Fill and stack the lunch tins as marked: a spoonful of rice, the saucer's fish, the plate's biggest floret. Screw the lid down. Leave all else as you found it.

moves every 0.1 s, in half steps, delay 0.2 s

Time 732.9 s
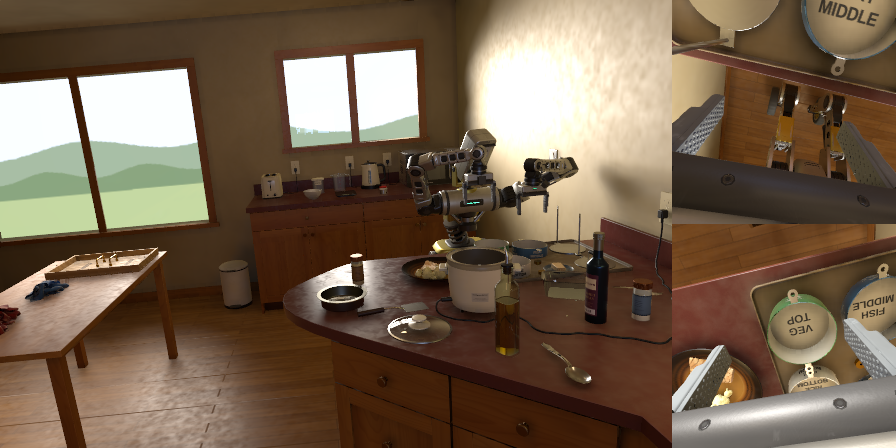C512 R648605767500600500600500506110e588563805 L712625782500600500400500494110e769582824

hold
R500496500 L500496500
R500486500e500486500 L500486500e500486500
R500474500e500472500 L500474500e500472500
R500462500e500462500 L500462500e500462500
R500454500e502458499 L500454500e500458500
R500446500e503456501 L500446500e498454501
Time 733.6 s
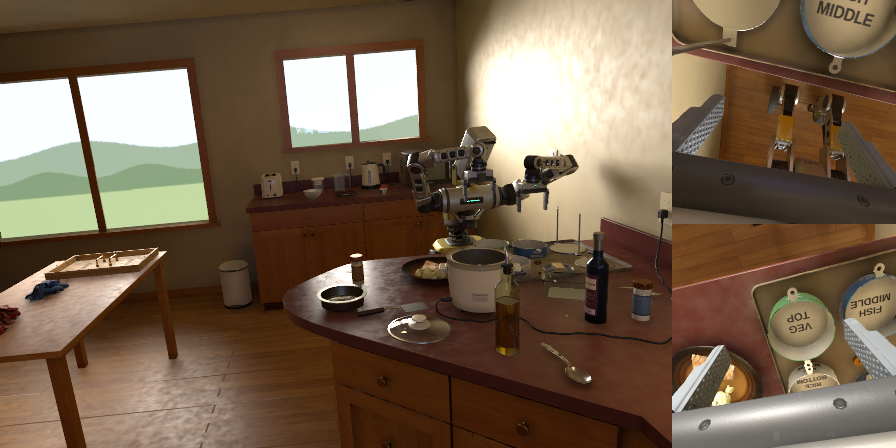C512 R648600767500600500600500506110e588558805 L712620782500600500400500494110e769577824

R500452500e503458501 L500452500e498456501
R500458500e500460500 L500458500e500460500
R500460500e500460500 L500460500e500460500
R500464500e500460500 L500462500e500460500
R500462500e500460500 L500462500e500460500
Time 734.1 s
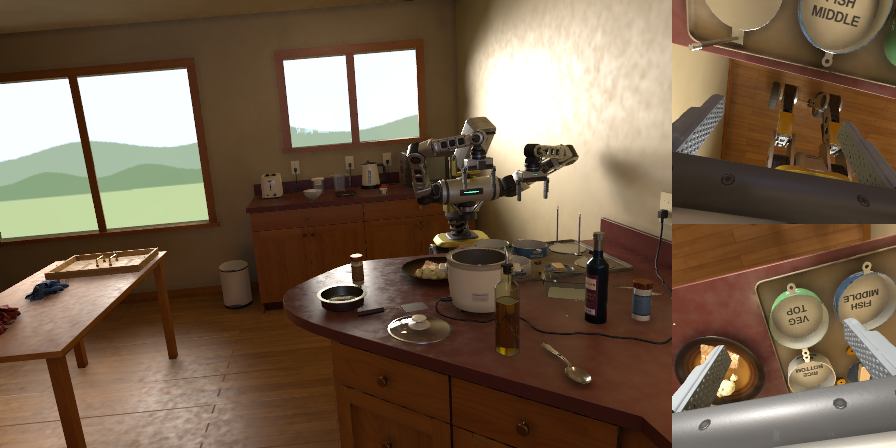C512 R648587767500600500600500506110e588547805 L712607782500600500400500494110e769566824

R500460500e500460500 L500462500e500460500
R500460500e500460500 L500460500e500460500
R500462500e500460500 L500462500e500460500
R500462500e500460500 L500462500e500460500
R500462500e499460498 L500462500e502462499
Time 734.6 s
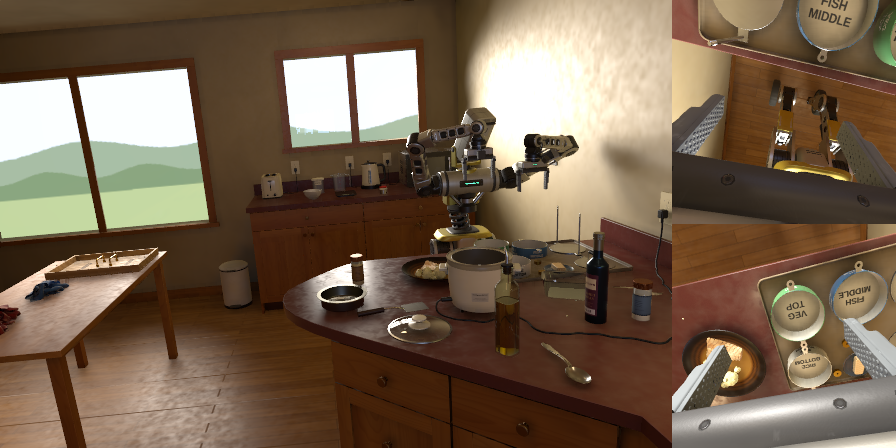C512 R648576767500600500600500506110e588536805 L712596782500600500400500494110e769555824

R500460500e499458498 L500460500e502460499
R500464500e497458499 L500464500e502458499
R500474500e497462499 L500472500e503464501
R500486500e497478499 L500486500e502480499
hold
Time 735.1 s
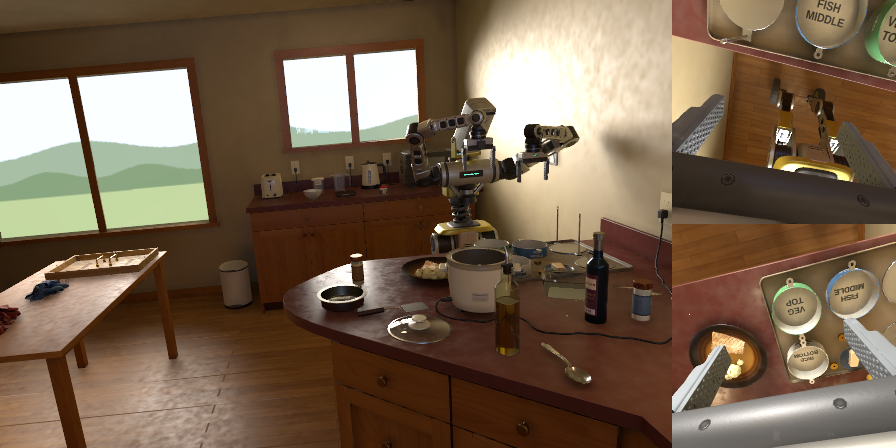C512 R648567767500600500600500506110e588525805 L712586782500600500400500494110e769544823

hold
L500498500
hold
R500498500500500500460
R500500488496504490460
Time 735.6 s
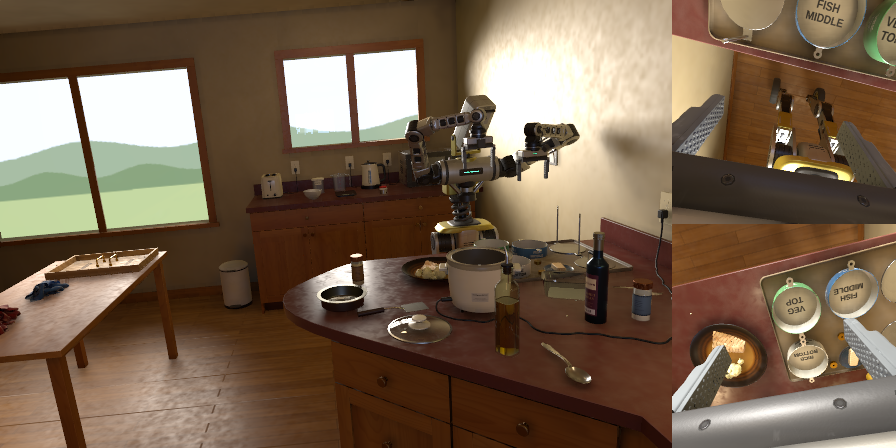C512 R648566767500600500600500506110e588524805 L712586782500600500400500494110e769543823

R500504469490510473460
R500504455488518458460
R501502445487524449464
R505500443489528444500
R505498443492532441500e430540508
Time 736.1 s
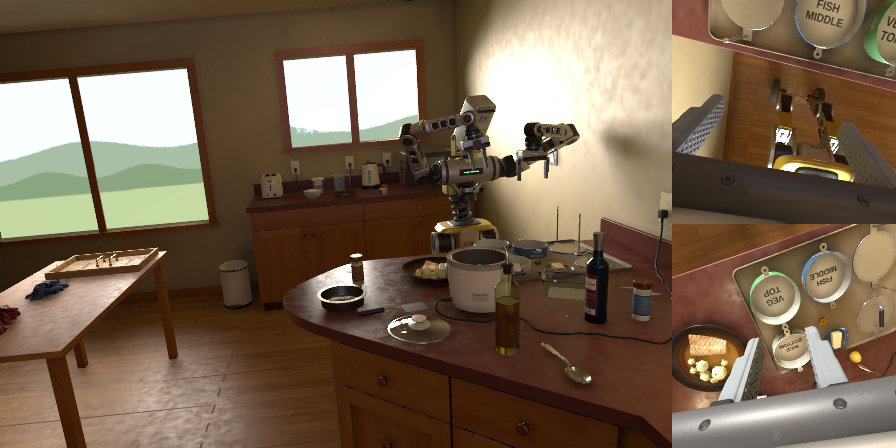C512 R648567758527596491596473494034e576529804 L712586782500600500400500494110e769543823

R502496447496534441500e435542509
R502492447500536439500e437546508
R502492450503536437500e443548507
R501490452508536436500
R501488457513538433500
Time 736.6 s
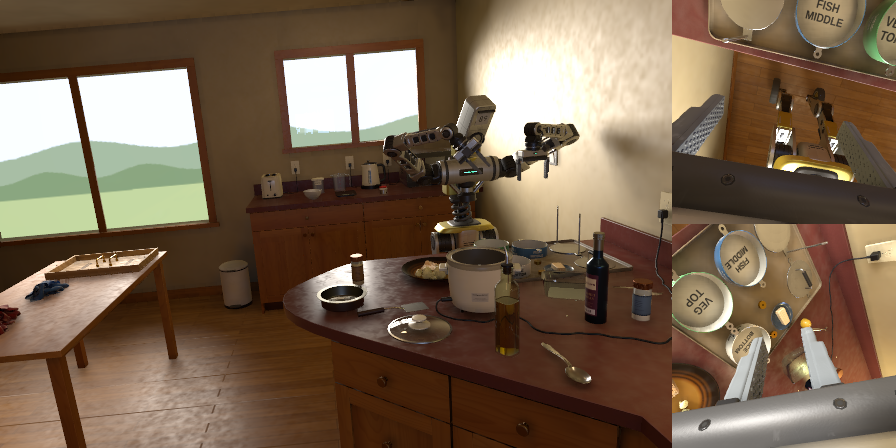C512 R649566744568568473561427469034e559541806 L712586782500600500400500494110e769543823

R501486460516538431500
R500486465520538429500
R497484469521540428500
R497484472525544426500
R496484474529544425500
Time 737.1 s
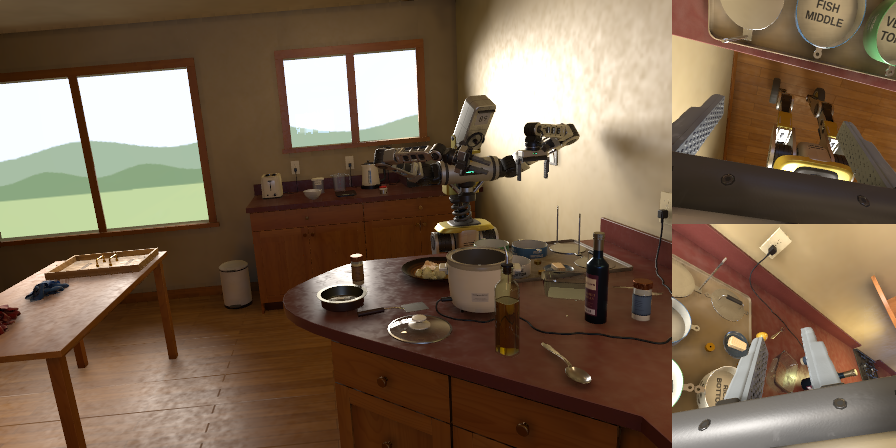C512 R649562733584524451492417445034e549553808 L712586782500600500400500494110e769544823

R494482478533548428500e523450507
R489486479534552434500e535446500
R485492479536556445500e538460488
R484496482535556455500e546462483
R484498482534556465500e560448486
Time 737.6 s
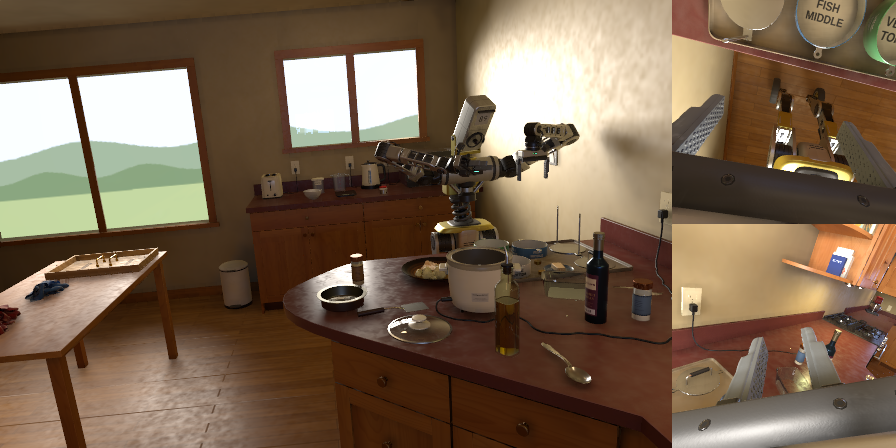C512 R647559728559496419425462447034e555543809 L712586782500600500400500494110e769543823

R483496484531556471500
R483494484528556478500
R481492484526556481500
R482492486522552486500
R484490486517544489500
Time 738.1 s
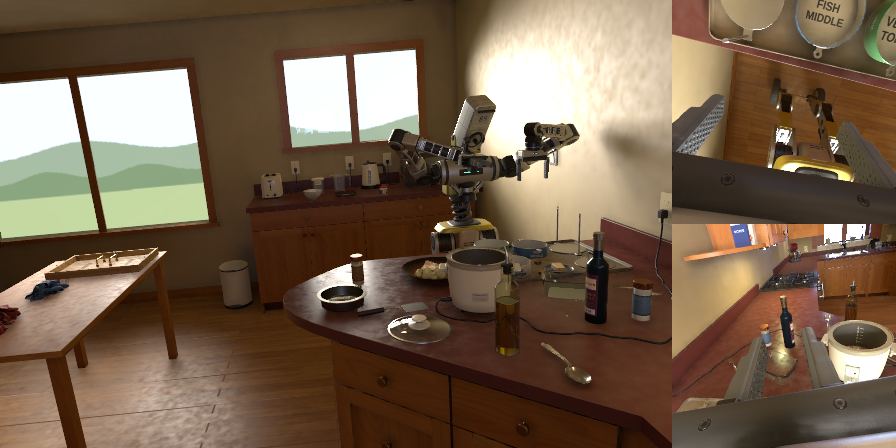C512 R642558723512512401401495487034e573529806 L712586782500600500400500494110e769543823

R489492490512530493500
hold
hold
hold
hold
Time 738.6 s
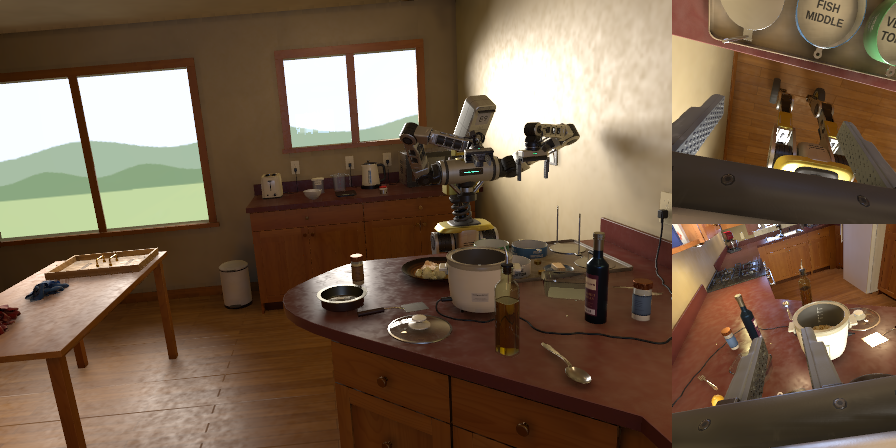C512 R640556721491521403400500510034e582526805 L712586782500600500400500494110e769543823

B505500494
B516500479
R497502495 B529499461
R495506491 B538498450
L496502493 B538498450
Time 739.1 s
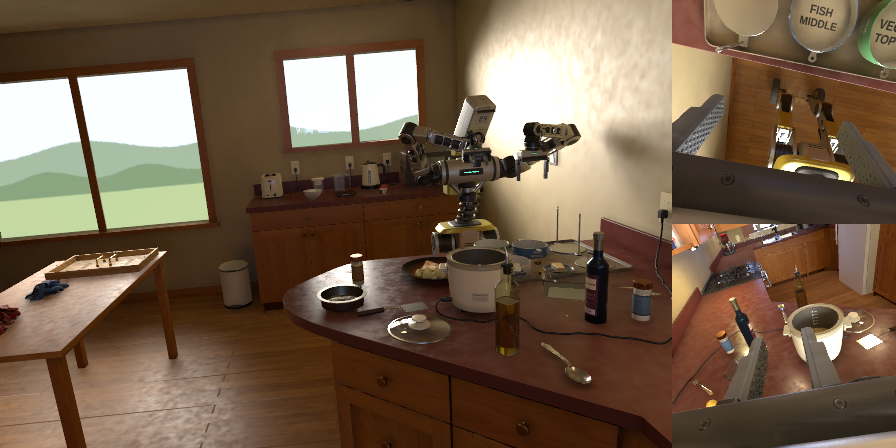C512 R632556717485520403401500515034e579526803 L707586773500600499400500500110e767543811

B530499461
B516500479
R504494507 L504498507
R506494506
hold
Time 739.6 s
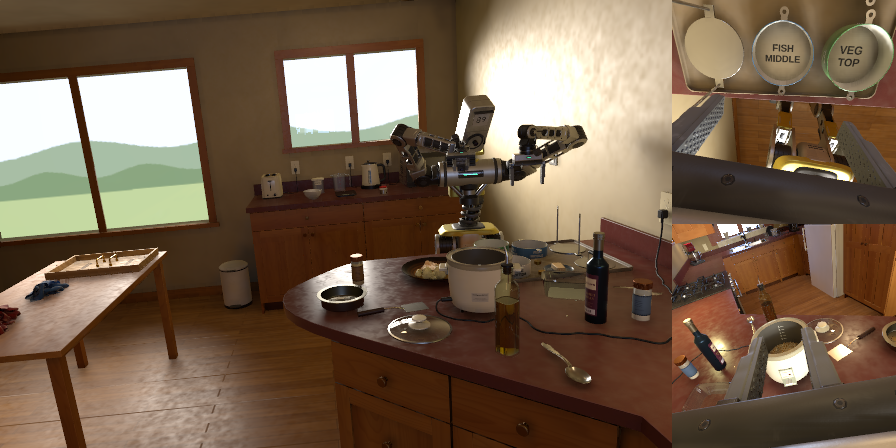C512 R614557707474521406404500527034e571526800 L695586754500600500401500512110e759543785

hold
hold
hold
hold
L496514486500498500460
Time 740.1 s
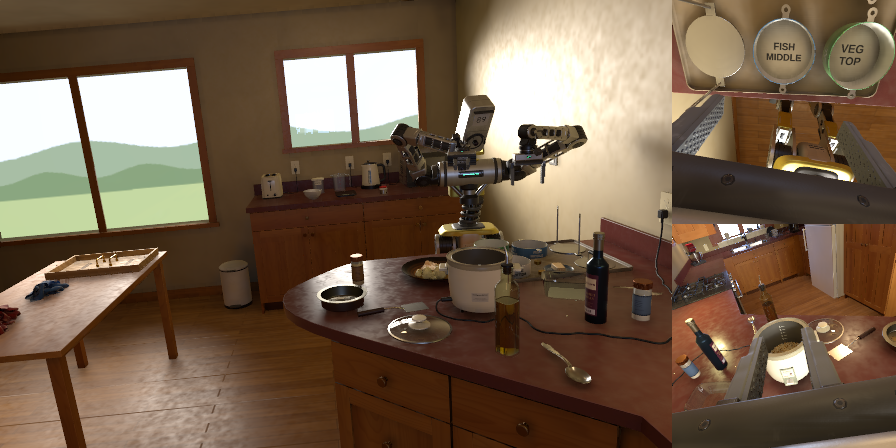C512 R614556708474521406404500526034e572526800 L696586755500600500401500511110e759543786

L487532468500498500460
L482554448500496500460
L475568433500494500460
L471576424500492500475
L472580421500492500500e456522452
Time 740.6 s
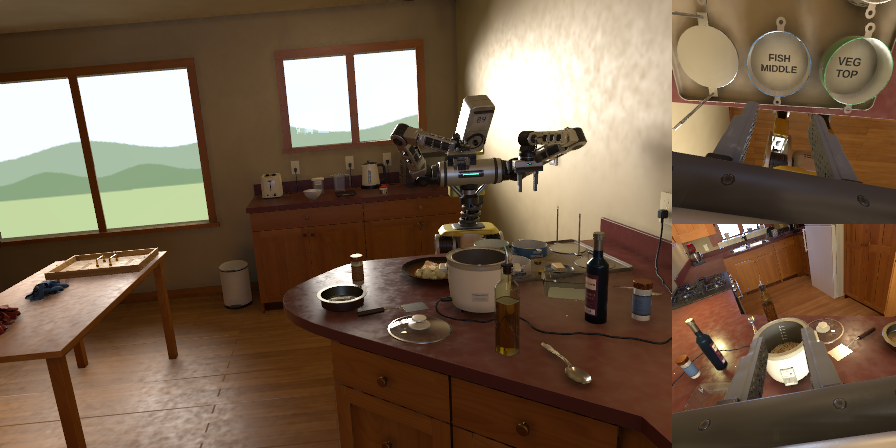C512 R614556708474521406404500527034e572526800 L692596745500600500400500508030e755546779

L471582419498492501500e453524454
L471582419498494501500e447532453
L471582419498494501500e442538451
L470582417498492501500
L470580417498492501500
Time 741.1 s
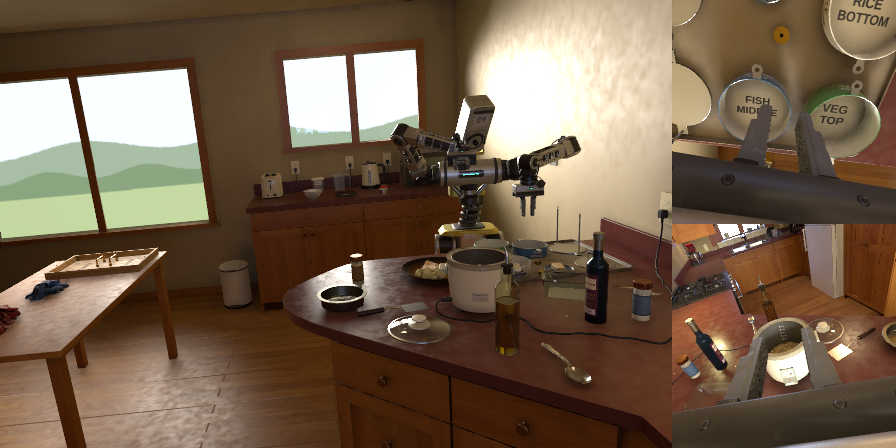C512 R614556708474521406404500527034e572526800 L684618723500600501400500501025e741554766

L471580419498492501500
L471578424498494501500
L473570430498494501500
L480552444
L487534463497496499500
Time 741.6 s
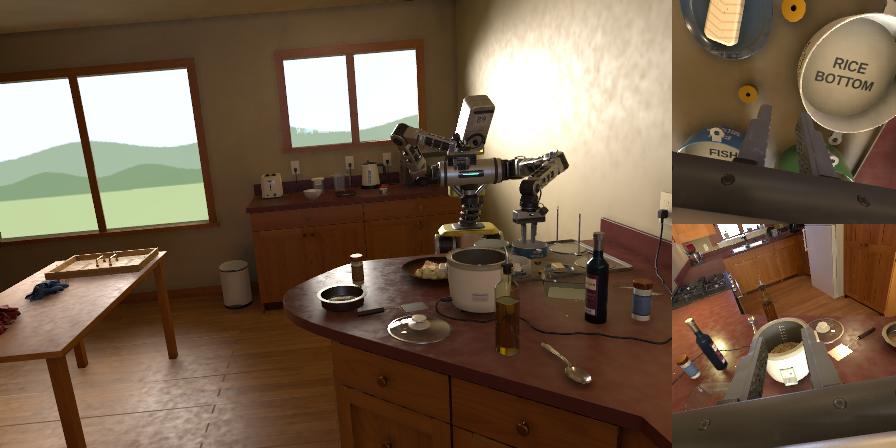C512 R614556708474521406404500527034e572526800 L677639702500600501400500495025e722570756

L494516483
hold
L499500498
hold
hold
L501526497500504500500
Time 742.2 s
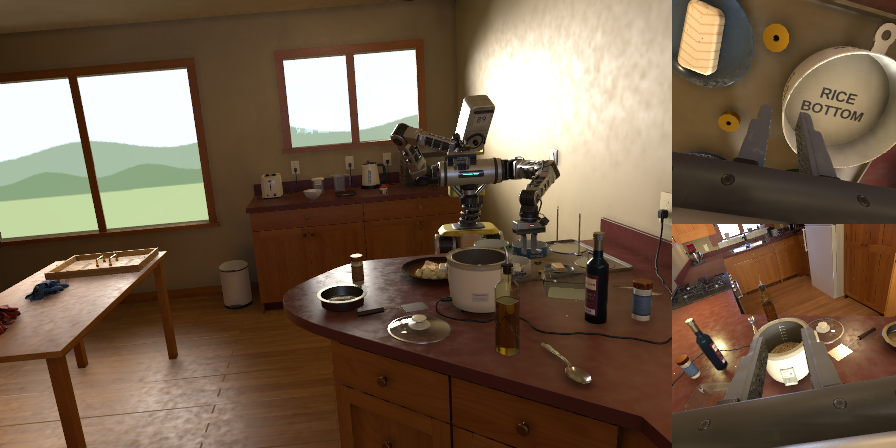C512 R614556708474521406404500526034e572526800 L675644698500600500400500493025e716575755

L500550496500508500500e483526496
L500556496e482526497
L499544498500502500500
L500526500
hold
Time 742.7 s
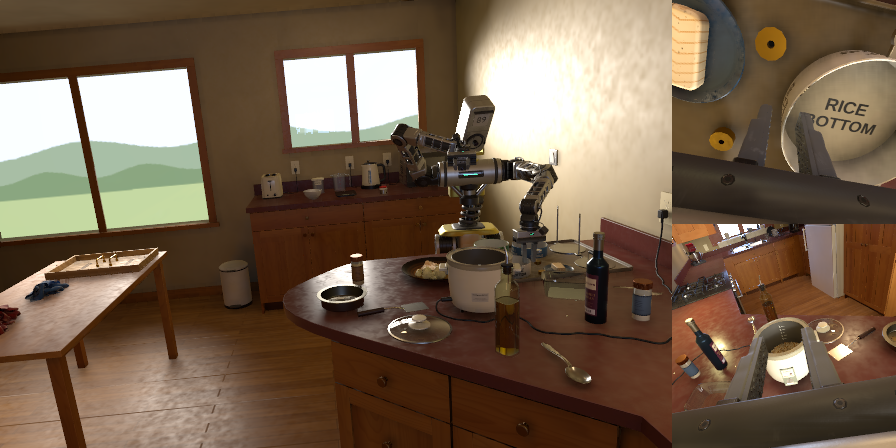C512 R614556708474521406404500526034e572526800 L675654697500600500400500497025e713580755

hold
L498498501500500500476
hold
hold
hold
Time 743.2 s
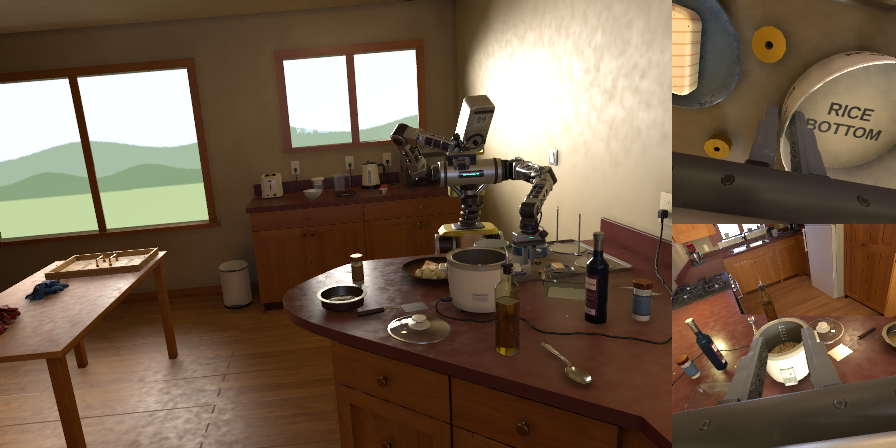C512 R614556708474521406404500526034e572526800 L675655697500600500400500497004e713581755

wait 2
R500502519508498497508 L501478502
R500504542520498495500 L504452507
R500504568531496490500 L514420519
R502508586539494490500 L523400533
R501510593543494490500 L531390542e566424520
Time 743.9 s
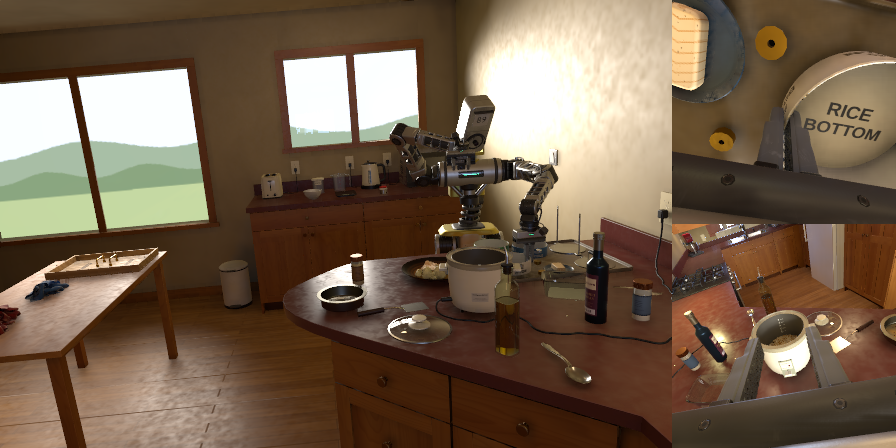C512 R614557713476531408403500525042e568525805 L676649698500600500400500497004e718575755

R502510591544494491500 L533388545e565426528
R501508570534496493500 L533388545e557434531
R501506547523498495500 L533390545e552442534
R500504523512498497500 L533390545e545446535
L533388545e542450537
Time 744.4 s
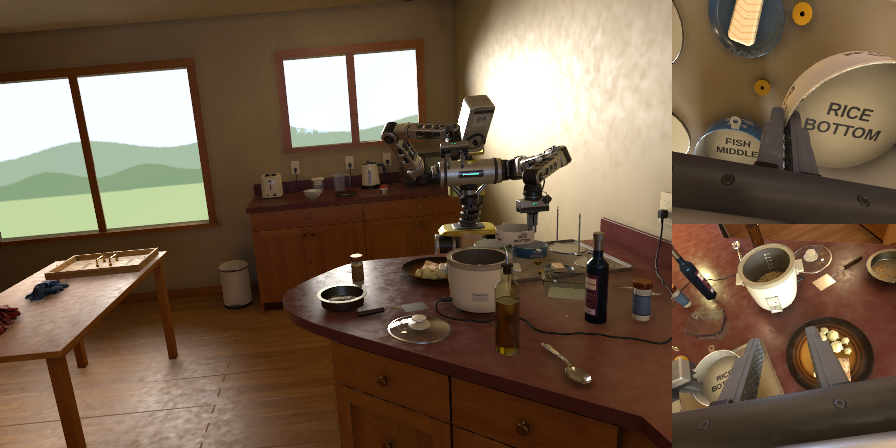C512 R615559735484561423402500521042e561524814 L684619709500600499400500497004e734556763

L533386545e536452539
L533388545e530456538
L533388545e526460538
L532388544e520462537
L532394544e515464535
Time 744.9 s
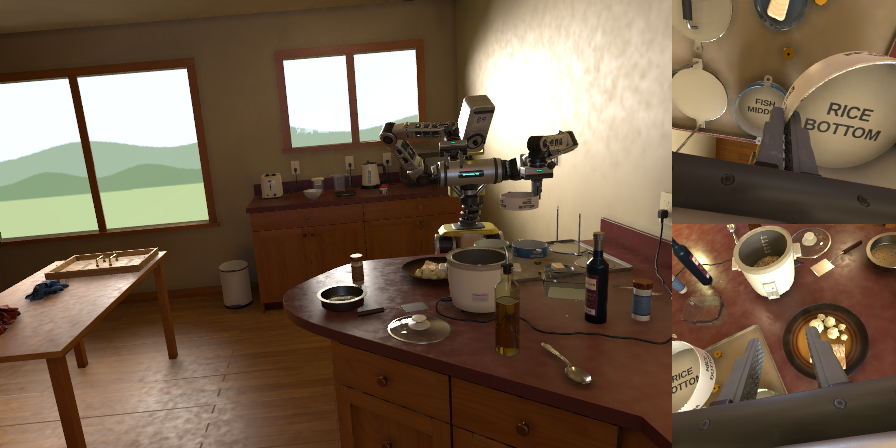C512 R615559737485564425402501520042e560524814 L693590721500600500400500497004e744544773

L528402541e510466531
L522424531e503474524
L514450519e500478519
R500500500 L505476509e497486511
Le498494504
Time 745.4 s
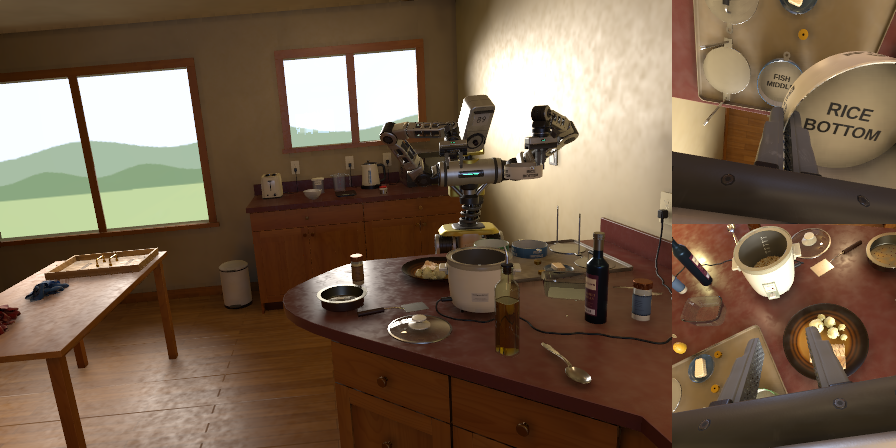C512 R615559737485564425402501520042e560524814 L700565732500600500400500497004e746536781

L500500500
hold
hold
B500500497
B500500492
B500500485
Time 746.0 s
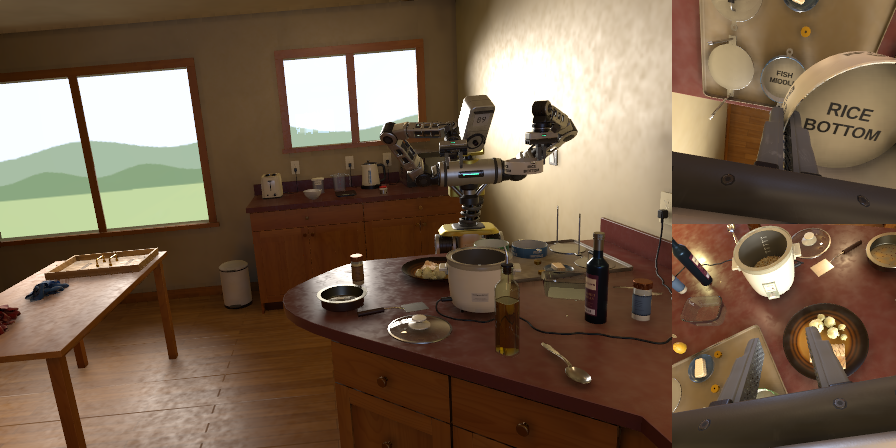C512 R614559737485564425402501520042e560524814 L700563732500600500400500497004e746535781

B500500478
B500500472
R498500501 B500500467
L497500499 B500500461
B500500455
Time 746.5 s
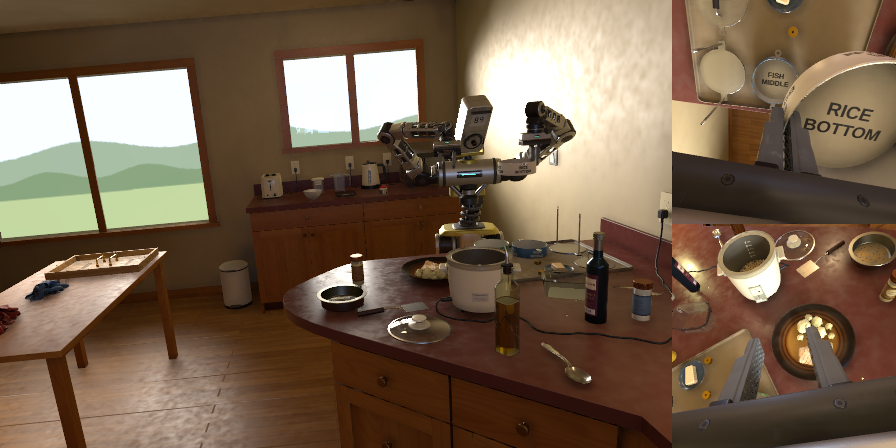C512 R605559741478564426404501529042e558524823 L690563729500600500400500506004e740535774

B500500450
R498500501500502500500 B500500445
B500500440
B500500436
L498498501 B500500432
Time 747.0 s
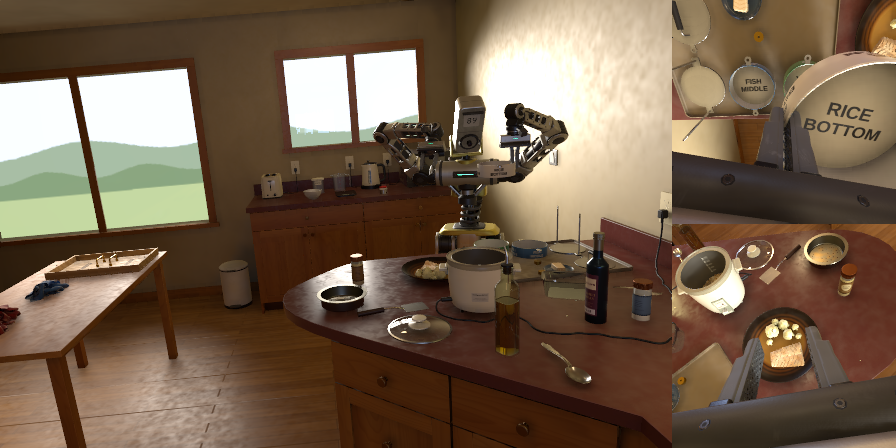C512 R585559754464564432412501547042e555524843 L666564725500600500403500525004e723535759

B500500428
B500500425
L500498500501502502500 B500500422
B500500420
B500500418
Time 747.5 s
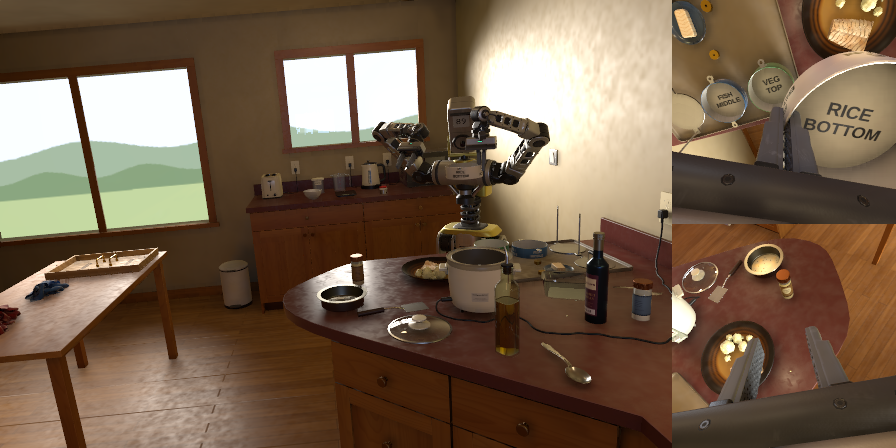C512 R562559777447564445428501569042e557524871 L632563727500600500414500551004e697535744

L498500501 B500500416
B500500415
B500500414
B500500414
B500500414
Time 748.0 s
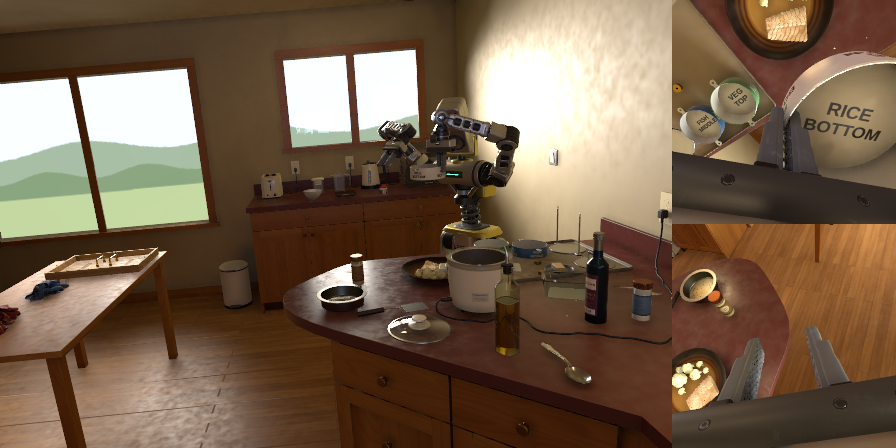C512 R544559810432564464453501588042e569524901 L595563741500600500434500575004e662535737

B500500415
B500500417
B500500418
B500500420
B500500423
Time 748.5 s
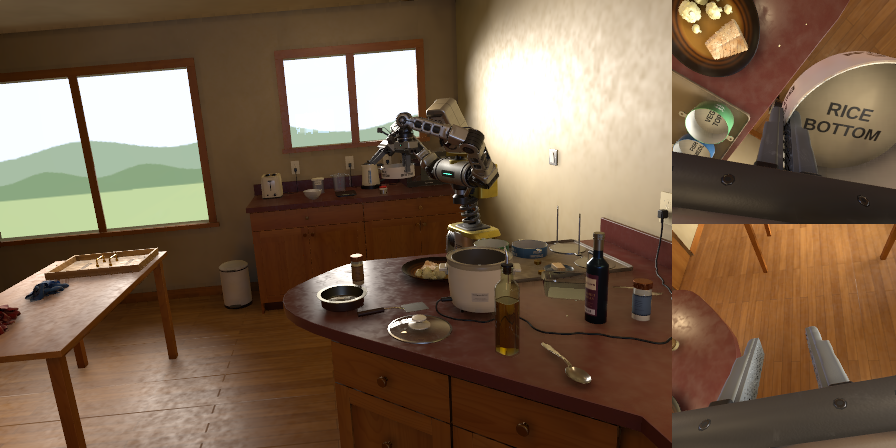C512 R538559848424564487483501599042e590524926 L565563766500600500461500592004e627535742

B500500426
B500500429
L502498499 B500500433
B500500437
B500500442
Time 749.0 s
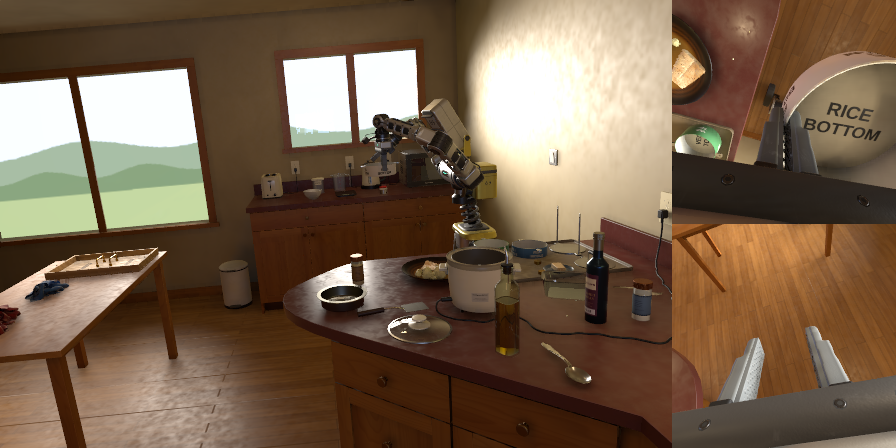C512 R543559880424564508511501599042e614524942 L546563795500600500488500599004e599535754

B500500447
L502500499 B500500452
B500500457
B500500462
B500500468
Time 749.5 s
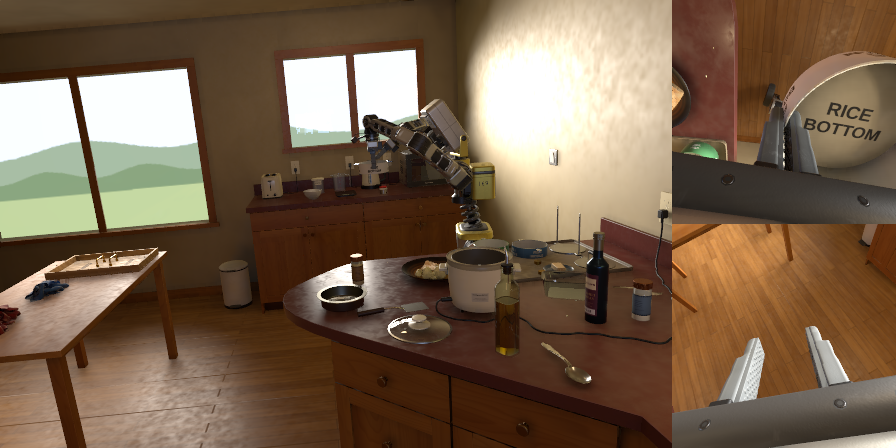C512 R551559902427564523530501595042e633524948 L538563817500600500507500600004e582535767

R499500498 B500500474
B500500481
L499500498 B500500487
R499500498 L501500497500498500500 B500500493
B501500498
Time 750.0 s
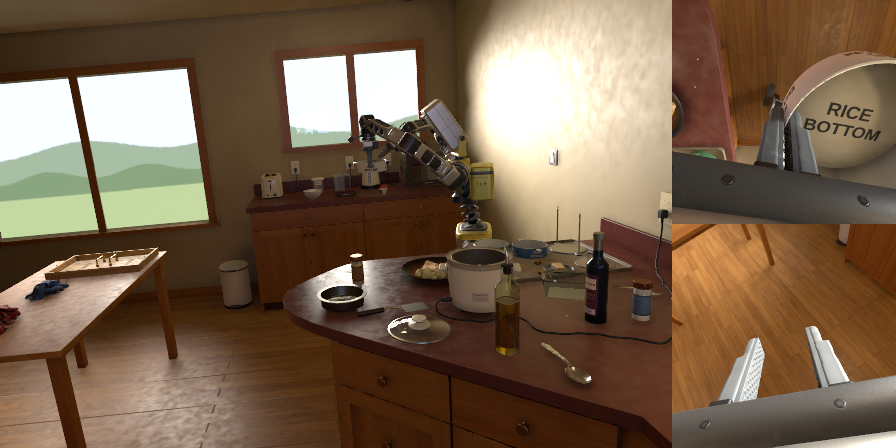C512 R556559911429564529539501592042e642524950 L535563828500600500516500599004e575535774

B505500502
B511500505
B516500508
B522500510
B527500513
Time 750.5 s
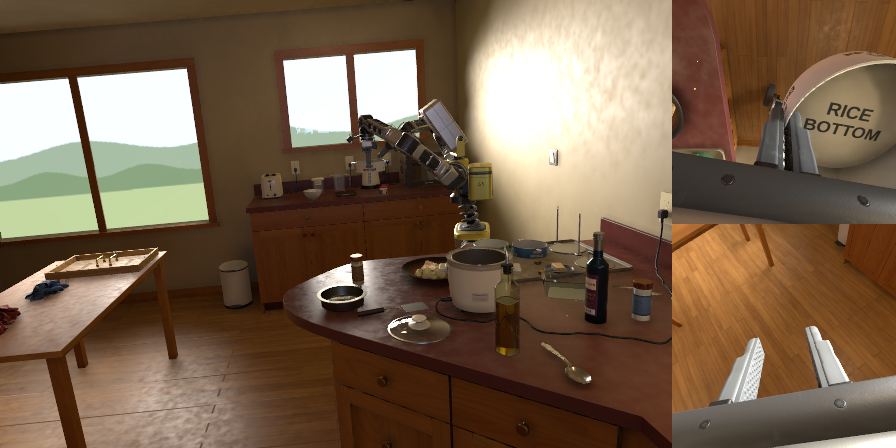C512 R552559911429564529538501593042e637524951 L532563828500600500515500599004e572535774

B532500515
B537501517
B542501519
B547501522
R497500499500498500500 L497500499 B551501524
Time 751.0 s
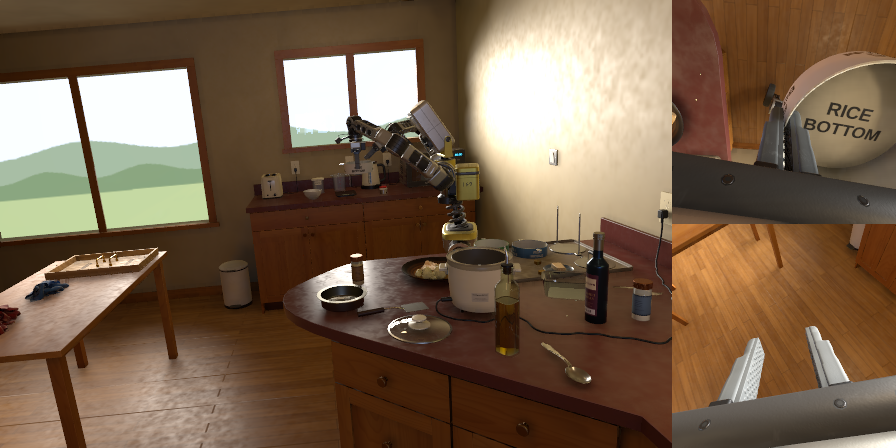C512 R531559910427564524532501595042e614524955 L516563826500600500509500600004e559535774

B554501525
B558501527
B562502529
B565502530
L499500498 B567502531
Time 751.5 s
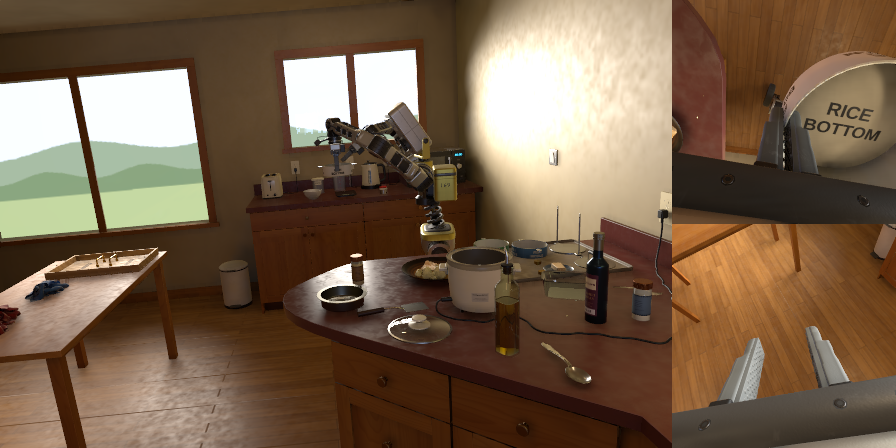C512 R496559905425564516522501598042e574524958 L490563820500600500499500600004e537535773

B569502532
B571502533
B573502534
B574502535
B574503535
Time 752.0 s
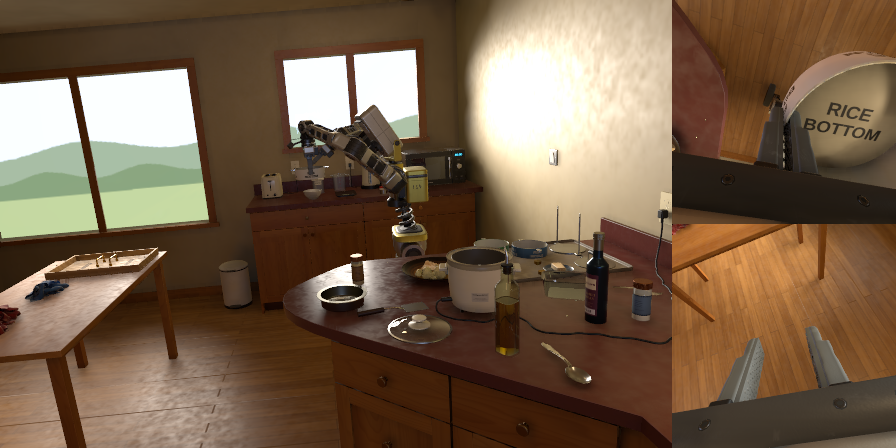C512 R453559894424564507510501599042e525524956 L458563808500600500487500599004e511535768

R502500499 B574503535
B575503535
B574502534
B573502534
B571502533
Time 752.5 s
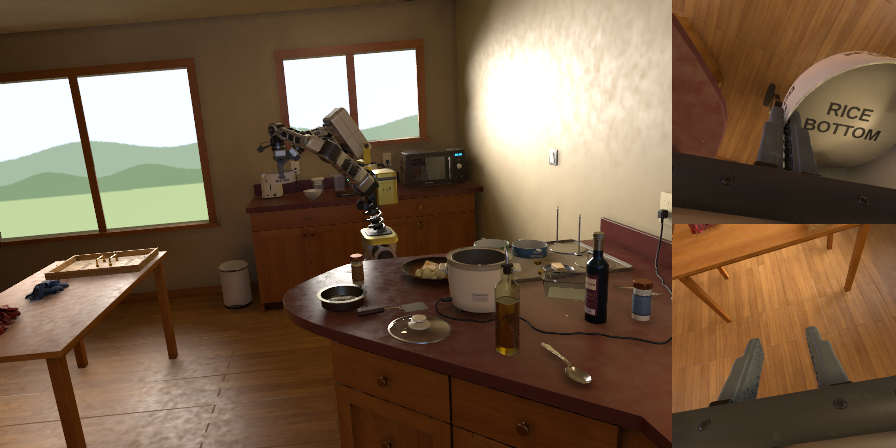C512 R410559877423564497497501600042e473524947 L425563792500600500474500596004e484535759

B569502532
B567502531
B565502530
B562502529
B558501528
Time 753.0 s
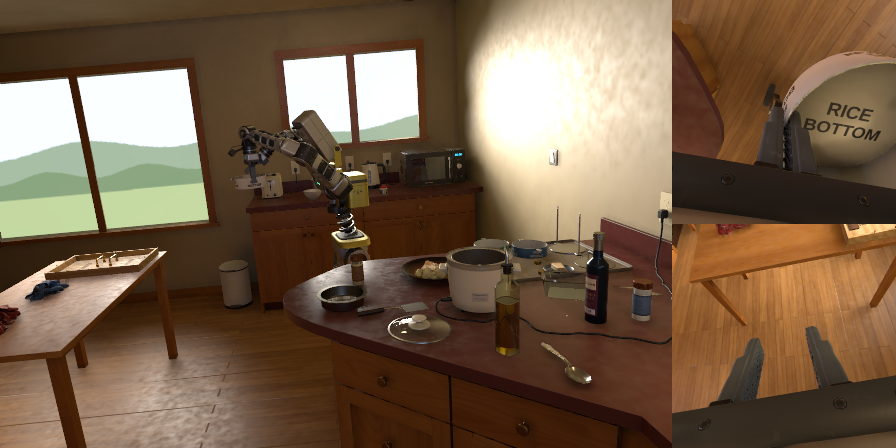C512 R372559856424564488485501599042e426524934 L398563774500600500462500593004e460535748

B554501526
B550501523
B546501521
B542501519
B537501518
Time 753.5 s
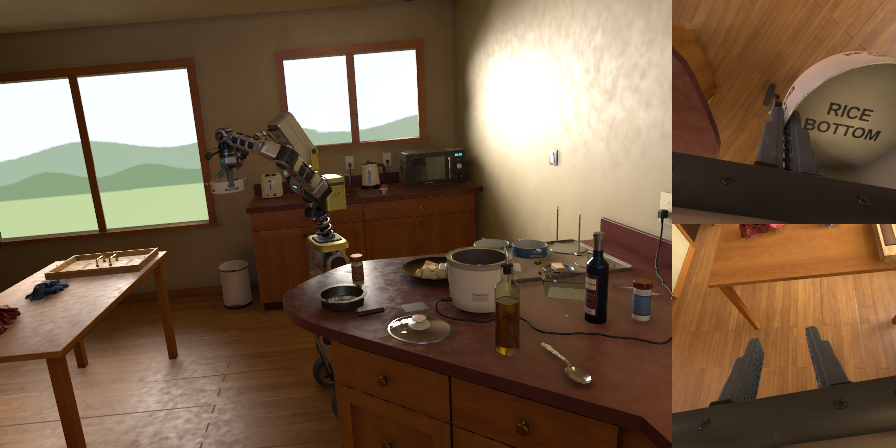C512 R345559837426564481476501597042e391524919 L378563757500600500454500589004e442535737

L499498503 B532500515
B527500513
B522500510
B516500507
B510500505
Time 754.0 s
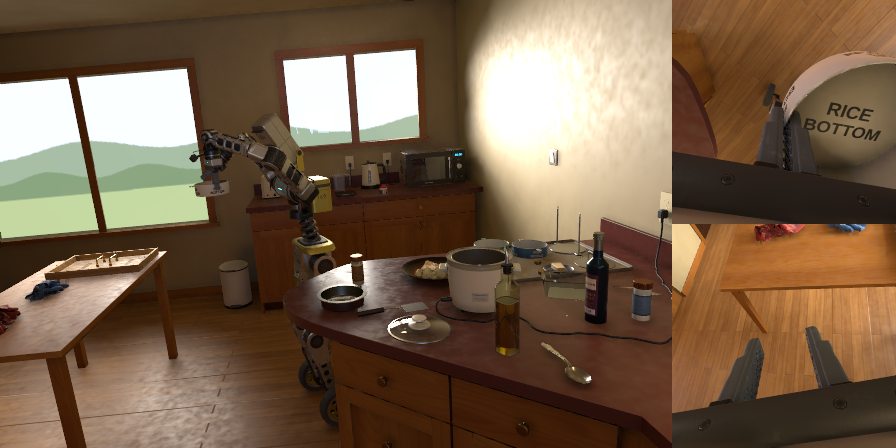C512 R330559824427564477470501595042e372524909 L367563747500600500449500586004e432535731

R502498503 B505500503
B503500502
B504500503
B508500506
L499500498 B513500510
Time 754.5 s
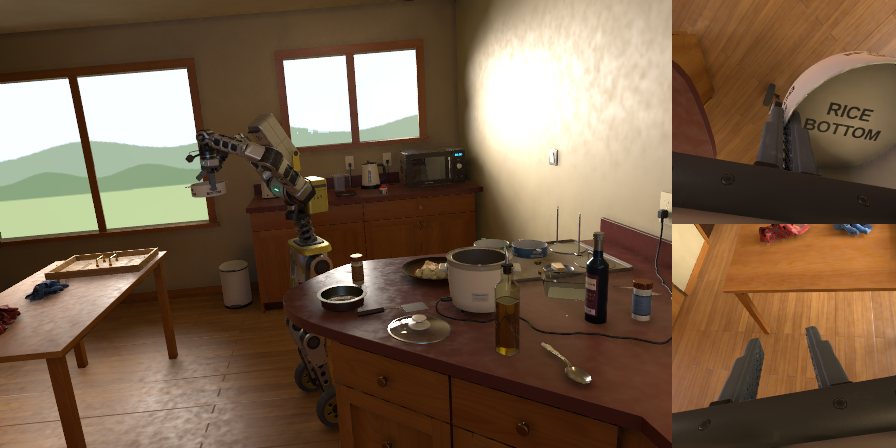C512 R328559822427564476469501595042e368524907 L366563745500600500448500585004e430535729

B518500514
B522500517
B526501520
L500500500 B530501523
B533501526
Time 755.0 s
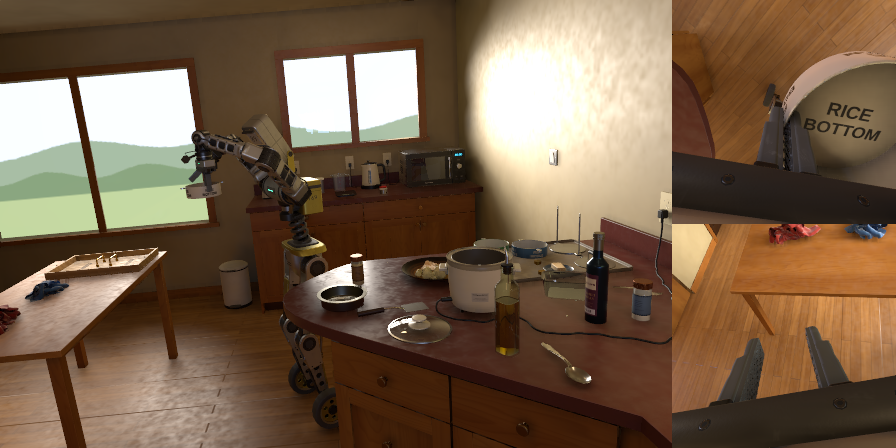C512 R319559811429564472464501593042e355524899 L362563737500600500443500582004e427535725

L499500498 B537501529
R499500498 B540501531
B544501534
R501502497 B547502537
B551502540
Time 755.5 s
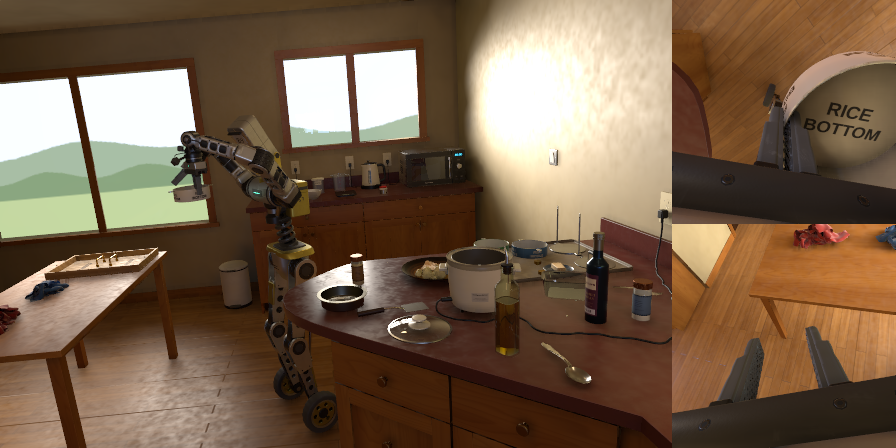C512 R305559788432564464454501589042e330524879 L355563719500600500435500576004e422535714

L502500499 B554502542
B556502544
B559503547
B562503549
L501500497 B564503550
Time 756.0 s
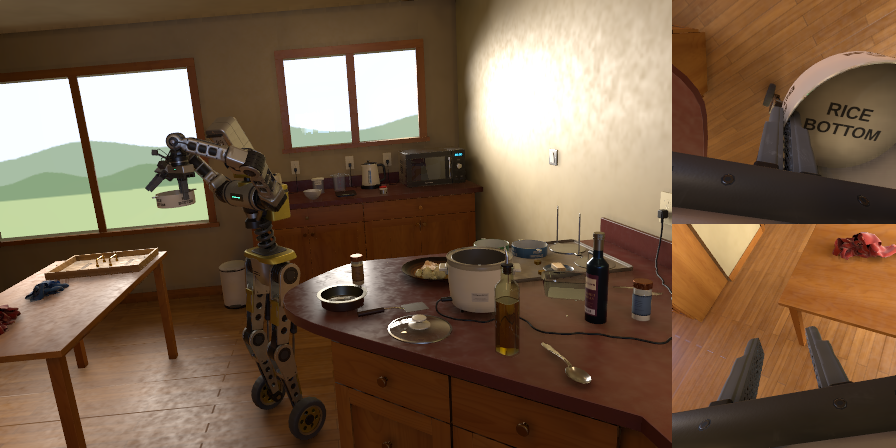C512 R289559753439564454440501580042e299524846 L350563693500600500423500564004e416535698

B566503552
B568503554
B570503555
B572504556
B573504557
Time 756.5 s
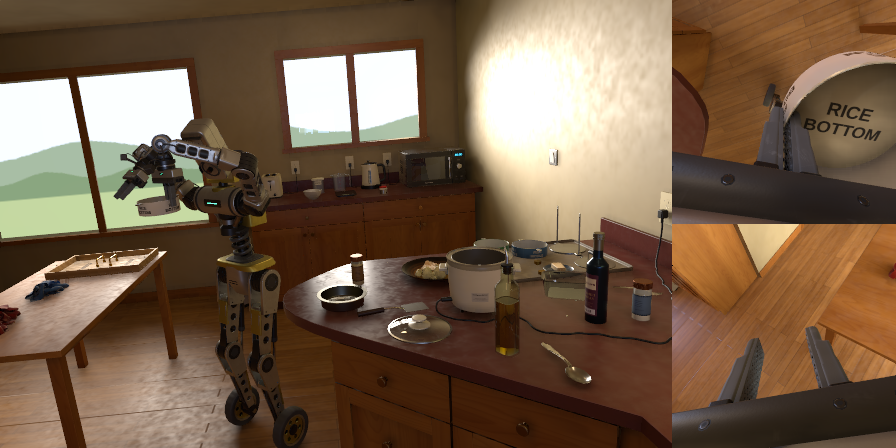C512 R277559706449564443425501567042e269524800 L349563659500600500412500548004e413535678

B574504558
B575504559
B576504560
B576504560
B576504560
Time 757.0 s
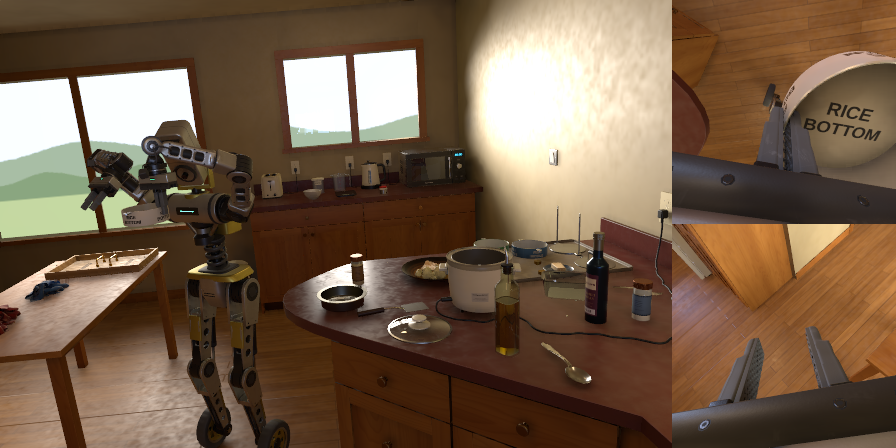C512 R275559653463564433413501549042e247524743 L356563623500600500404500527004e414535656

B576504559
B576504559
B575504559
B574504559
B573504558
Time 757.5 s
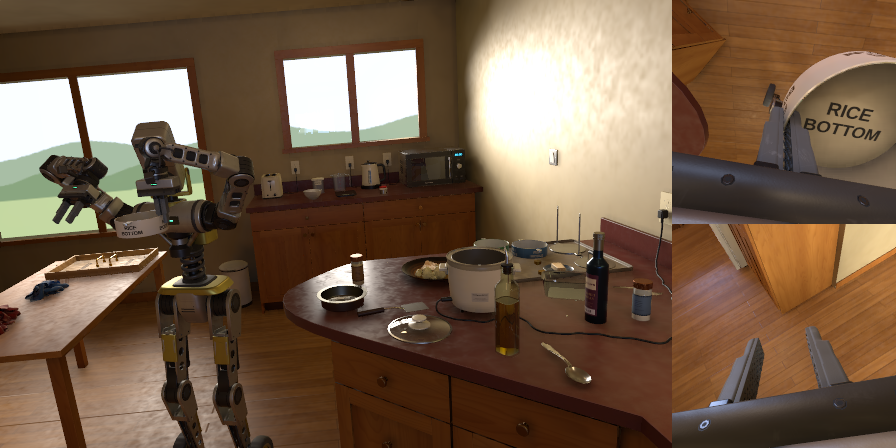C512 R285559599479564426404501528042e237524681 L370563588500600500400500505004e420535633

B573504557
B571504556
B569504554
B567503553
B566503551
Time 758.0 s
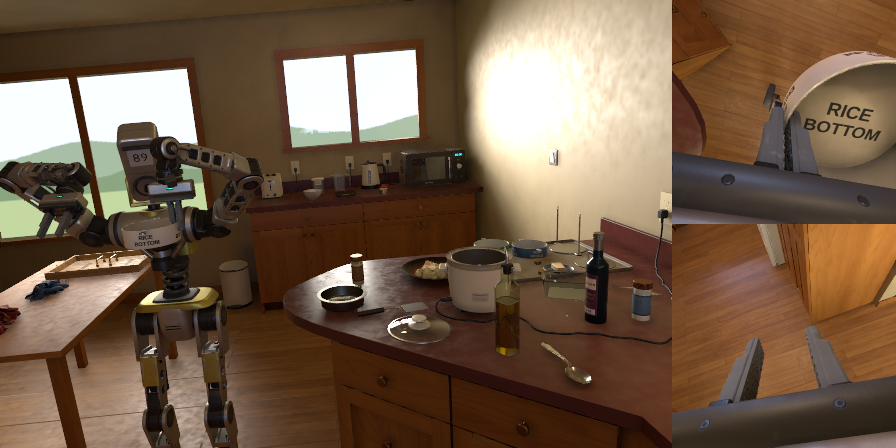C512 R306559552495564424400501507042e242524622 L391564559500600500401500484004e430535614

B564503550
B561503548
B558502546
B555502543
B552502541
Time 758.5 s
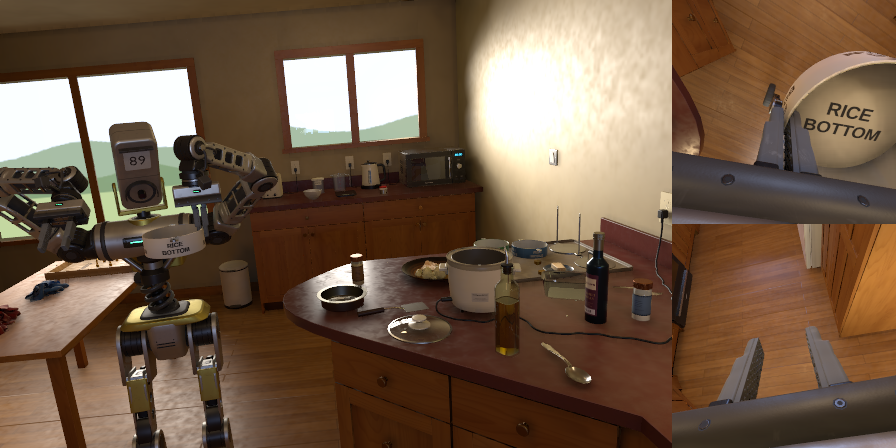C512 R331559515509564424401500488042e255524572 L414564538500600500406500466004e442535599

B549502539
B546502536
B543501533
B539501531
B535501528
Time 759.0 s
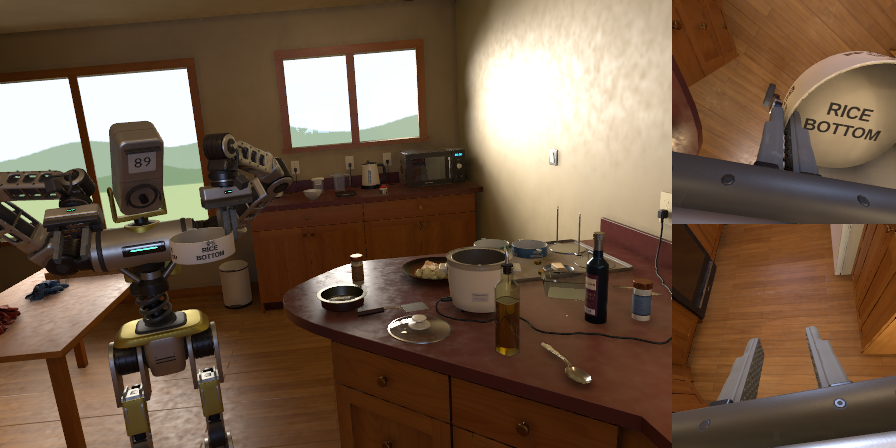C512 R356559491520564426403500474042e272524536 L434563525500600500412500453004e453535589

L498498501 B531501525
B528500521
B524500518
R497500499 B520500515
B515500513
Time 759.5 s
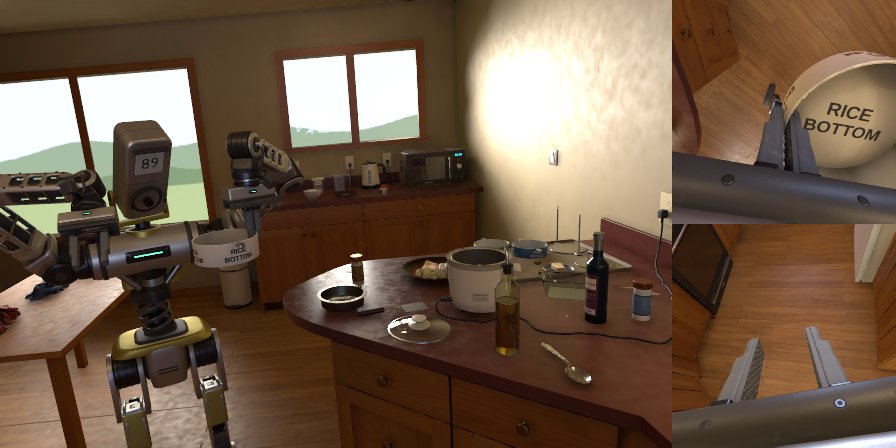C512 R372559477527564428406501466042e285524514 L448563518500600500417500445004e461535583

B511500509
L498498501 B507500506
hold
R498498501 B503500501
B507500502
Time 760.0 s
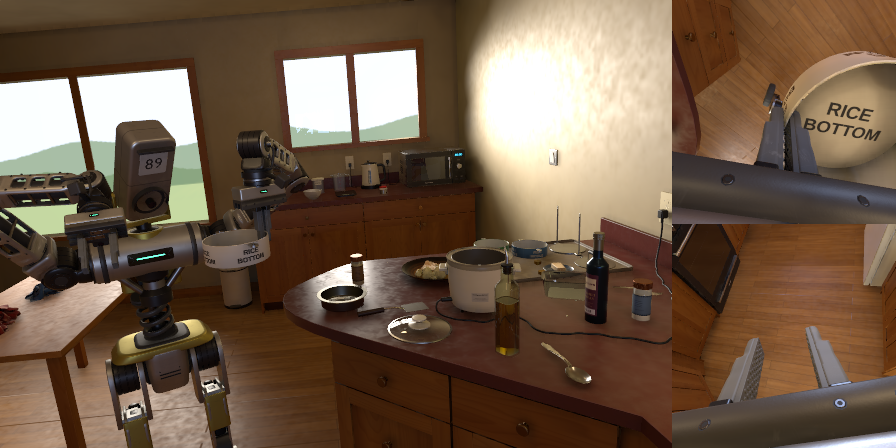C512 R378560472529564429407501463042e290524507 L452563516500600500418500442004e463535582

B514500504
B520500506
L502502496 B526500508
B532501510
B537501511
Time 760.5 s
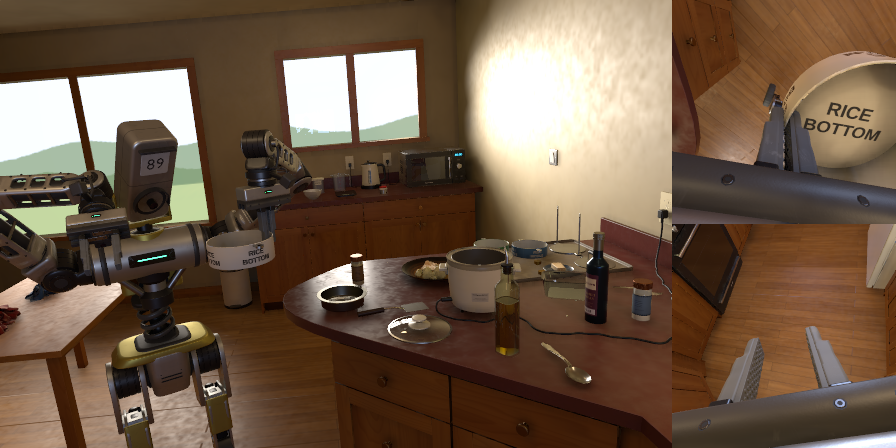C512 R383559466530564429408501461042e295524499 L457563511500600500419500441004e467535577

B542500513
B546500515
B551501516
B555501517
L502500499 B559501518
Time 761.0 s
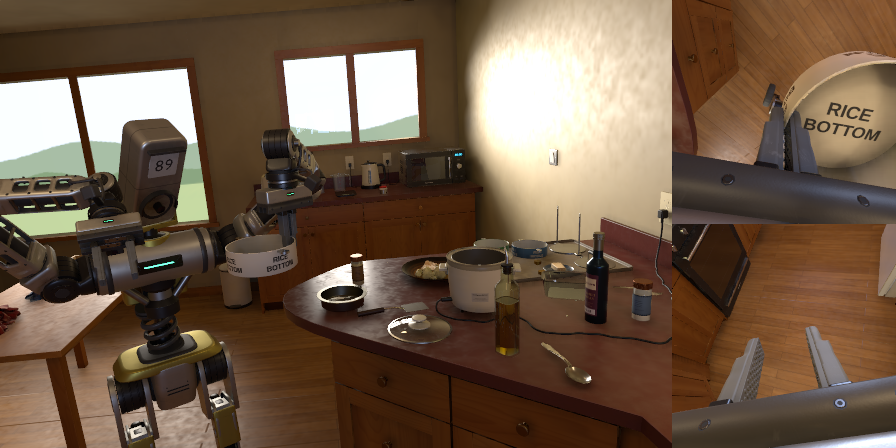C512 R400559447534564431410501457042e311524476 L472563495500600500422500437004e479535562

B562501519
B565501520
B568501522
B570502522
B572502523
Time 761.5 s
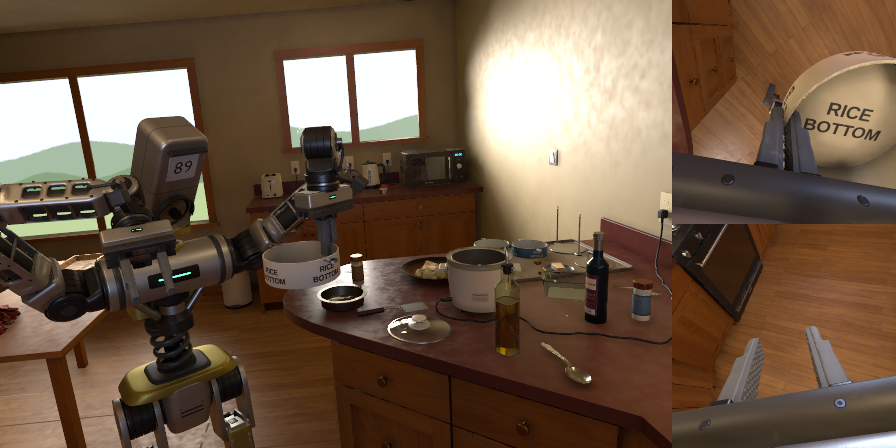C512 R427559421539564434413501450042e336524443 L495563474500600500427500431004e497535541

L501500502 B573502523
B574501523
B574501523
B574502523
B574502523
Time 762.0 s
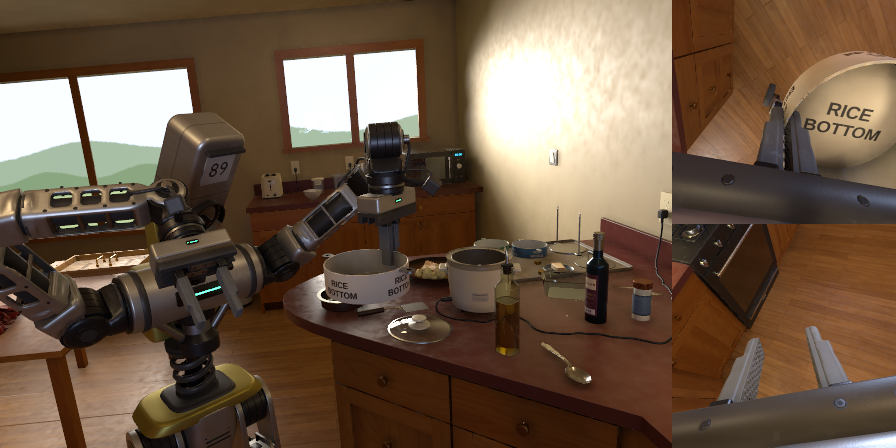C512 R461559393544564437418501443042e368524407 L523563453500600500433500425004e519535519

B572502523
B570501522
B568501521
B566501520
B563501520
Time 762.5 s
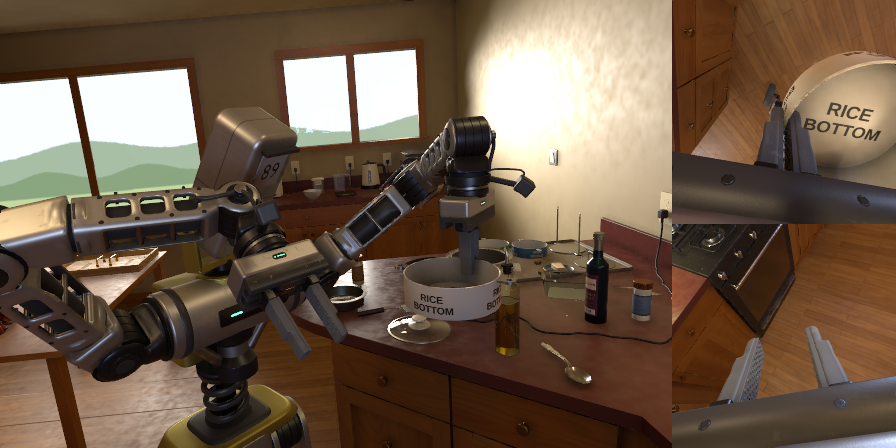C512 R496559369549564441423501436042e402524375 L553563434500600500440500420004e544535500

R501500502 B560501519
R498500501 B556501518
L499498498 B552501516
B547501514
L498498501 B542500513
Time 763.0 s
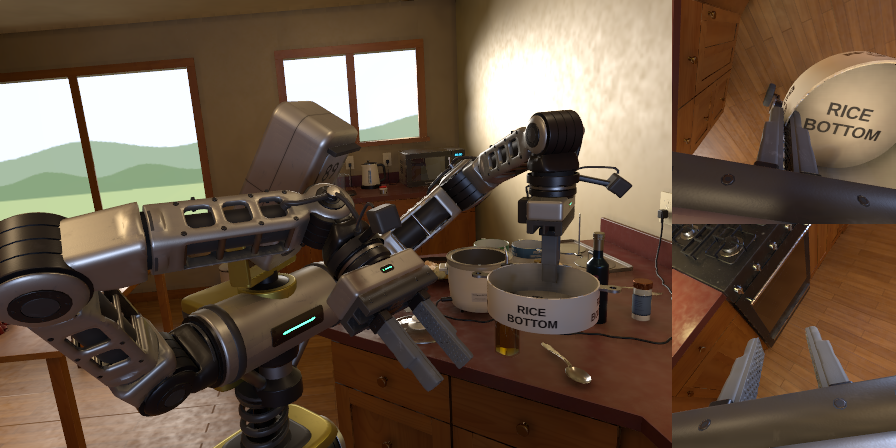C512 R526559352553564445428501431042e432524351 L579563420500600500446500416004e564535485

B537500512
B532500510
B527501508
B521500506
B515500505
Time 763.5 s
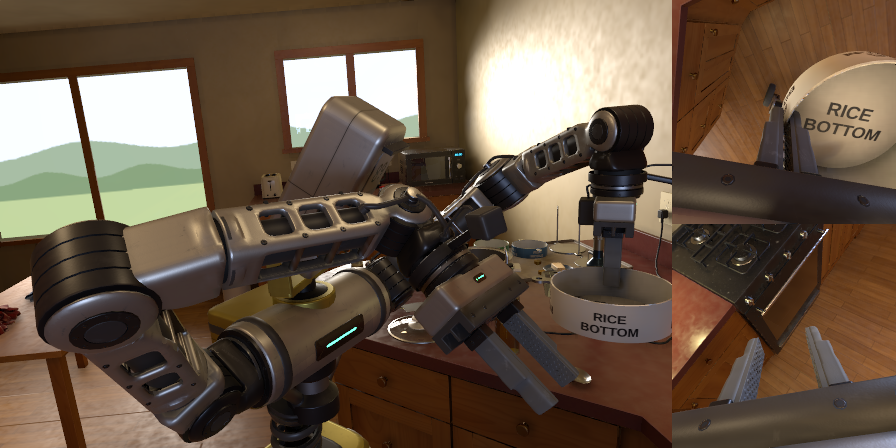C512 R545559342555564447431501428042e450524338 L595563412500600500449500414004e578535477

B509500503
B503500502
B500500504
B501500510
B502500518
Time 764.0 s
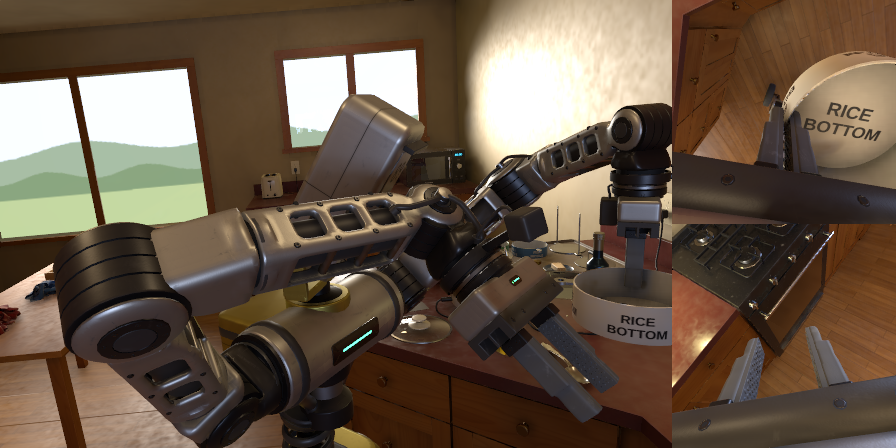C512 R549559341556564448432501427042e455524335 L598563411500600500450500413004e580535476

B503500525
R503500501 L501500502 B503500532
B504500538
B505500545
R501500502 B505500551
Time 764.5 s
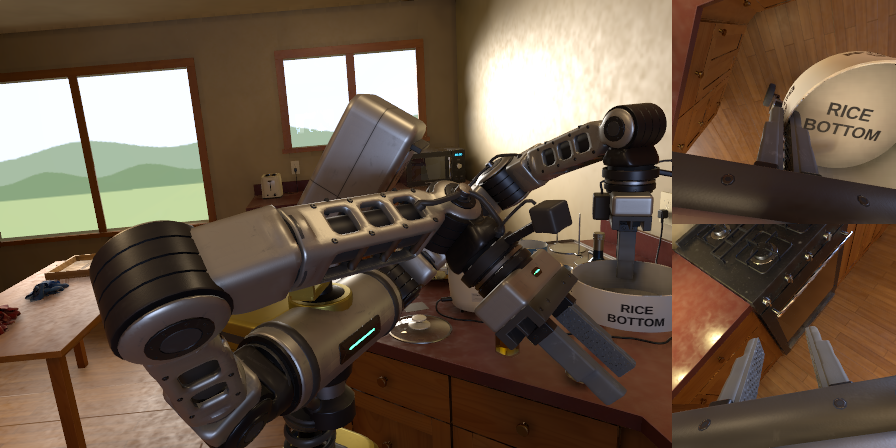C512 R560559348561564454439501420042e467524332 L601563423500600500459500409004e577535485

B506500556
B506501561
B507501566
L501500502 B507501571
B507500575
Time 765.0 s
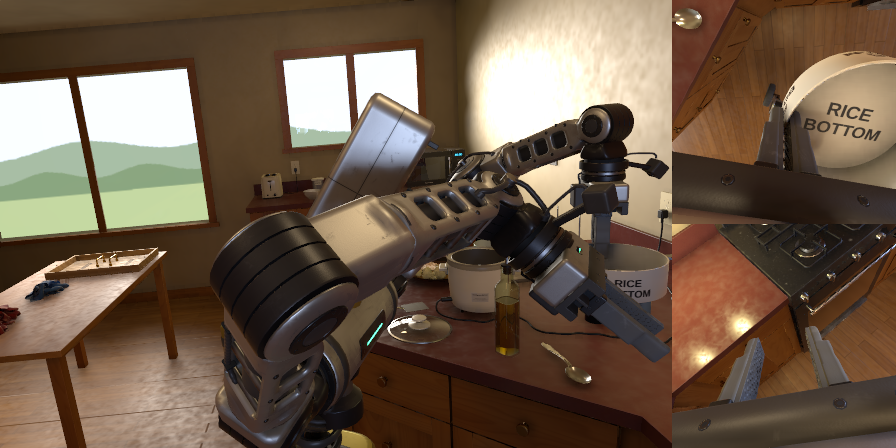C512 R580559366570564468458501409042e492524331 L604563449500600500480500402004e567535504

B507500578
R498500501 L498498501 B508500580
B508501582
R501500502 B508501583
B509501584
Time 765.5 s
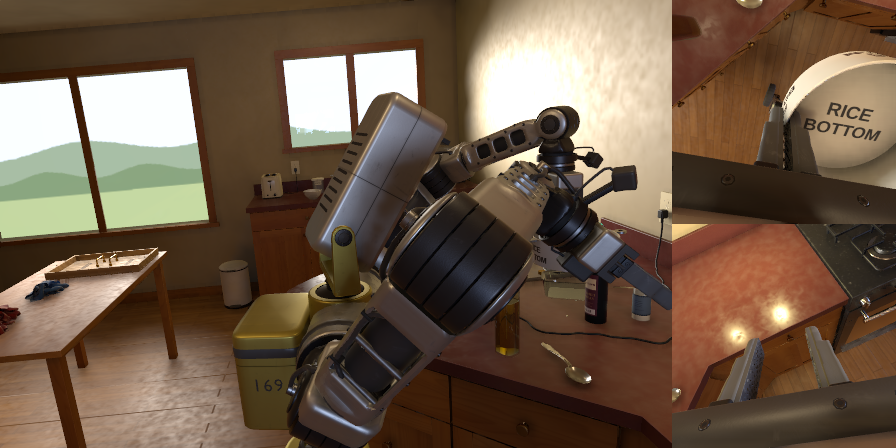C512 R599559397576564490486501401042e526524338 L598563483500600500510500400004e546535525

B509501585
B508501585
B508500583
B508500581
B508500579
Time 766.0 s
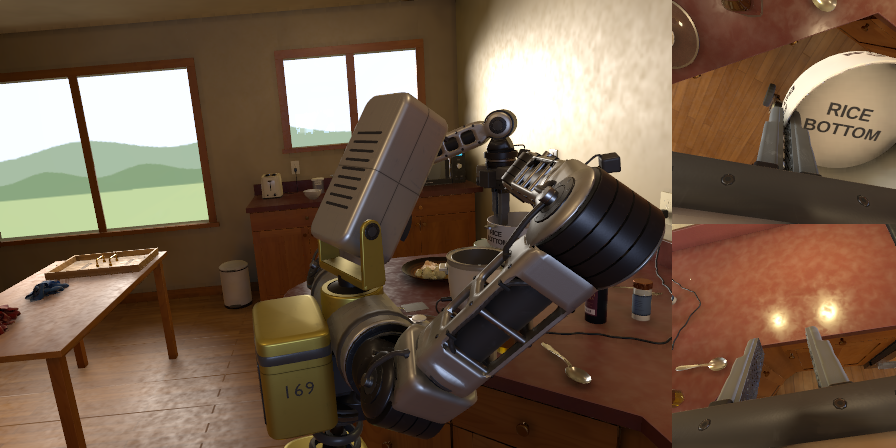C512 R609559436575564514518500402042e558524356 L581563517500600500540500409004e518535540

B507501577
B507501573
B507501569
B507500565
B506500560
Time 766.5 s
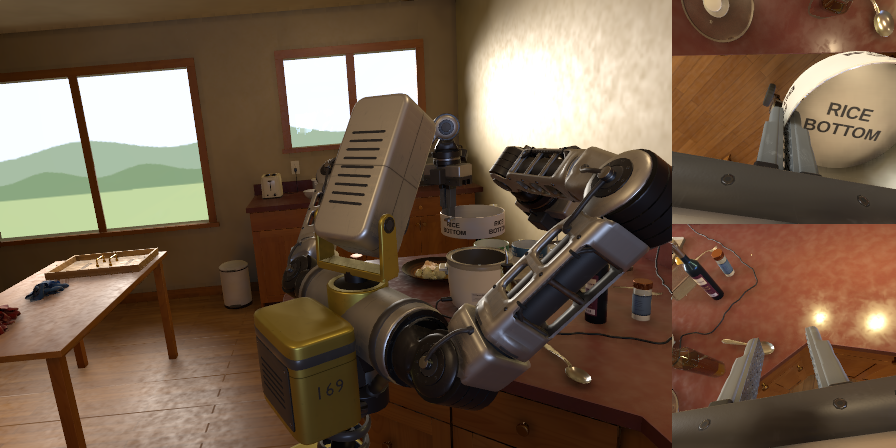C512 R607559470568564535545500411042e580524380 L557563540500600500564500424004e491535546

B505500555
R499500498 B505500549
B504500543
L503500498 B504500536
R501500497 B503500530
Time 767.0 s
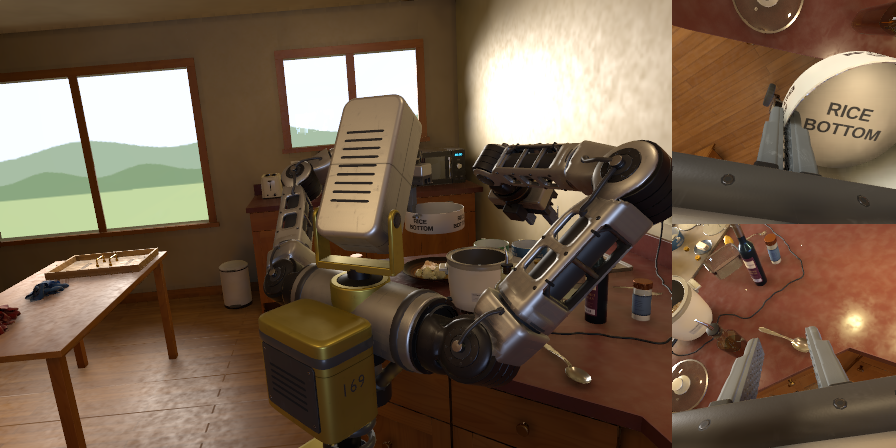C512 R600559494560564548562500421042e592524400 L537563553500600500578500438004e471535545

B502500523
B501500516
R501498497 L502498499 B501500509
hold
hold
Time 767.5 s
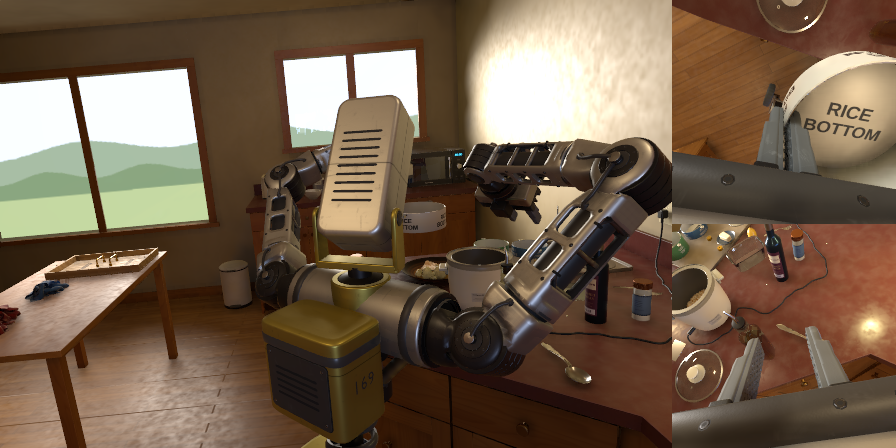C512 R596559502556564552568500427042e595524408 L529563556500600500583500444004e464535543

hold
R500500500
hold
hold
R512514511504512514492
R526532524507526531500
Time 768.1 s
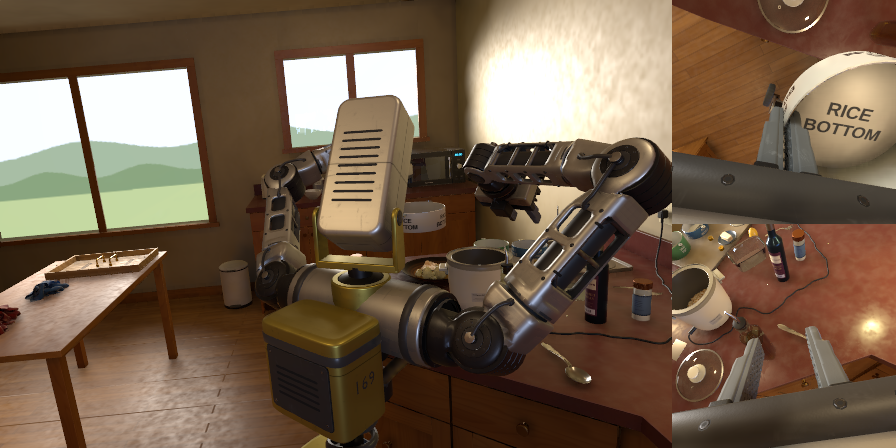C512 R596559502556564552568501427042e595524408 L529563556500600500583500444004e464535543

R543558539510542546500
R554578549510556555500
R558592551510566557500e519534573
R556598545509568556500e517540569
R552602538508570551500e518548567
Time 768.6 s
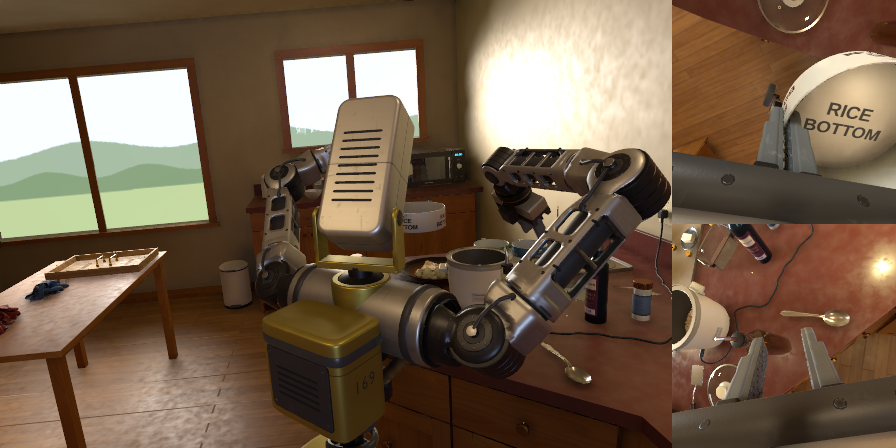C512 R608576513544582537525528407034e600531422 L529563556500600500583500444004e464535543

R549608533508572547500e517554565
R546612528505572542500e515558562
R541614521503572538500e514564560
R537616515500574535500e510568555
R532618511498574532500e507572552
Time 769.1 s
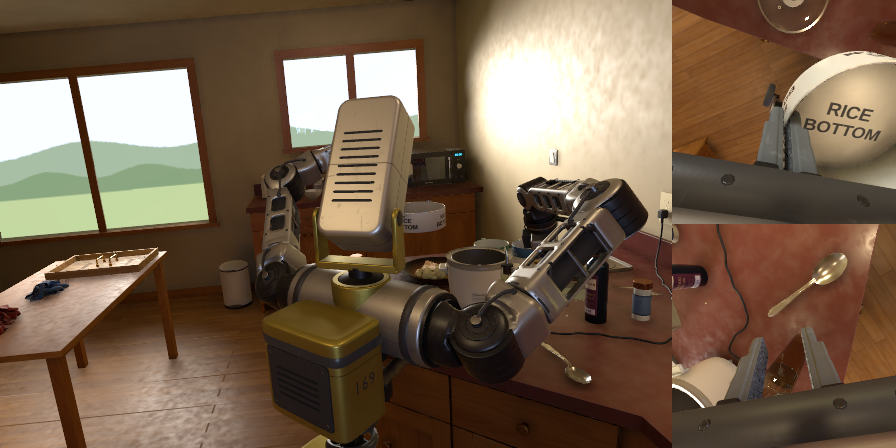C512 R621605521523596518450528418034e604546439 L529563556500600500583500444004e464535543

R528620504496574528500e503576547
R522620498496572524500e502578541
R519616493494570520500e498580534
R514608489493566516500e494574532
R510582489495550510500
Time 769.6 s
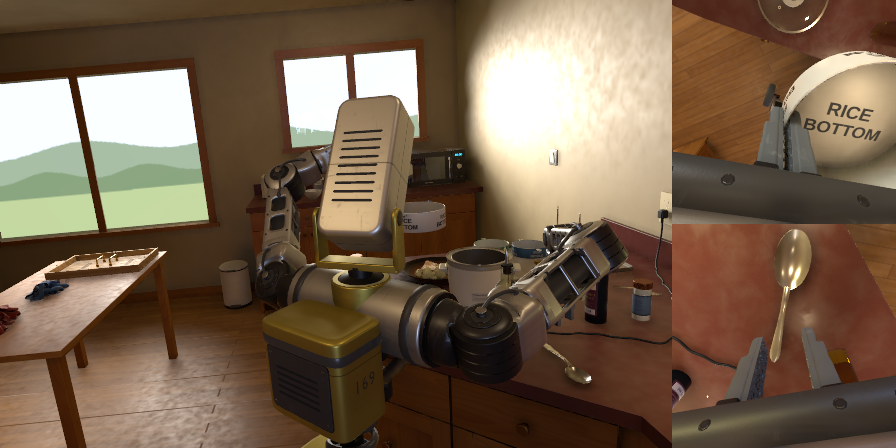C512 R628638522505600504405506470034e605567452 L529563556500600500583500444004e464535543

R505554492497534507500
R502526496499518503500
hold
hold
hold
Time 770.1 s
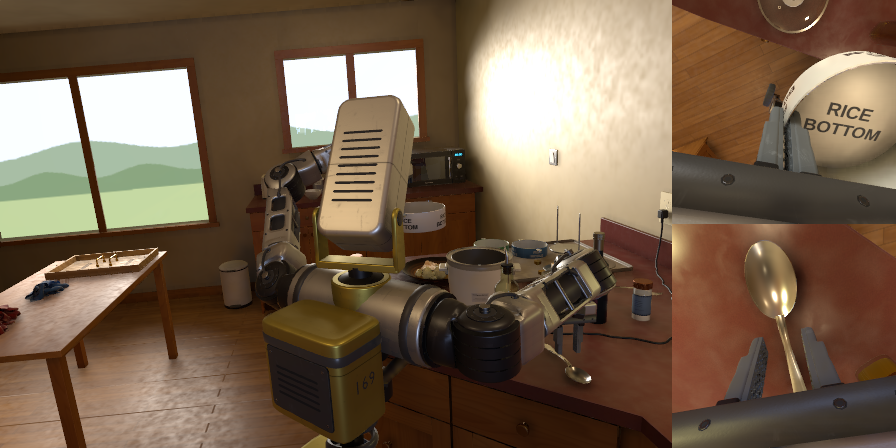C512 R629651520500600500400500498034e604576455 L529563556500600500583500444004e464535543

hold
R500522507
R500546512498498501500
R499552510
R500540504
R500522500
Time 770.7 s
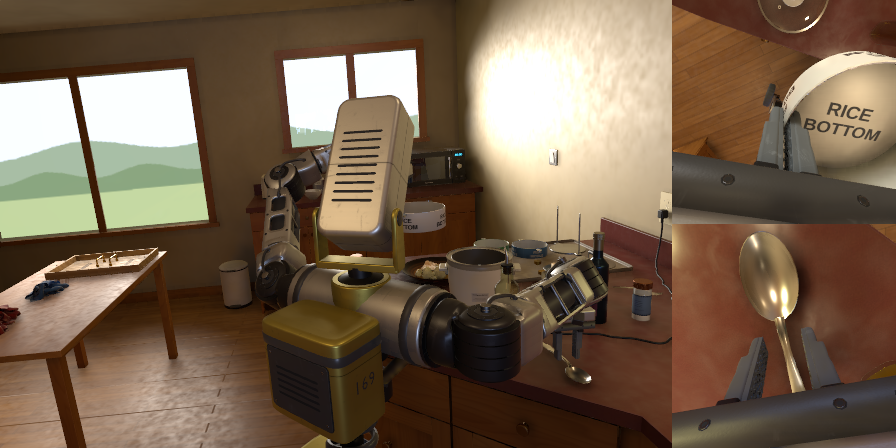C512 R629658522499600500400499497034e601583459 L529563556500600500583500444004e464535543

hold
R500502500
R500502500500500500466
hold
hold
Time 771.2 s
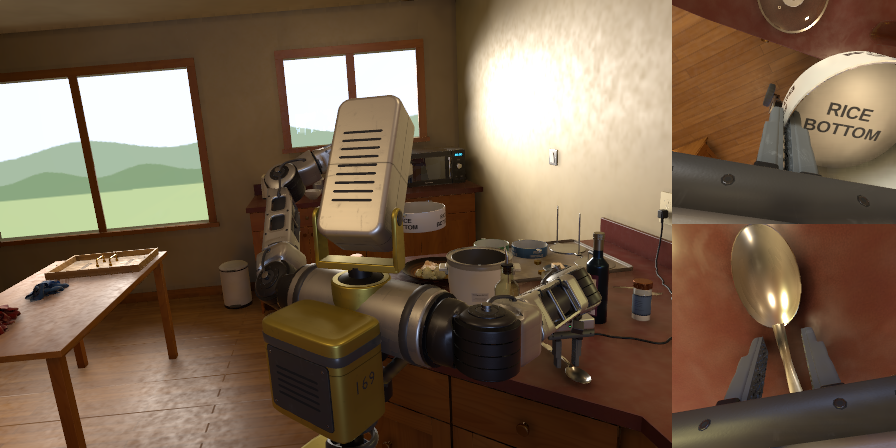C512 R629661522500600500400500497016e600585459 L529563556500600500583500444004e464535543

hold
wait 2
R504490495500490500500
R509484492502478499500
R519488486502456499500
R523496481500434500500
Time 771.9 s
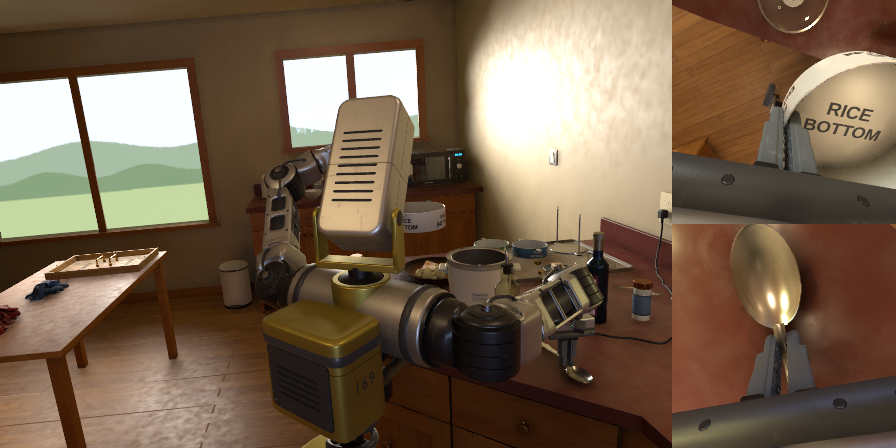C512 R630660521500600500401500489008e601584458 L529563556500600500583500444004e464535543

R527498476500422500500
R529498475500420500500e514498484
R529500475500420500500e510498486
R529500475500418500500
R529500475500418500500
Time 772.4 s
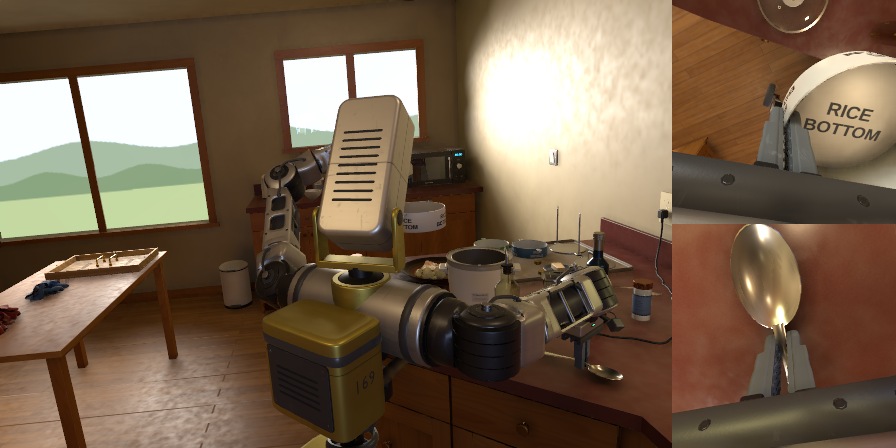C512 R637659515500600500430500428008e605584453 L529563556500600500583500444004e464535543

R529500475500420500500
R526500477500426500500
R522500479500434500500
R516506488499456498500
R509514495502478499516
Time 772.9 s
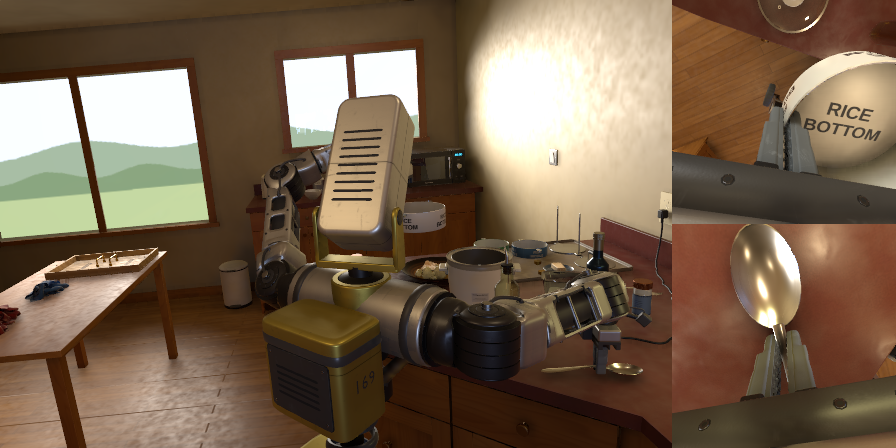C512 R644659509499600500493500400008e608586449 L529563556500600500583500444004e464535543

R500512500
R499504498500498500500
hold
R500498500499500498500
R501498502500500488500e508480490
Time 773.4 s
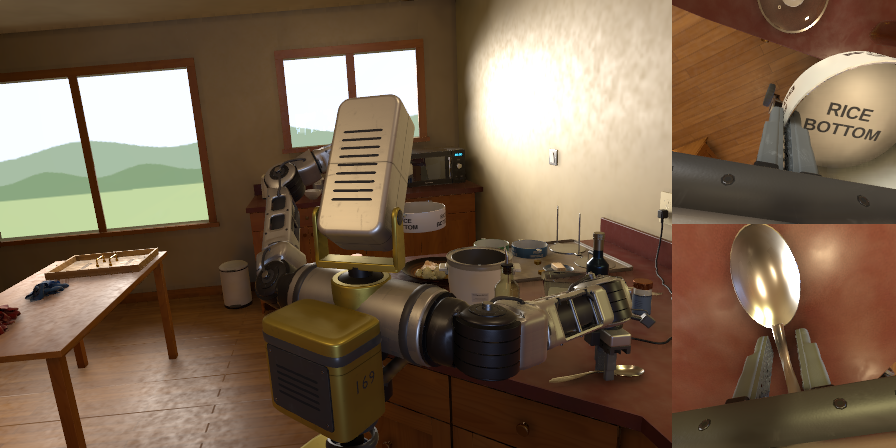C512 R645661508500600500503500400024e608587449 L529563556500600500583500444004e464535543

R503498501501500476500
R501498497500502462500
R499498498501502452500e512462478
R497496499502500447500e509478485
R496496500501500445500e502494496
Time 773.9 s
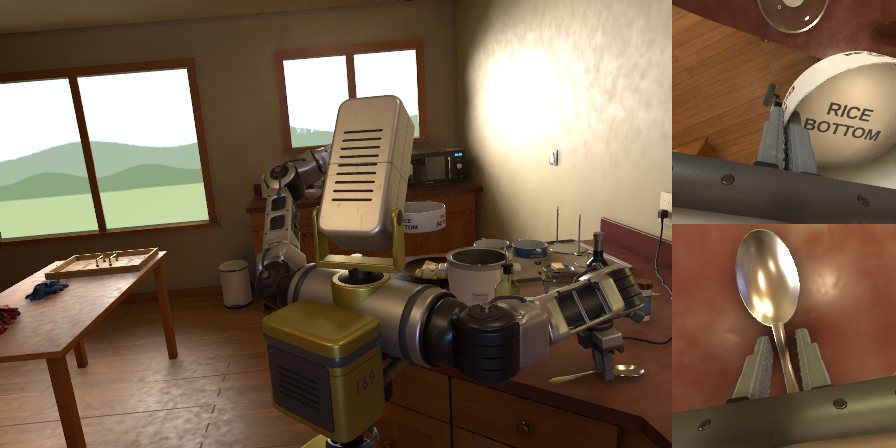C512 R646661508526597500503500400024e611579444 L529563556500600500583500444004e464535543

R497496499501500445500e497504507
R498496501501500445500e496520512
R498496501502500447500e491534515 Le500504500
R497496502503500448500
R498494501502500458500e487532520
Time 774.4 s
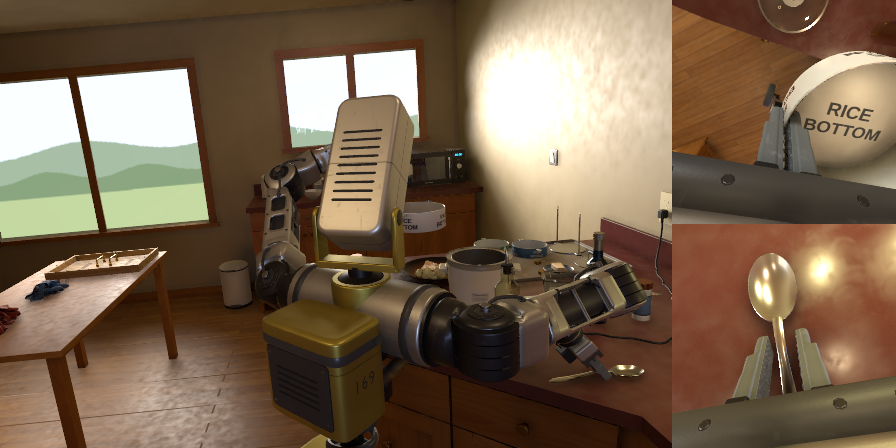C512 R645660508569572502503500400024e610582445 L529563556500600500583500444004e464536543

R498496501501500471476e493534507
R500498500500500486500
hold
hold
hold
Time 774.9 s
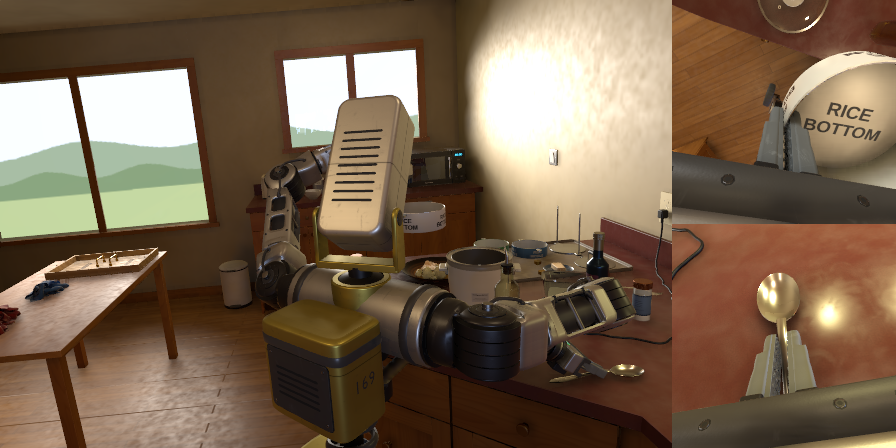C512 R644659508584555503503500400008e608588448 L529563556500600500583500444004e464535543

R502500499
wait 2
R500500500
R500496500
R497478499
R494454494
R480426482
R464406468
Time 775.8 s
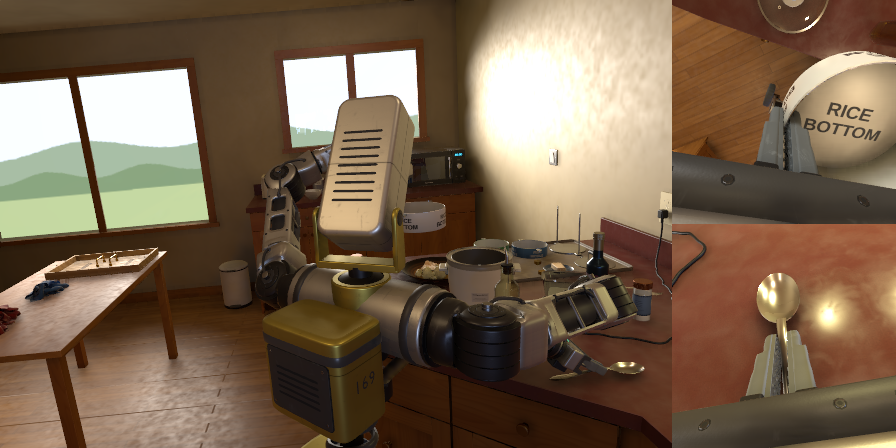C512 R644654507584555503503500400009e610584447 L529563556500600500583500444004e464535543

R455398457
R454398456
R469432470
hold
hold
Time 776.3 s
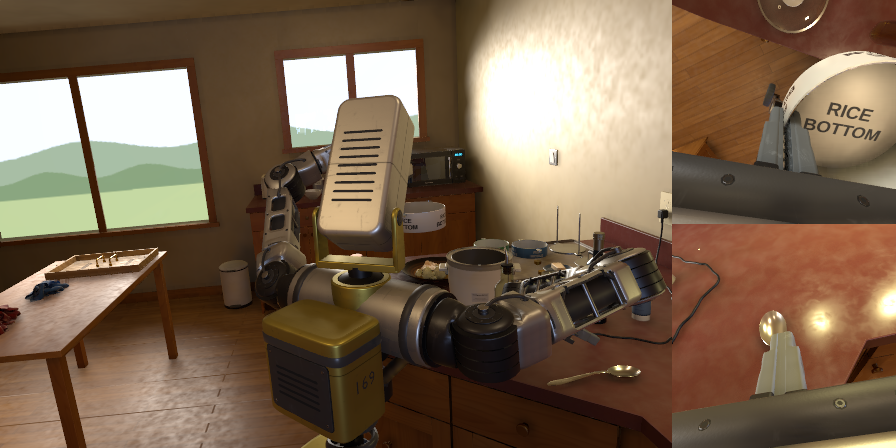C512 R634630498584555504504501400000e614570436 L529563556500600500583500444004e464535543

R501504502500500500534
R507518507500498500500
R518540517500496500500
R530564529500494500500
R534576536500494500500
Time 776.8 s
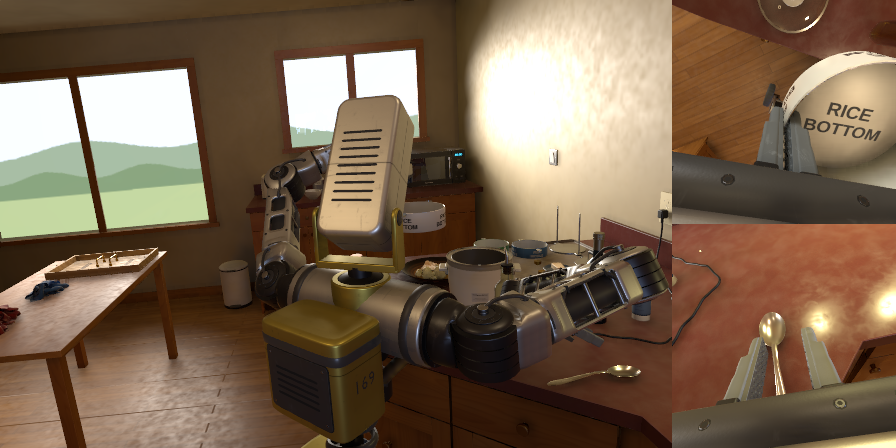C512 R635634500584555504505500400034e614572438 L529563556500600500583500444004e464535543

R529566531500494500500
R518546522
R509524511500498500500
hold
hold
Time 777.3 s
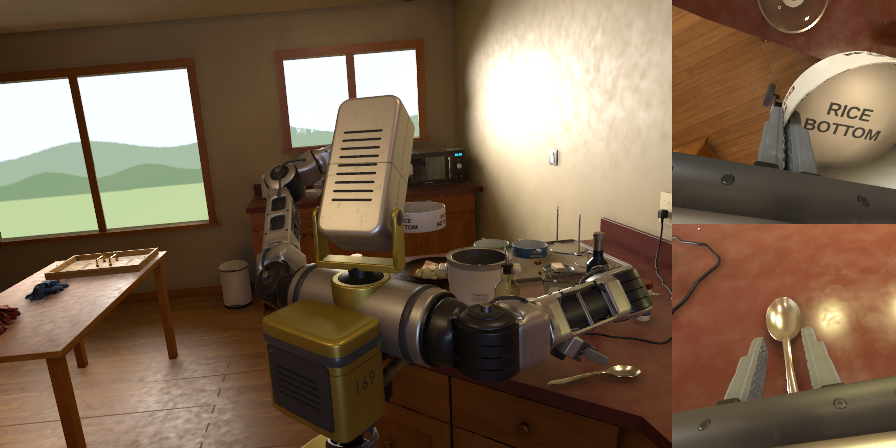C512 R642649506583555507508500400034e612581443 L529563556500600500583500444004e464535543

hold
hold
R499524503500502500500
R500548504500504500500
R499552503
R500540500
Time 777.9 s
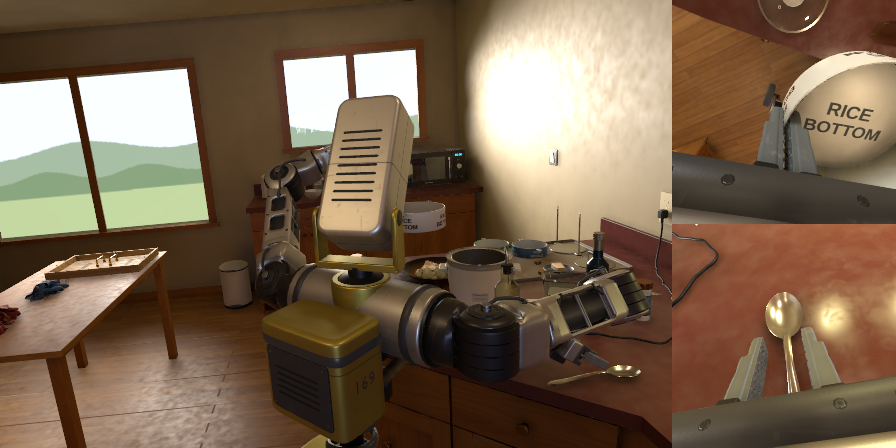C512 R642654507584555506507500400034e611585445 L529563556500600500583500444004e464535543

R499524498
hold
hold
R500500500500500500466
hold
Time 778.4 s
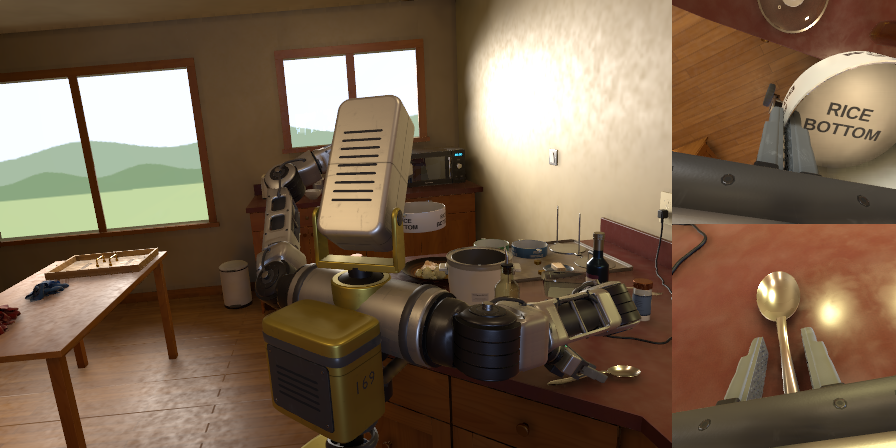C512 R642659507584555506507500400034e610589446 L529563556500600500583500444004e464535543

hold
hold
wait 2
R499476498e503478501
R494448494
R482420483
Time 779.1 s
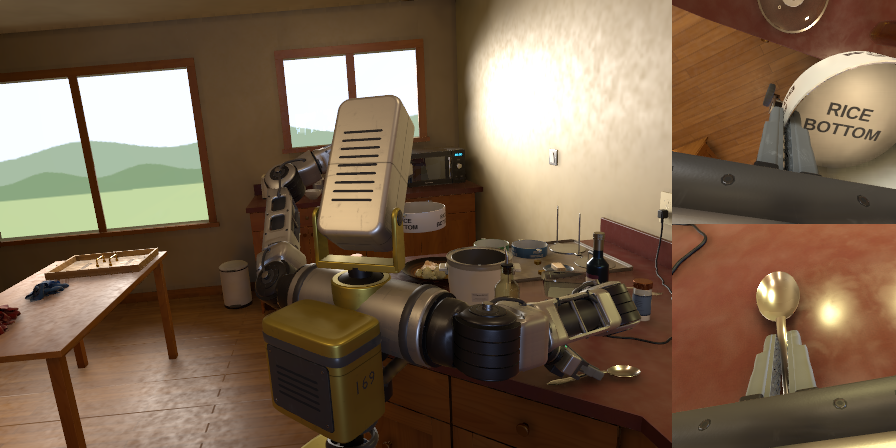C512 R641658507584555506507500400008e610587446 L529563556500600500583500444004e464535543

R469408470
R465402463
R462400462
R462402462
R463406464e502440468
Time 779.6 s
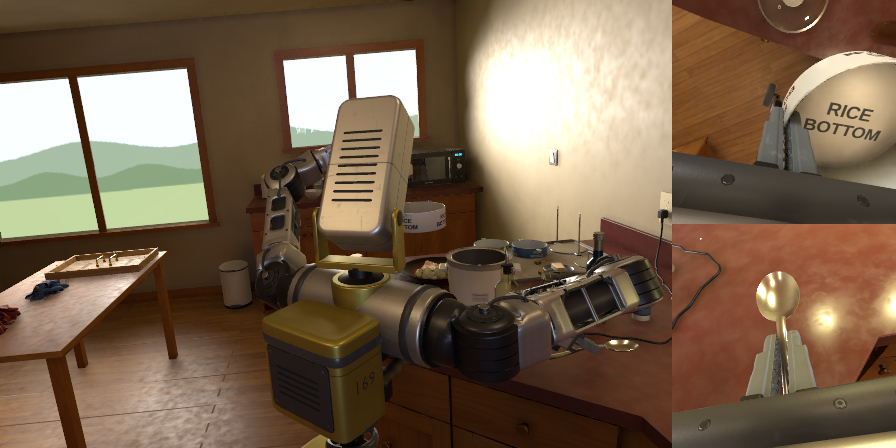C512 R634634499583555506507500400008e614572437 L529563556500600500583500444004e464535543

R472424470e500454474
R480446479e500470481
R490474487
R496490498
hold
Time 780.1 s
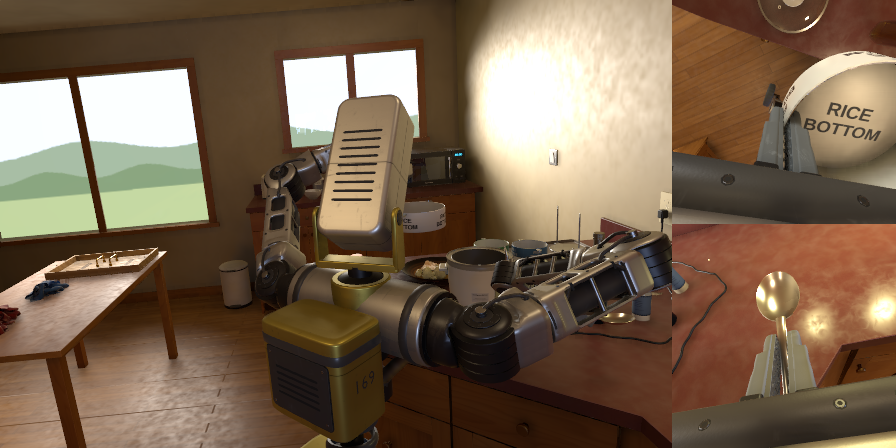C512 R627617492584555506507500400008e615562430 L529563556500600500583500444004e464535543

hold
B499500501
B493500507
B482500518
B469499532
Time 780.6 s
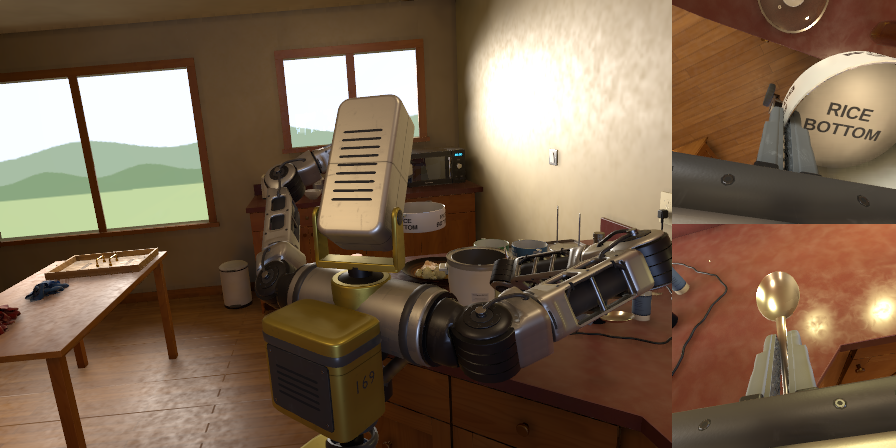C512 R626617493583555506508500400008e614562430 L528564556499600500583500445004e462535542

L492496495 B457498544
R494496499 L493496497 B448497554
R497498499 B441497561
B437497566
L498498497 B436496567
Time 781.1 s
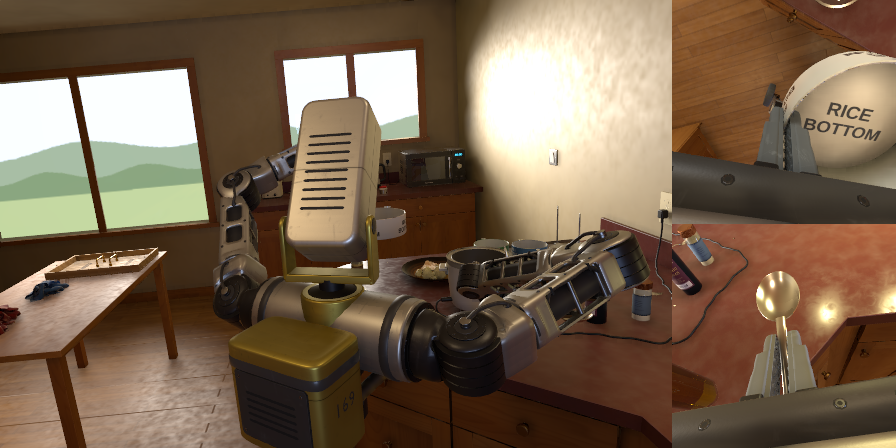C512 R600617496581555520524500403008e599562432 L492564541500600500592500460004e430535516

B438496565
R502500499500498500500 B442496561
B449497554
B458498544
B469499532
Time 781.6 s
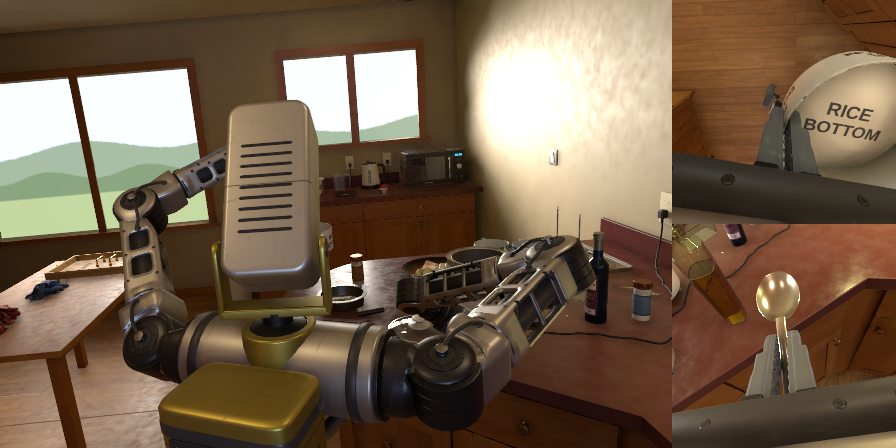C512 R564616492574554539547500412008e578562430 L449563510500600500598500482004e394535472

L505502504 B482500519
R504504502 B495500509
R504504502500502500500 L506502506 B508500510
L503500505 B520500521
B531501535
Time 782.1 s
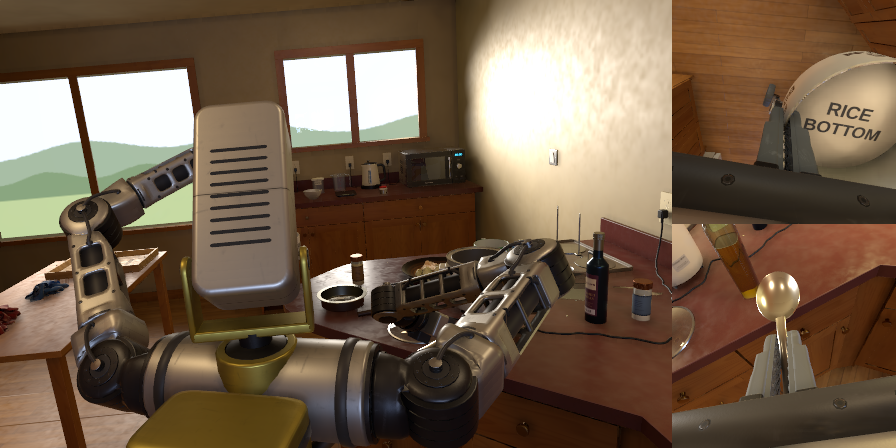C512 R554616491571554545553500415008e573562430 L438563501500600500599500490004e386535459

R498500504 B541502547
R498500504 L497502502 B550503558
R498500504 B557503567
L497500502 B562504572
R498500501500498500500 B565505575
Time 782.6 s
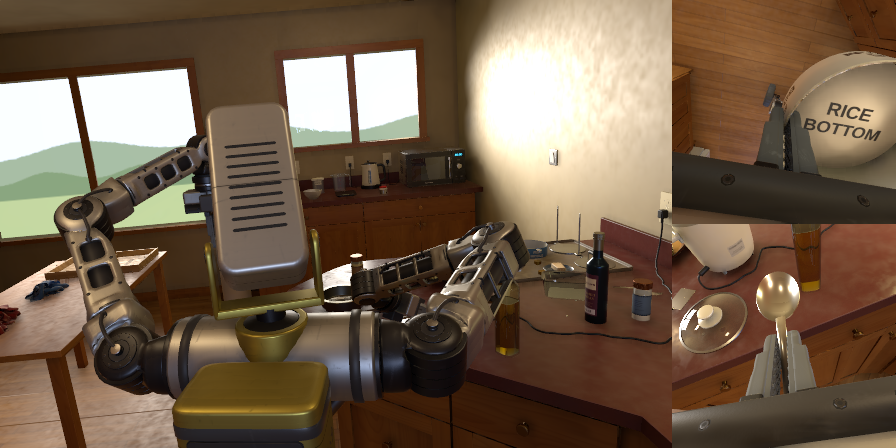C512 R536616529562554557568500426008e565562473 L420563517500600500600500508004e376535466

B565505575
B563504573
B559504569
B553503562
B544503552
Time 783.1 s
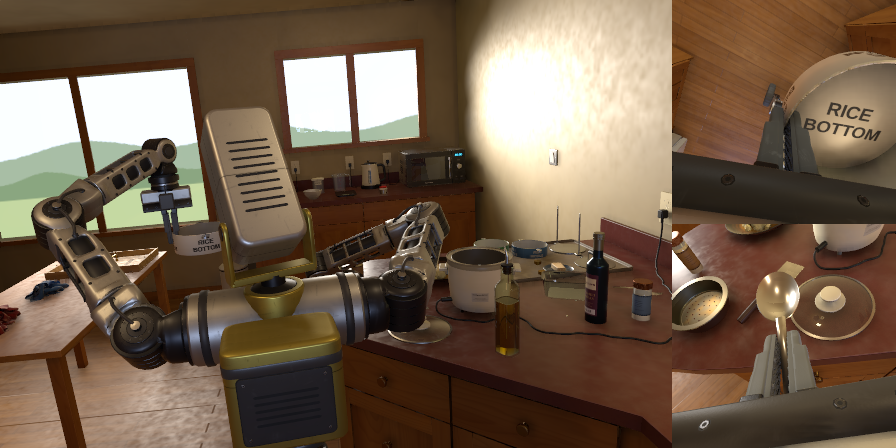C512 R497617577543555572586500448008e540562531 L388563534500600500594500535004e360535473

B535502540
B524501528
R503498498 L504498500 B512500514
R505498497 B506500499
L505496497 B512499484
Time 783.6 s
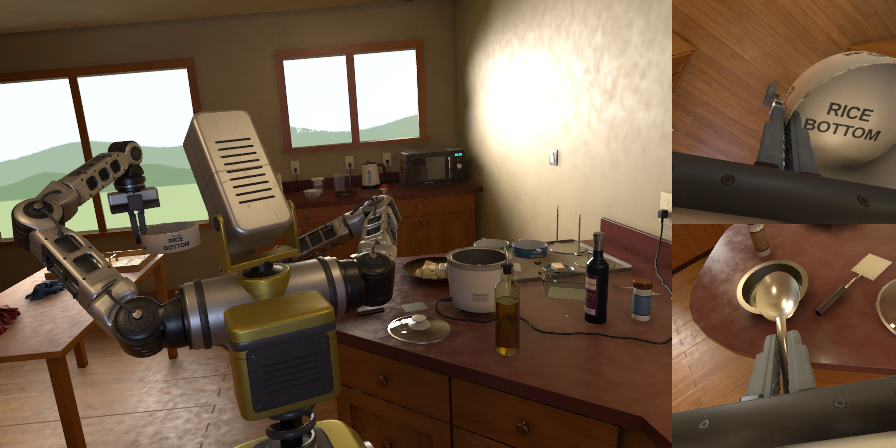C512 R472617596533555577592500460008e522562556 L370564539500600499588500548004e352535474

B525499469
R501504506500502500500 L501502509 B538498454
R503506508 B548498442
R504502502 L503500505 B555497434
B558496430
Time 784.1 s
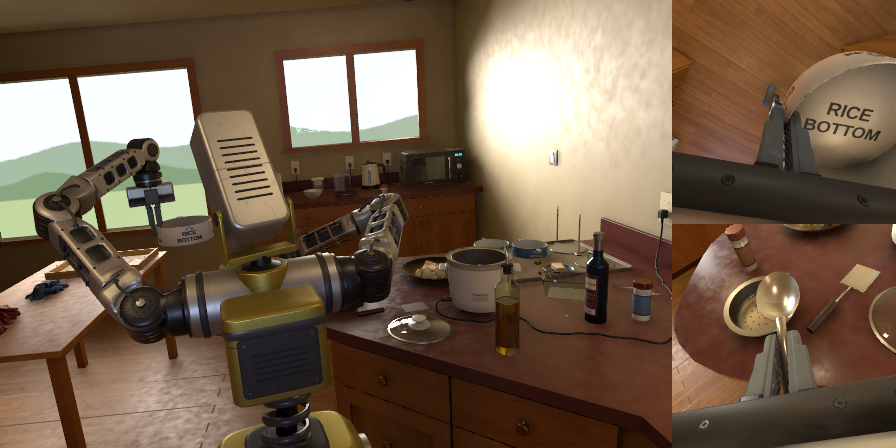C512 R487616607543554572586500448008e531562561 L379563564500600500593500536004e352535503

B558496430
B555497433
B550497439
B541498449
B530499462
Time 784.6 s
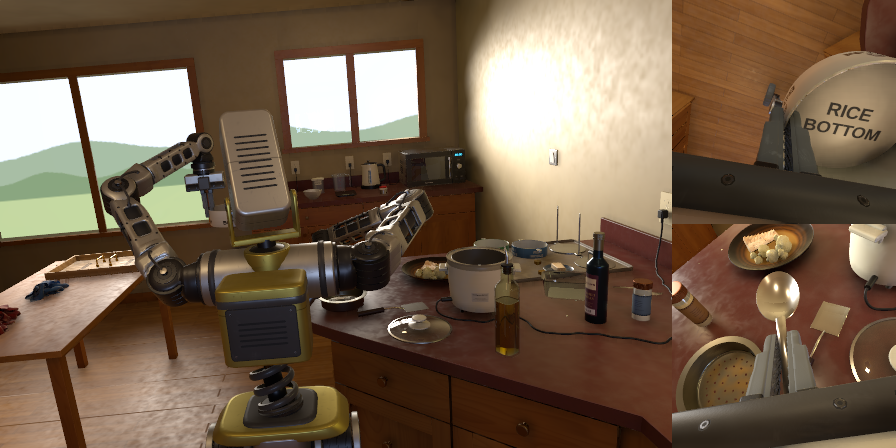C512 R519617626560554559570500428008e550562570 L403564611500600499599500511004e361535559

R498498497 B518499477
L496498493
R496498498 L496498493
hold
hold
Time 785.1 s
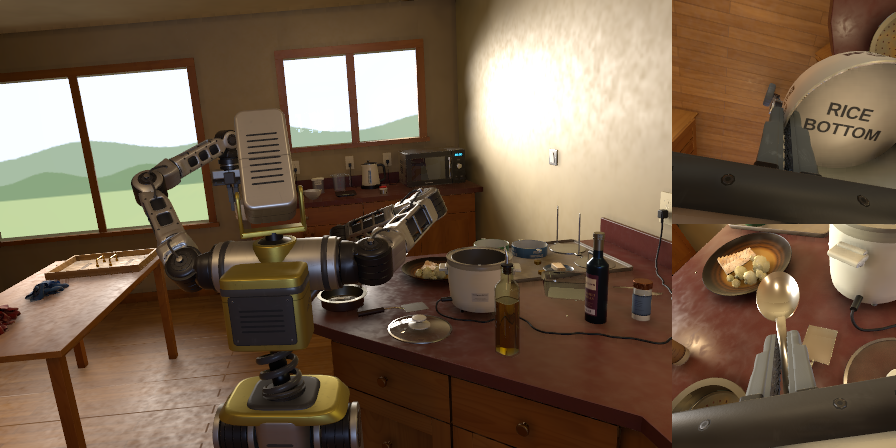C512 R529617629564554554564500423008e556562571 L413564623500600500600500503004e367535575

R501500502
hold
L500498500
hold
hold
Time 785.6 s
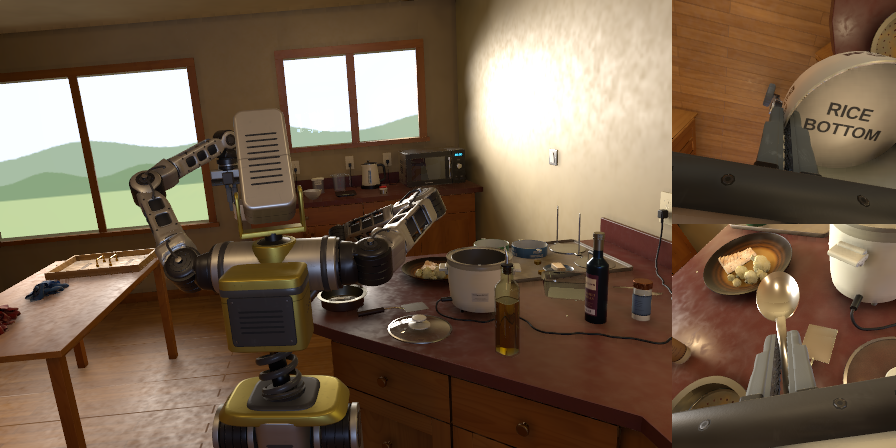C512 R529617629564554554564500423008e555562571 L412563623500600500600500504004e367535574

hold
R520492497498506504500 L521510496
R544484491494512509500 L547524492
R574474487489518516500 L580538488
R594466484485524521500 L604548485e546496525
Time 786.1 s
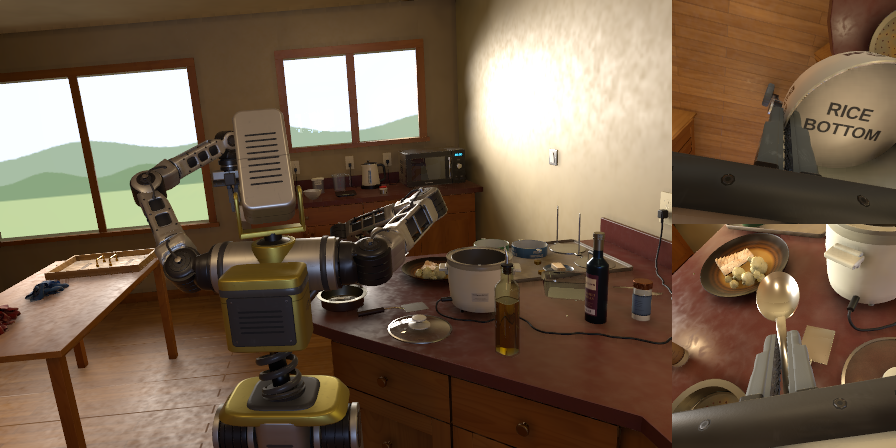C512 R533615628565557550561500420008e559561569 L417566623500600500600500504004e368536576

R604460482484528524500 L616556482e559494527
R608460480485530526500 L616558482e567498529
R608460480488530526500 L616558482e575504529
R606458481489530528500 L616558482e581508528
R602460482491528527500 L613556482e584510526
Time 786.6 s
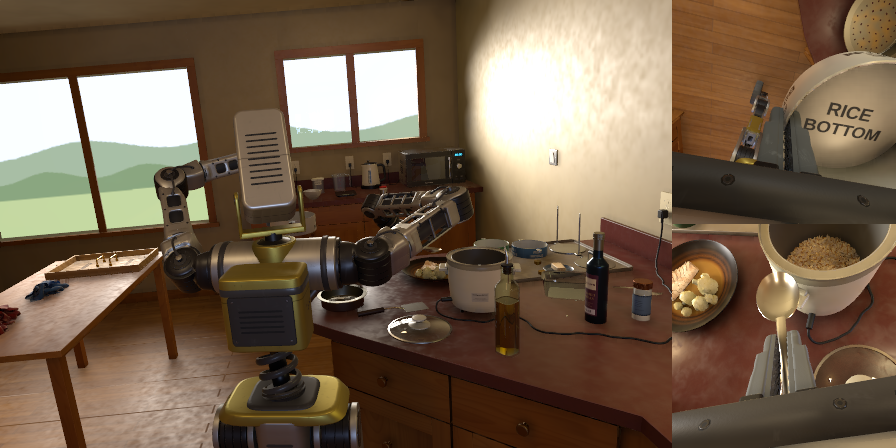C512 R561605624559577525539500408008e572560553 L447581618499600500600501504004e385535583

R591462484493526523500 L605552484e584512521
R570472487494520518500 L583540489
R545480493496514512500 L554526492
R521490496 L526512496
R504496500500502500500
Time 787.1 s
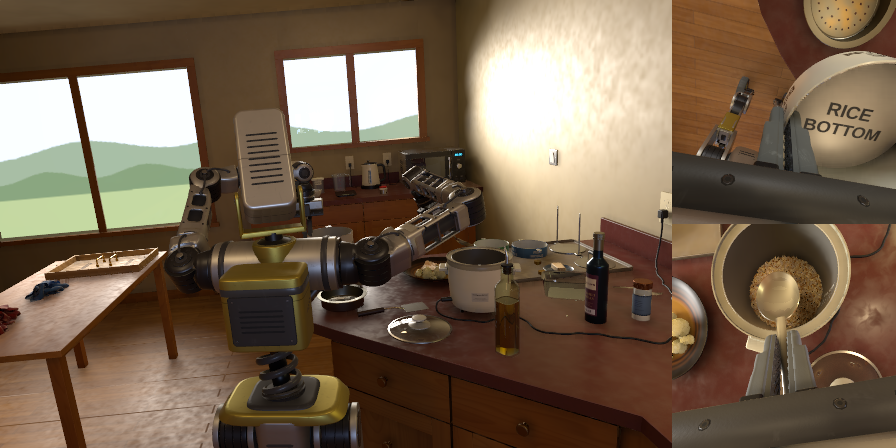C512 R582597620545589508518500402008e576560547 L471593614499600500600501503004e404538588

hold
hold
R501506502500502507500
R502512503500502514500 L500498500500498500500
R505522504498504523500
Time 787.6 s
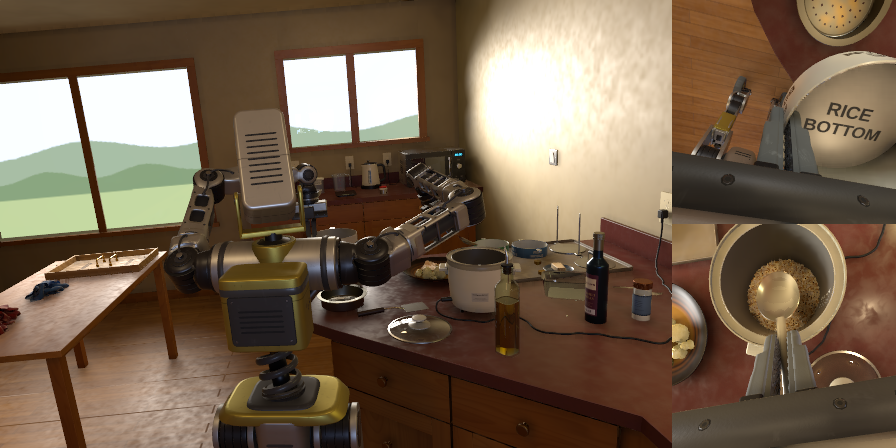C512 R583597620543590507517500401008e576560547 L472594614500600500600500503004e405539588

R506528506496504531500
R505532509495506534500
R505532509496506535500
R505532509496506535500
R507532507496506535500
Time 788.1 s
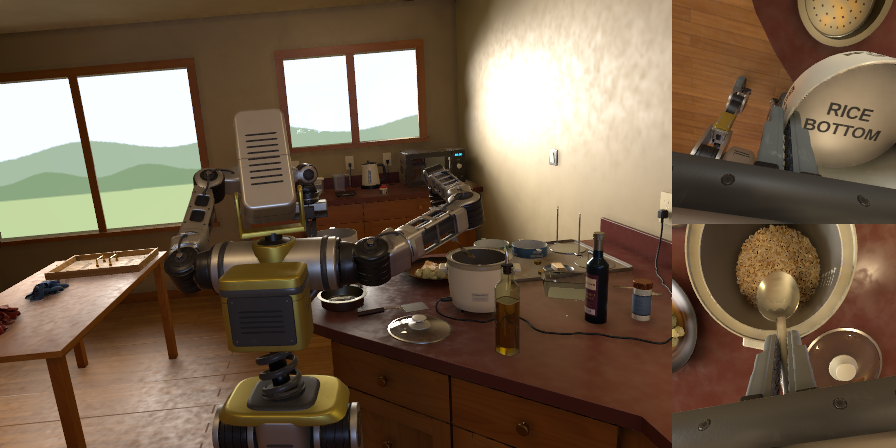C512 R584604622517599502513500401008e575563549 L472593614500600500600500504004e405538588

R511542507496504535500
R517552504498502534500
R518554503498502527500
R515552502498500520500
R510546501
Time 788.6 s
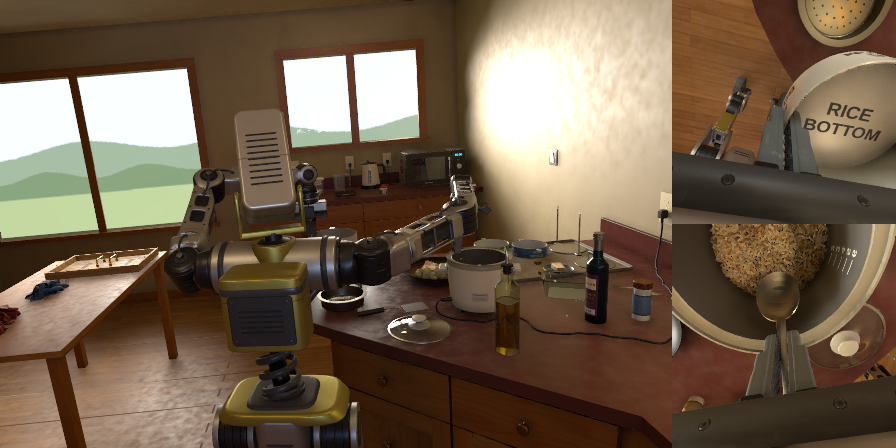C512 R588616623485599499509500400008e573570556 L472593614500600500600500504004e405538588

R509538499501500497500
R512526500501500483500e510498486
R517518501502500473500
R523514502503500467500
R532516502502500466500
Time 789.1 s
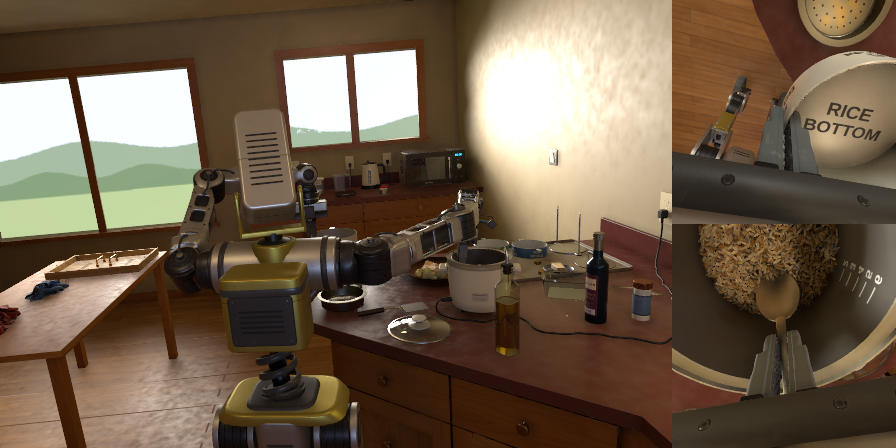C512 R591625624492600499509500400008e573573555 L472593614500600500600500504004e405539588

R540514504503500467500
R544514503503500470500
R543510504502500473500
R537504503503502475500
R517488501504500472500
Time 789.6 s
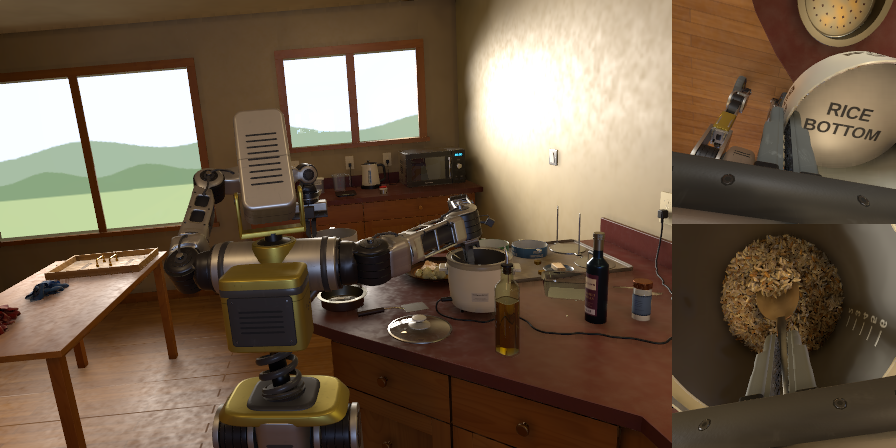C512 R601629624520598502509500400009e575573553 L472593614500600500600500504004e405539588

R499472498503500467500
R487464498503500463500e504478488
R486466500503500463500e500476496
R485472498503500463500
R483474499503500463500
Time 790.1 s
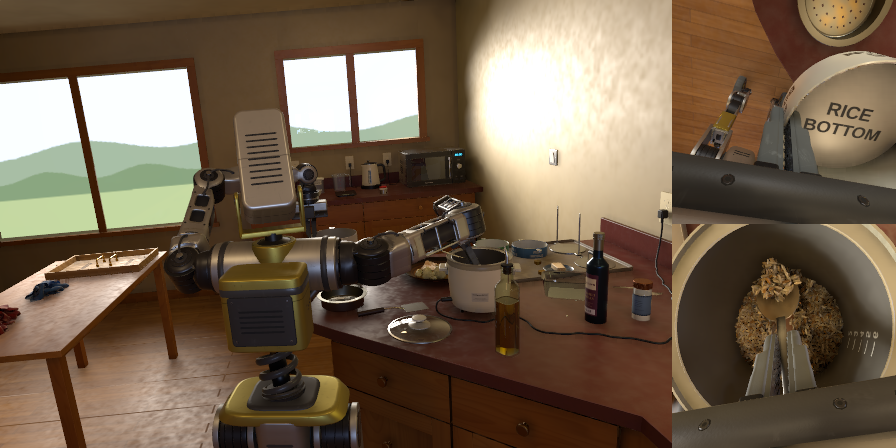C512 R602623624549587505509500400008e576569550 L472593614500600500600500504004e405538588

R480472498503500463500
R478470499504500465500
R480470498502500466500
R482472497502500468500
R485478498501500476500
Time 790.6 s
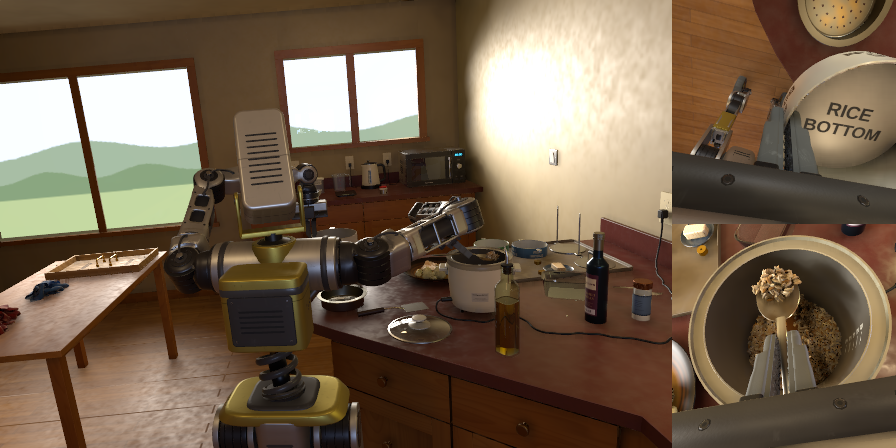C512 R597615624575565507509500400009e575566552 L472593614500600500600500504004e405539588

R490484499501502483500
R496492500
R497498499501500497500
hold
hold
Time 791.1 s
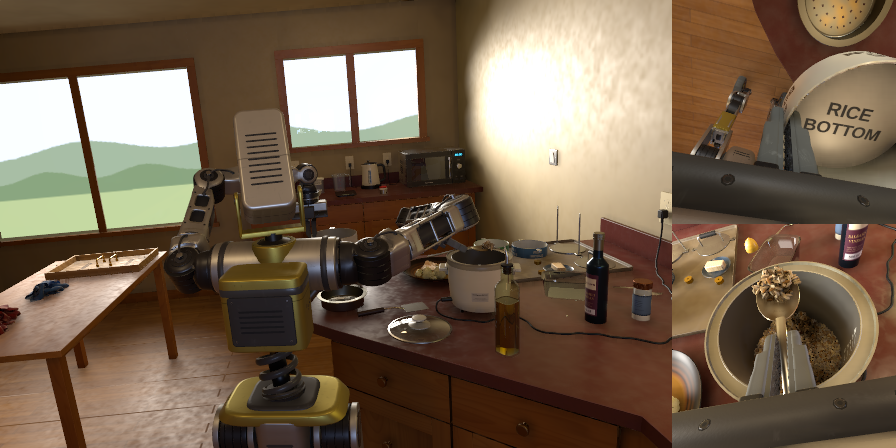C512 R594612624584554508509500400008e573565554 L472593614500600500600500504004e405539588

hold
hold
hold
R486492511500486500500 L494510520502518499500
R468484524500470500500 L488522545502540499500
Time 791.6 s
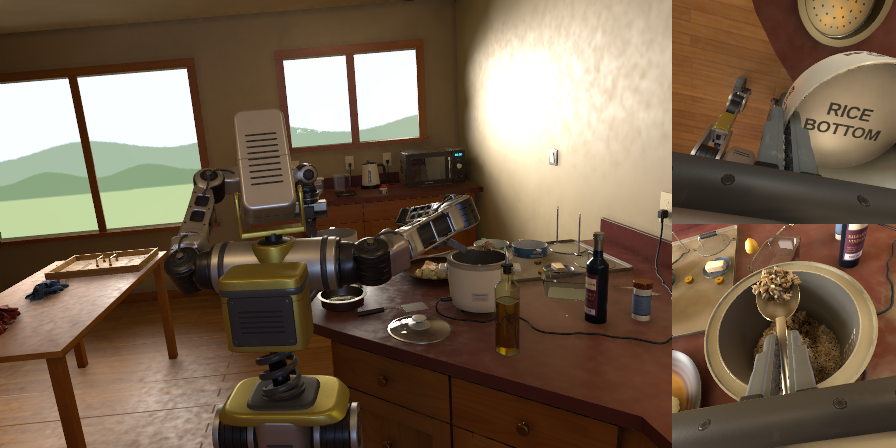C512 R594612624584554508509500400009e573565554 L472593614500600500600500504004e405539588

R443474538500456500500 L480534571500558500500
R424470545500446500500e505480485 L477542585500572500500e509548525
R410472544500440500500e504480483 L474546591502578499500e513548525
R399476539500438500500e505486485 L475546593502580499500e518552522
R390480531500438500500e504490488 L475546593502580499500e529556520
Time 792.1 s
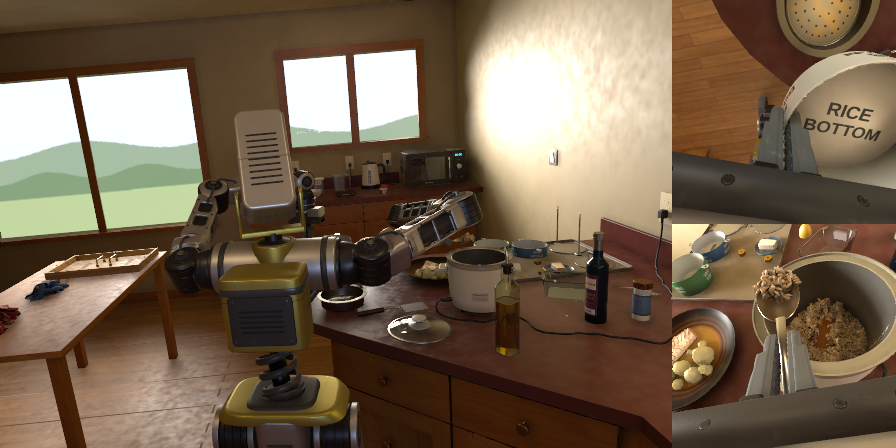C512 R578606633573554541549500413009e574562550 L467603633500600500587500451004e406550594

R385482524500440500500 L478544589502578499500e539554514
R383486516500442500500 L480536571502562499500
R381488510500444500500 L488524550502544499500
R381490501500448500500 L495510526503524501500
R381494494501448502500
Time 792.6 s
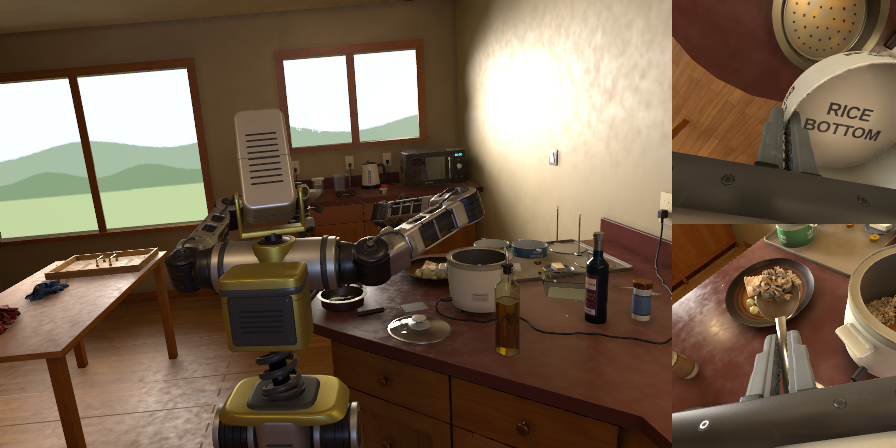C512 R547601639541554573588500452009e575560548 L461613653500600500544500410004e416563597

R381498487501450502500e494494506
R382498481500450500500e491488508
R384500476500452500500
R385500470500452500500
R386500465500452500500
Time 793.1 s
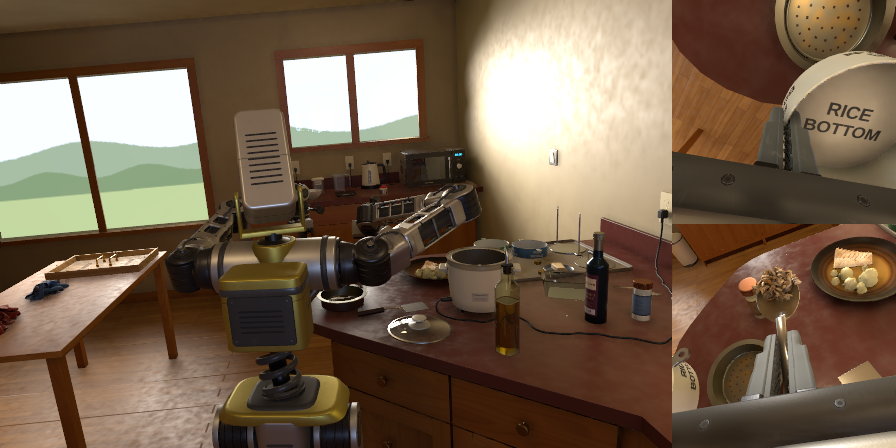C512 R515600635503554584600500496009e573558551 L461614654500600501541501409004e417563597

R388500459498454501500
R391502453498454501500
R399502452500456500500e483490518
R423506459500464500500e485492514
R449508471500476500500e490498511
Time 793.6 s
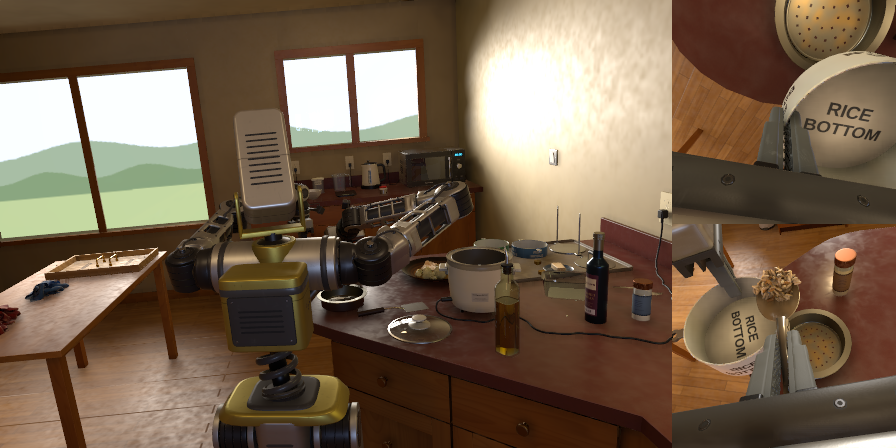C512 R485601624468555577592500538009e569556556 L461614654500600501541501409004e417563597

R474506485501488502500e495502508
R492502495
hold
hold
hold
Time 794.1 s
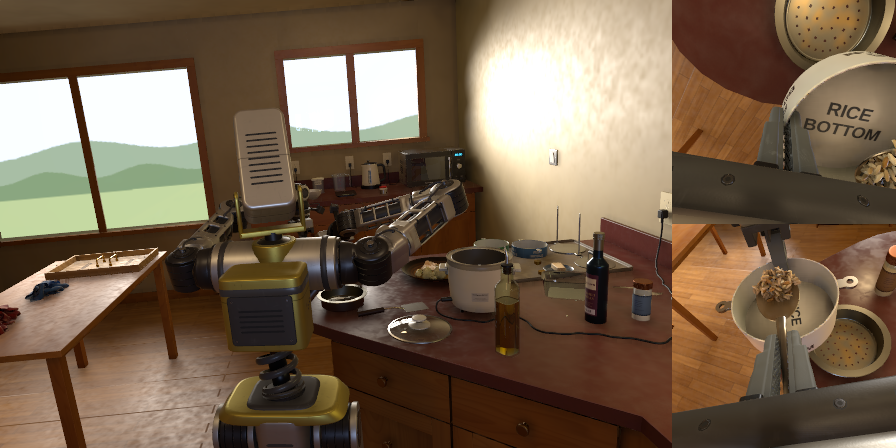C512 R478602620459554573587500549008e567556557 L461614654500600501541501409004e417563597

hold
hold
R494498499491510515500
R488496496482524532500
R479494492472538550500
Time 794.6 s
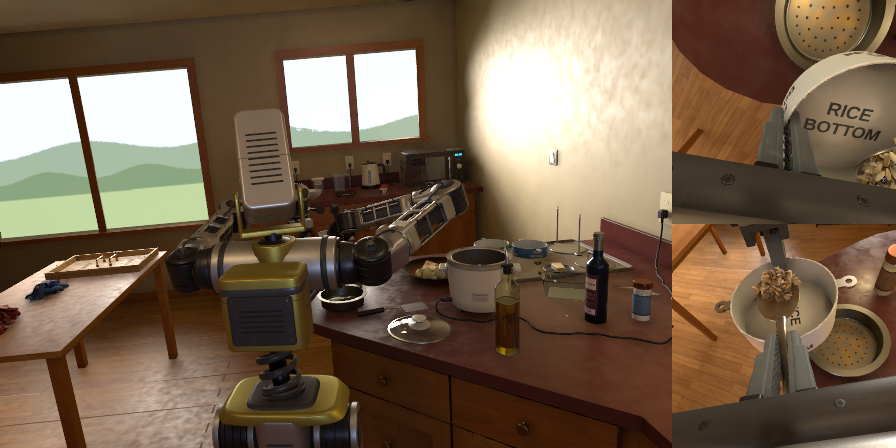C512 R478602620459555573589505546009e567556558 L461614654500600501541501409004e417563597

R473492491465548564500
R472488494462552571500
R473482498462552571500
R475478501462552571500
R478476506462552571500e480518522
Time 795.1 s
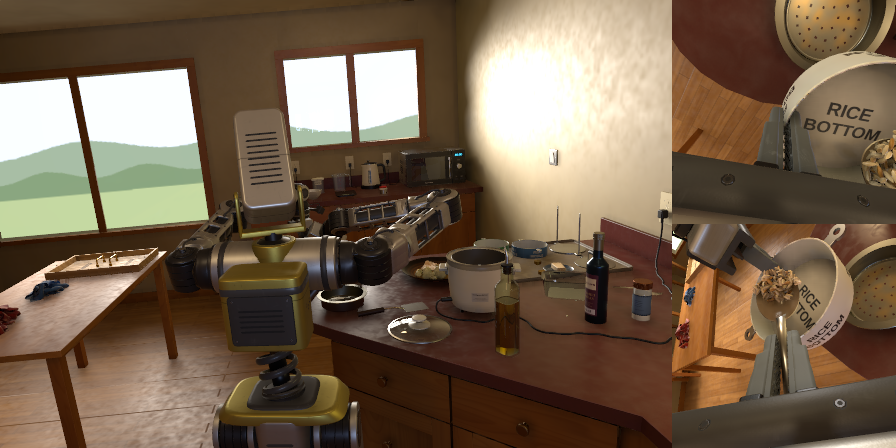C512 R471599618459555573578562497008e564564564 L461614654500600501541501409004e417563597

R483474511460552572500e484514517
R487472513460554572500
R492472514460554572500
R499474517462554571500
R504476521462552571500
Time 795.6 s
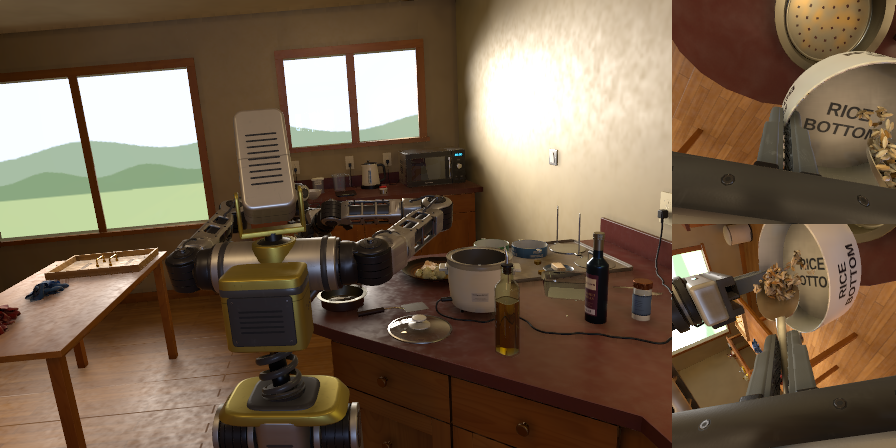C512 R467592621459555573511582444008e560569569 L461614654500600501541501409004e417563597

R508478521462552571500
R513480520462552571500
R517484520464550567500
R515490517470540554500
R512494511481528538500e503508498
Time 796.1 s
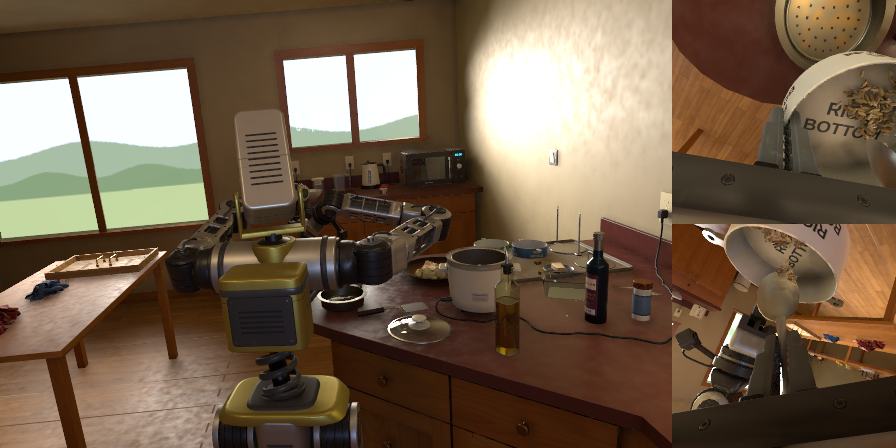C512 R470587626459555573437540434008e560576570 L461614654500600501541501409004e417563597

R506496506491516520500
hold
hold
hold
hold
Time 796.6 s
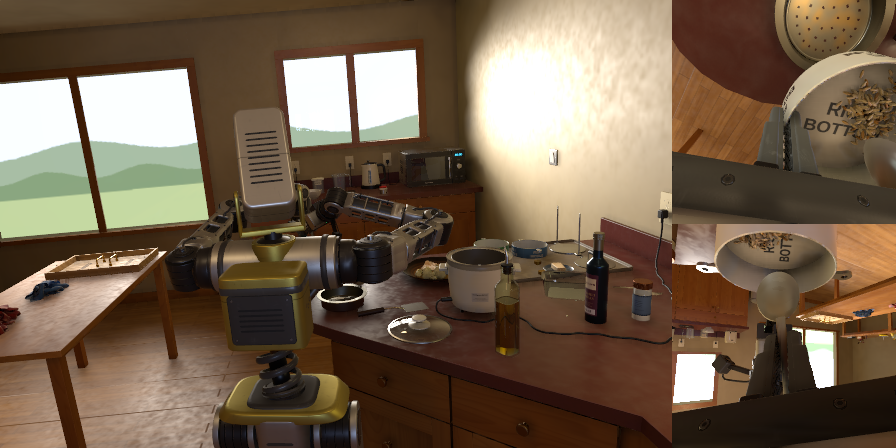C512 R471586628459554574422522441008e560578570 L461614654500600501541501409004e417563597

hold
B500500498
B500500490
R500500500498500501500 B500500477
R502500499 B500500462
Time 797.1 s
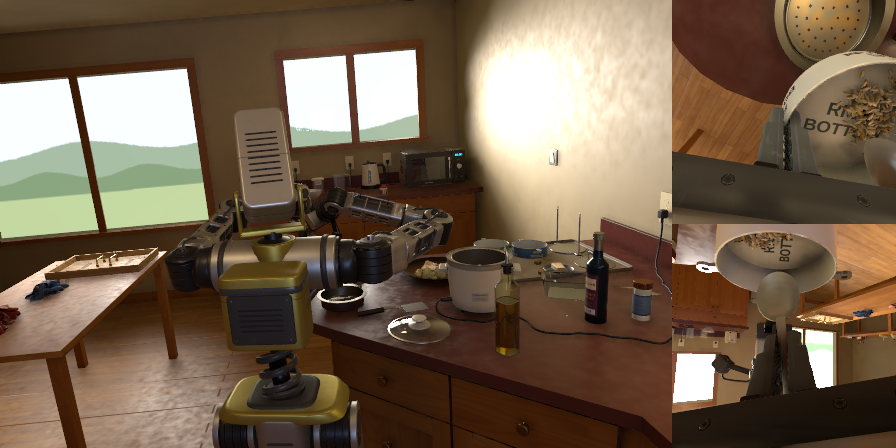C512 R472586628460554574422522442008e561578569 L463614654500600501540501408004e418563598

R504498500500500500500 L503500498 B500500449
L503500498 B500500439
B500500432
R501500497 L502498499 B500500428
B500500427
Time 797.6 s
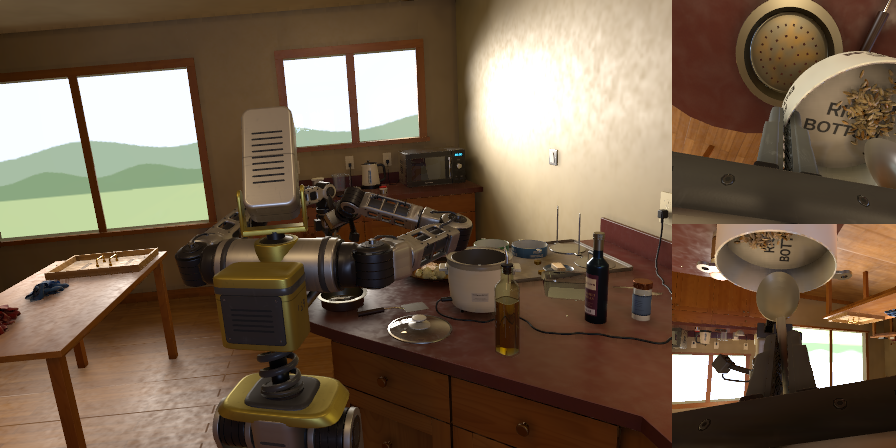C512 R496586622475555580412522458008e571577547 L491614650500600501521501402004e436563603

B500500430
R500500500 B500500436
B500500444
B500500455
R498500501 B500500468
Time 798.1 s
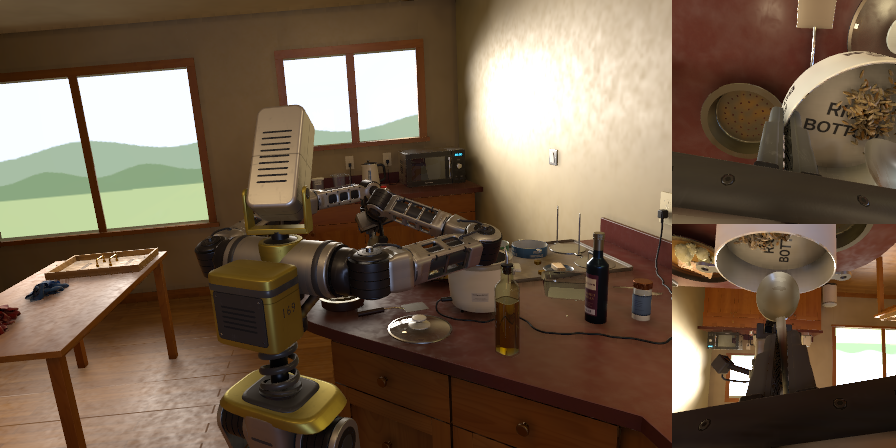C512 R523586608496554584404522481008e578578517 L526614636500600501496501400004e461563605

L497498502497500499500 B500500483
R495500503 L495498503
L497500502
R498498501
hold
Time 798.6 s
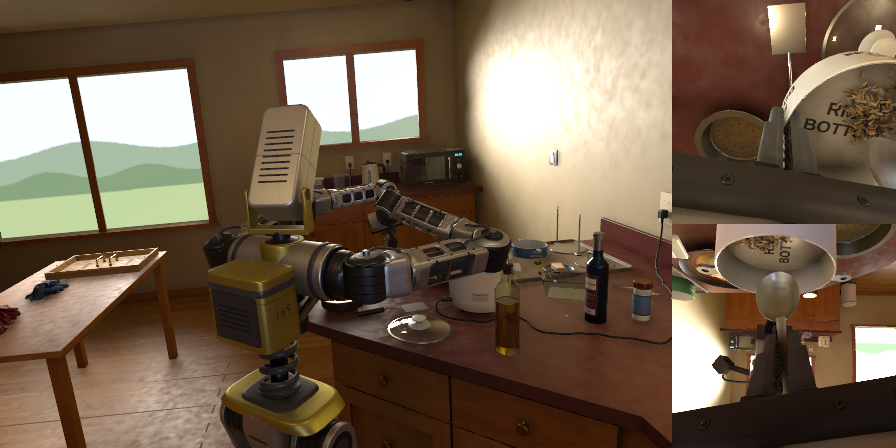C512 R529586604501555584403522487008e578578510 L533614632500600500490500401004e467563605

hold
hold
hold
R502472496
R510446489501502497500
R535428476498502489500
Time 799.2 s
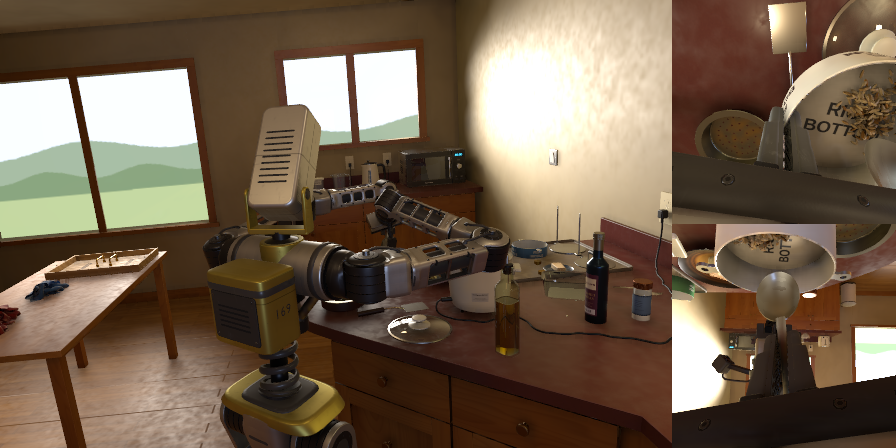C512 R529586604501555584403522487008e578576510 L534614632500600500490500401004e467563605

R564424463495502484500
R588428452494504483500
R601440447492504479500
R609452444491504477500
R612462442489504474500e507486432
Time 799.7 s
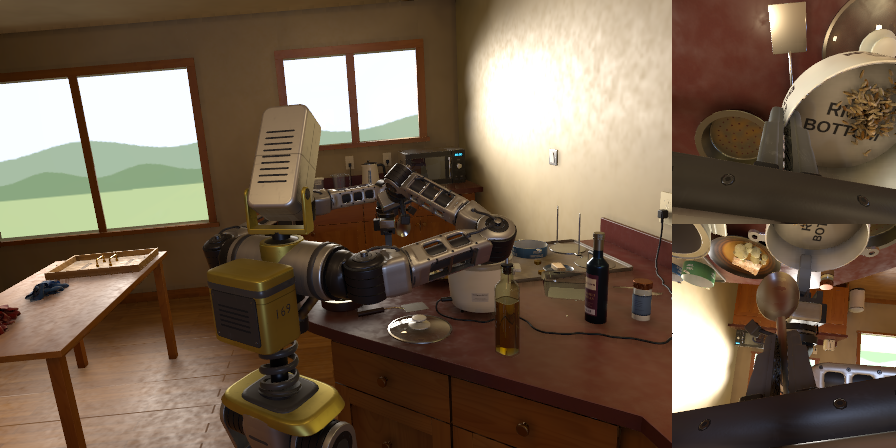C512 R544567595510557582406532489008e580568499 L534614632500600500490500401004e467563605

R616472440488504472500e504490434
R615480438485504472500e503496440
R615488436482504471500
R613496432481504469500
R613504428477502467500
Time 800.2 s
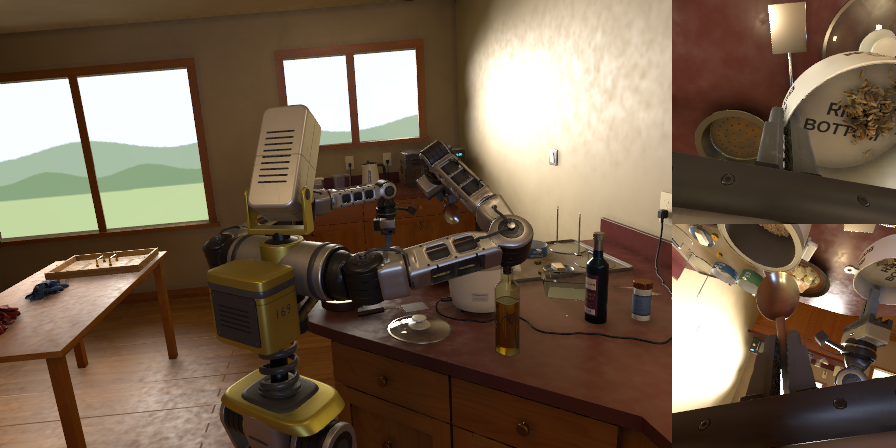C512 R575559579527562574416553486008e581566482 L534614632500600500490500401004e467563605

R612510426473500467500
R609518421468500468500
R604526417466500467500
R596534412463498467500e490510450
R589542407458496467500e488512446
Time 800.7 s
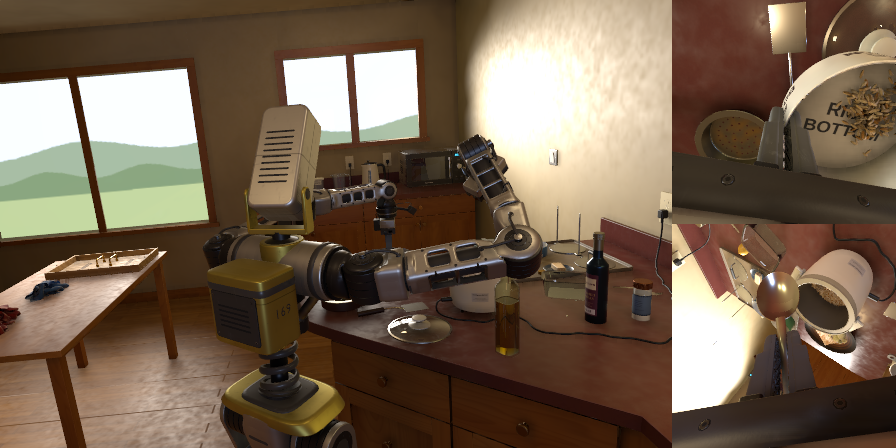C512 R605561559546567558434570471008e580569469 L534614632500600500490500401004e467563605

R579550404454496467500
R571558402449494468500
R556568400445492468500
R544576400443492472500
R525586404439492474500
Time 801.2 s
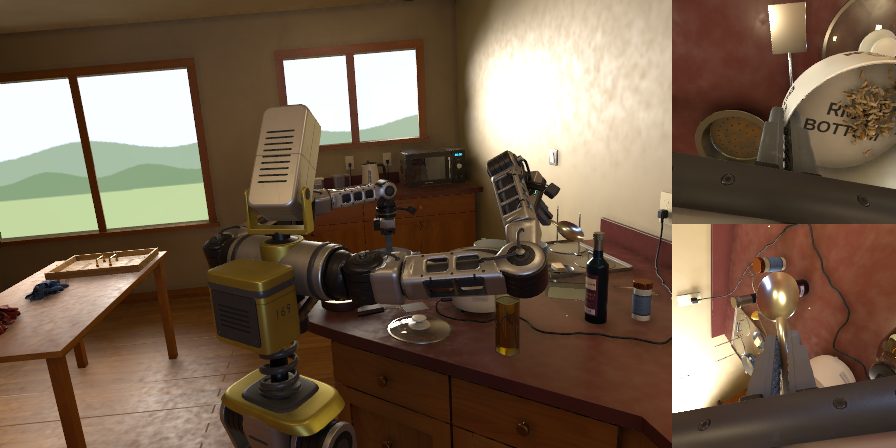C512 R627575533565569531458567439008e576574454 L534614632500600500490500401004e467563605

R511594411437490478500
R495602423438490484500
R484608437443492488500
R478614457451494490500
R479620473458494493500
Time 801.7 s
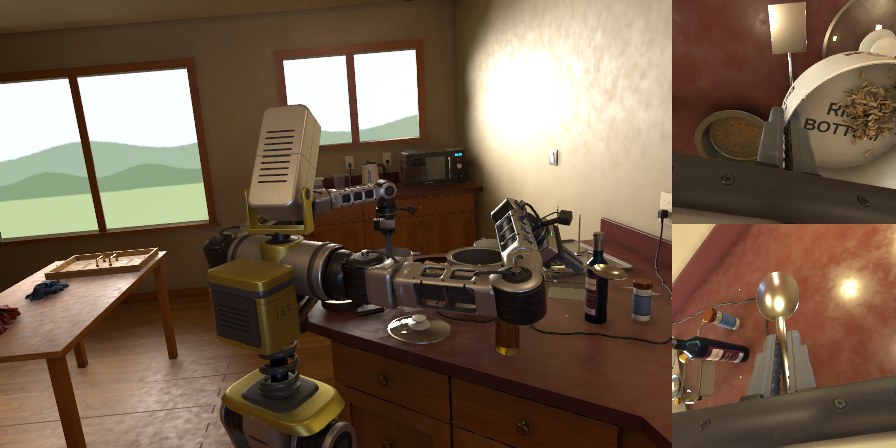C512 R631600510578563500476529408008e568578441 L534614632500600500490500401004e467563605

R485622491469496496500
R495624503480496498500
R514622510488498500500
R531618512
R543606504e523520545
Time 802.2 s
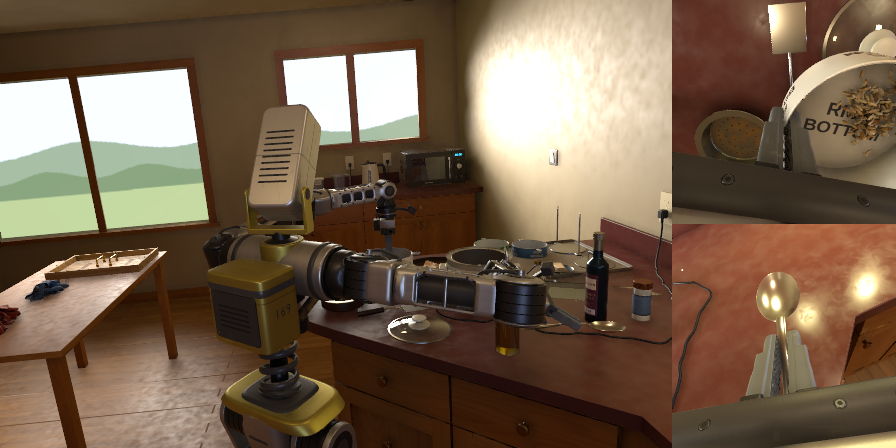C512 R628633505581556485481501402008e572582447 L534614632500600500490500401004e467563605

R551588494
R547556492
R531536490
R522520494
R516514495
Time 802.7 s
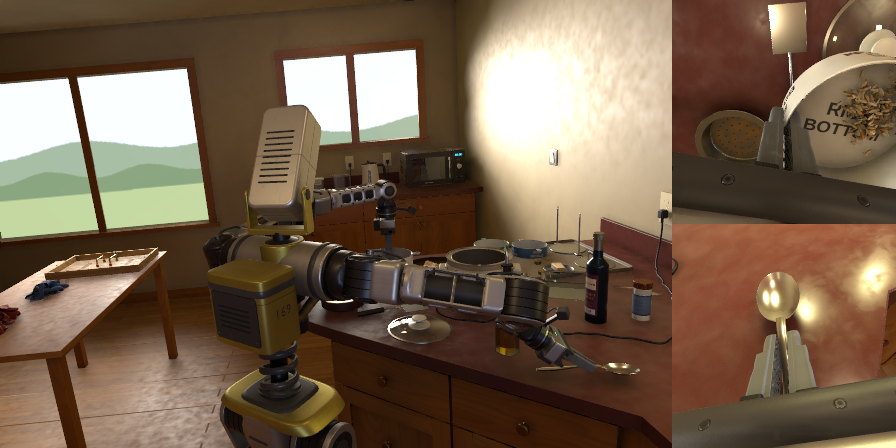C512 R639656505581556484481500402008e576587456 L534614632500600500490500401004e467563604

R510506496
hold
hold
hold
hold
R500500500
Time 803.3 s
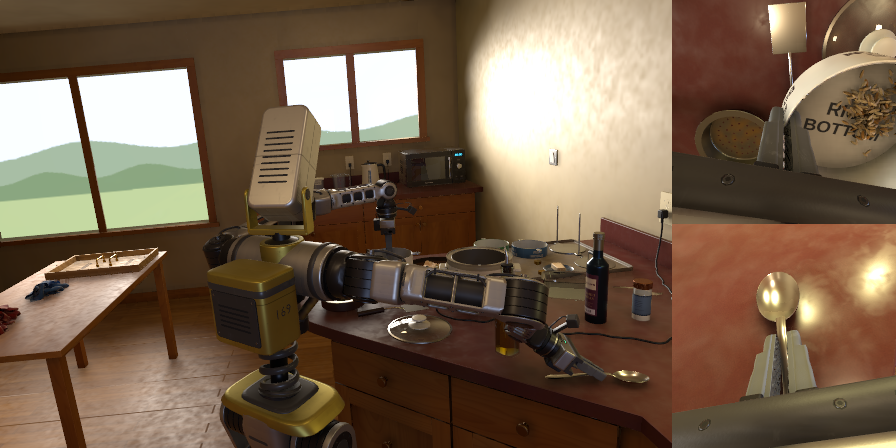C512 R642659504581556484481500402008e577587457 L534614632500600500490500401004e467563604

R498504501
hold
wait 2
R500500500500500500516
hold
hold
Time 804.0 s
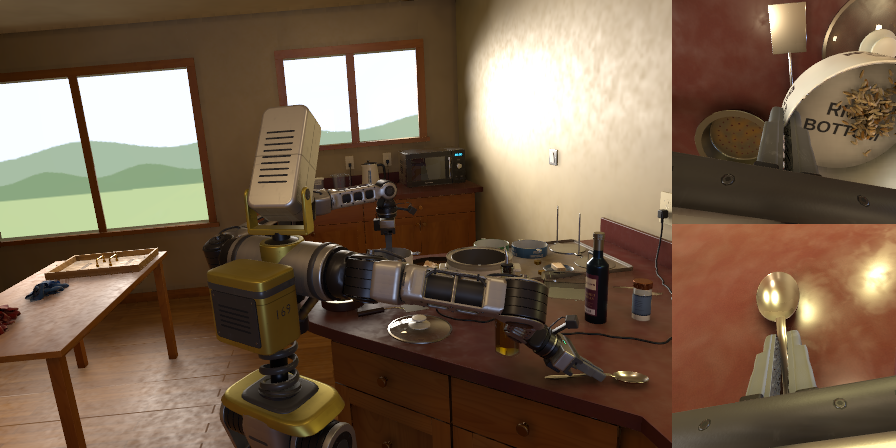C512 R642659504581556484481500402008e577588457 L534614632500600500490500401004e467563604

hold
R500502500500500504500
R502502499502500515500
R503502498505500527500
R503504498507500542500
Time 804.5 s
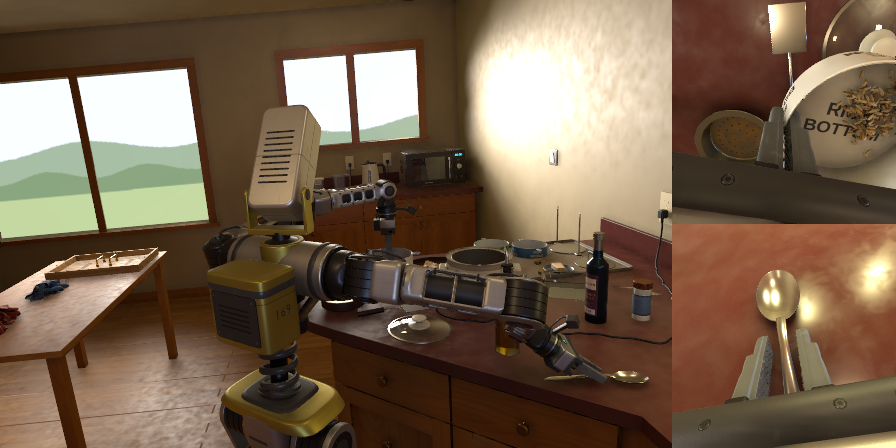C512 R642659504579560485481500402024e577587456 L534614632500600500490500401004e467563604

R504504500510500550500
R503502501511500552500
R502504499511500552500
R501504502510500555500
R499504503510500555500
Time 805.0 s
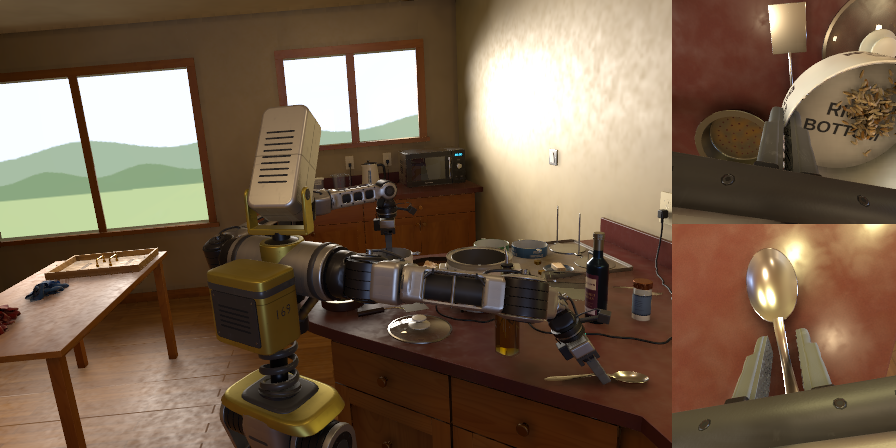C512 R643660504545589491481500402024e577585456 L534614632500600500490500401004e467563604

R499504503511498552500
R498504501510498546500
R498504501507500534500
R498502501504500521475
hold
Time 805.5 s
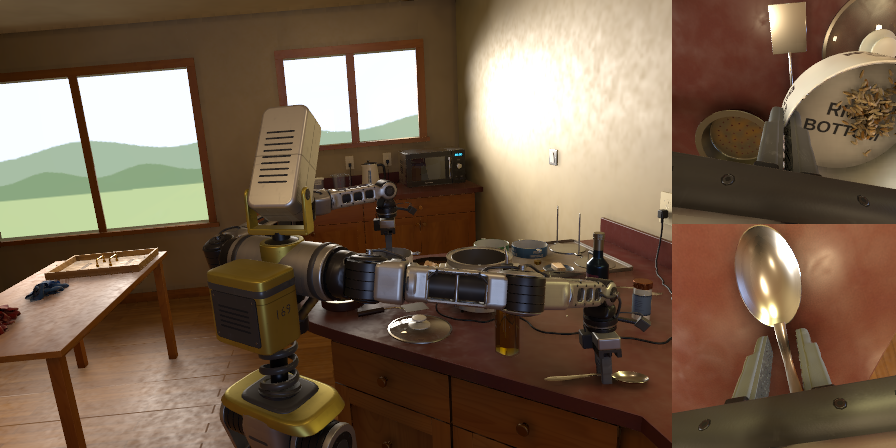C512 R643661504504600499481500402024e581588470 L534614632500600500490500401004e467563604

R501500497
hold
R498496501500506500500
R494490506500516500500
R491486515500534500500
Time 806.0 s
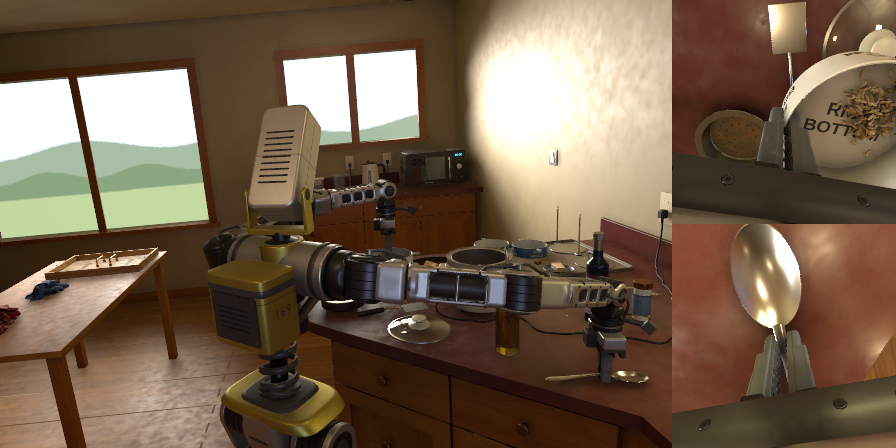C512 R643661504500600500480500402008e581588473 L534614632500600500490500401004e467563604

R484492527500558500500
R478496537500576500500e500490500
R475498539500582500500
R475498539500584500500
R475500539500586500500
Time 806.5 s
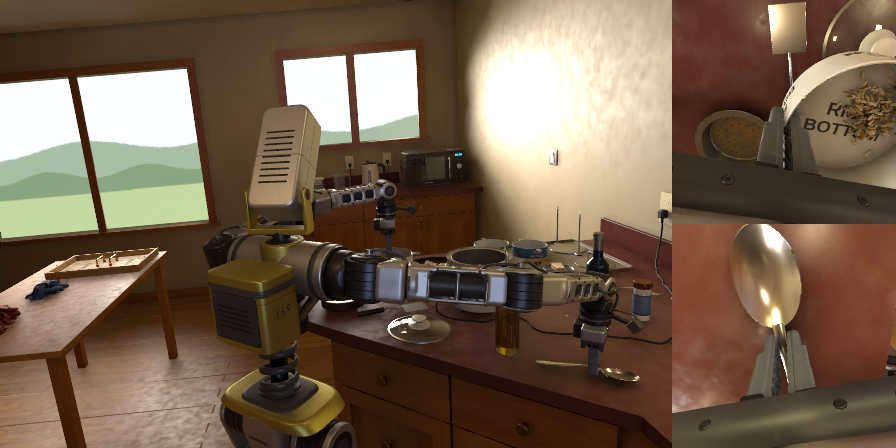C512 R638659512500600500432500427008e581586472 L534614632500600500490500401004e467563604

R475500539500584500500
R477500535500578500500
R482502528500562500500
R489510516501538502500
R497512507501516502500e501498509
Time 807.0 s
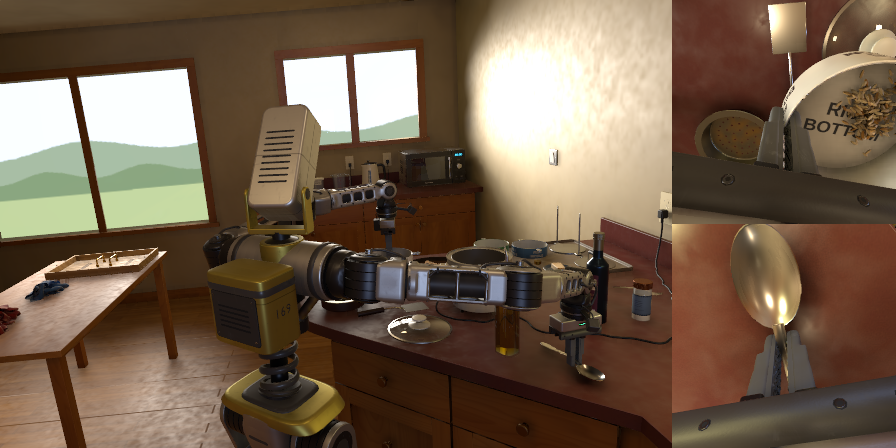C512 R632660521500600500401500489008e581587473 L534614632500600500490500401004e467563605

R499508503500506500500
hold
hold
hold
R502500499500500500526
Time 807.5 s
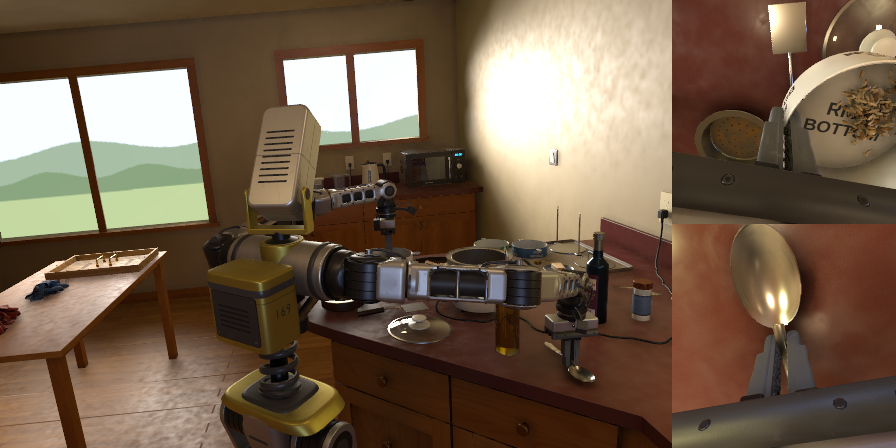C512 R632661522500600500400500497008e581587475 L534614632500600500490500401004e467563605

hold
hold
hold
R497490499 L500490500
R498468501 L500474500
R500438500 L502458499
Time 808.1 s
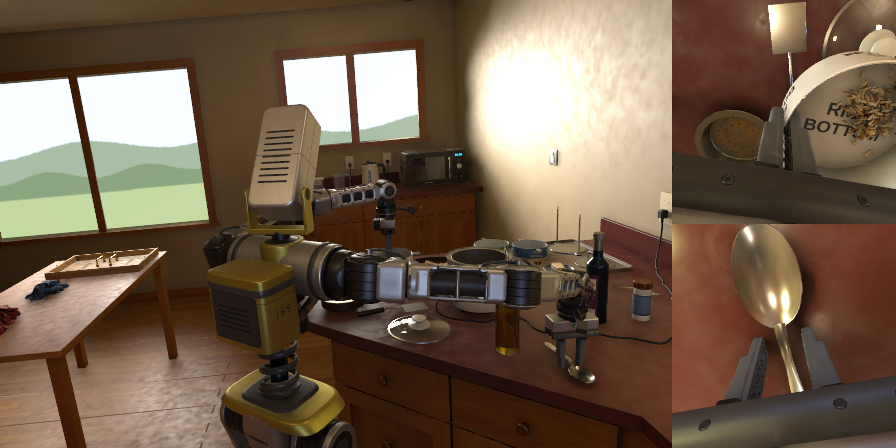C512 R632661522500600500400500497034e581586474 L534613632500600500490500401004e467563604

R500406500 L500444500500500500500
R499386498 L499444498
R500376500 L499456498
R500376500 L500474500
R500376500e501458509 L500488500
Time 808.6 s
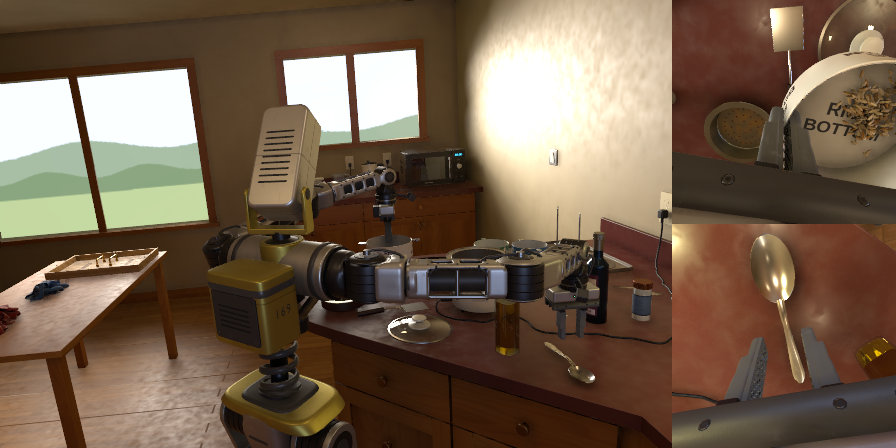C512 R632635522500600501400500497034e581579471 L534601632500600500490500401004e471559600

R498376501
R498374501
R500374500
R502376499
R500378500e489436547
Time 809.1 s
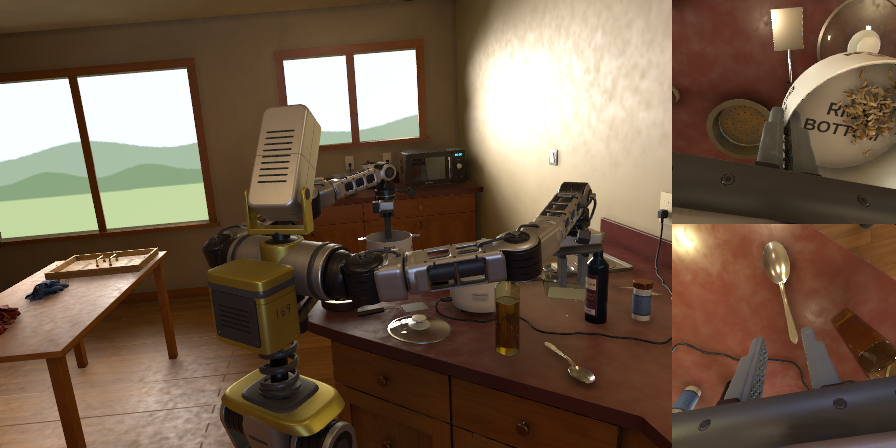C512 R632601522500600501400500497034e581568476 L534599632500600500490500401004e471559598

R499384503e482418554
R499398503e473416555
R500424500e472432550
R501454497e480458536
R502482499e490482518
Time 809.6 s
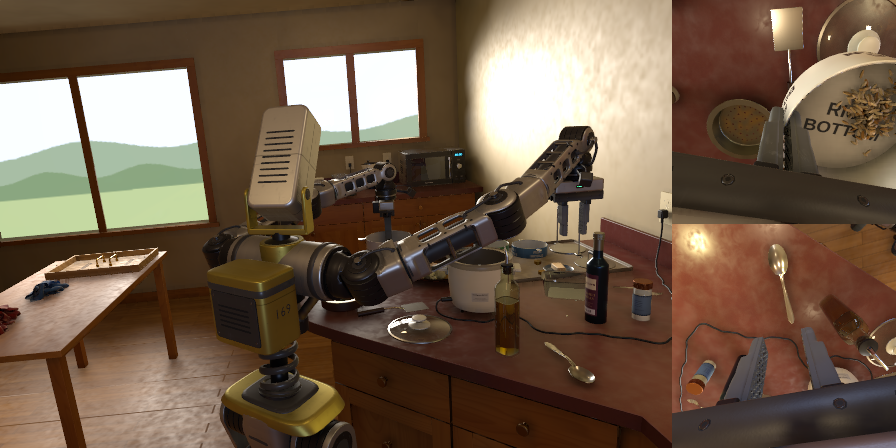C512 R631573523500600500400500497034e576549489 L534599632500600500490500401004e471559598

Re499496506
hold
R500500500
hold
R500500500
hold
L500504500
hold
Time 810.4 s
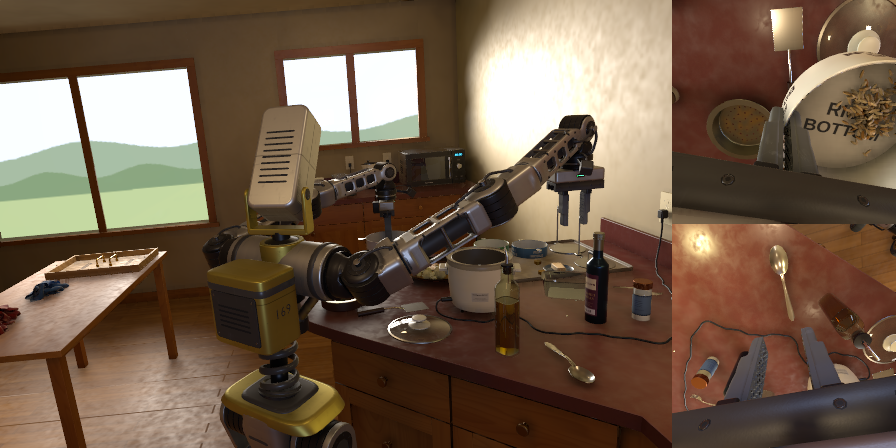C512 R632570522500600500400500497034e574547492 L534599632500600500490500401004e471559598

hold
hold
hold
L497500499 B500500504
B500500509
B500500516
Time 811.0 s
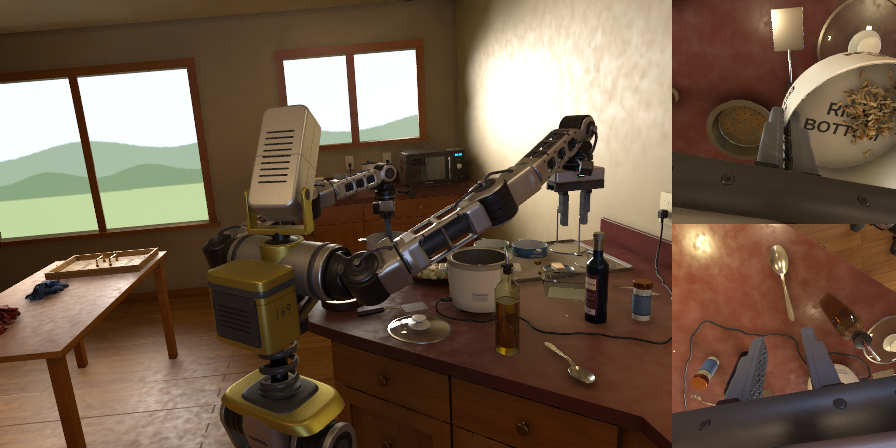C512 R632571523500600500400500497034e574547492 L533600632500600500490500400004e471559599

L500498500 B500500522
R499494503 L498494501 B499500528
B499500534
B499500540
B500500546
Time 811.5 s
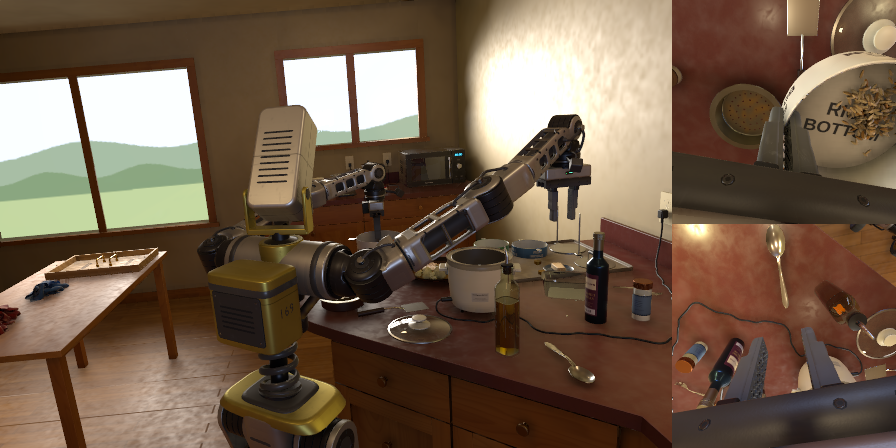C512 R629570539500600500401500488034e575546504 L521599639500600500499500400004e462559600

B499500551
R499500503 B499500556
L497498499 B499500560
B499500564
B499500569
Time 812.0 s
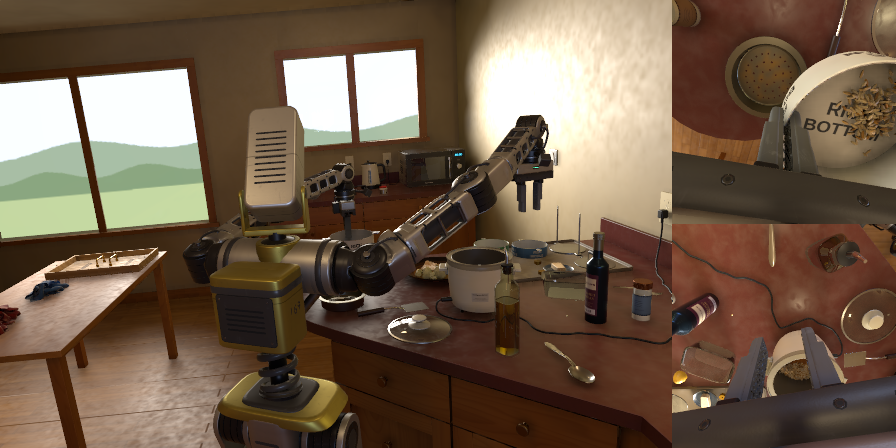C512 R619570572500600500405500469034e573546527 L494599649500600500519500402004e444559599

R500500500 B499500573
B499500576
B499500578
L499500498 B499500580
B498500582
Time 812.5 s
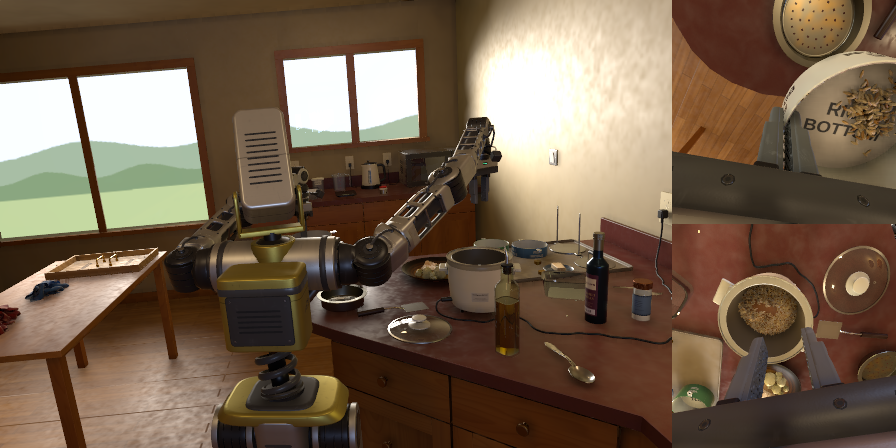C512 R595570614500600500417500444034e562546558 L453599654500600500545500411004e419559592

B498500584
B499500585
L499498498 B499499586
B499499586
R500500500 B498500586
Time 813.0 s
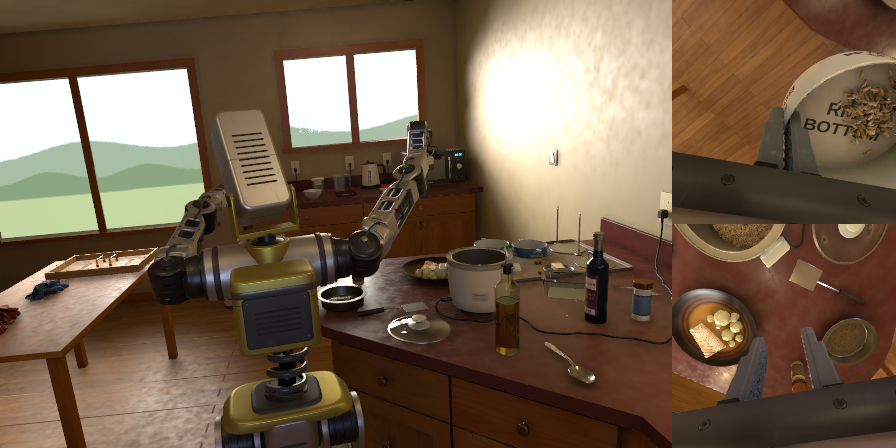C512 R554570652500600500439500421034e541546588 L407599645500600500571500429004e393559575

B499500584
B499500583
B499500581
B498500579
B499500577
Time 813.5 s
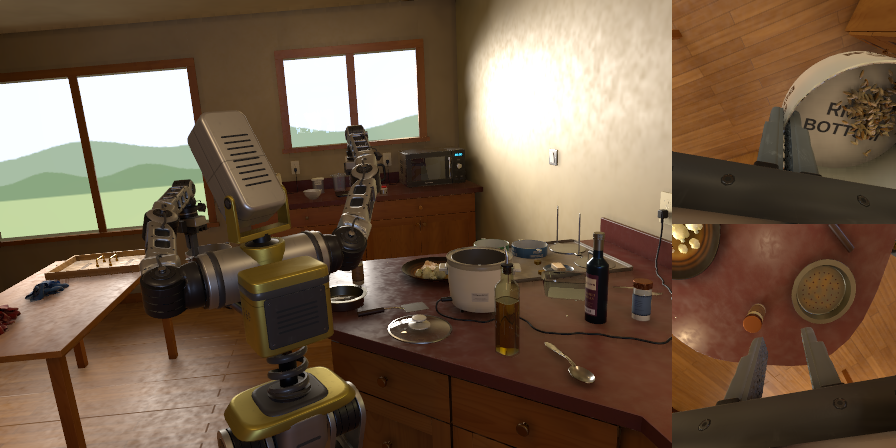C512 R504570675500600500467500406034e511546610 L366599622500600500589500455004e375559552

B499500574
B499500570
B499500566
B499500561
R502498499 B499500557
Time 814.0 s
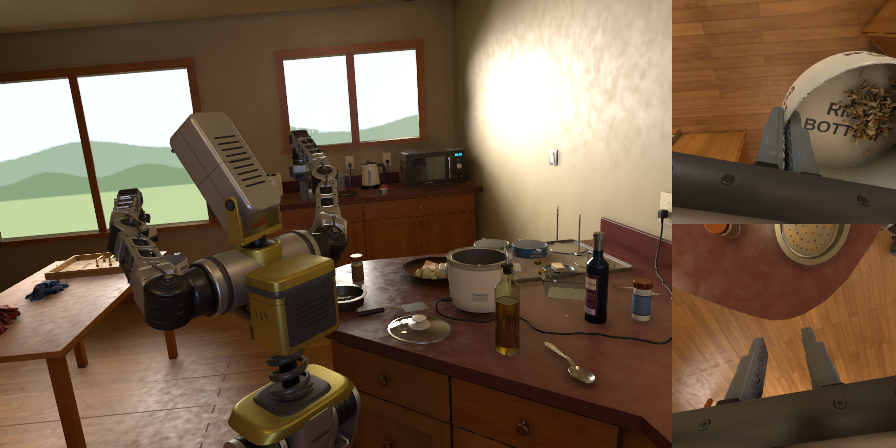C512 R456570681500600500493500400034e481546621 L338599593500600500598500481004e366559528

L503500501 B499500552
R503500501 B499500547
B499500541
B500500536
B500500530
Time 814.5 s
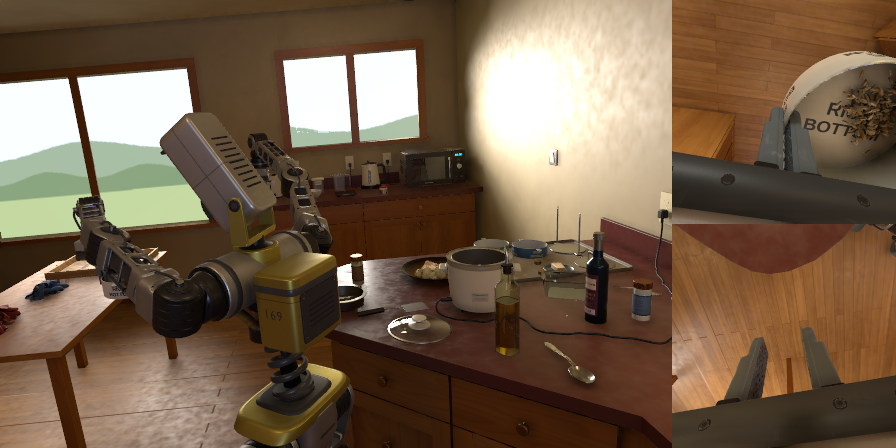C512 R424570677500600500512500401034e459546623 L324599569500600500600500500004e363559510

R501500502 L501498502 B500500524
R503500501 B500500518
R504504500 L504504502 B500500512
R503504501
B502500499
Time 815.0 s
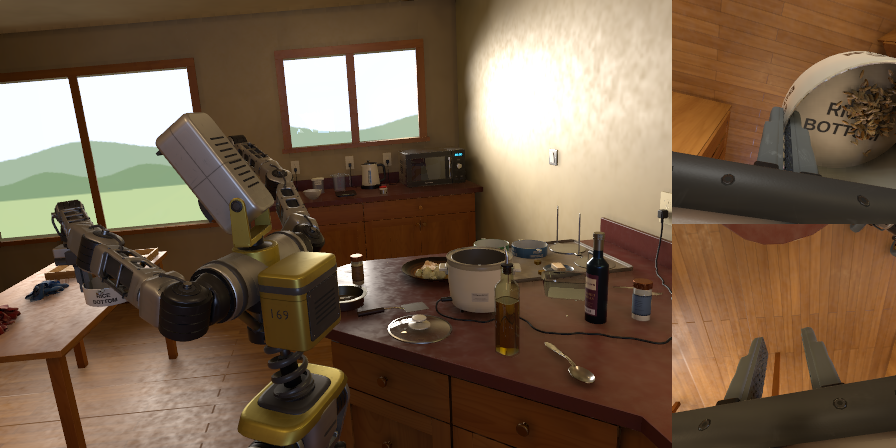C512 R409570674500600500521500402034e450547623 L319600558500600500600500508004e363559502

B509500494
B517500489
B525500483
B533499478
R501496502 L501494502 B540499474
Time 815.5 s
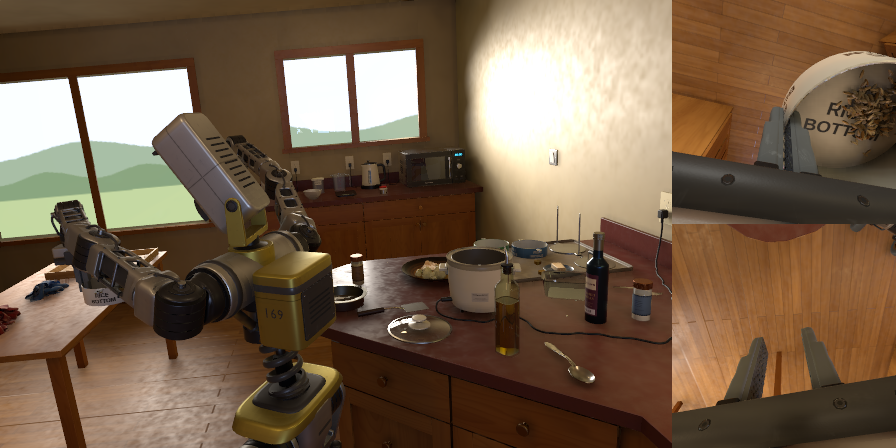C512 R409570678500600500518500402034e448547626 L315600565500600500600500505004e357559508

B546499470
B552498466
R501502502 B557498462
B561498460
B565497457
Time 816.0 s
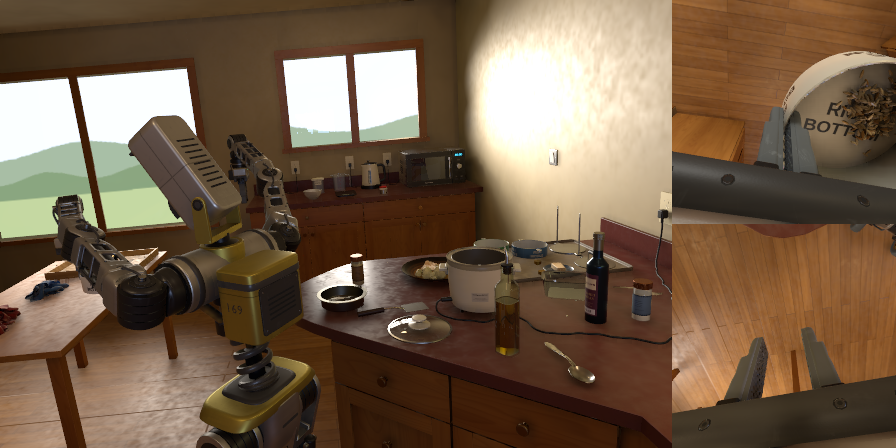C512 R408570695500600500506500400034e439546639 L301599594500600500600500493004e337559533

L500500500 B568497455
B570497453
B571497453
B572497453
B572497453
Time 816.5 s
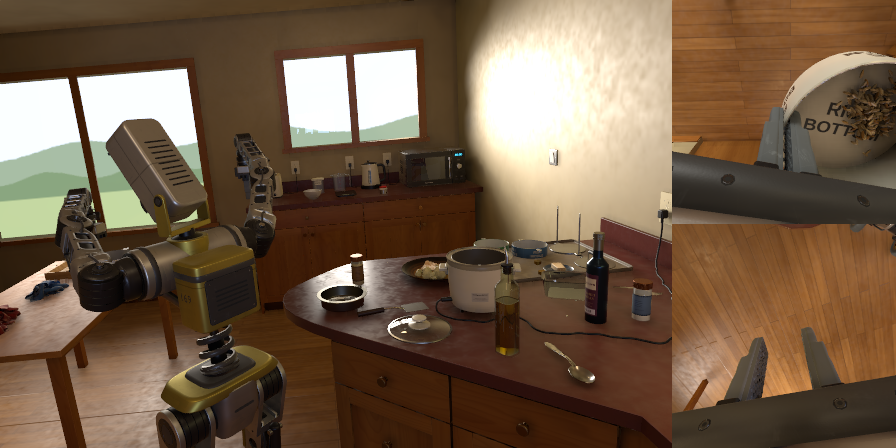C512 R409570720500600500489500401034e431546659 L287599638500600500597500476004e312559572

B570497453
B568497455
B564497457
B561498460
B556498463
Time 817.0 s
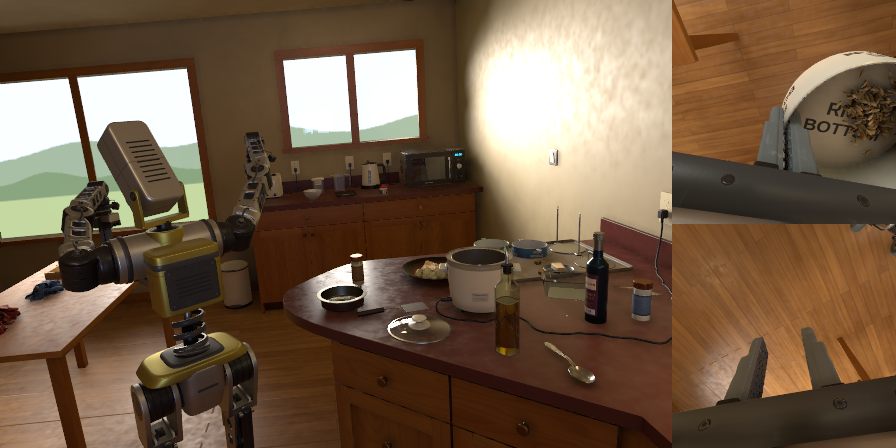C512 R415570744500600500472500404034e426546680 L280599685500600500592500460004e294559615

B551498466
B545499470
B538499475
B531499479
B524500484
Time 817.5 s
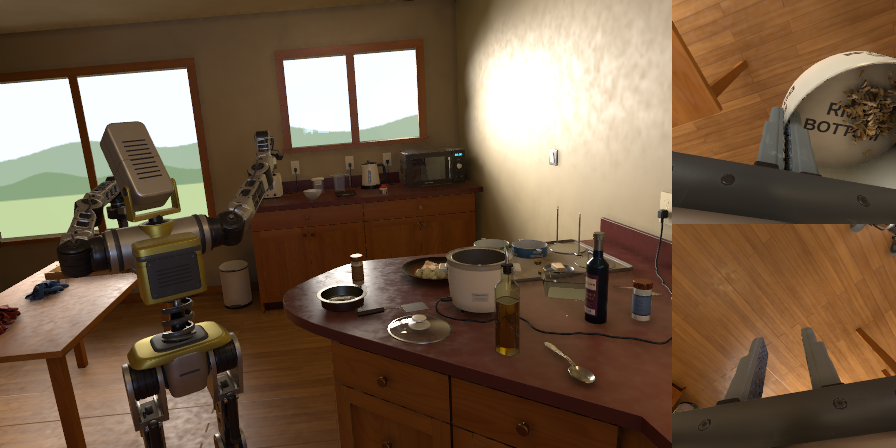C512 R422570761500600500461500408034e425546696 L281599718500600500586500449004e286559647

R499504498 L501502497 B517500489
B509500494
hold
L502498496 B503500498
B506500495
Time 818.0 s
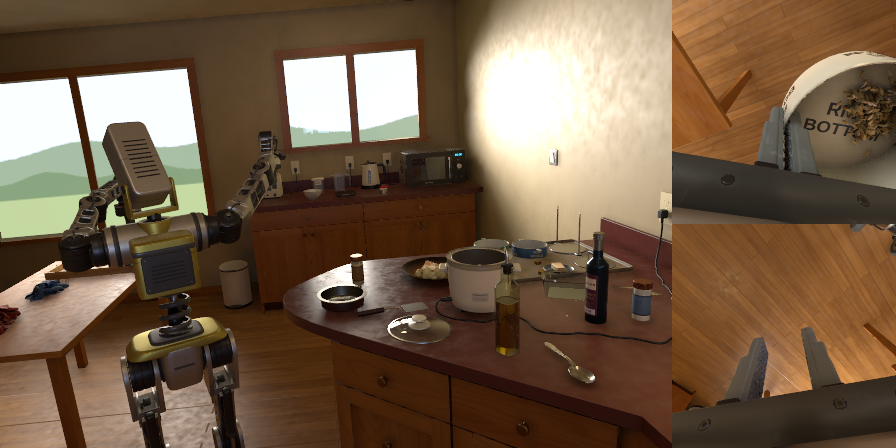C512 R424571766500600500457500410034e425547700 L281600728500600500584500446004e283559657

B511500491
B515500489
B518500486
B521500483
B525500480
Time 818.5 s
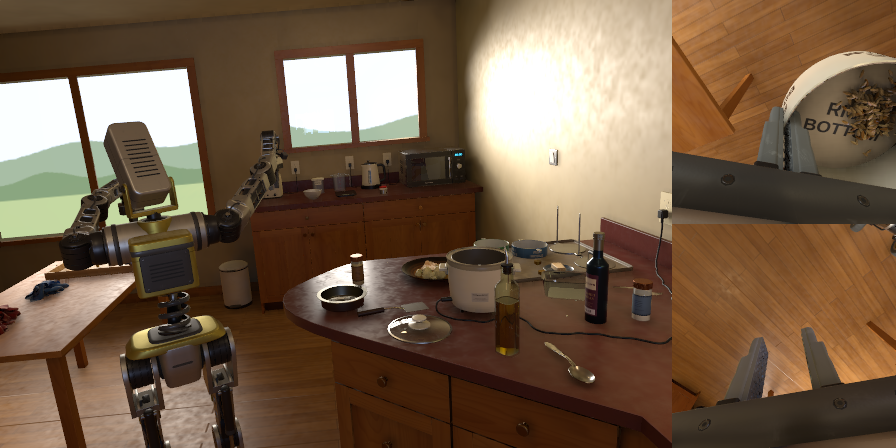C512 R427570768500600500454500411034e426547703 L283600735500600500582500443004e282559664

R501496502 L501494502 B528499477
R501496502 L501496502 B531499475
B534499472
B538499470
B541499467
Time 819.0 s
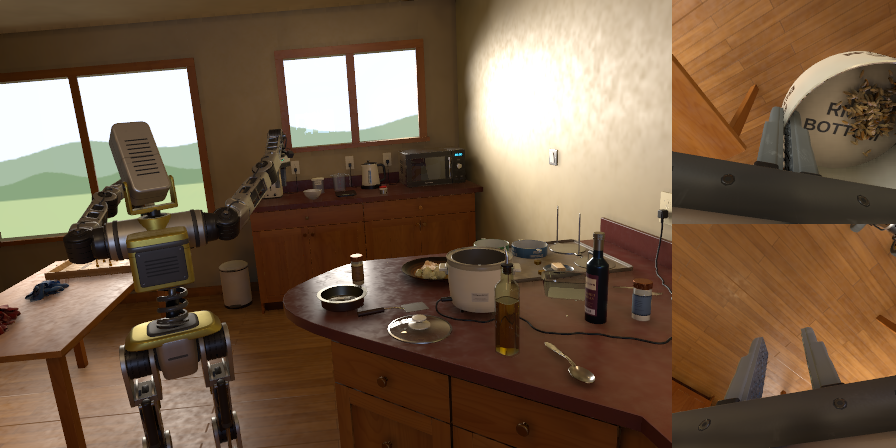C512 R435570776500600500447500415034e427546711 L289599756500600500577500436004e282559685

B544499465
B546498462
R502500499 B549498460
B552498458
B555498456
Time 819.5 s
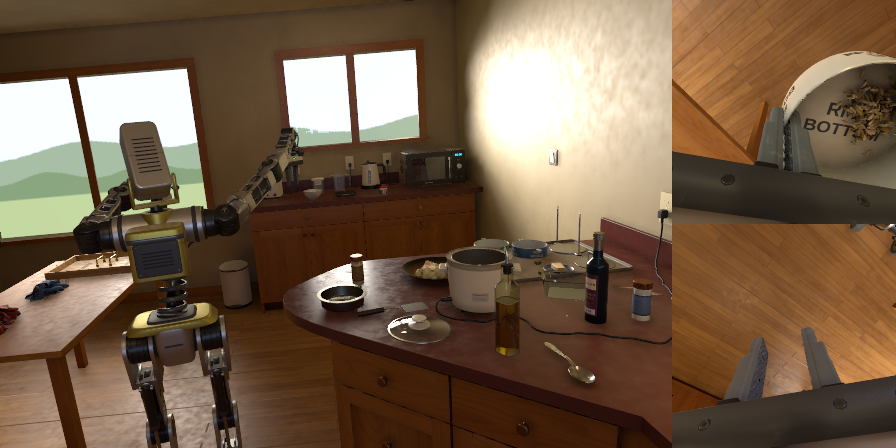C512 R449570786500600500436500424034e433546723 L301599786500600500568500426004e285559717

B557497454
B560497452
R502502499 B562497450
L503500501 B564497448
B565497447
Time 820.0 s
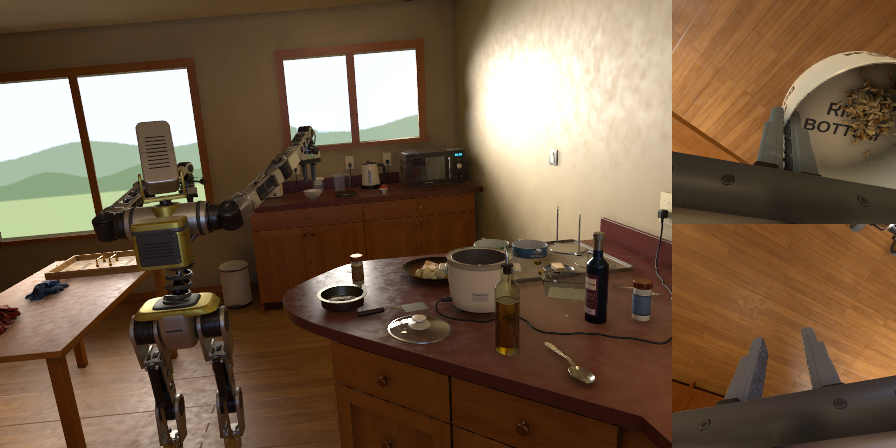C512 R468570796500600500423500436034e442546737 L323599822500600500554500416004e295559757

L502498499 B567497445
B569497444
B571496443
B572496442
B573496441
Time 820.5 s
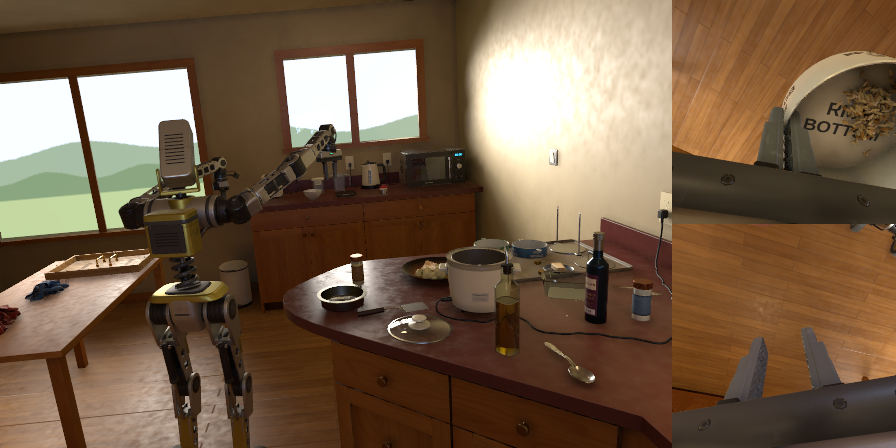C512 R493570804500600500412500453034e455546751 L356599859500600500535500406004e316559801

B574496440
B575496439
B576496438
L502500499 B576495438
B577495438
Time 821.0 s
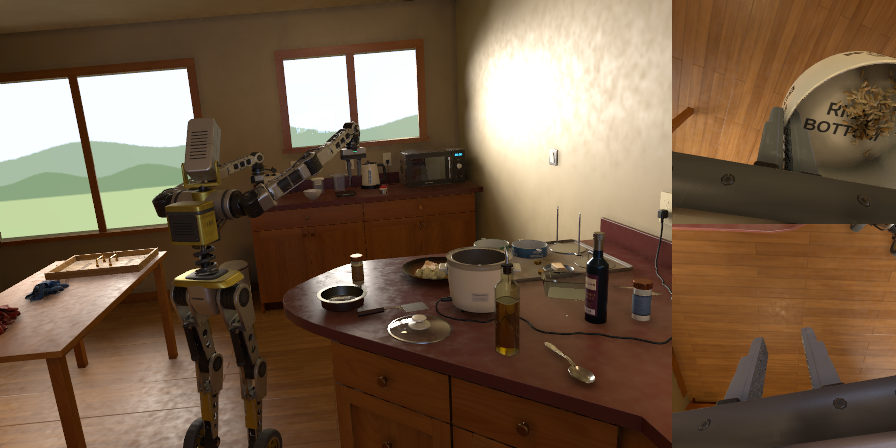C512 R521570806500600500403500475034e472546763 L401599891500600500513500401004e348559843

B577496438
B577496438
B577496438
R501500497 B576496438
B576495438
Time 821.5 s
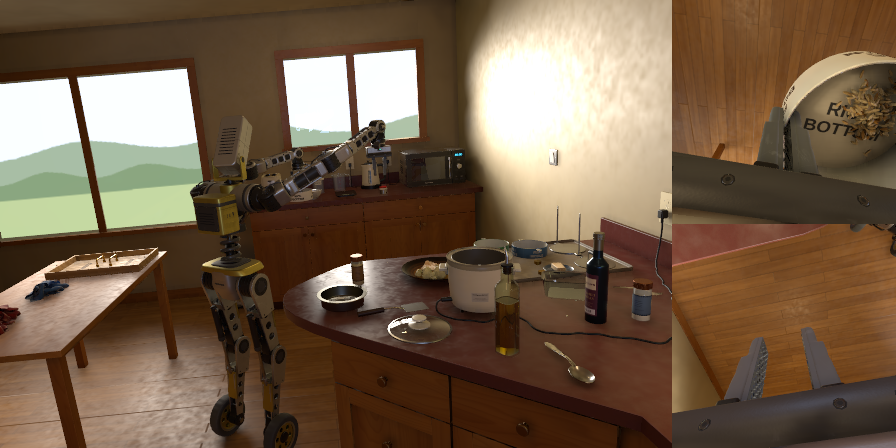C512 R550570801500600500400500498034e493546771 L453599912500600500489500401004e391559878

B575495439
B575496440
B573496441
B572496441
B571496442
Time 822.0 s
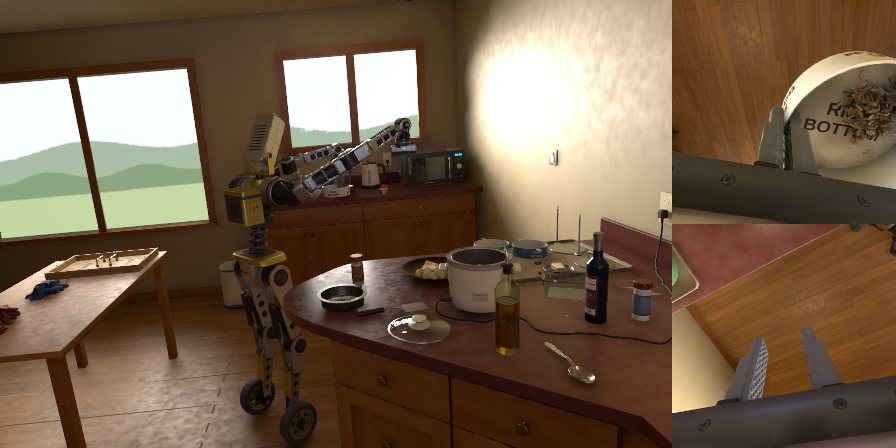C512 R577570790500600500402500521034e514546774 L507599920500600500467500406004e439559901

B570497443
B568497445
B567497447
B565497448
B562497449
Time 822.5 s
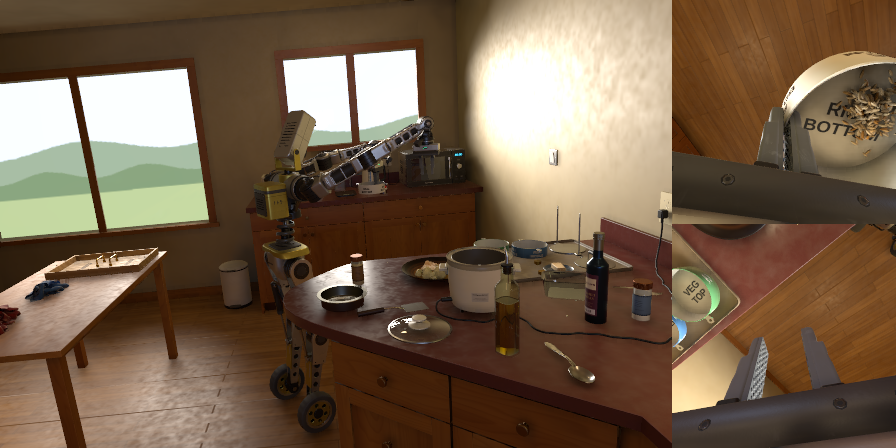C512 R598570775500600500409500541034e533546772 L558599916500600500448500415004e487559912

R500500500 B560497451
B558497453
B556498455
B553498457
B550498459
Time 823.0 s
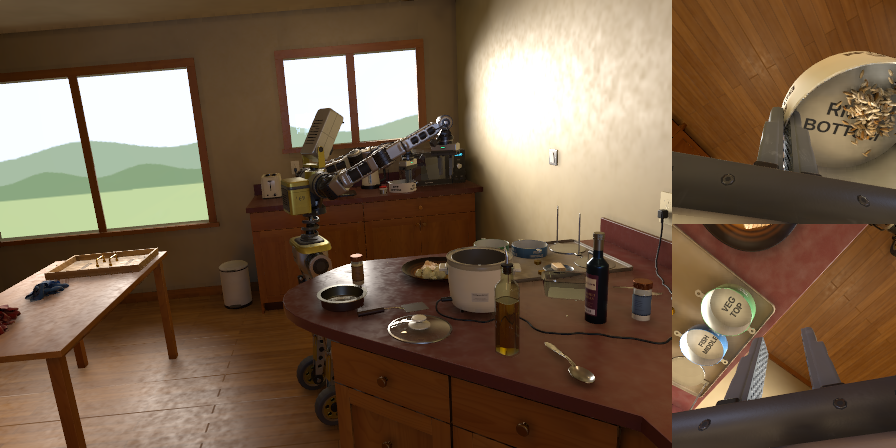C512 R614570758500600500418500557034e550546768 L600599905500600500433500426004e530559914

B548498461
L497498499 B545499464
B542499466
B539499469
B536499471
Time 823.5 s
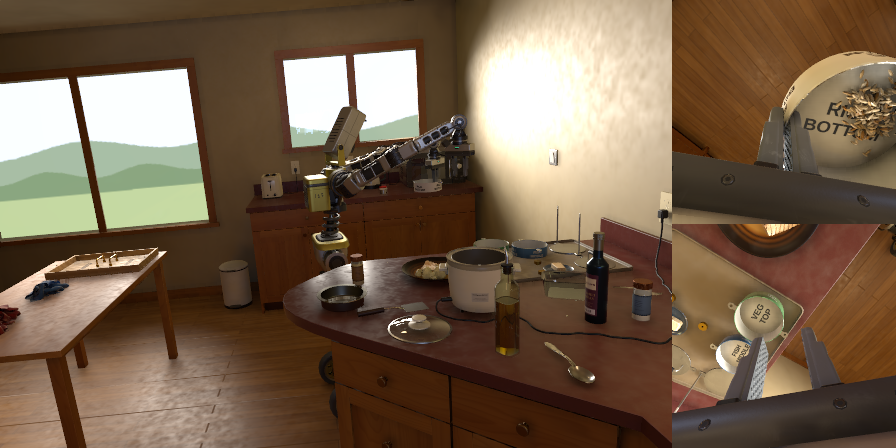C512 R624570743500600500427500568034e562546762 L631599891500600500423500436004e563559910

R500500500 B532499474
B529499476
L498498501 B526500479
R500500500 B522500482
R501504502 L499504503 B519500485
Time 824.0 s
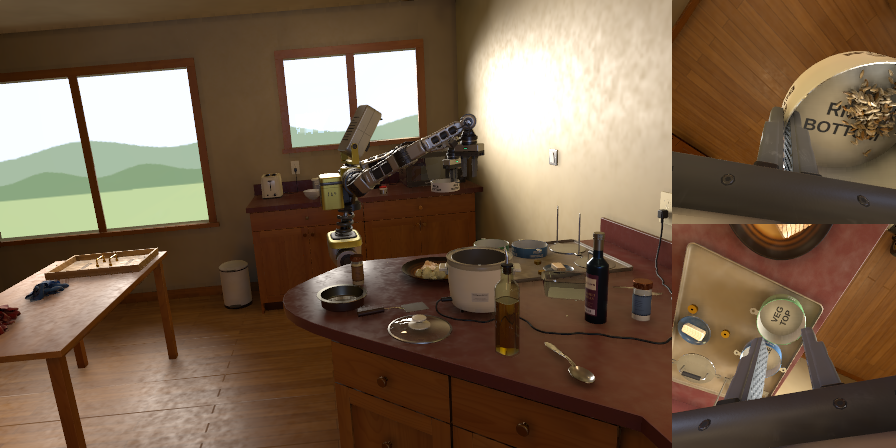C512 R630570733500600500434500575034e570546757 L651599878500600500417500444004e585559904

B515500488
B512500490
B508500493
B505500496
hold
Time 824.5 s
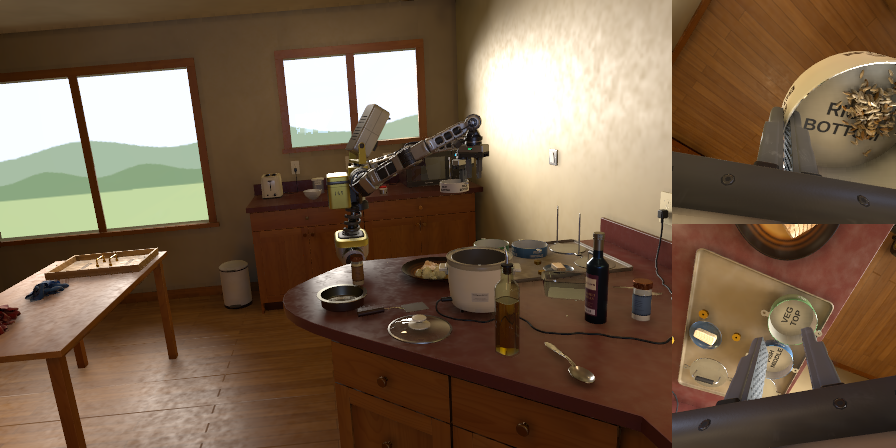C512 R632570728500600500437500578034e573547755 L660600873500600500415500447004e595559902

hold
hold
hold
hold
B502500499
B510500497
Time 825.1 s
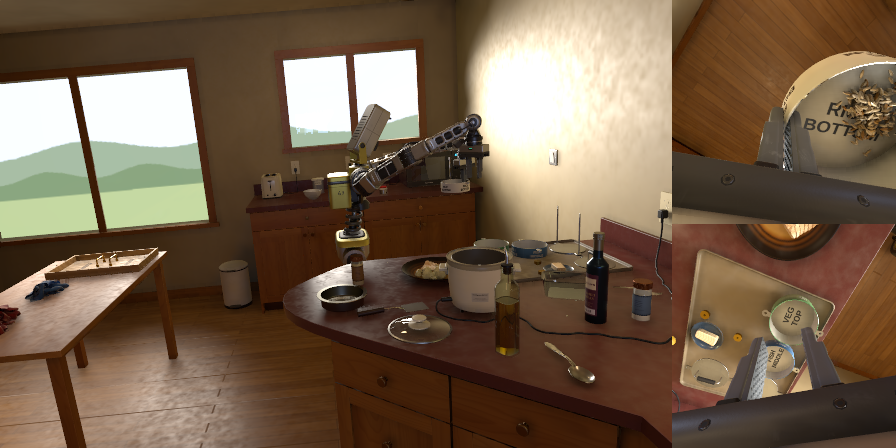C512 R632570728500600500437500578034e573547755 L660600872500600500415500448004e595559901

B522500492
L504502500 B535500487
B547499483
B556499481
B561499479
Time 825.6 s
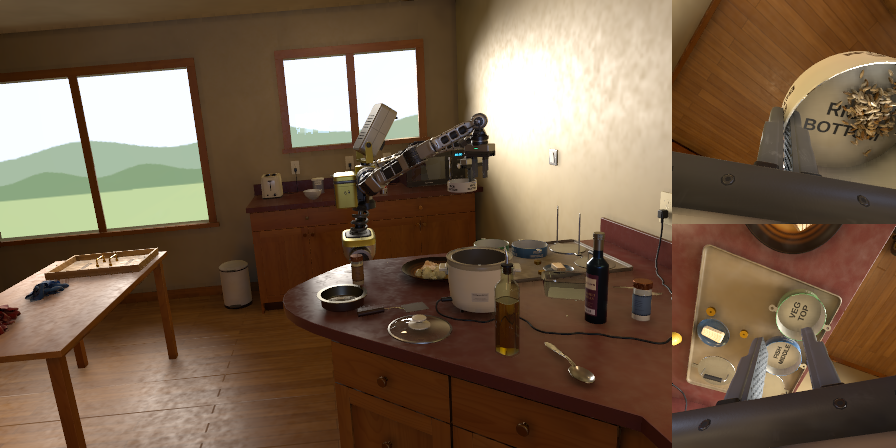C512 R641570724500600500440500580034e583547753 L674600867501600500413500451004e611559898

R502498499 L502498499 B563499478
L499496498 B563498478
B560499479
B553499480
B544499483
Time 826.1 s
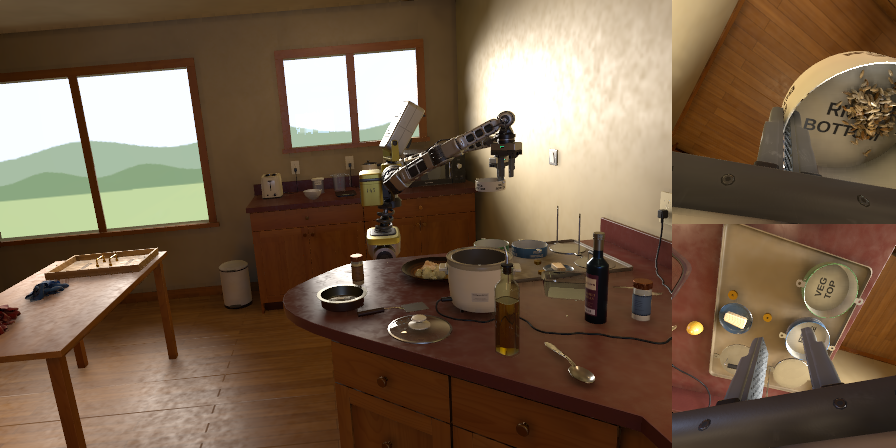C512 R664570713500600500446500584034e608546747 L708599853500600500409500458004e647559889

R497500502 L497500502 B534499488
R496502500 B522500493
B509500496
B507500492
B516500480
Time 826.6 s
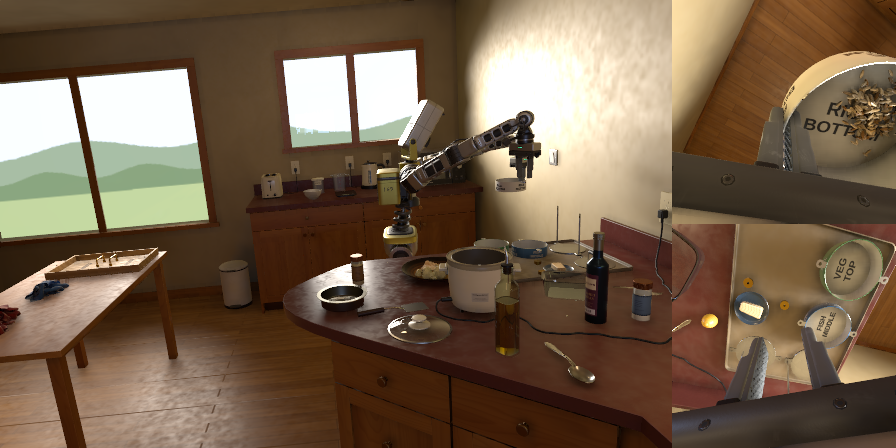C512 R674571706500600500450500587034e619547742 L724600845500600500408500462004e664559883

R501498497 L501496497 B530499464
R507502496 B542498451
R502502496 L501502494 B552497440
L498500497 B558497432
B562496428
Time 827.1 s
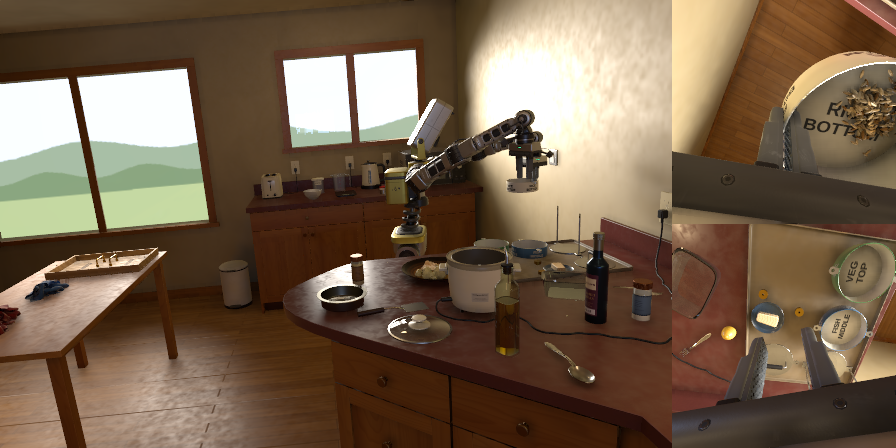C512 R668570691500600500463500593034e619547734 L737599820500600500403500475004e684559866

R501502497 B563496427
B561496429
B555497434
B548497442
B539498453
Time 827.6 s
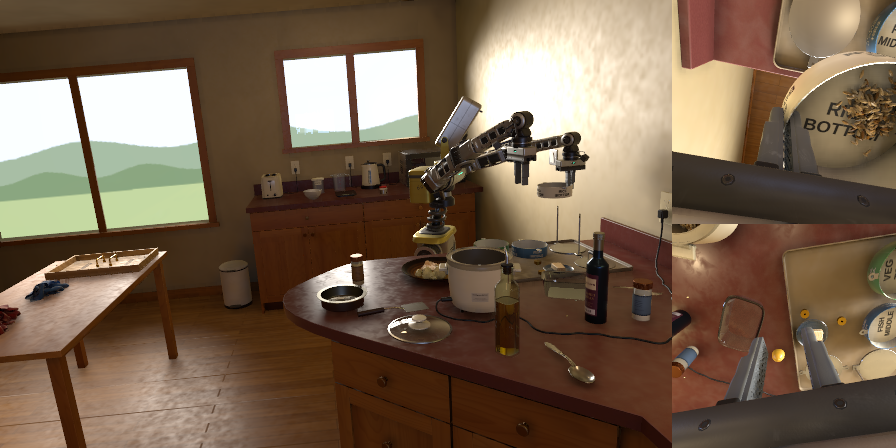C512 R653570663500600500489500599034e618547718 L754600770500600500400500502004e714560828

R499498503 B528499467
B515499482
R500496504 L499496506
R500500504 L500500507
L500500504
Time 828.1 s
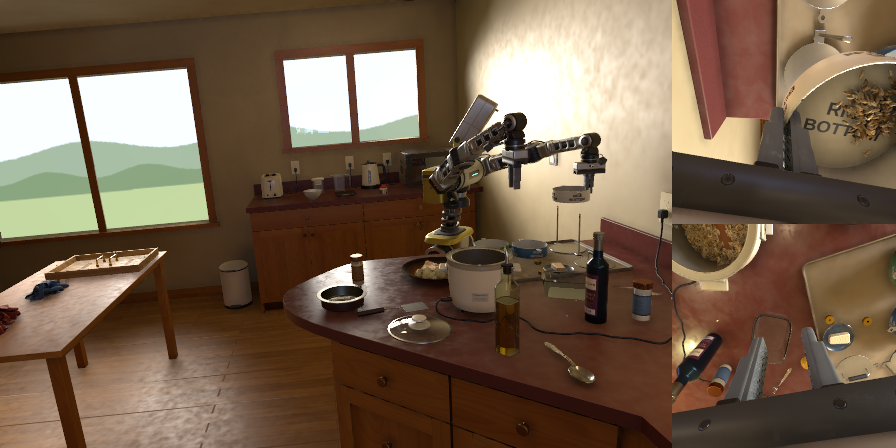C512 R645570653500600500500500600034e616547712 L757600748500600500401500512004e724559811

hold
hold
hold
hold
R500500500
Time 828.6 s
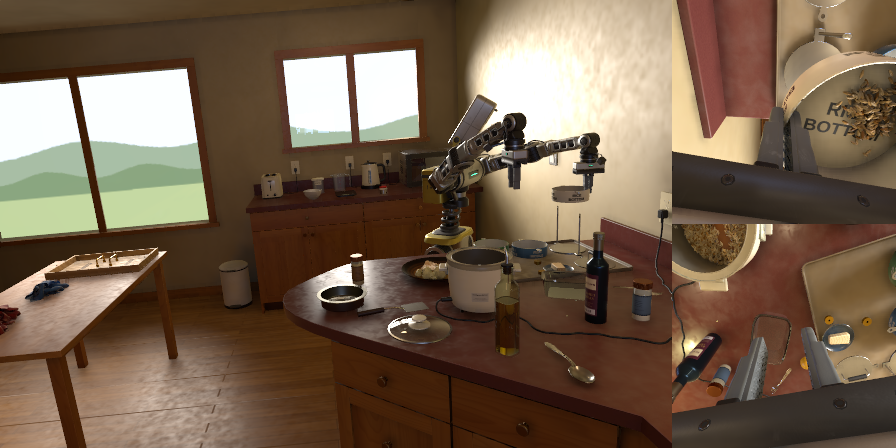C512 R645570654500600500499500600034e615547712 L757600749500600500401500512004e724559812

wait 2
R512514509500490500514
R528534518500480500500
R543560528500468500500
R555580536500458500500
R563592541500452500500
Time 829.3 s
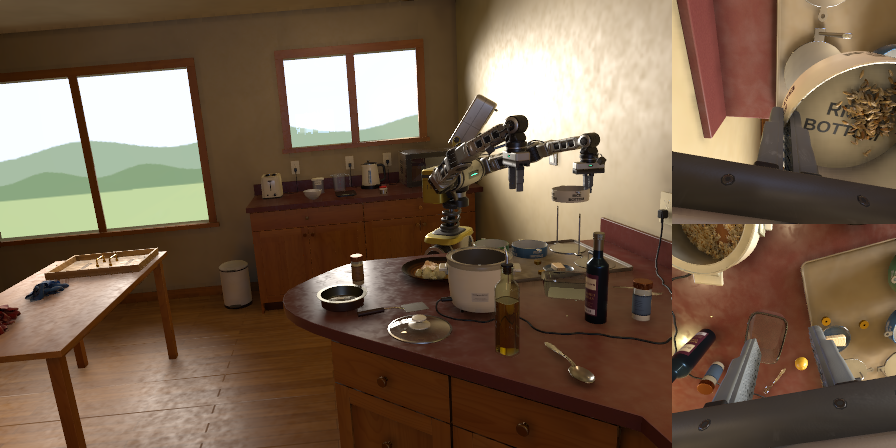C512 R649575656500600500489500599048e610551710 L757600749500600500401500512004e724559812

R567594543500448500500e491532489
R568594545502448499500e504528491
R568594545502450499500e514528492
R569594542502450499500e523528491
R569594542500448500500
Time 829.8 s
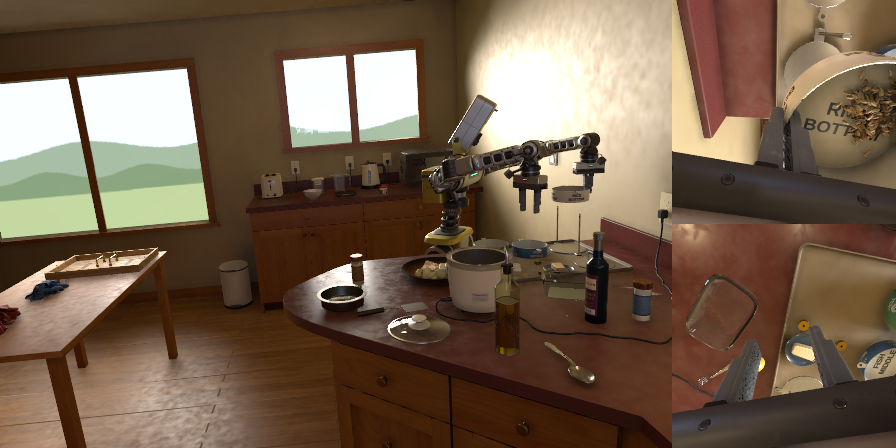C512 R666600668500600500446500584048e608560707 L757600749500600500401500512004e724559812

R567594543500448500500
R567594543499450498500
R567594543499450498500
R567594543500450500500e557528505
R565590540500452500500
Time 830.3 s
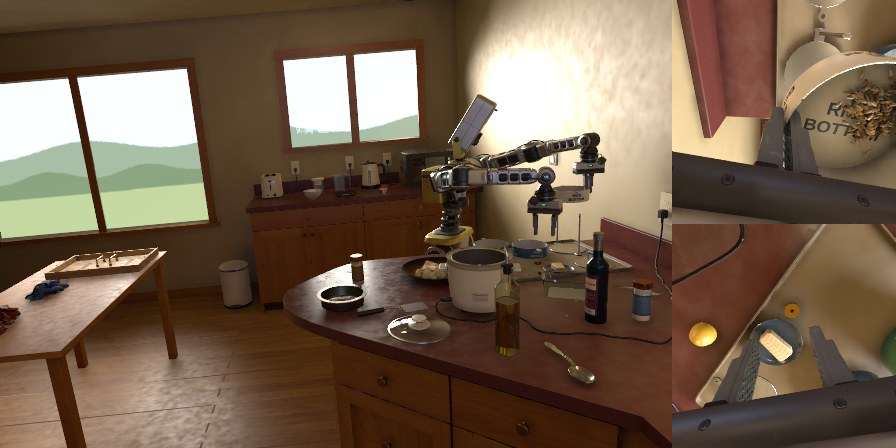C512 R685626679500600500413500550048e619569705 L757600749500600500401500512004e724559812

R561582538502456499500
R546564528502466499500
R530542519499478498500
R515520509499488498500
hold
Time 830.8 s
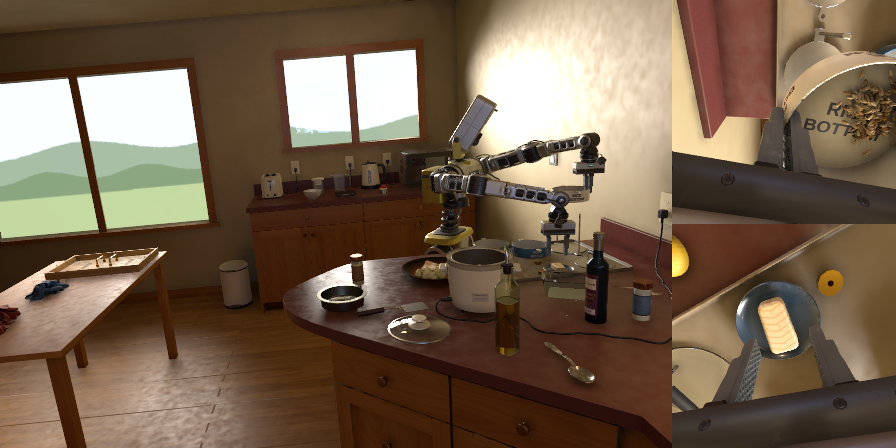C512 R700647689499600500401499513048e632577708 L757600749500600500401500512004e724560812

hold
hold
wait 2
R498498501
hold
hold
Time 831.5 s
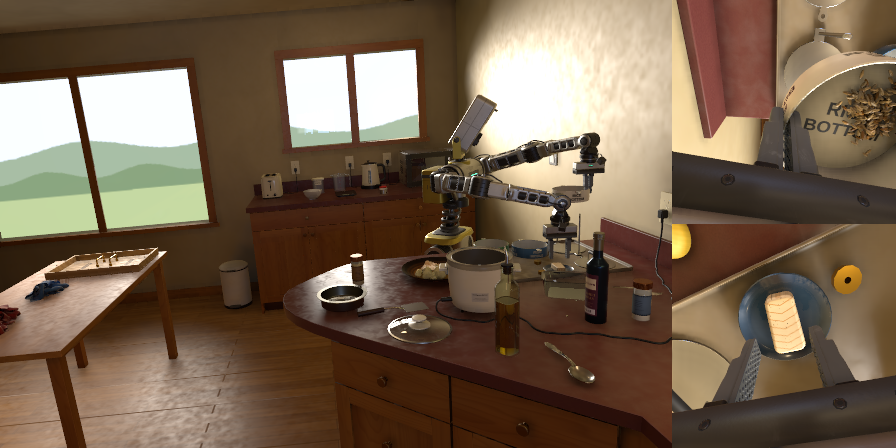C512 R701648689500600500400500510048e633577708 L757600749500600500401500512004e724560812

hold
R499524498500502500500
R497546499
R498552501
R500542500
R500524500
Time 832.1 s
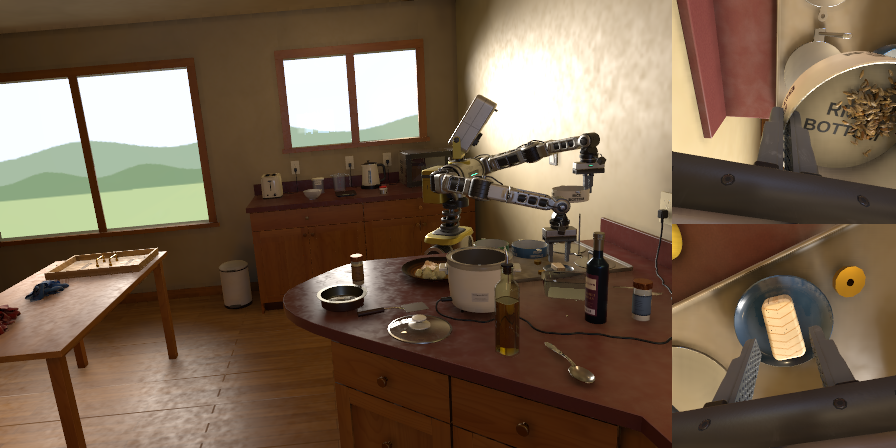C512 R700655689500600500401500511048e633581708 L757600749500600500401500512004e724560812

R500508500
hold
R500500500500500500497
R500500500500500500496
hold
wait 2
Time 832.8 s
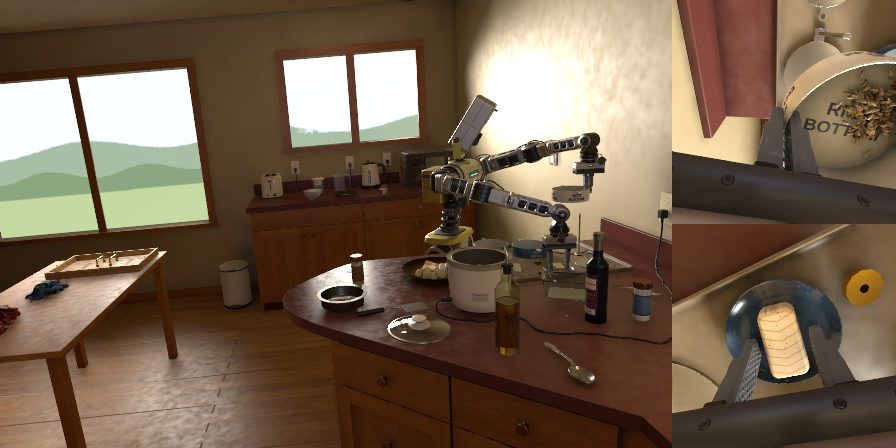C512 R700659689500600500401500511048e634583708 L757600749500600500401500512004e724560812

R500500500500500500497
hold
R500500500500500500497
hold
R500500500500500500497
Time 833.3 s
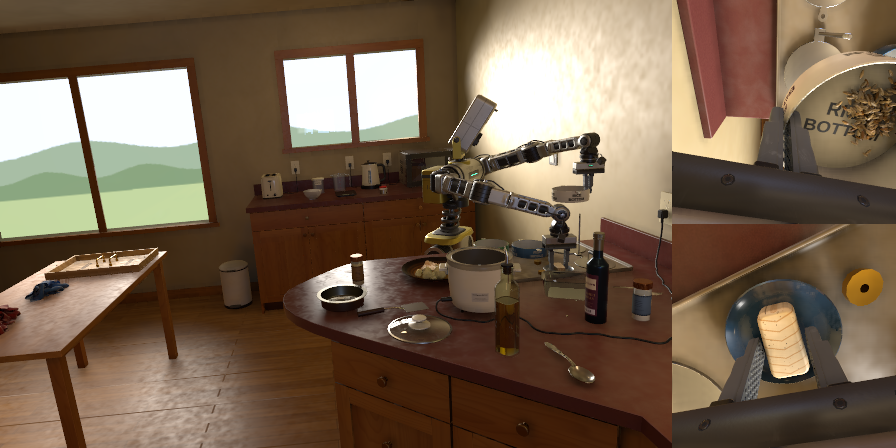C512 R700659689500600500401500511038e634583708 L757600749500600500401500512004e724560812

hold
R500500500500500500497
hold
hold
hold
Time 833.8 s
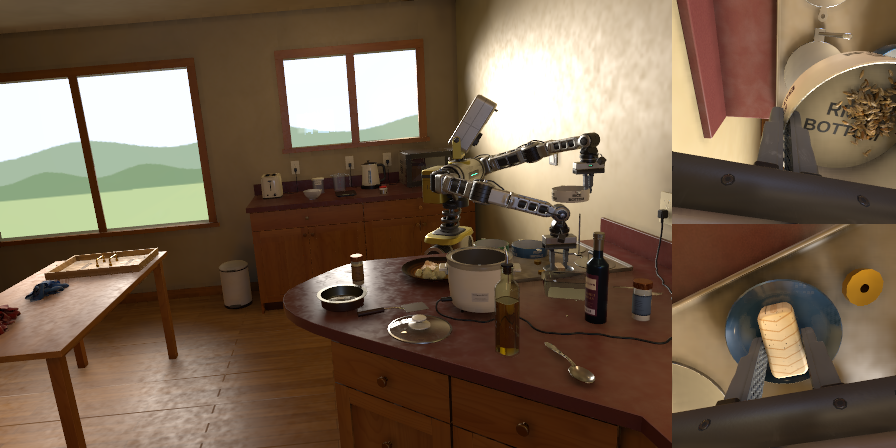C512 R700659689500600500401500511033e634583708 L757600749500600500401500512004e724560812

hold
R499478503e497482499
R497456511
R497440537500496500500
R494436570500494500500
R494444593500492500500
R493460606500492500500e487468498
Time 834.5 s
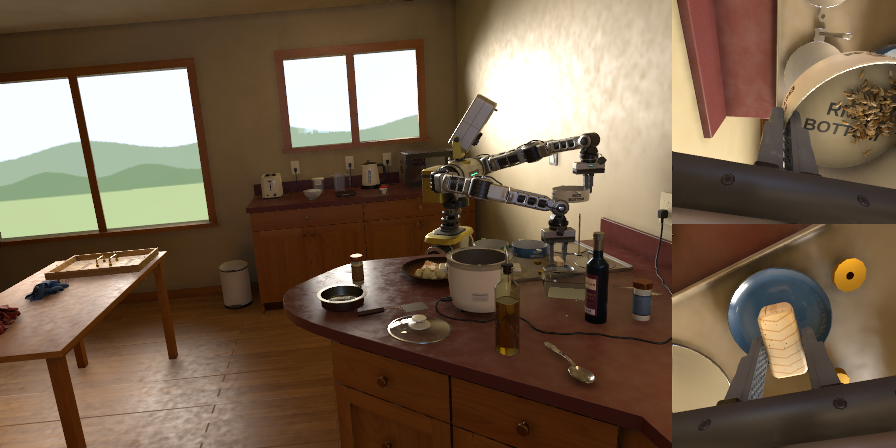C512 R700650695500600500400500509033e630576707 L757600749500600500401500512004e724559812

R491478614501492502500e499474503
R490492617501492502500
R491508618501492502500
R493518615500492500500 L500498500
R494536607502494499500
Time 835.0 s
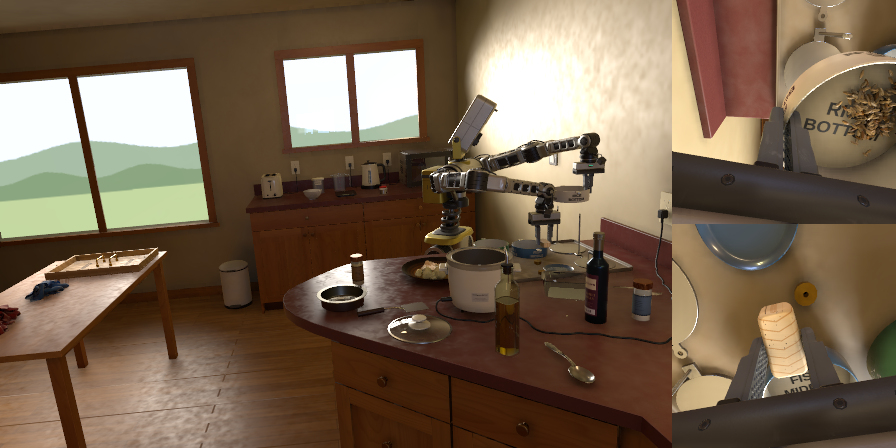C512 R698642724500600499400500502033e630570708 L757600749500600500401500512004e724560812

R492548594502494499500e541516512
R493554565501494502500e536516513
R497550537
R498540515500498500500
R499528503
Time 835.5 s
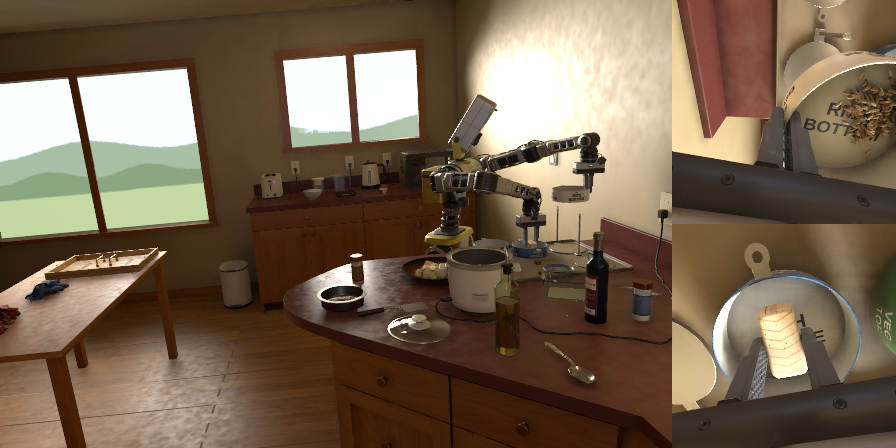C512 R696654748499600499400499496033e640575711 L757600749500600500401500512004e723560811

R500516500
hold
hold
hold
R499500498500500500513
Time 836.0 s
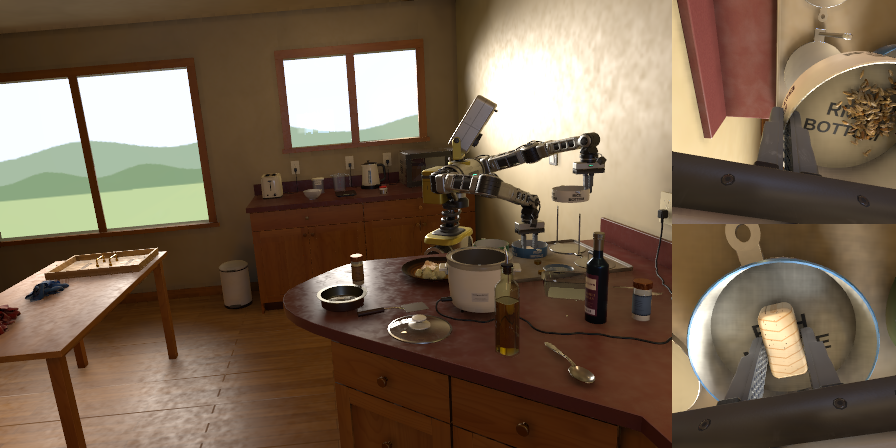C512 R696659749500600499400500495033e641577711 L757600749500600500401500512004e723560811

hold
R500500500
hold
R500496500
R500480500
R501462497
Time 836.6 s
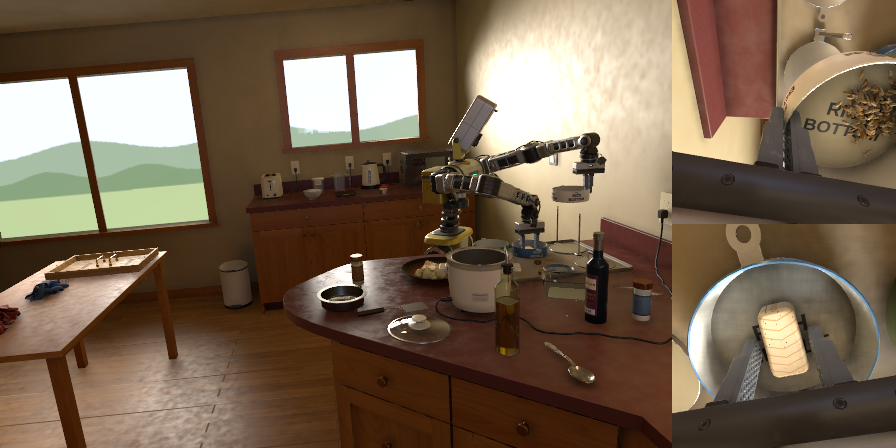C512 R696659749500600499400500495046e641577711 L757600749500600500401500512004e723560811

R499442479
R500432458
R503440430
R504456408e459480488
R505466403e466484491
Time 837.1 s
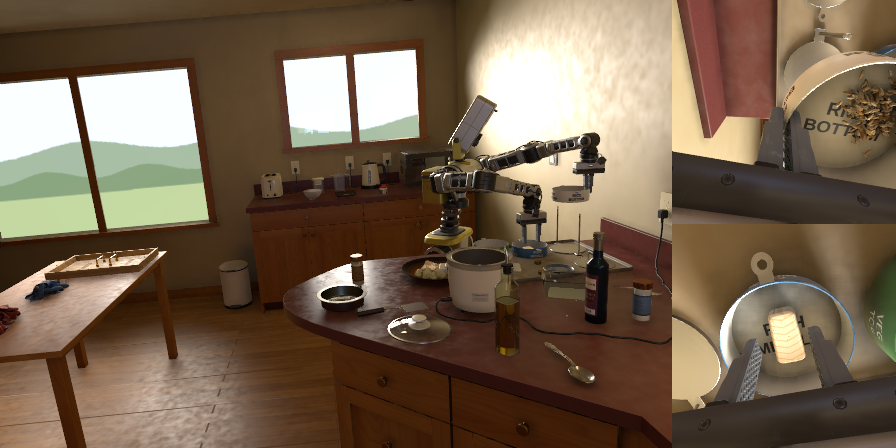C512 R696644740500600499400500495046e634571709 L757600749500600500401500512004e723560811

R504472411
R503480432
R501486457
R501494478
R500498493
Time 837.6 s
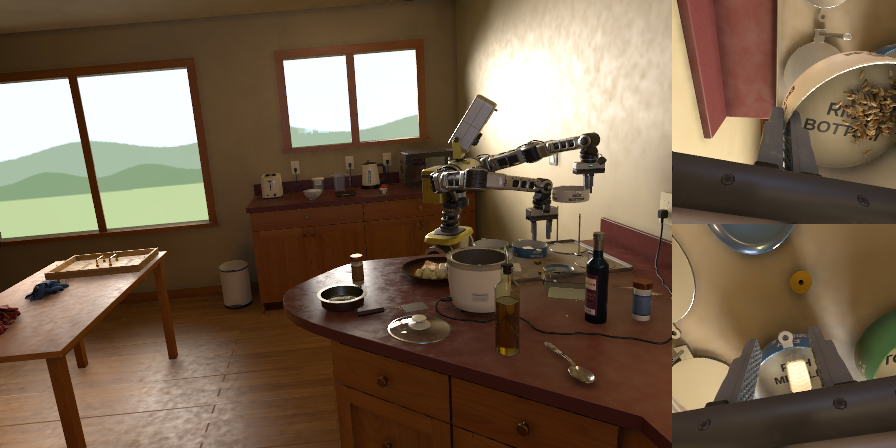C512 R697638720500600500400500495046e628569707 L757600749500600500401500512004e724560812

hold
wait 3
R501500502
hold
hold
hold
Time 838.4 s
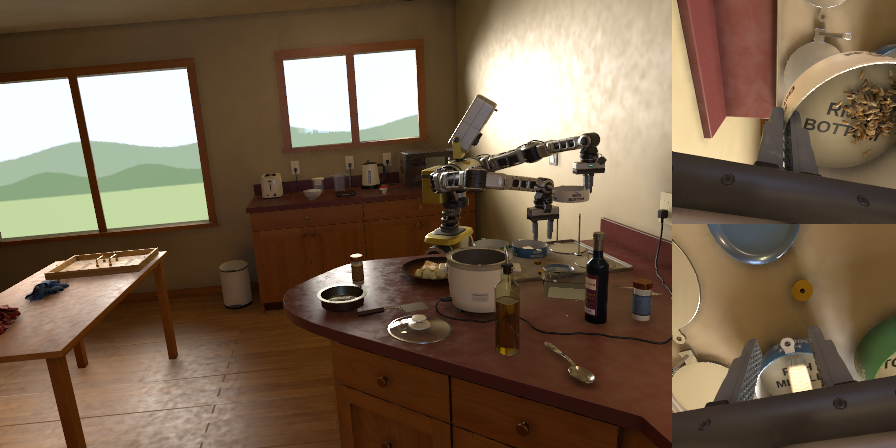C512 R697637719500600499400500495046e628569707 L757600749500600500401500512004e724560812

B500500497
B500500489
B500500477
R497498499 L497496499 B500500464
L496496498 B500500452
B500500443
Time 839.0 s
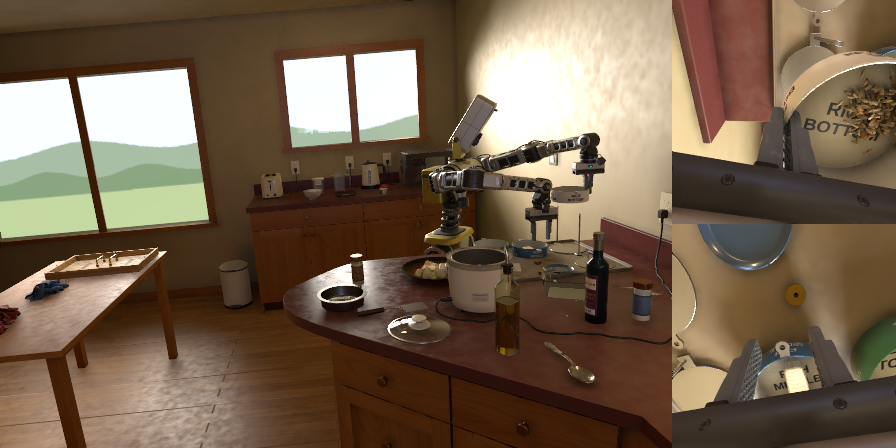C512 R692637716500600499400500500046e620569708 L753600744500600500401500517004e722559806

B500500435
R499500498 B500500429
R497500499 L497498499 B500500425
L497498499 B500500423
B500500423
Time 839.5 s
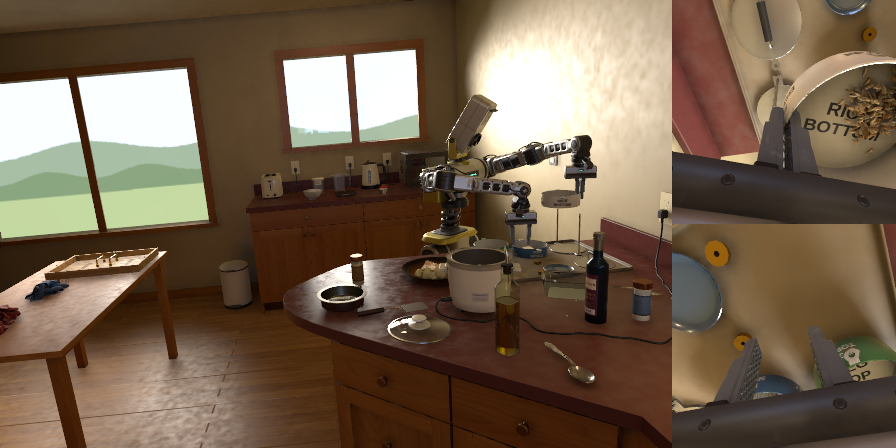C512 R664637705500600500403500523046e590569715 L729599718500600500408500539004e713560784

B500500426
B500500430
B500500436
B500500444
B500500454
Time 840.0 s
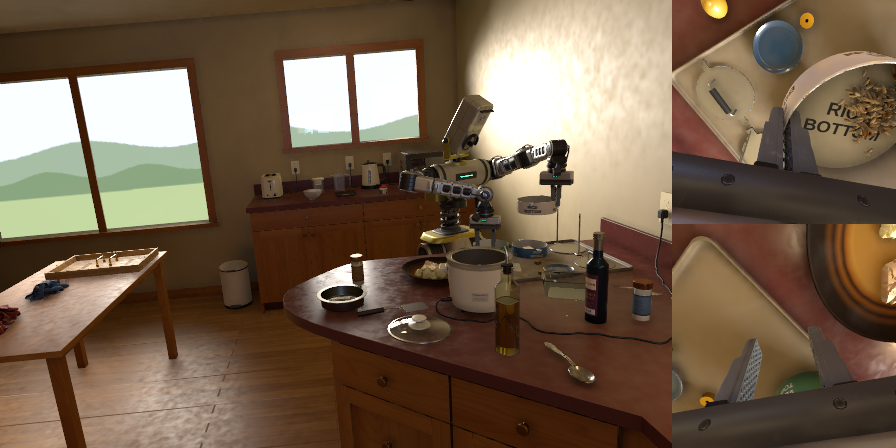C512 R628637702500600500413500549046e560569731 L694599696500600500423500563004e697560765

R503500501 L503500501 B500500465
B500500477
B500500489
R503502498 L504502502
hold
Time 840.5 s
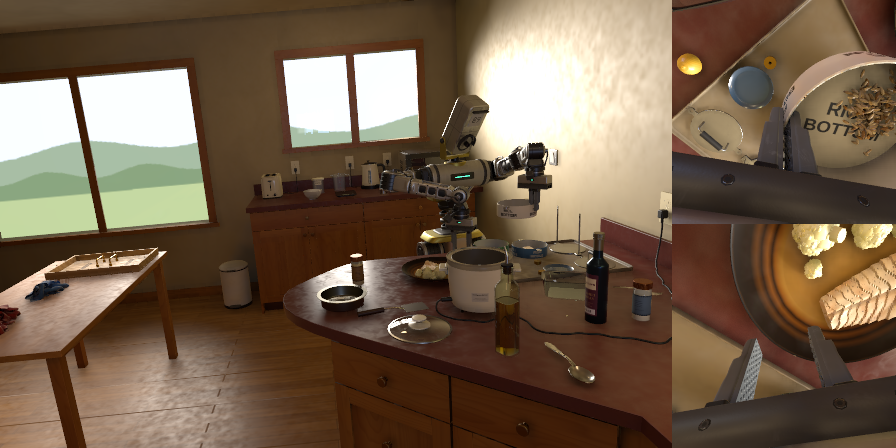C512 R610637704500600500421500561046e549569740 L675599688500600500432500573004e689560758

hold
R498500501
hold
hold
hold
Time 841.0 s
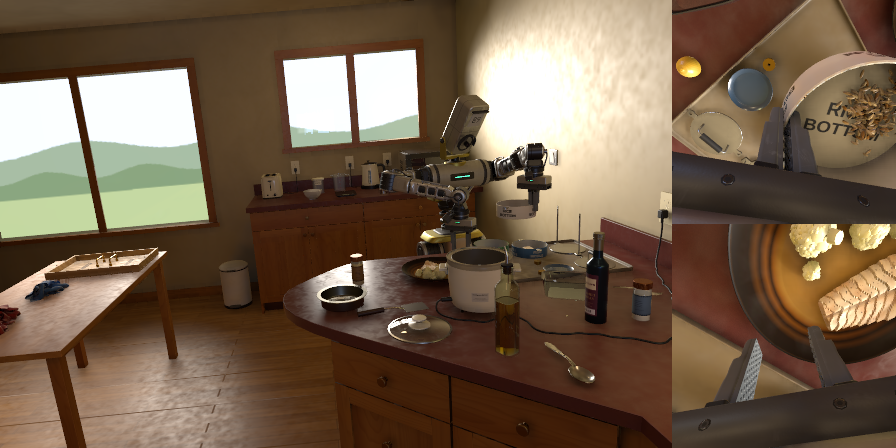C512 R611637704500600500421500561046e550569740 L676600688500600500432500573004e691559758

R484500493500518500516
R467506485500540500500
R449514478500564500500
R435520472500582500500
R429522469500588500500e468506517
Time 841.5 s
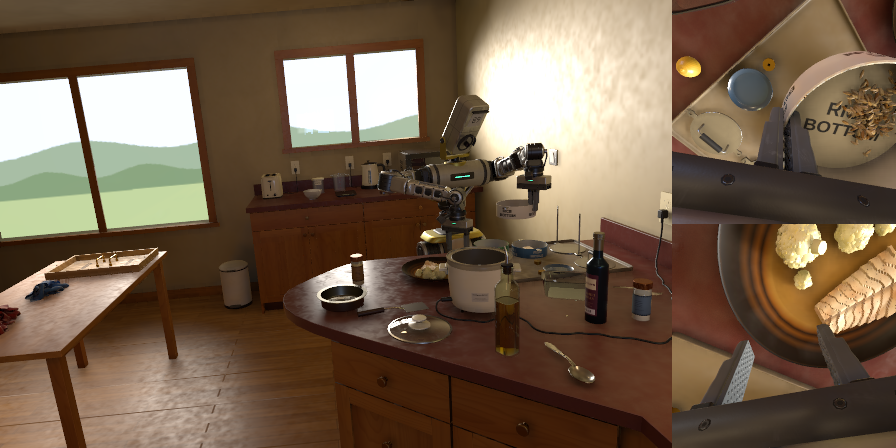C512 R604639701499600500440500580062e546570741 L676600688500600500432500573004e691559758

R432520469499584498500e473502517
R448514476499566498500
R463510485500544500500
R481506493500522500500 L500498500
R494502499500508500500
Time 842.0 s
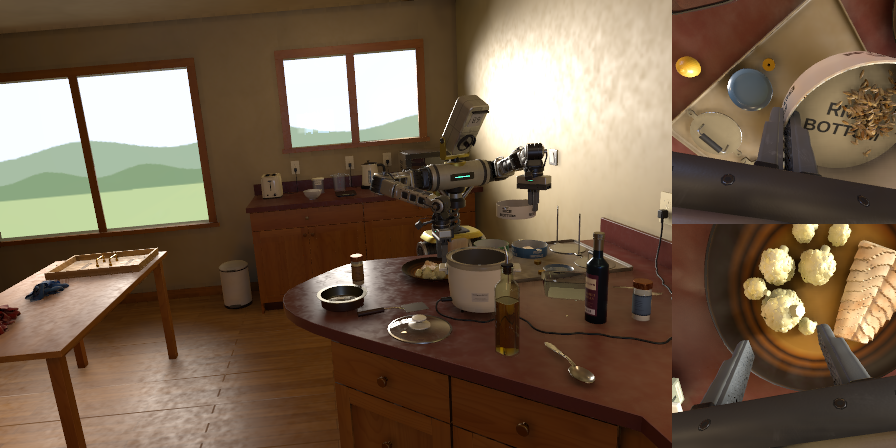C512 R589643694500600500502500600062e540572745 L676600688500600500432500573004e691560758

hold
hold
R498516501
R496534505500498500500
R496550505
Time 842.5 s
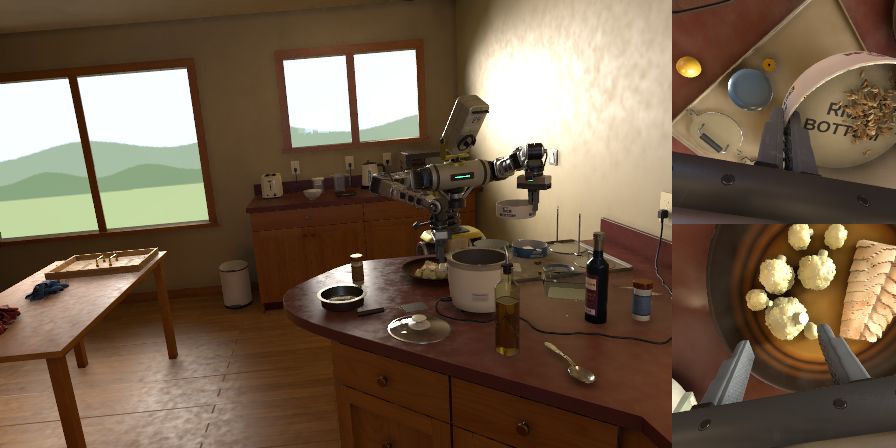C512 R588645694500600500506500600062e539573745 L676600688500600500432500573004e690560758

R498554501
R500546500
R500532500
R500516500
hold
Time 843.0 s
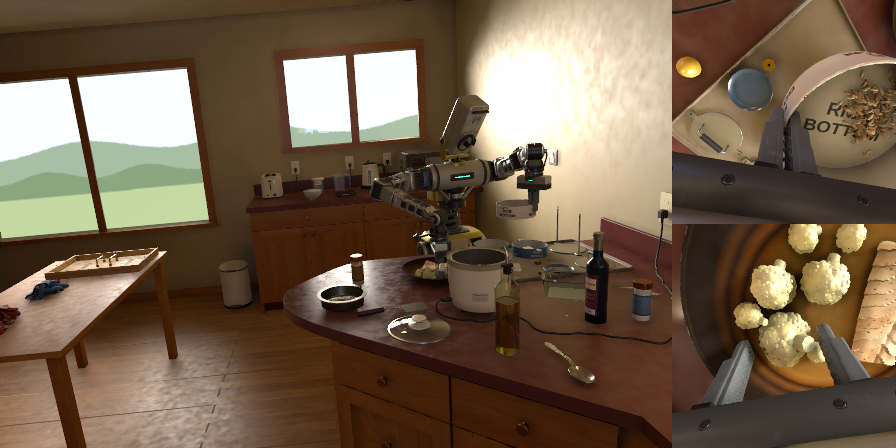C512 R587657695500600500505500600062e540578744 L676600688500600500432500573004e690560758

hold
R498500501500500500497
R498500501500500500496
hold
R500500500500500500497
hold
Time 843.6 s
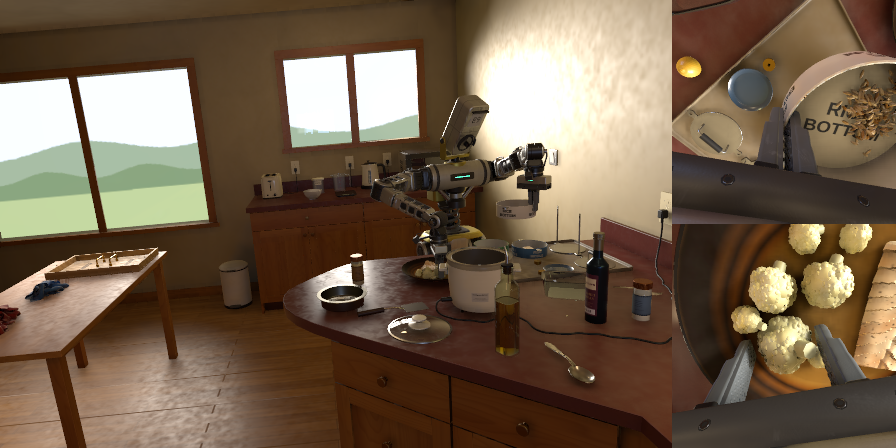C512 R587658695500600500505500600058e540578744 L676600688500600500432500573004e690560758

R500500500500500500497
hold
R500500500500500500497
hold
hold
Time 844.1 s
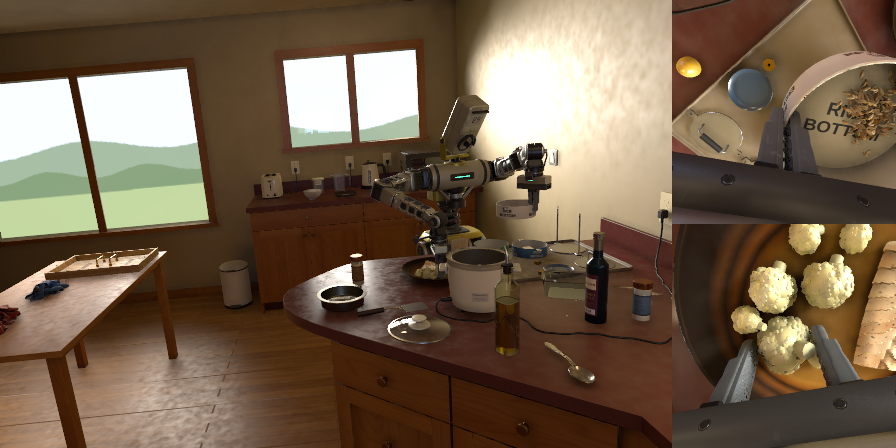C512 R587658695500600500505500600051e540578744 L676600688500600500432500573004e690560758

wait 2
R508476502
R515448505e500472500
R523420514e498460504
R534408528e497458507
R556420548
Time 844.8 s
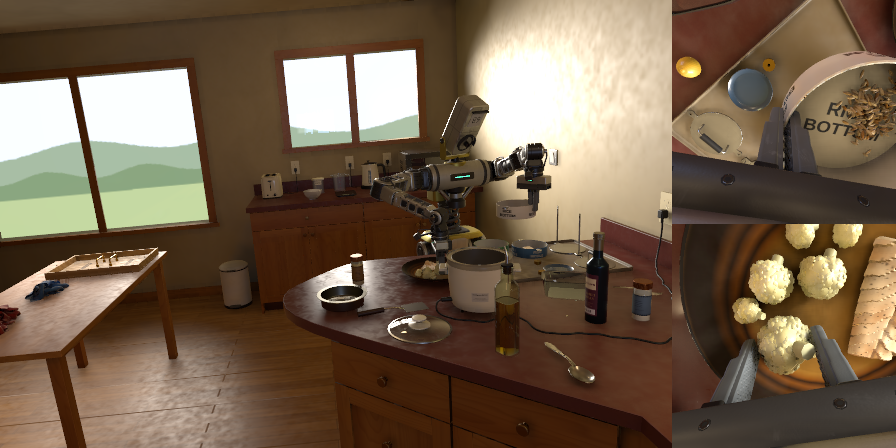C512 R589650695500600500505500600050e540573745 L676600688500600500432500573004e690559758

R579442564
R593470574
R600486577501502502500e548480475
R601498579e562480471
R602500578e569482471
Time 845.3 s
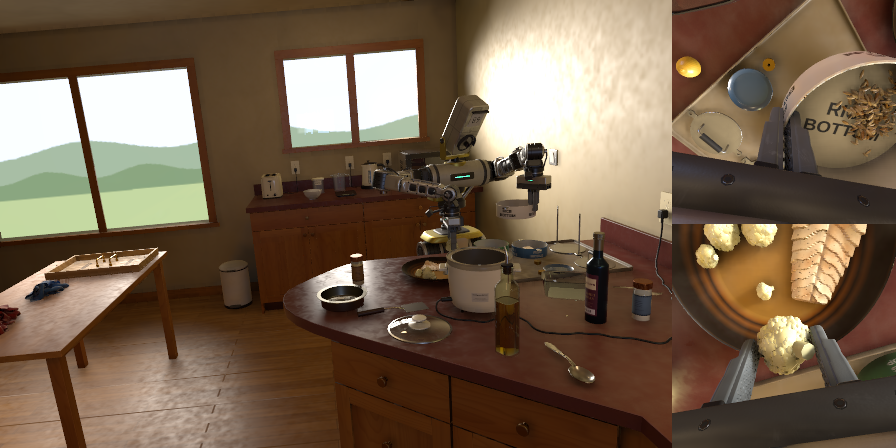C512 R608635711500600500505500600050e546566742 L676600688500600500432500573004e690560758

R601500579
R600500577
R600512577
R597524576e599504481
R586550567e598518487
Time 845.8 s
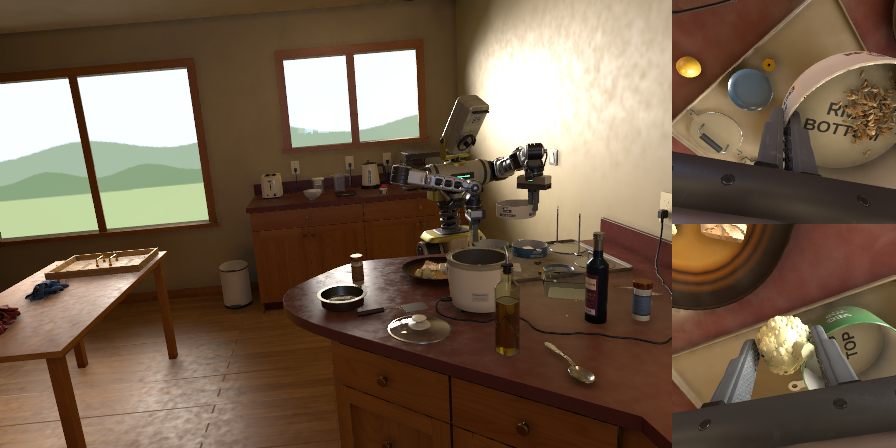C512 R635635732499600500506500600050e568564734 L676600688500600500432500573004e690560758

R569572554499502498500e586536491
R542578533e557544493
R517570513e528540497
R504554502e512530497
R500536500
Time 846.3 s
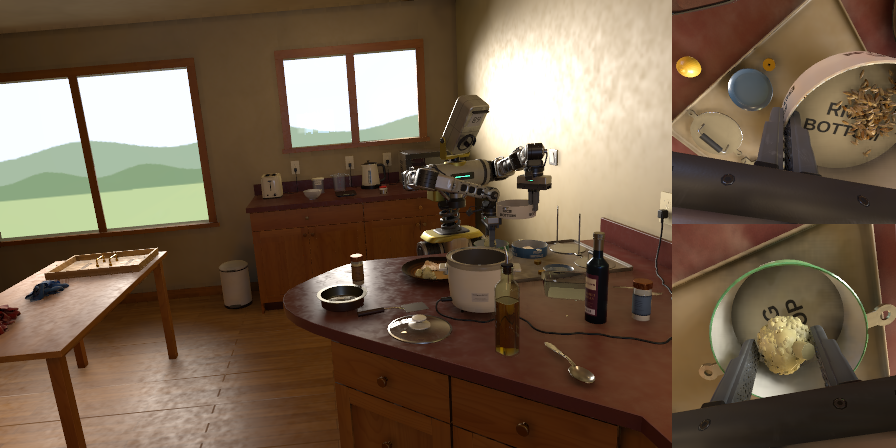C512 R653651746499600500507500600050e588572732 L676600688500600500432500573004e690560758

R500518500
hold
hold
R499498498
hold
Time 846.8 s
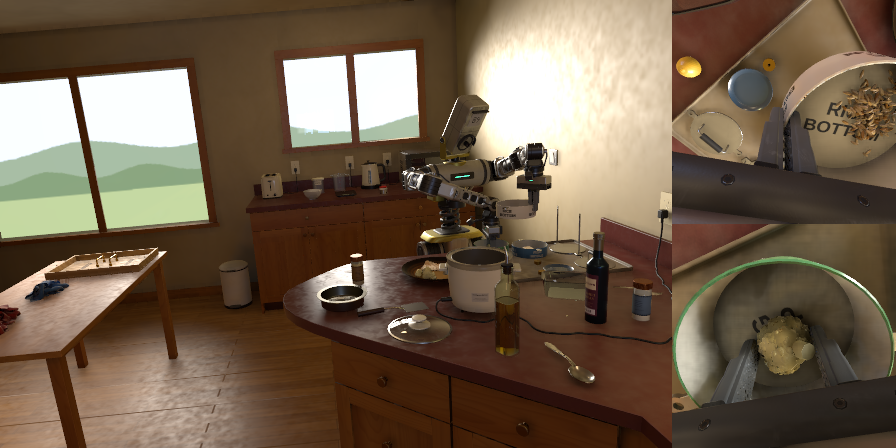C512 R654657746500600500507500600050e589575732 L676600688500600500432500573004e690559758

hold
hold
R499498498
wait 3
R500500500500500500513
hold
hold
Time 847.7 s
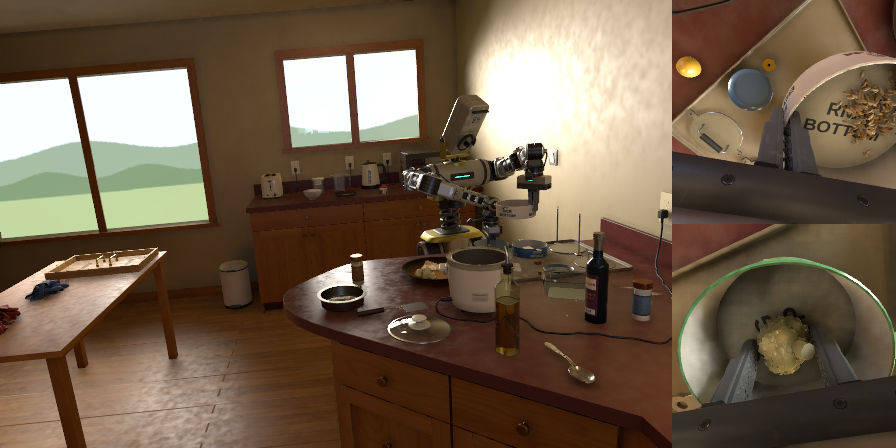C512 R653657746500600500507500600050e588575732 L676600688500600500432500573004e690559758

hold
R500488500 L506494510500508500500
R500468500 L517488524500524500500
R492448495 L532484544501540502500
R477436486 L541482559501554502500
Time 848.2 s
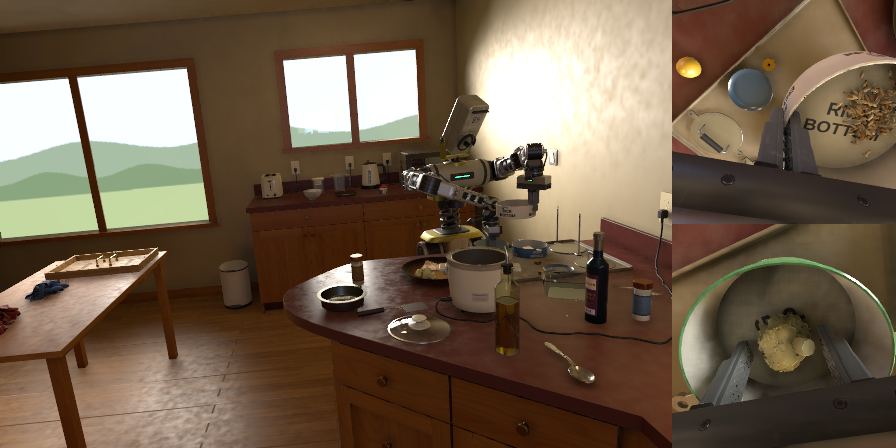C512 R653655746500600500507500600063e588573732 L676599690501600499436501576004e698557759

R460432473 L549484571501564502500
R434448458e423466508 L554484580501572502500e607484551
R411468444e405478514 L559488584501576502500e601492557
R400482437e397492519 L560490585502578499500e592498561
R399488436e403500525 L560496585502578499500e584504563
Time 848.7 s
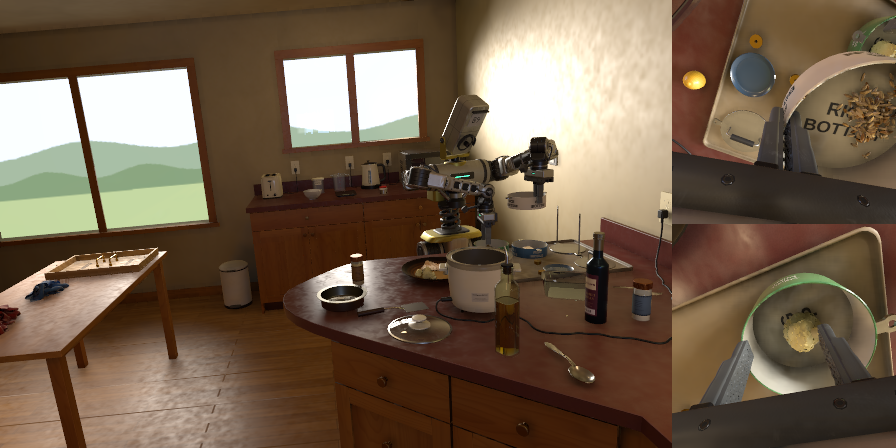C512 R642640738500600499507501600063e570565734 L689595707499600499486501599004e728553771

R404492440e414504528 L559504584502578499500
R412496446e428506528 L561514582502578499500
R434496458 L558528579502578499500
R460498473 L555542577503576501500
R483498487 L551554572503576501500
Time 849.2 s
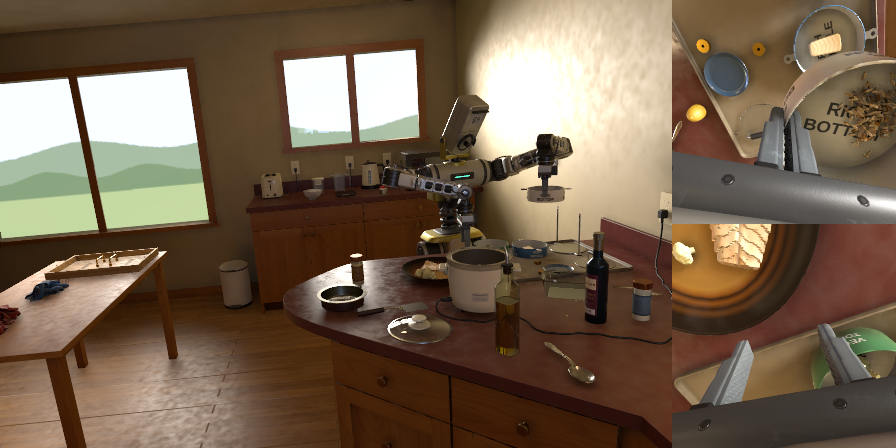C512 R617638723500600500507500600063e548566741 L705597729500600498556501583004e749558789

R495500496 L548562567502576499500
L541566559502576499500
R500500500 L536566551500570500500e528532560
L528554537500554500500
L517536524499536498500
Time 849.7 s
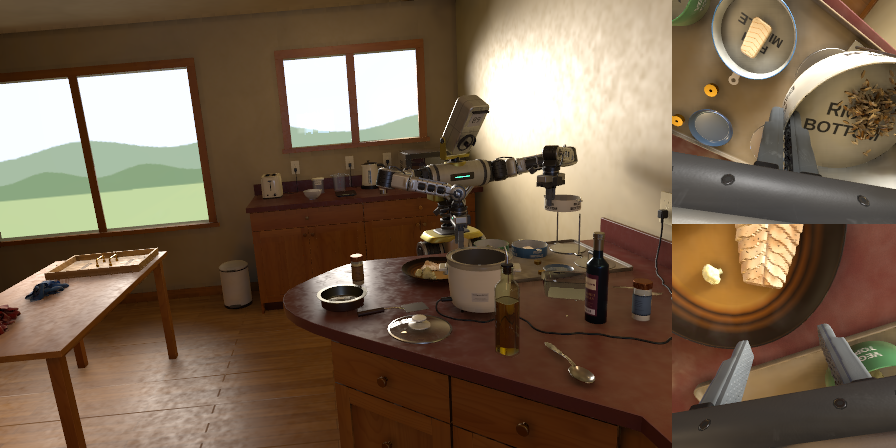C512 R613637720500600500507500600063e546566742 L718613747499600500596501527004e761569807

L507516512501518497500
L502504503
L500498500
hold
hold
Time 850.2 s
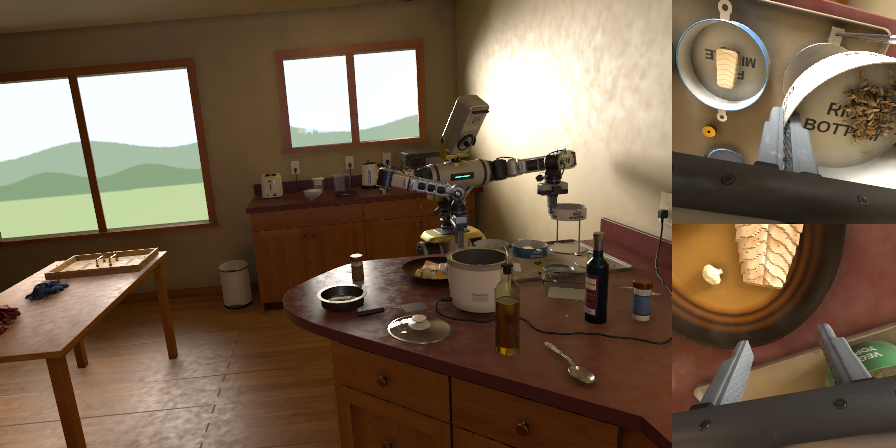C512 R613637720500600500507500600063e546566742 L721619752500600500600500504004e762571811

hold
hold
L500498500
hold
L500498500
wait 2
L501506497
L502518496500502500500
L502528496
L502534499
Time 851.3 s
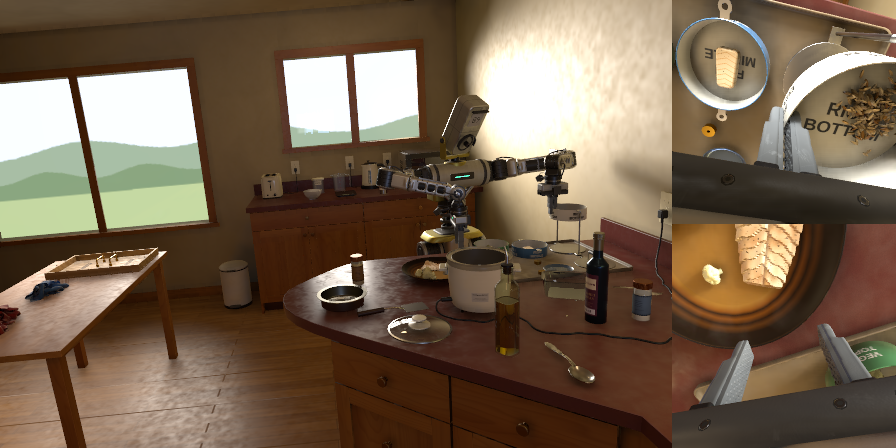C512 R613637720500600500507500600063e547566742 L721621751499600500600501504004e762572811

L500546500
L500562500
L500572500
L500574500
L500574500e499516494
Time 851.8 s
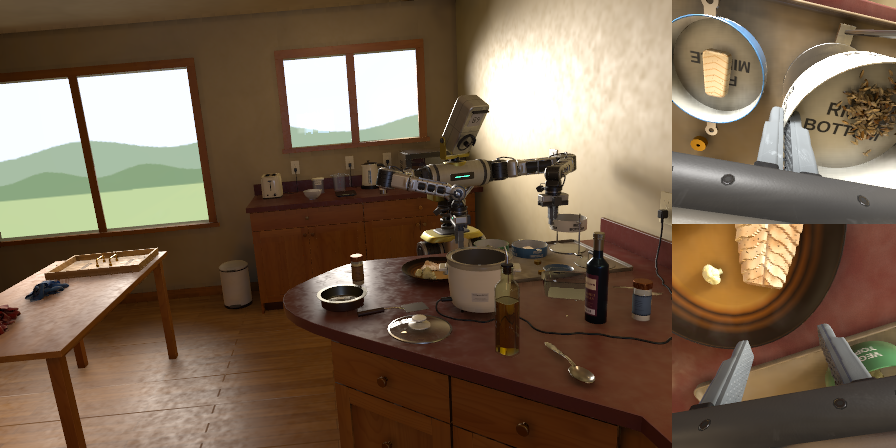C512 R613637720500600500507500600063e547566742 L721635751499600500600501503004e762577811

L500572500e499512491
L500560500499500498500
L500544500
L500524500
hold
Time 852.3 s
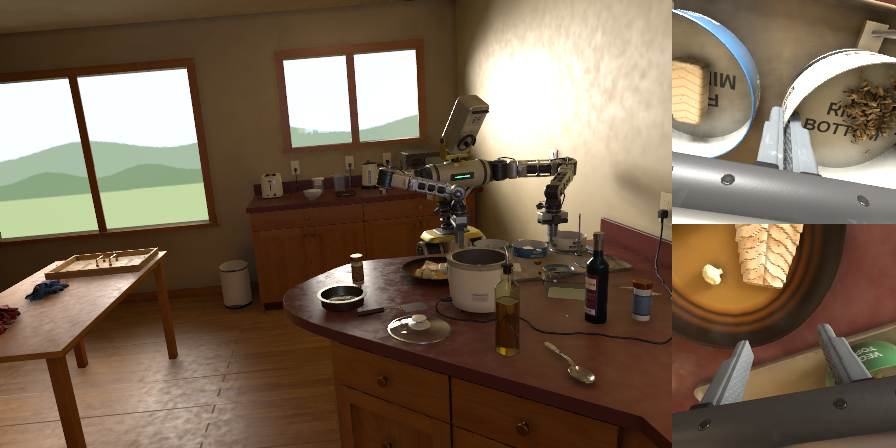C512 R613637720500600500507500600063e547566742 L721653751499600500600501503004e762581809

hold
hold
hold
L500500500499500503518
hold
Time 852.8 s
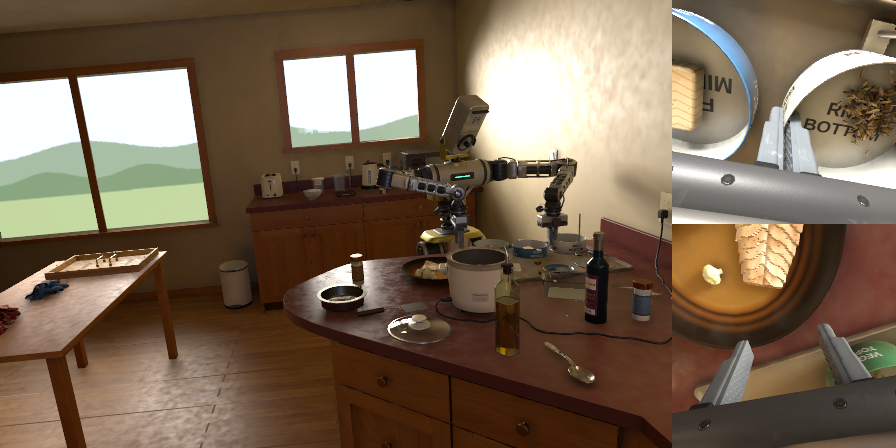C512 R613637720500600500507500600063e547566742 L721654751500600500600500503004e762581808

hold
hold
hold
L500488500499500498500
L499470498
L494448501501486497503
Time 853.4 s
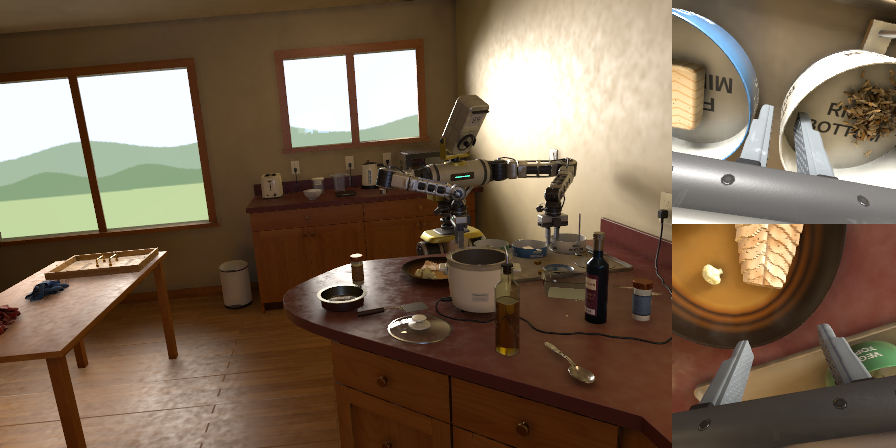C512 R613637720500600500507500600063e547566742 L721654751499600500600501503022e762581809

L489434509502468499500
L473452521500454500500
L455488533501446502500
L456516532501452502500
L470524521500464500500
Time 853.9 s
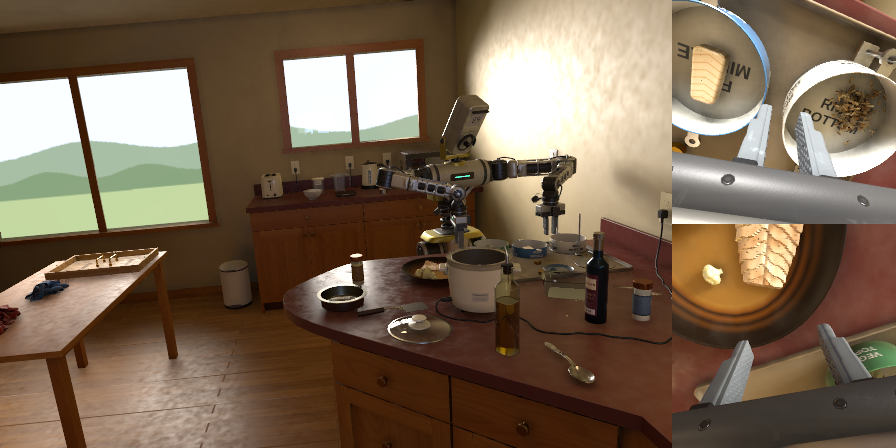C512 R613637720500600500507500600063e547566742 L717641754500600499596500529025e762578810

L487518510500480500500
hold
L500502500
hold
hold
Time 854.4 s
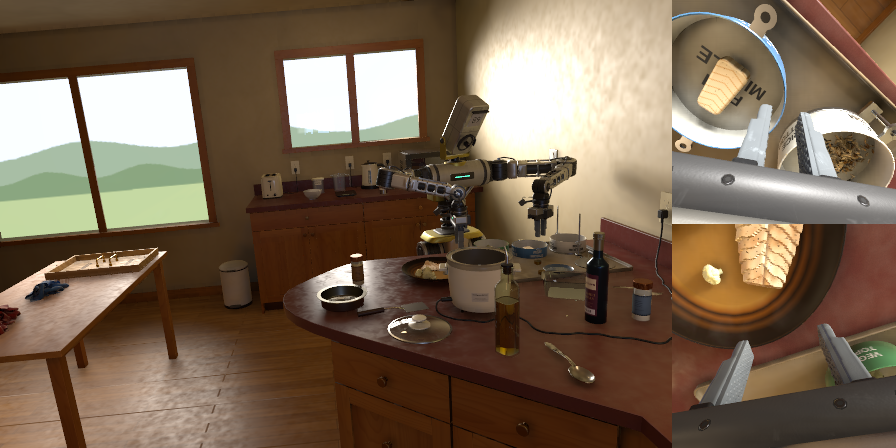C512 R613637720500600500507500600063e547566742 L712645758500600499587500549025e762580809

hold
L501526497
L501552494
L501556497503502501500e496510486
L499544498
L499524498
L500510500
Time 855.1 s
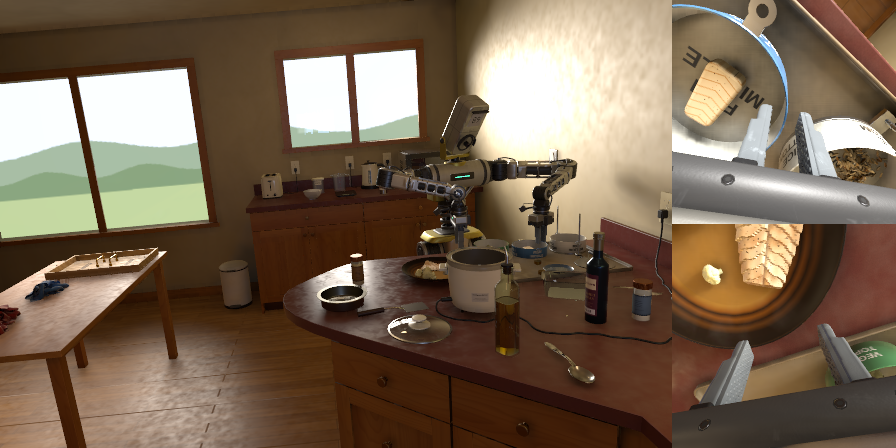C512 R613637720500600500507500600063e547566742 L712655757500600501588500548025e761582806

hold
L501500502500500500475
hold
hold
hold
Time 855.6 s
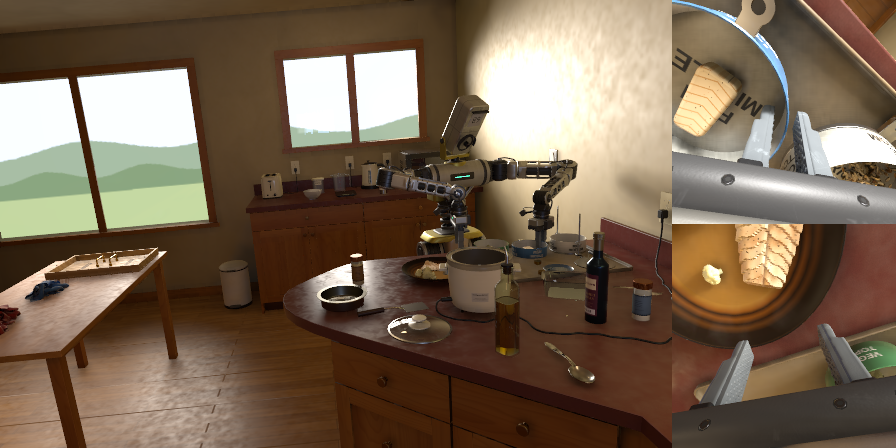C512 R613637720500600500507500600063e547566742 L712657757500600500588500548003e761583806

hold
hold
L502474499
L506444499
L517412501
L533392503
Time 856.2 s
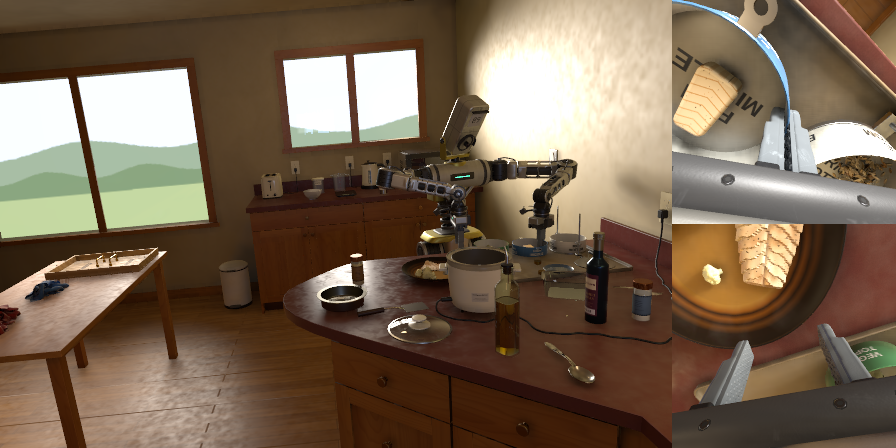C512 R613637720500600500507500600063e547566742 L712652757500600501588500548003e761581807

L550384504
L564390505500498500500
L587414507
L608440511
L618466512
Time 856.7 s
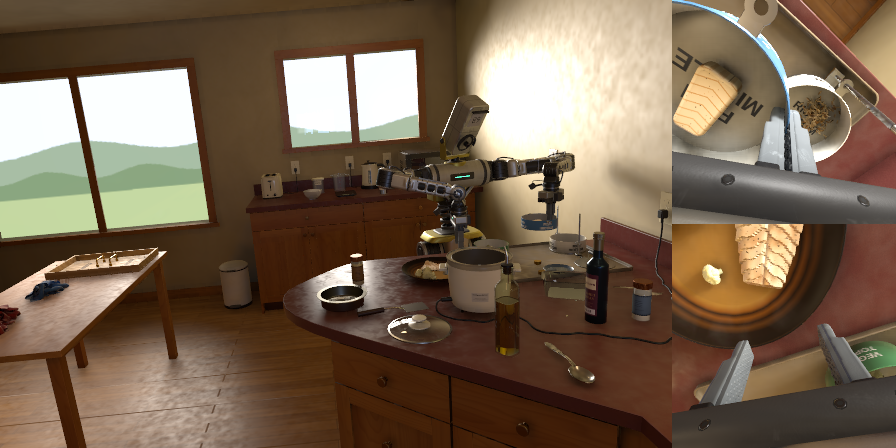C512 R613637720500600500507500600063e546566742 L727624759500600500587500549003e764575820

L612482510
L587494507499498498500
L559500504
L530502503
hold
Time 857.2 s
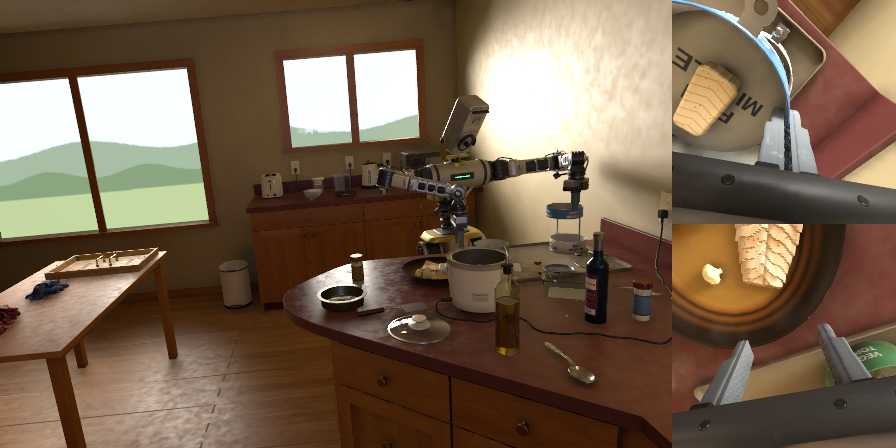C512 R613637720500600500507500600063e546566742 L753619761500600500587500550003e765577831

hold
hold
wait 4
L499512494
L501528490
L500544493
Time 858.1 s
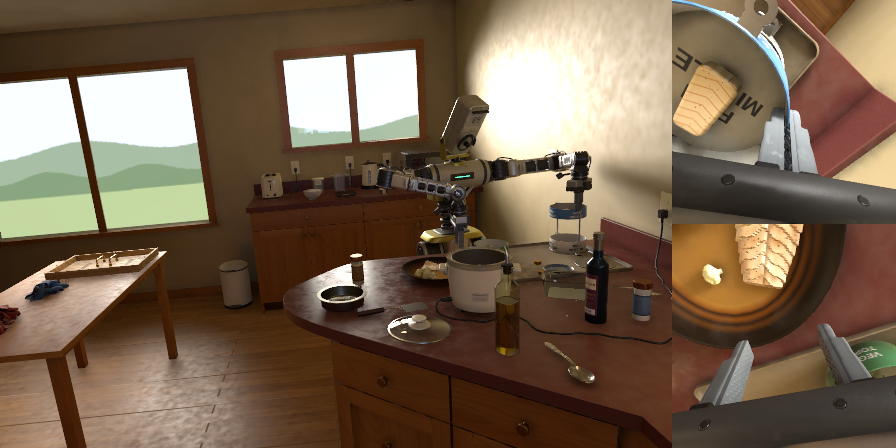C512 R613637720500600500507500600063e547566742 L754620761501600500587499550003e765577831

L501554497
L500570500
L498578501
L498568501
L500548500e501498497
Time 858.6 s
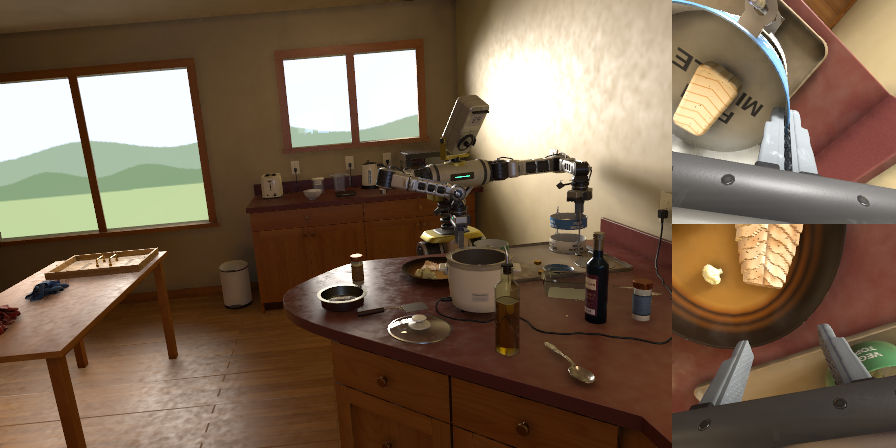C512 R613637720500600500507500600063e547566742 L754635760501600501587499550003e765579831

L500524500
hold
hold
hold
L500502500499500498519
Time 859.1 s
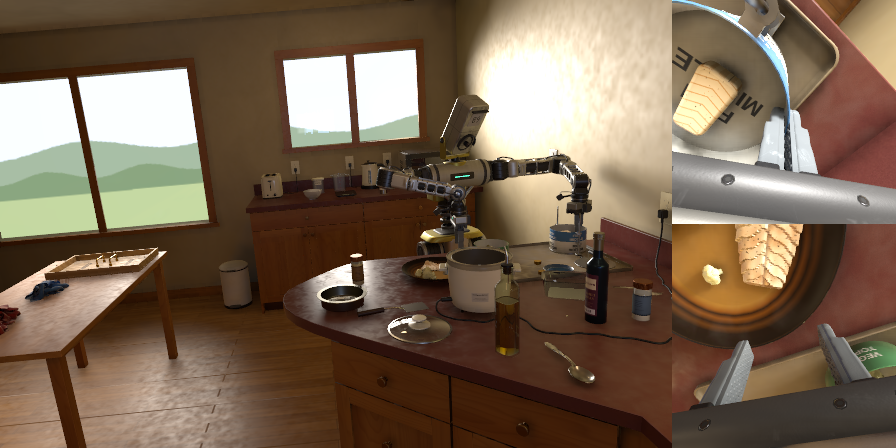C512 R613637720500600500507500600063e547566742 L754643760500600501587500550003e765579831

hold
hold
hold
L500486500
L499462498501500502500
L478444495501504502500
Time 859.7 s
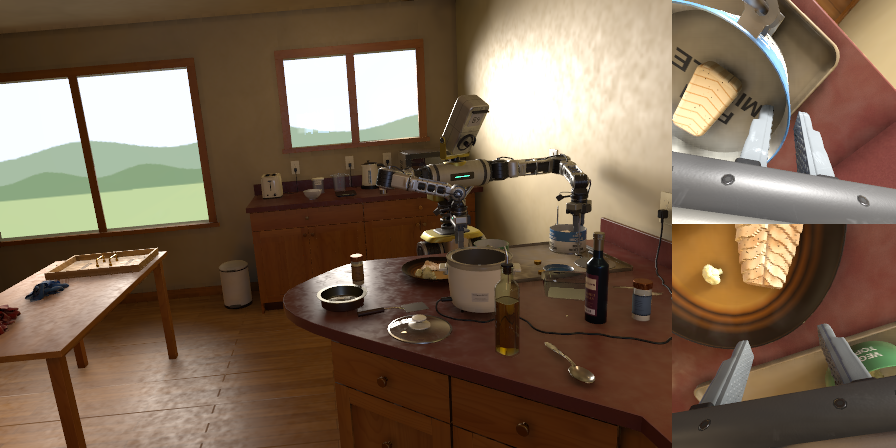C512 R613637720500600500507500600063e547566742 L754643760501600500587499549022e765579831

L440440490500512500503
L403450485500516500500
L382470481500518500500
L374488479500520500500
L372496480500520500500e485482415
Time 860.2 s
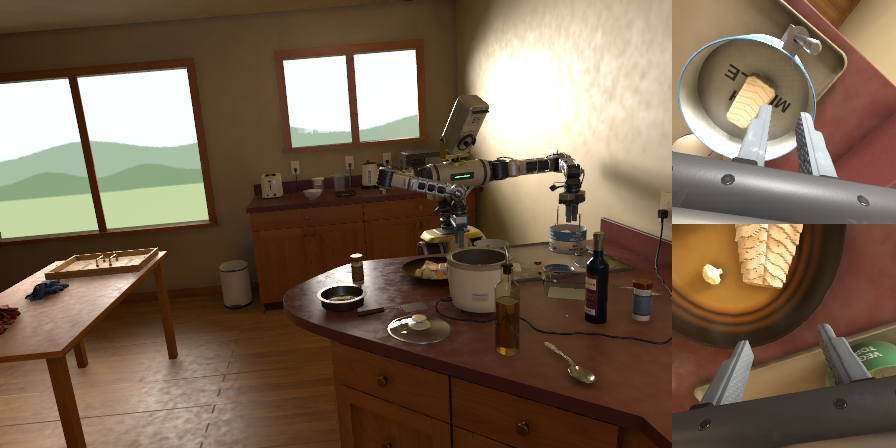C512 R613637720500600500507500600063e547566742 L739630758500600500591500542025e764576823

L371500481501518502500e477480406
L371502479501518502500e467484398
L371510479499518503500e455490394
L374522479498518501500e445496393
L378532481500518500500e436506396
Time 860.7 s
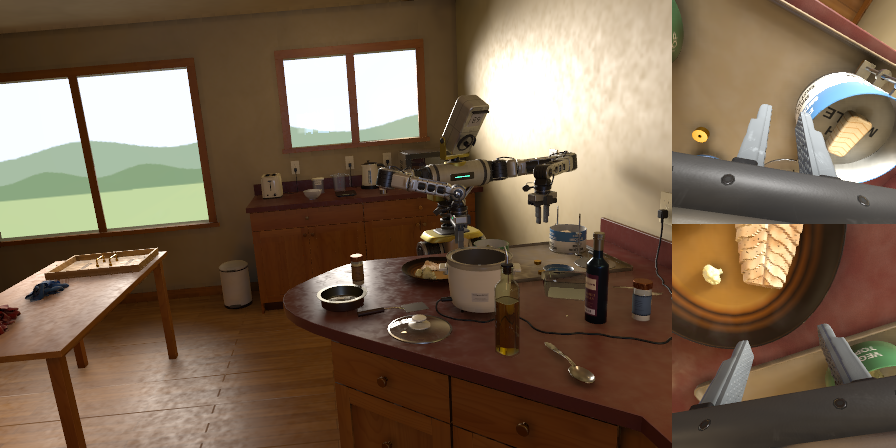C512 R613637720500600499507501600063e547566742 L704630752501600500597499525025e757572797

L382540481501518502500e428514403
L403538485499516503500e435516425
L432530488498512501500
L461520494498508501500
hold
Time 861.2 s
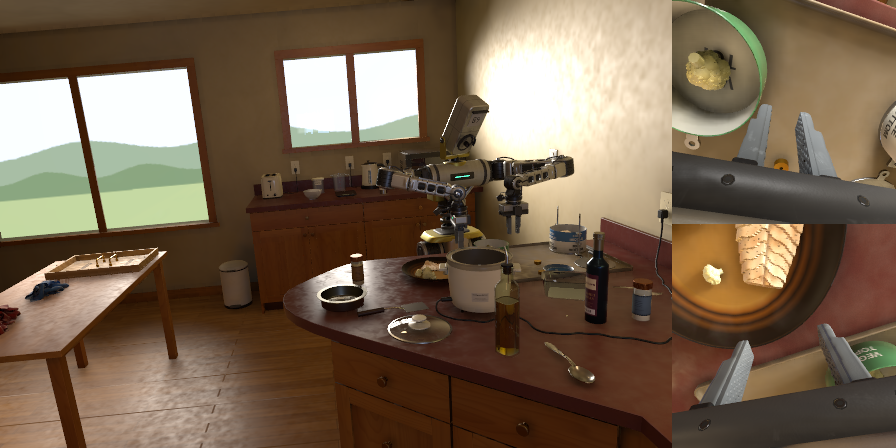C512 R613637720500600500507500600063e547566742 L675639747500600500600500509025e740575774

hold
hold
hold
hold
hold
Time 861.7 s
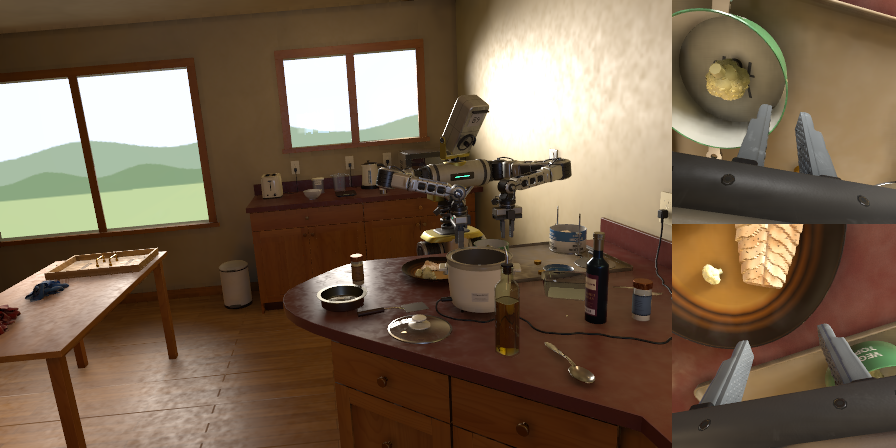C512 R613637720500600500507500600063e547566742 L672640747500600500600500507025e738576773

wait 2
L500526500
L501550502
L501556502
L500544500
L500526500
hold
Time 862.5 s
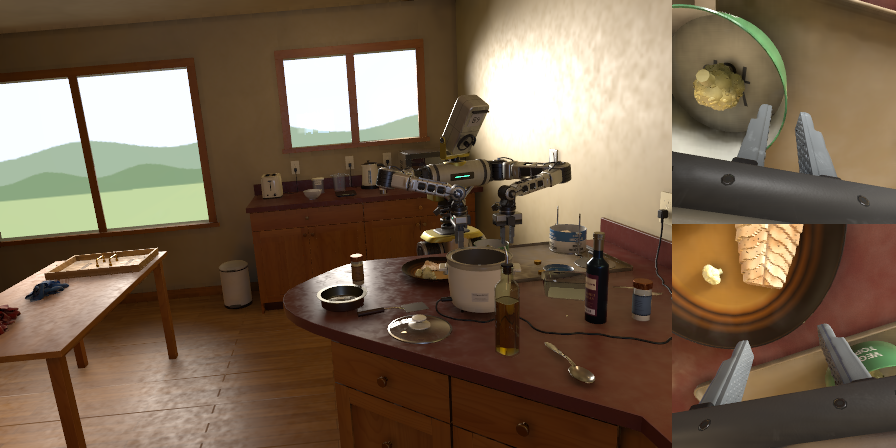C512 R613637720500600500507500600063e547566742 L672650747500600500600500507025e738582772

hold
L498500501500500500475
hold
hold
hold
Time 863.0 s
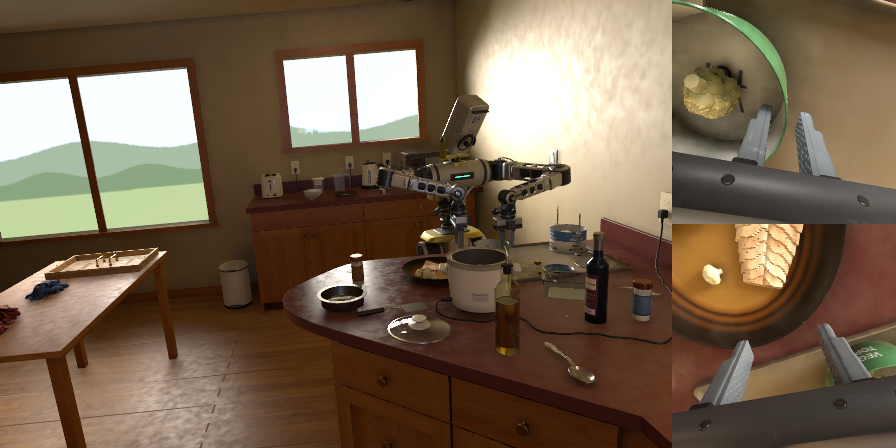C512 R613637720500600500507500600063e547566742 L672652747500600500600500507004e738582772

hold
L500500500
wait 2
L503478501
L512456500
L536434501
L563420503
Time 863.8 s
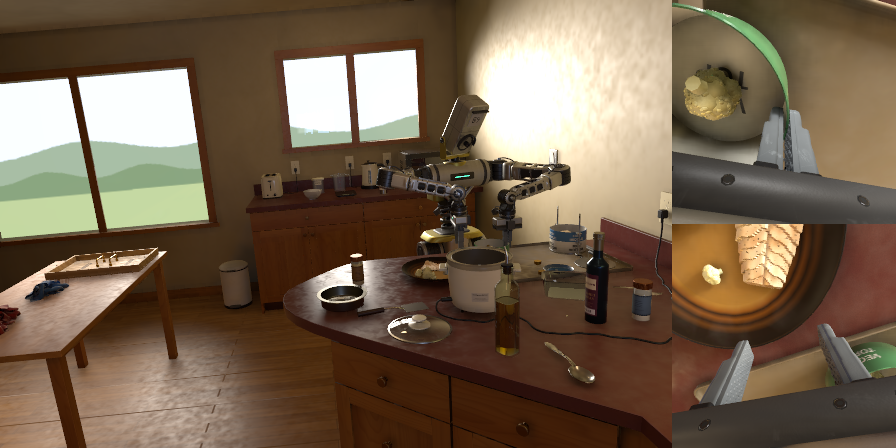C512 R613637720500600500507500600063e547566742 L672649747500600500600500507004e739580773

L580416504e556454564
L589422506
L599434507
L607446509
L613460508
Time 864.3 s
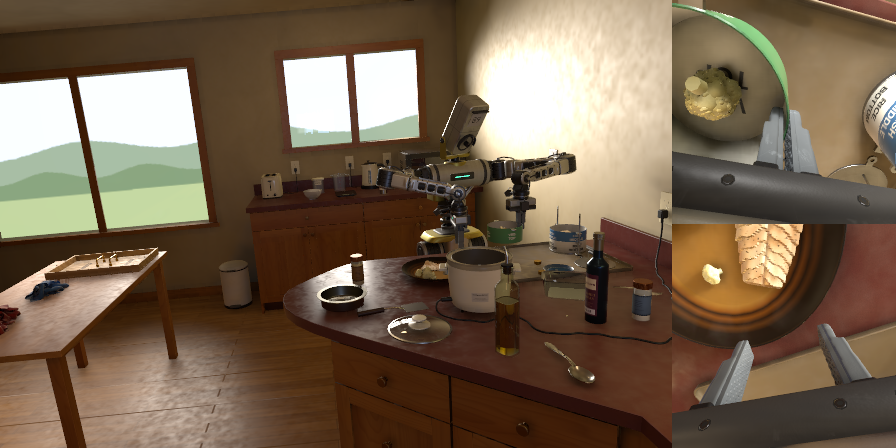C512 R613637720500600500507500600063e546566742 L691629748500600500600500507004e753571790

L617472507
L620484508
L620490508e523506575
L618494509
L617496507
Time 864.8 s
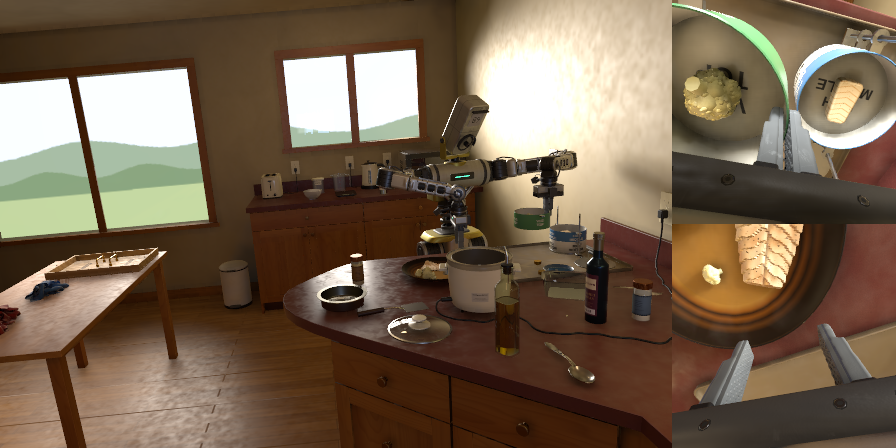C512 R613637720500600500507500600063e546566742 L722620751500600500600500507004e763572813

L613496508
L601496508
L576498505
L549498503
L524498501
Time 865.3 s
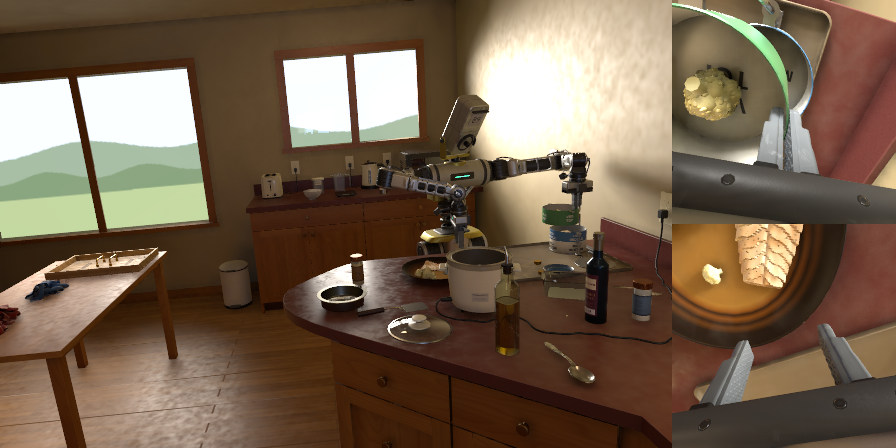C512 R613637720500600500507500600063e547566742 L752620753500600500600500507004e764575824

L507498500
hold
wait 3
L497498499
hold
hold
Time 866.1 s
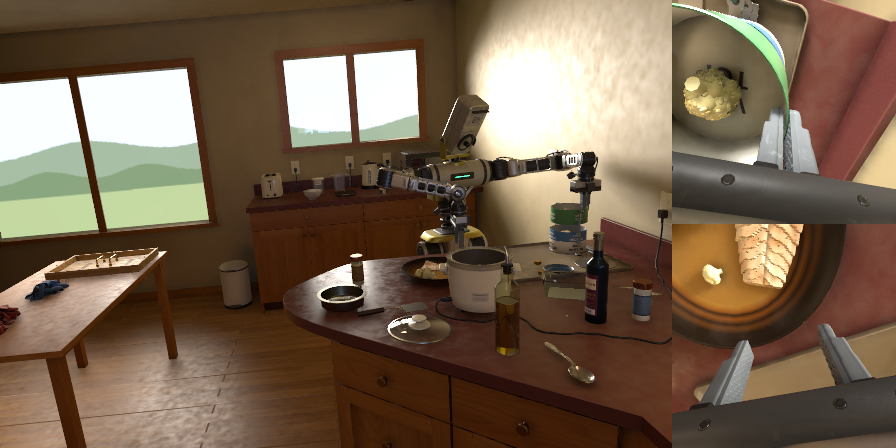C512 R613637720500600500507500600063e547566742 L757619753500600500600500507004e765575824

hold
L497510499
L497520499501504502500
L497526499
L500524500498502501500
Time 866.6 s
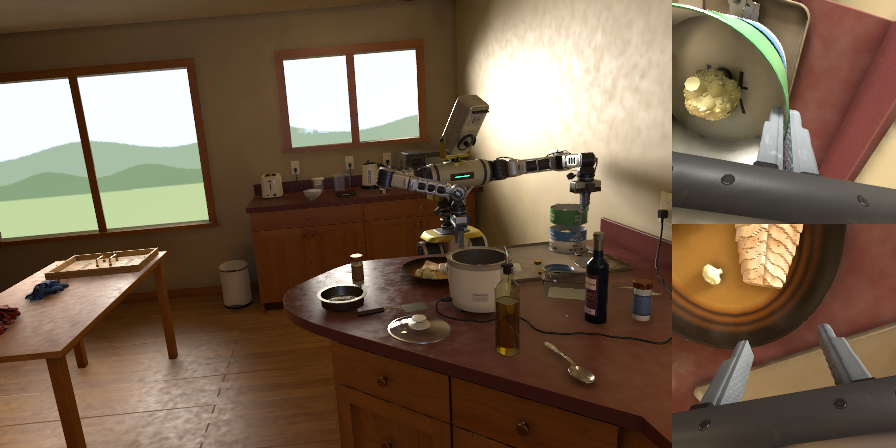C512 R613637720500600500507500600063e547566742 L756622753500600500600500506004e765575824

L498524501
L498522501
L500512500
hold
hold
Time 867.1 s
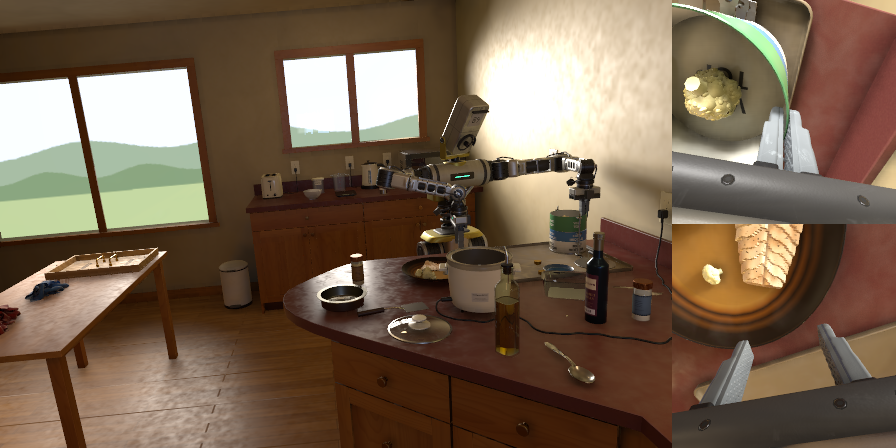C512 R613637720500600500507500600063e547566742 L756627753500600500600500505004e765577825

hold
hold
L500500500
hold
hold
L501502502500500500518
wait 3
L499488498
L499464498
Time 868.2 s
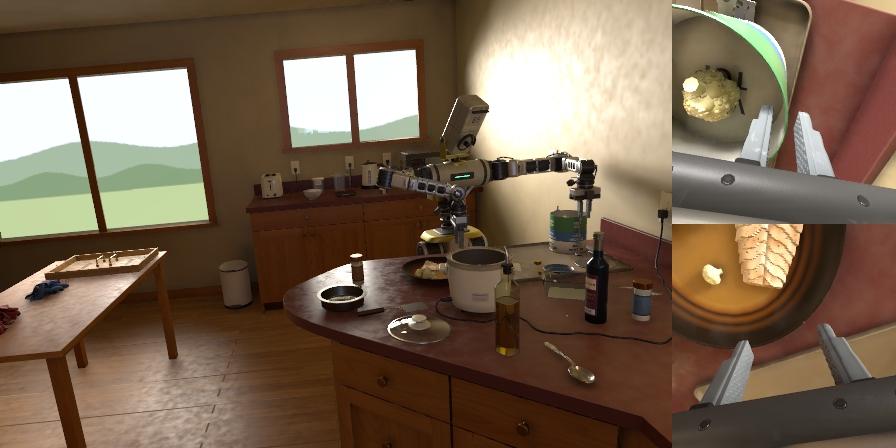C512 R613637720500600500507500600063e547566742 L756628753500600500600500505022e765577825

L497448488500480500520
L493444469500442500500e495476465
L486456447500414500500
L483472431500402500500
L479490424501400502500
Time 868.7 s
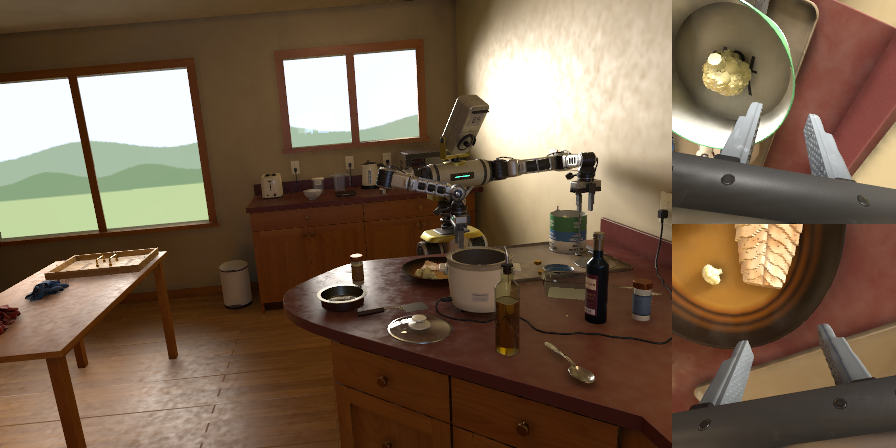C512 R613637720500600500507500600063e547566742 L755616747500600499591500541042e764573818

L478496419500398500500e475482421
L478500419502396499500e470482422
L478504419500396500500e465488425
L479518424500398500500e463496429
L482532429500398500500
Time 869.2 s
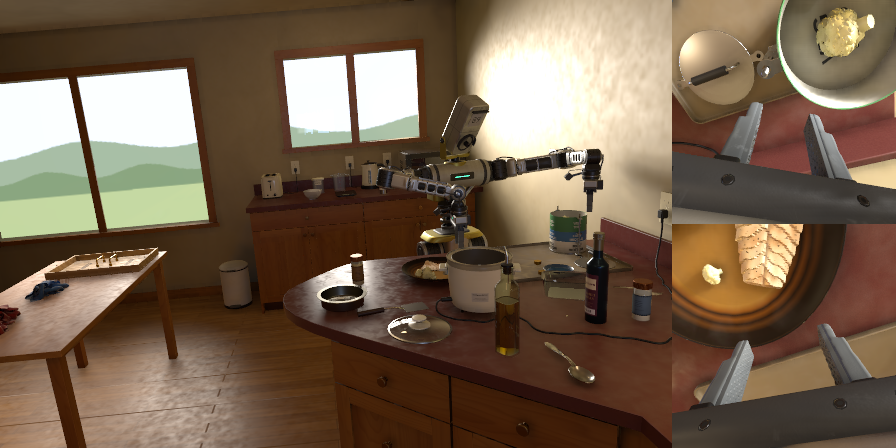C512 R613637720500600500507500600063e547566742 L749615728500600501529499596042e756569797

L484548437499398498500
L485560446499398498500
L488566454500398500500
L489570460500398500500e469526461
L490572464500398500500e469526465
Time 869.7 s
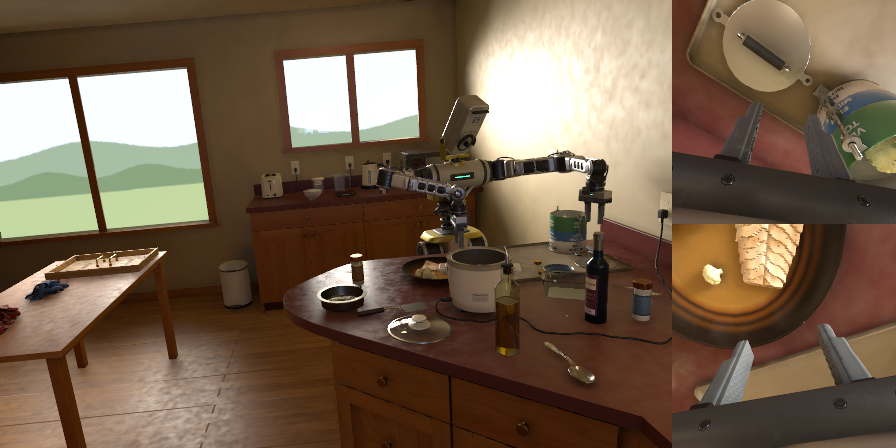C512 R613637720500600500507501600063e547566742 L745626710500600500439500579042e747574781

L492572468499400498500e469534465
L493564474499412498500e470532471
L495548480500434500500e475524483
L497528488498460501500e485514488
L499512494
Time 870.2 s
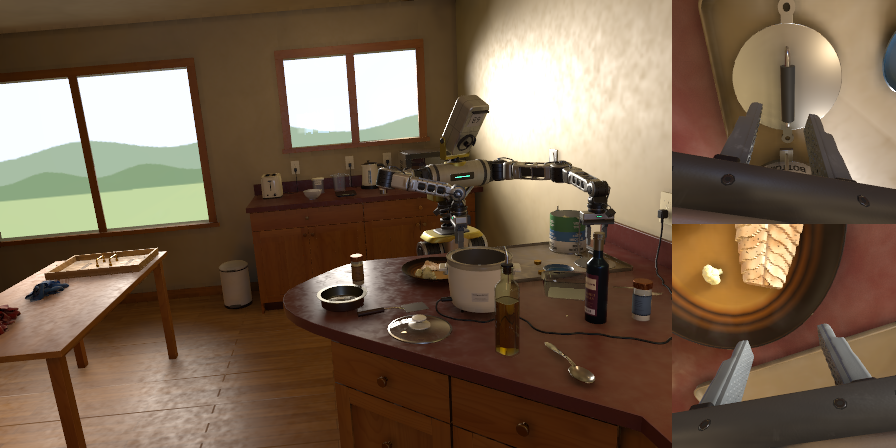C512 R613637720500600500507500600063e547566742 L742644702500600501400500504042e738581773

L500502500500496500500
L500500500500500500500
hold
L498514501
L498538504500502500500
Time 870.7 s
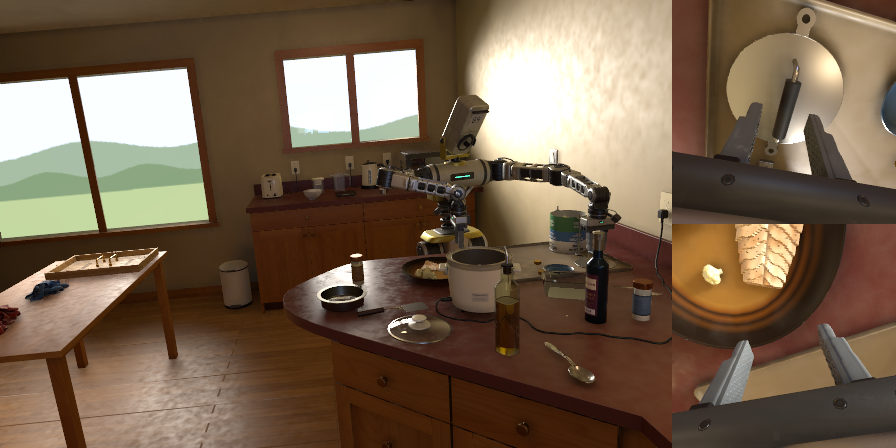C512 R613637720500600500507500600063e547566742 L742647701500600500400500492042e737582772

L499554503
L500550500
L499534498
L500516500
hold
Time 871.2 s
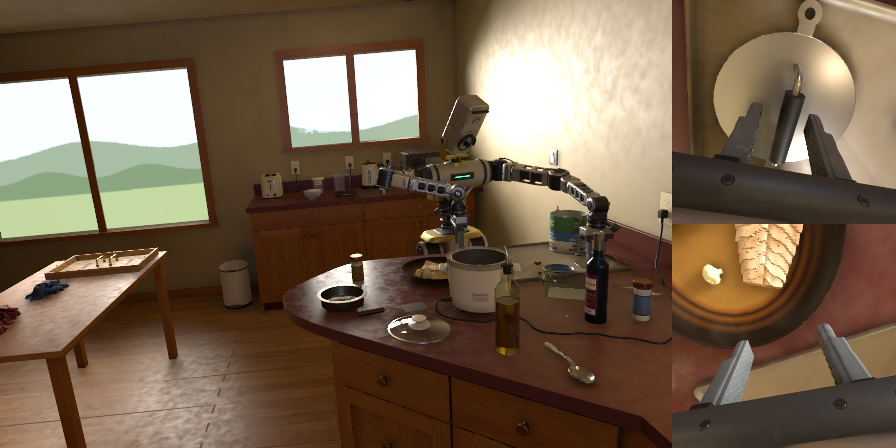C512 R613637720500600500507500600063e547566742 L742658701500600500400500493042e736588771

hold
L500500500500500500460
L500500500500500500460
L500500500500500500469
hold
hold
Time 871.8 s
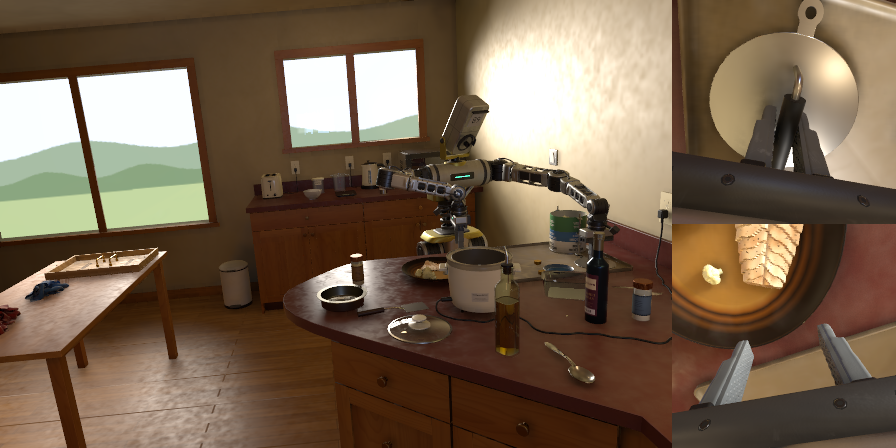C512 R613637720500600500507500600063e547566742 L742658701500600500400500493015e736588771

hold
L502476499
L504450500
L506416499
L506392499e510444505
L508378497e504438502
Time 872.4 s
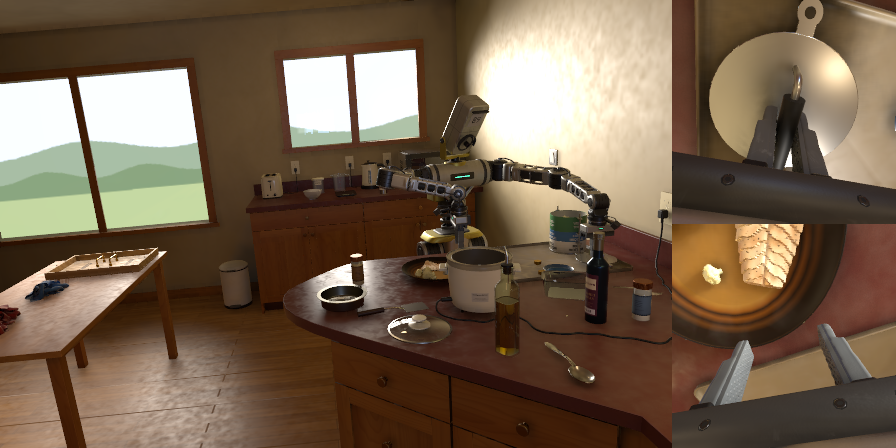C512 R613637720500600500507500600063e547566742 L743649701500600500400500493015e738584772

L510376501e498440501
L511376510e501444506
L514380522e511444517
L519396549
L522420578
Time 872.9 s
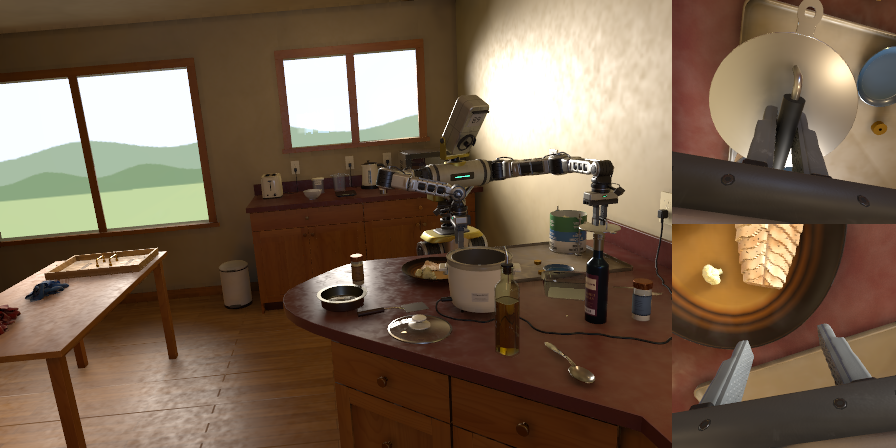C512 R613637720500600500507500600063e547566742 L745616703500600500400500493015e739568775

L524458603
L518492616
L502514621e566514614
L482520619e551516612
L462522610
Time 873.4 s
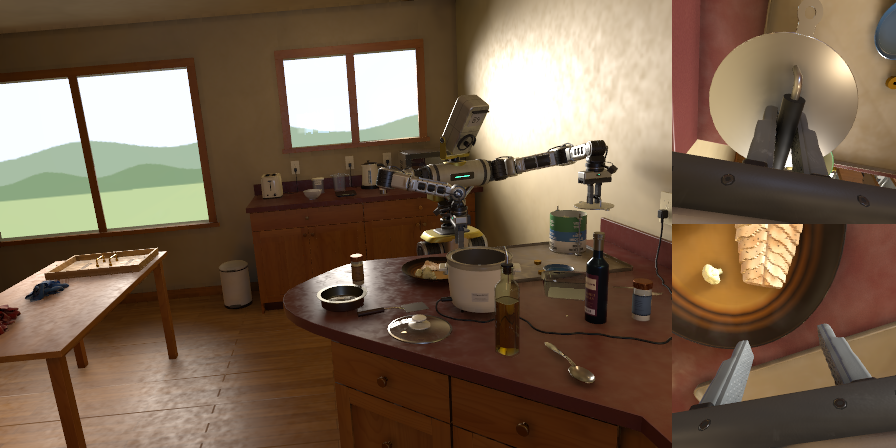C512 R614637720500600500507500600063e547566742 L750606729500600499400500493015e757565800

L450522594
L455518568
L465512543
L480506522
hold
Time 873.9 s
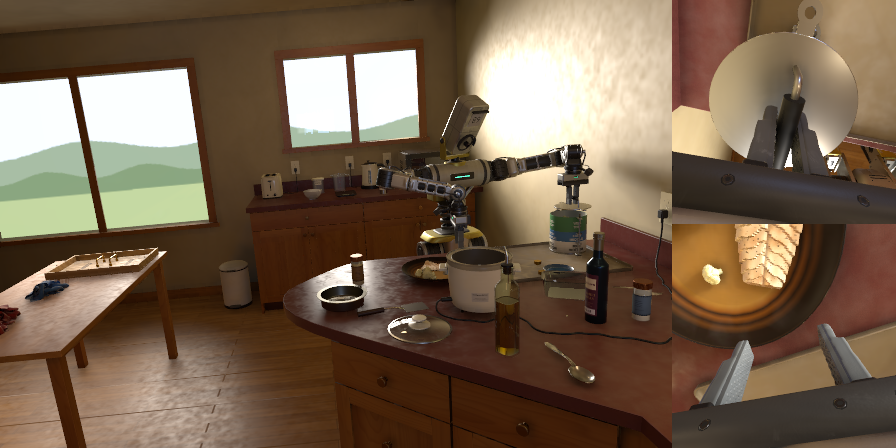C512 R613637720500600500507500600063e546566742 L740611751500600500400500493015e763570818

hold
hold
L498514501
L498528501
L500534500
L500530500
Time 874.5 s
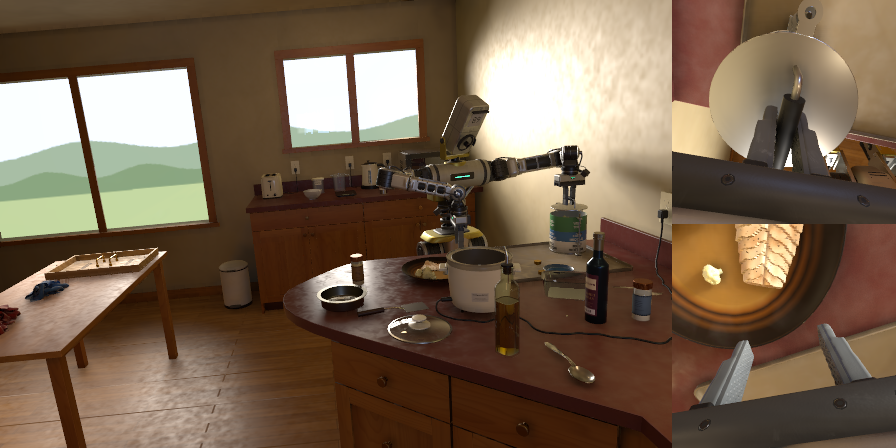C512 R613637720500600500507500600063e547566742 L739613752500600500400500493015e764571819

L500518500
hold
hold
L500500500500500500521
hold
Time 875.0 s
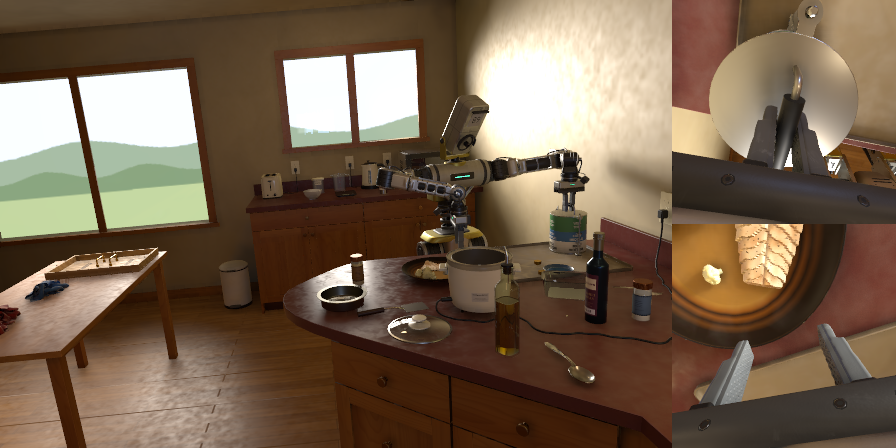C512 R613637720500600500507500600063e547566742 L739618752500600500400500493015e764572819

hold
hold
L500496500
L500478500
L501456497500500500506
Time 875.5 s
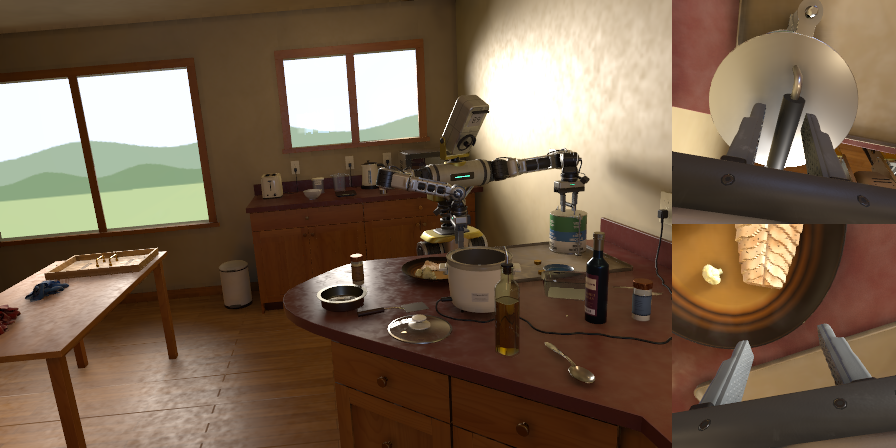C512 R613637720500600500507500600063e547566742 L739618752500600500400500493036e764572819

L501434490
L493426481e491468470
L456460464e485466453
L416506451
L396534447
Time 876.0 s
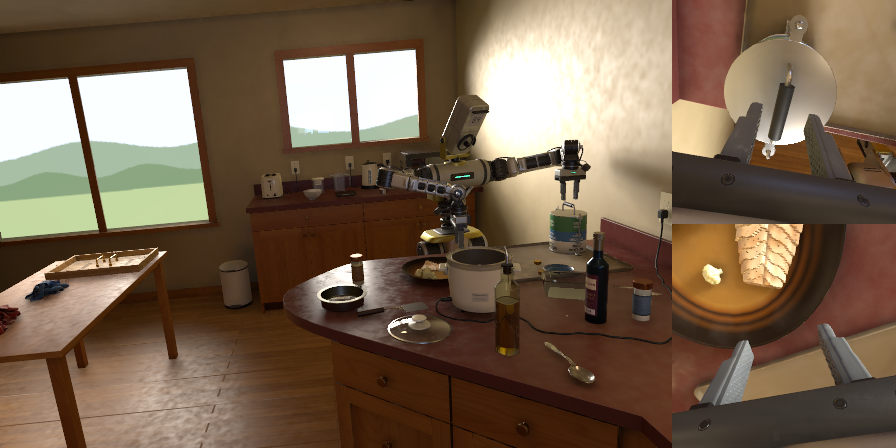C512 R613637720500600499507501600063e547566742 L735604748500600500400500493042e762566813

L396544447
L405554446
L414564445
L425574443e455514424
L434584442e450518427
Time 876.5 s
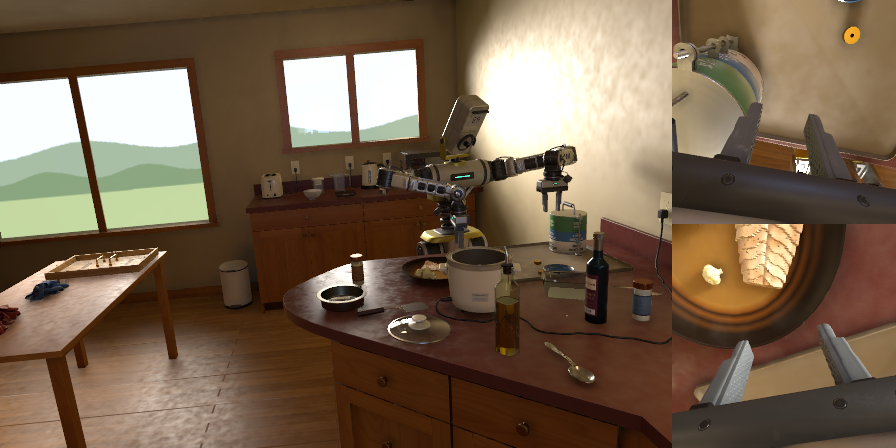C512 R613637720500600500507500600063e547566742 L709617733500600500400500493042e752566791

L444592440
L453596442
L461596444498502501500
L467590450
L476570461
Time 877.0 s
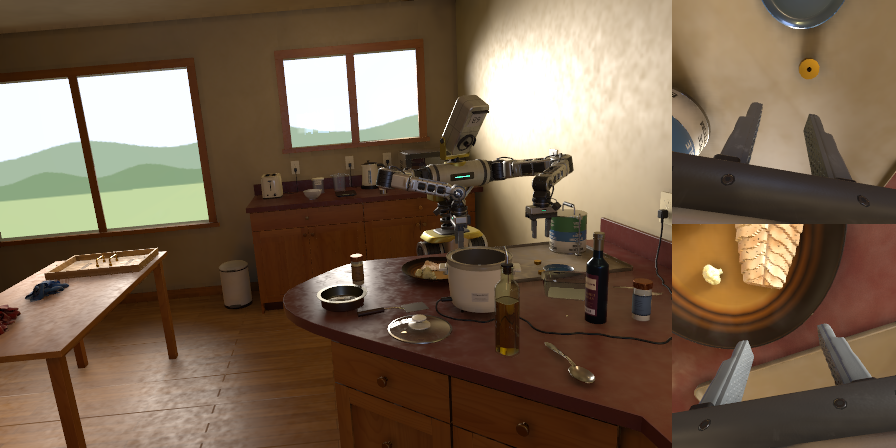C512 R613637720500600500507500600063e547566742 L694641718500600501400500493042e739575773

L486546473
L494522487
hold
hold
hold
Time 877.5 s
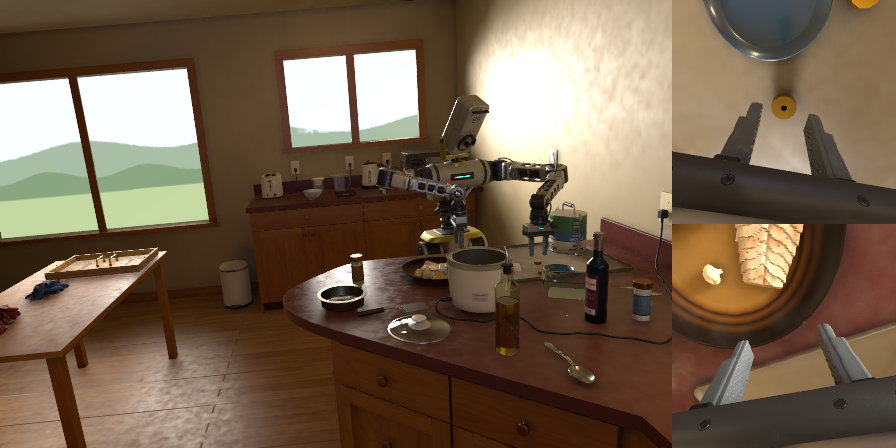C512 R613637720500600500507500600063e547566742 L690652712500600500400500494042e733581768

hold
L501522502
L499542503e493514497
L499548503
L500536500
L500522500
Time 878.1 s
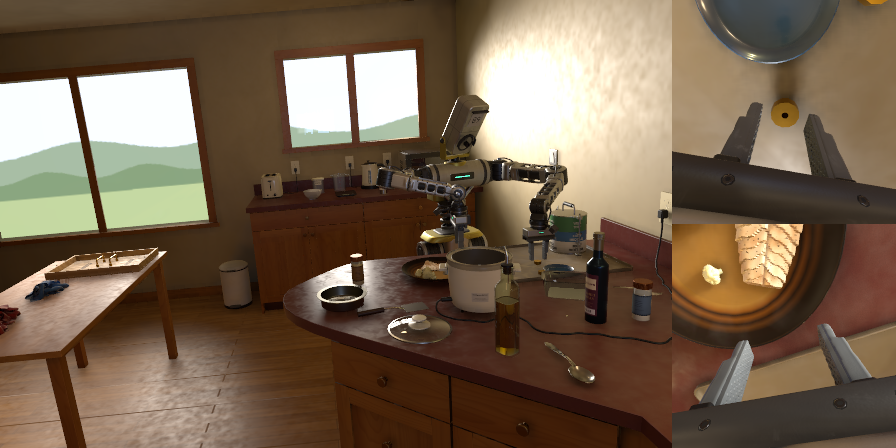C512 R613637720500600500507500600063e547566742 L690658712500600500400500494042e732583768

hold
hold
L500498500500500500460
L500498500500500500460
L500500500500500500473
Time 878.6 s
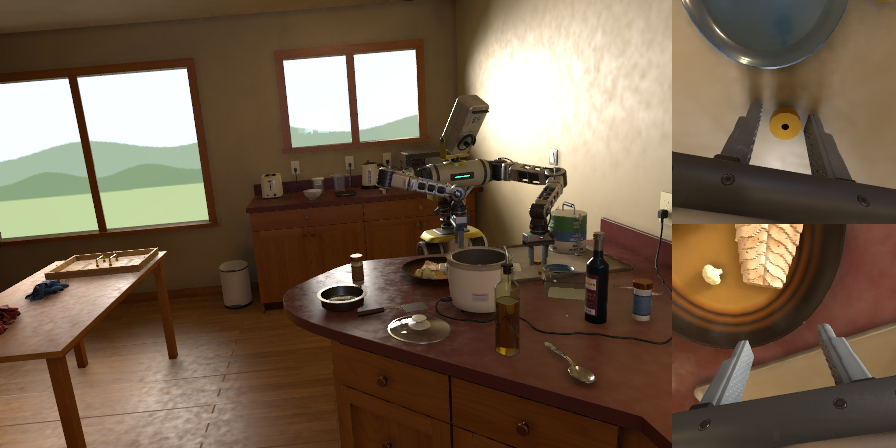C512 R613637720500600500507500600063e547566742 L690661712500600500400500494027e731585768

hold
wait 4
L498478501
L493454504
L477430512
L459414521
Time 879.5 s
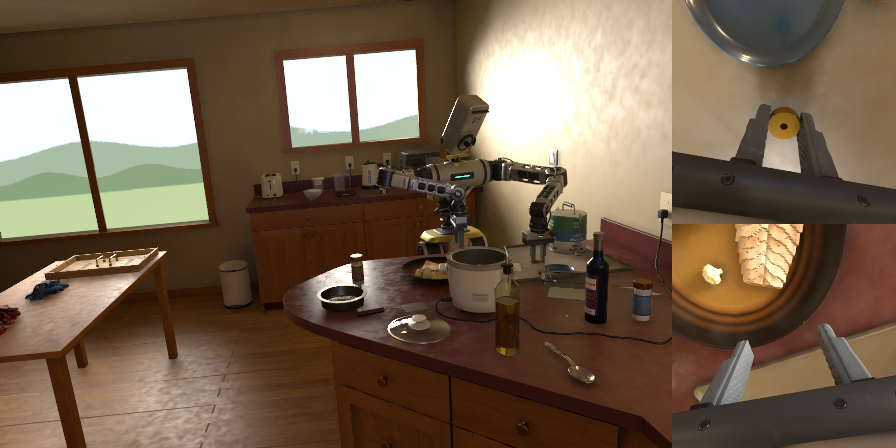C512 R613637720500600500507500600063e547566742 L690656713500600500400500494027e732583768

L446402526e490444495
L442400531
L440400532
L441400530
L444406528
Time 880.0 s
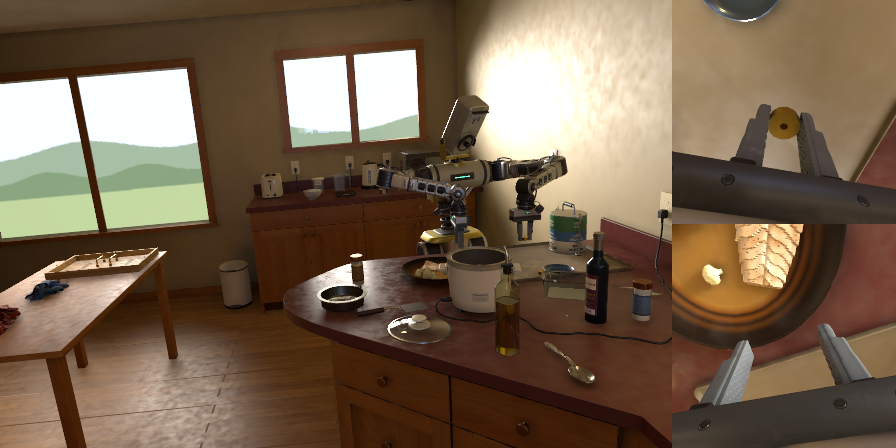C512 R613637720500600500507500600063e546566742 L676631720500600499400500494027e730570767

L449414527e470452493
L462434521e476460496
L475456513
L487480506
hold
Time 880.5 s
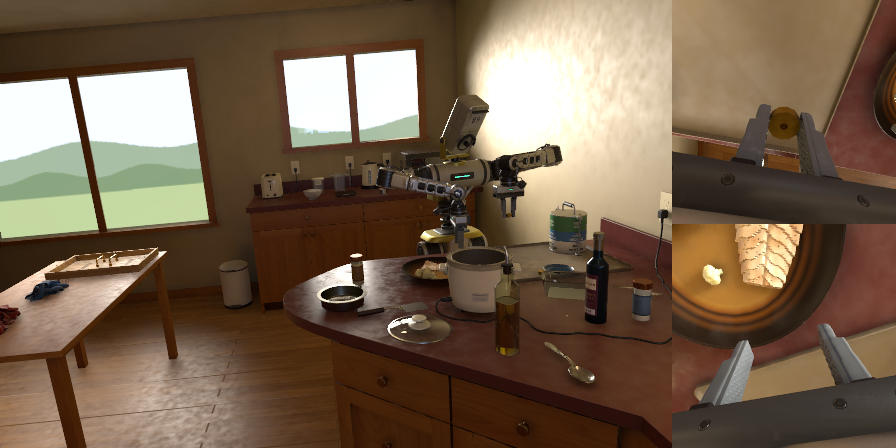C512 R613637720500600500507500600063e547566742 L664611726500600500400500494027e724559766

L500500500
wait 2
B500500505
B500500515
B500500526
R502496499 L503496501 B500500537
L503496501 B501500546
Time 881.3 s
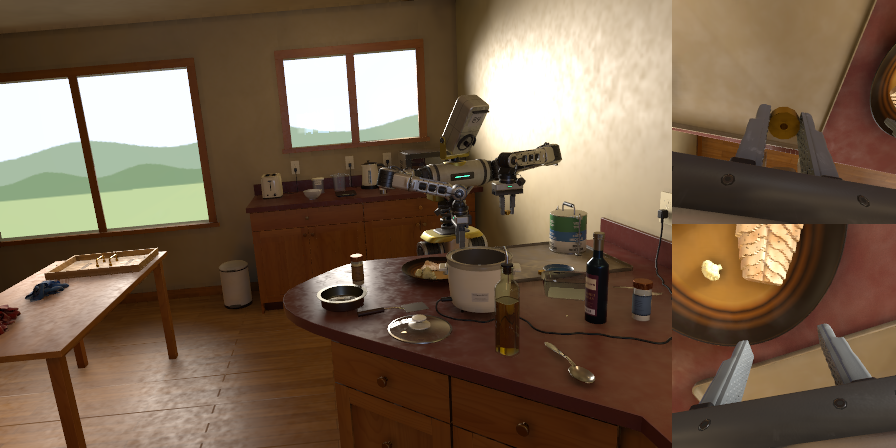C512 R616637720500600500504500600063e550566738 L666610727500600500400500491027e726559770

R503498501 B501500554
B501500562
B500500569
L501500502 B500500573
B501500577
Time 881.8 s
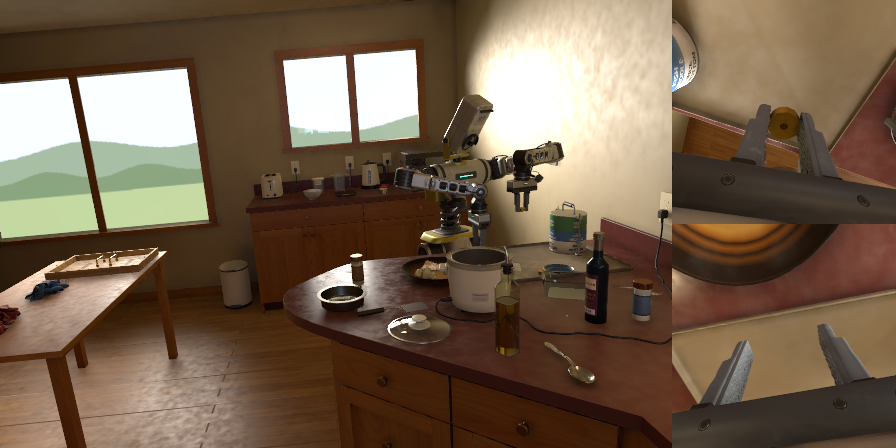C512 R639637718500600500484500599063e572565722 L686610735500600500404500471027e737558791

B501500579
B501500580
B500500579
B500500577
R500500500 B501500573
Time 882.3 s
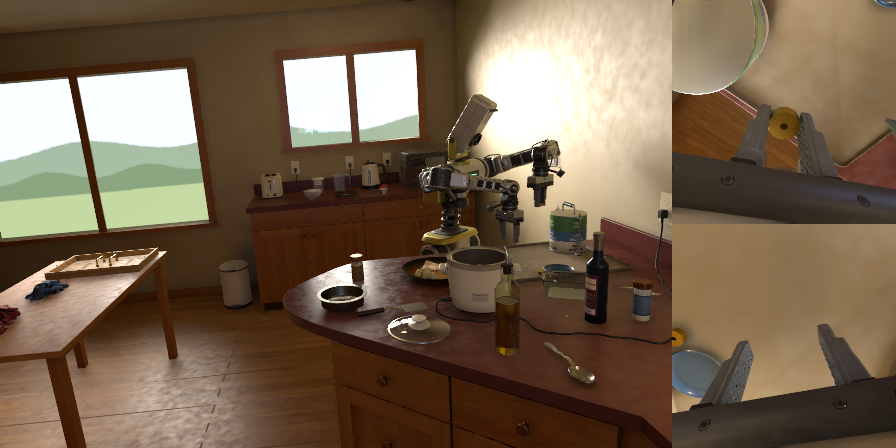C512 R671637724500600500456500590063e606565709 L712610754500600500417499445027e744558823

B501500567
B501500561
B500500554
B500500545
B500500535
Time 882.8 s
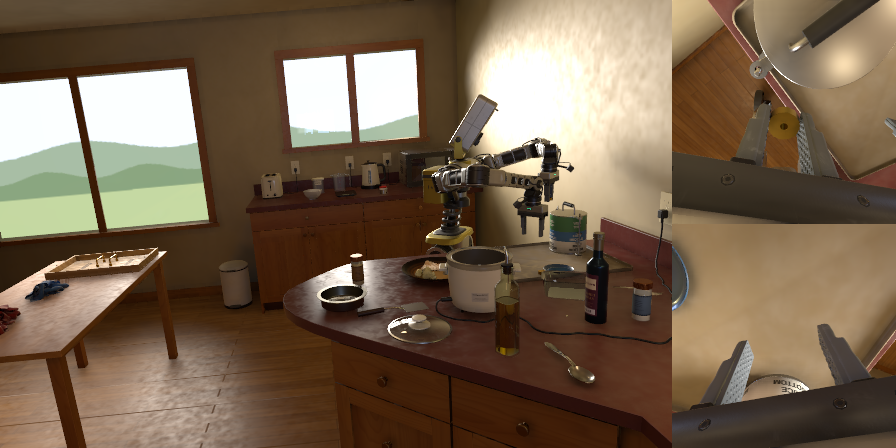C512 R697637737500600500435500576063e637565706 L729610777500600499433499426027e743558850

R499500498 L499500498502500499500 B501500525
B500500514
R498504497 L498502497
L499502498
hold
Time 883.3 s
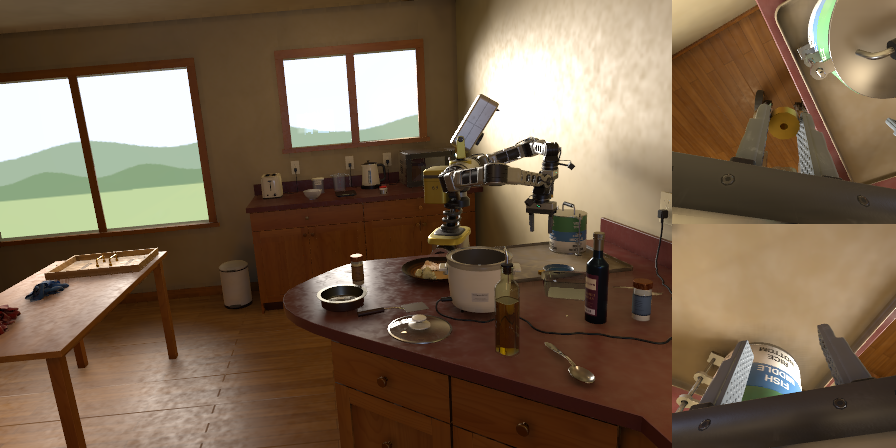C512 R706637744500600500428500569063e646566706 L734610786500600500441500419027e741558858

hold
hold
hold
R491500477500502500497
R481506451500506500496
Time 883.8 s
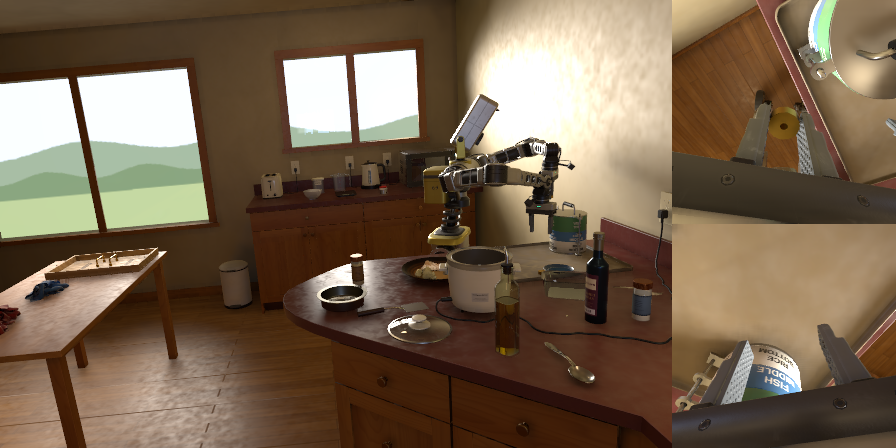C512 R706637744500600500428500569063e646566706 L733610786500600500441500419027e741559858

R470516417500508500500
R461524395500510500497
R454526385500512500500e421516483
R454528380500512500497e426516487
R454526380500512500500e436516492
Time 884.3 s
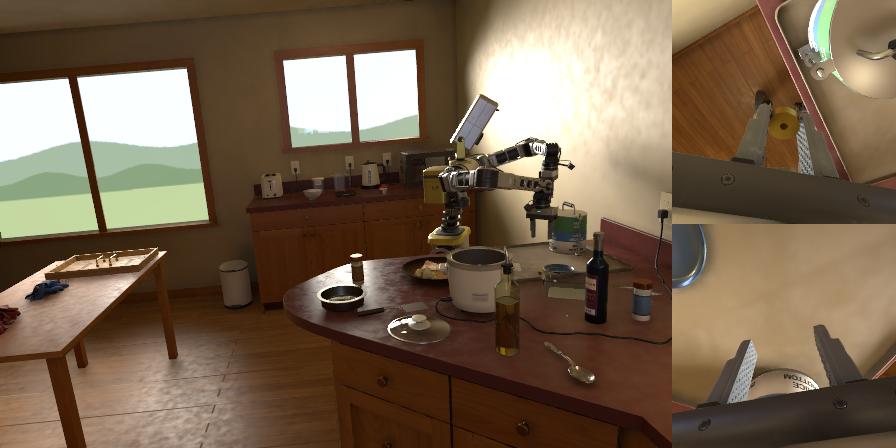C512 R698641724500600500433500574056e630570701 L733610786500600500441500419027e741559858

R454526380498514501497
R456526384498512501500
R459526392500512500497
R467520417500510500500
R477512444498506501497
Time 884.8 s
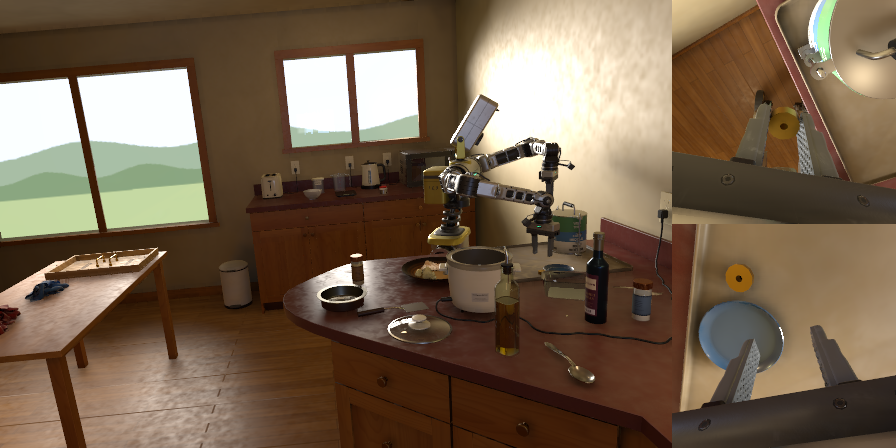C512 R686648692500600500441500581047e616575700 L733610786500600500441500419027e741559858

R492504472
R499502491500500500497
hold
hold
hold
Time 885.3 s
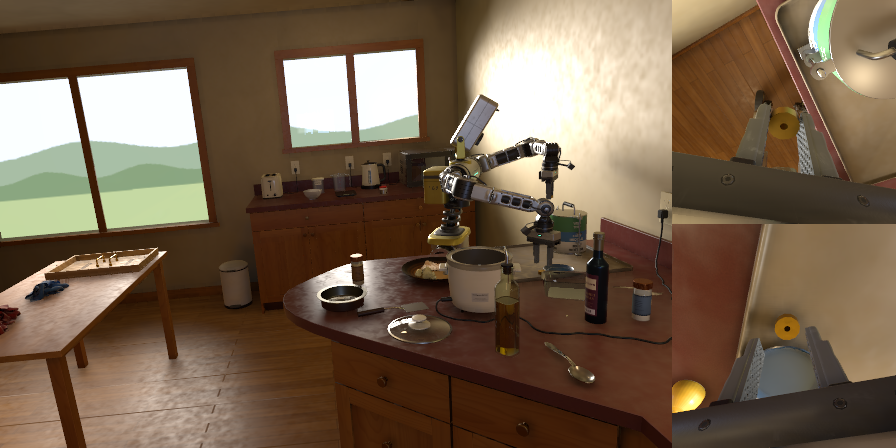C512 R682651682500600500445500583041e615576700 L733610786500600500441500419027e741559858

hold
R501500502
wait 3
R498524504
R496546505
R495550503
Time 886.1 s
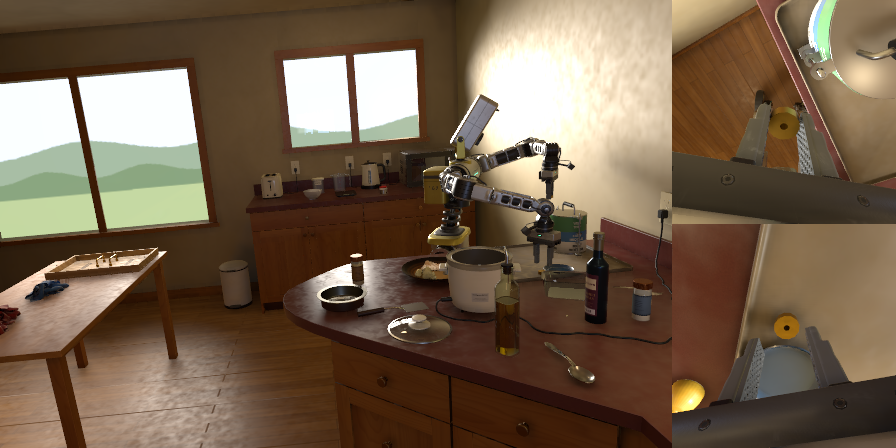C512 R682652682500600500444500583041e616576700 L733610786500600500441500419027e741559858

R498540501e509504499
R500522500
hold
hold
R500500500500500500460
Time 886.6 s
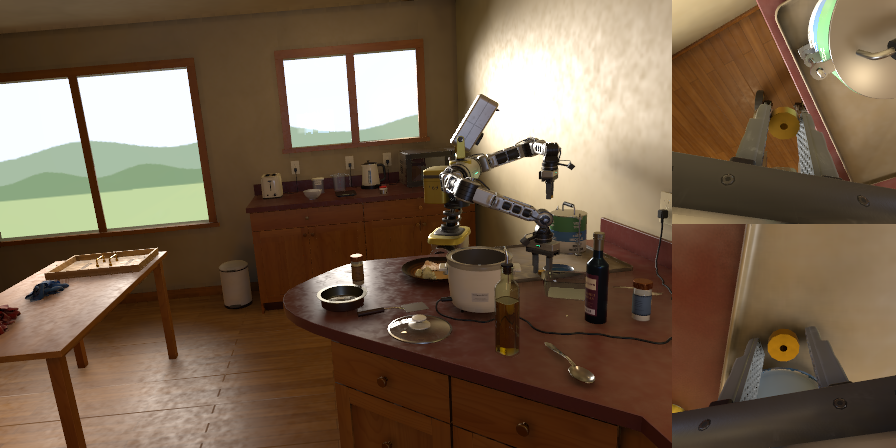C512 R682661683500600500444500583041e618578700 L733610786500600500441500419027e741559858

R500500500500500500460
R500500500500500500467
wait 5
R499500498
hold
hold
hold
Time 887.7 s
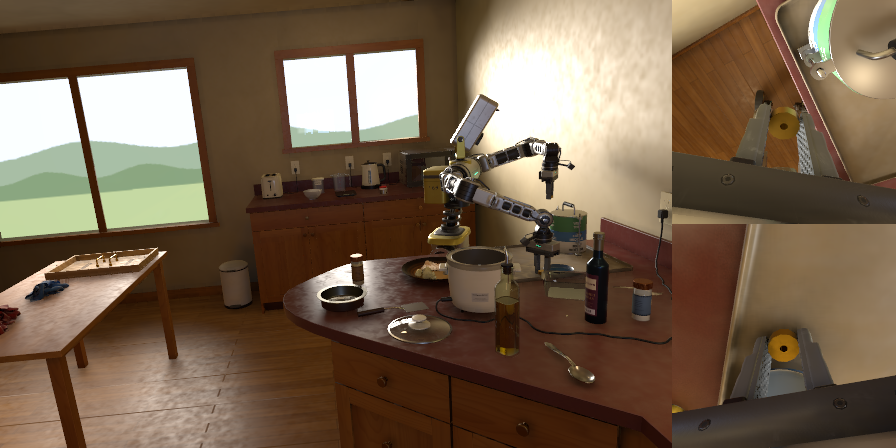C512 R682661683500600500444500583027e618578700 L733610786500600500441500419027e741559858

R501480502500496500500 L501494494500482500500
R506456506500488500500 L503490486500460500500
R524434520500466500500 L503490479500438500500
R544422536500444500500 L505490474500420500500
R558416549498432501500 L508488471500410500500e487482475
R563416553500428500500 L508488471500408500500e484480474
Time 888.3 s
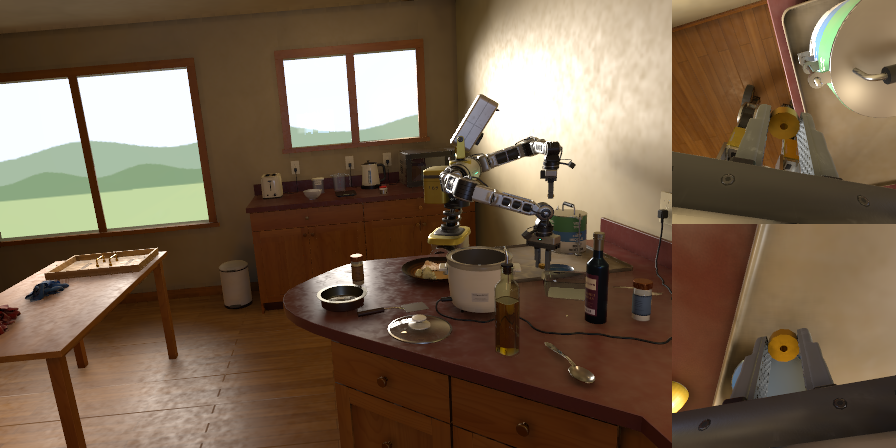C512 R685651686500600500431500572027e618575700 L734608783500600500472500404027e739557854

R566420558500428500500e554464507 L508490471499410498500e484482474
R570428560500428500500e563464510 L506490472499416498500e487486475
R576434561500428500500e571468515 L506492480498434501500e489490483
R578440565500430500500e576472521 L503494486498456501500
R579444566500430500500e577474525 L503496493500476500500
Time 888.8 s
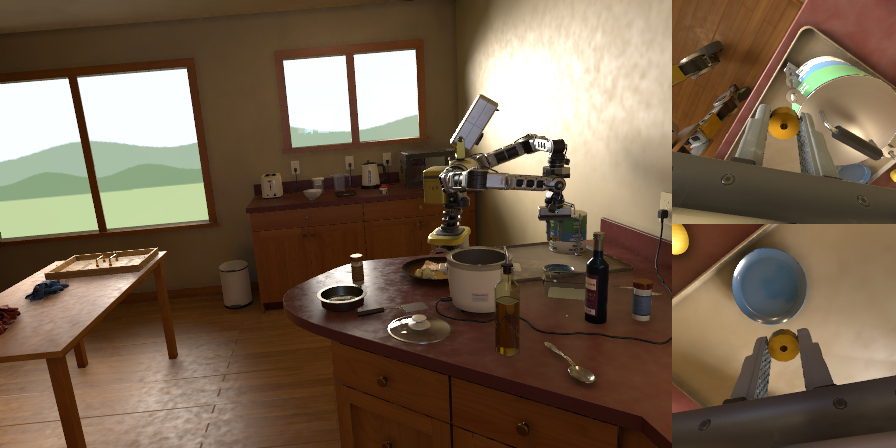C512 R703629701500600500401500513027e633566702 L736606775500600500550500414027e735553847

R582446567500428500500e581476532
R582448567502428499500e585482539 L500500500
R582450567500428500500e582482545
R578452565500432500500e579482552
R572456559500438500500e571484555
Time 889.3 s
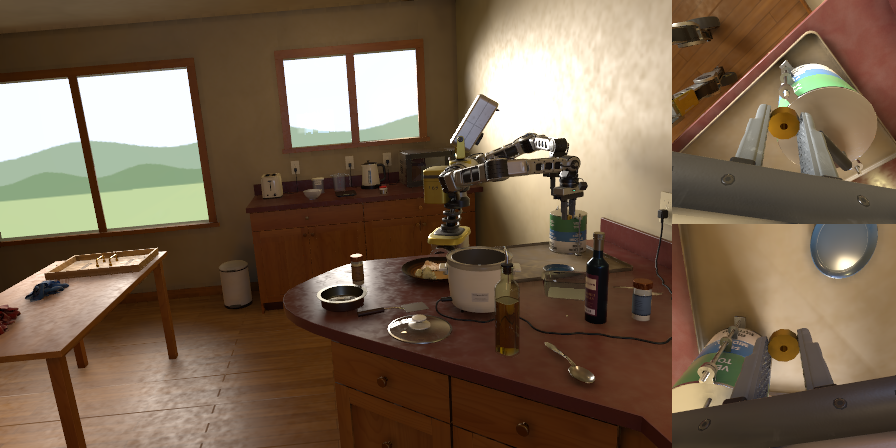C512 R725614718500600500414500449027e655560712 L736605774500600500563500422027e735552846

R555466546502452499500
R535478530499468498500
R517490513499484498500
hold
hold
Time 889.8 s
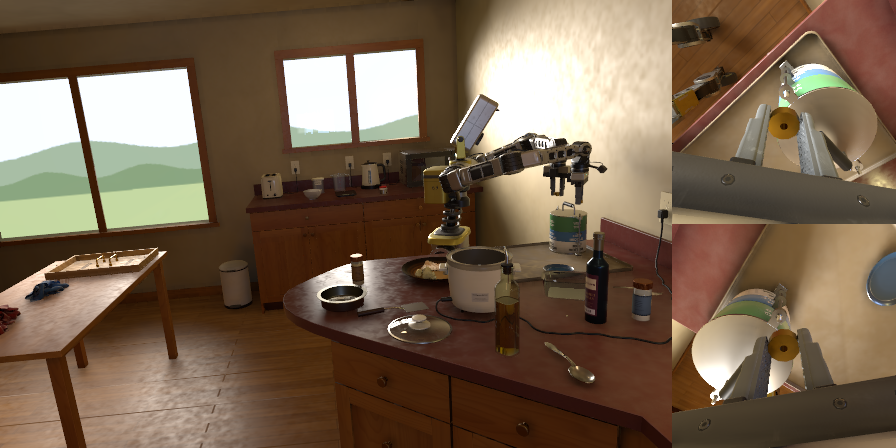C512 R739605731500600499445500417027e668558722 L736605774500600500563500422027e735552846

hold
hold
R499516498 L503516501
R499532498 L504532500
R501542497 L504542500
R501540497 L504542500
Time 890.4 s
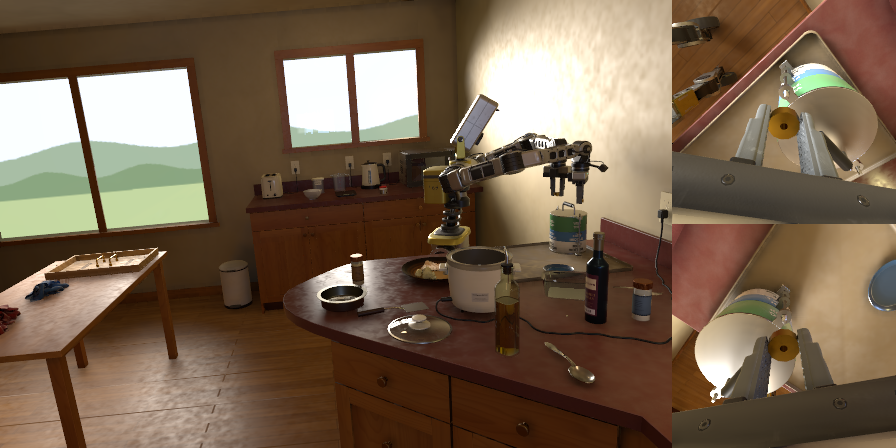C512 R739608731500600499445500416027e668559722 L737607774500600500563500422027e735554846

R500532500 L503534501
R500522500 L500522500
R500514500 L500514500
R500510500 L500510500
L500506500
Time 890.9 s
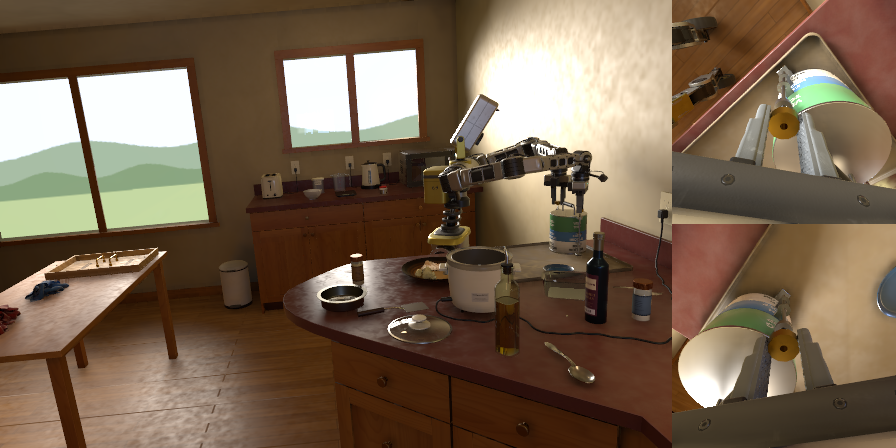C512 R740616730500600500445500416027e668563720 L737616774500600500563500422027e737558846

hold
hold
hold
R500504500 L500504500
R500508500 L500508500
R500510500 L500510500
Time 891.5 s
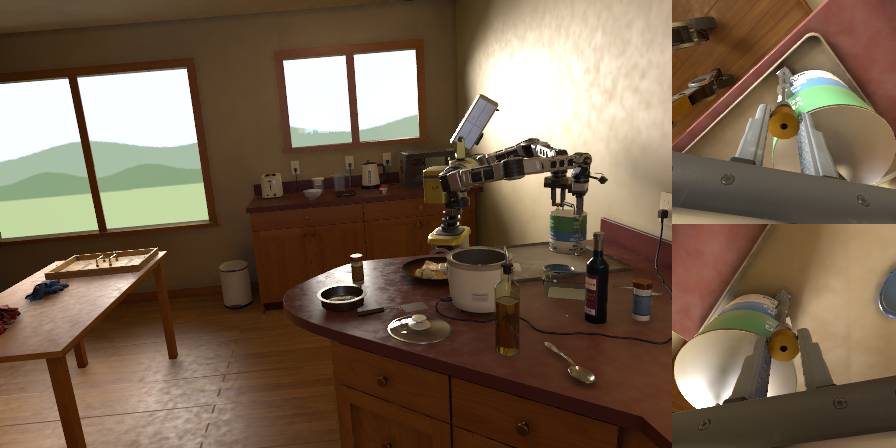C512 R740617731500600500445500416027e668564720 L737617774500600500563500422027e737558846

R500510500500508500500e500498500 L500510500500508500500
R500506500500546500500e501496502 L498506501500548500500
R500504500500590500500 L497504499500590500500
R500504500500612500500e499492503 L497504499500612500500e504512502
R500504500500616500500 L497504499500616500500
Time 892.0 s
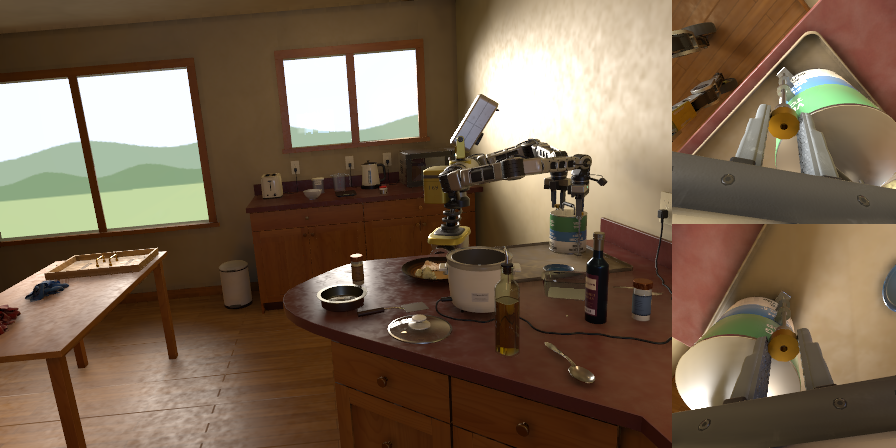C512 R740619731500600500428500431027e668563720 L737619774500600500543500410027e738560846

R500504500500616500500e499490503 L497504499500616500500
R500504500500616500500 L498504501498618501500
R500504500500616500500 L498504501498618501500e504510502
R500504500500616500500e499490503 L498504501500618500500
R500504500500616500500 L498504501500616500500
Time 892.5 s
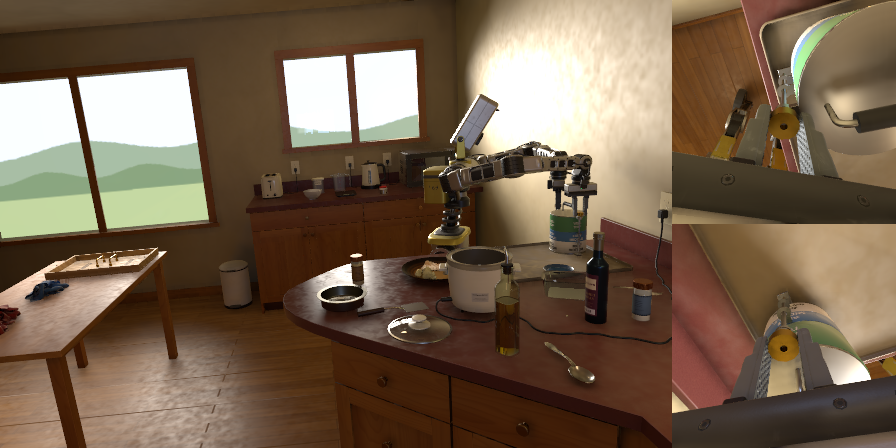C512 R740619731500600500405500530027e668561721 L737619774500600500442500419027e738563846

R500504500500616500500e499490503 L498504501500616500500
R500504500500616500500 L498504501500616500500
R500504500500616500500e499488503 L498504501500618500500
R500504500500616500500 L498504501500618500500
R500504500500616500500 L498504501500618500500e501506502
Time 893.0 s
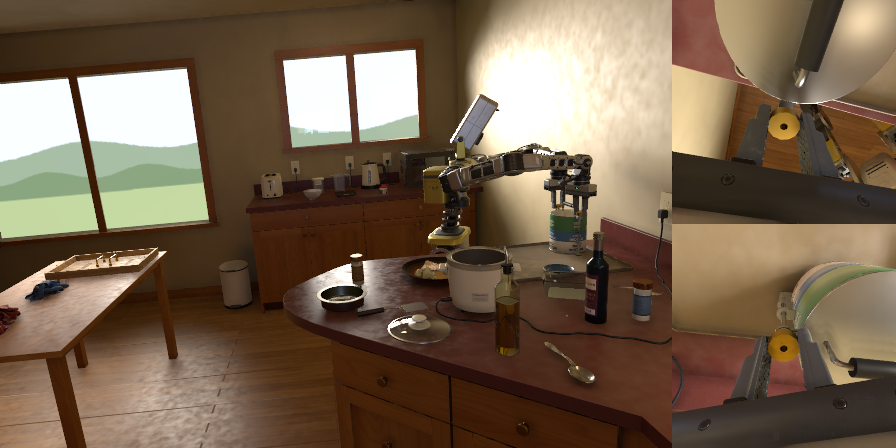C512 R740619730500600500480500598027e669558722 L737619774500600500401500511027e739566846

R500504500500616500500e499488506 L498504501500616500500
R500504500500616500500 L498504501500616500500
R500504500500616500500e501486506 L498504501499618498500
R500504500500616500500 L500504500499618498500
R500504500500616500500 L500504500500616500500e501506502
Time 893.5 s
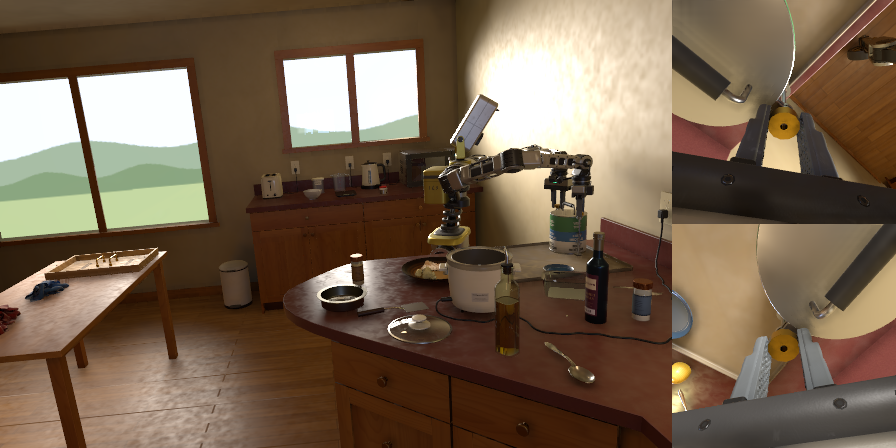C512 R740619730500600500577500564027e669555724 L737619774500600500462500593027e739568846

R500504500500616500500 L500504500500616500500
R500504500500616500500 L500504500500618500500
R501504502500616500500 L500504500500618500500e501506502
R501504502500616500500 L500504500498616501500
R501504502500608500500 L500504500500608500500
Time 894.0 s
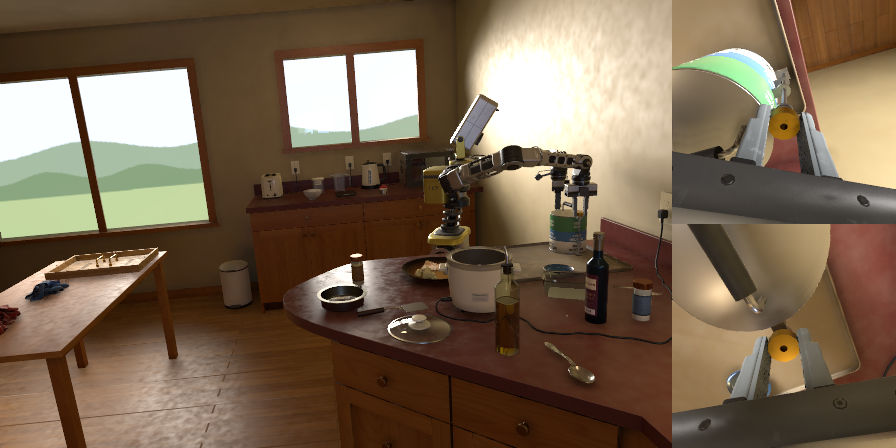C512 R740619730500600500593500464027e669552725 L737619774500600500563500577027e740570846

R500504500500568500500 L500504500500570500500
R500504500500518500510 L500504500500520500510
R501504502500458500509 L500504500500458500509e501494502
R501502502500410500500 L500502500500410500500
R500500500500388500500 L500498500500388500500
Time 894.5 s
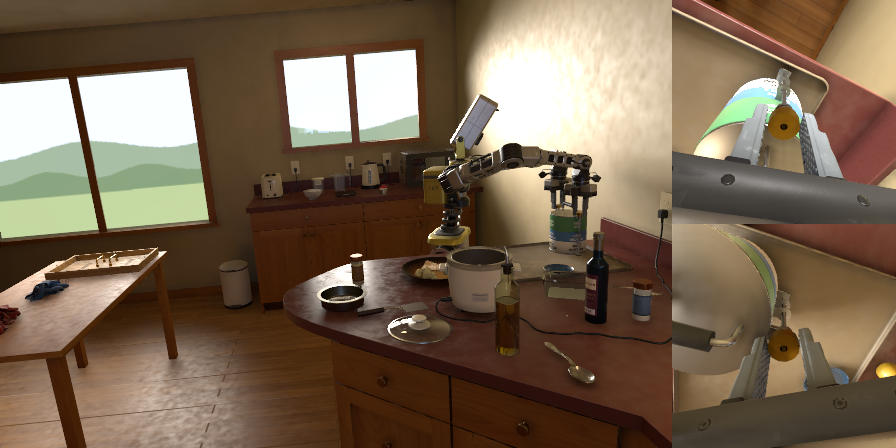C512 R740619730500600500559500419036e669552726 L737620774500600500595500531037e740571846

R500500500500386500500e500512493 L500500500500386500500e498492501
R500500500500386500500 L500500500501386502500
R500498500500384500500 L500498500498384501500
R500500500500384500500e500512496 L500500500500384500500e501492502
R500500500500384500500 L500500500501384502500
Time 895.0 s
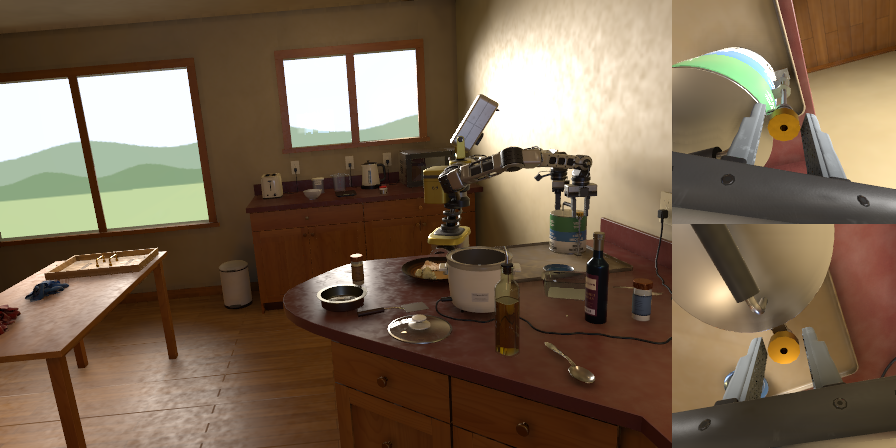C512 R740619731500600500600500509036e668556723 L737619774500600500523500597036e740569846

R500500500500384500500 L500500500501384502500
R500500500500386500500e500510496 L500500500500384500500e500490500
R500500500500386500500 L500500500500386500500
R500500500500384500500 L500498500500386500500
R500500500500384500500e501508497 L500500500501384502500e497490499
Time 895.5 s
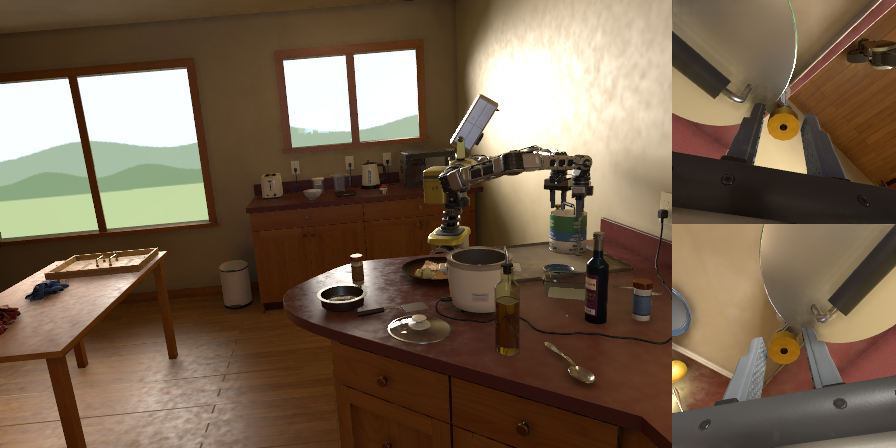C512 R740619730500600500540500591036e668559722 L737619774500600500425500566036e739567846

R502500499500386500500 L500500500501384502500
R500498500500386500500 L500498500500384500500
R500500500500384500500e501508497 L500500500500386500500e497488499
R500500500499384498500 L500500500501386502500
R501500502499384498500 L500500500501384502500
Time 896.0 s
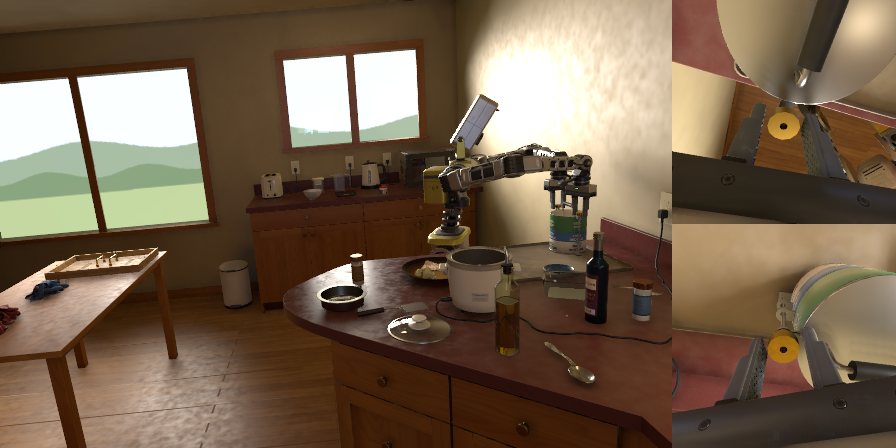C512 R740619730500600500439500579036e668562721 L737619774500600500406500466036e739565846

R500500500500386500500e502506499 L500500500500384500500e497488499
R500500500500386500500 L500500500500384500500
R500498500500384500500 L500498500500386500500
R500500500500384500500e502506499 L500500500500386500500e496486500
R500500500500384500500 L500500500500384500500
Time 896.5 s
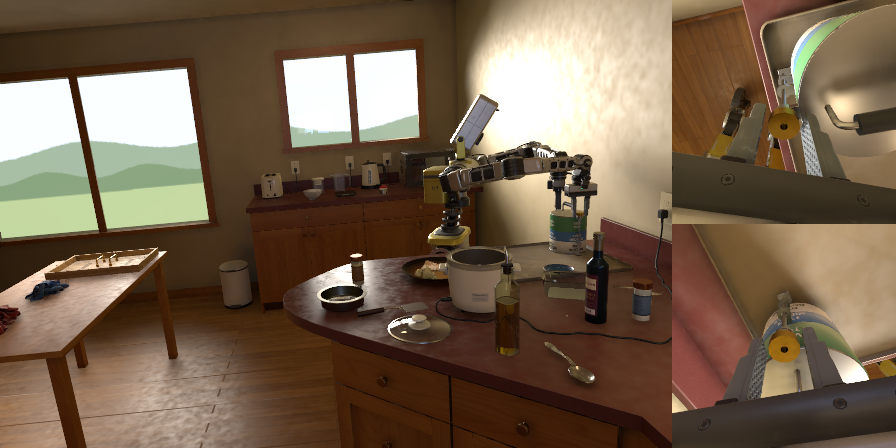C512 R740619731500600500401500485036e668564720 L737619774500600500484500401036e738562846

R500500500499392498464 L500500500501392502464
R500500500500432500500 L499500498501432502500
R500500500500476500500 L500500500
L500500500500496500500
R500500500500508500500 L500500500500508500500e498494501
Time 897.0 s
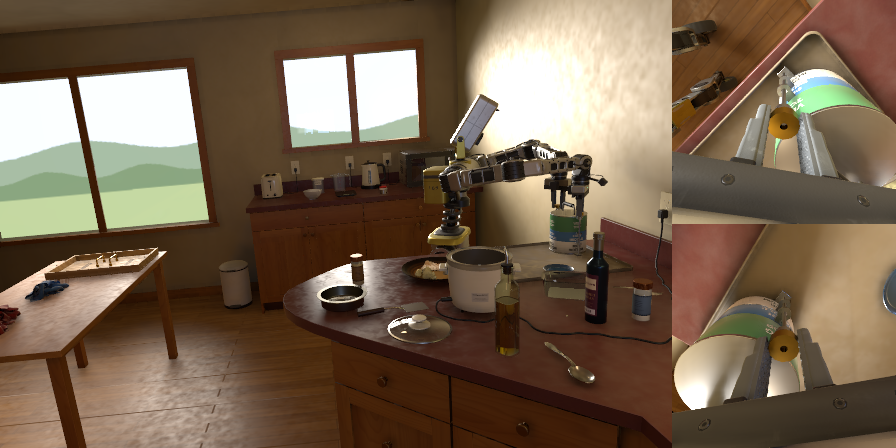C512 R740619730500600500445500416026e668566720 L737619774500600500563500422026e737560846

R500502500500548500500e499490503 L500500500499548498500e500498500
R500502500500590500500 L500500500499590498500
R500502500500610500500 L500500500500612500500
R500502500500614500500e499492503 L500500500500616500500e506512501
R500502500500616500500 L500500500498614501500
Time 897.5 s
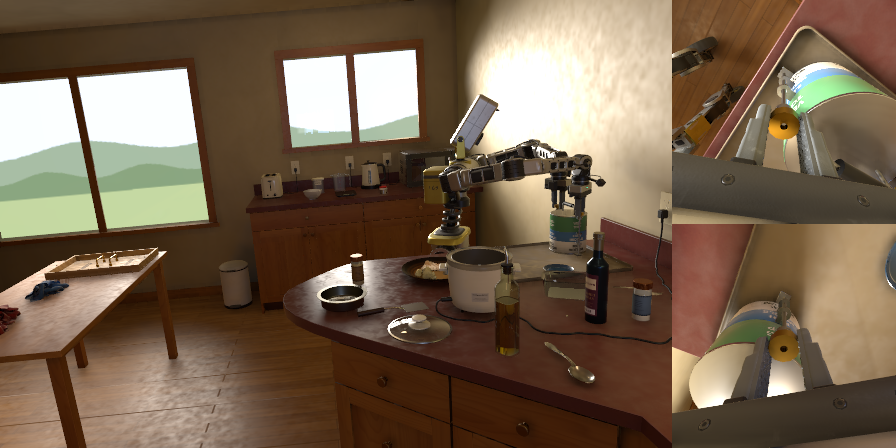C512 R740619731500600500410500457026e668564720 L737619774500600500512500401026e738561846

R500502500500616500500 L500500500500614500500
R500502500500616500500e499492503 L500500500500616500500e503508501
R500502500500616500500 L500500500498616501500
R500502500500616500500e500488504 L500500500497616499500
R500502500500616500500 L500500500497616499500
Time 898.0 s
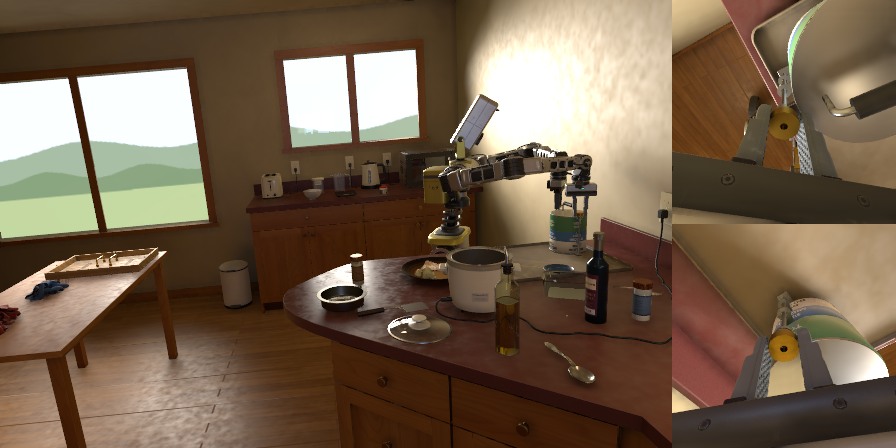C512 R740619730500600500413500550026e668562721 L737619774500600500426500433026e739564846

R498502501500616500500 L500500500500616500500e503506501
R498502501500614500500 L500500500500614500500
R498502501500614500500e500488504 L500500500500614500500
R498502501500616500500 L500500500500616500500
R498502501500616500500 L500500500500616500500e501506502
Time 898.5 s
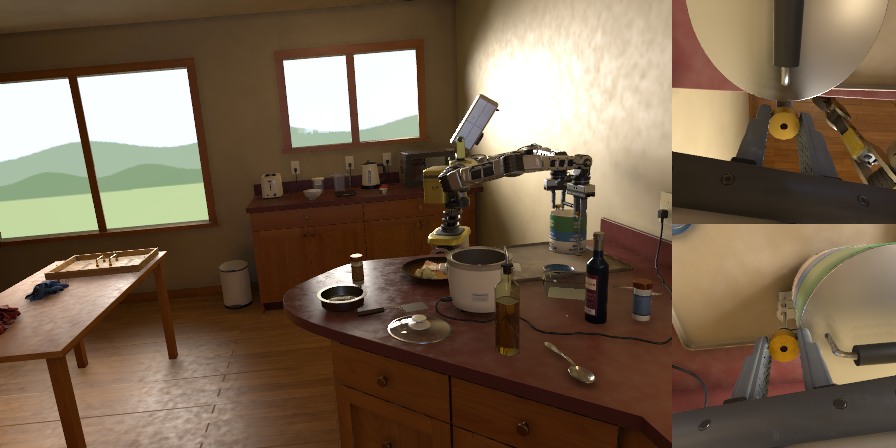C512 R740619730500600500502500600026e668559722 L737619774500600500405500533026e739567846

R498502501500614500500 L500500500499616498500
R498502501500614500500e501488506 L500500500499616498500
R500502500500616500500 L500500500500616500500
R501502502500616500500e501486506 L500500500500616500500e501502502
R501502502500616500500 L500500500497614499500
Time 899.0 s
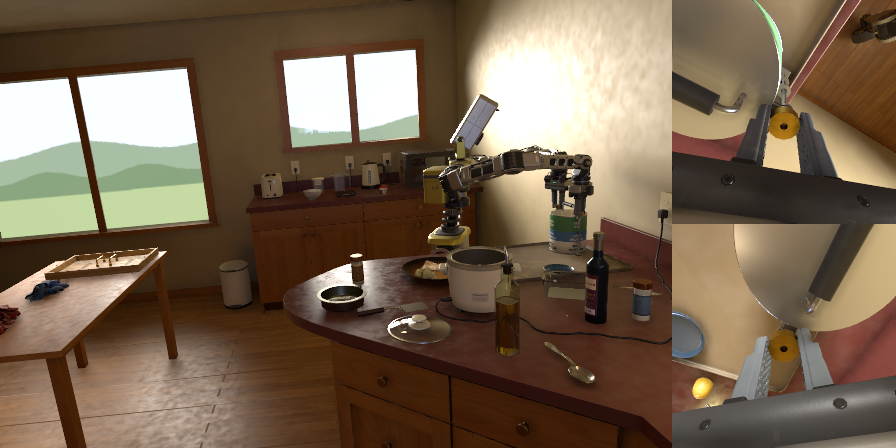C512 R740619730500600500589500546026e668556723 L737619774500600500484500599026e739569846

R501502502500616500500e500486507 L500500500497614499500
R501502502500614500500 L500500500500616500500
R501502502500614500500e501484509 L500500500500616500500e500504500
R501502502500608500500 L500500500500608500500
R501502502500568500500 L500500500500568500500
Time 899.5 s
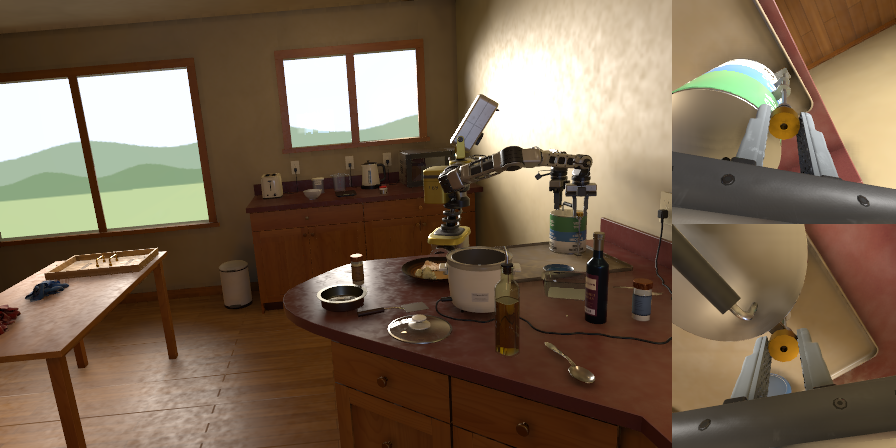C512 R740619730500600500583500445026e669553725 L737619774500600500579500562026e740571846

R501502502500526500500 L500500500498526501500
hold
L500500500500500500500
R501502502500490500510 L500500500500492500510
R501502502500450500500 L500500500500452500500
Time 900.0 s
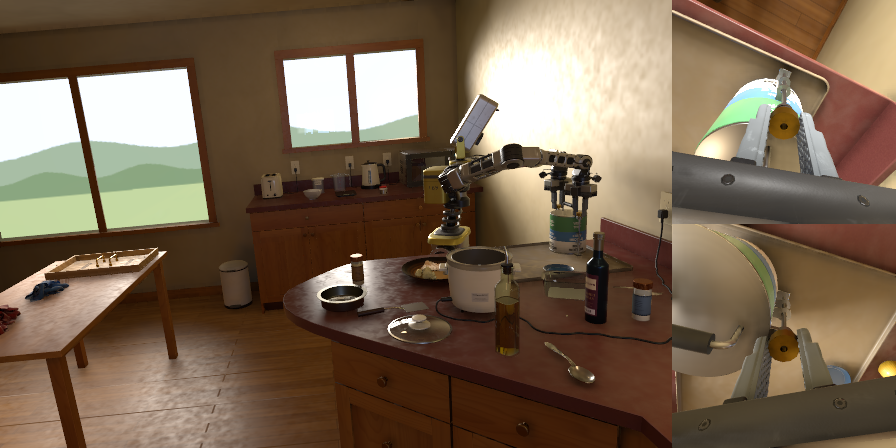C512 R740619730500600500553500415026e669552726 L737619774500600500597500525026e740571846

R500502500500408500500e497508492 L500500500500408500500e500492500
R499500498502388499500 L500500500501388502500
R500498500502384499500 L500500500501386502500
R500500500500384500500e499510494 L500500500500386500500e498492501
R502500499499386498500 L500500500500384500500
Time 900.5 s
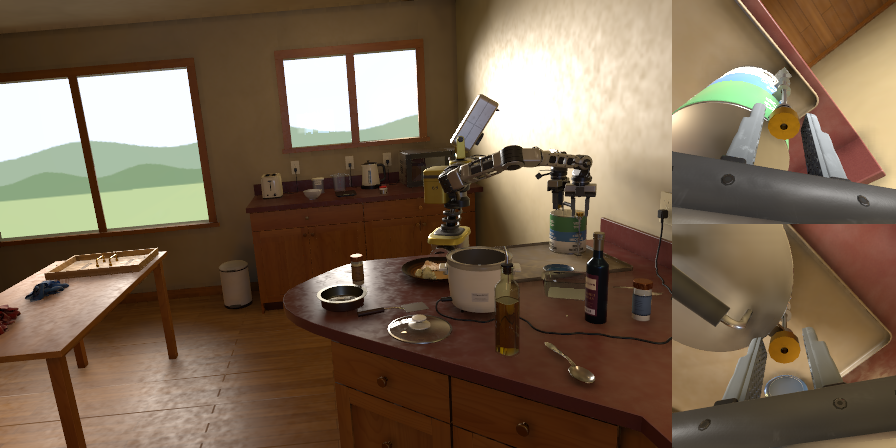C512 R740619731500600501594500467036e669555724 L737619774500600500561500579036e740570846

R500500500499386498500 L500500500500384500500
R500500500500384500500e500512496 L500502500501384502500e502492499
R500500500500384500500 L500500500501384502500
R500500500498384501500 L500500500502384499500
R500500500498386501500e501510497 L500500500502386499500e497490499
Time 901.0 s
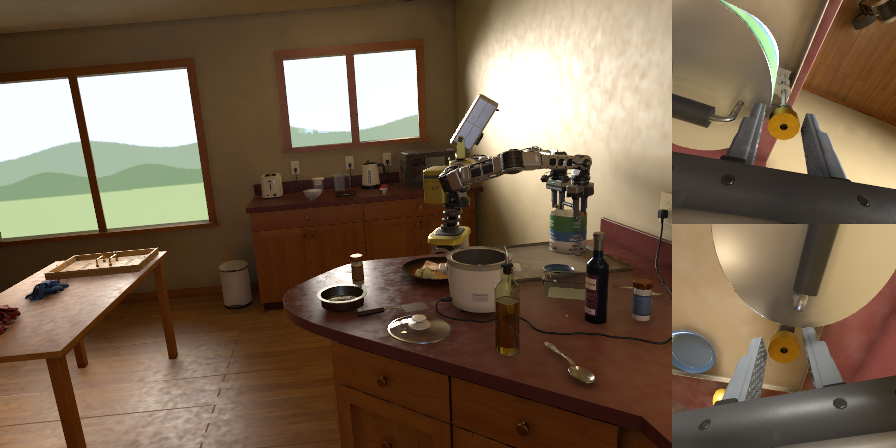C512 R740619730501600500574499567036e668558722 L737619774500600500460500591036e739568846

R500500500500386500500 L500500500500386500500
R500500500500384500500e501508497 L500500500500384500500
R500500500500384500500 L500500500501384502500e498490501
R500500500500384500500 L500498500501384502500
R500500500500386500500 L500500500500384500500
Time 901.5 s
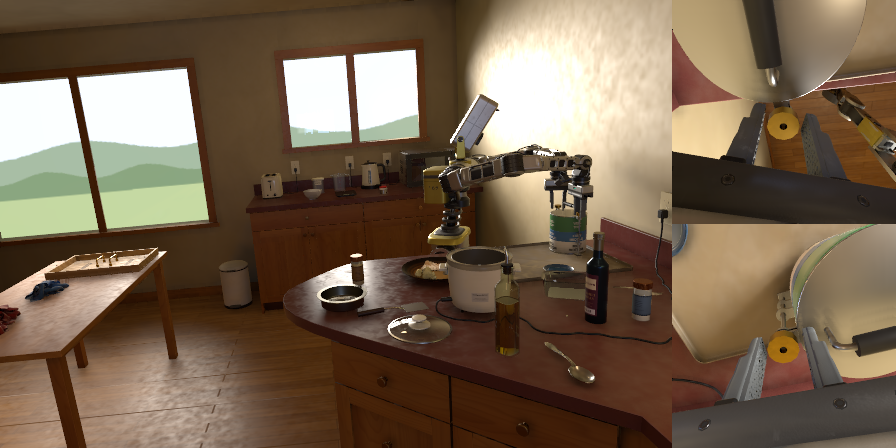C512 R740619731500600500477500597036e668560721 L737620774500600500400500509036e739566846

R500502500500386500500e501506497 L500502500500386500500e498488501
R500500500500384500500 L500500500500386500500
R500498500500384500500 L500498500500384500500
R500500500500386500500e499506498 L499500498500384500500e497488499
R500502500499386498500 L500500500500386500500
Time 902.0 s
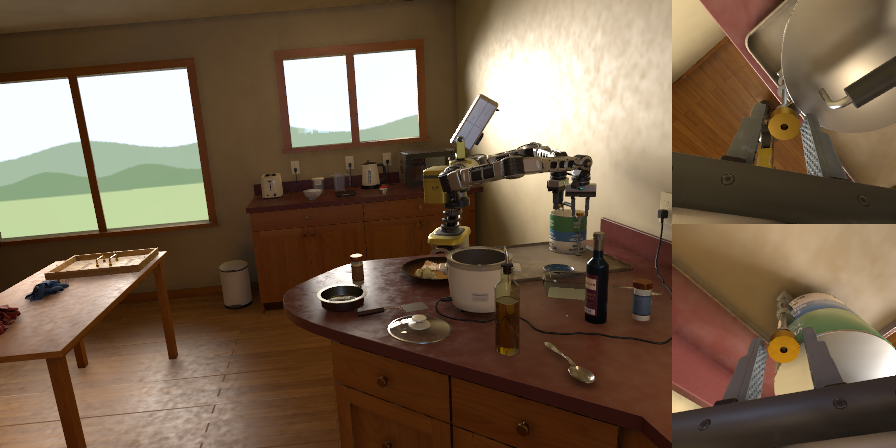C512 R740619731500600500404500527036e668563720 L737619774500600500444500417036e738563846

R500500500499384498500 L500500500500386500500
R500500500500384500500e502506499 L500500500500384500500e496486500
R500500500500392500464 L500500500501392502464
R500500500500432500500 L500500500500432500500
L500500500500476500500
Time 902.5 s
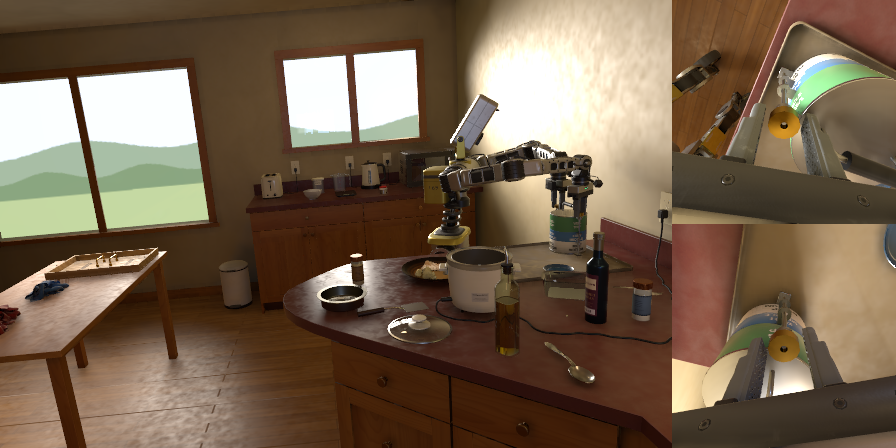C512 R740619731500600500430500429036e668565720 L737619774500600500546500411036e737560846

R500500500500496500500 L500500500500496500500
R500500500500508500500 L500500500500508500500
R500500500500548500500 L500500500500548500500
R500500500500590500500e499490503 L500500500498590501500e504506502
R500500500500610500500 L500500500498610501500
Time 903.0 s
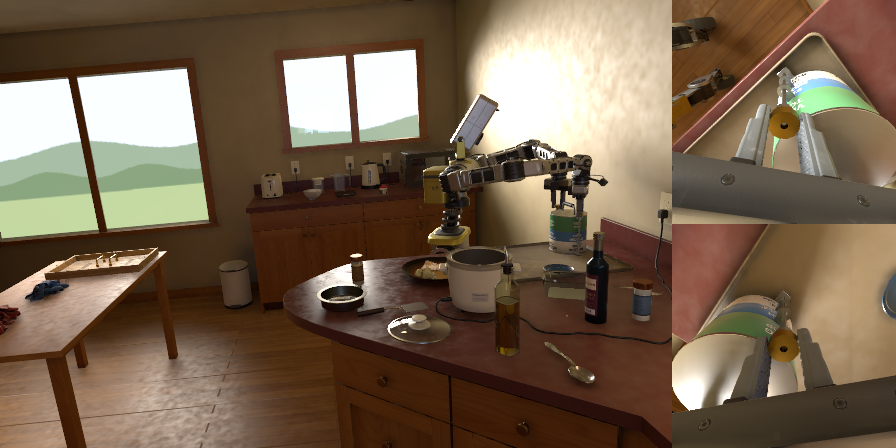C512 R740619731500600500440500420026e668565720 L737619774500600500558500418027e738561846

R500500500500614500500 L500500500499616498500
R500500500500616500500e499492503 L500500500499616498500e504512502
R500502500500616500500 L500500500498616501500
R500502500500616500500e500490504 L500500500498616501500e504508500
R500502500500616500500 L500500500498614501500
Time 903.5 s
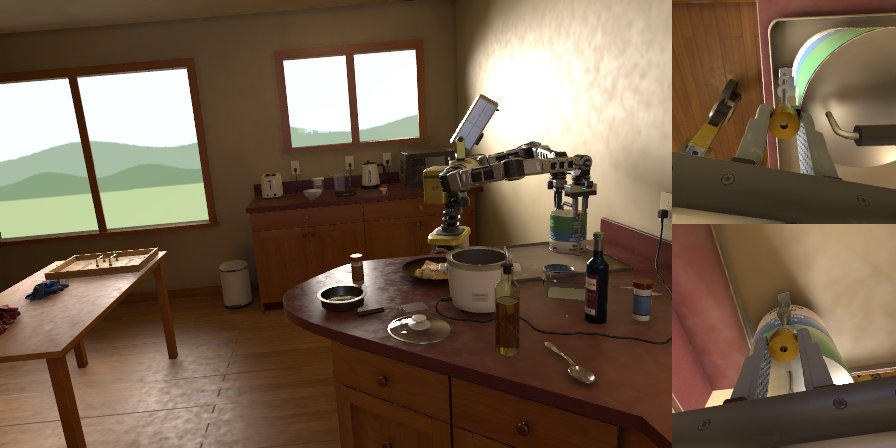C512 R740619731500600500400500509026e668563721 L737619774500600500460500408027e738564846

R500502500500616500500 L500500500498614501500
R500502500500616500500e499490503 L499500498498616501500e503510501
R500502500500614500500 L499500498498616501500
R498502501500614500500 L499500498498616501500
R498502501500616500500e499488503 L499500498498616501500e503508501
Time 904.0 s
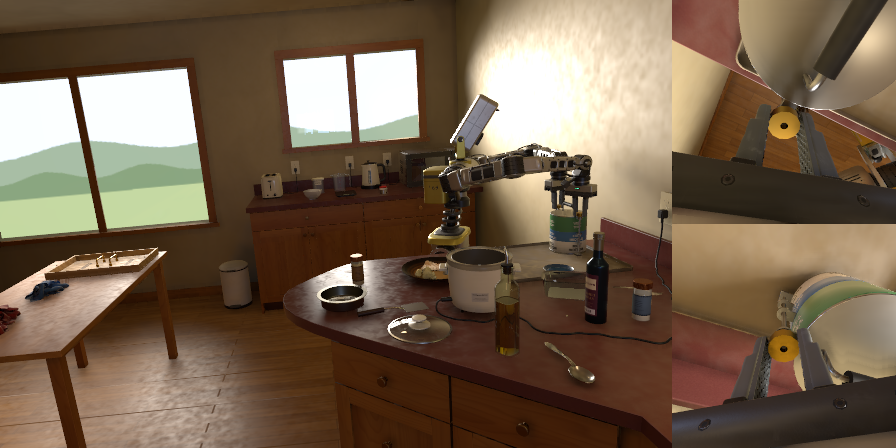C512 R740619730500600500460500592026e668561721 L737619774500600500400500491027e739566846

R498502501500616500500 L499500498500616500500
R498502501500616500500e500488504 L499500498500616500500
R498502501502616499500 L499502498498616501500
R498502501502614499500e500488504 L499502498498614501500e501504502
R499502503502614499500 L497502499497614499500
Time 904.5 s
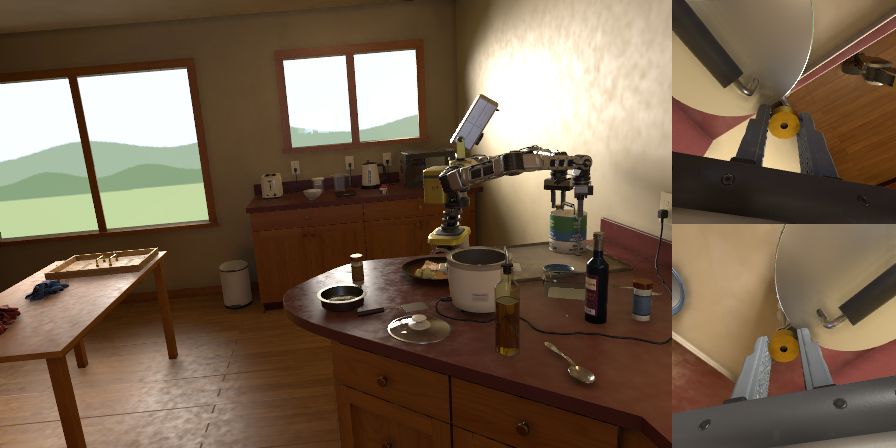C512 R740619730500600500562500579026e668558722 L737619774500600500444500583027e739569846

R499502503500616500500 L497502499499616498500
R501502502500616500500e503486508 L499502498500616500500
R498502501502614499500 L497502499498616501500
R501502502502614499500e501484509 L497502499498616501500e501502502
R501502502500616500500 L498502501500616500500
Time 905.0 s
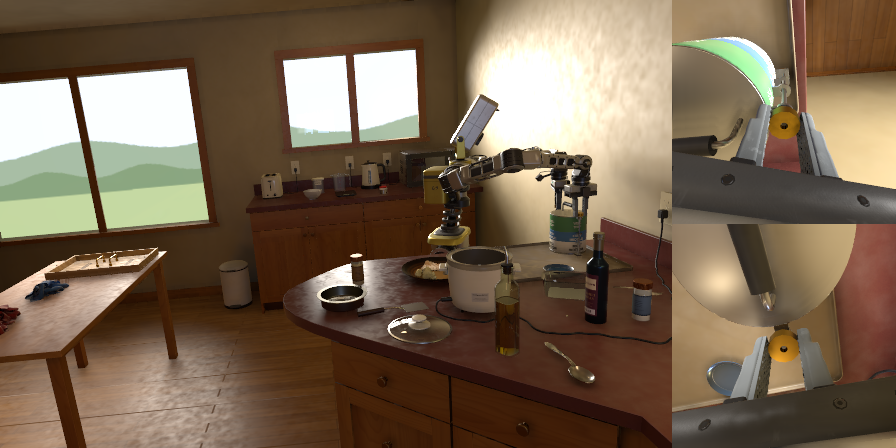C512 R740619730500600500599500484026e669555724 L737620774500600500545500589027e740570846

R501502502500608500500 L498502501500608500500
R500502500500568500500 L500502500500568500500
R500502500500518500510 L500500500500518500510
R500502500500456500509e499502498 L500500500500458500509
R500500500500408500500 L500500500500410500500e500492504
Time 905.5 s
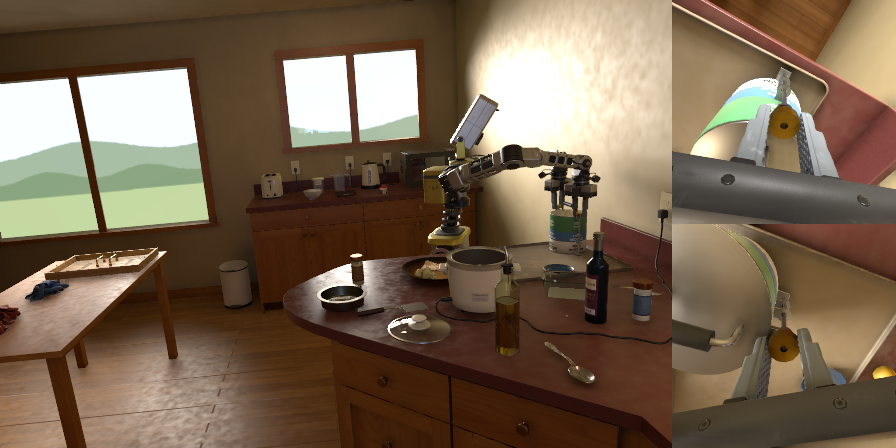C512 R740619730500600500555500416029e669552725 L737620774500600500596500526027e740571846

R500498500500388500500 L500500500500388500500
R500500500500386500500 L500500500500384500500
R502500499500386500500e499512494 L500500500500384500500e499492503
R500500500500384500500 L500500500500384500500
R500498500500384500500 L500500500500384500500
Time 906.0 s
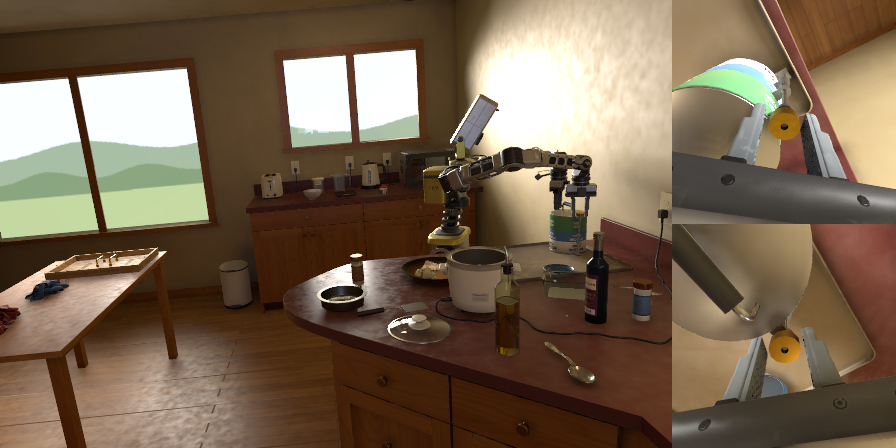C512 R740620731500600500599500488035e669556724 L737620774500600500543500590036e740570846

R500500500500386500500e499510494 L500502500501386502500e500492500
R500502500500386500500 L500500500501386502500
R500500500500384500500e500508496 L500498500500384500500
R500500500500384500500 L500500500500384500500
R500500500500384500500 L500500500500384500500e498490501
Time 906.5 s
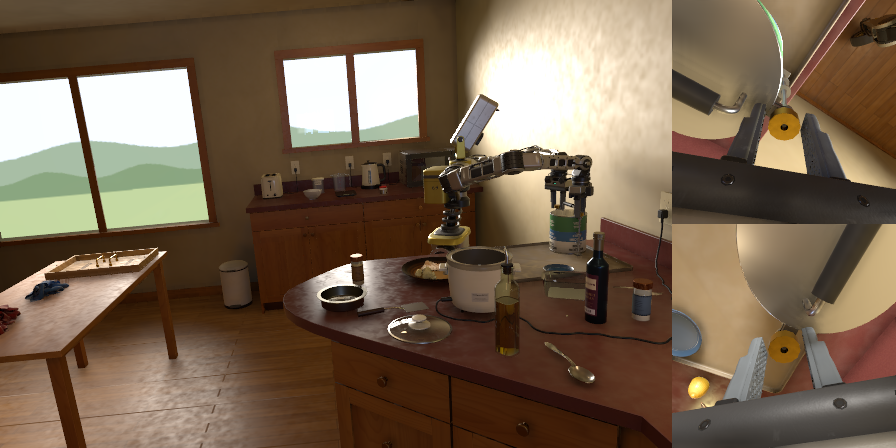C512 R740620731500600500559500581035e668559722 L737620774500600500441500581036e739568846

R500502500500386500500e501508497 L500500500501384502500
R500500500500386500500 L500500500501386502500
R500500500500384500500 L500500500500386500500
R500500500500384500500e501508497 L500500500500384500500e497490499
R500500500499384498500 L502500499500384500500
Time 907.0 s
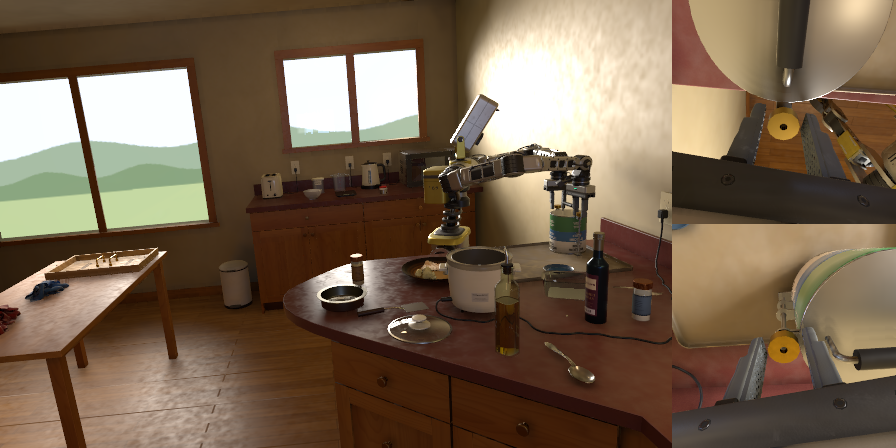C512 R740620731500600500457500590035e668562721 L737620774500600500401500488036e739566846

R500500500499384498500 L500500500501384502500
R500500500500386500500e502506499 L500500500501386502500e497488499
R500500500498386501500 L500500500500386500500
R500498500500384500500 L500500500500384500500
R500500500500384500500e499506498 L499500503501384502500e497486499
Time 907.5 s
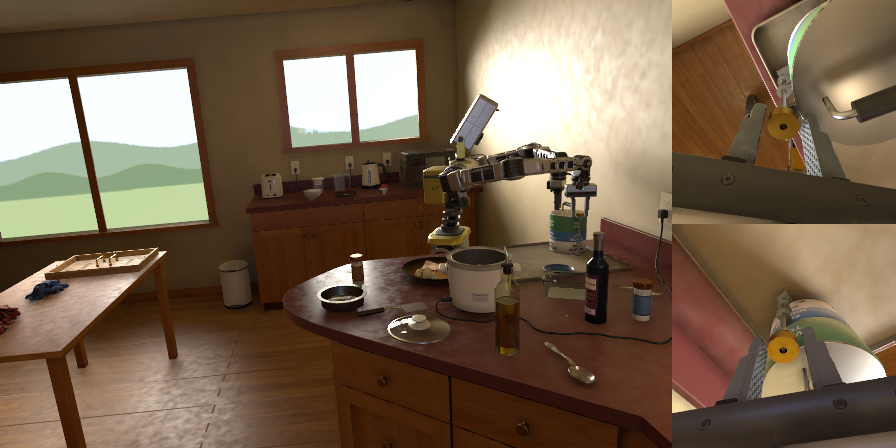C512 R740620731500600500400500506035e668564720 L737620774500600500463500407036e738563846

R502502499500386500500 L500500500501384502500
R500500500500392500500 L500500500500392500500
R500500500500432500500 L500500500500432500500
R500500500499476498500 L500500500
hold
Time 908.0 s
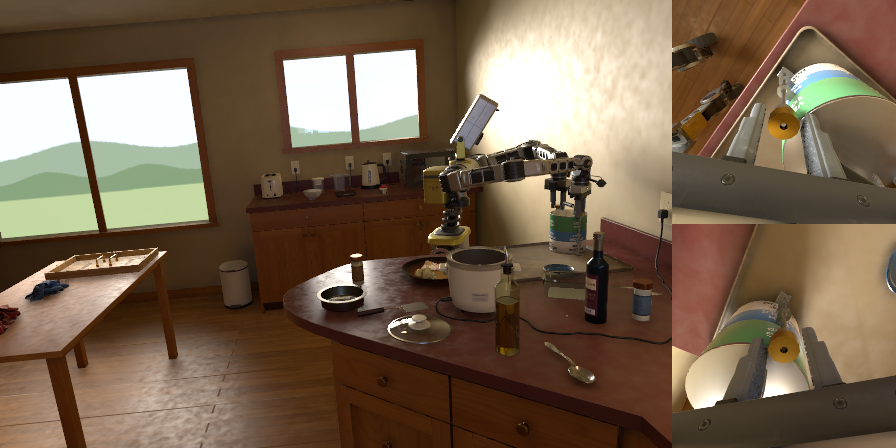C512 R740620731500600500442500419035e669566720 L737620774500600500559500420036e738560846

R500500500500500500500
L500500500500500500500
hold
R500500500500500500464 L500500500500500500464
hold
R500500500500508500500e501494502 L500500500500508500500
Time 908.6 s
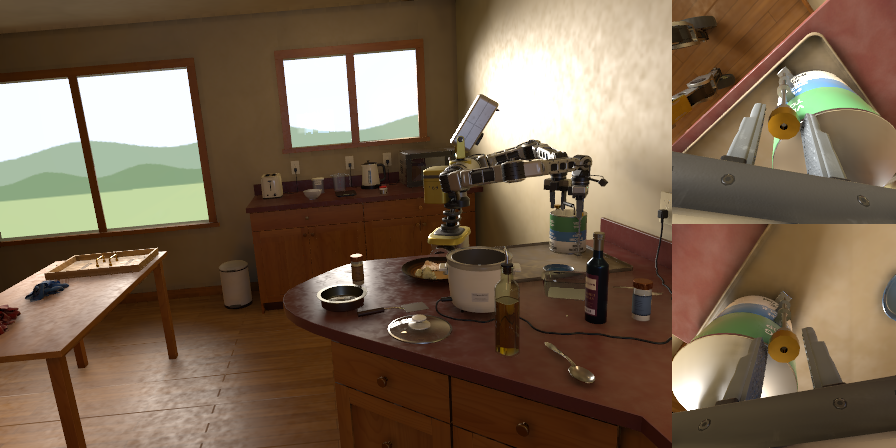C512 R740620731500600500446500416035e668566720 L737620774500600500563500422036e738560846

R500500500500548500500e499490503 L500500500500548500500e500500500
R500500500500590500500 L500500500500590500500
R500500500500610500500 L500500500499610498500
R500500500500616500500e499492503 L500500500499614498500e504510500
R500500500500616500500 L500500500500616500500
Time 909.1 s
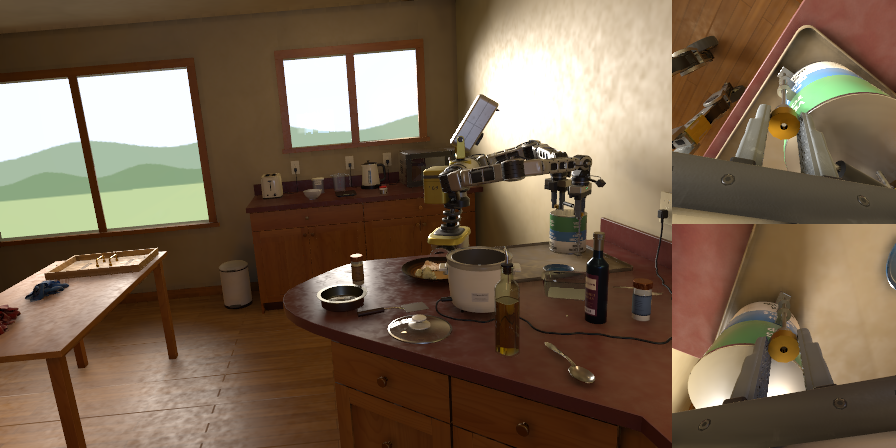C512 R740620731500600500415500448027e668565720 L737620774500600500523500403027e738562846

R500500500500616500500e499490503 L500500500500616500500
R500500500500616500500 L500500500498616501500
R500500500500616500500e499490503 L500500500498616501500e503508501
R500500500500614500500 L500500500498616501500
R500500500500614500500 L500500500498616501500
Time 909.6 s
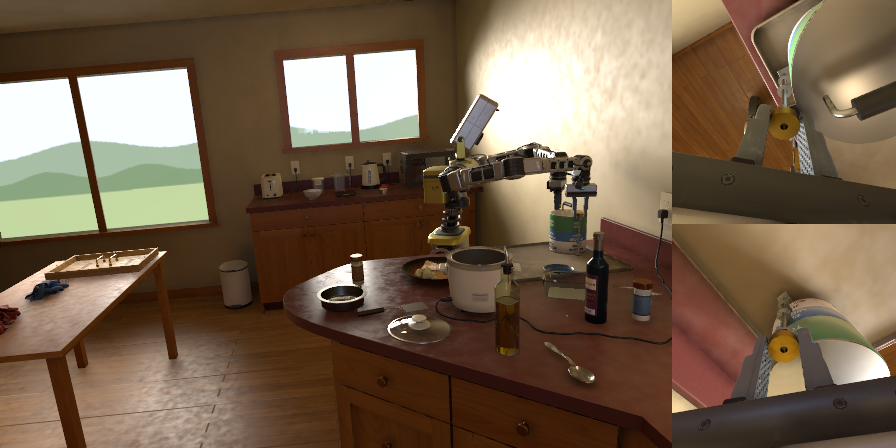C512 R740620731500600500413500550027e668562721 L737620774500600500426500433027e739565846

R500500500500616500500e499488503 L499500498498614501500e503508501
R500500500500616500500 L499500498498614501500
R500500500500616500500 L499500498498616501500
R500500500500616500500e498488504 L499500498498616501500e501506502
R500500500500616500500 L499500498498616501500
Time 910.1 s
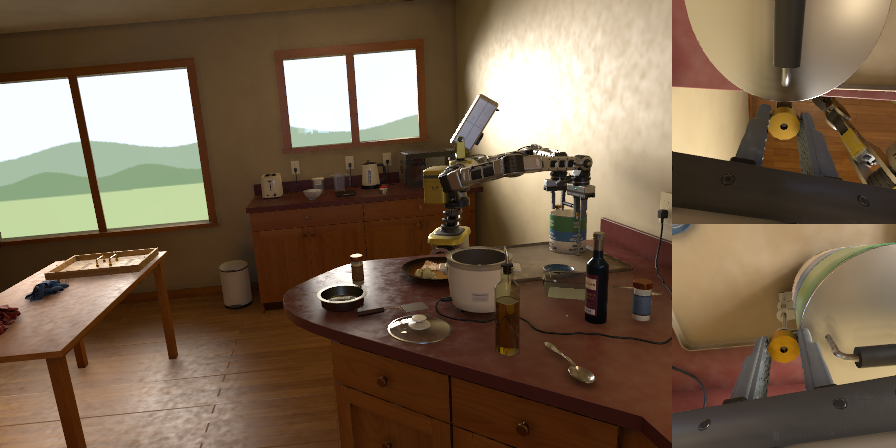C512 R740620731500600500513500599027e669560722 L737620774500600500410500543027e739568846

R500500500500614500500 L499500498500616500500
R500500500500614500500e499486506 L499500498500616500500e501506502
R500500500500616500500 L499500498498616501500
R500500500500616500500 L500500500498616501500
R500500500500616500500e500486507 L500500500498616501500e501504502
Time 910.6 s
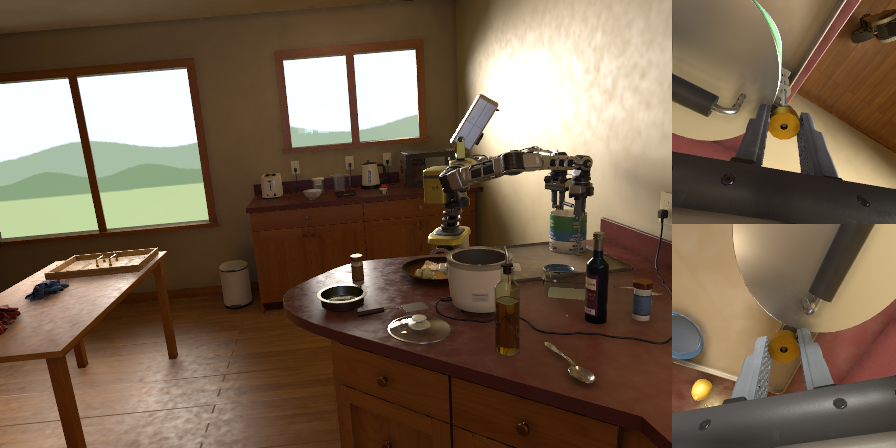C512 R740620730500600500588500547027e669557723 L737620774500600500484500599027e739569846

R500500500500616500500 L500500500497614499500
R500500500500616500500 L499500498497614499500
R500500500500614500500e501484509 L500500500498616501500
R500500500500606500500 L500500500498608501500
R500500500500568500500 L500500500500568500500
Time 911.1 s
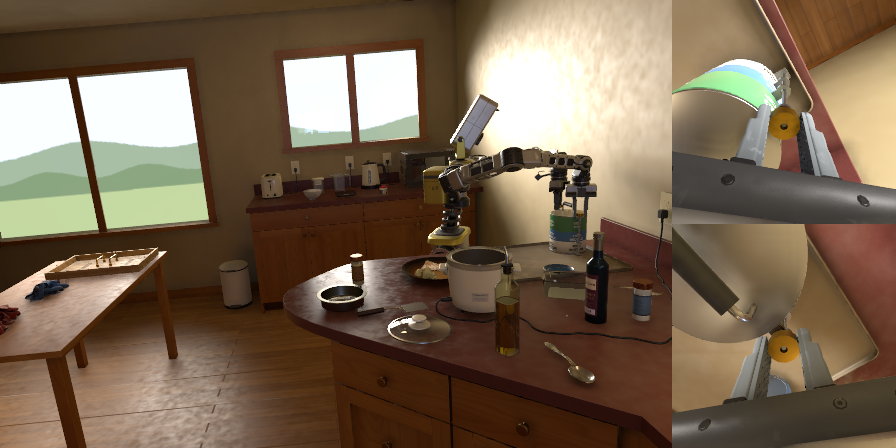C512 R740620730500600500583500444027e669553725 L737620774500600500578500562027e740571846

R500500500500518500510 L500500500500518500510e500496500
R500500500500458500509 L500500500500458500509
R500500500500410500500e499510494 L500500500500410500500
R500502500500388500500 L500502500500388500500
R500500500500384500500 L500500500500384500500e500492500
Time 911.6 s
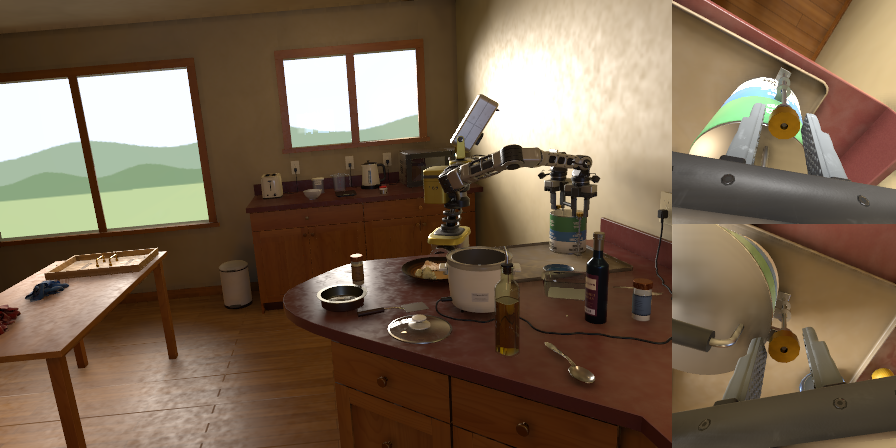C512 R740620731500600500572500431036e669554725 L737620774500600500588500547036e740571846

R500500500500384500500 L500500500501384502500
R500500500500386500500e500508496 L500500500501384502500e498490501
R500500500500386500500 L500500500500384500500
R500500500500384500500 L500500500500386500500
R500500500500384500500e500510496 L500500500500386500500e498492501
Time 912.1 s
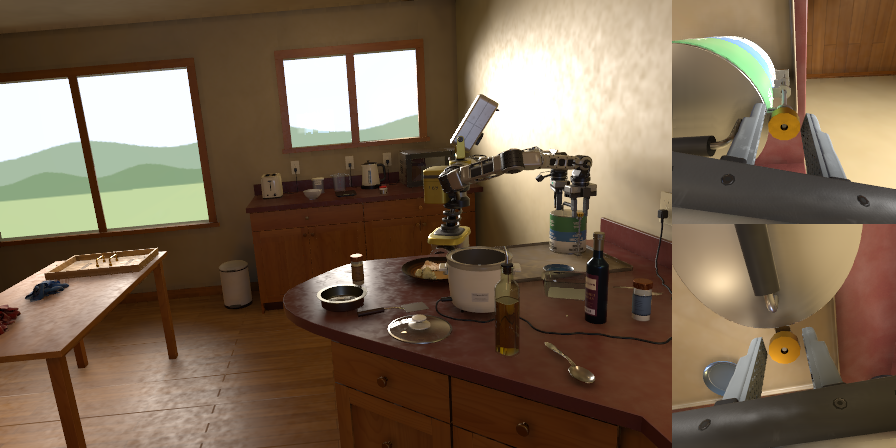C512 R740620731500600500596500530036e669557723 L737620774500600500501500600036e739569846

R502500499500386500500 L500500500500384500500
R500500500500386500500 L500500500500384500500
R500500500500384500500e499508494 L500500500501384502500e497492499
R500500500499384498500 L500500500501384502500
R500500500499384498500 L500500500500386500500
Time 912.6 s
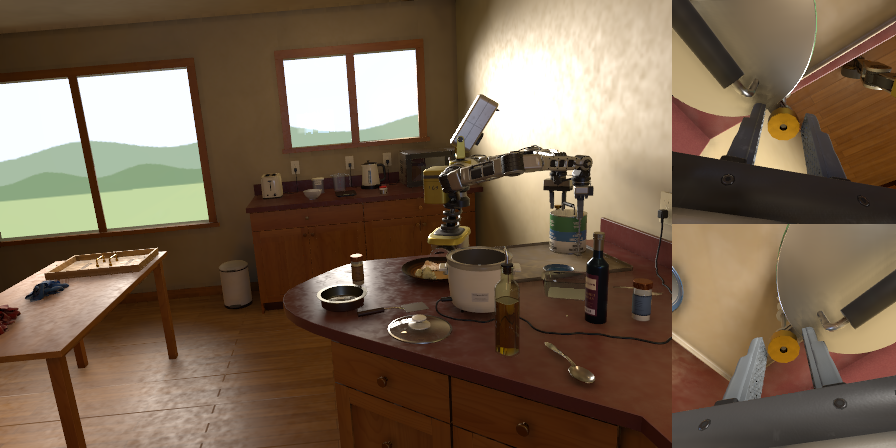C512 R740620731500600500520500598036e668560722 L737620774500600500413500549036e739567846

R500502500500384500500e501508497 L500500500500386500500e498490501
R500500500500386500500 L500500500500384500500
R500498500500386500500 L500500500501384502500
R500500500498384501500e502506499 L500500500501384502500e497488499
R500502500498384501500 L500500500500384500500
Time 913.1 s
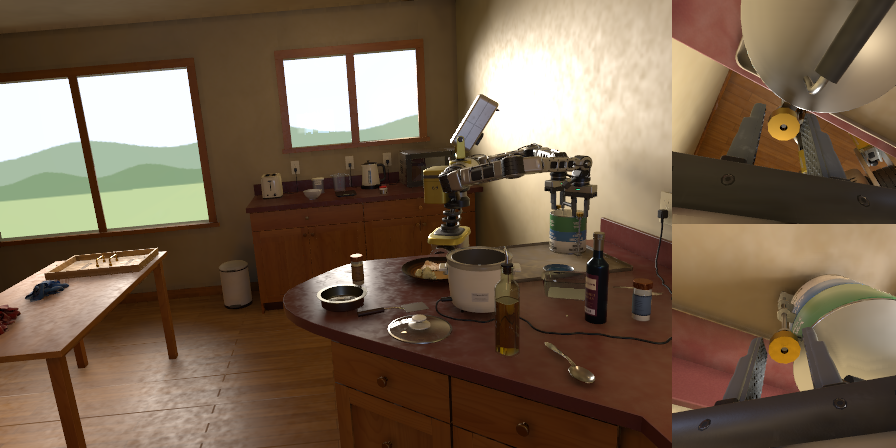C512 R740620731501600500424500565036e668563720 L737620774500600500415500447036e739565846

R500500500500384500500 L500500500500386500500
R500500500500386500500e498506497 L500500500500386500500e497488499
R500500500500386500500 L500500500500384500500
R500500500500384500500 L500500500500384500500
R500500500500392500464e499504498 L500500500501392502464e496486500
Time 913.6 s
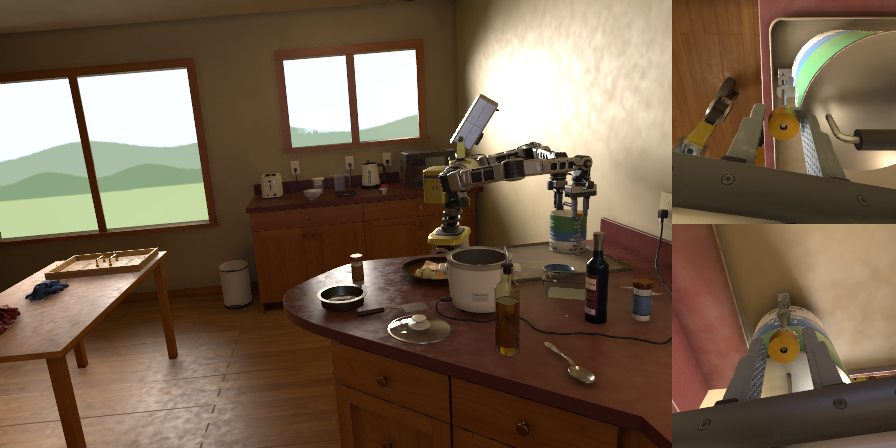C512 R740620730500600500407500464036e668565720 L737620774500600500505500400036e738562846

R500500500500432500500 L500500500500432500500
L500500500500476500500
R500500500500496500500
R500500500500508500500 L500500500500508500500
R500500500500548500500 L500500500500548500500
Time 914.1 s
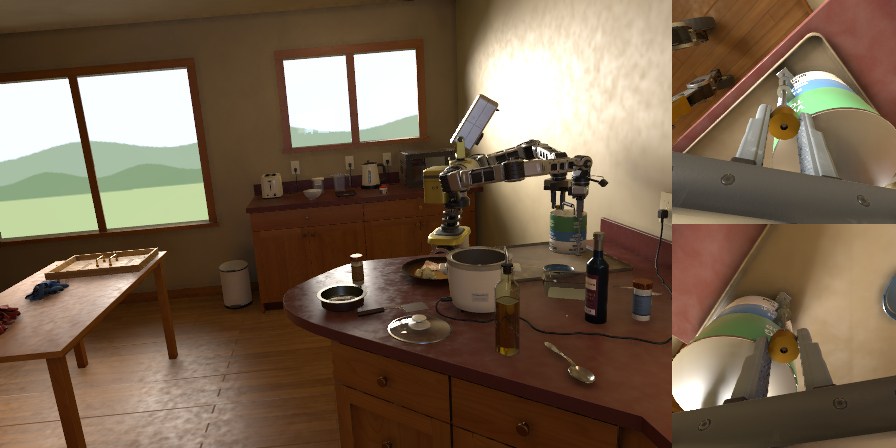C512 R740620730500600500445500416026e669565720 L737620774500600500563500422026e738560846

R500500500500590500500 L500500500500590500500
R500500500500610500500e498490501 L500500500500610500500e503510501
R500500500500614500500 L500500500500616500500
R500500500500616500500 L500500500500616500500
R500500500500616500500e499490503 L500500500498616501500e503510501
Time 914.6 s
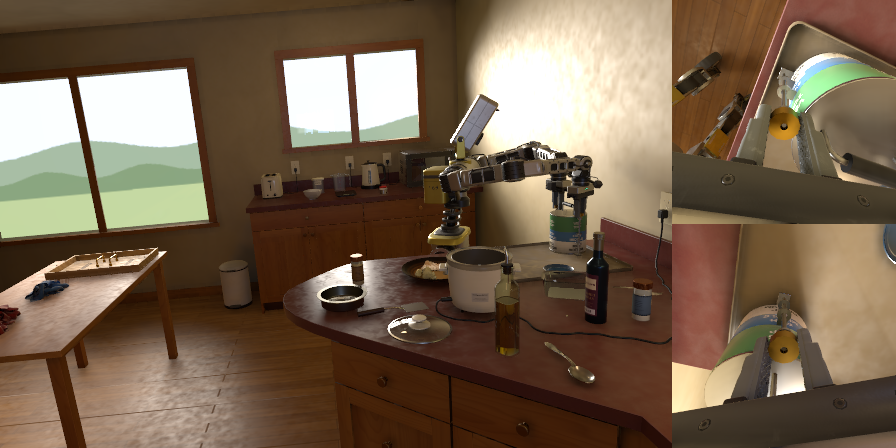C512 R740620730500600500406500467026e668564720 L737620774500600500502500400026e738563846

R500500500500616500500 L500500500500616500500
R500500500500616500500 L500500500500616500500
R500500500500616500500e499490503 L500500500498616501500e503510501
R500500500500616500500 L499500498500616500500
R500500500500616500500 L499500498500616500500
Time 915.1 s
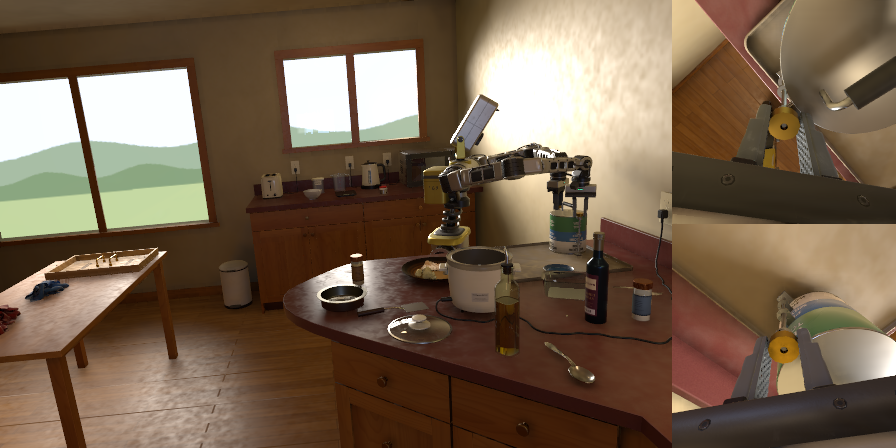C512 R740620730500600500426500567026e668562721 L737620774500600500413500450026e739566846

R500500500500614500500e499488503 L499500498498616501500e503508501
R500500500500614500500 L499500498498616501500
R500500500500616500500 L499500498500614500500
R500500500500616500500e500486504 L499500498500614500500e500506500
R500500500500616500500 L499500498498616501500
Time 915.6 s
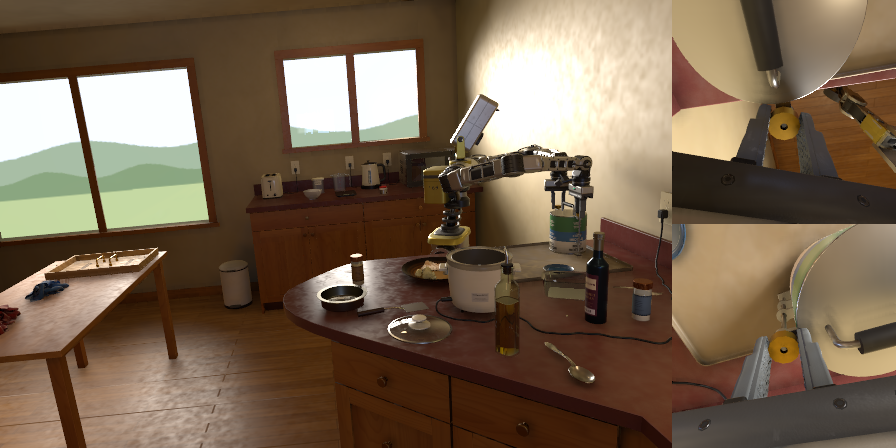C512 R740620730500600500523500597026e668560722 L737620774500600500415500552026e739568846

R500500500500616500500 L499500498498618501500
R500500500500616500500e501486506 L497500499500616500500e500504500
R500500500500614500500 L497502499500616500500
R500500500500614500500 L497502499500616500500
R500500500500616500500e500486507 L500502500500616500500e500504500
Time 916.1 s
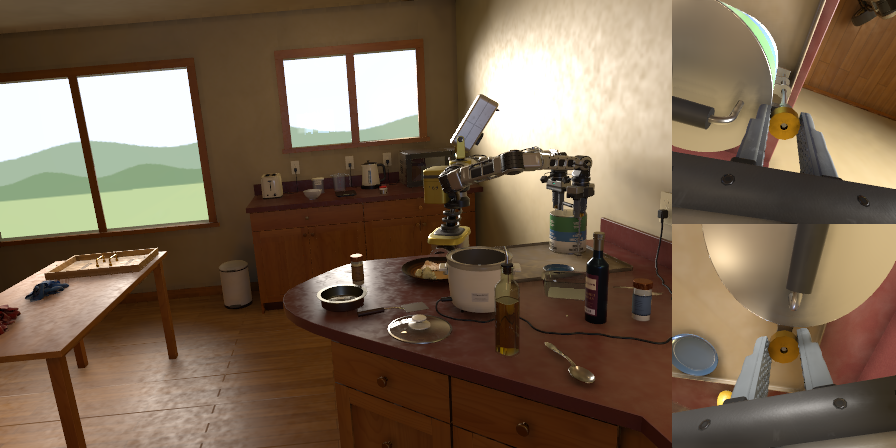C512 R740620730500600500596500526026e669556723 L737620774500600500504500600026e740570846

R500500500500616500500 L500502500500616500500
R500500500500616500500 L500502500500616500500
R500500500500608500500e501484509 L500502500500608500500
R500500500500568500500 L500502500500570500500
hold
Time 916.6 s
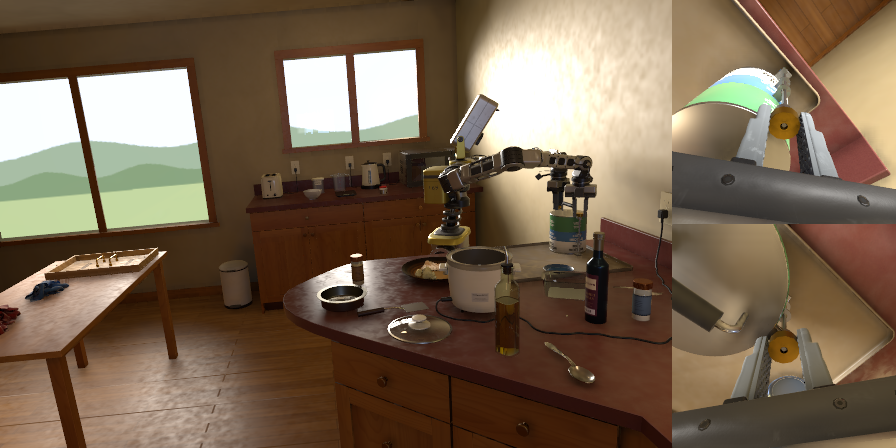C512 R740620730500600500570500428026e669553725 L737620774500600500589500545026e740572846

R500500500500504500500
L500502500500500500500
hold
R500500500500500500510 L500502500500500500510
hold
hold
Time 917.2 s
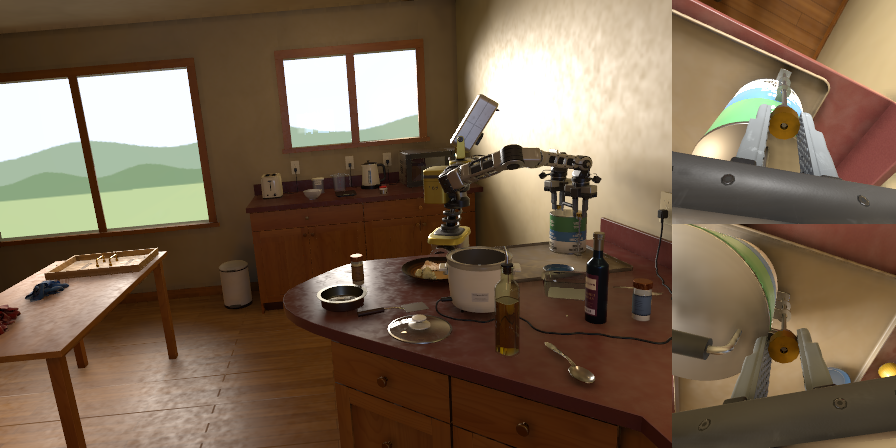C512 R740620730500600500554500416026e669553726 L737620774500600500597500525026e740572846

hold
R500500500500496500500 L500498500500492500500
R500500500500478500500 L499498503500454500500e500492500
R500500500500458500500 L499500503500412500500
R500500500500450500500 L498500501500392500500
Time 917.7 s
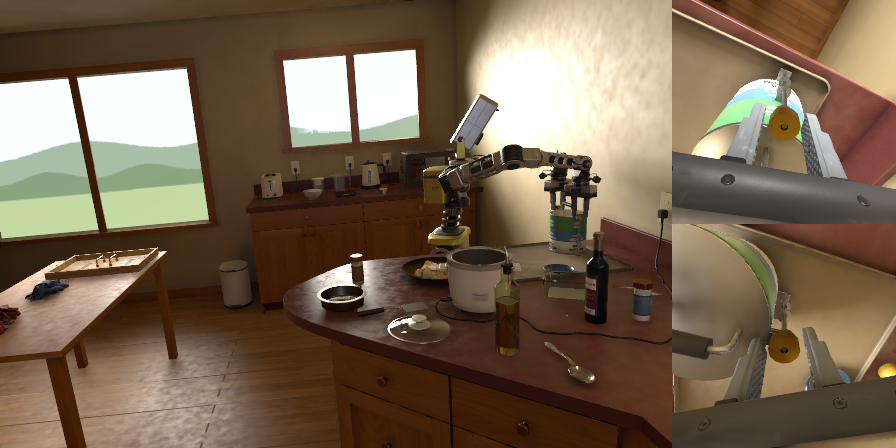C512 R740620731500600500557500418036e669553725 L737620774500600500595500531036e740571846

R500500500500448500500 L500502500501388502500e500492500
R500500500500448500500 L502502499501388502500
R500500500500448500500 L502502499502388499500
R502502499500448500500 L502502499502388499500
R502502499500448500500e500502500 L503502501500388500500e500492500
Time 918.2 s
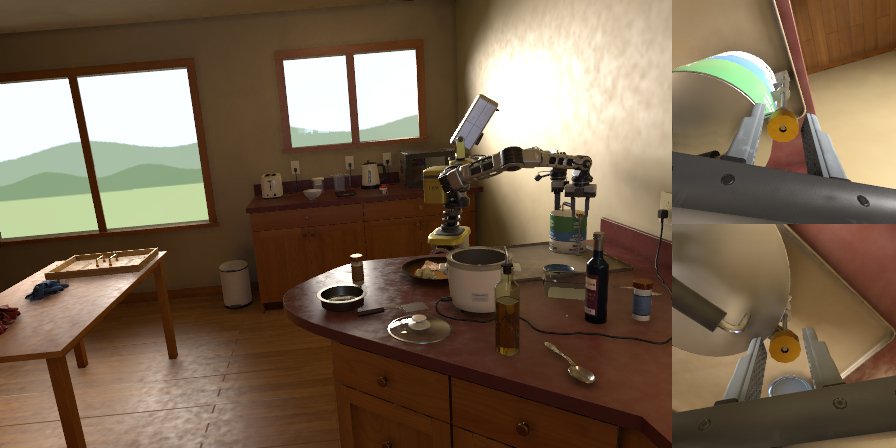C512 R740620731500600500588500452036e669555724 L737620774500600500526500597036e740570846

R500500500500448500500 L503502501500388500500
R500498500500448500500 L502502503501388502500
R500500500500448500500 L501502502501388502500e499490503
R500500500500448500500 L500502500501388502500
R500500500500446500500 L500502500502388499500
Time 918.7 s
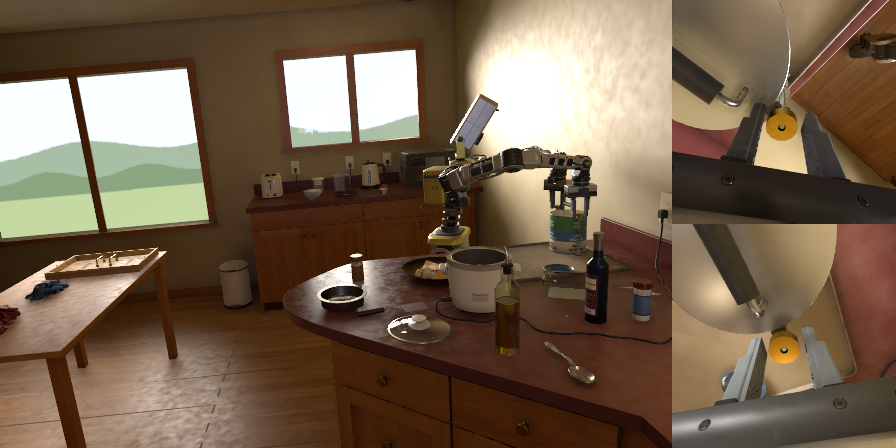C512 R740620730500600500600500499036e668556723 L737620774500600499430500572036e740568847

R500502500500448500500 L500502500503388501500
R500502500500448500500e501500502 L500500500501388502500e500490500
R500500500500452500464 L500500500500396500464
R501498502500470500500 L500498500500434500500
R500500500500488500500 L500500500500476500500
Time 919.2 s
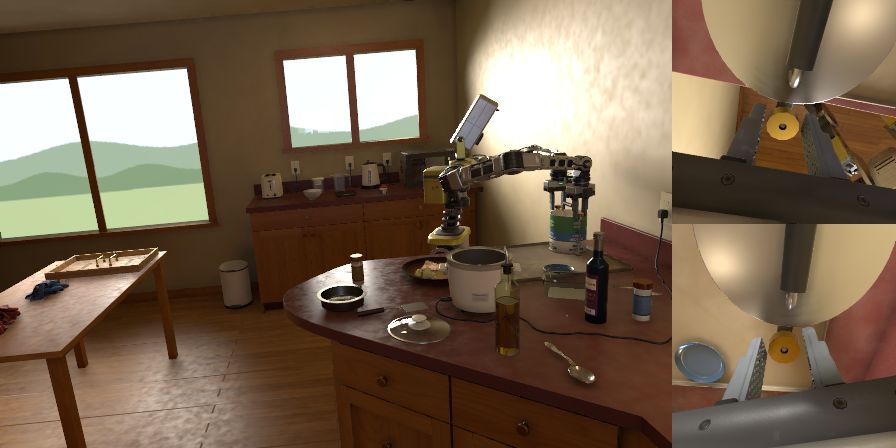C512 R740620730500600500589500546036e668557723 L737620774500600500403500477036e739566846

hold
hold
hold
hold
hold
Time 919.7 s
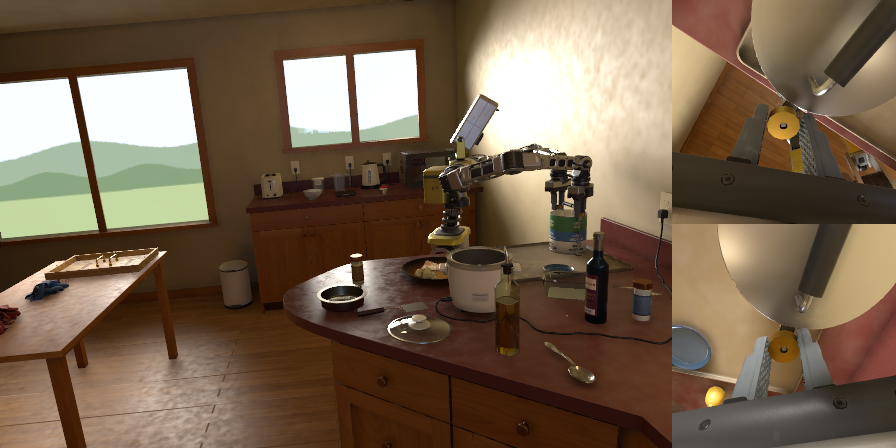C512 R740620730500600500584500555026e668558722 L737620774500600500409500458027e739566846

L500498500500508500500
L499498498500544500500
L499498498500586500500e500502500
L499500498500606500500
L499500498500610500500
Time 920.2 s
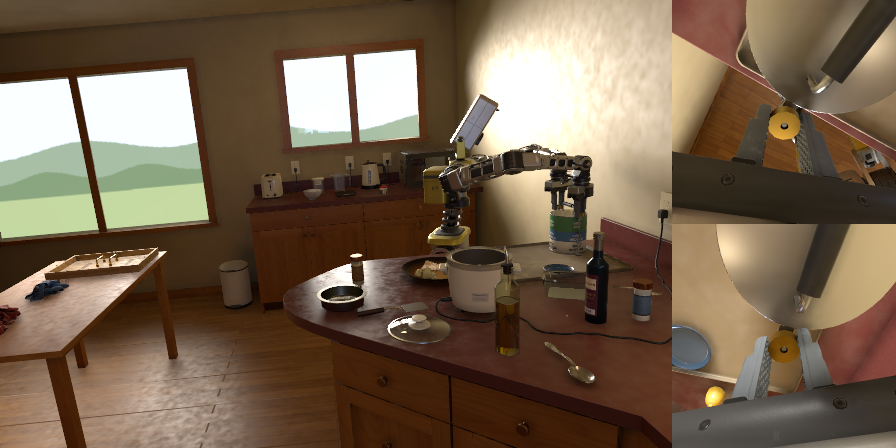C512 R740620730500600500584500554026e668557722 L737620774500600500402500479027e739567846

L497500499498610501500e502508503
R500500500500508500500 L497500499498604501500
R500500500500546500500 L496498498500568500500
R501500502500586500500
R501500502500606500500e505488509
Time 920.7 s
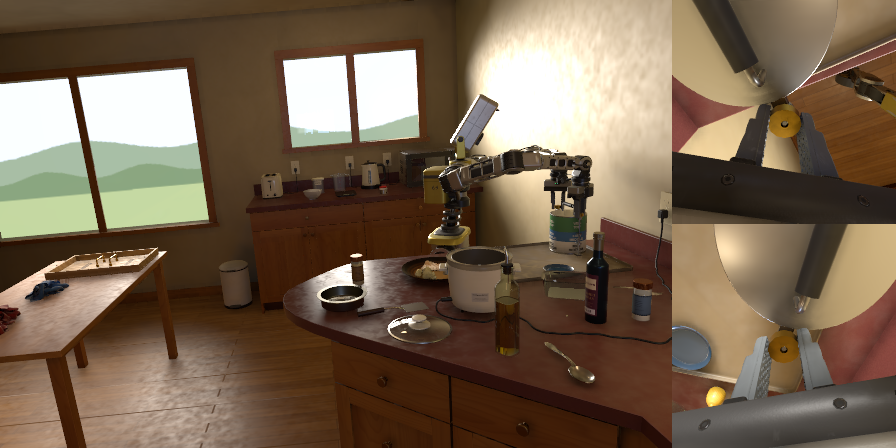C512 R740620730500600500587500549026e668557722 L738620775501600501425500566027e739568846

R501500502500610500500 L492500495498506504500
R501500502500612500500
R501500502500604500500e504486510
R501500502502566499500
R502500503502526499500
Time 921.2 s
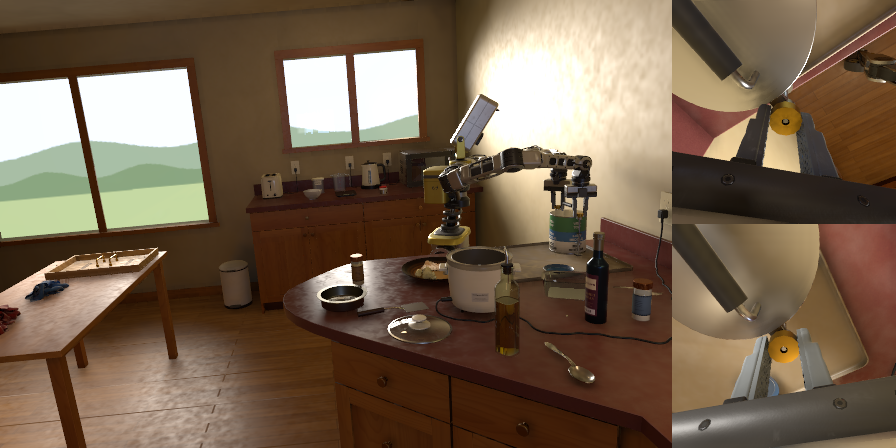C512 R740620730500600500590500457026e669554724 L738620775502600501428500570026e739568846

hold
hold
R501500502500502500510 L492500495498504504510
hold
hold
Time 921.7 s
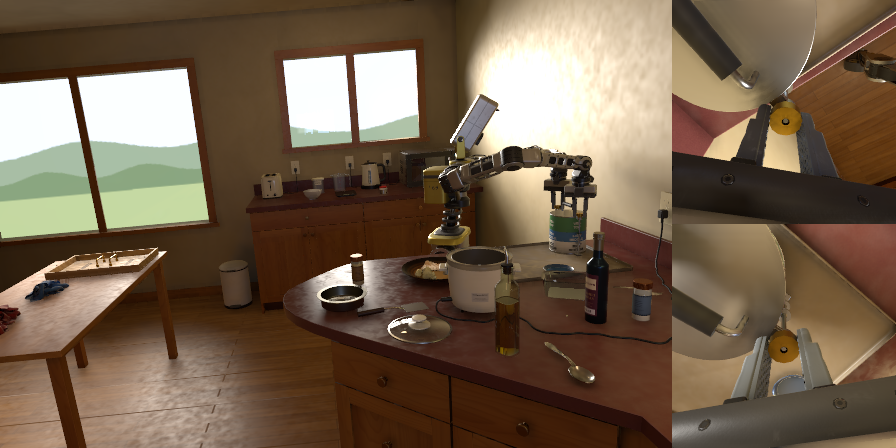C512 R740620730500600500580500440027e669554725 L738620775501600501428500570027e739568846

hold
R500500500502492499500 L498500497498494501500
R500500500502454499500 L493500493498456501500
R500500500500414500500 L491498489498414501500e496490493
R500500500500396500500e501508497 L494500490498394501500e497486495
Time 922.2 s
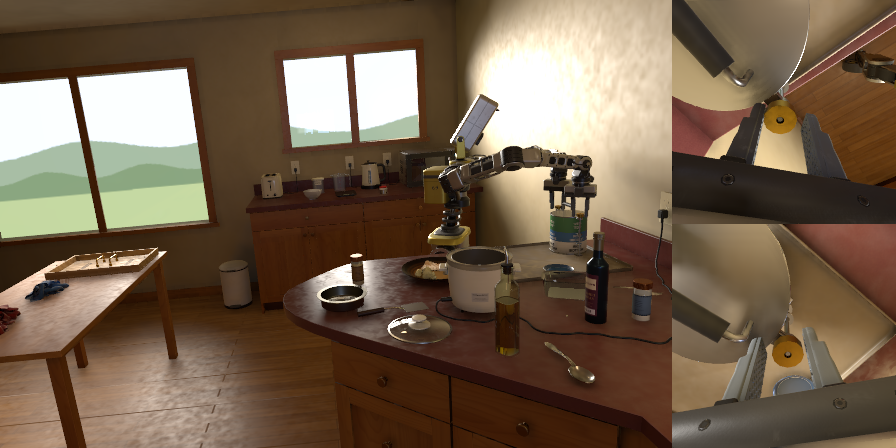C512 R740620731500600500583500444036e669555724 L737620774500600501426500567036e739569846

R499500498500392500500 L498500497500390500500
R500500500500390500500 L500500500500390500500
R500500500500398500464 L500500500500398500464
R500500500500436500500e499502498 L500500500500434500500
R500500500500476500500
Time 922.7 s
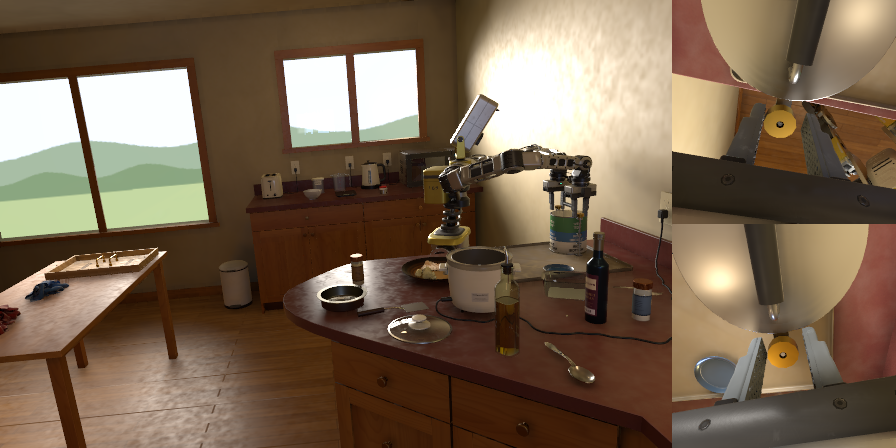C512 R740620731500600500593500537034e668558722 L736620773500600500403500477036e739566845

L500500500500496500500
L500500500500508500500
L500500500500546500500e500498500
R501500502 L500500500500586500500
L500500500500606500500
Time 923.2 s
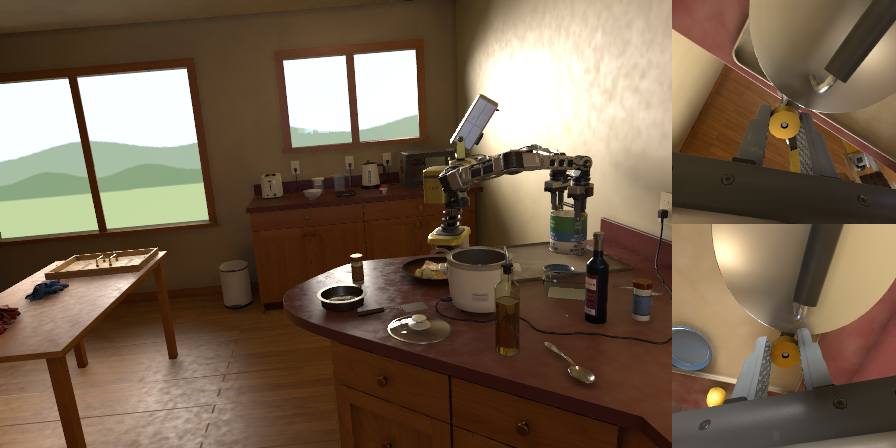C512 R740620730500600500584500554026e668558722 L736620773500600500407500464026e739566845

L500500500500610500500e502506499
L497500499500610500500
R501500502500506500500 L497500499500604500500
R501500502500544500500 L497500499500568500500
R501500502500586500500
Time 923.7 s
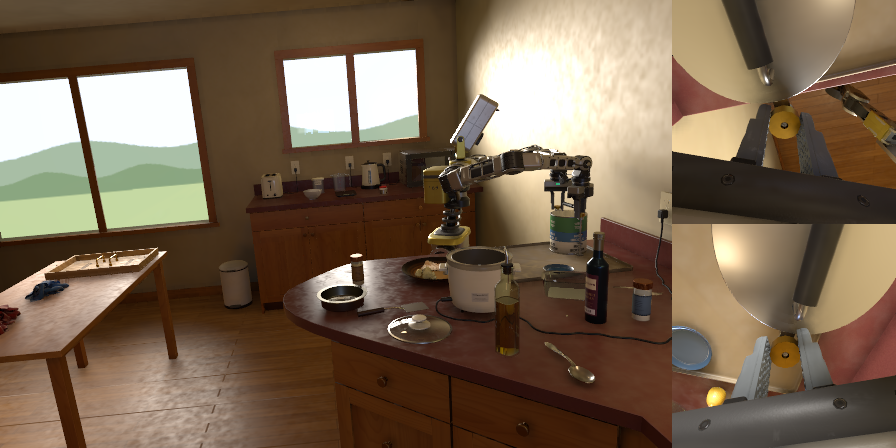C512 R740620730500600500585500553026e668558722 L737620773501600501416500554027e739568845

R500500500500608500500e503486508
R498500501500612500500 L494502499498502501500
R498500501500612500500
R498500501500604500500e503488508
R498500501500566500500
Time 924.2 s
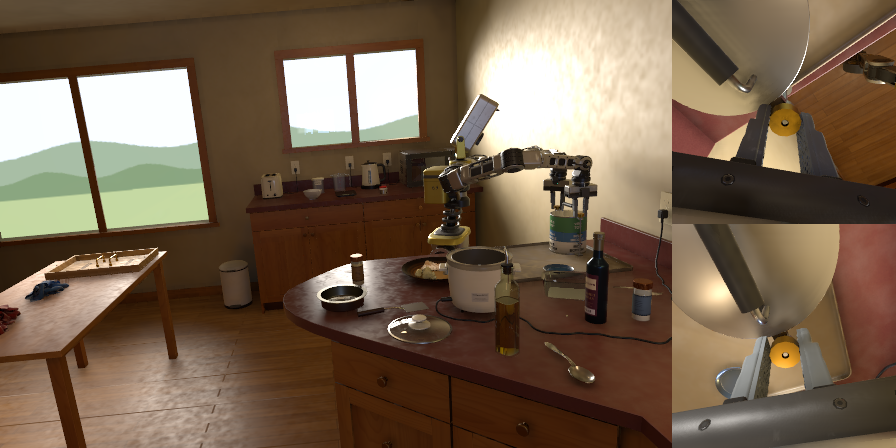C512 R740620730500600500597500475026e669555724 L737620773501600500430500571027e739569845

R499500503502526499500
hold
hold
hold
R499500503500500500510 L497502499501498502510
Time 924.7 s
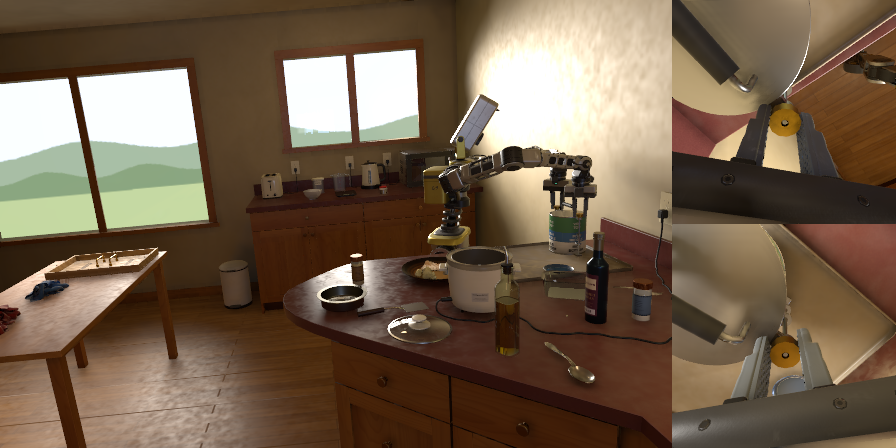C512 R740620730500600500580500440026e669554724 L736620773501600500430500571027e739569845

hold
R501500502
hold
R499500498500484500500 L499502498500484500500
R494500494501442502500 L497502495500442500500e499490498
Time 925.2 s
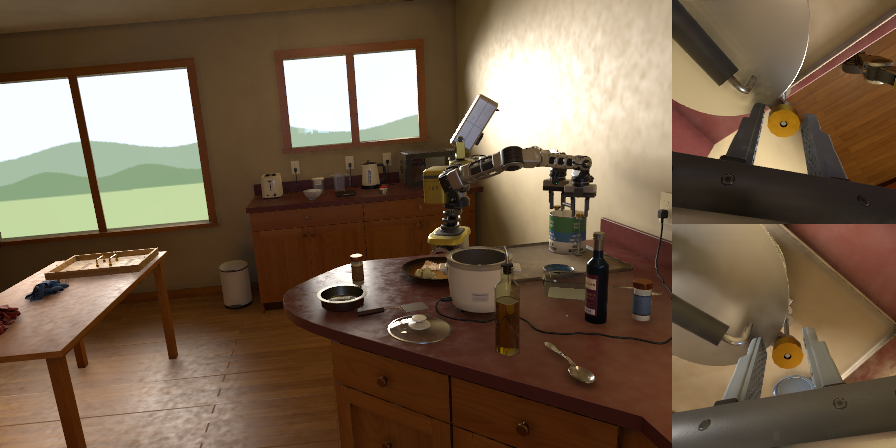C512 R740620731500600500580500440036e669554725 L736620773500600500430500571036e739569845

R493500493501406502500 L497502495500406500500
R497500495500394500500e494510490 L499502498500390500500
R499500498500392500500 L500502500501388502500
R500500500500390500500 L500500500501390502500e498490501
R500500500500406500464 L500500500500408500464
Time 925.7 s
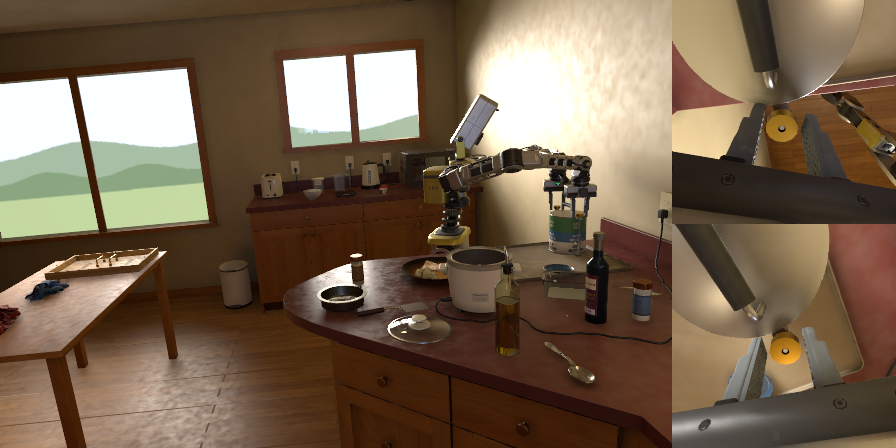C512 R739620729500600500600500503036e668557722 L735620772500600500401500510037e738567844

R499500498500448500500 L500500500500448500500
hold
hold
hold
hold
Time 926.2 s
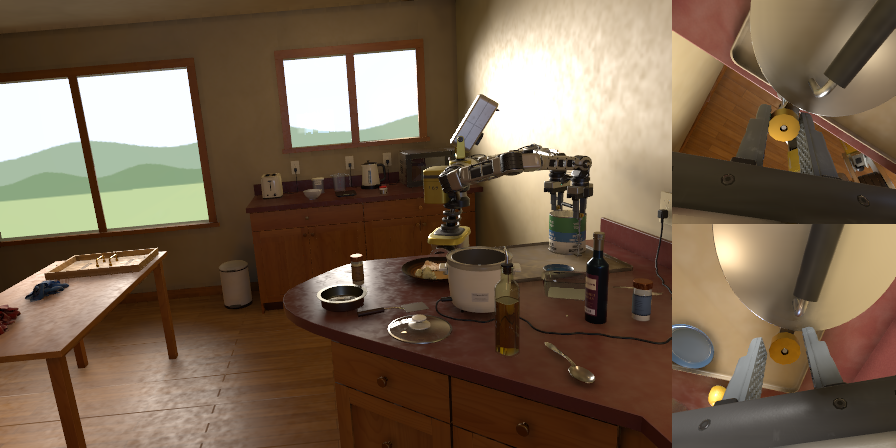C512 R739620729500600500584500554026e667558721 L735621772500600500409500458026e738566844

L500498500500516500500
L500498500500558500500
L500500500500596500500e501504502
L500500500498610501500
L500500500498612501500
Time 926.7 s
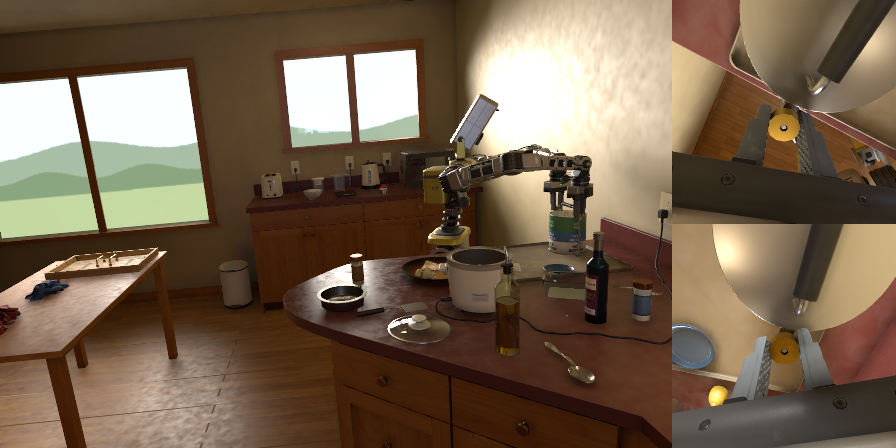C512 R739620729500600500584500554026e667558721 L735621772500600500401500484026e738567844

L500500500499612498500e501504502
R501500502500516500500e499492503 L500500500499596498500
R503500501500558500500 L495498496498558501500
R502500503502594499500
R502500503502608499500e503486508
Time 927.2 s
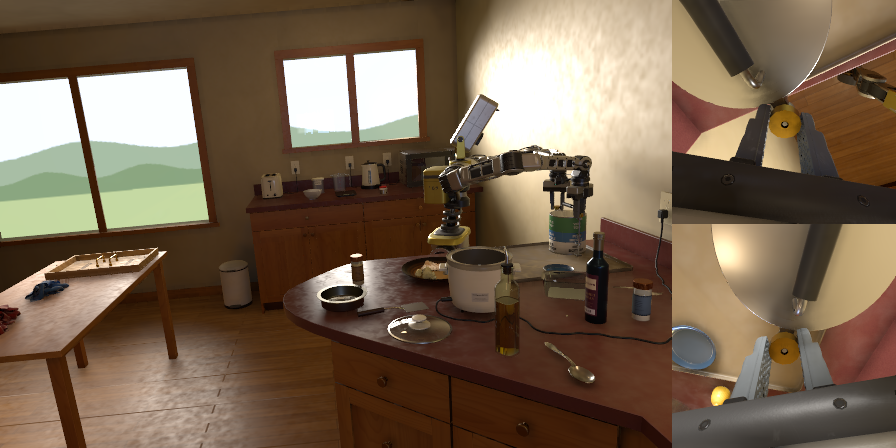C512 R739620729500600500593501537026e667557722 L737621773502600501427500568027e739568845

R502500503502610499500
R502500503500612500500
R500500504500596500500
R500500504500554500500
Re501492506
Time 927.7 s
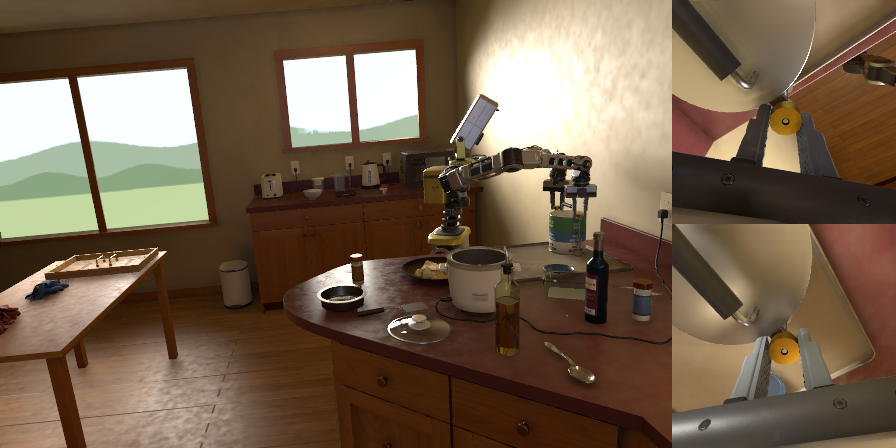C512 R739620729500600500588500452026e668555723 L736621773502600501428500570026e739568844

hold
hold
hold
R501500506502502499510 L492500495498504504510
hold
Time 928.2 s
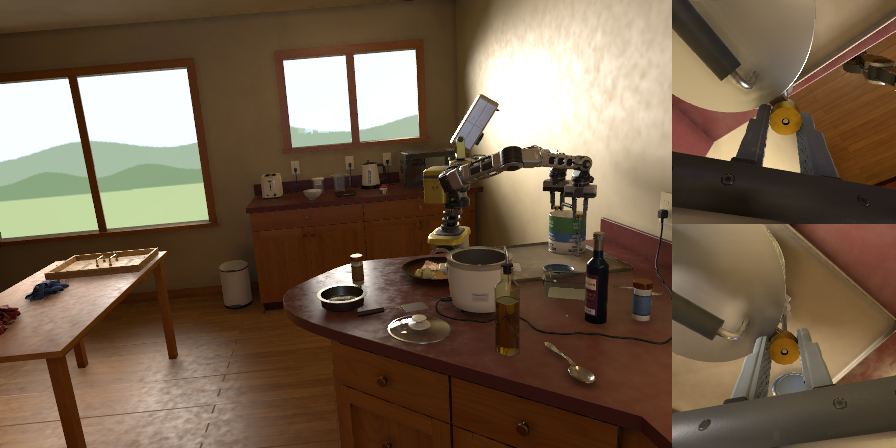C512 R739620729500600500580500440026e668554724 L736621773502600501428500570026e739568844

hold
L498500497
R499500498500482500500 L497500495498484501500
R495500496500442500500 L492500491498442501500
R495500496500406500500 L491500489498406501500
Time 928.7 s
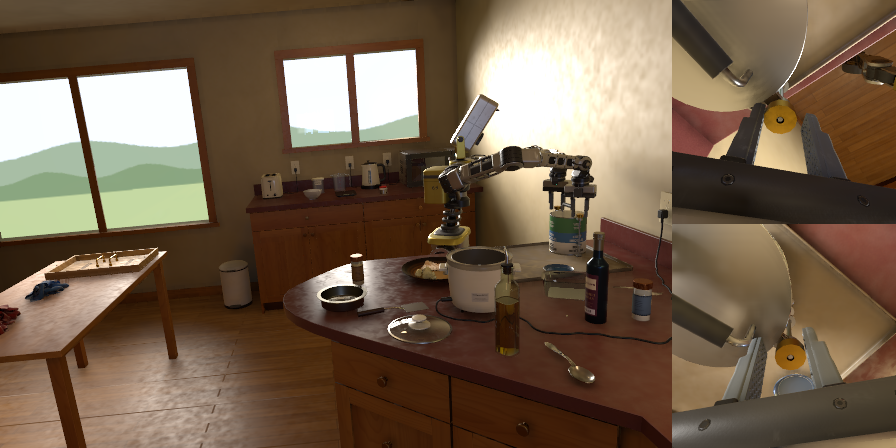C512 R739620730500600500580500440036e668554724 L736621773500600501429500570036e738568844

R498500497500392500500e497510492 L495500491497390499500e498492497
R500502500500390500500 L498500497500388500500e497488499
R501500502500390500500 L500500500500390500500
R500500500500408500464 L500500500500408500464
R499500498500450500500 L500500500500450500500
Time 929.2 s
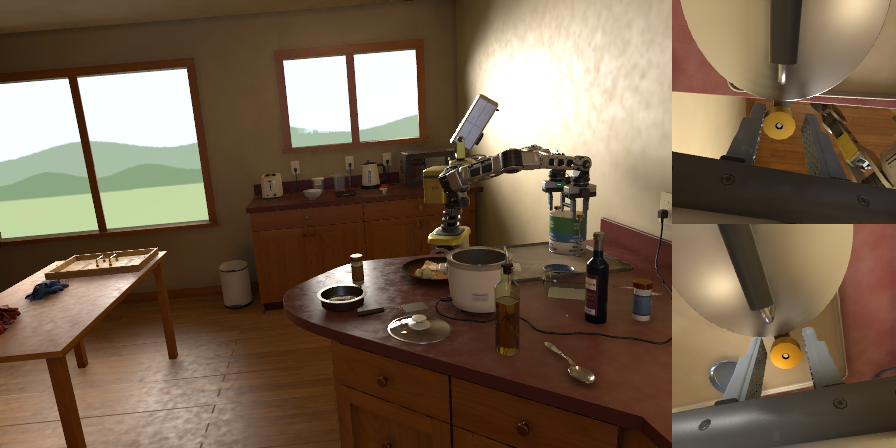C512 R738620729500600500597500524036e667557721 L734620771500600500401500489036e738566843

R500500500500484500500 L500500500500484500500
hold
L504498502500516500500
L504498502500558500500e501500502
L503500501500594500500
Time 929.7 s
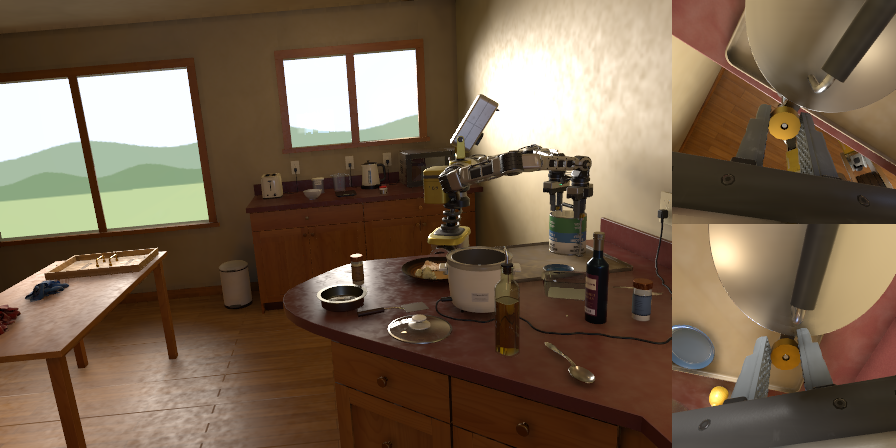C512 R739620729500600500584500554026e667558721 L734621771500600500409500460026e738567843

L500500500499610498500
L499500498500614500500e500506500
L497500499500614500500
R499500498500514500500e502492503 L497500499500596500500
R500500500500556500500 L496500498498556501500
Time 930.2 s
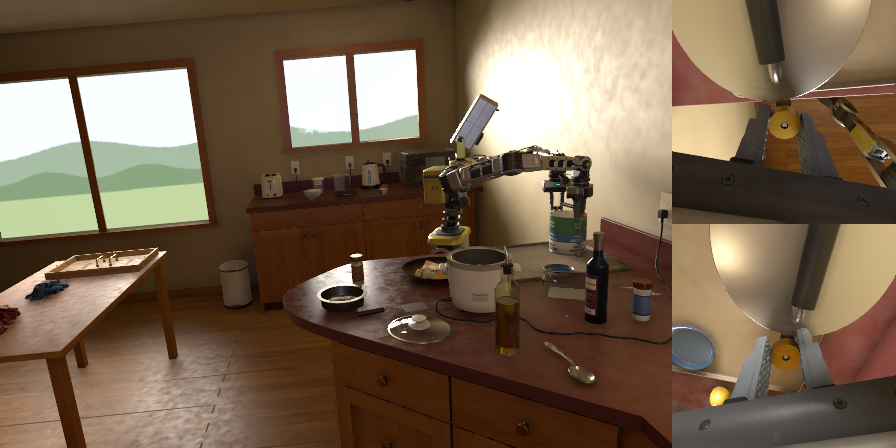C512 R739620729500600500585500553026e667558721 L735621771500600500410500543027e738568843

R501500502500594500500
R501500502500610500500e503486508
R500500500500612500500
R499500498500612500500
R498500497500596500500e501488506
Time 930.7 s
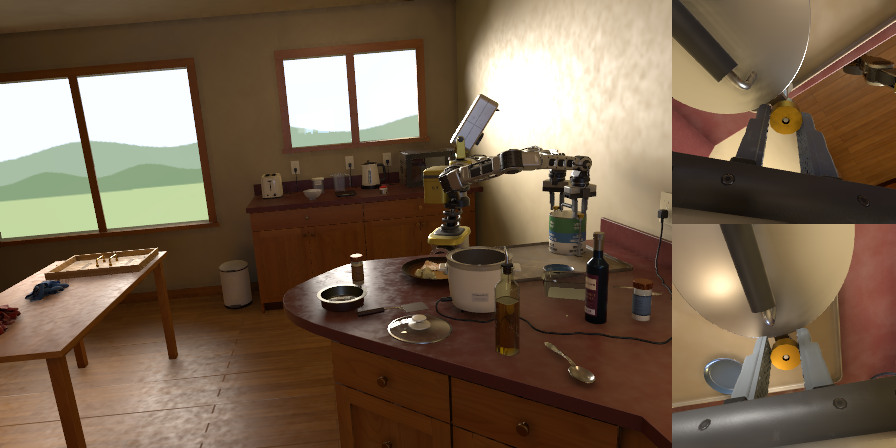C512 R739620729500600500599500489027e667555723 L735621771501600501429500571027e738569843

R500500496500554500500 L498500501
hold
hold
hold
hold
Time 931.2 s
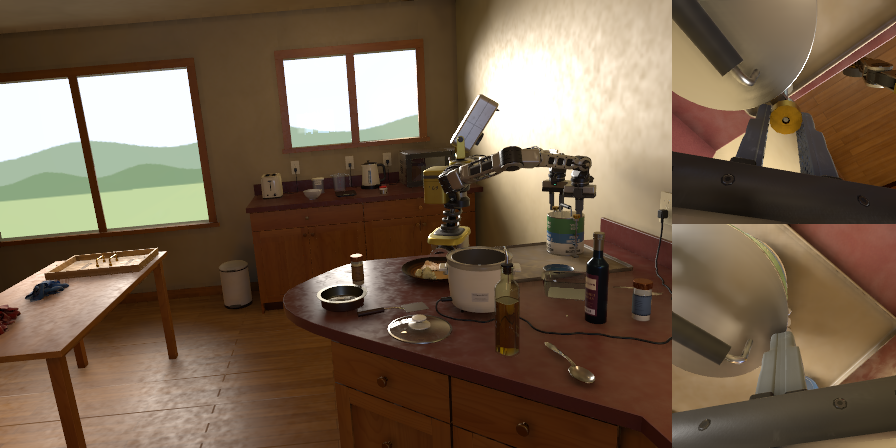C512 R739620729500600501579500439000e667554723 L734621770500600499430501572027e738569843

R500500500500500500500 L500500500500500500500
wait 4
R501496502 L500496500
R501494502 L500494500500500500511
hold
R498498501 L500494500
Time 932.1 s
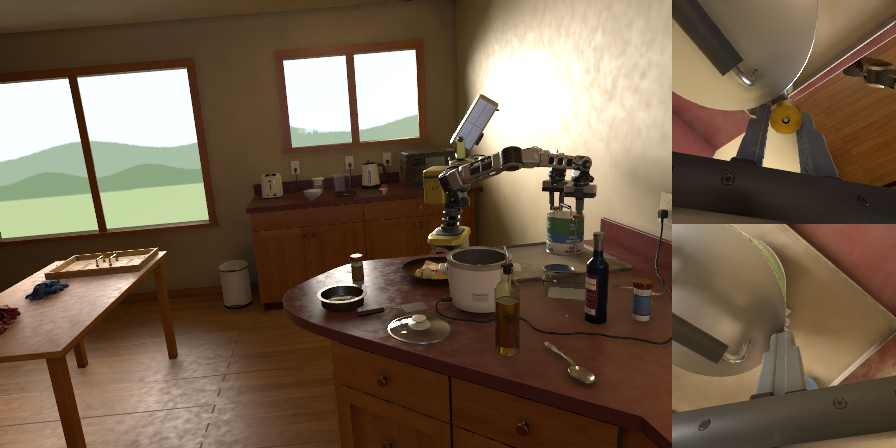C512 R739620729500600501579500439000e668554724 L734621771500600500431500572031e738569843

hold
R500496500 L500494500
R500476500 L500480500
R498452501 L499460503500500500513
R488426500 L495438515
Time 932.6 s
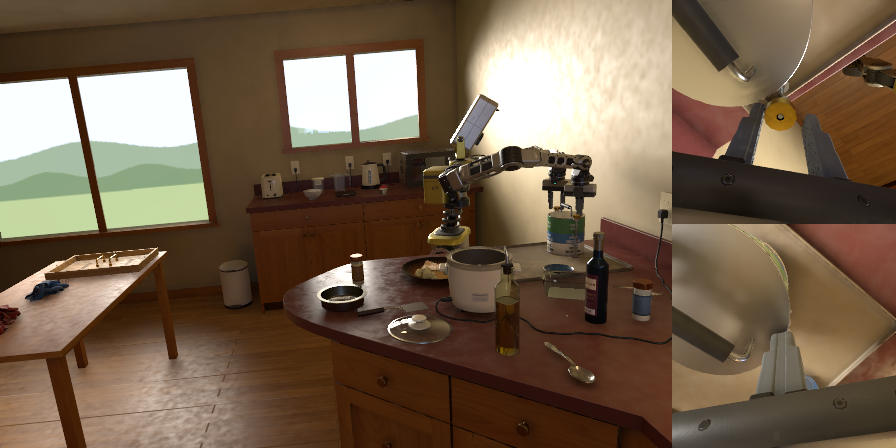C512 R739617729500600501579500439000e667553724 L734618770500600499431500572038e738568843

R474414495 L490428530
R446422489e447454483 L483436553
R425440485500500500540 L475452574
R431460487500500500540 L473462582e515476573
R451474490501500502538 L474468580
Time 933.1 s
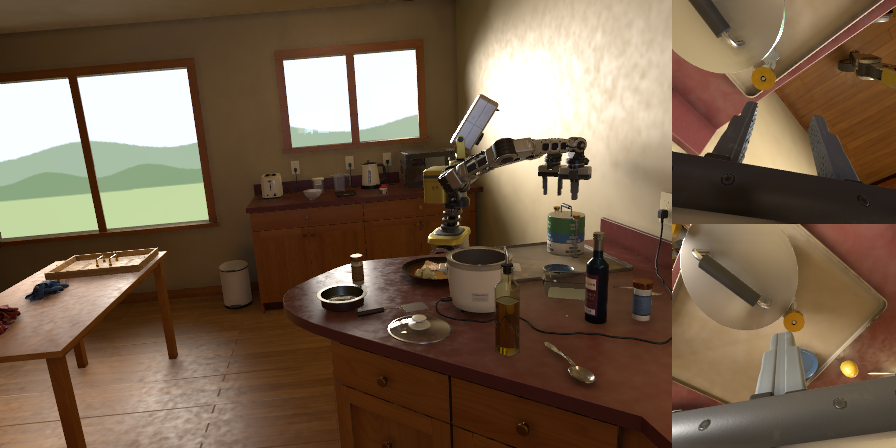C512 R728598727501600501579500439012e656543720 L731602781500600499431501572051e740560852

R477488493 L482478563
R494496499 L489486542
L494492520
hold
hold
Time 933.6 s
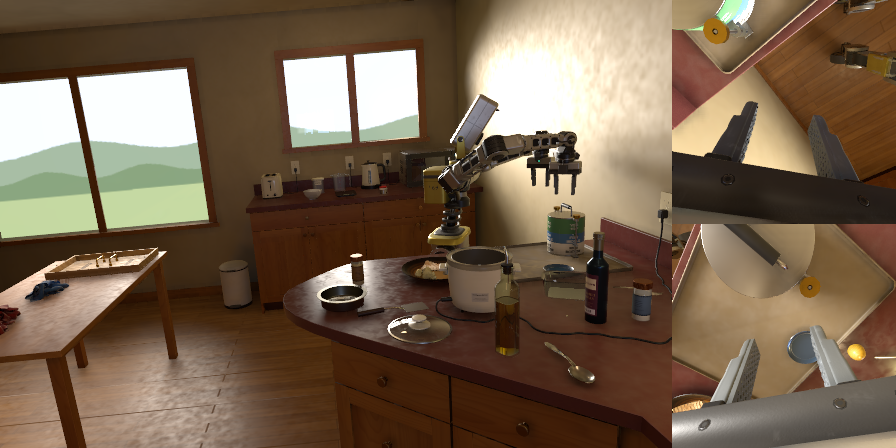C512 R722594726500600501579501439050e650541718 L726596796500600499430501572051e741557865

hold
hold
hold
hold
hold
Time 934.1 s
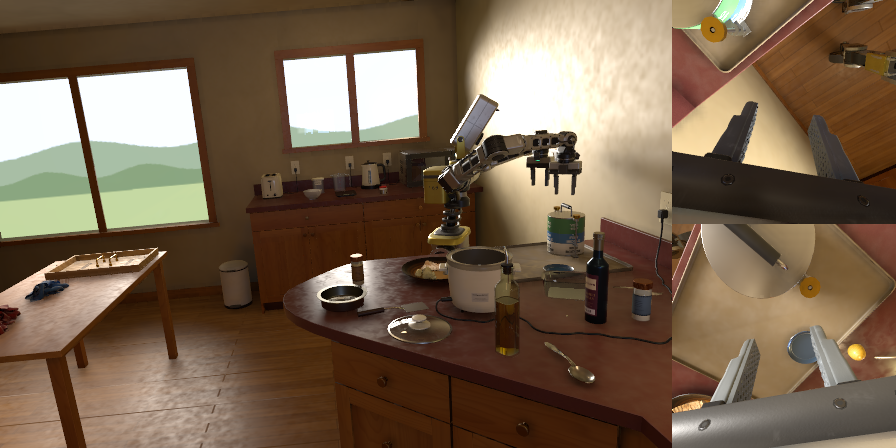C512 R722595726500600501579501439050e650541718 L726596796500600499430500572051e741557865

hold
hold
hold
hold
hold
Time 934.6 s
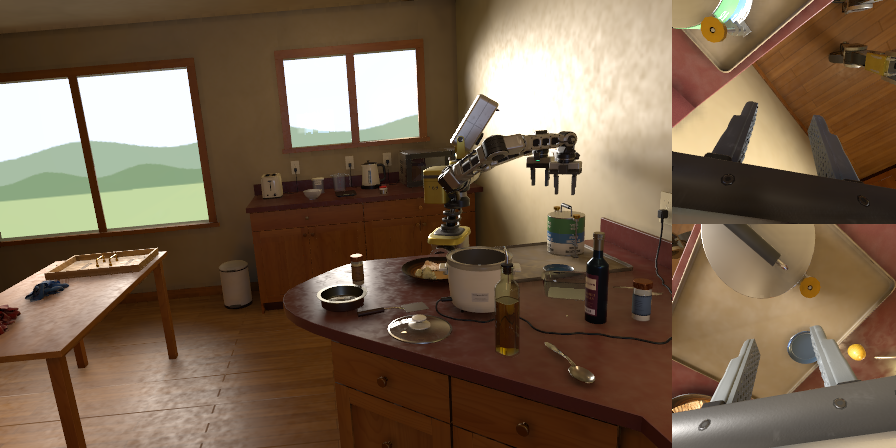C512 R722595726500600501579501439050e650541718 L726596795500600499430500572051e741557865

done
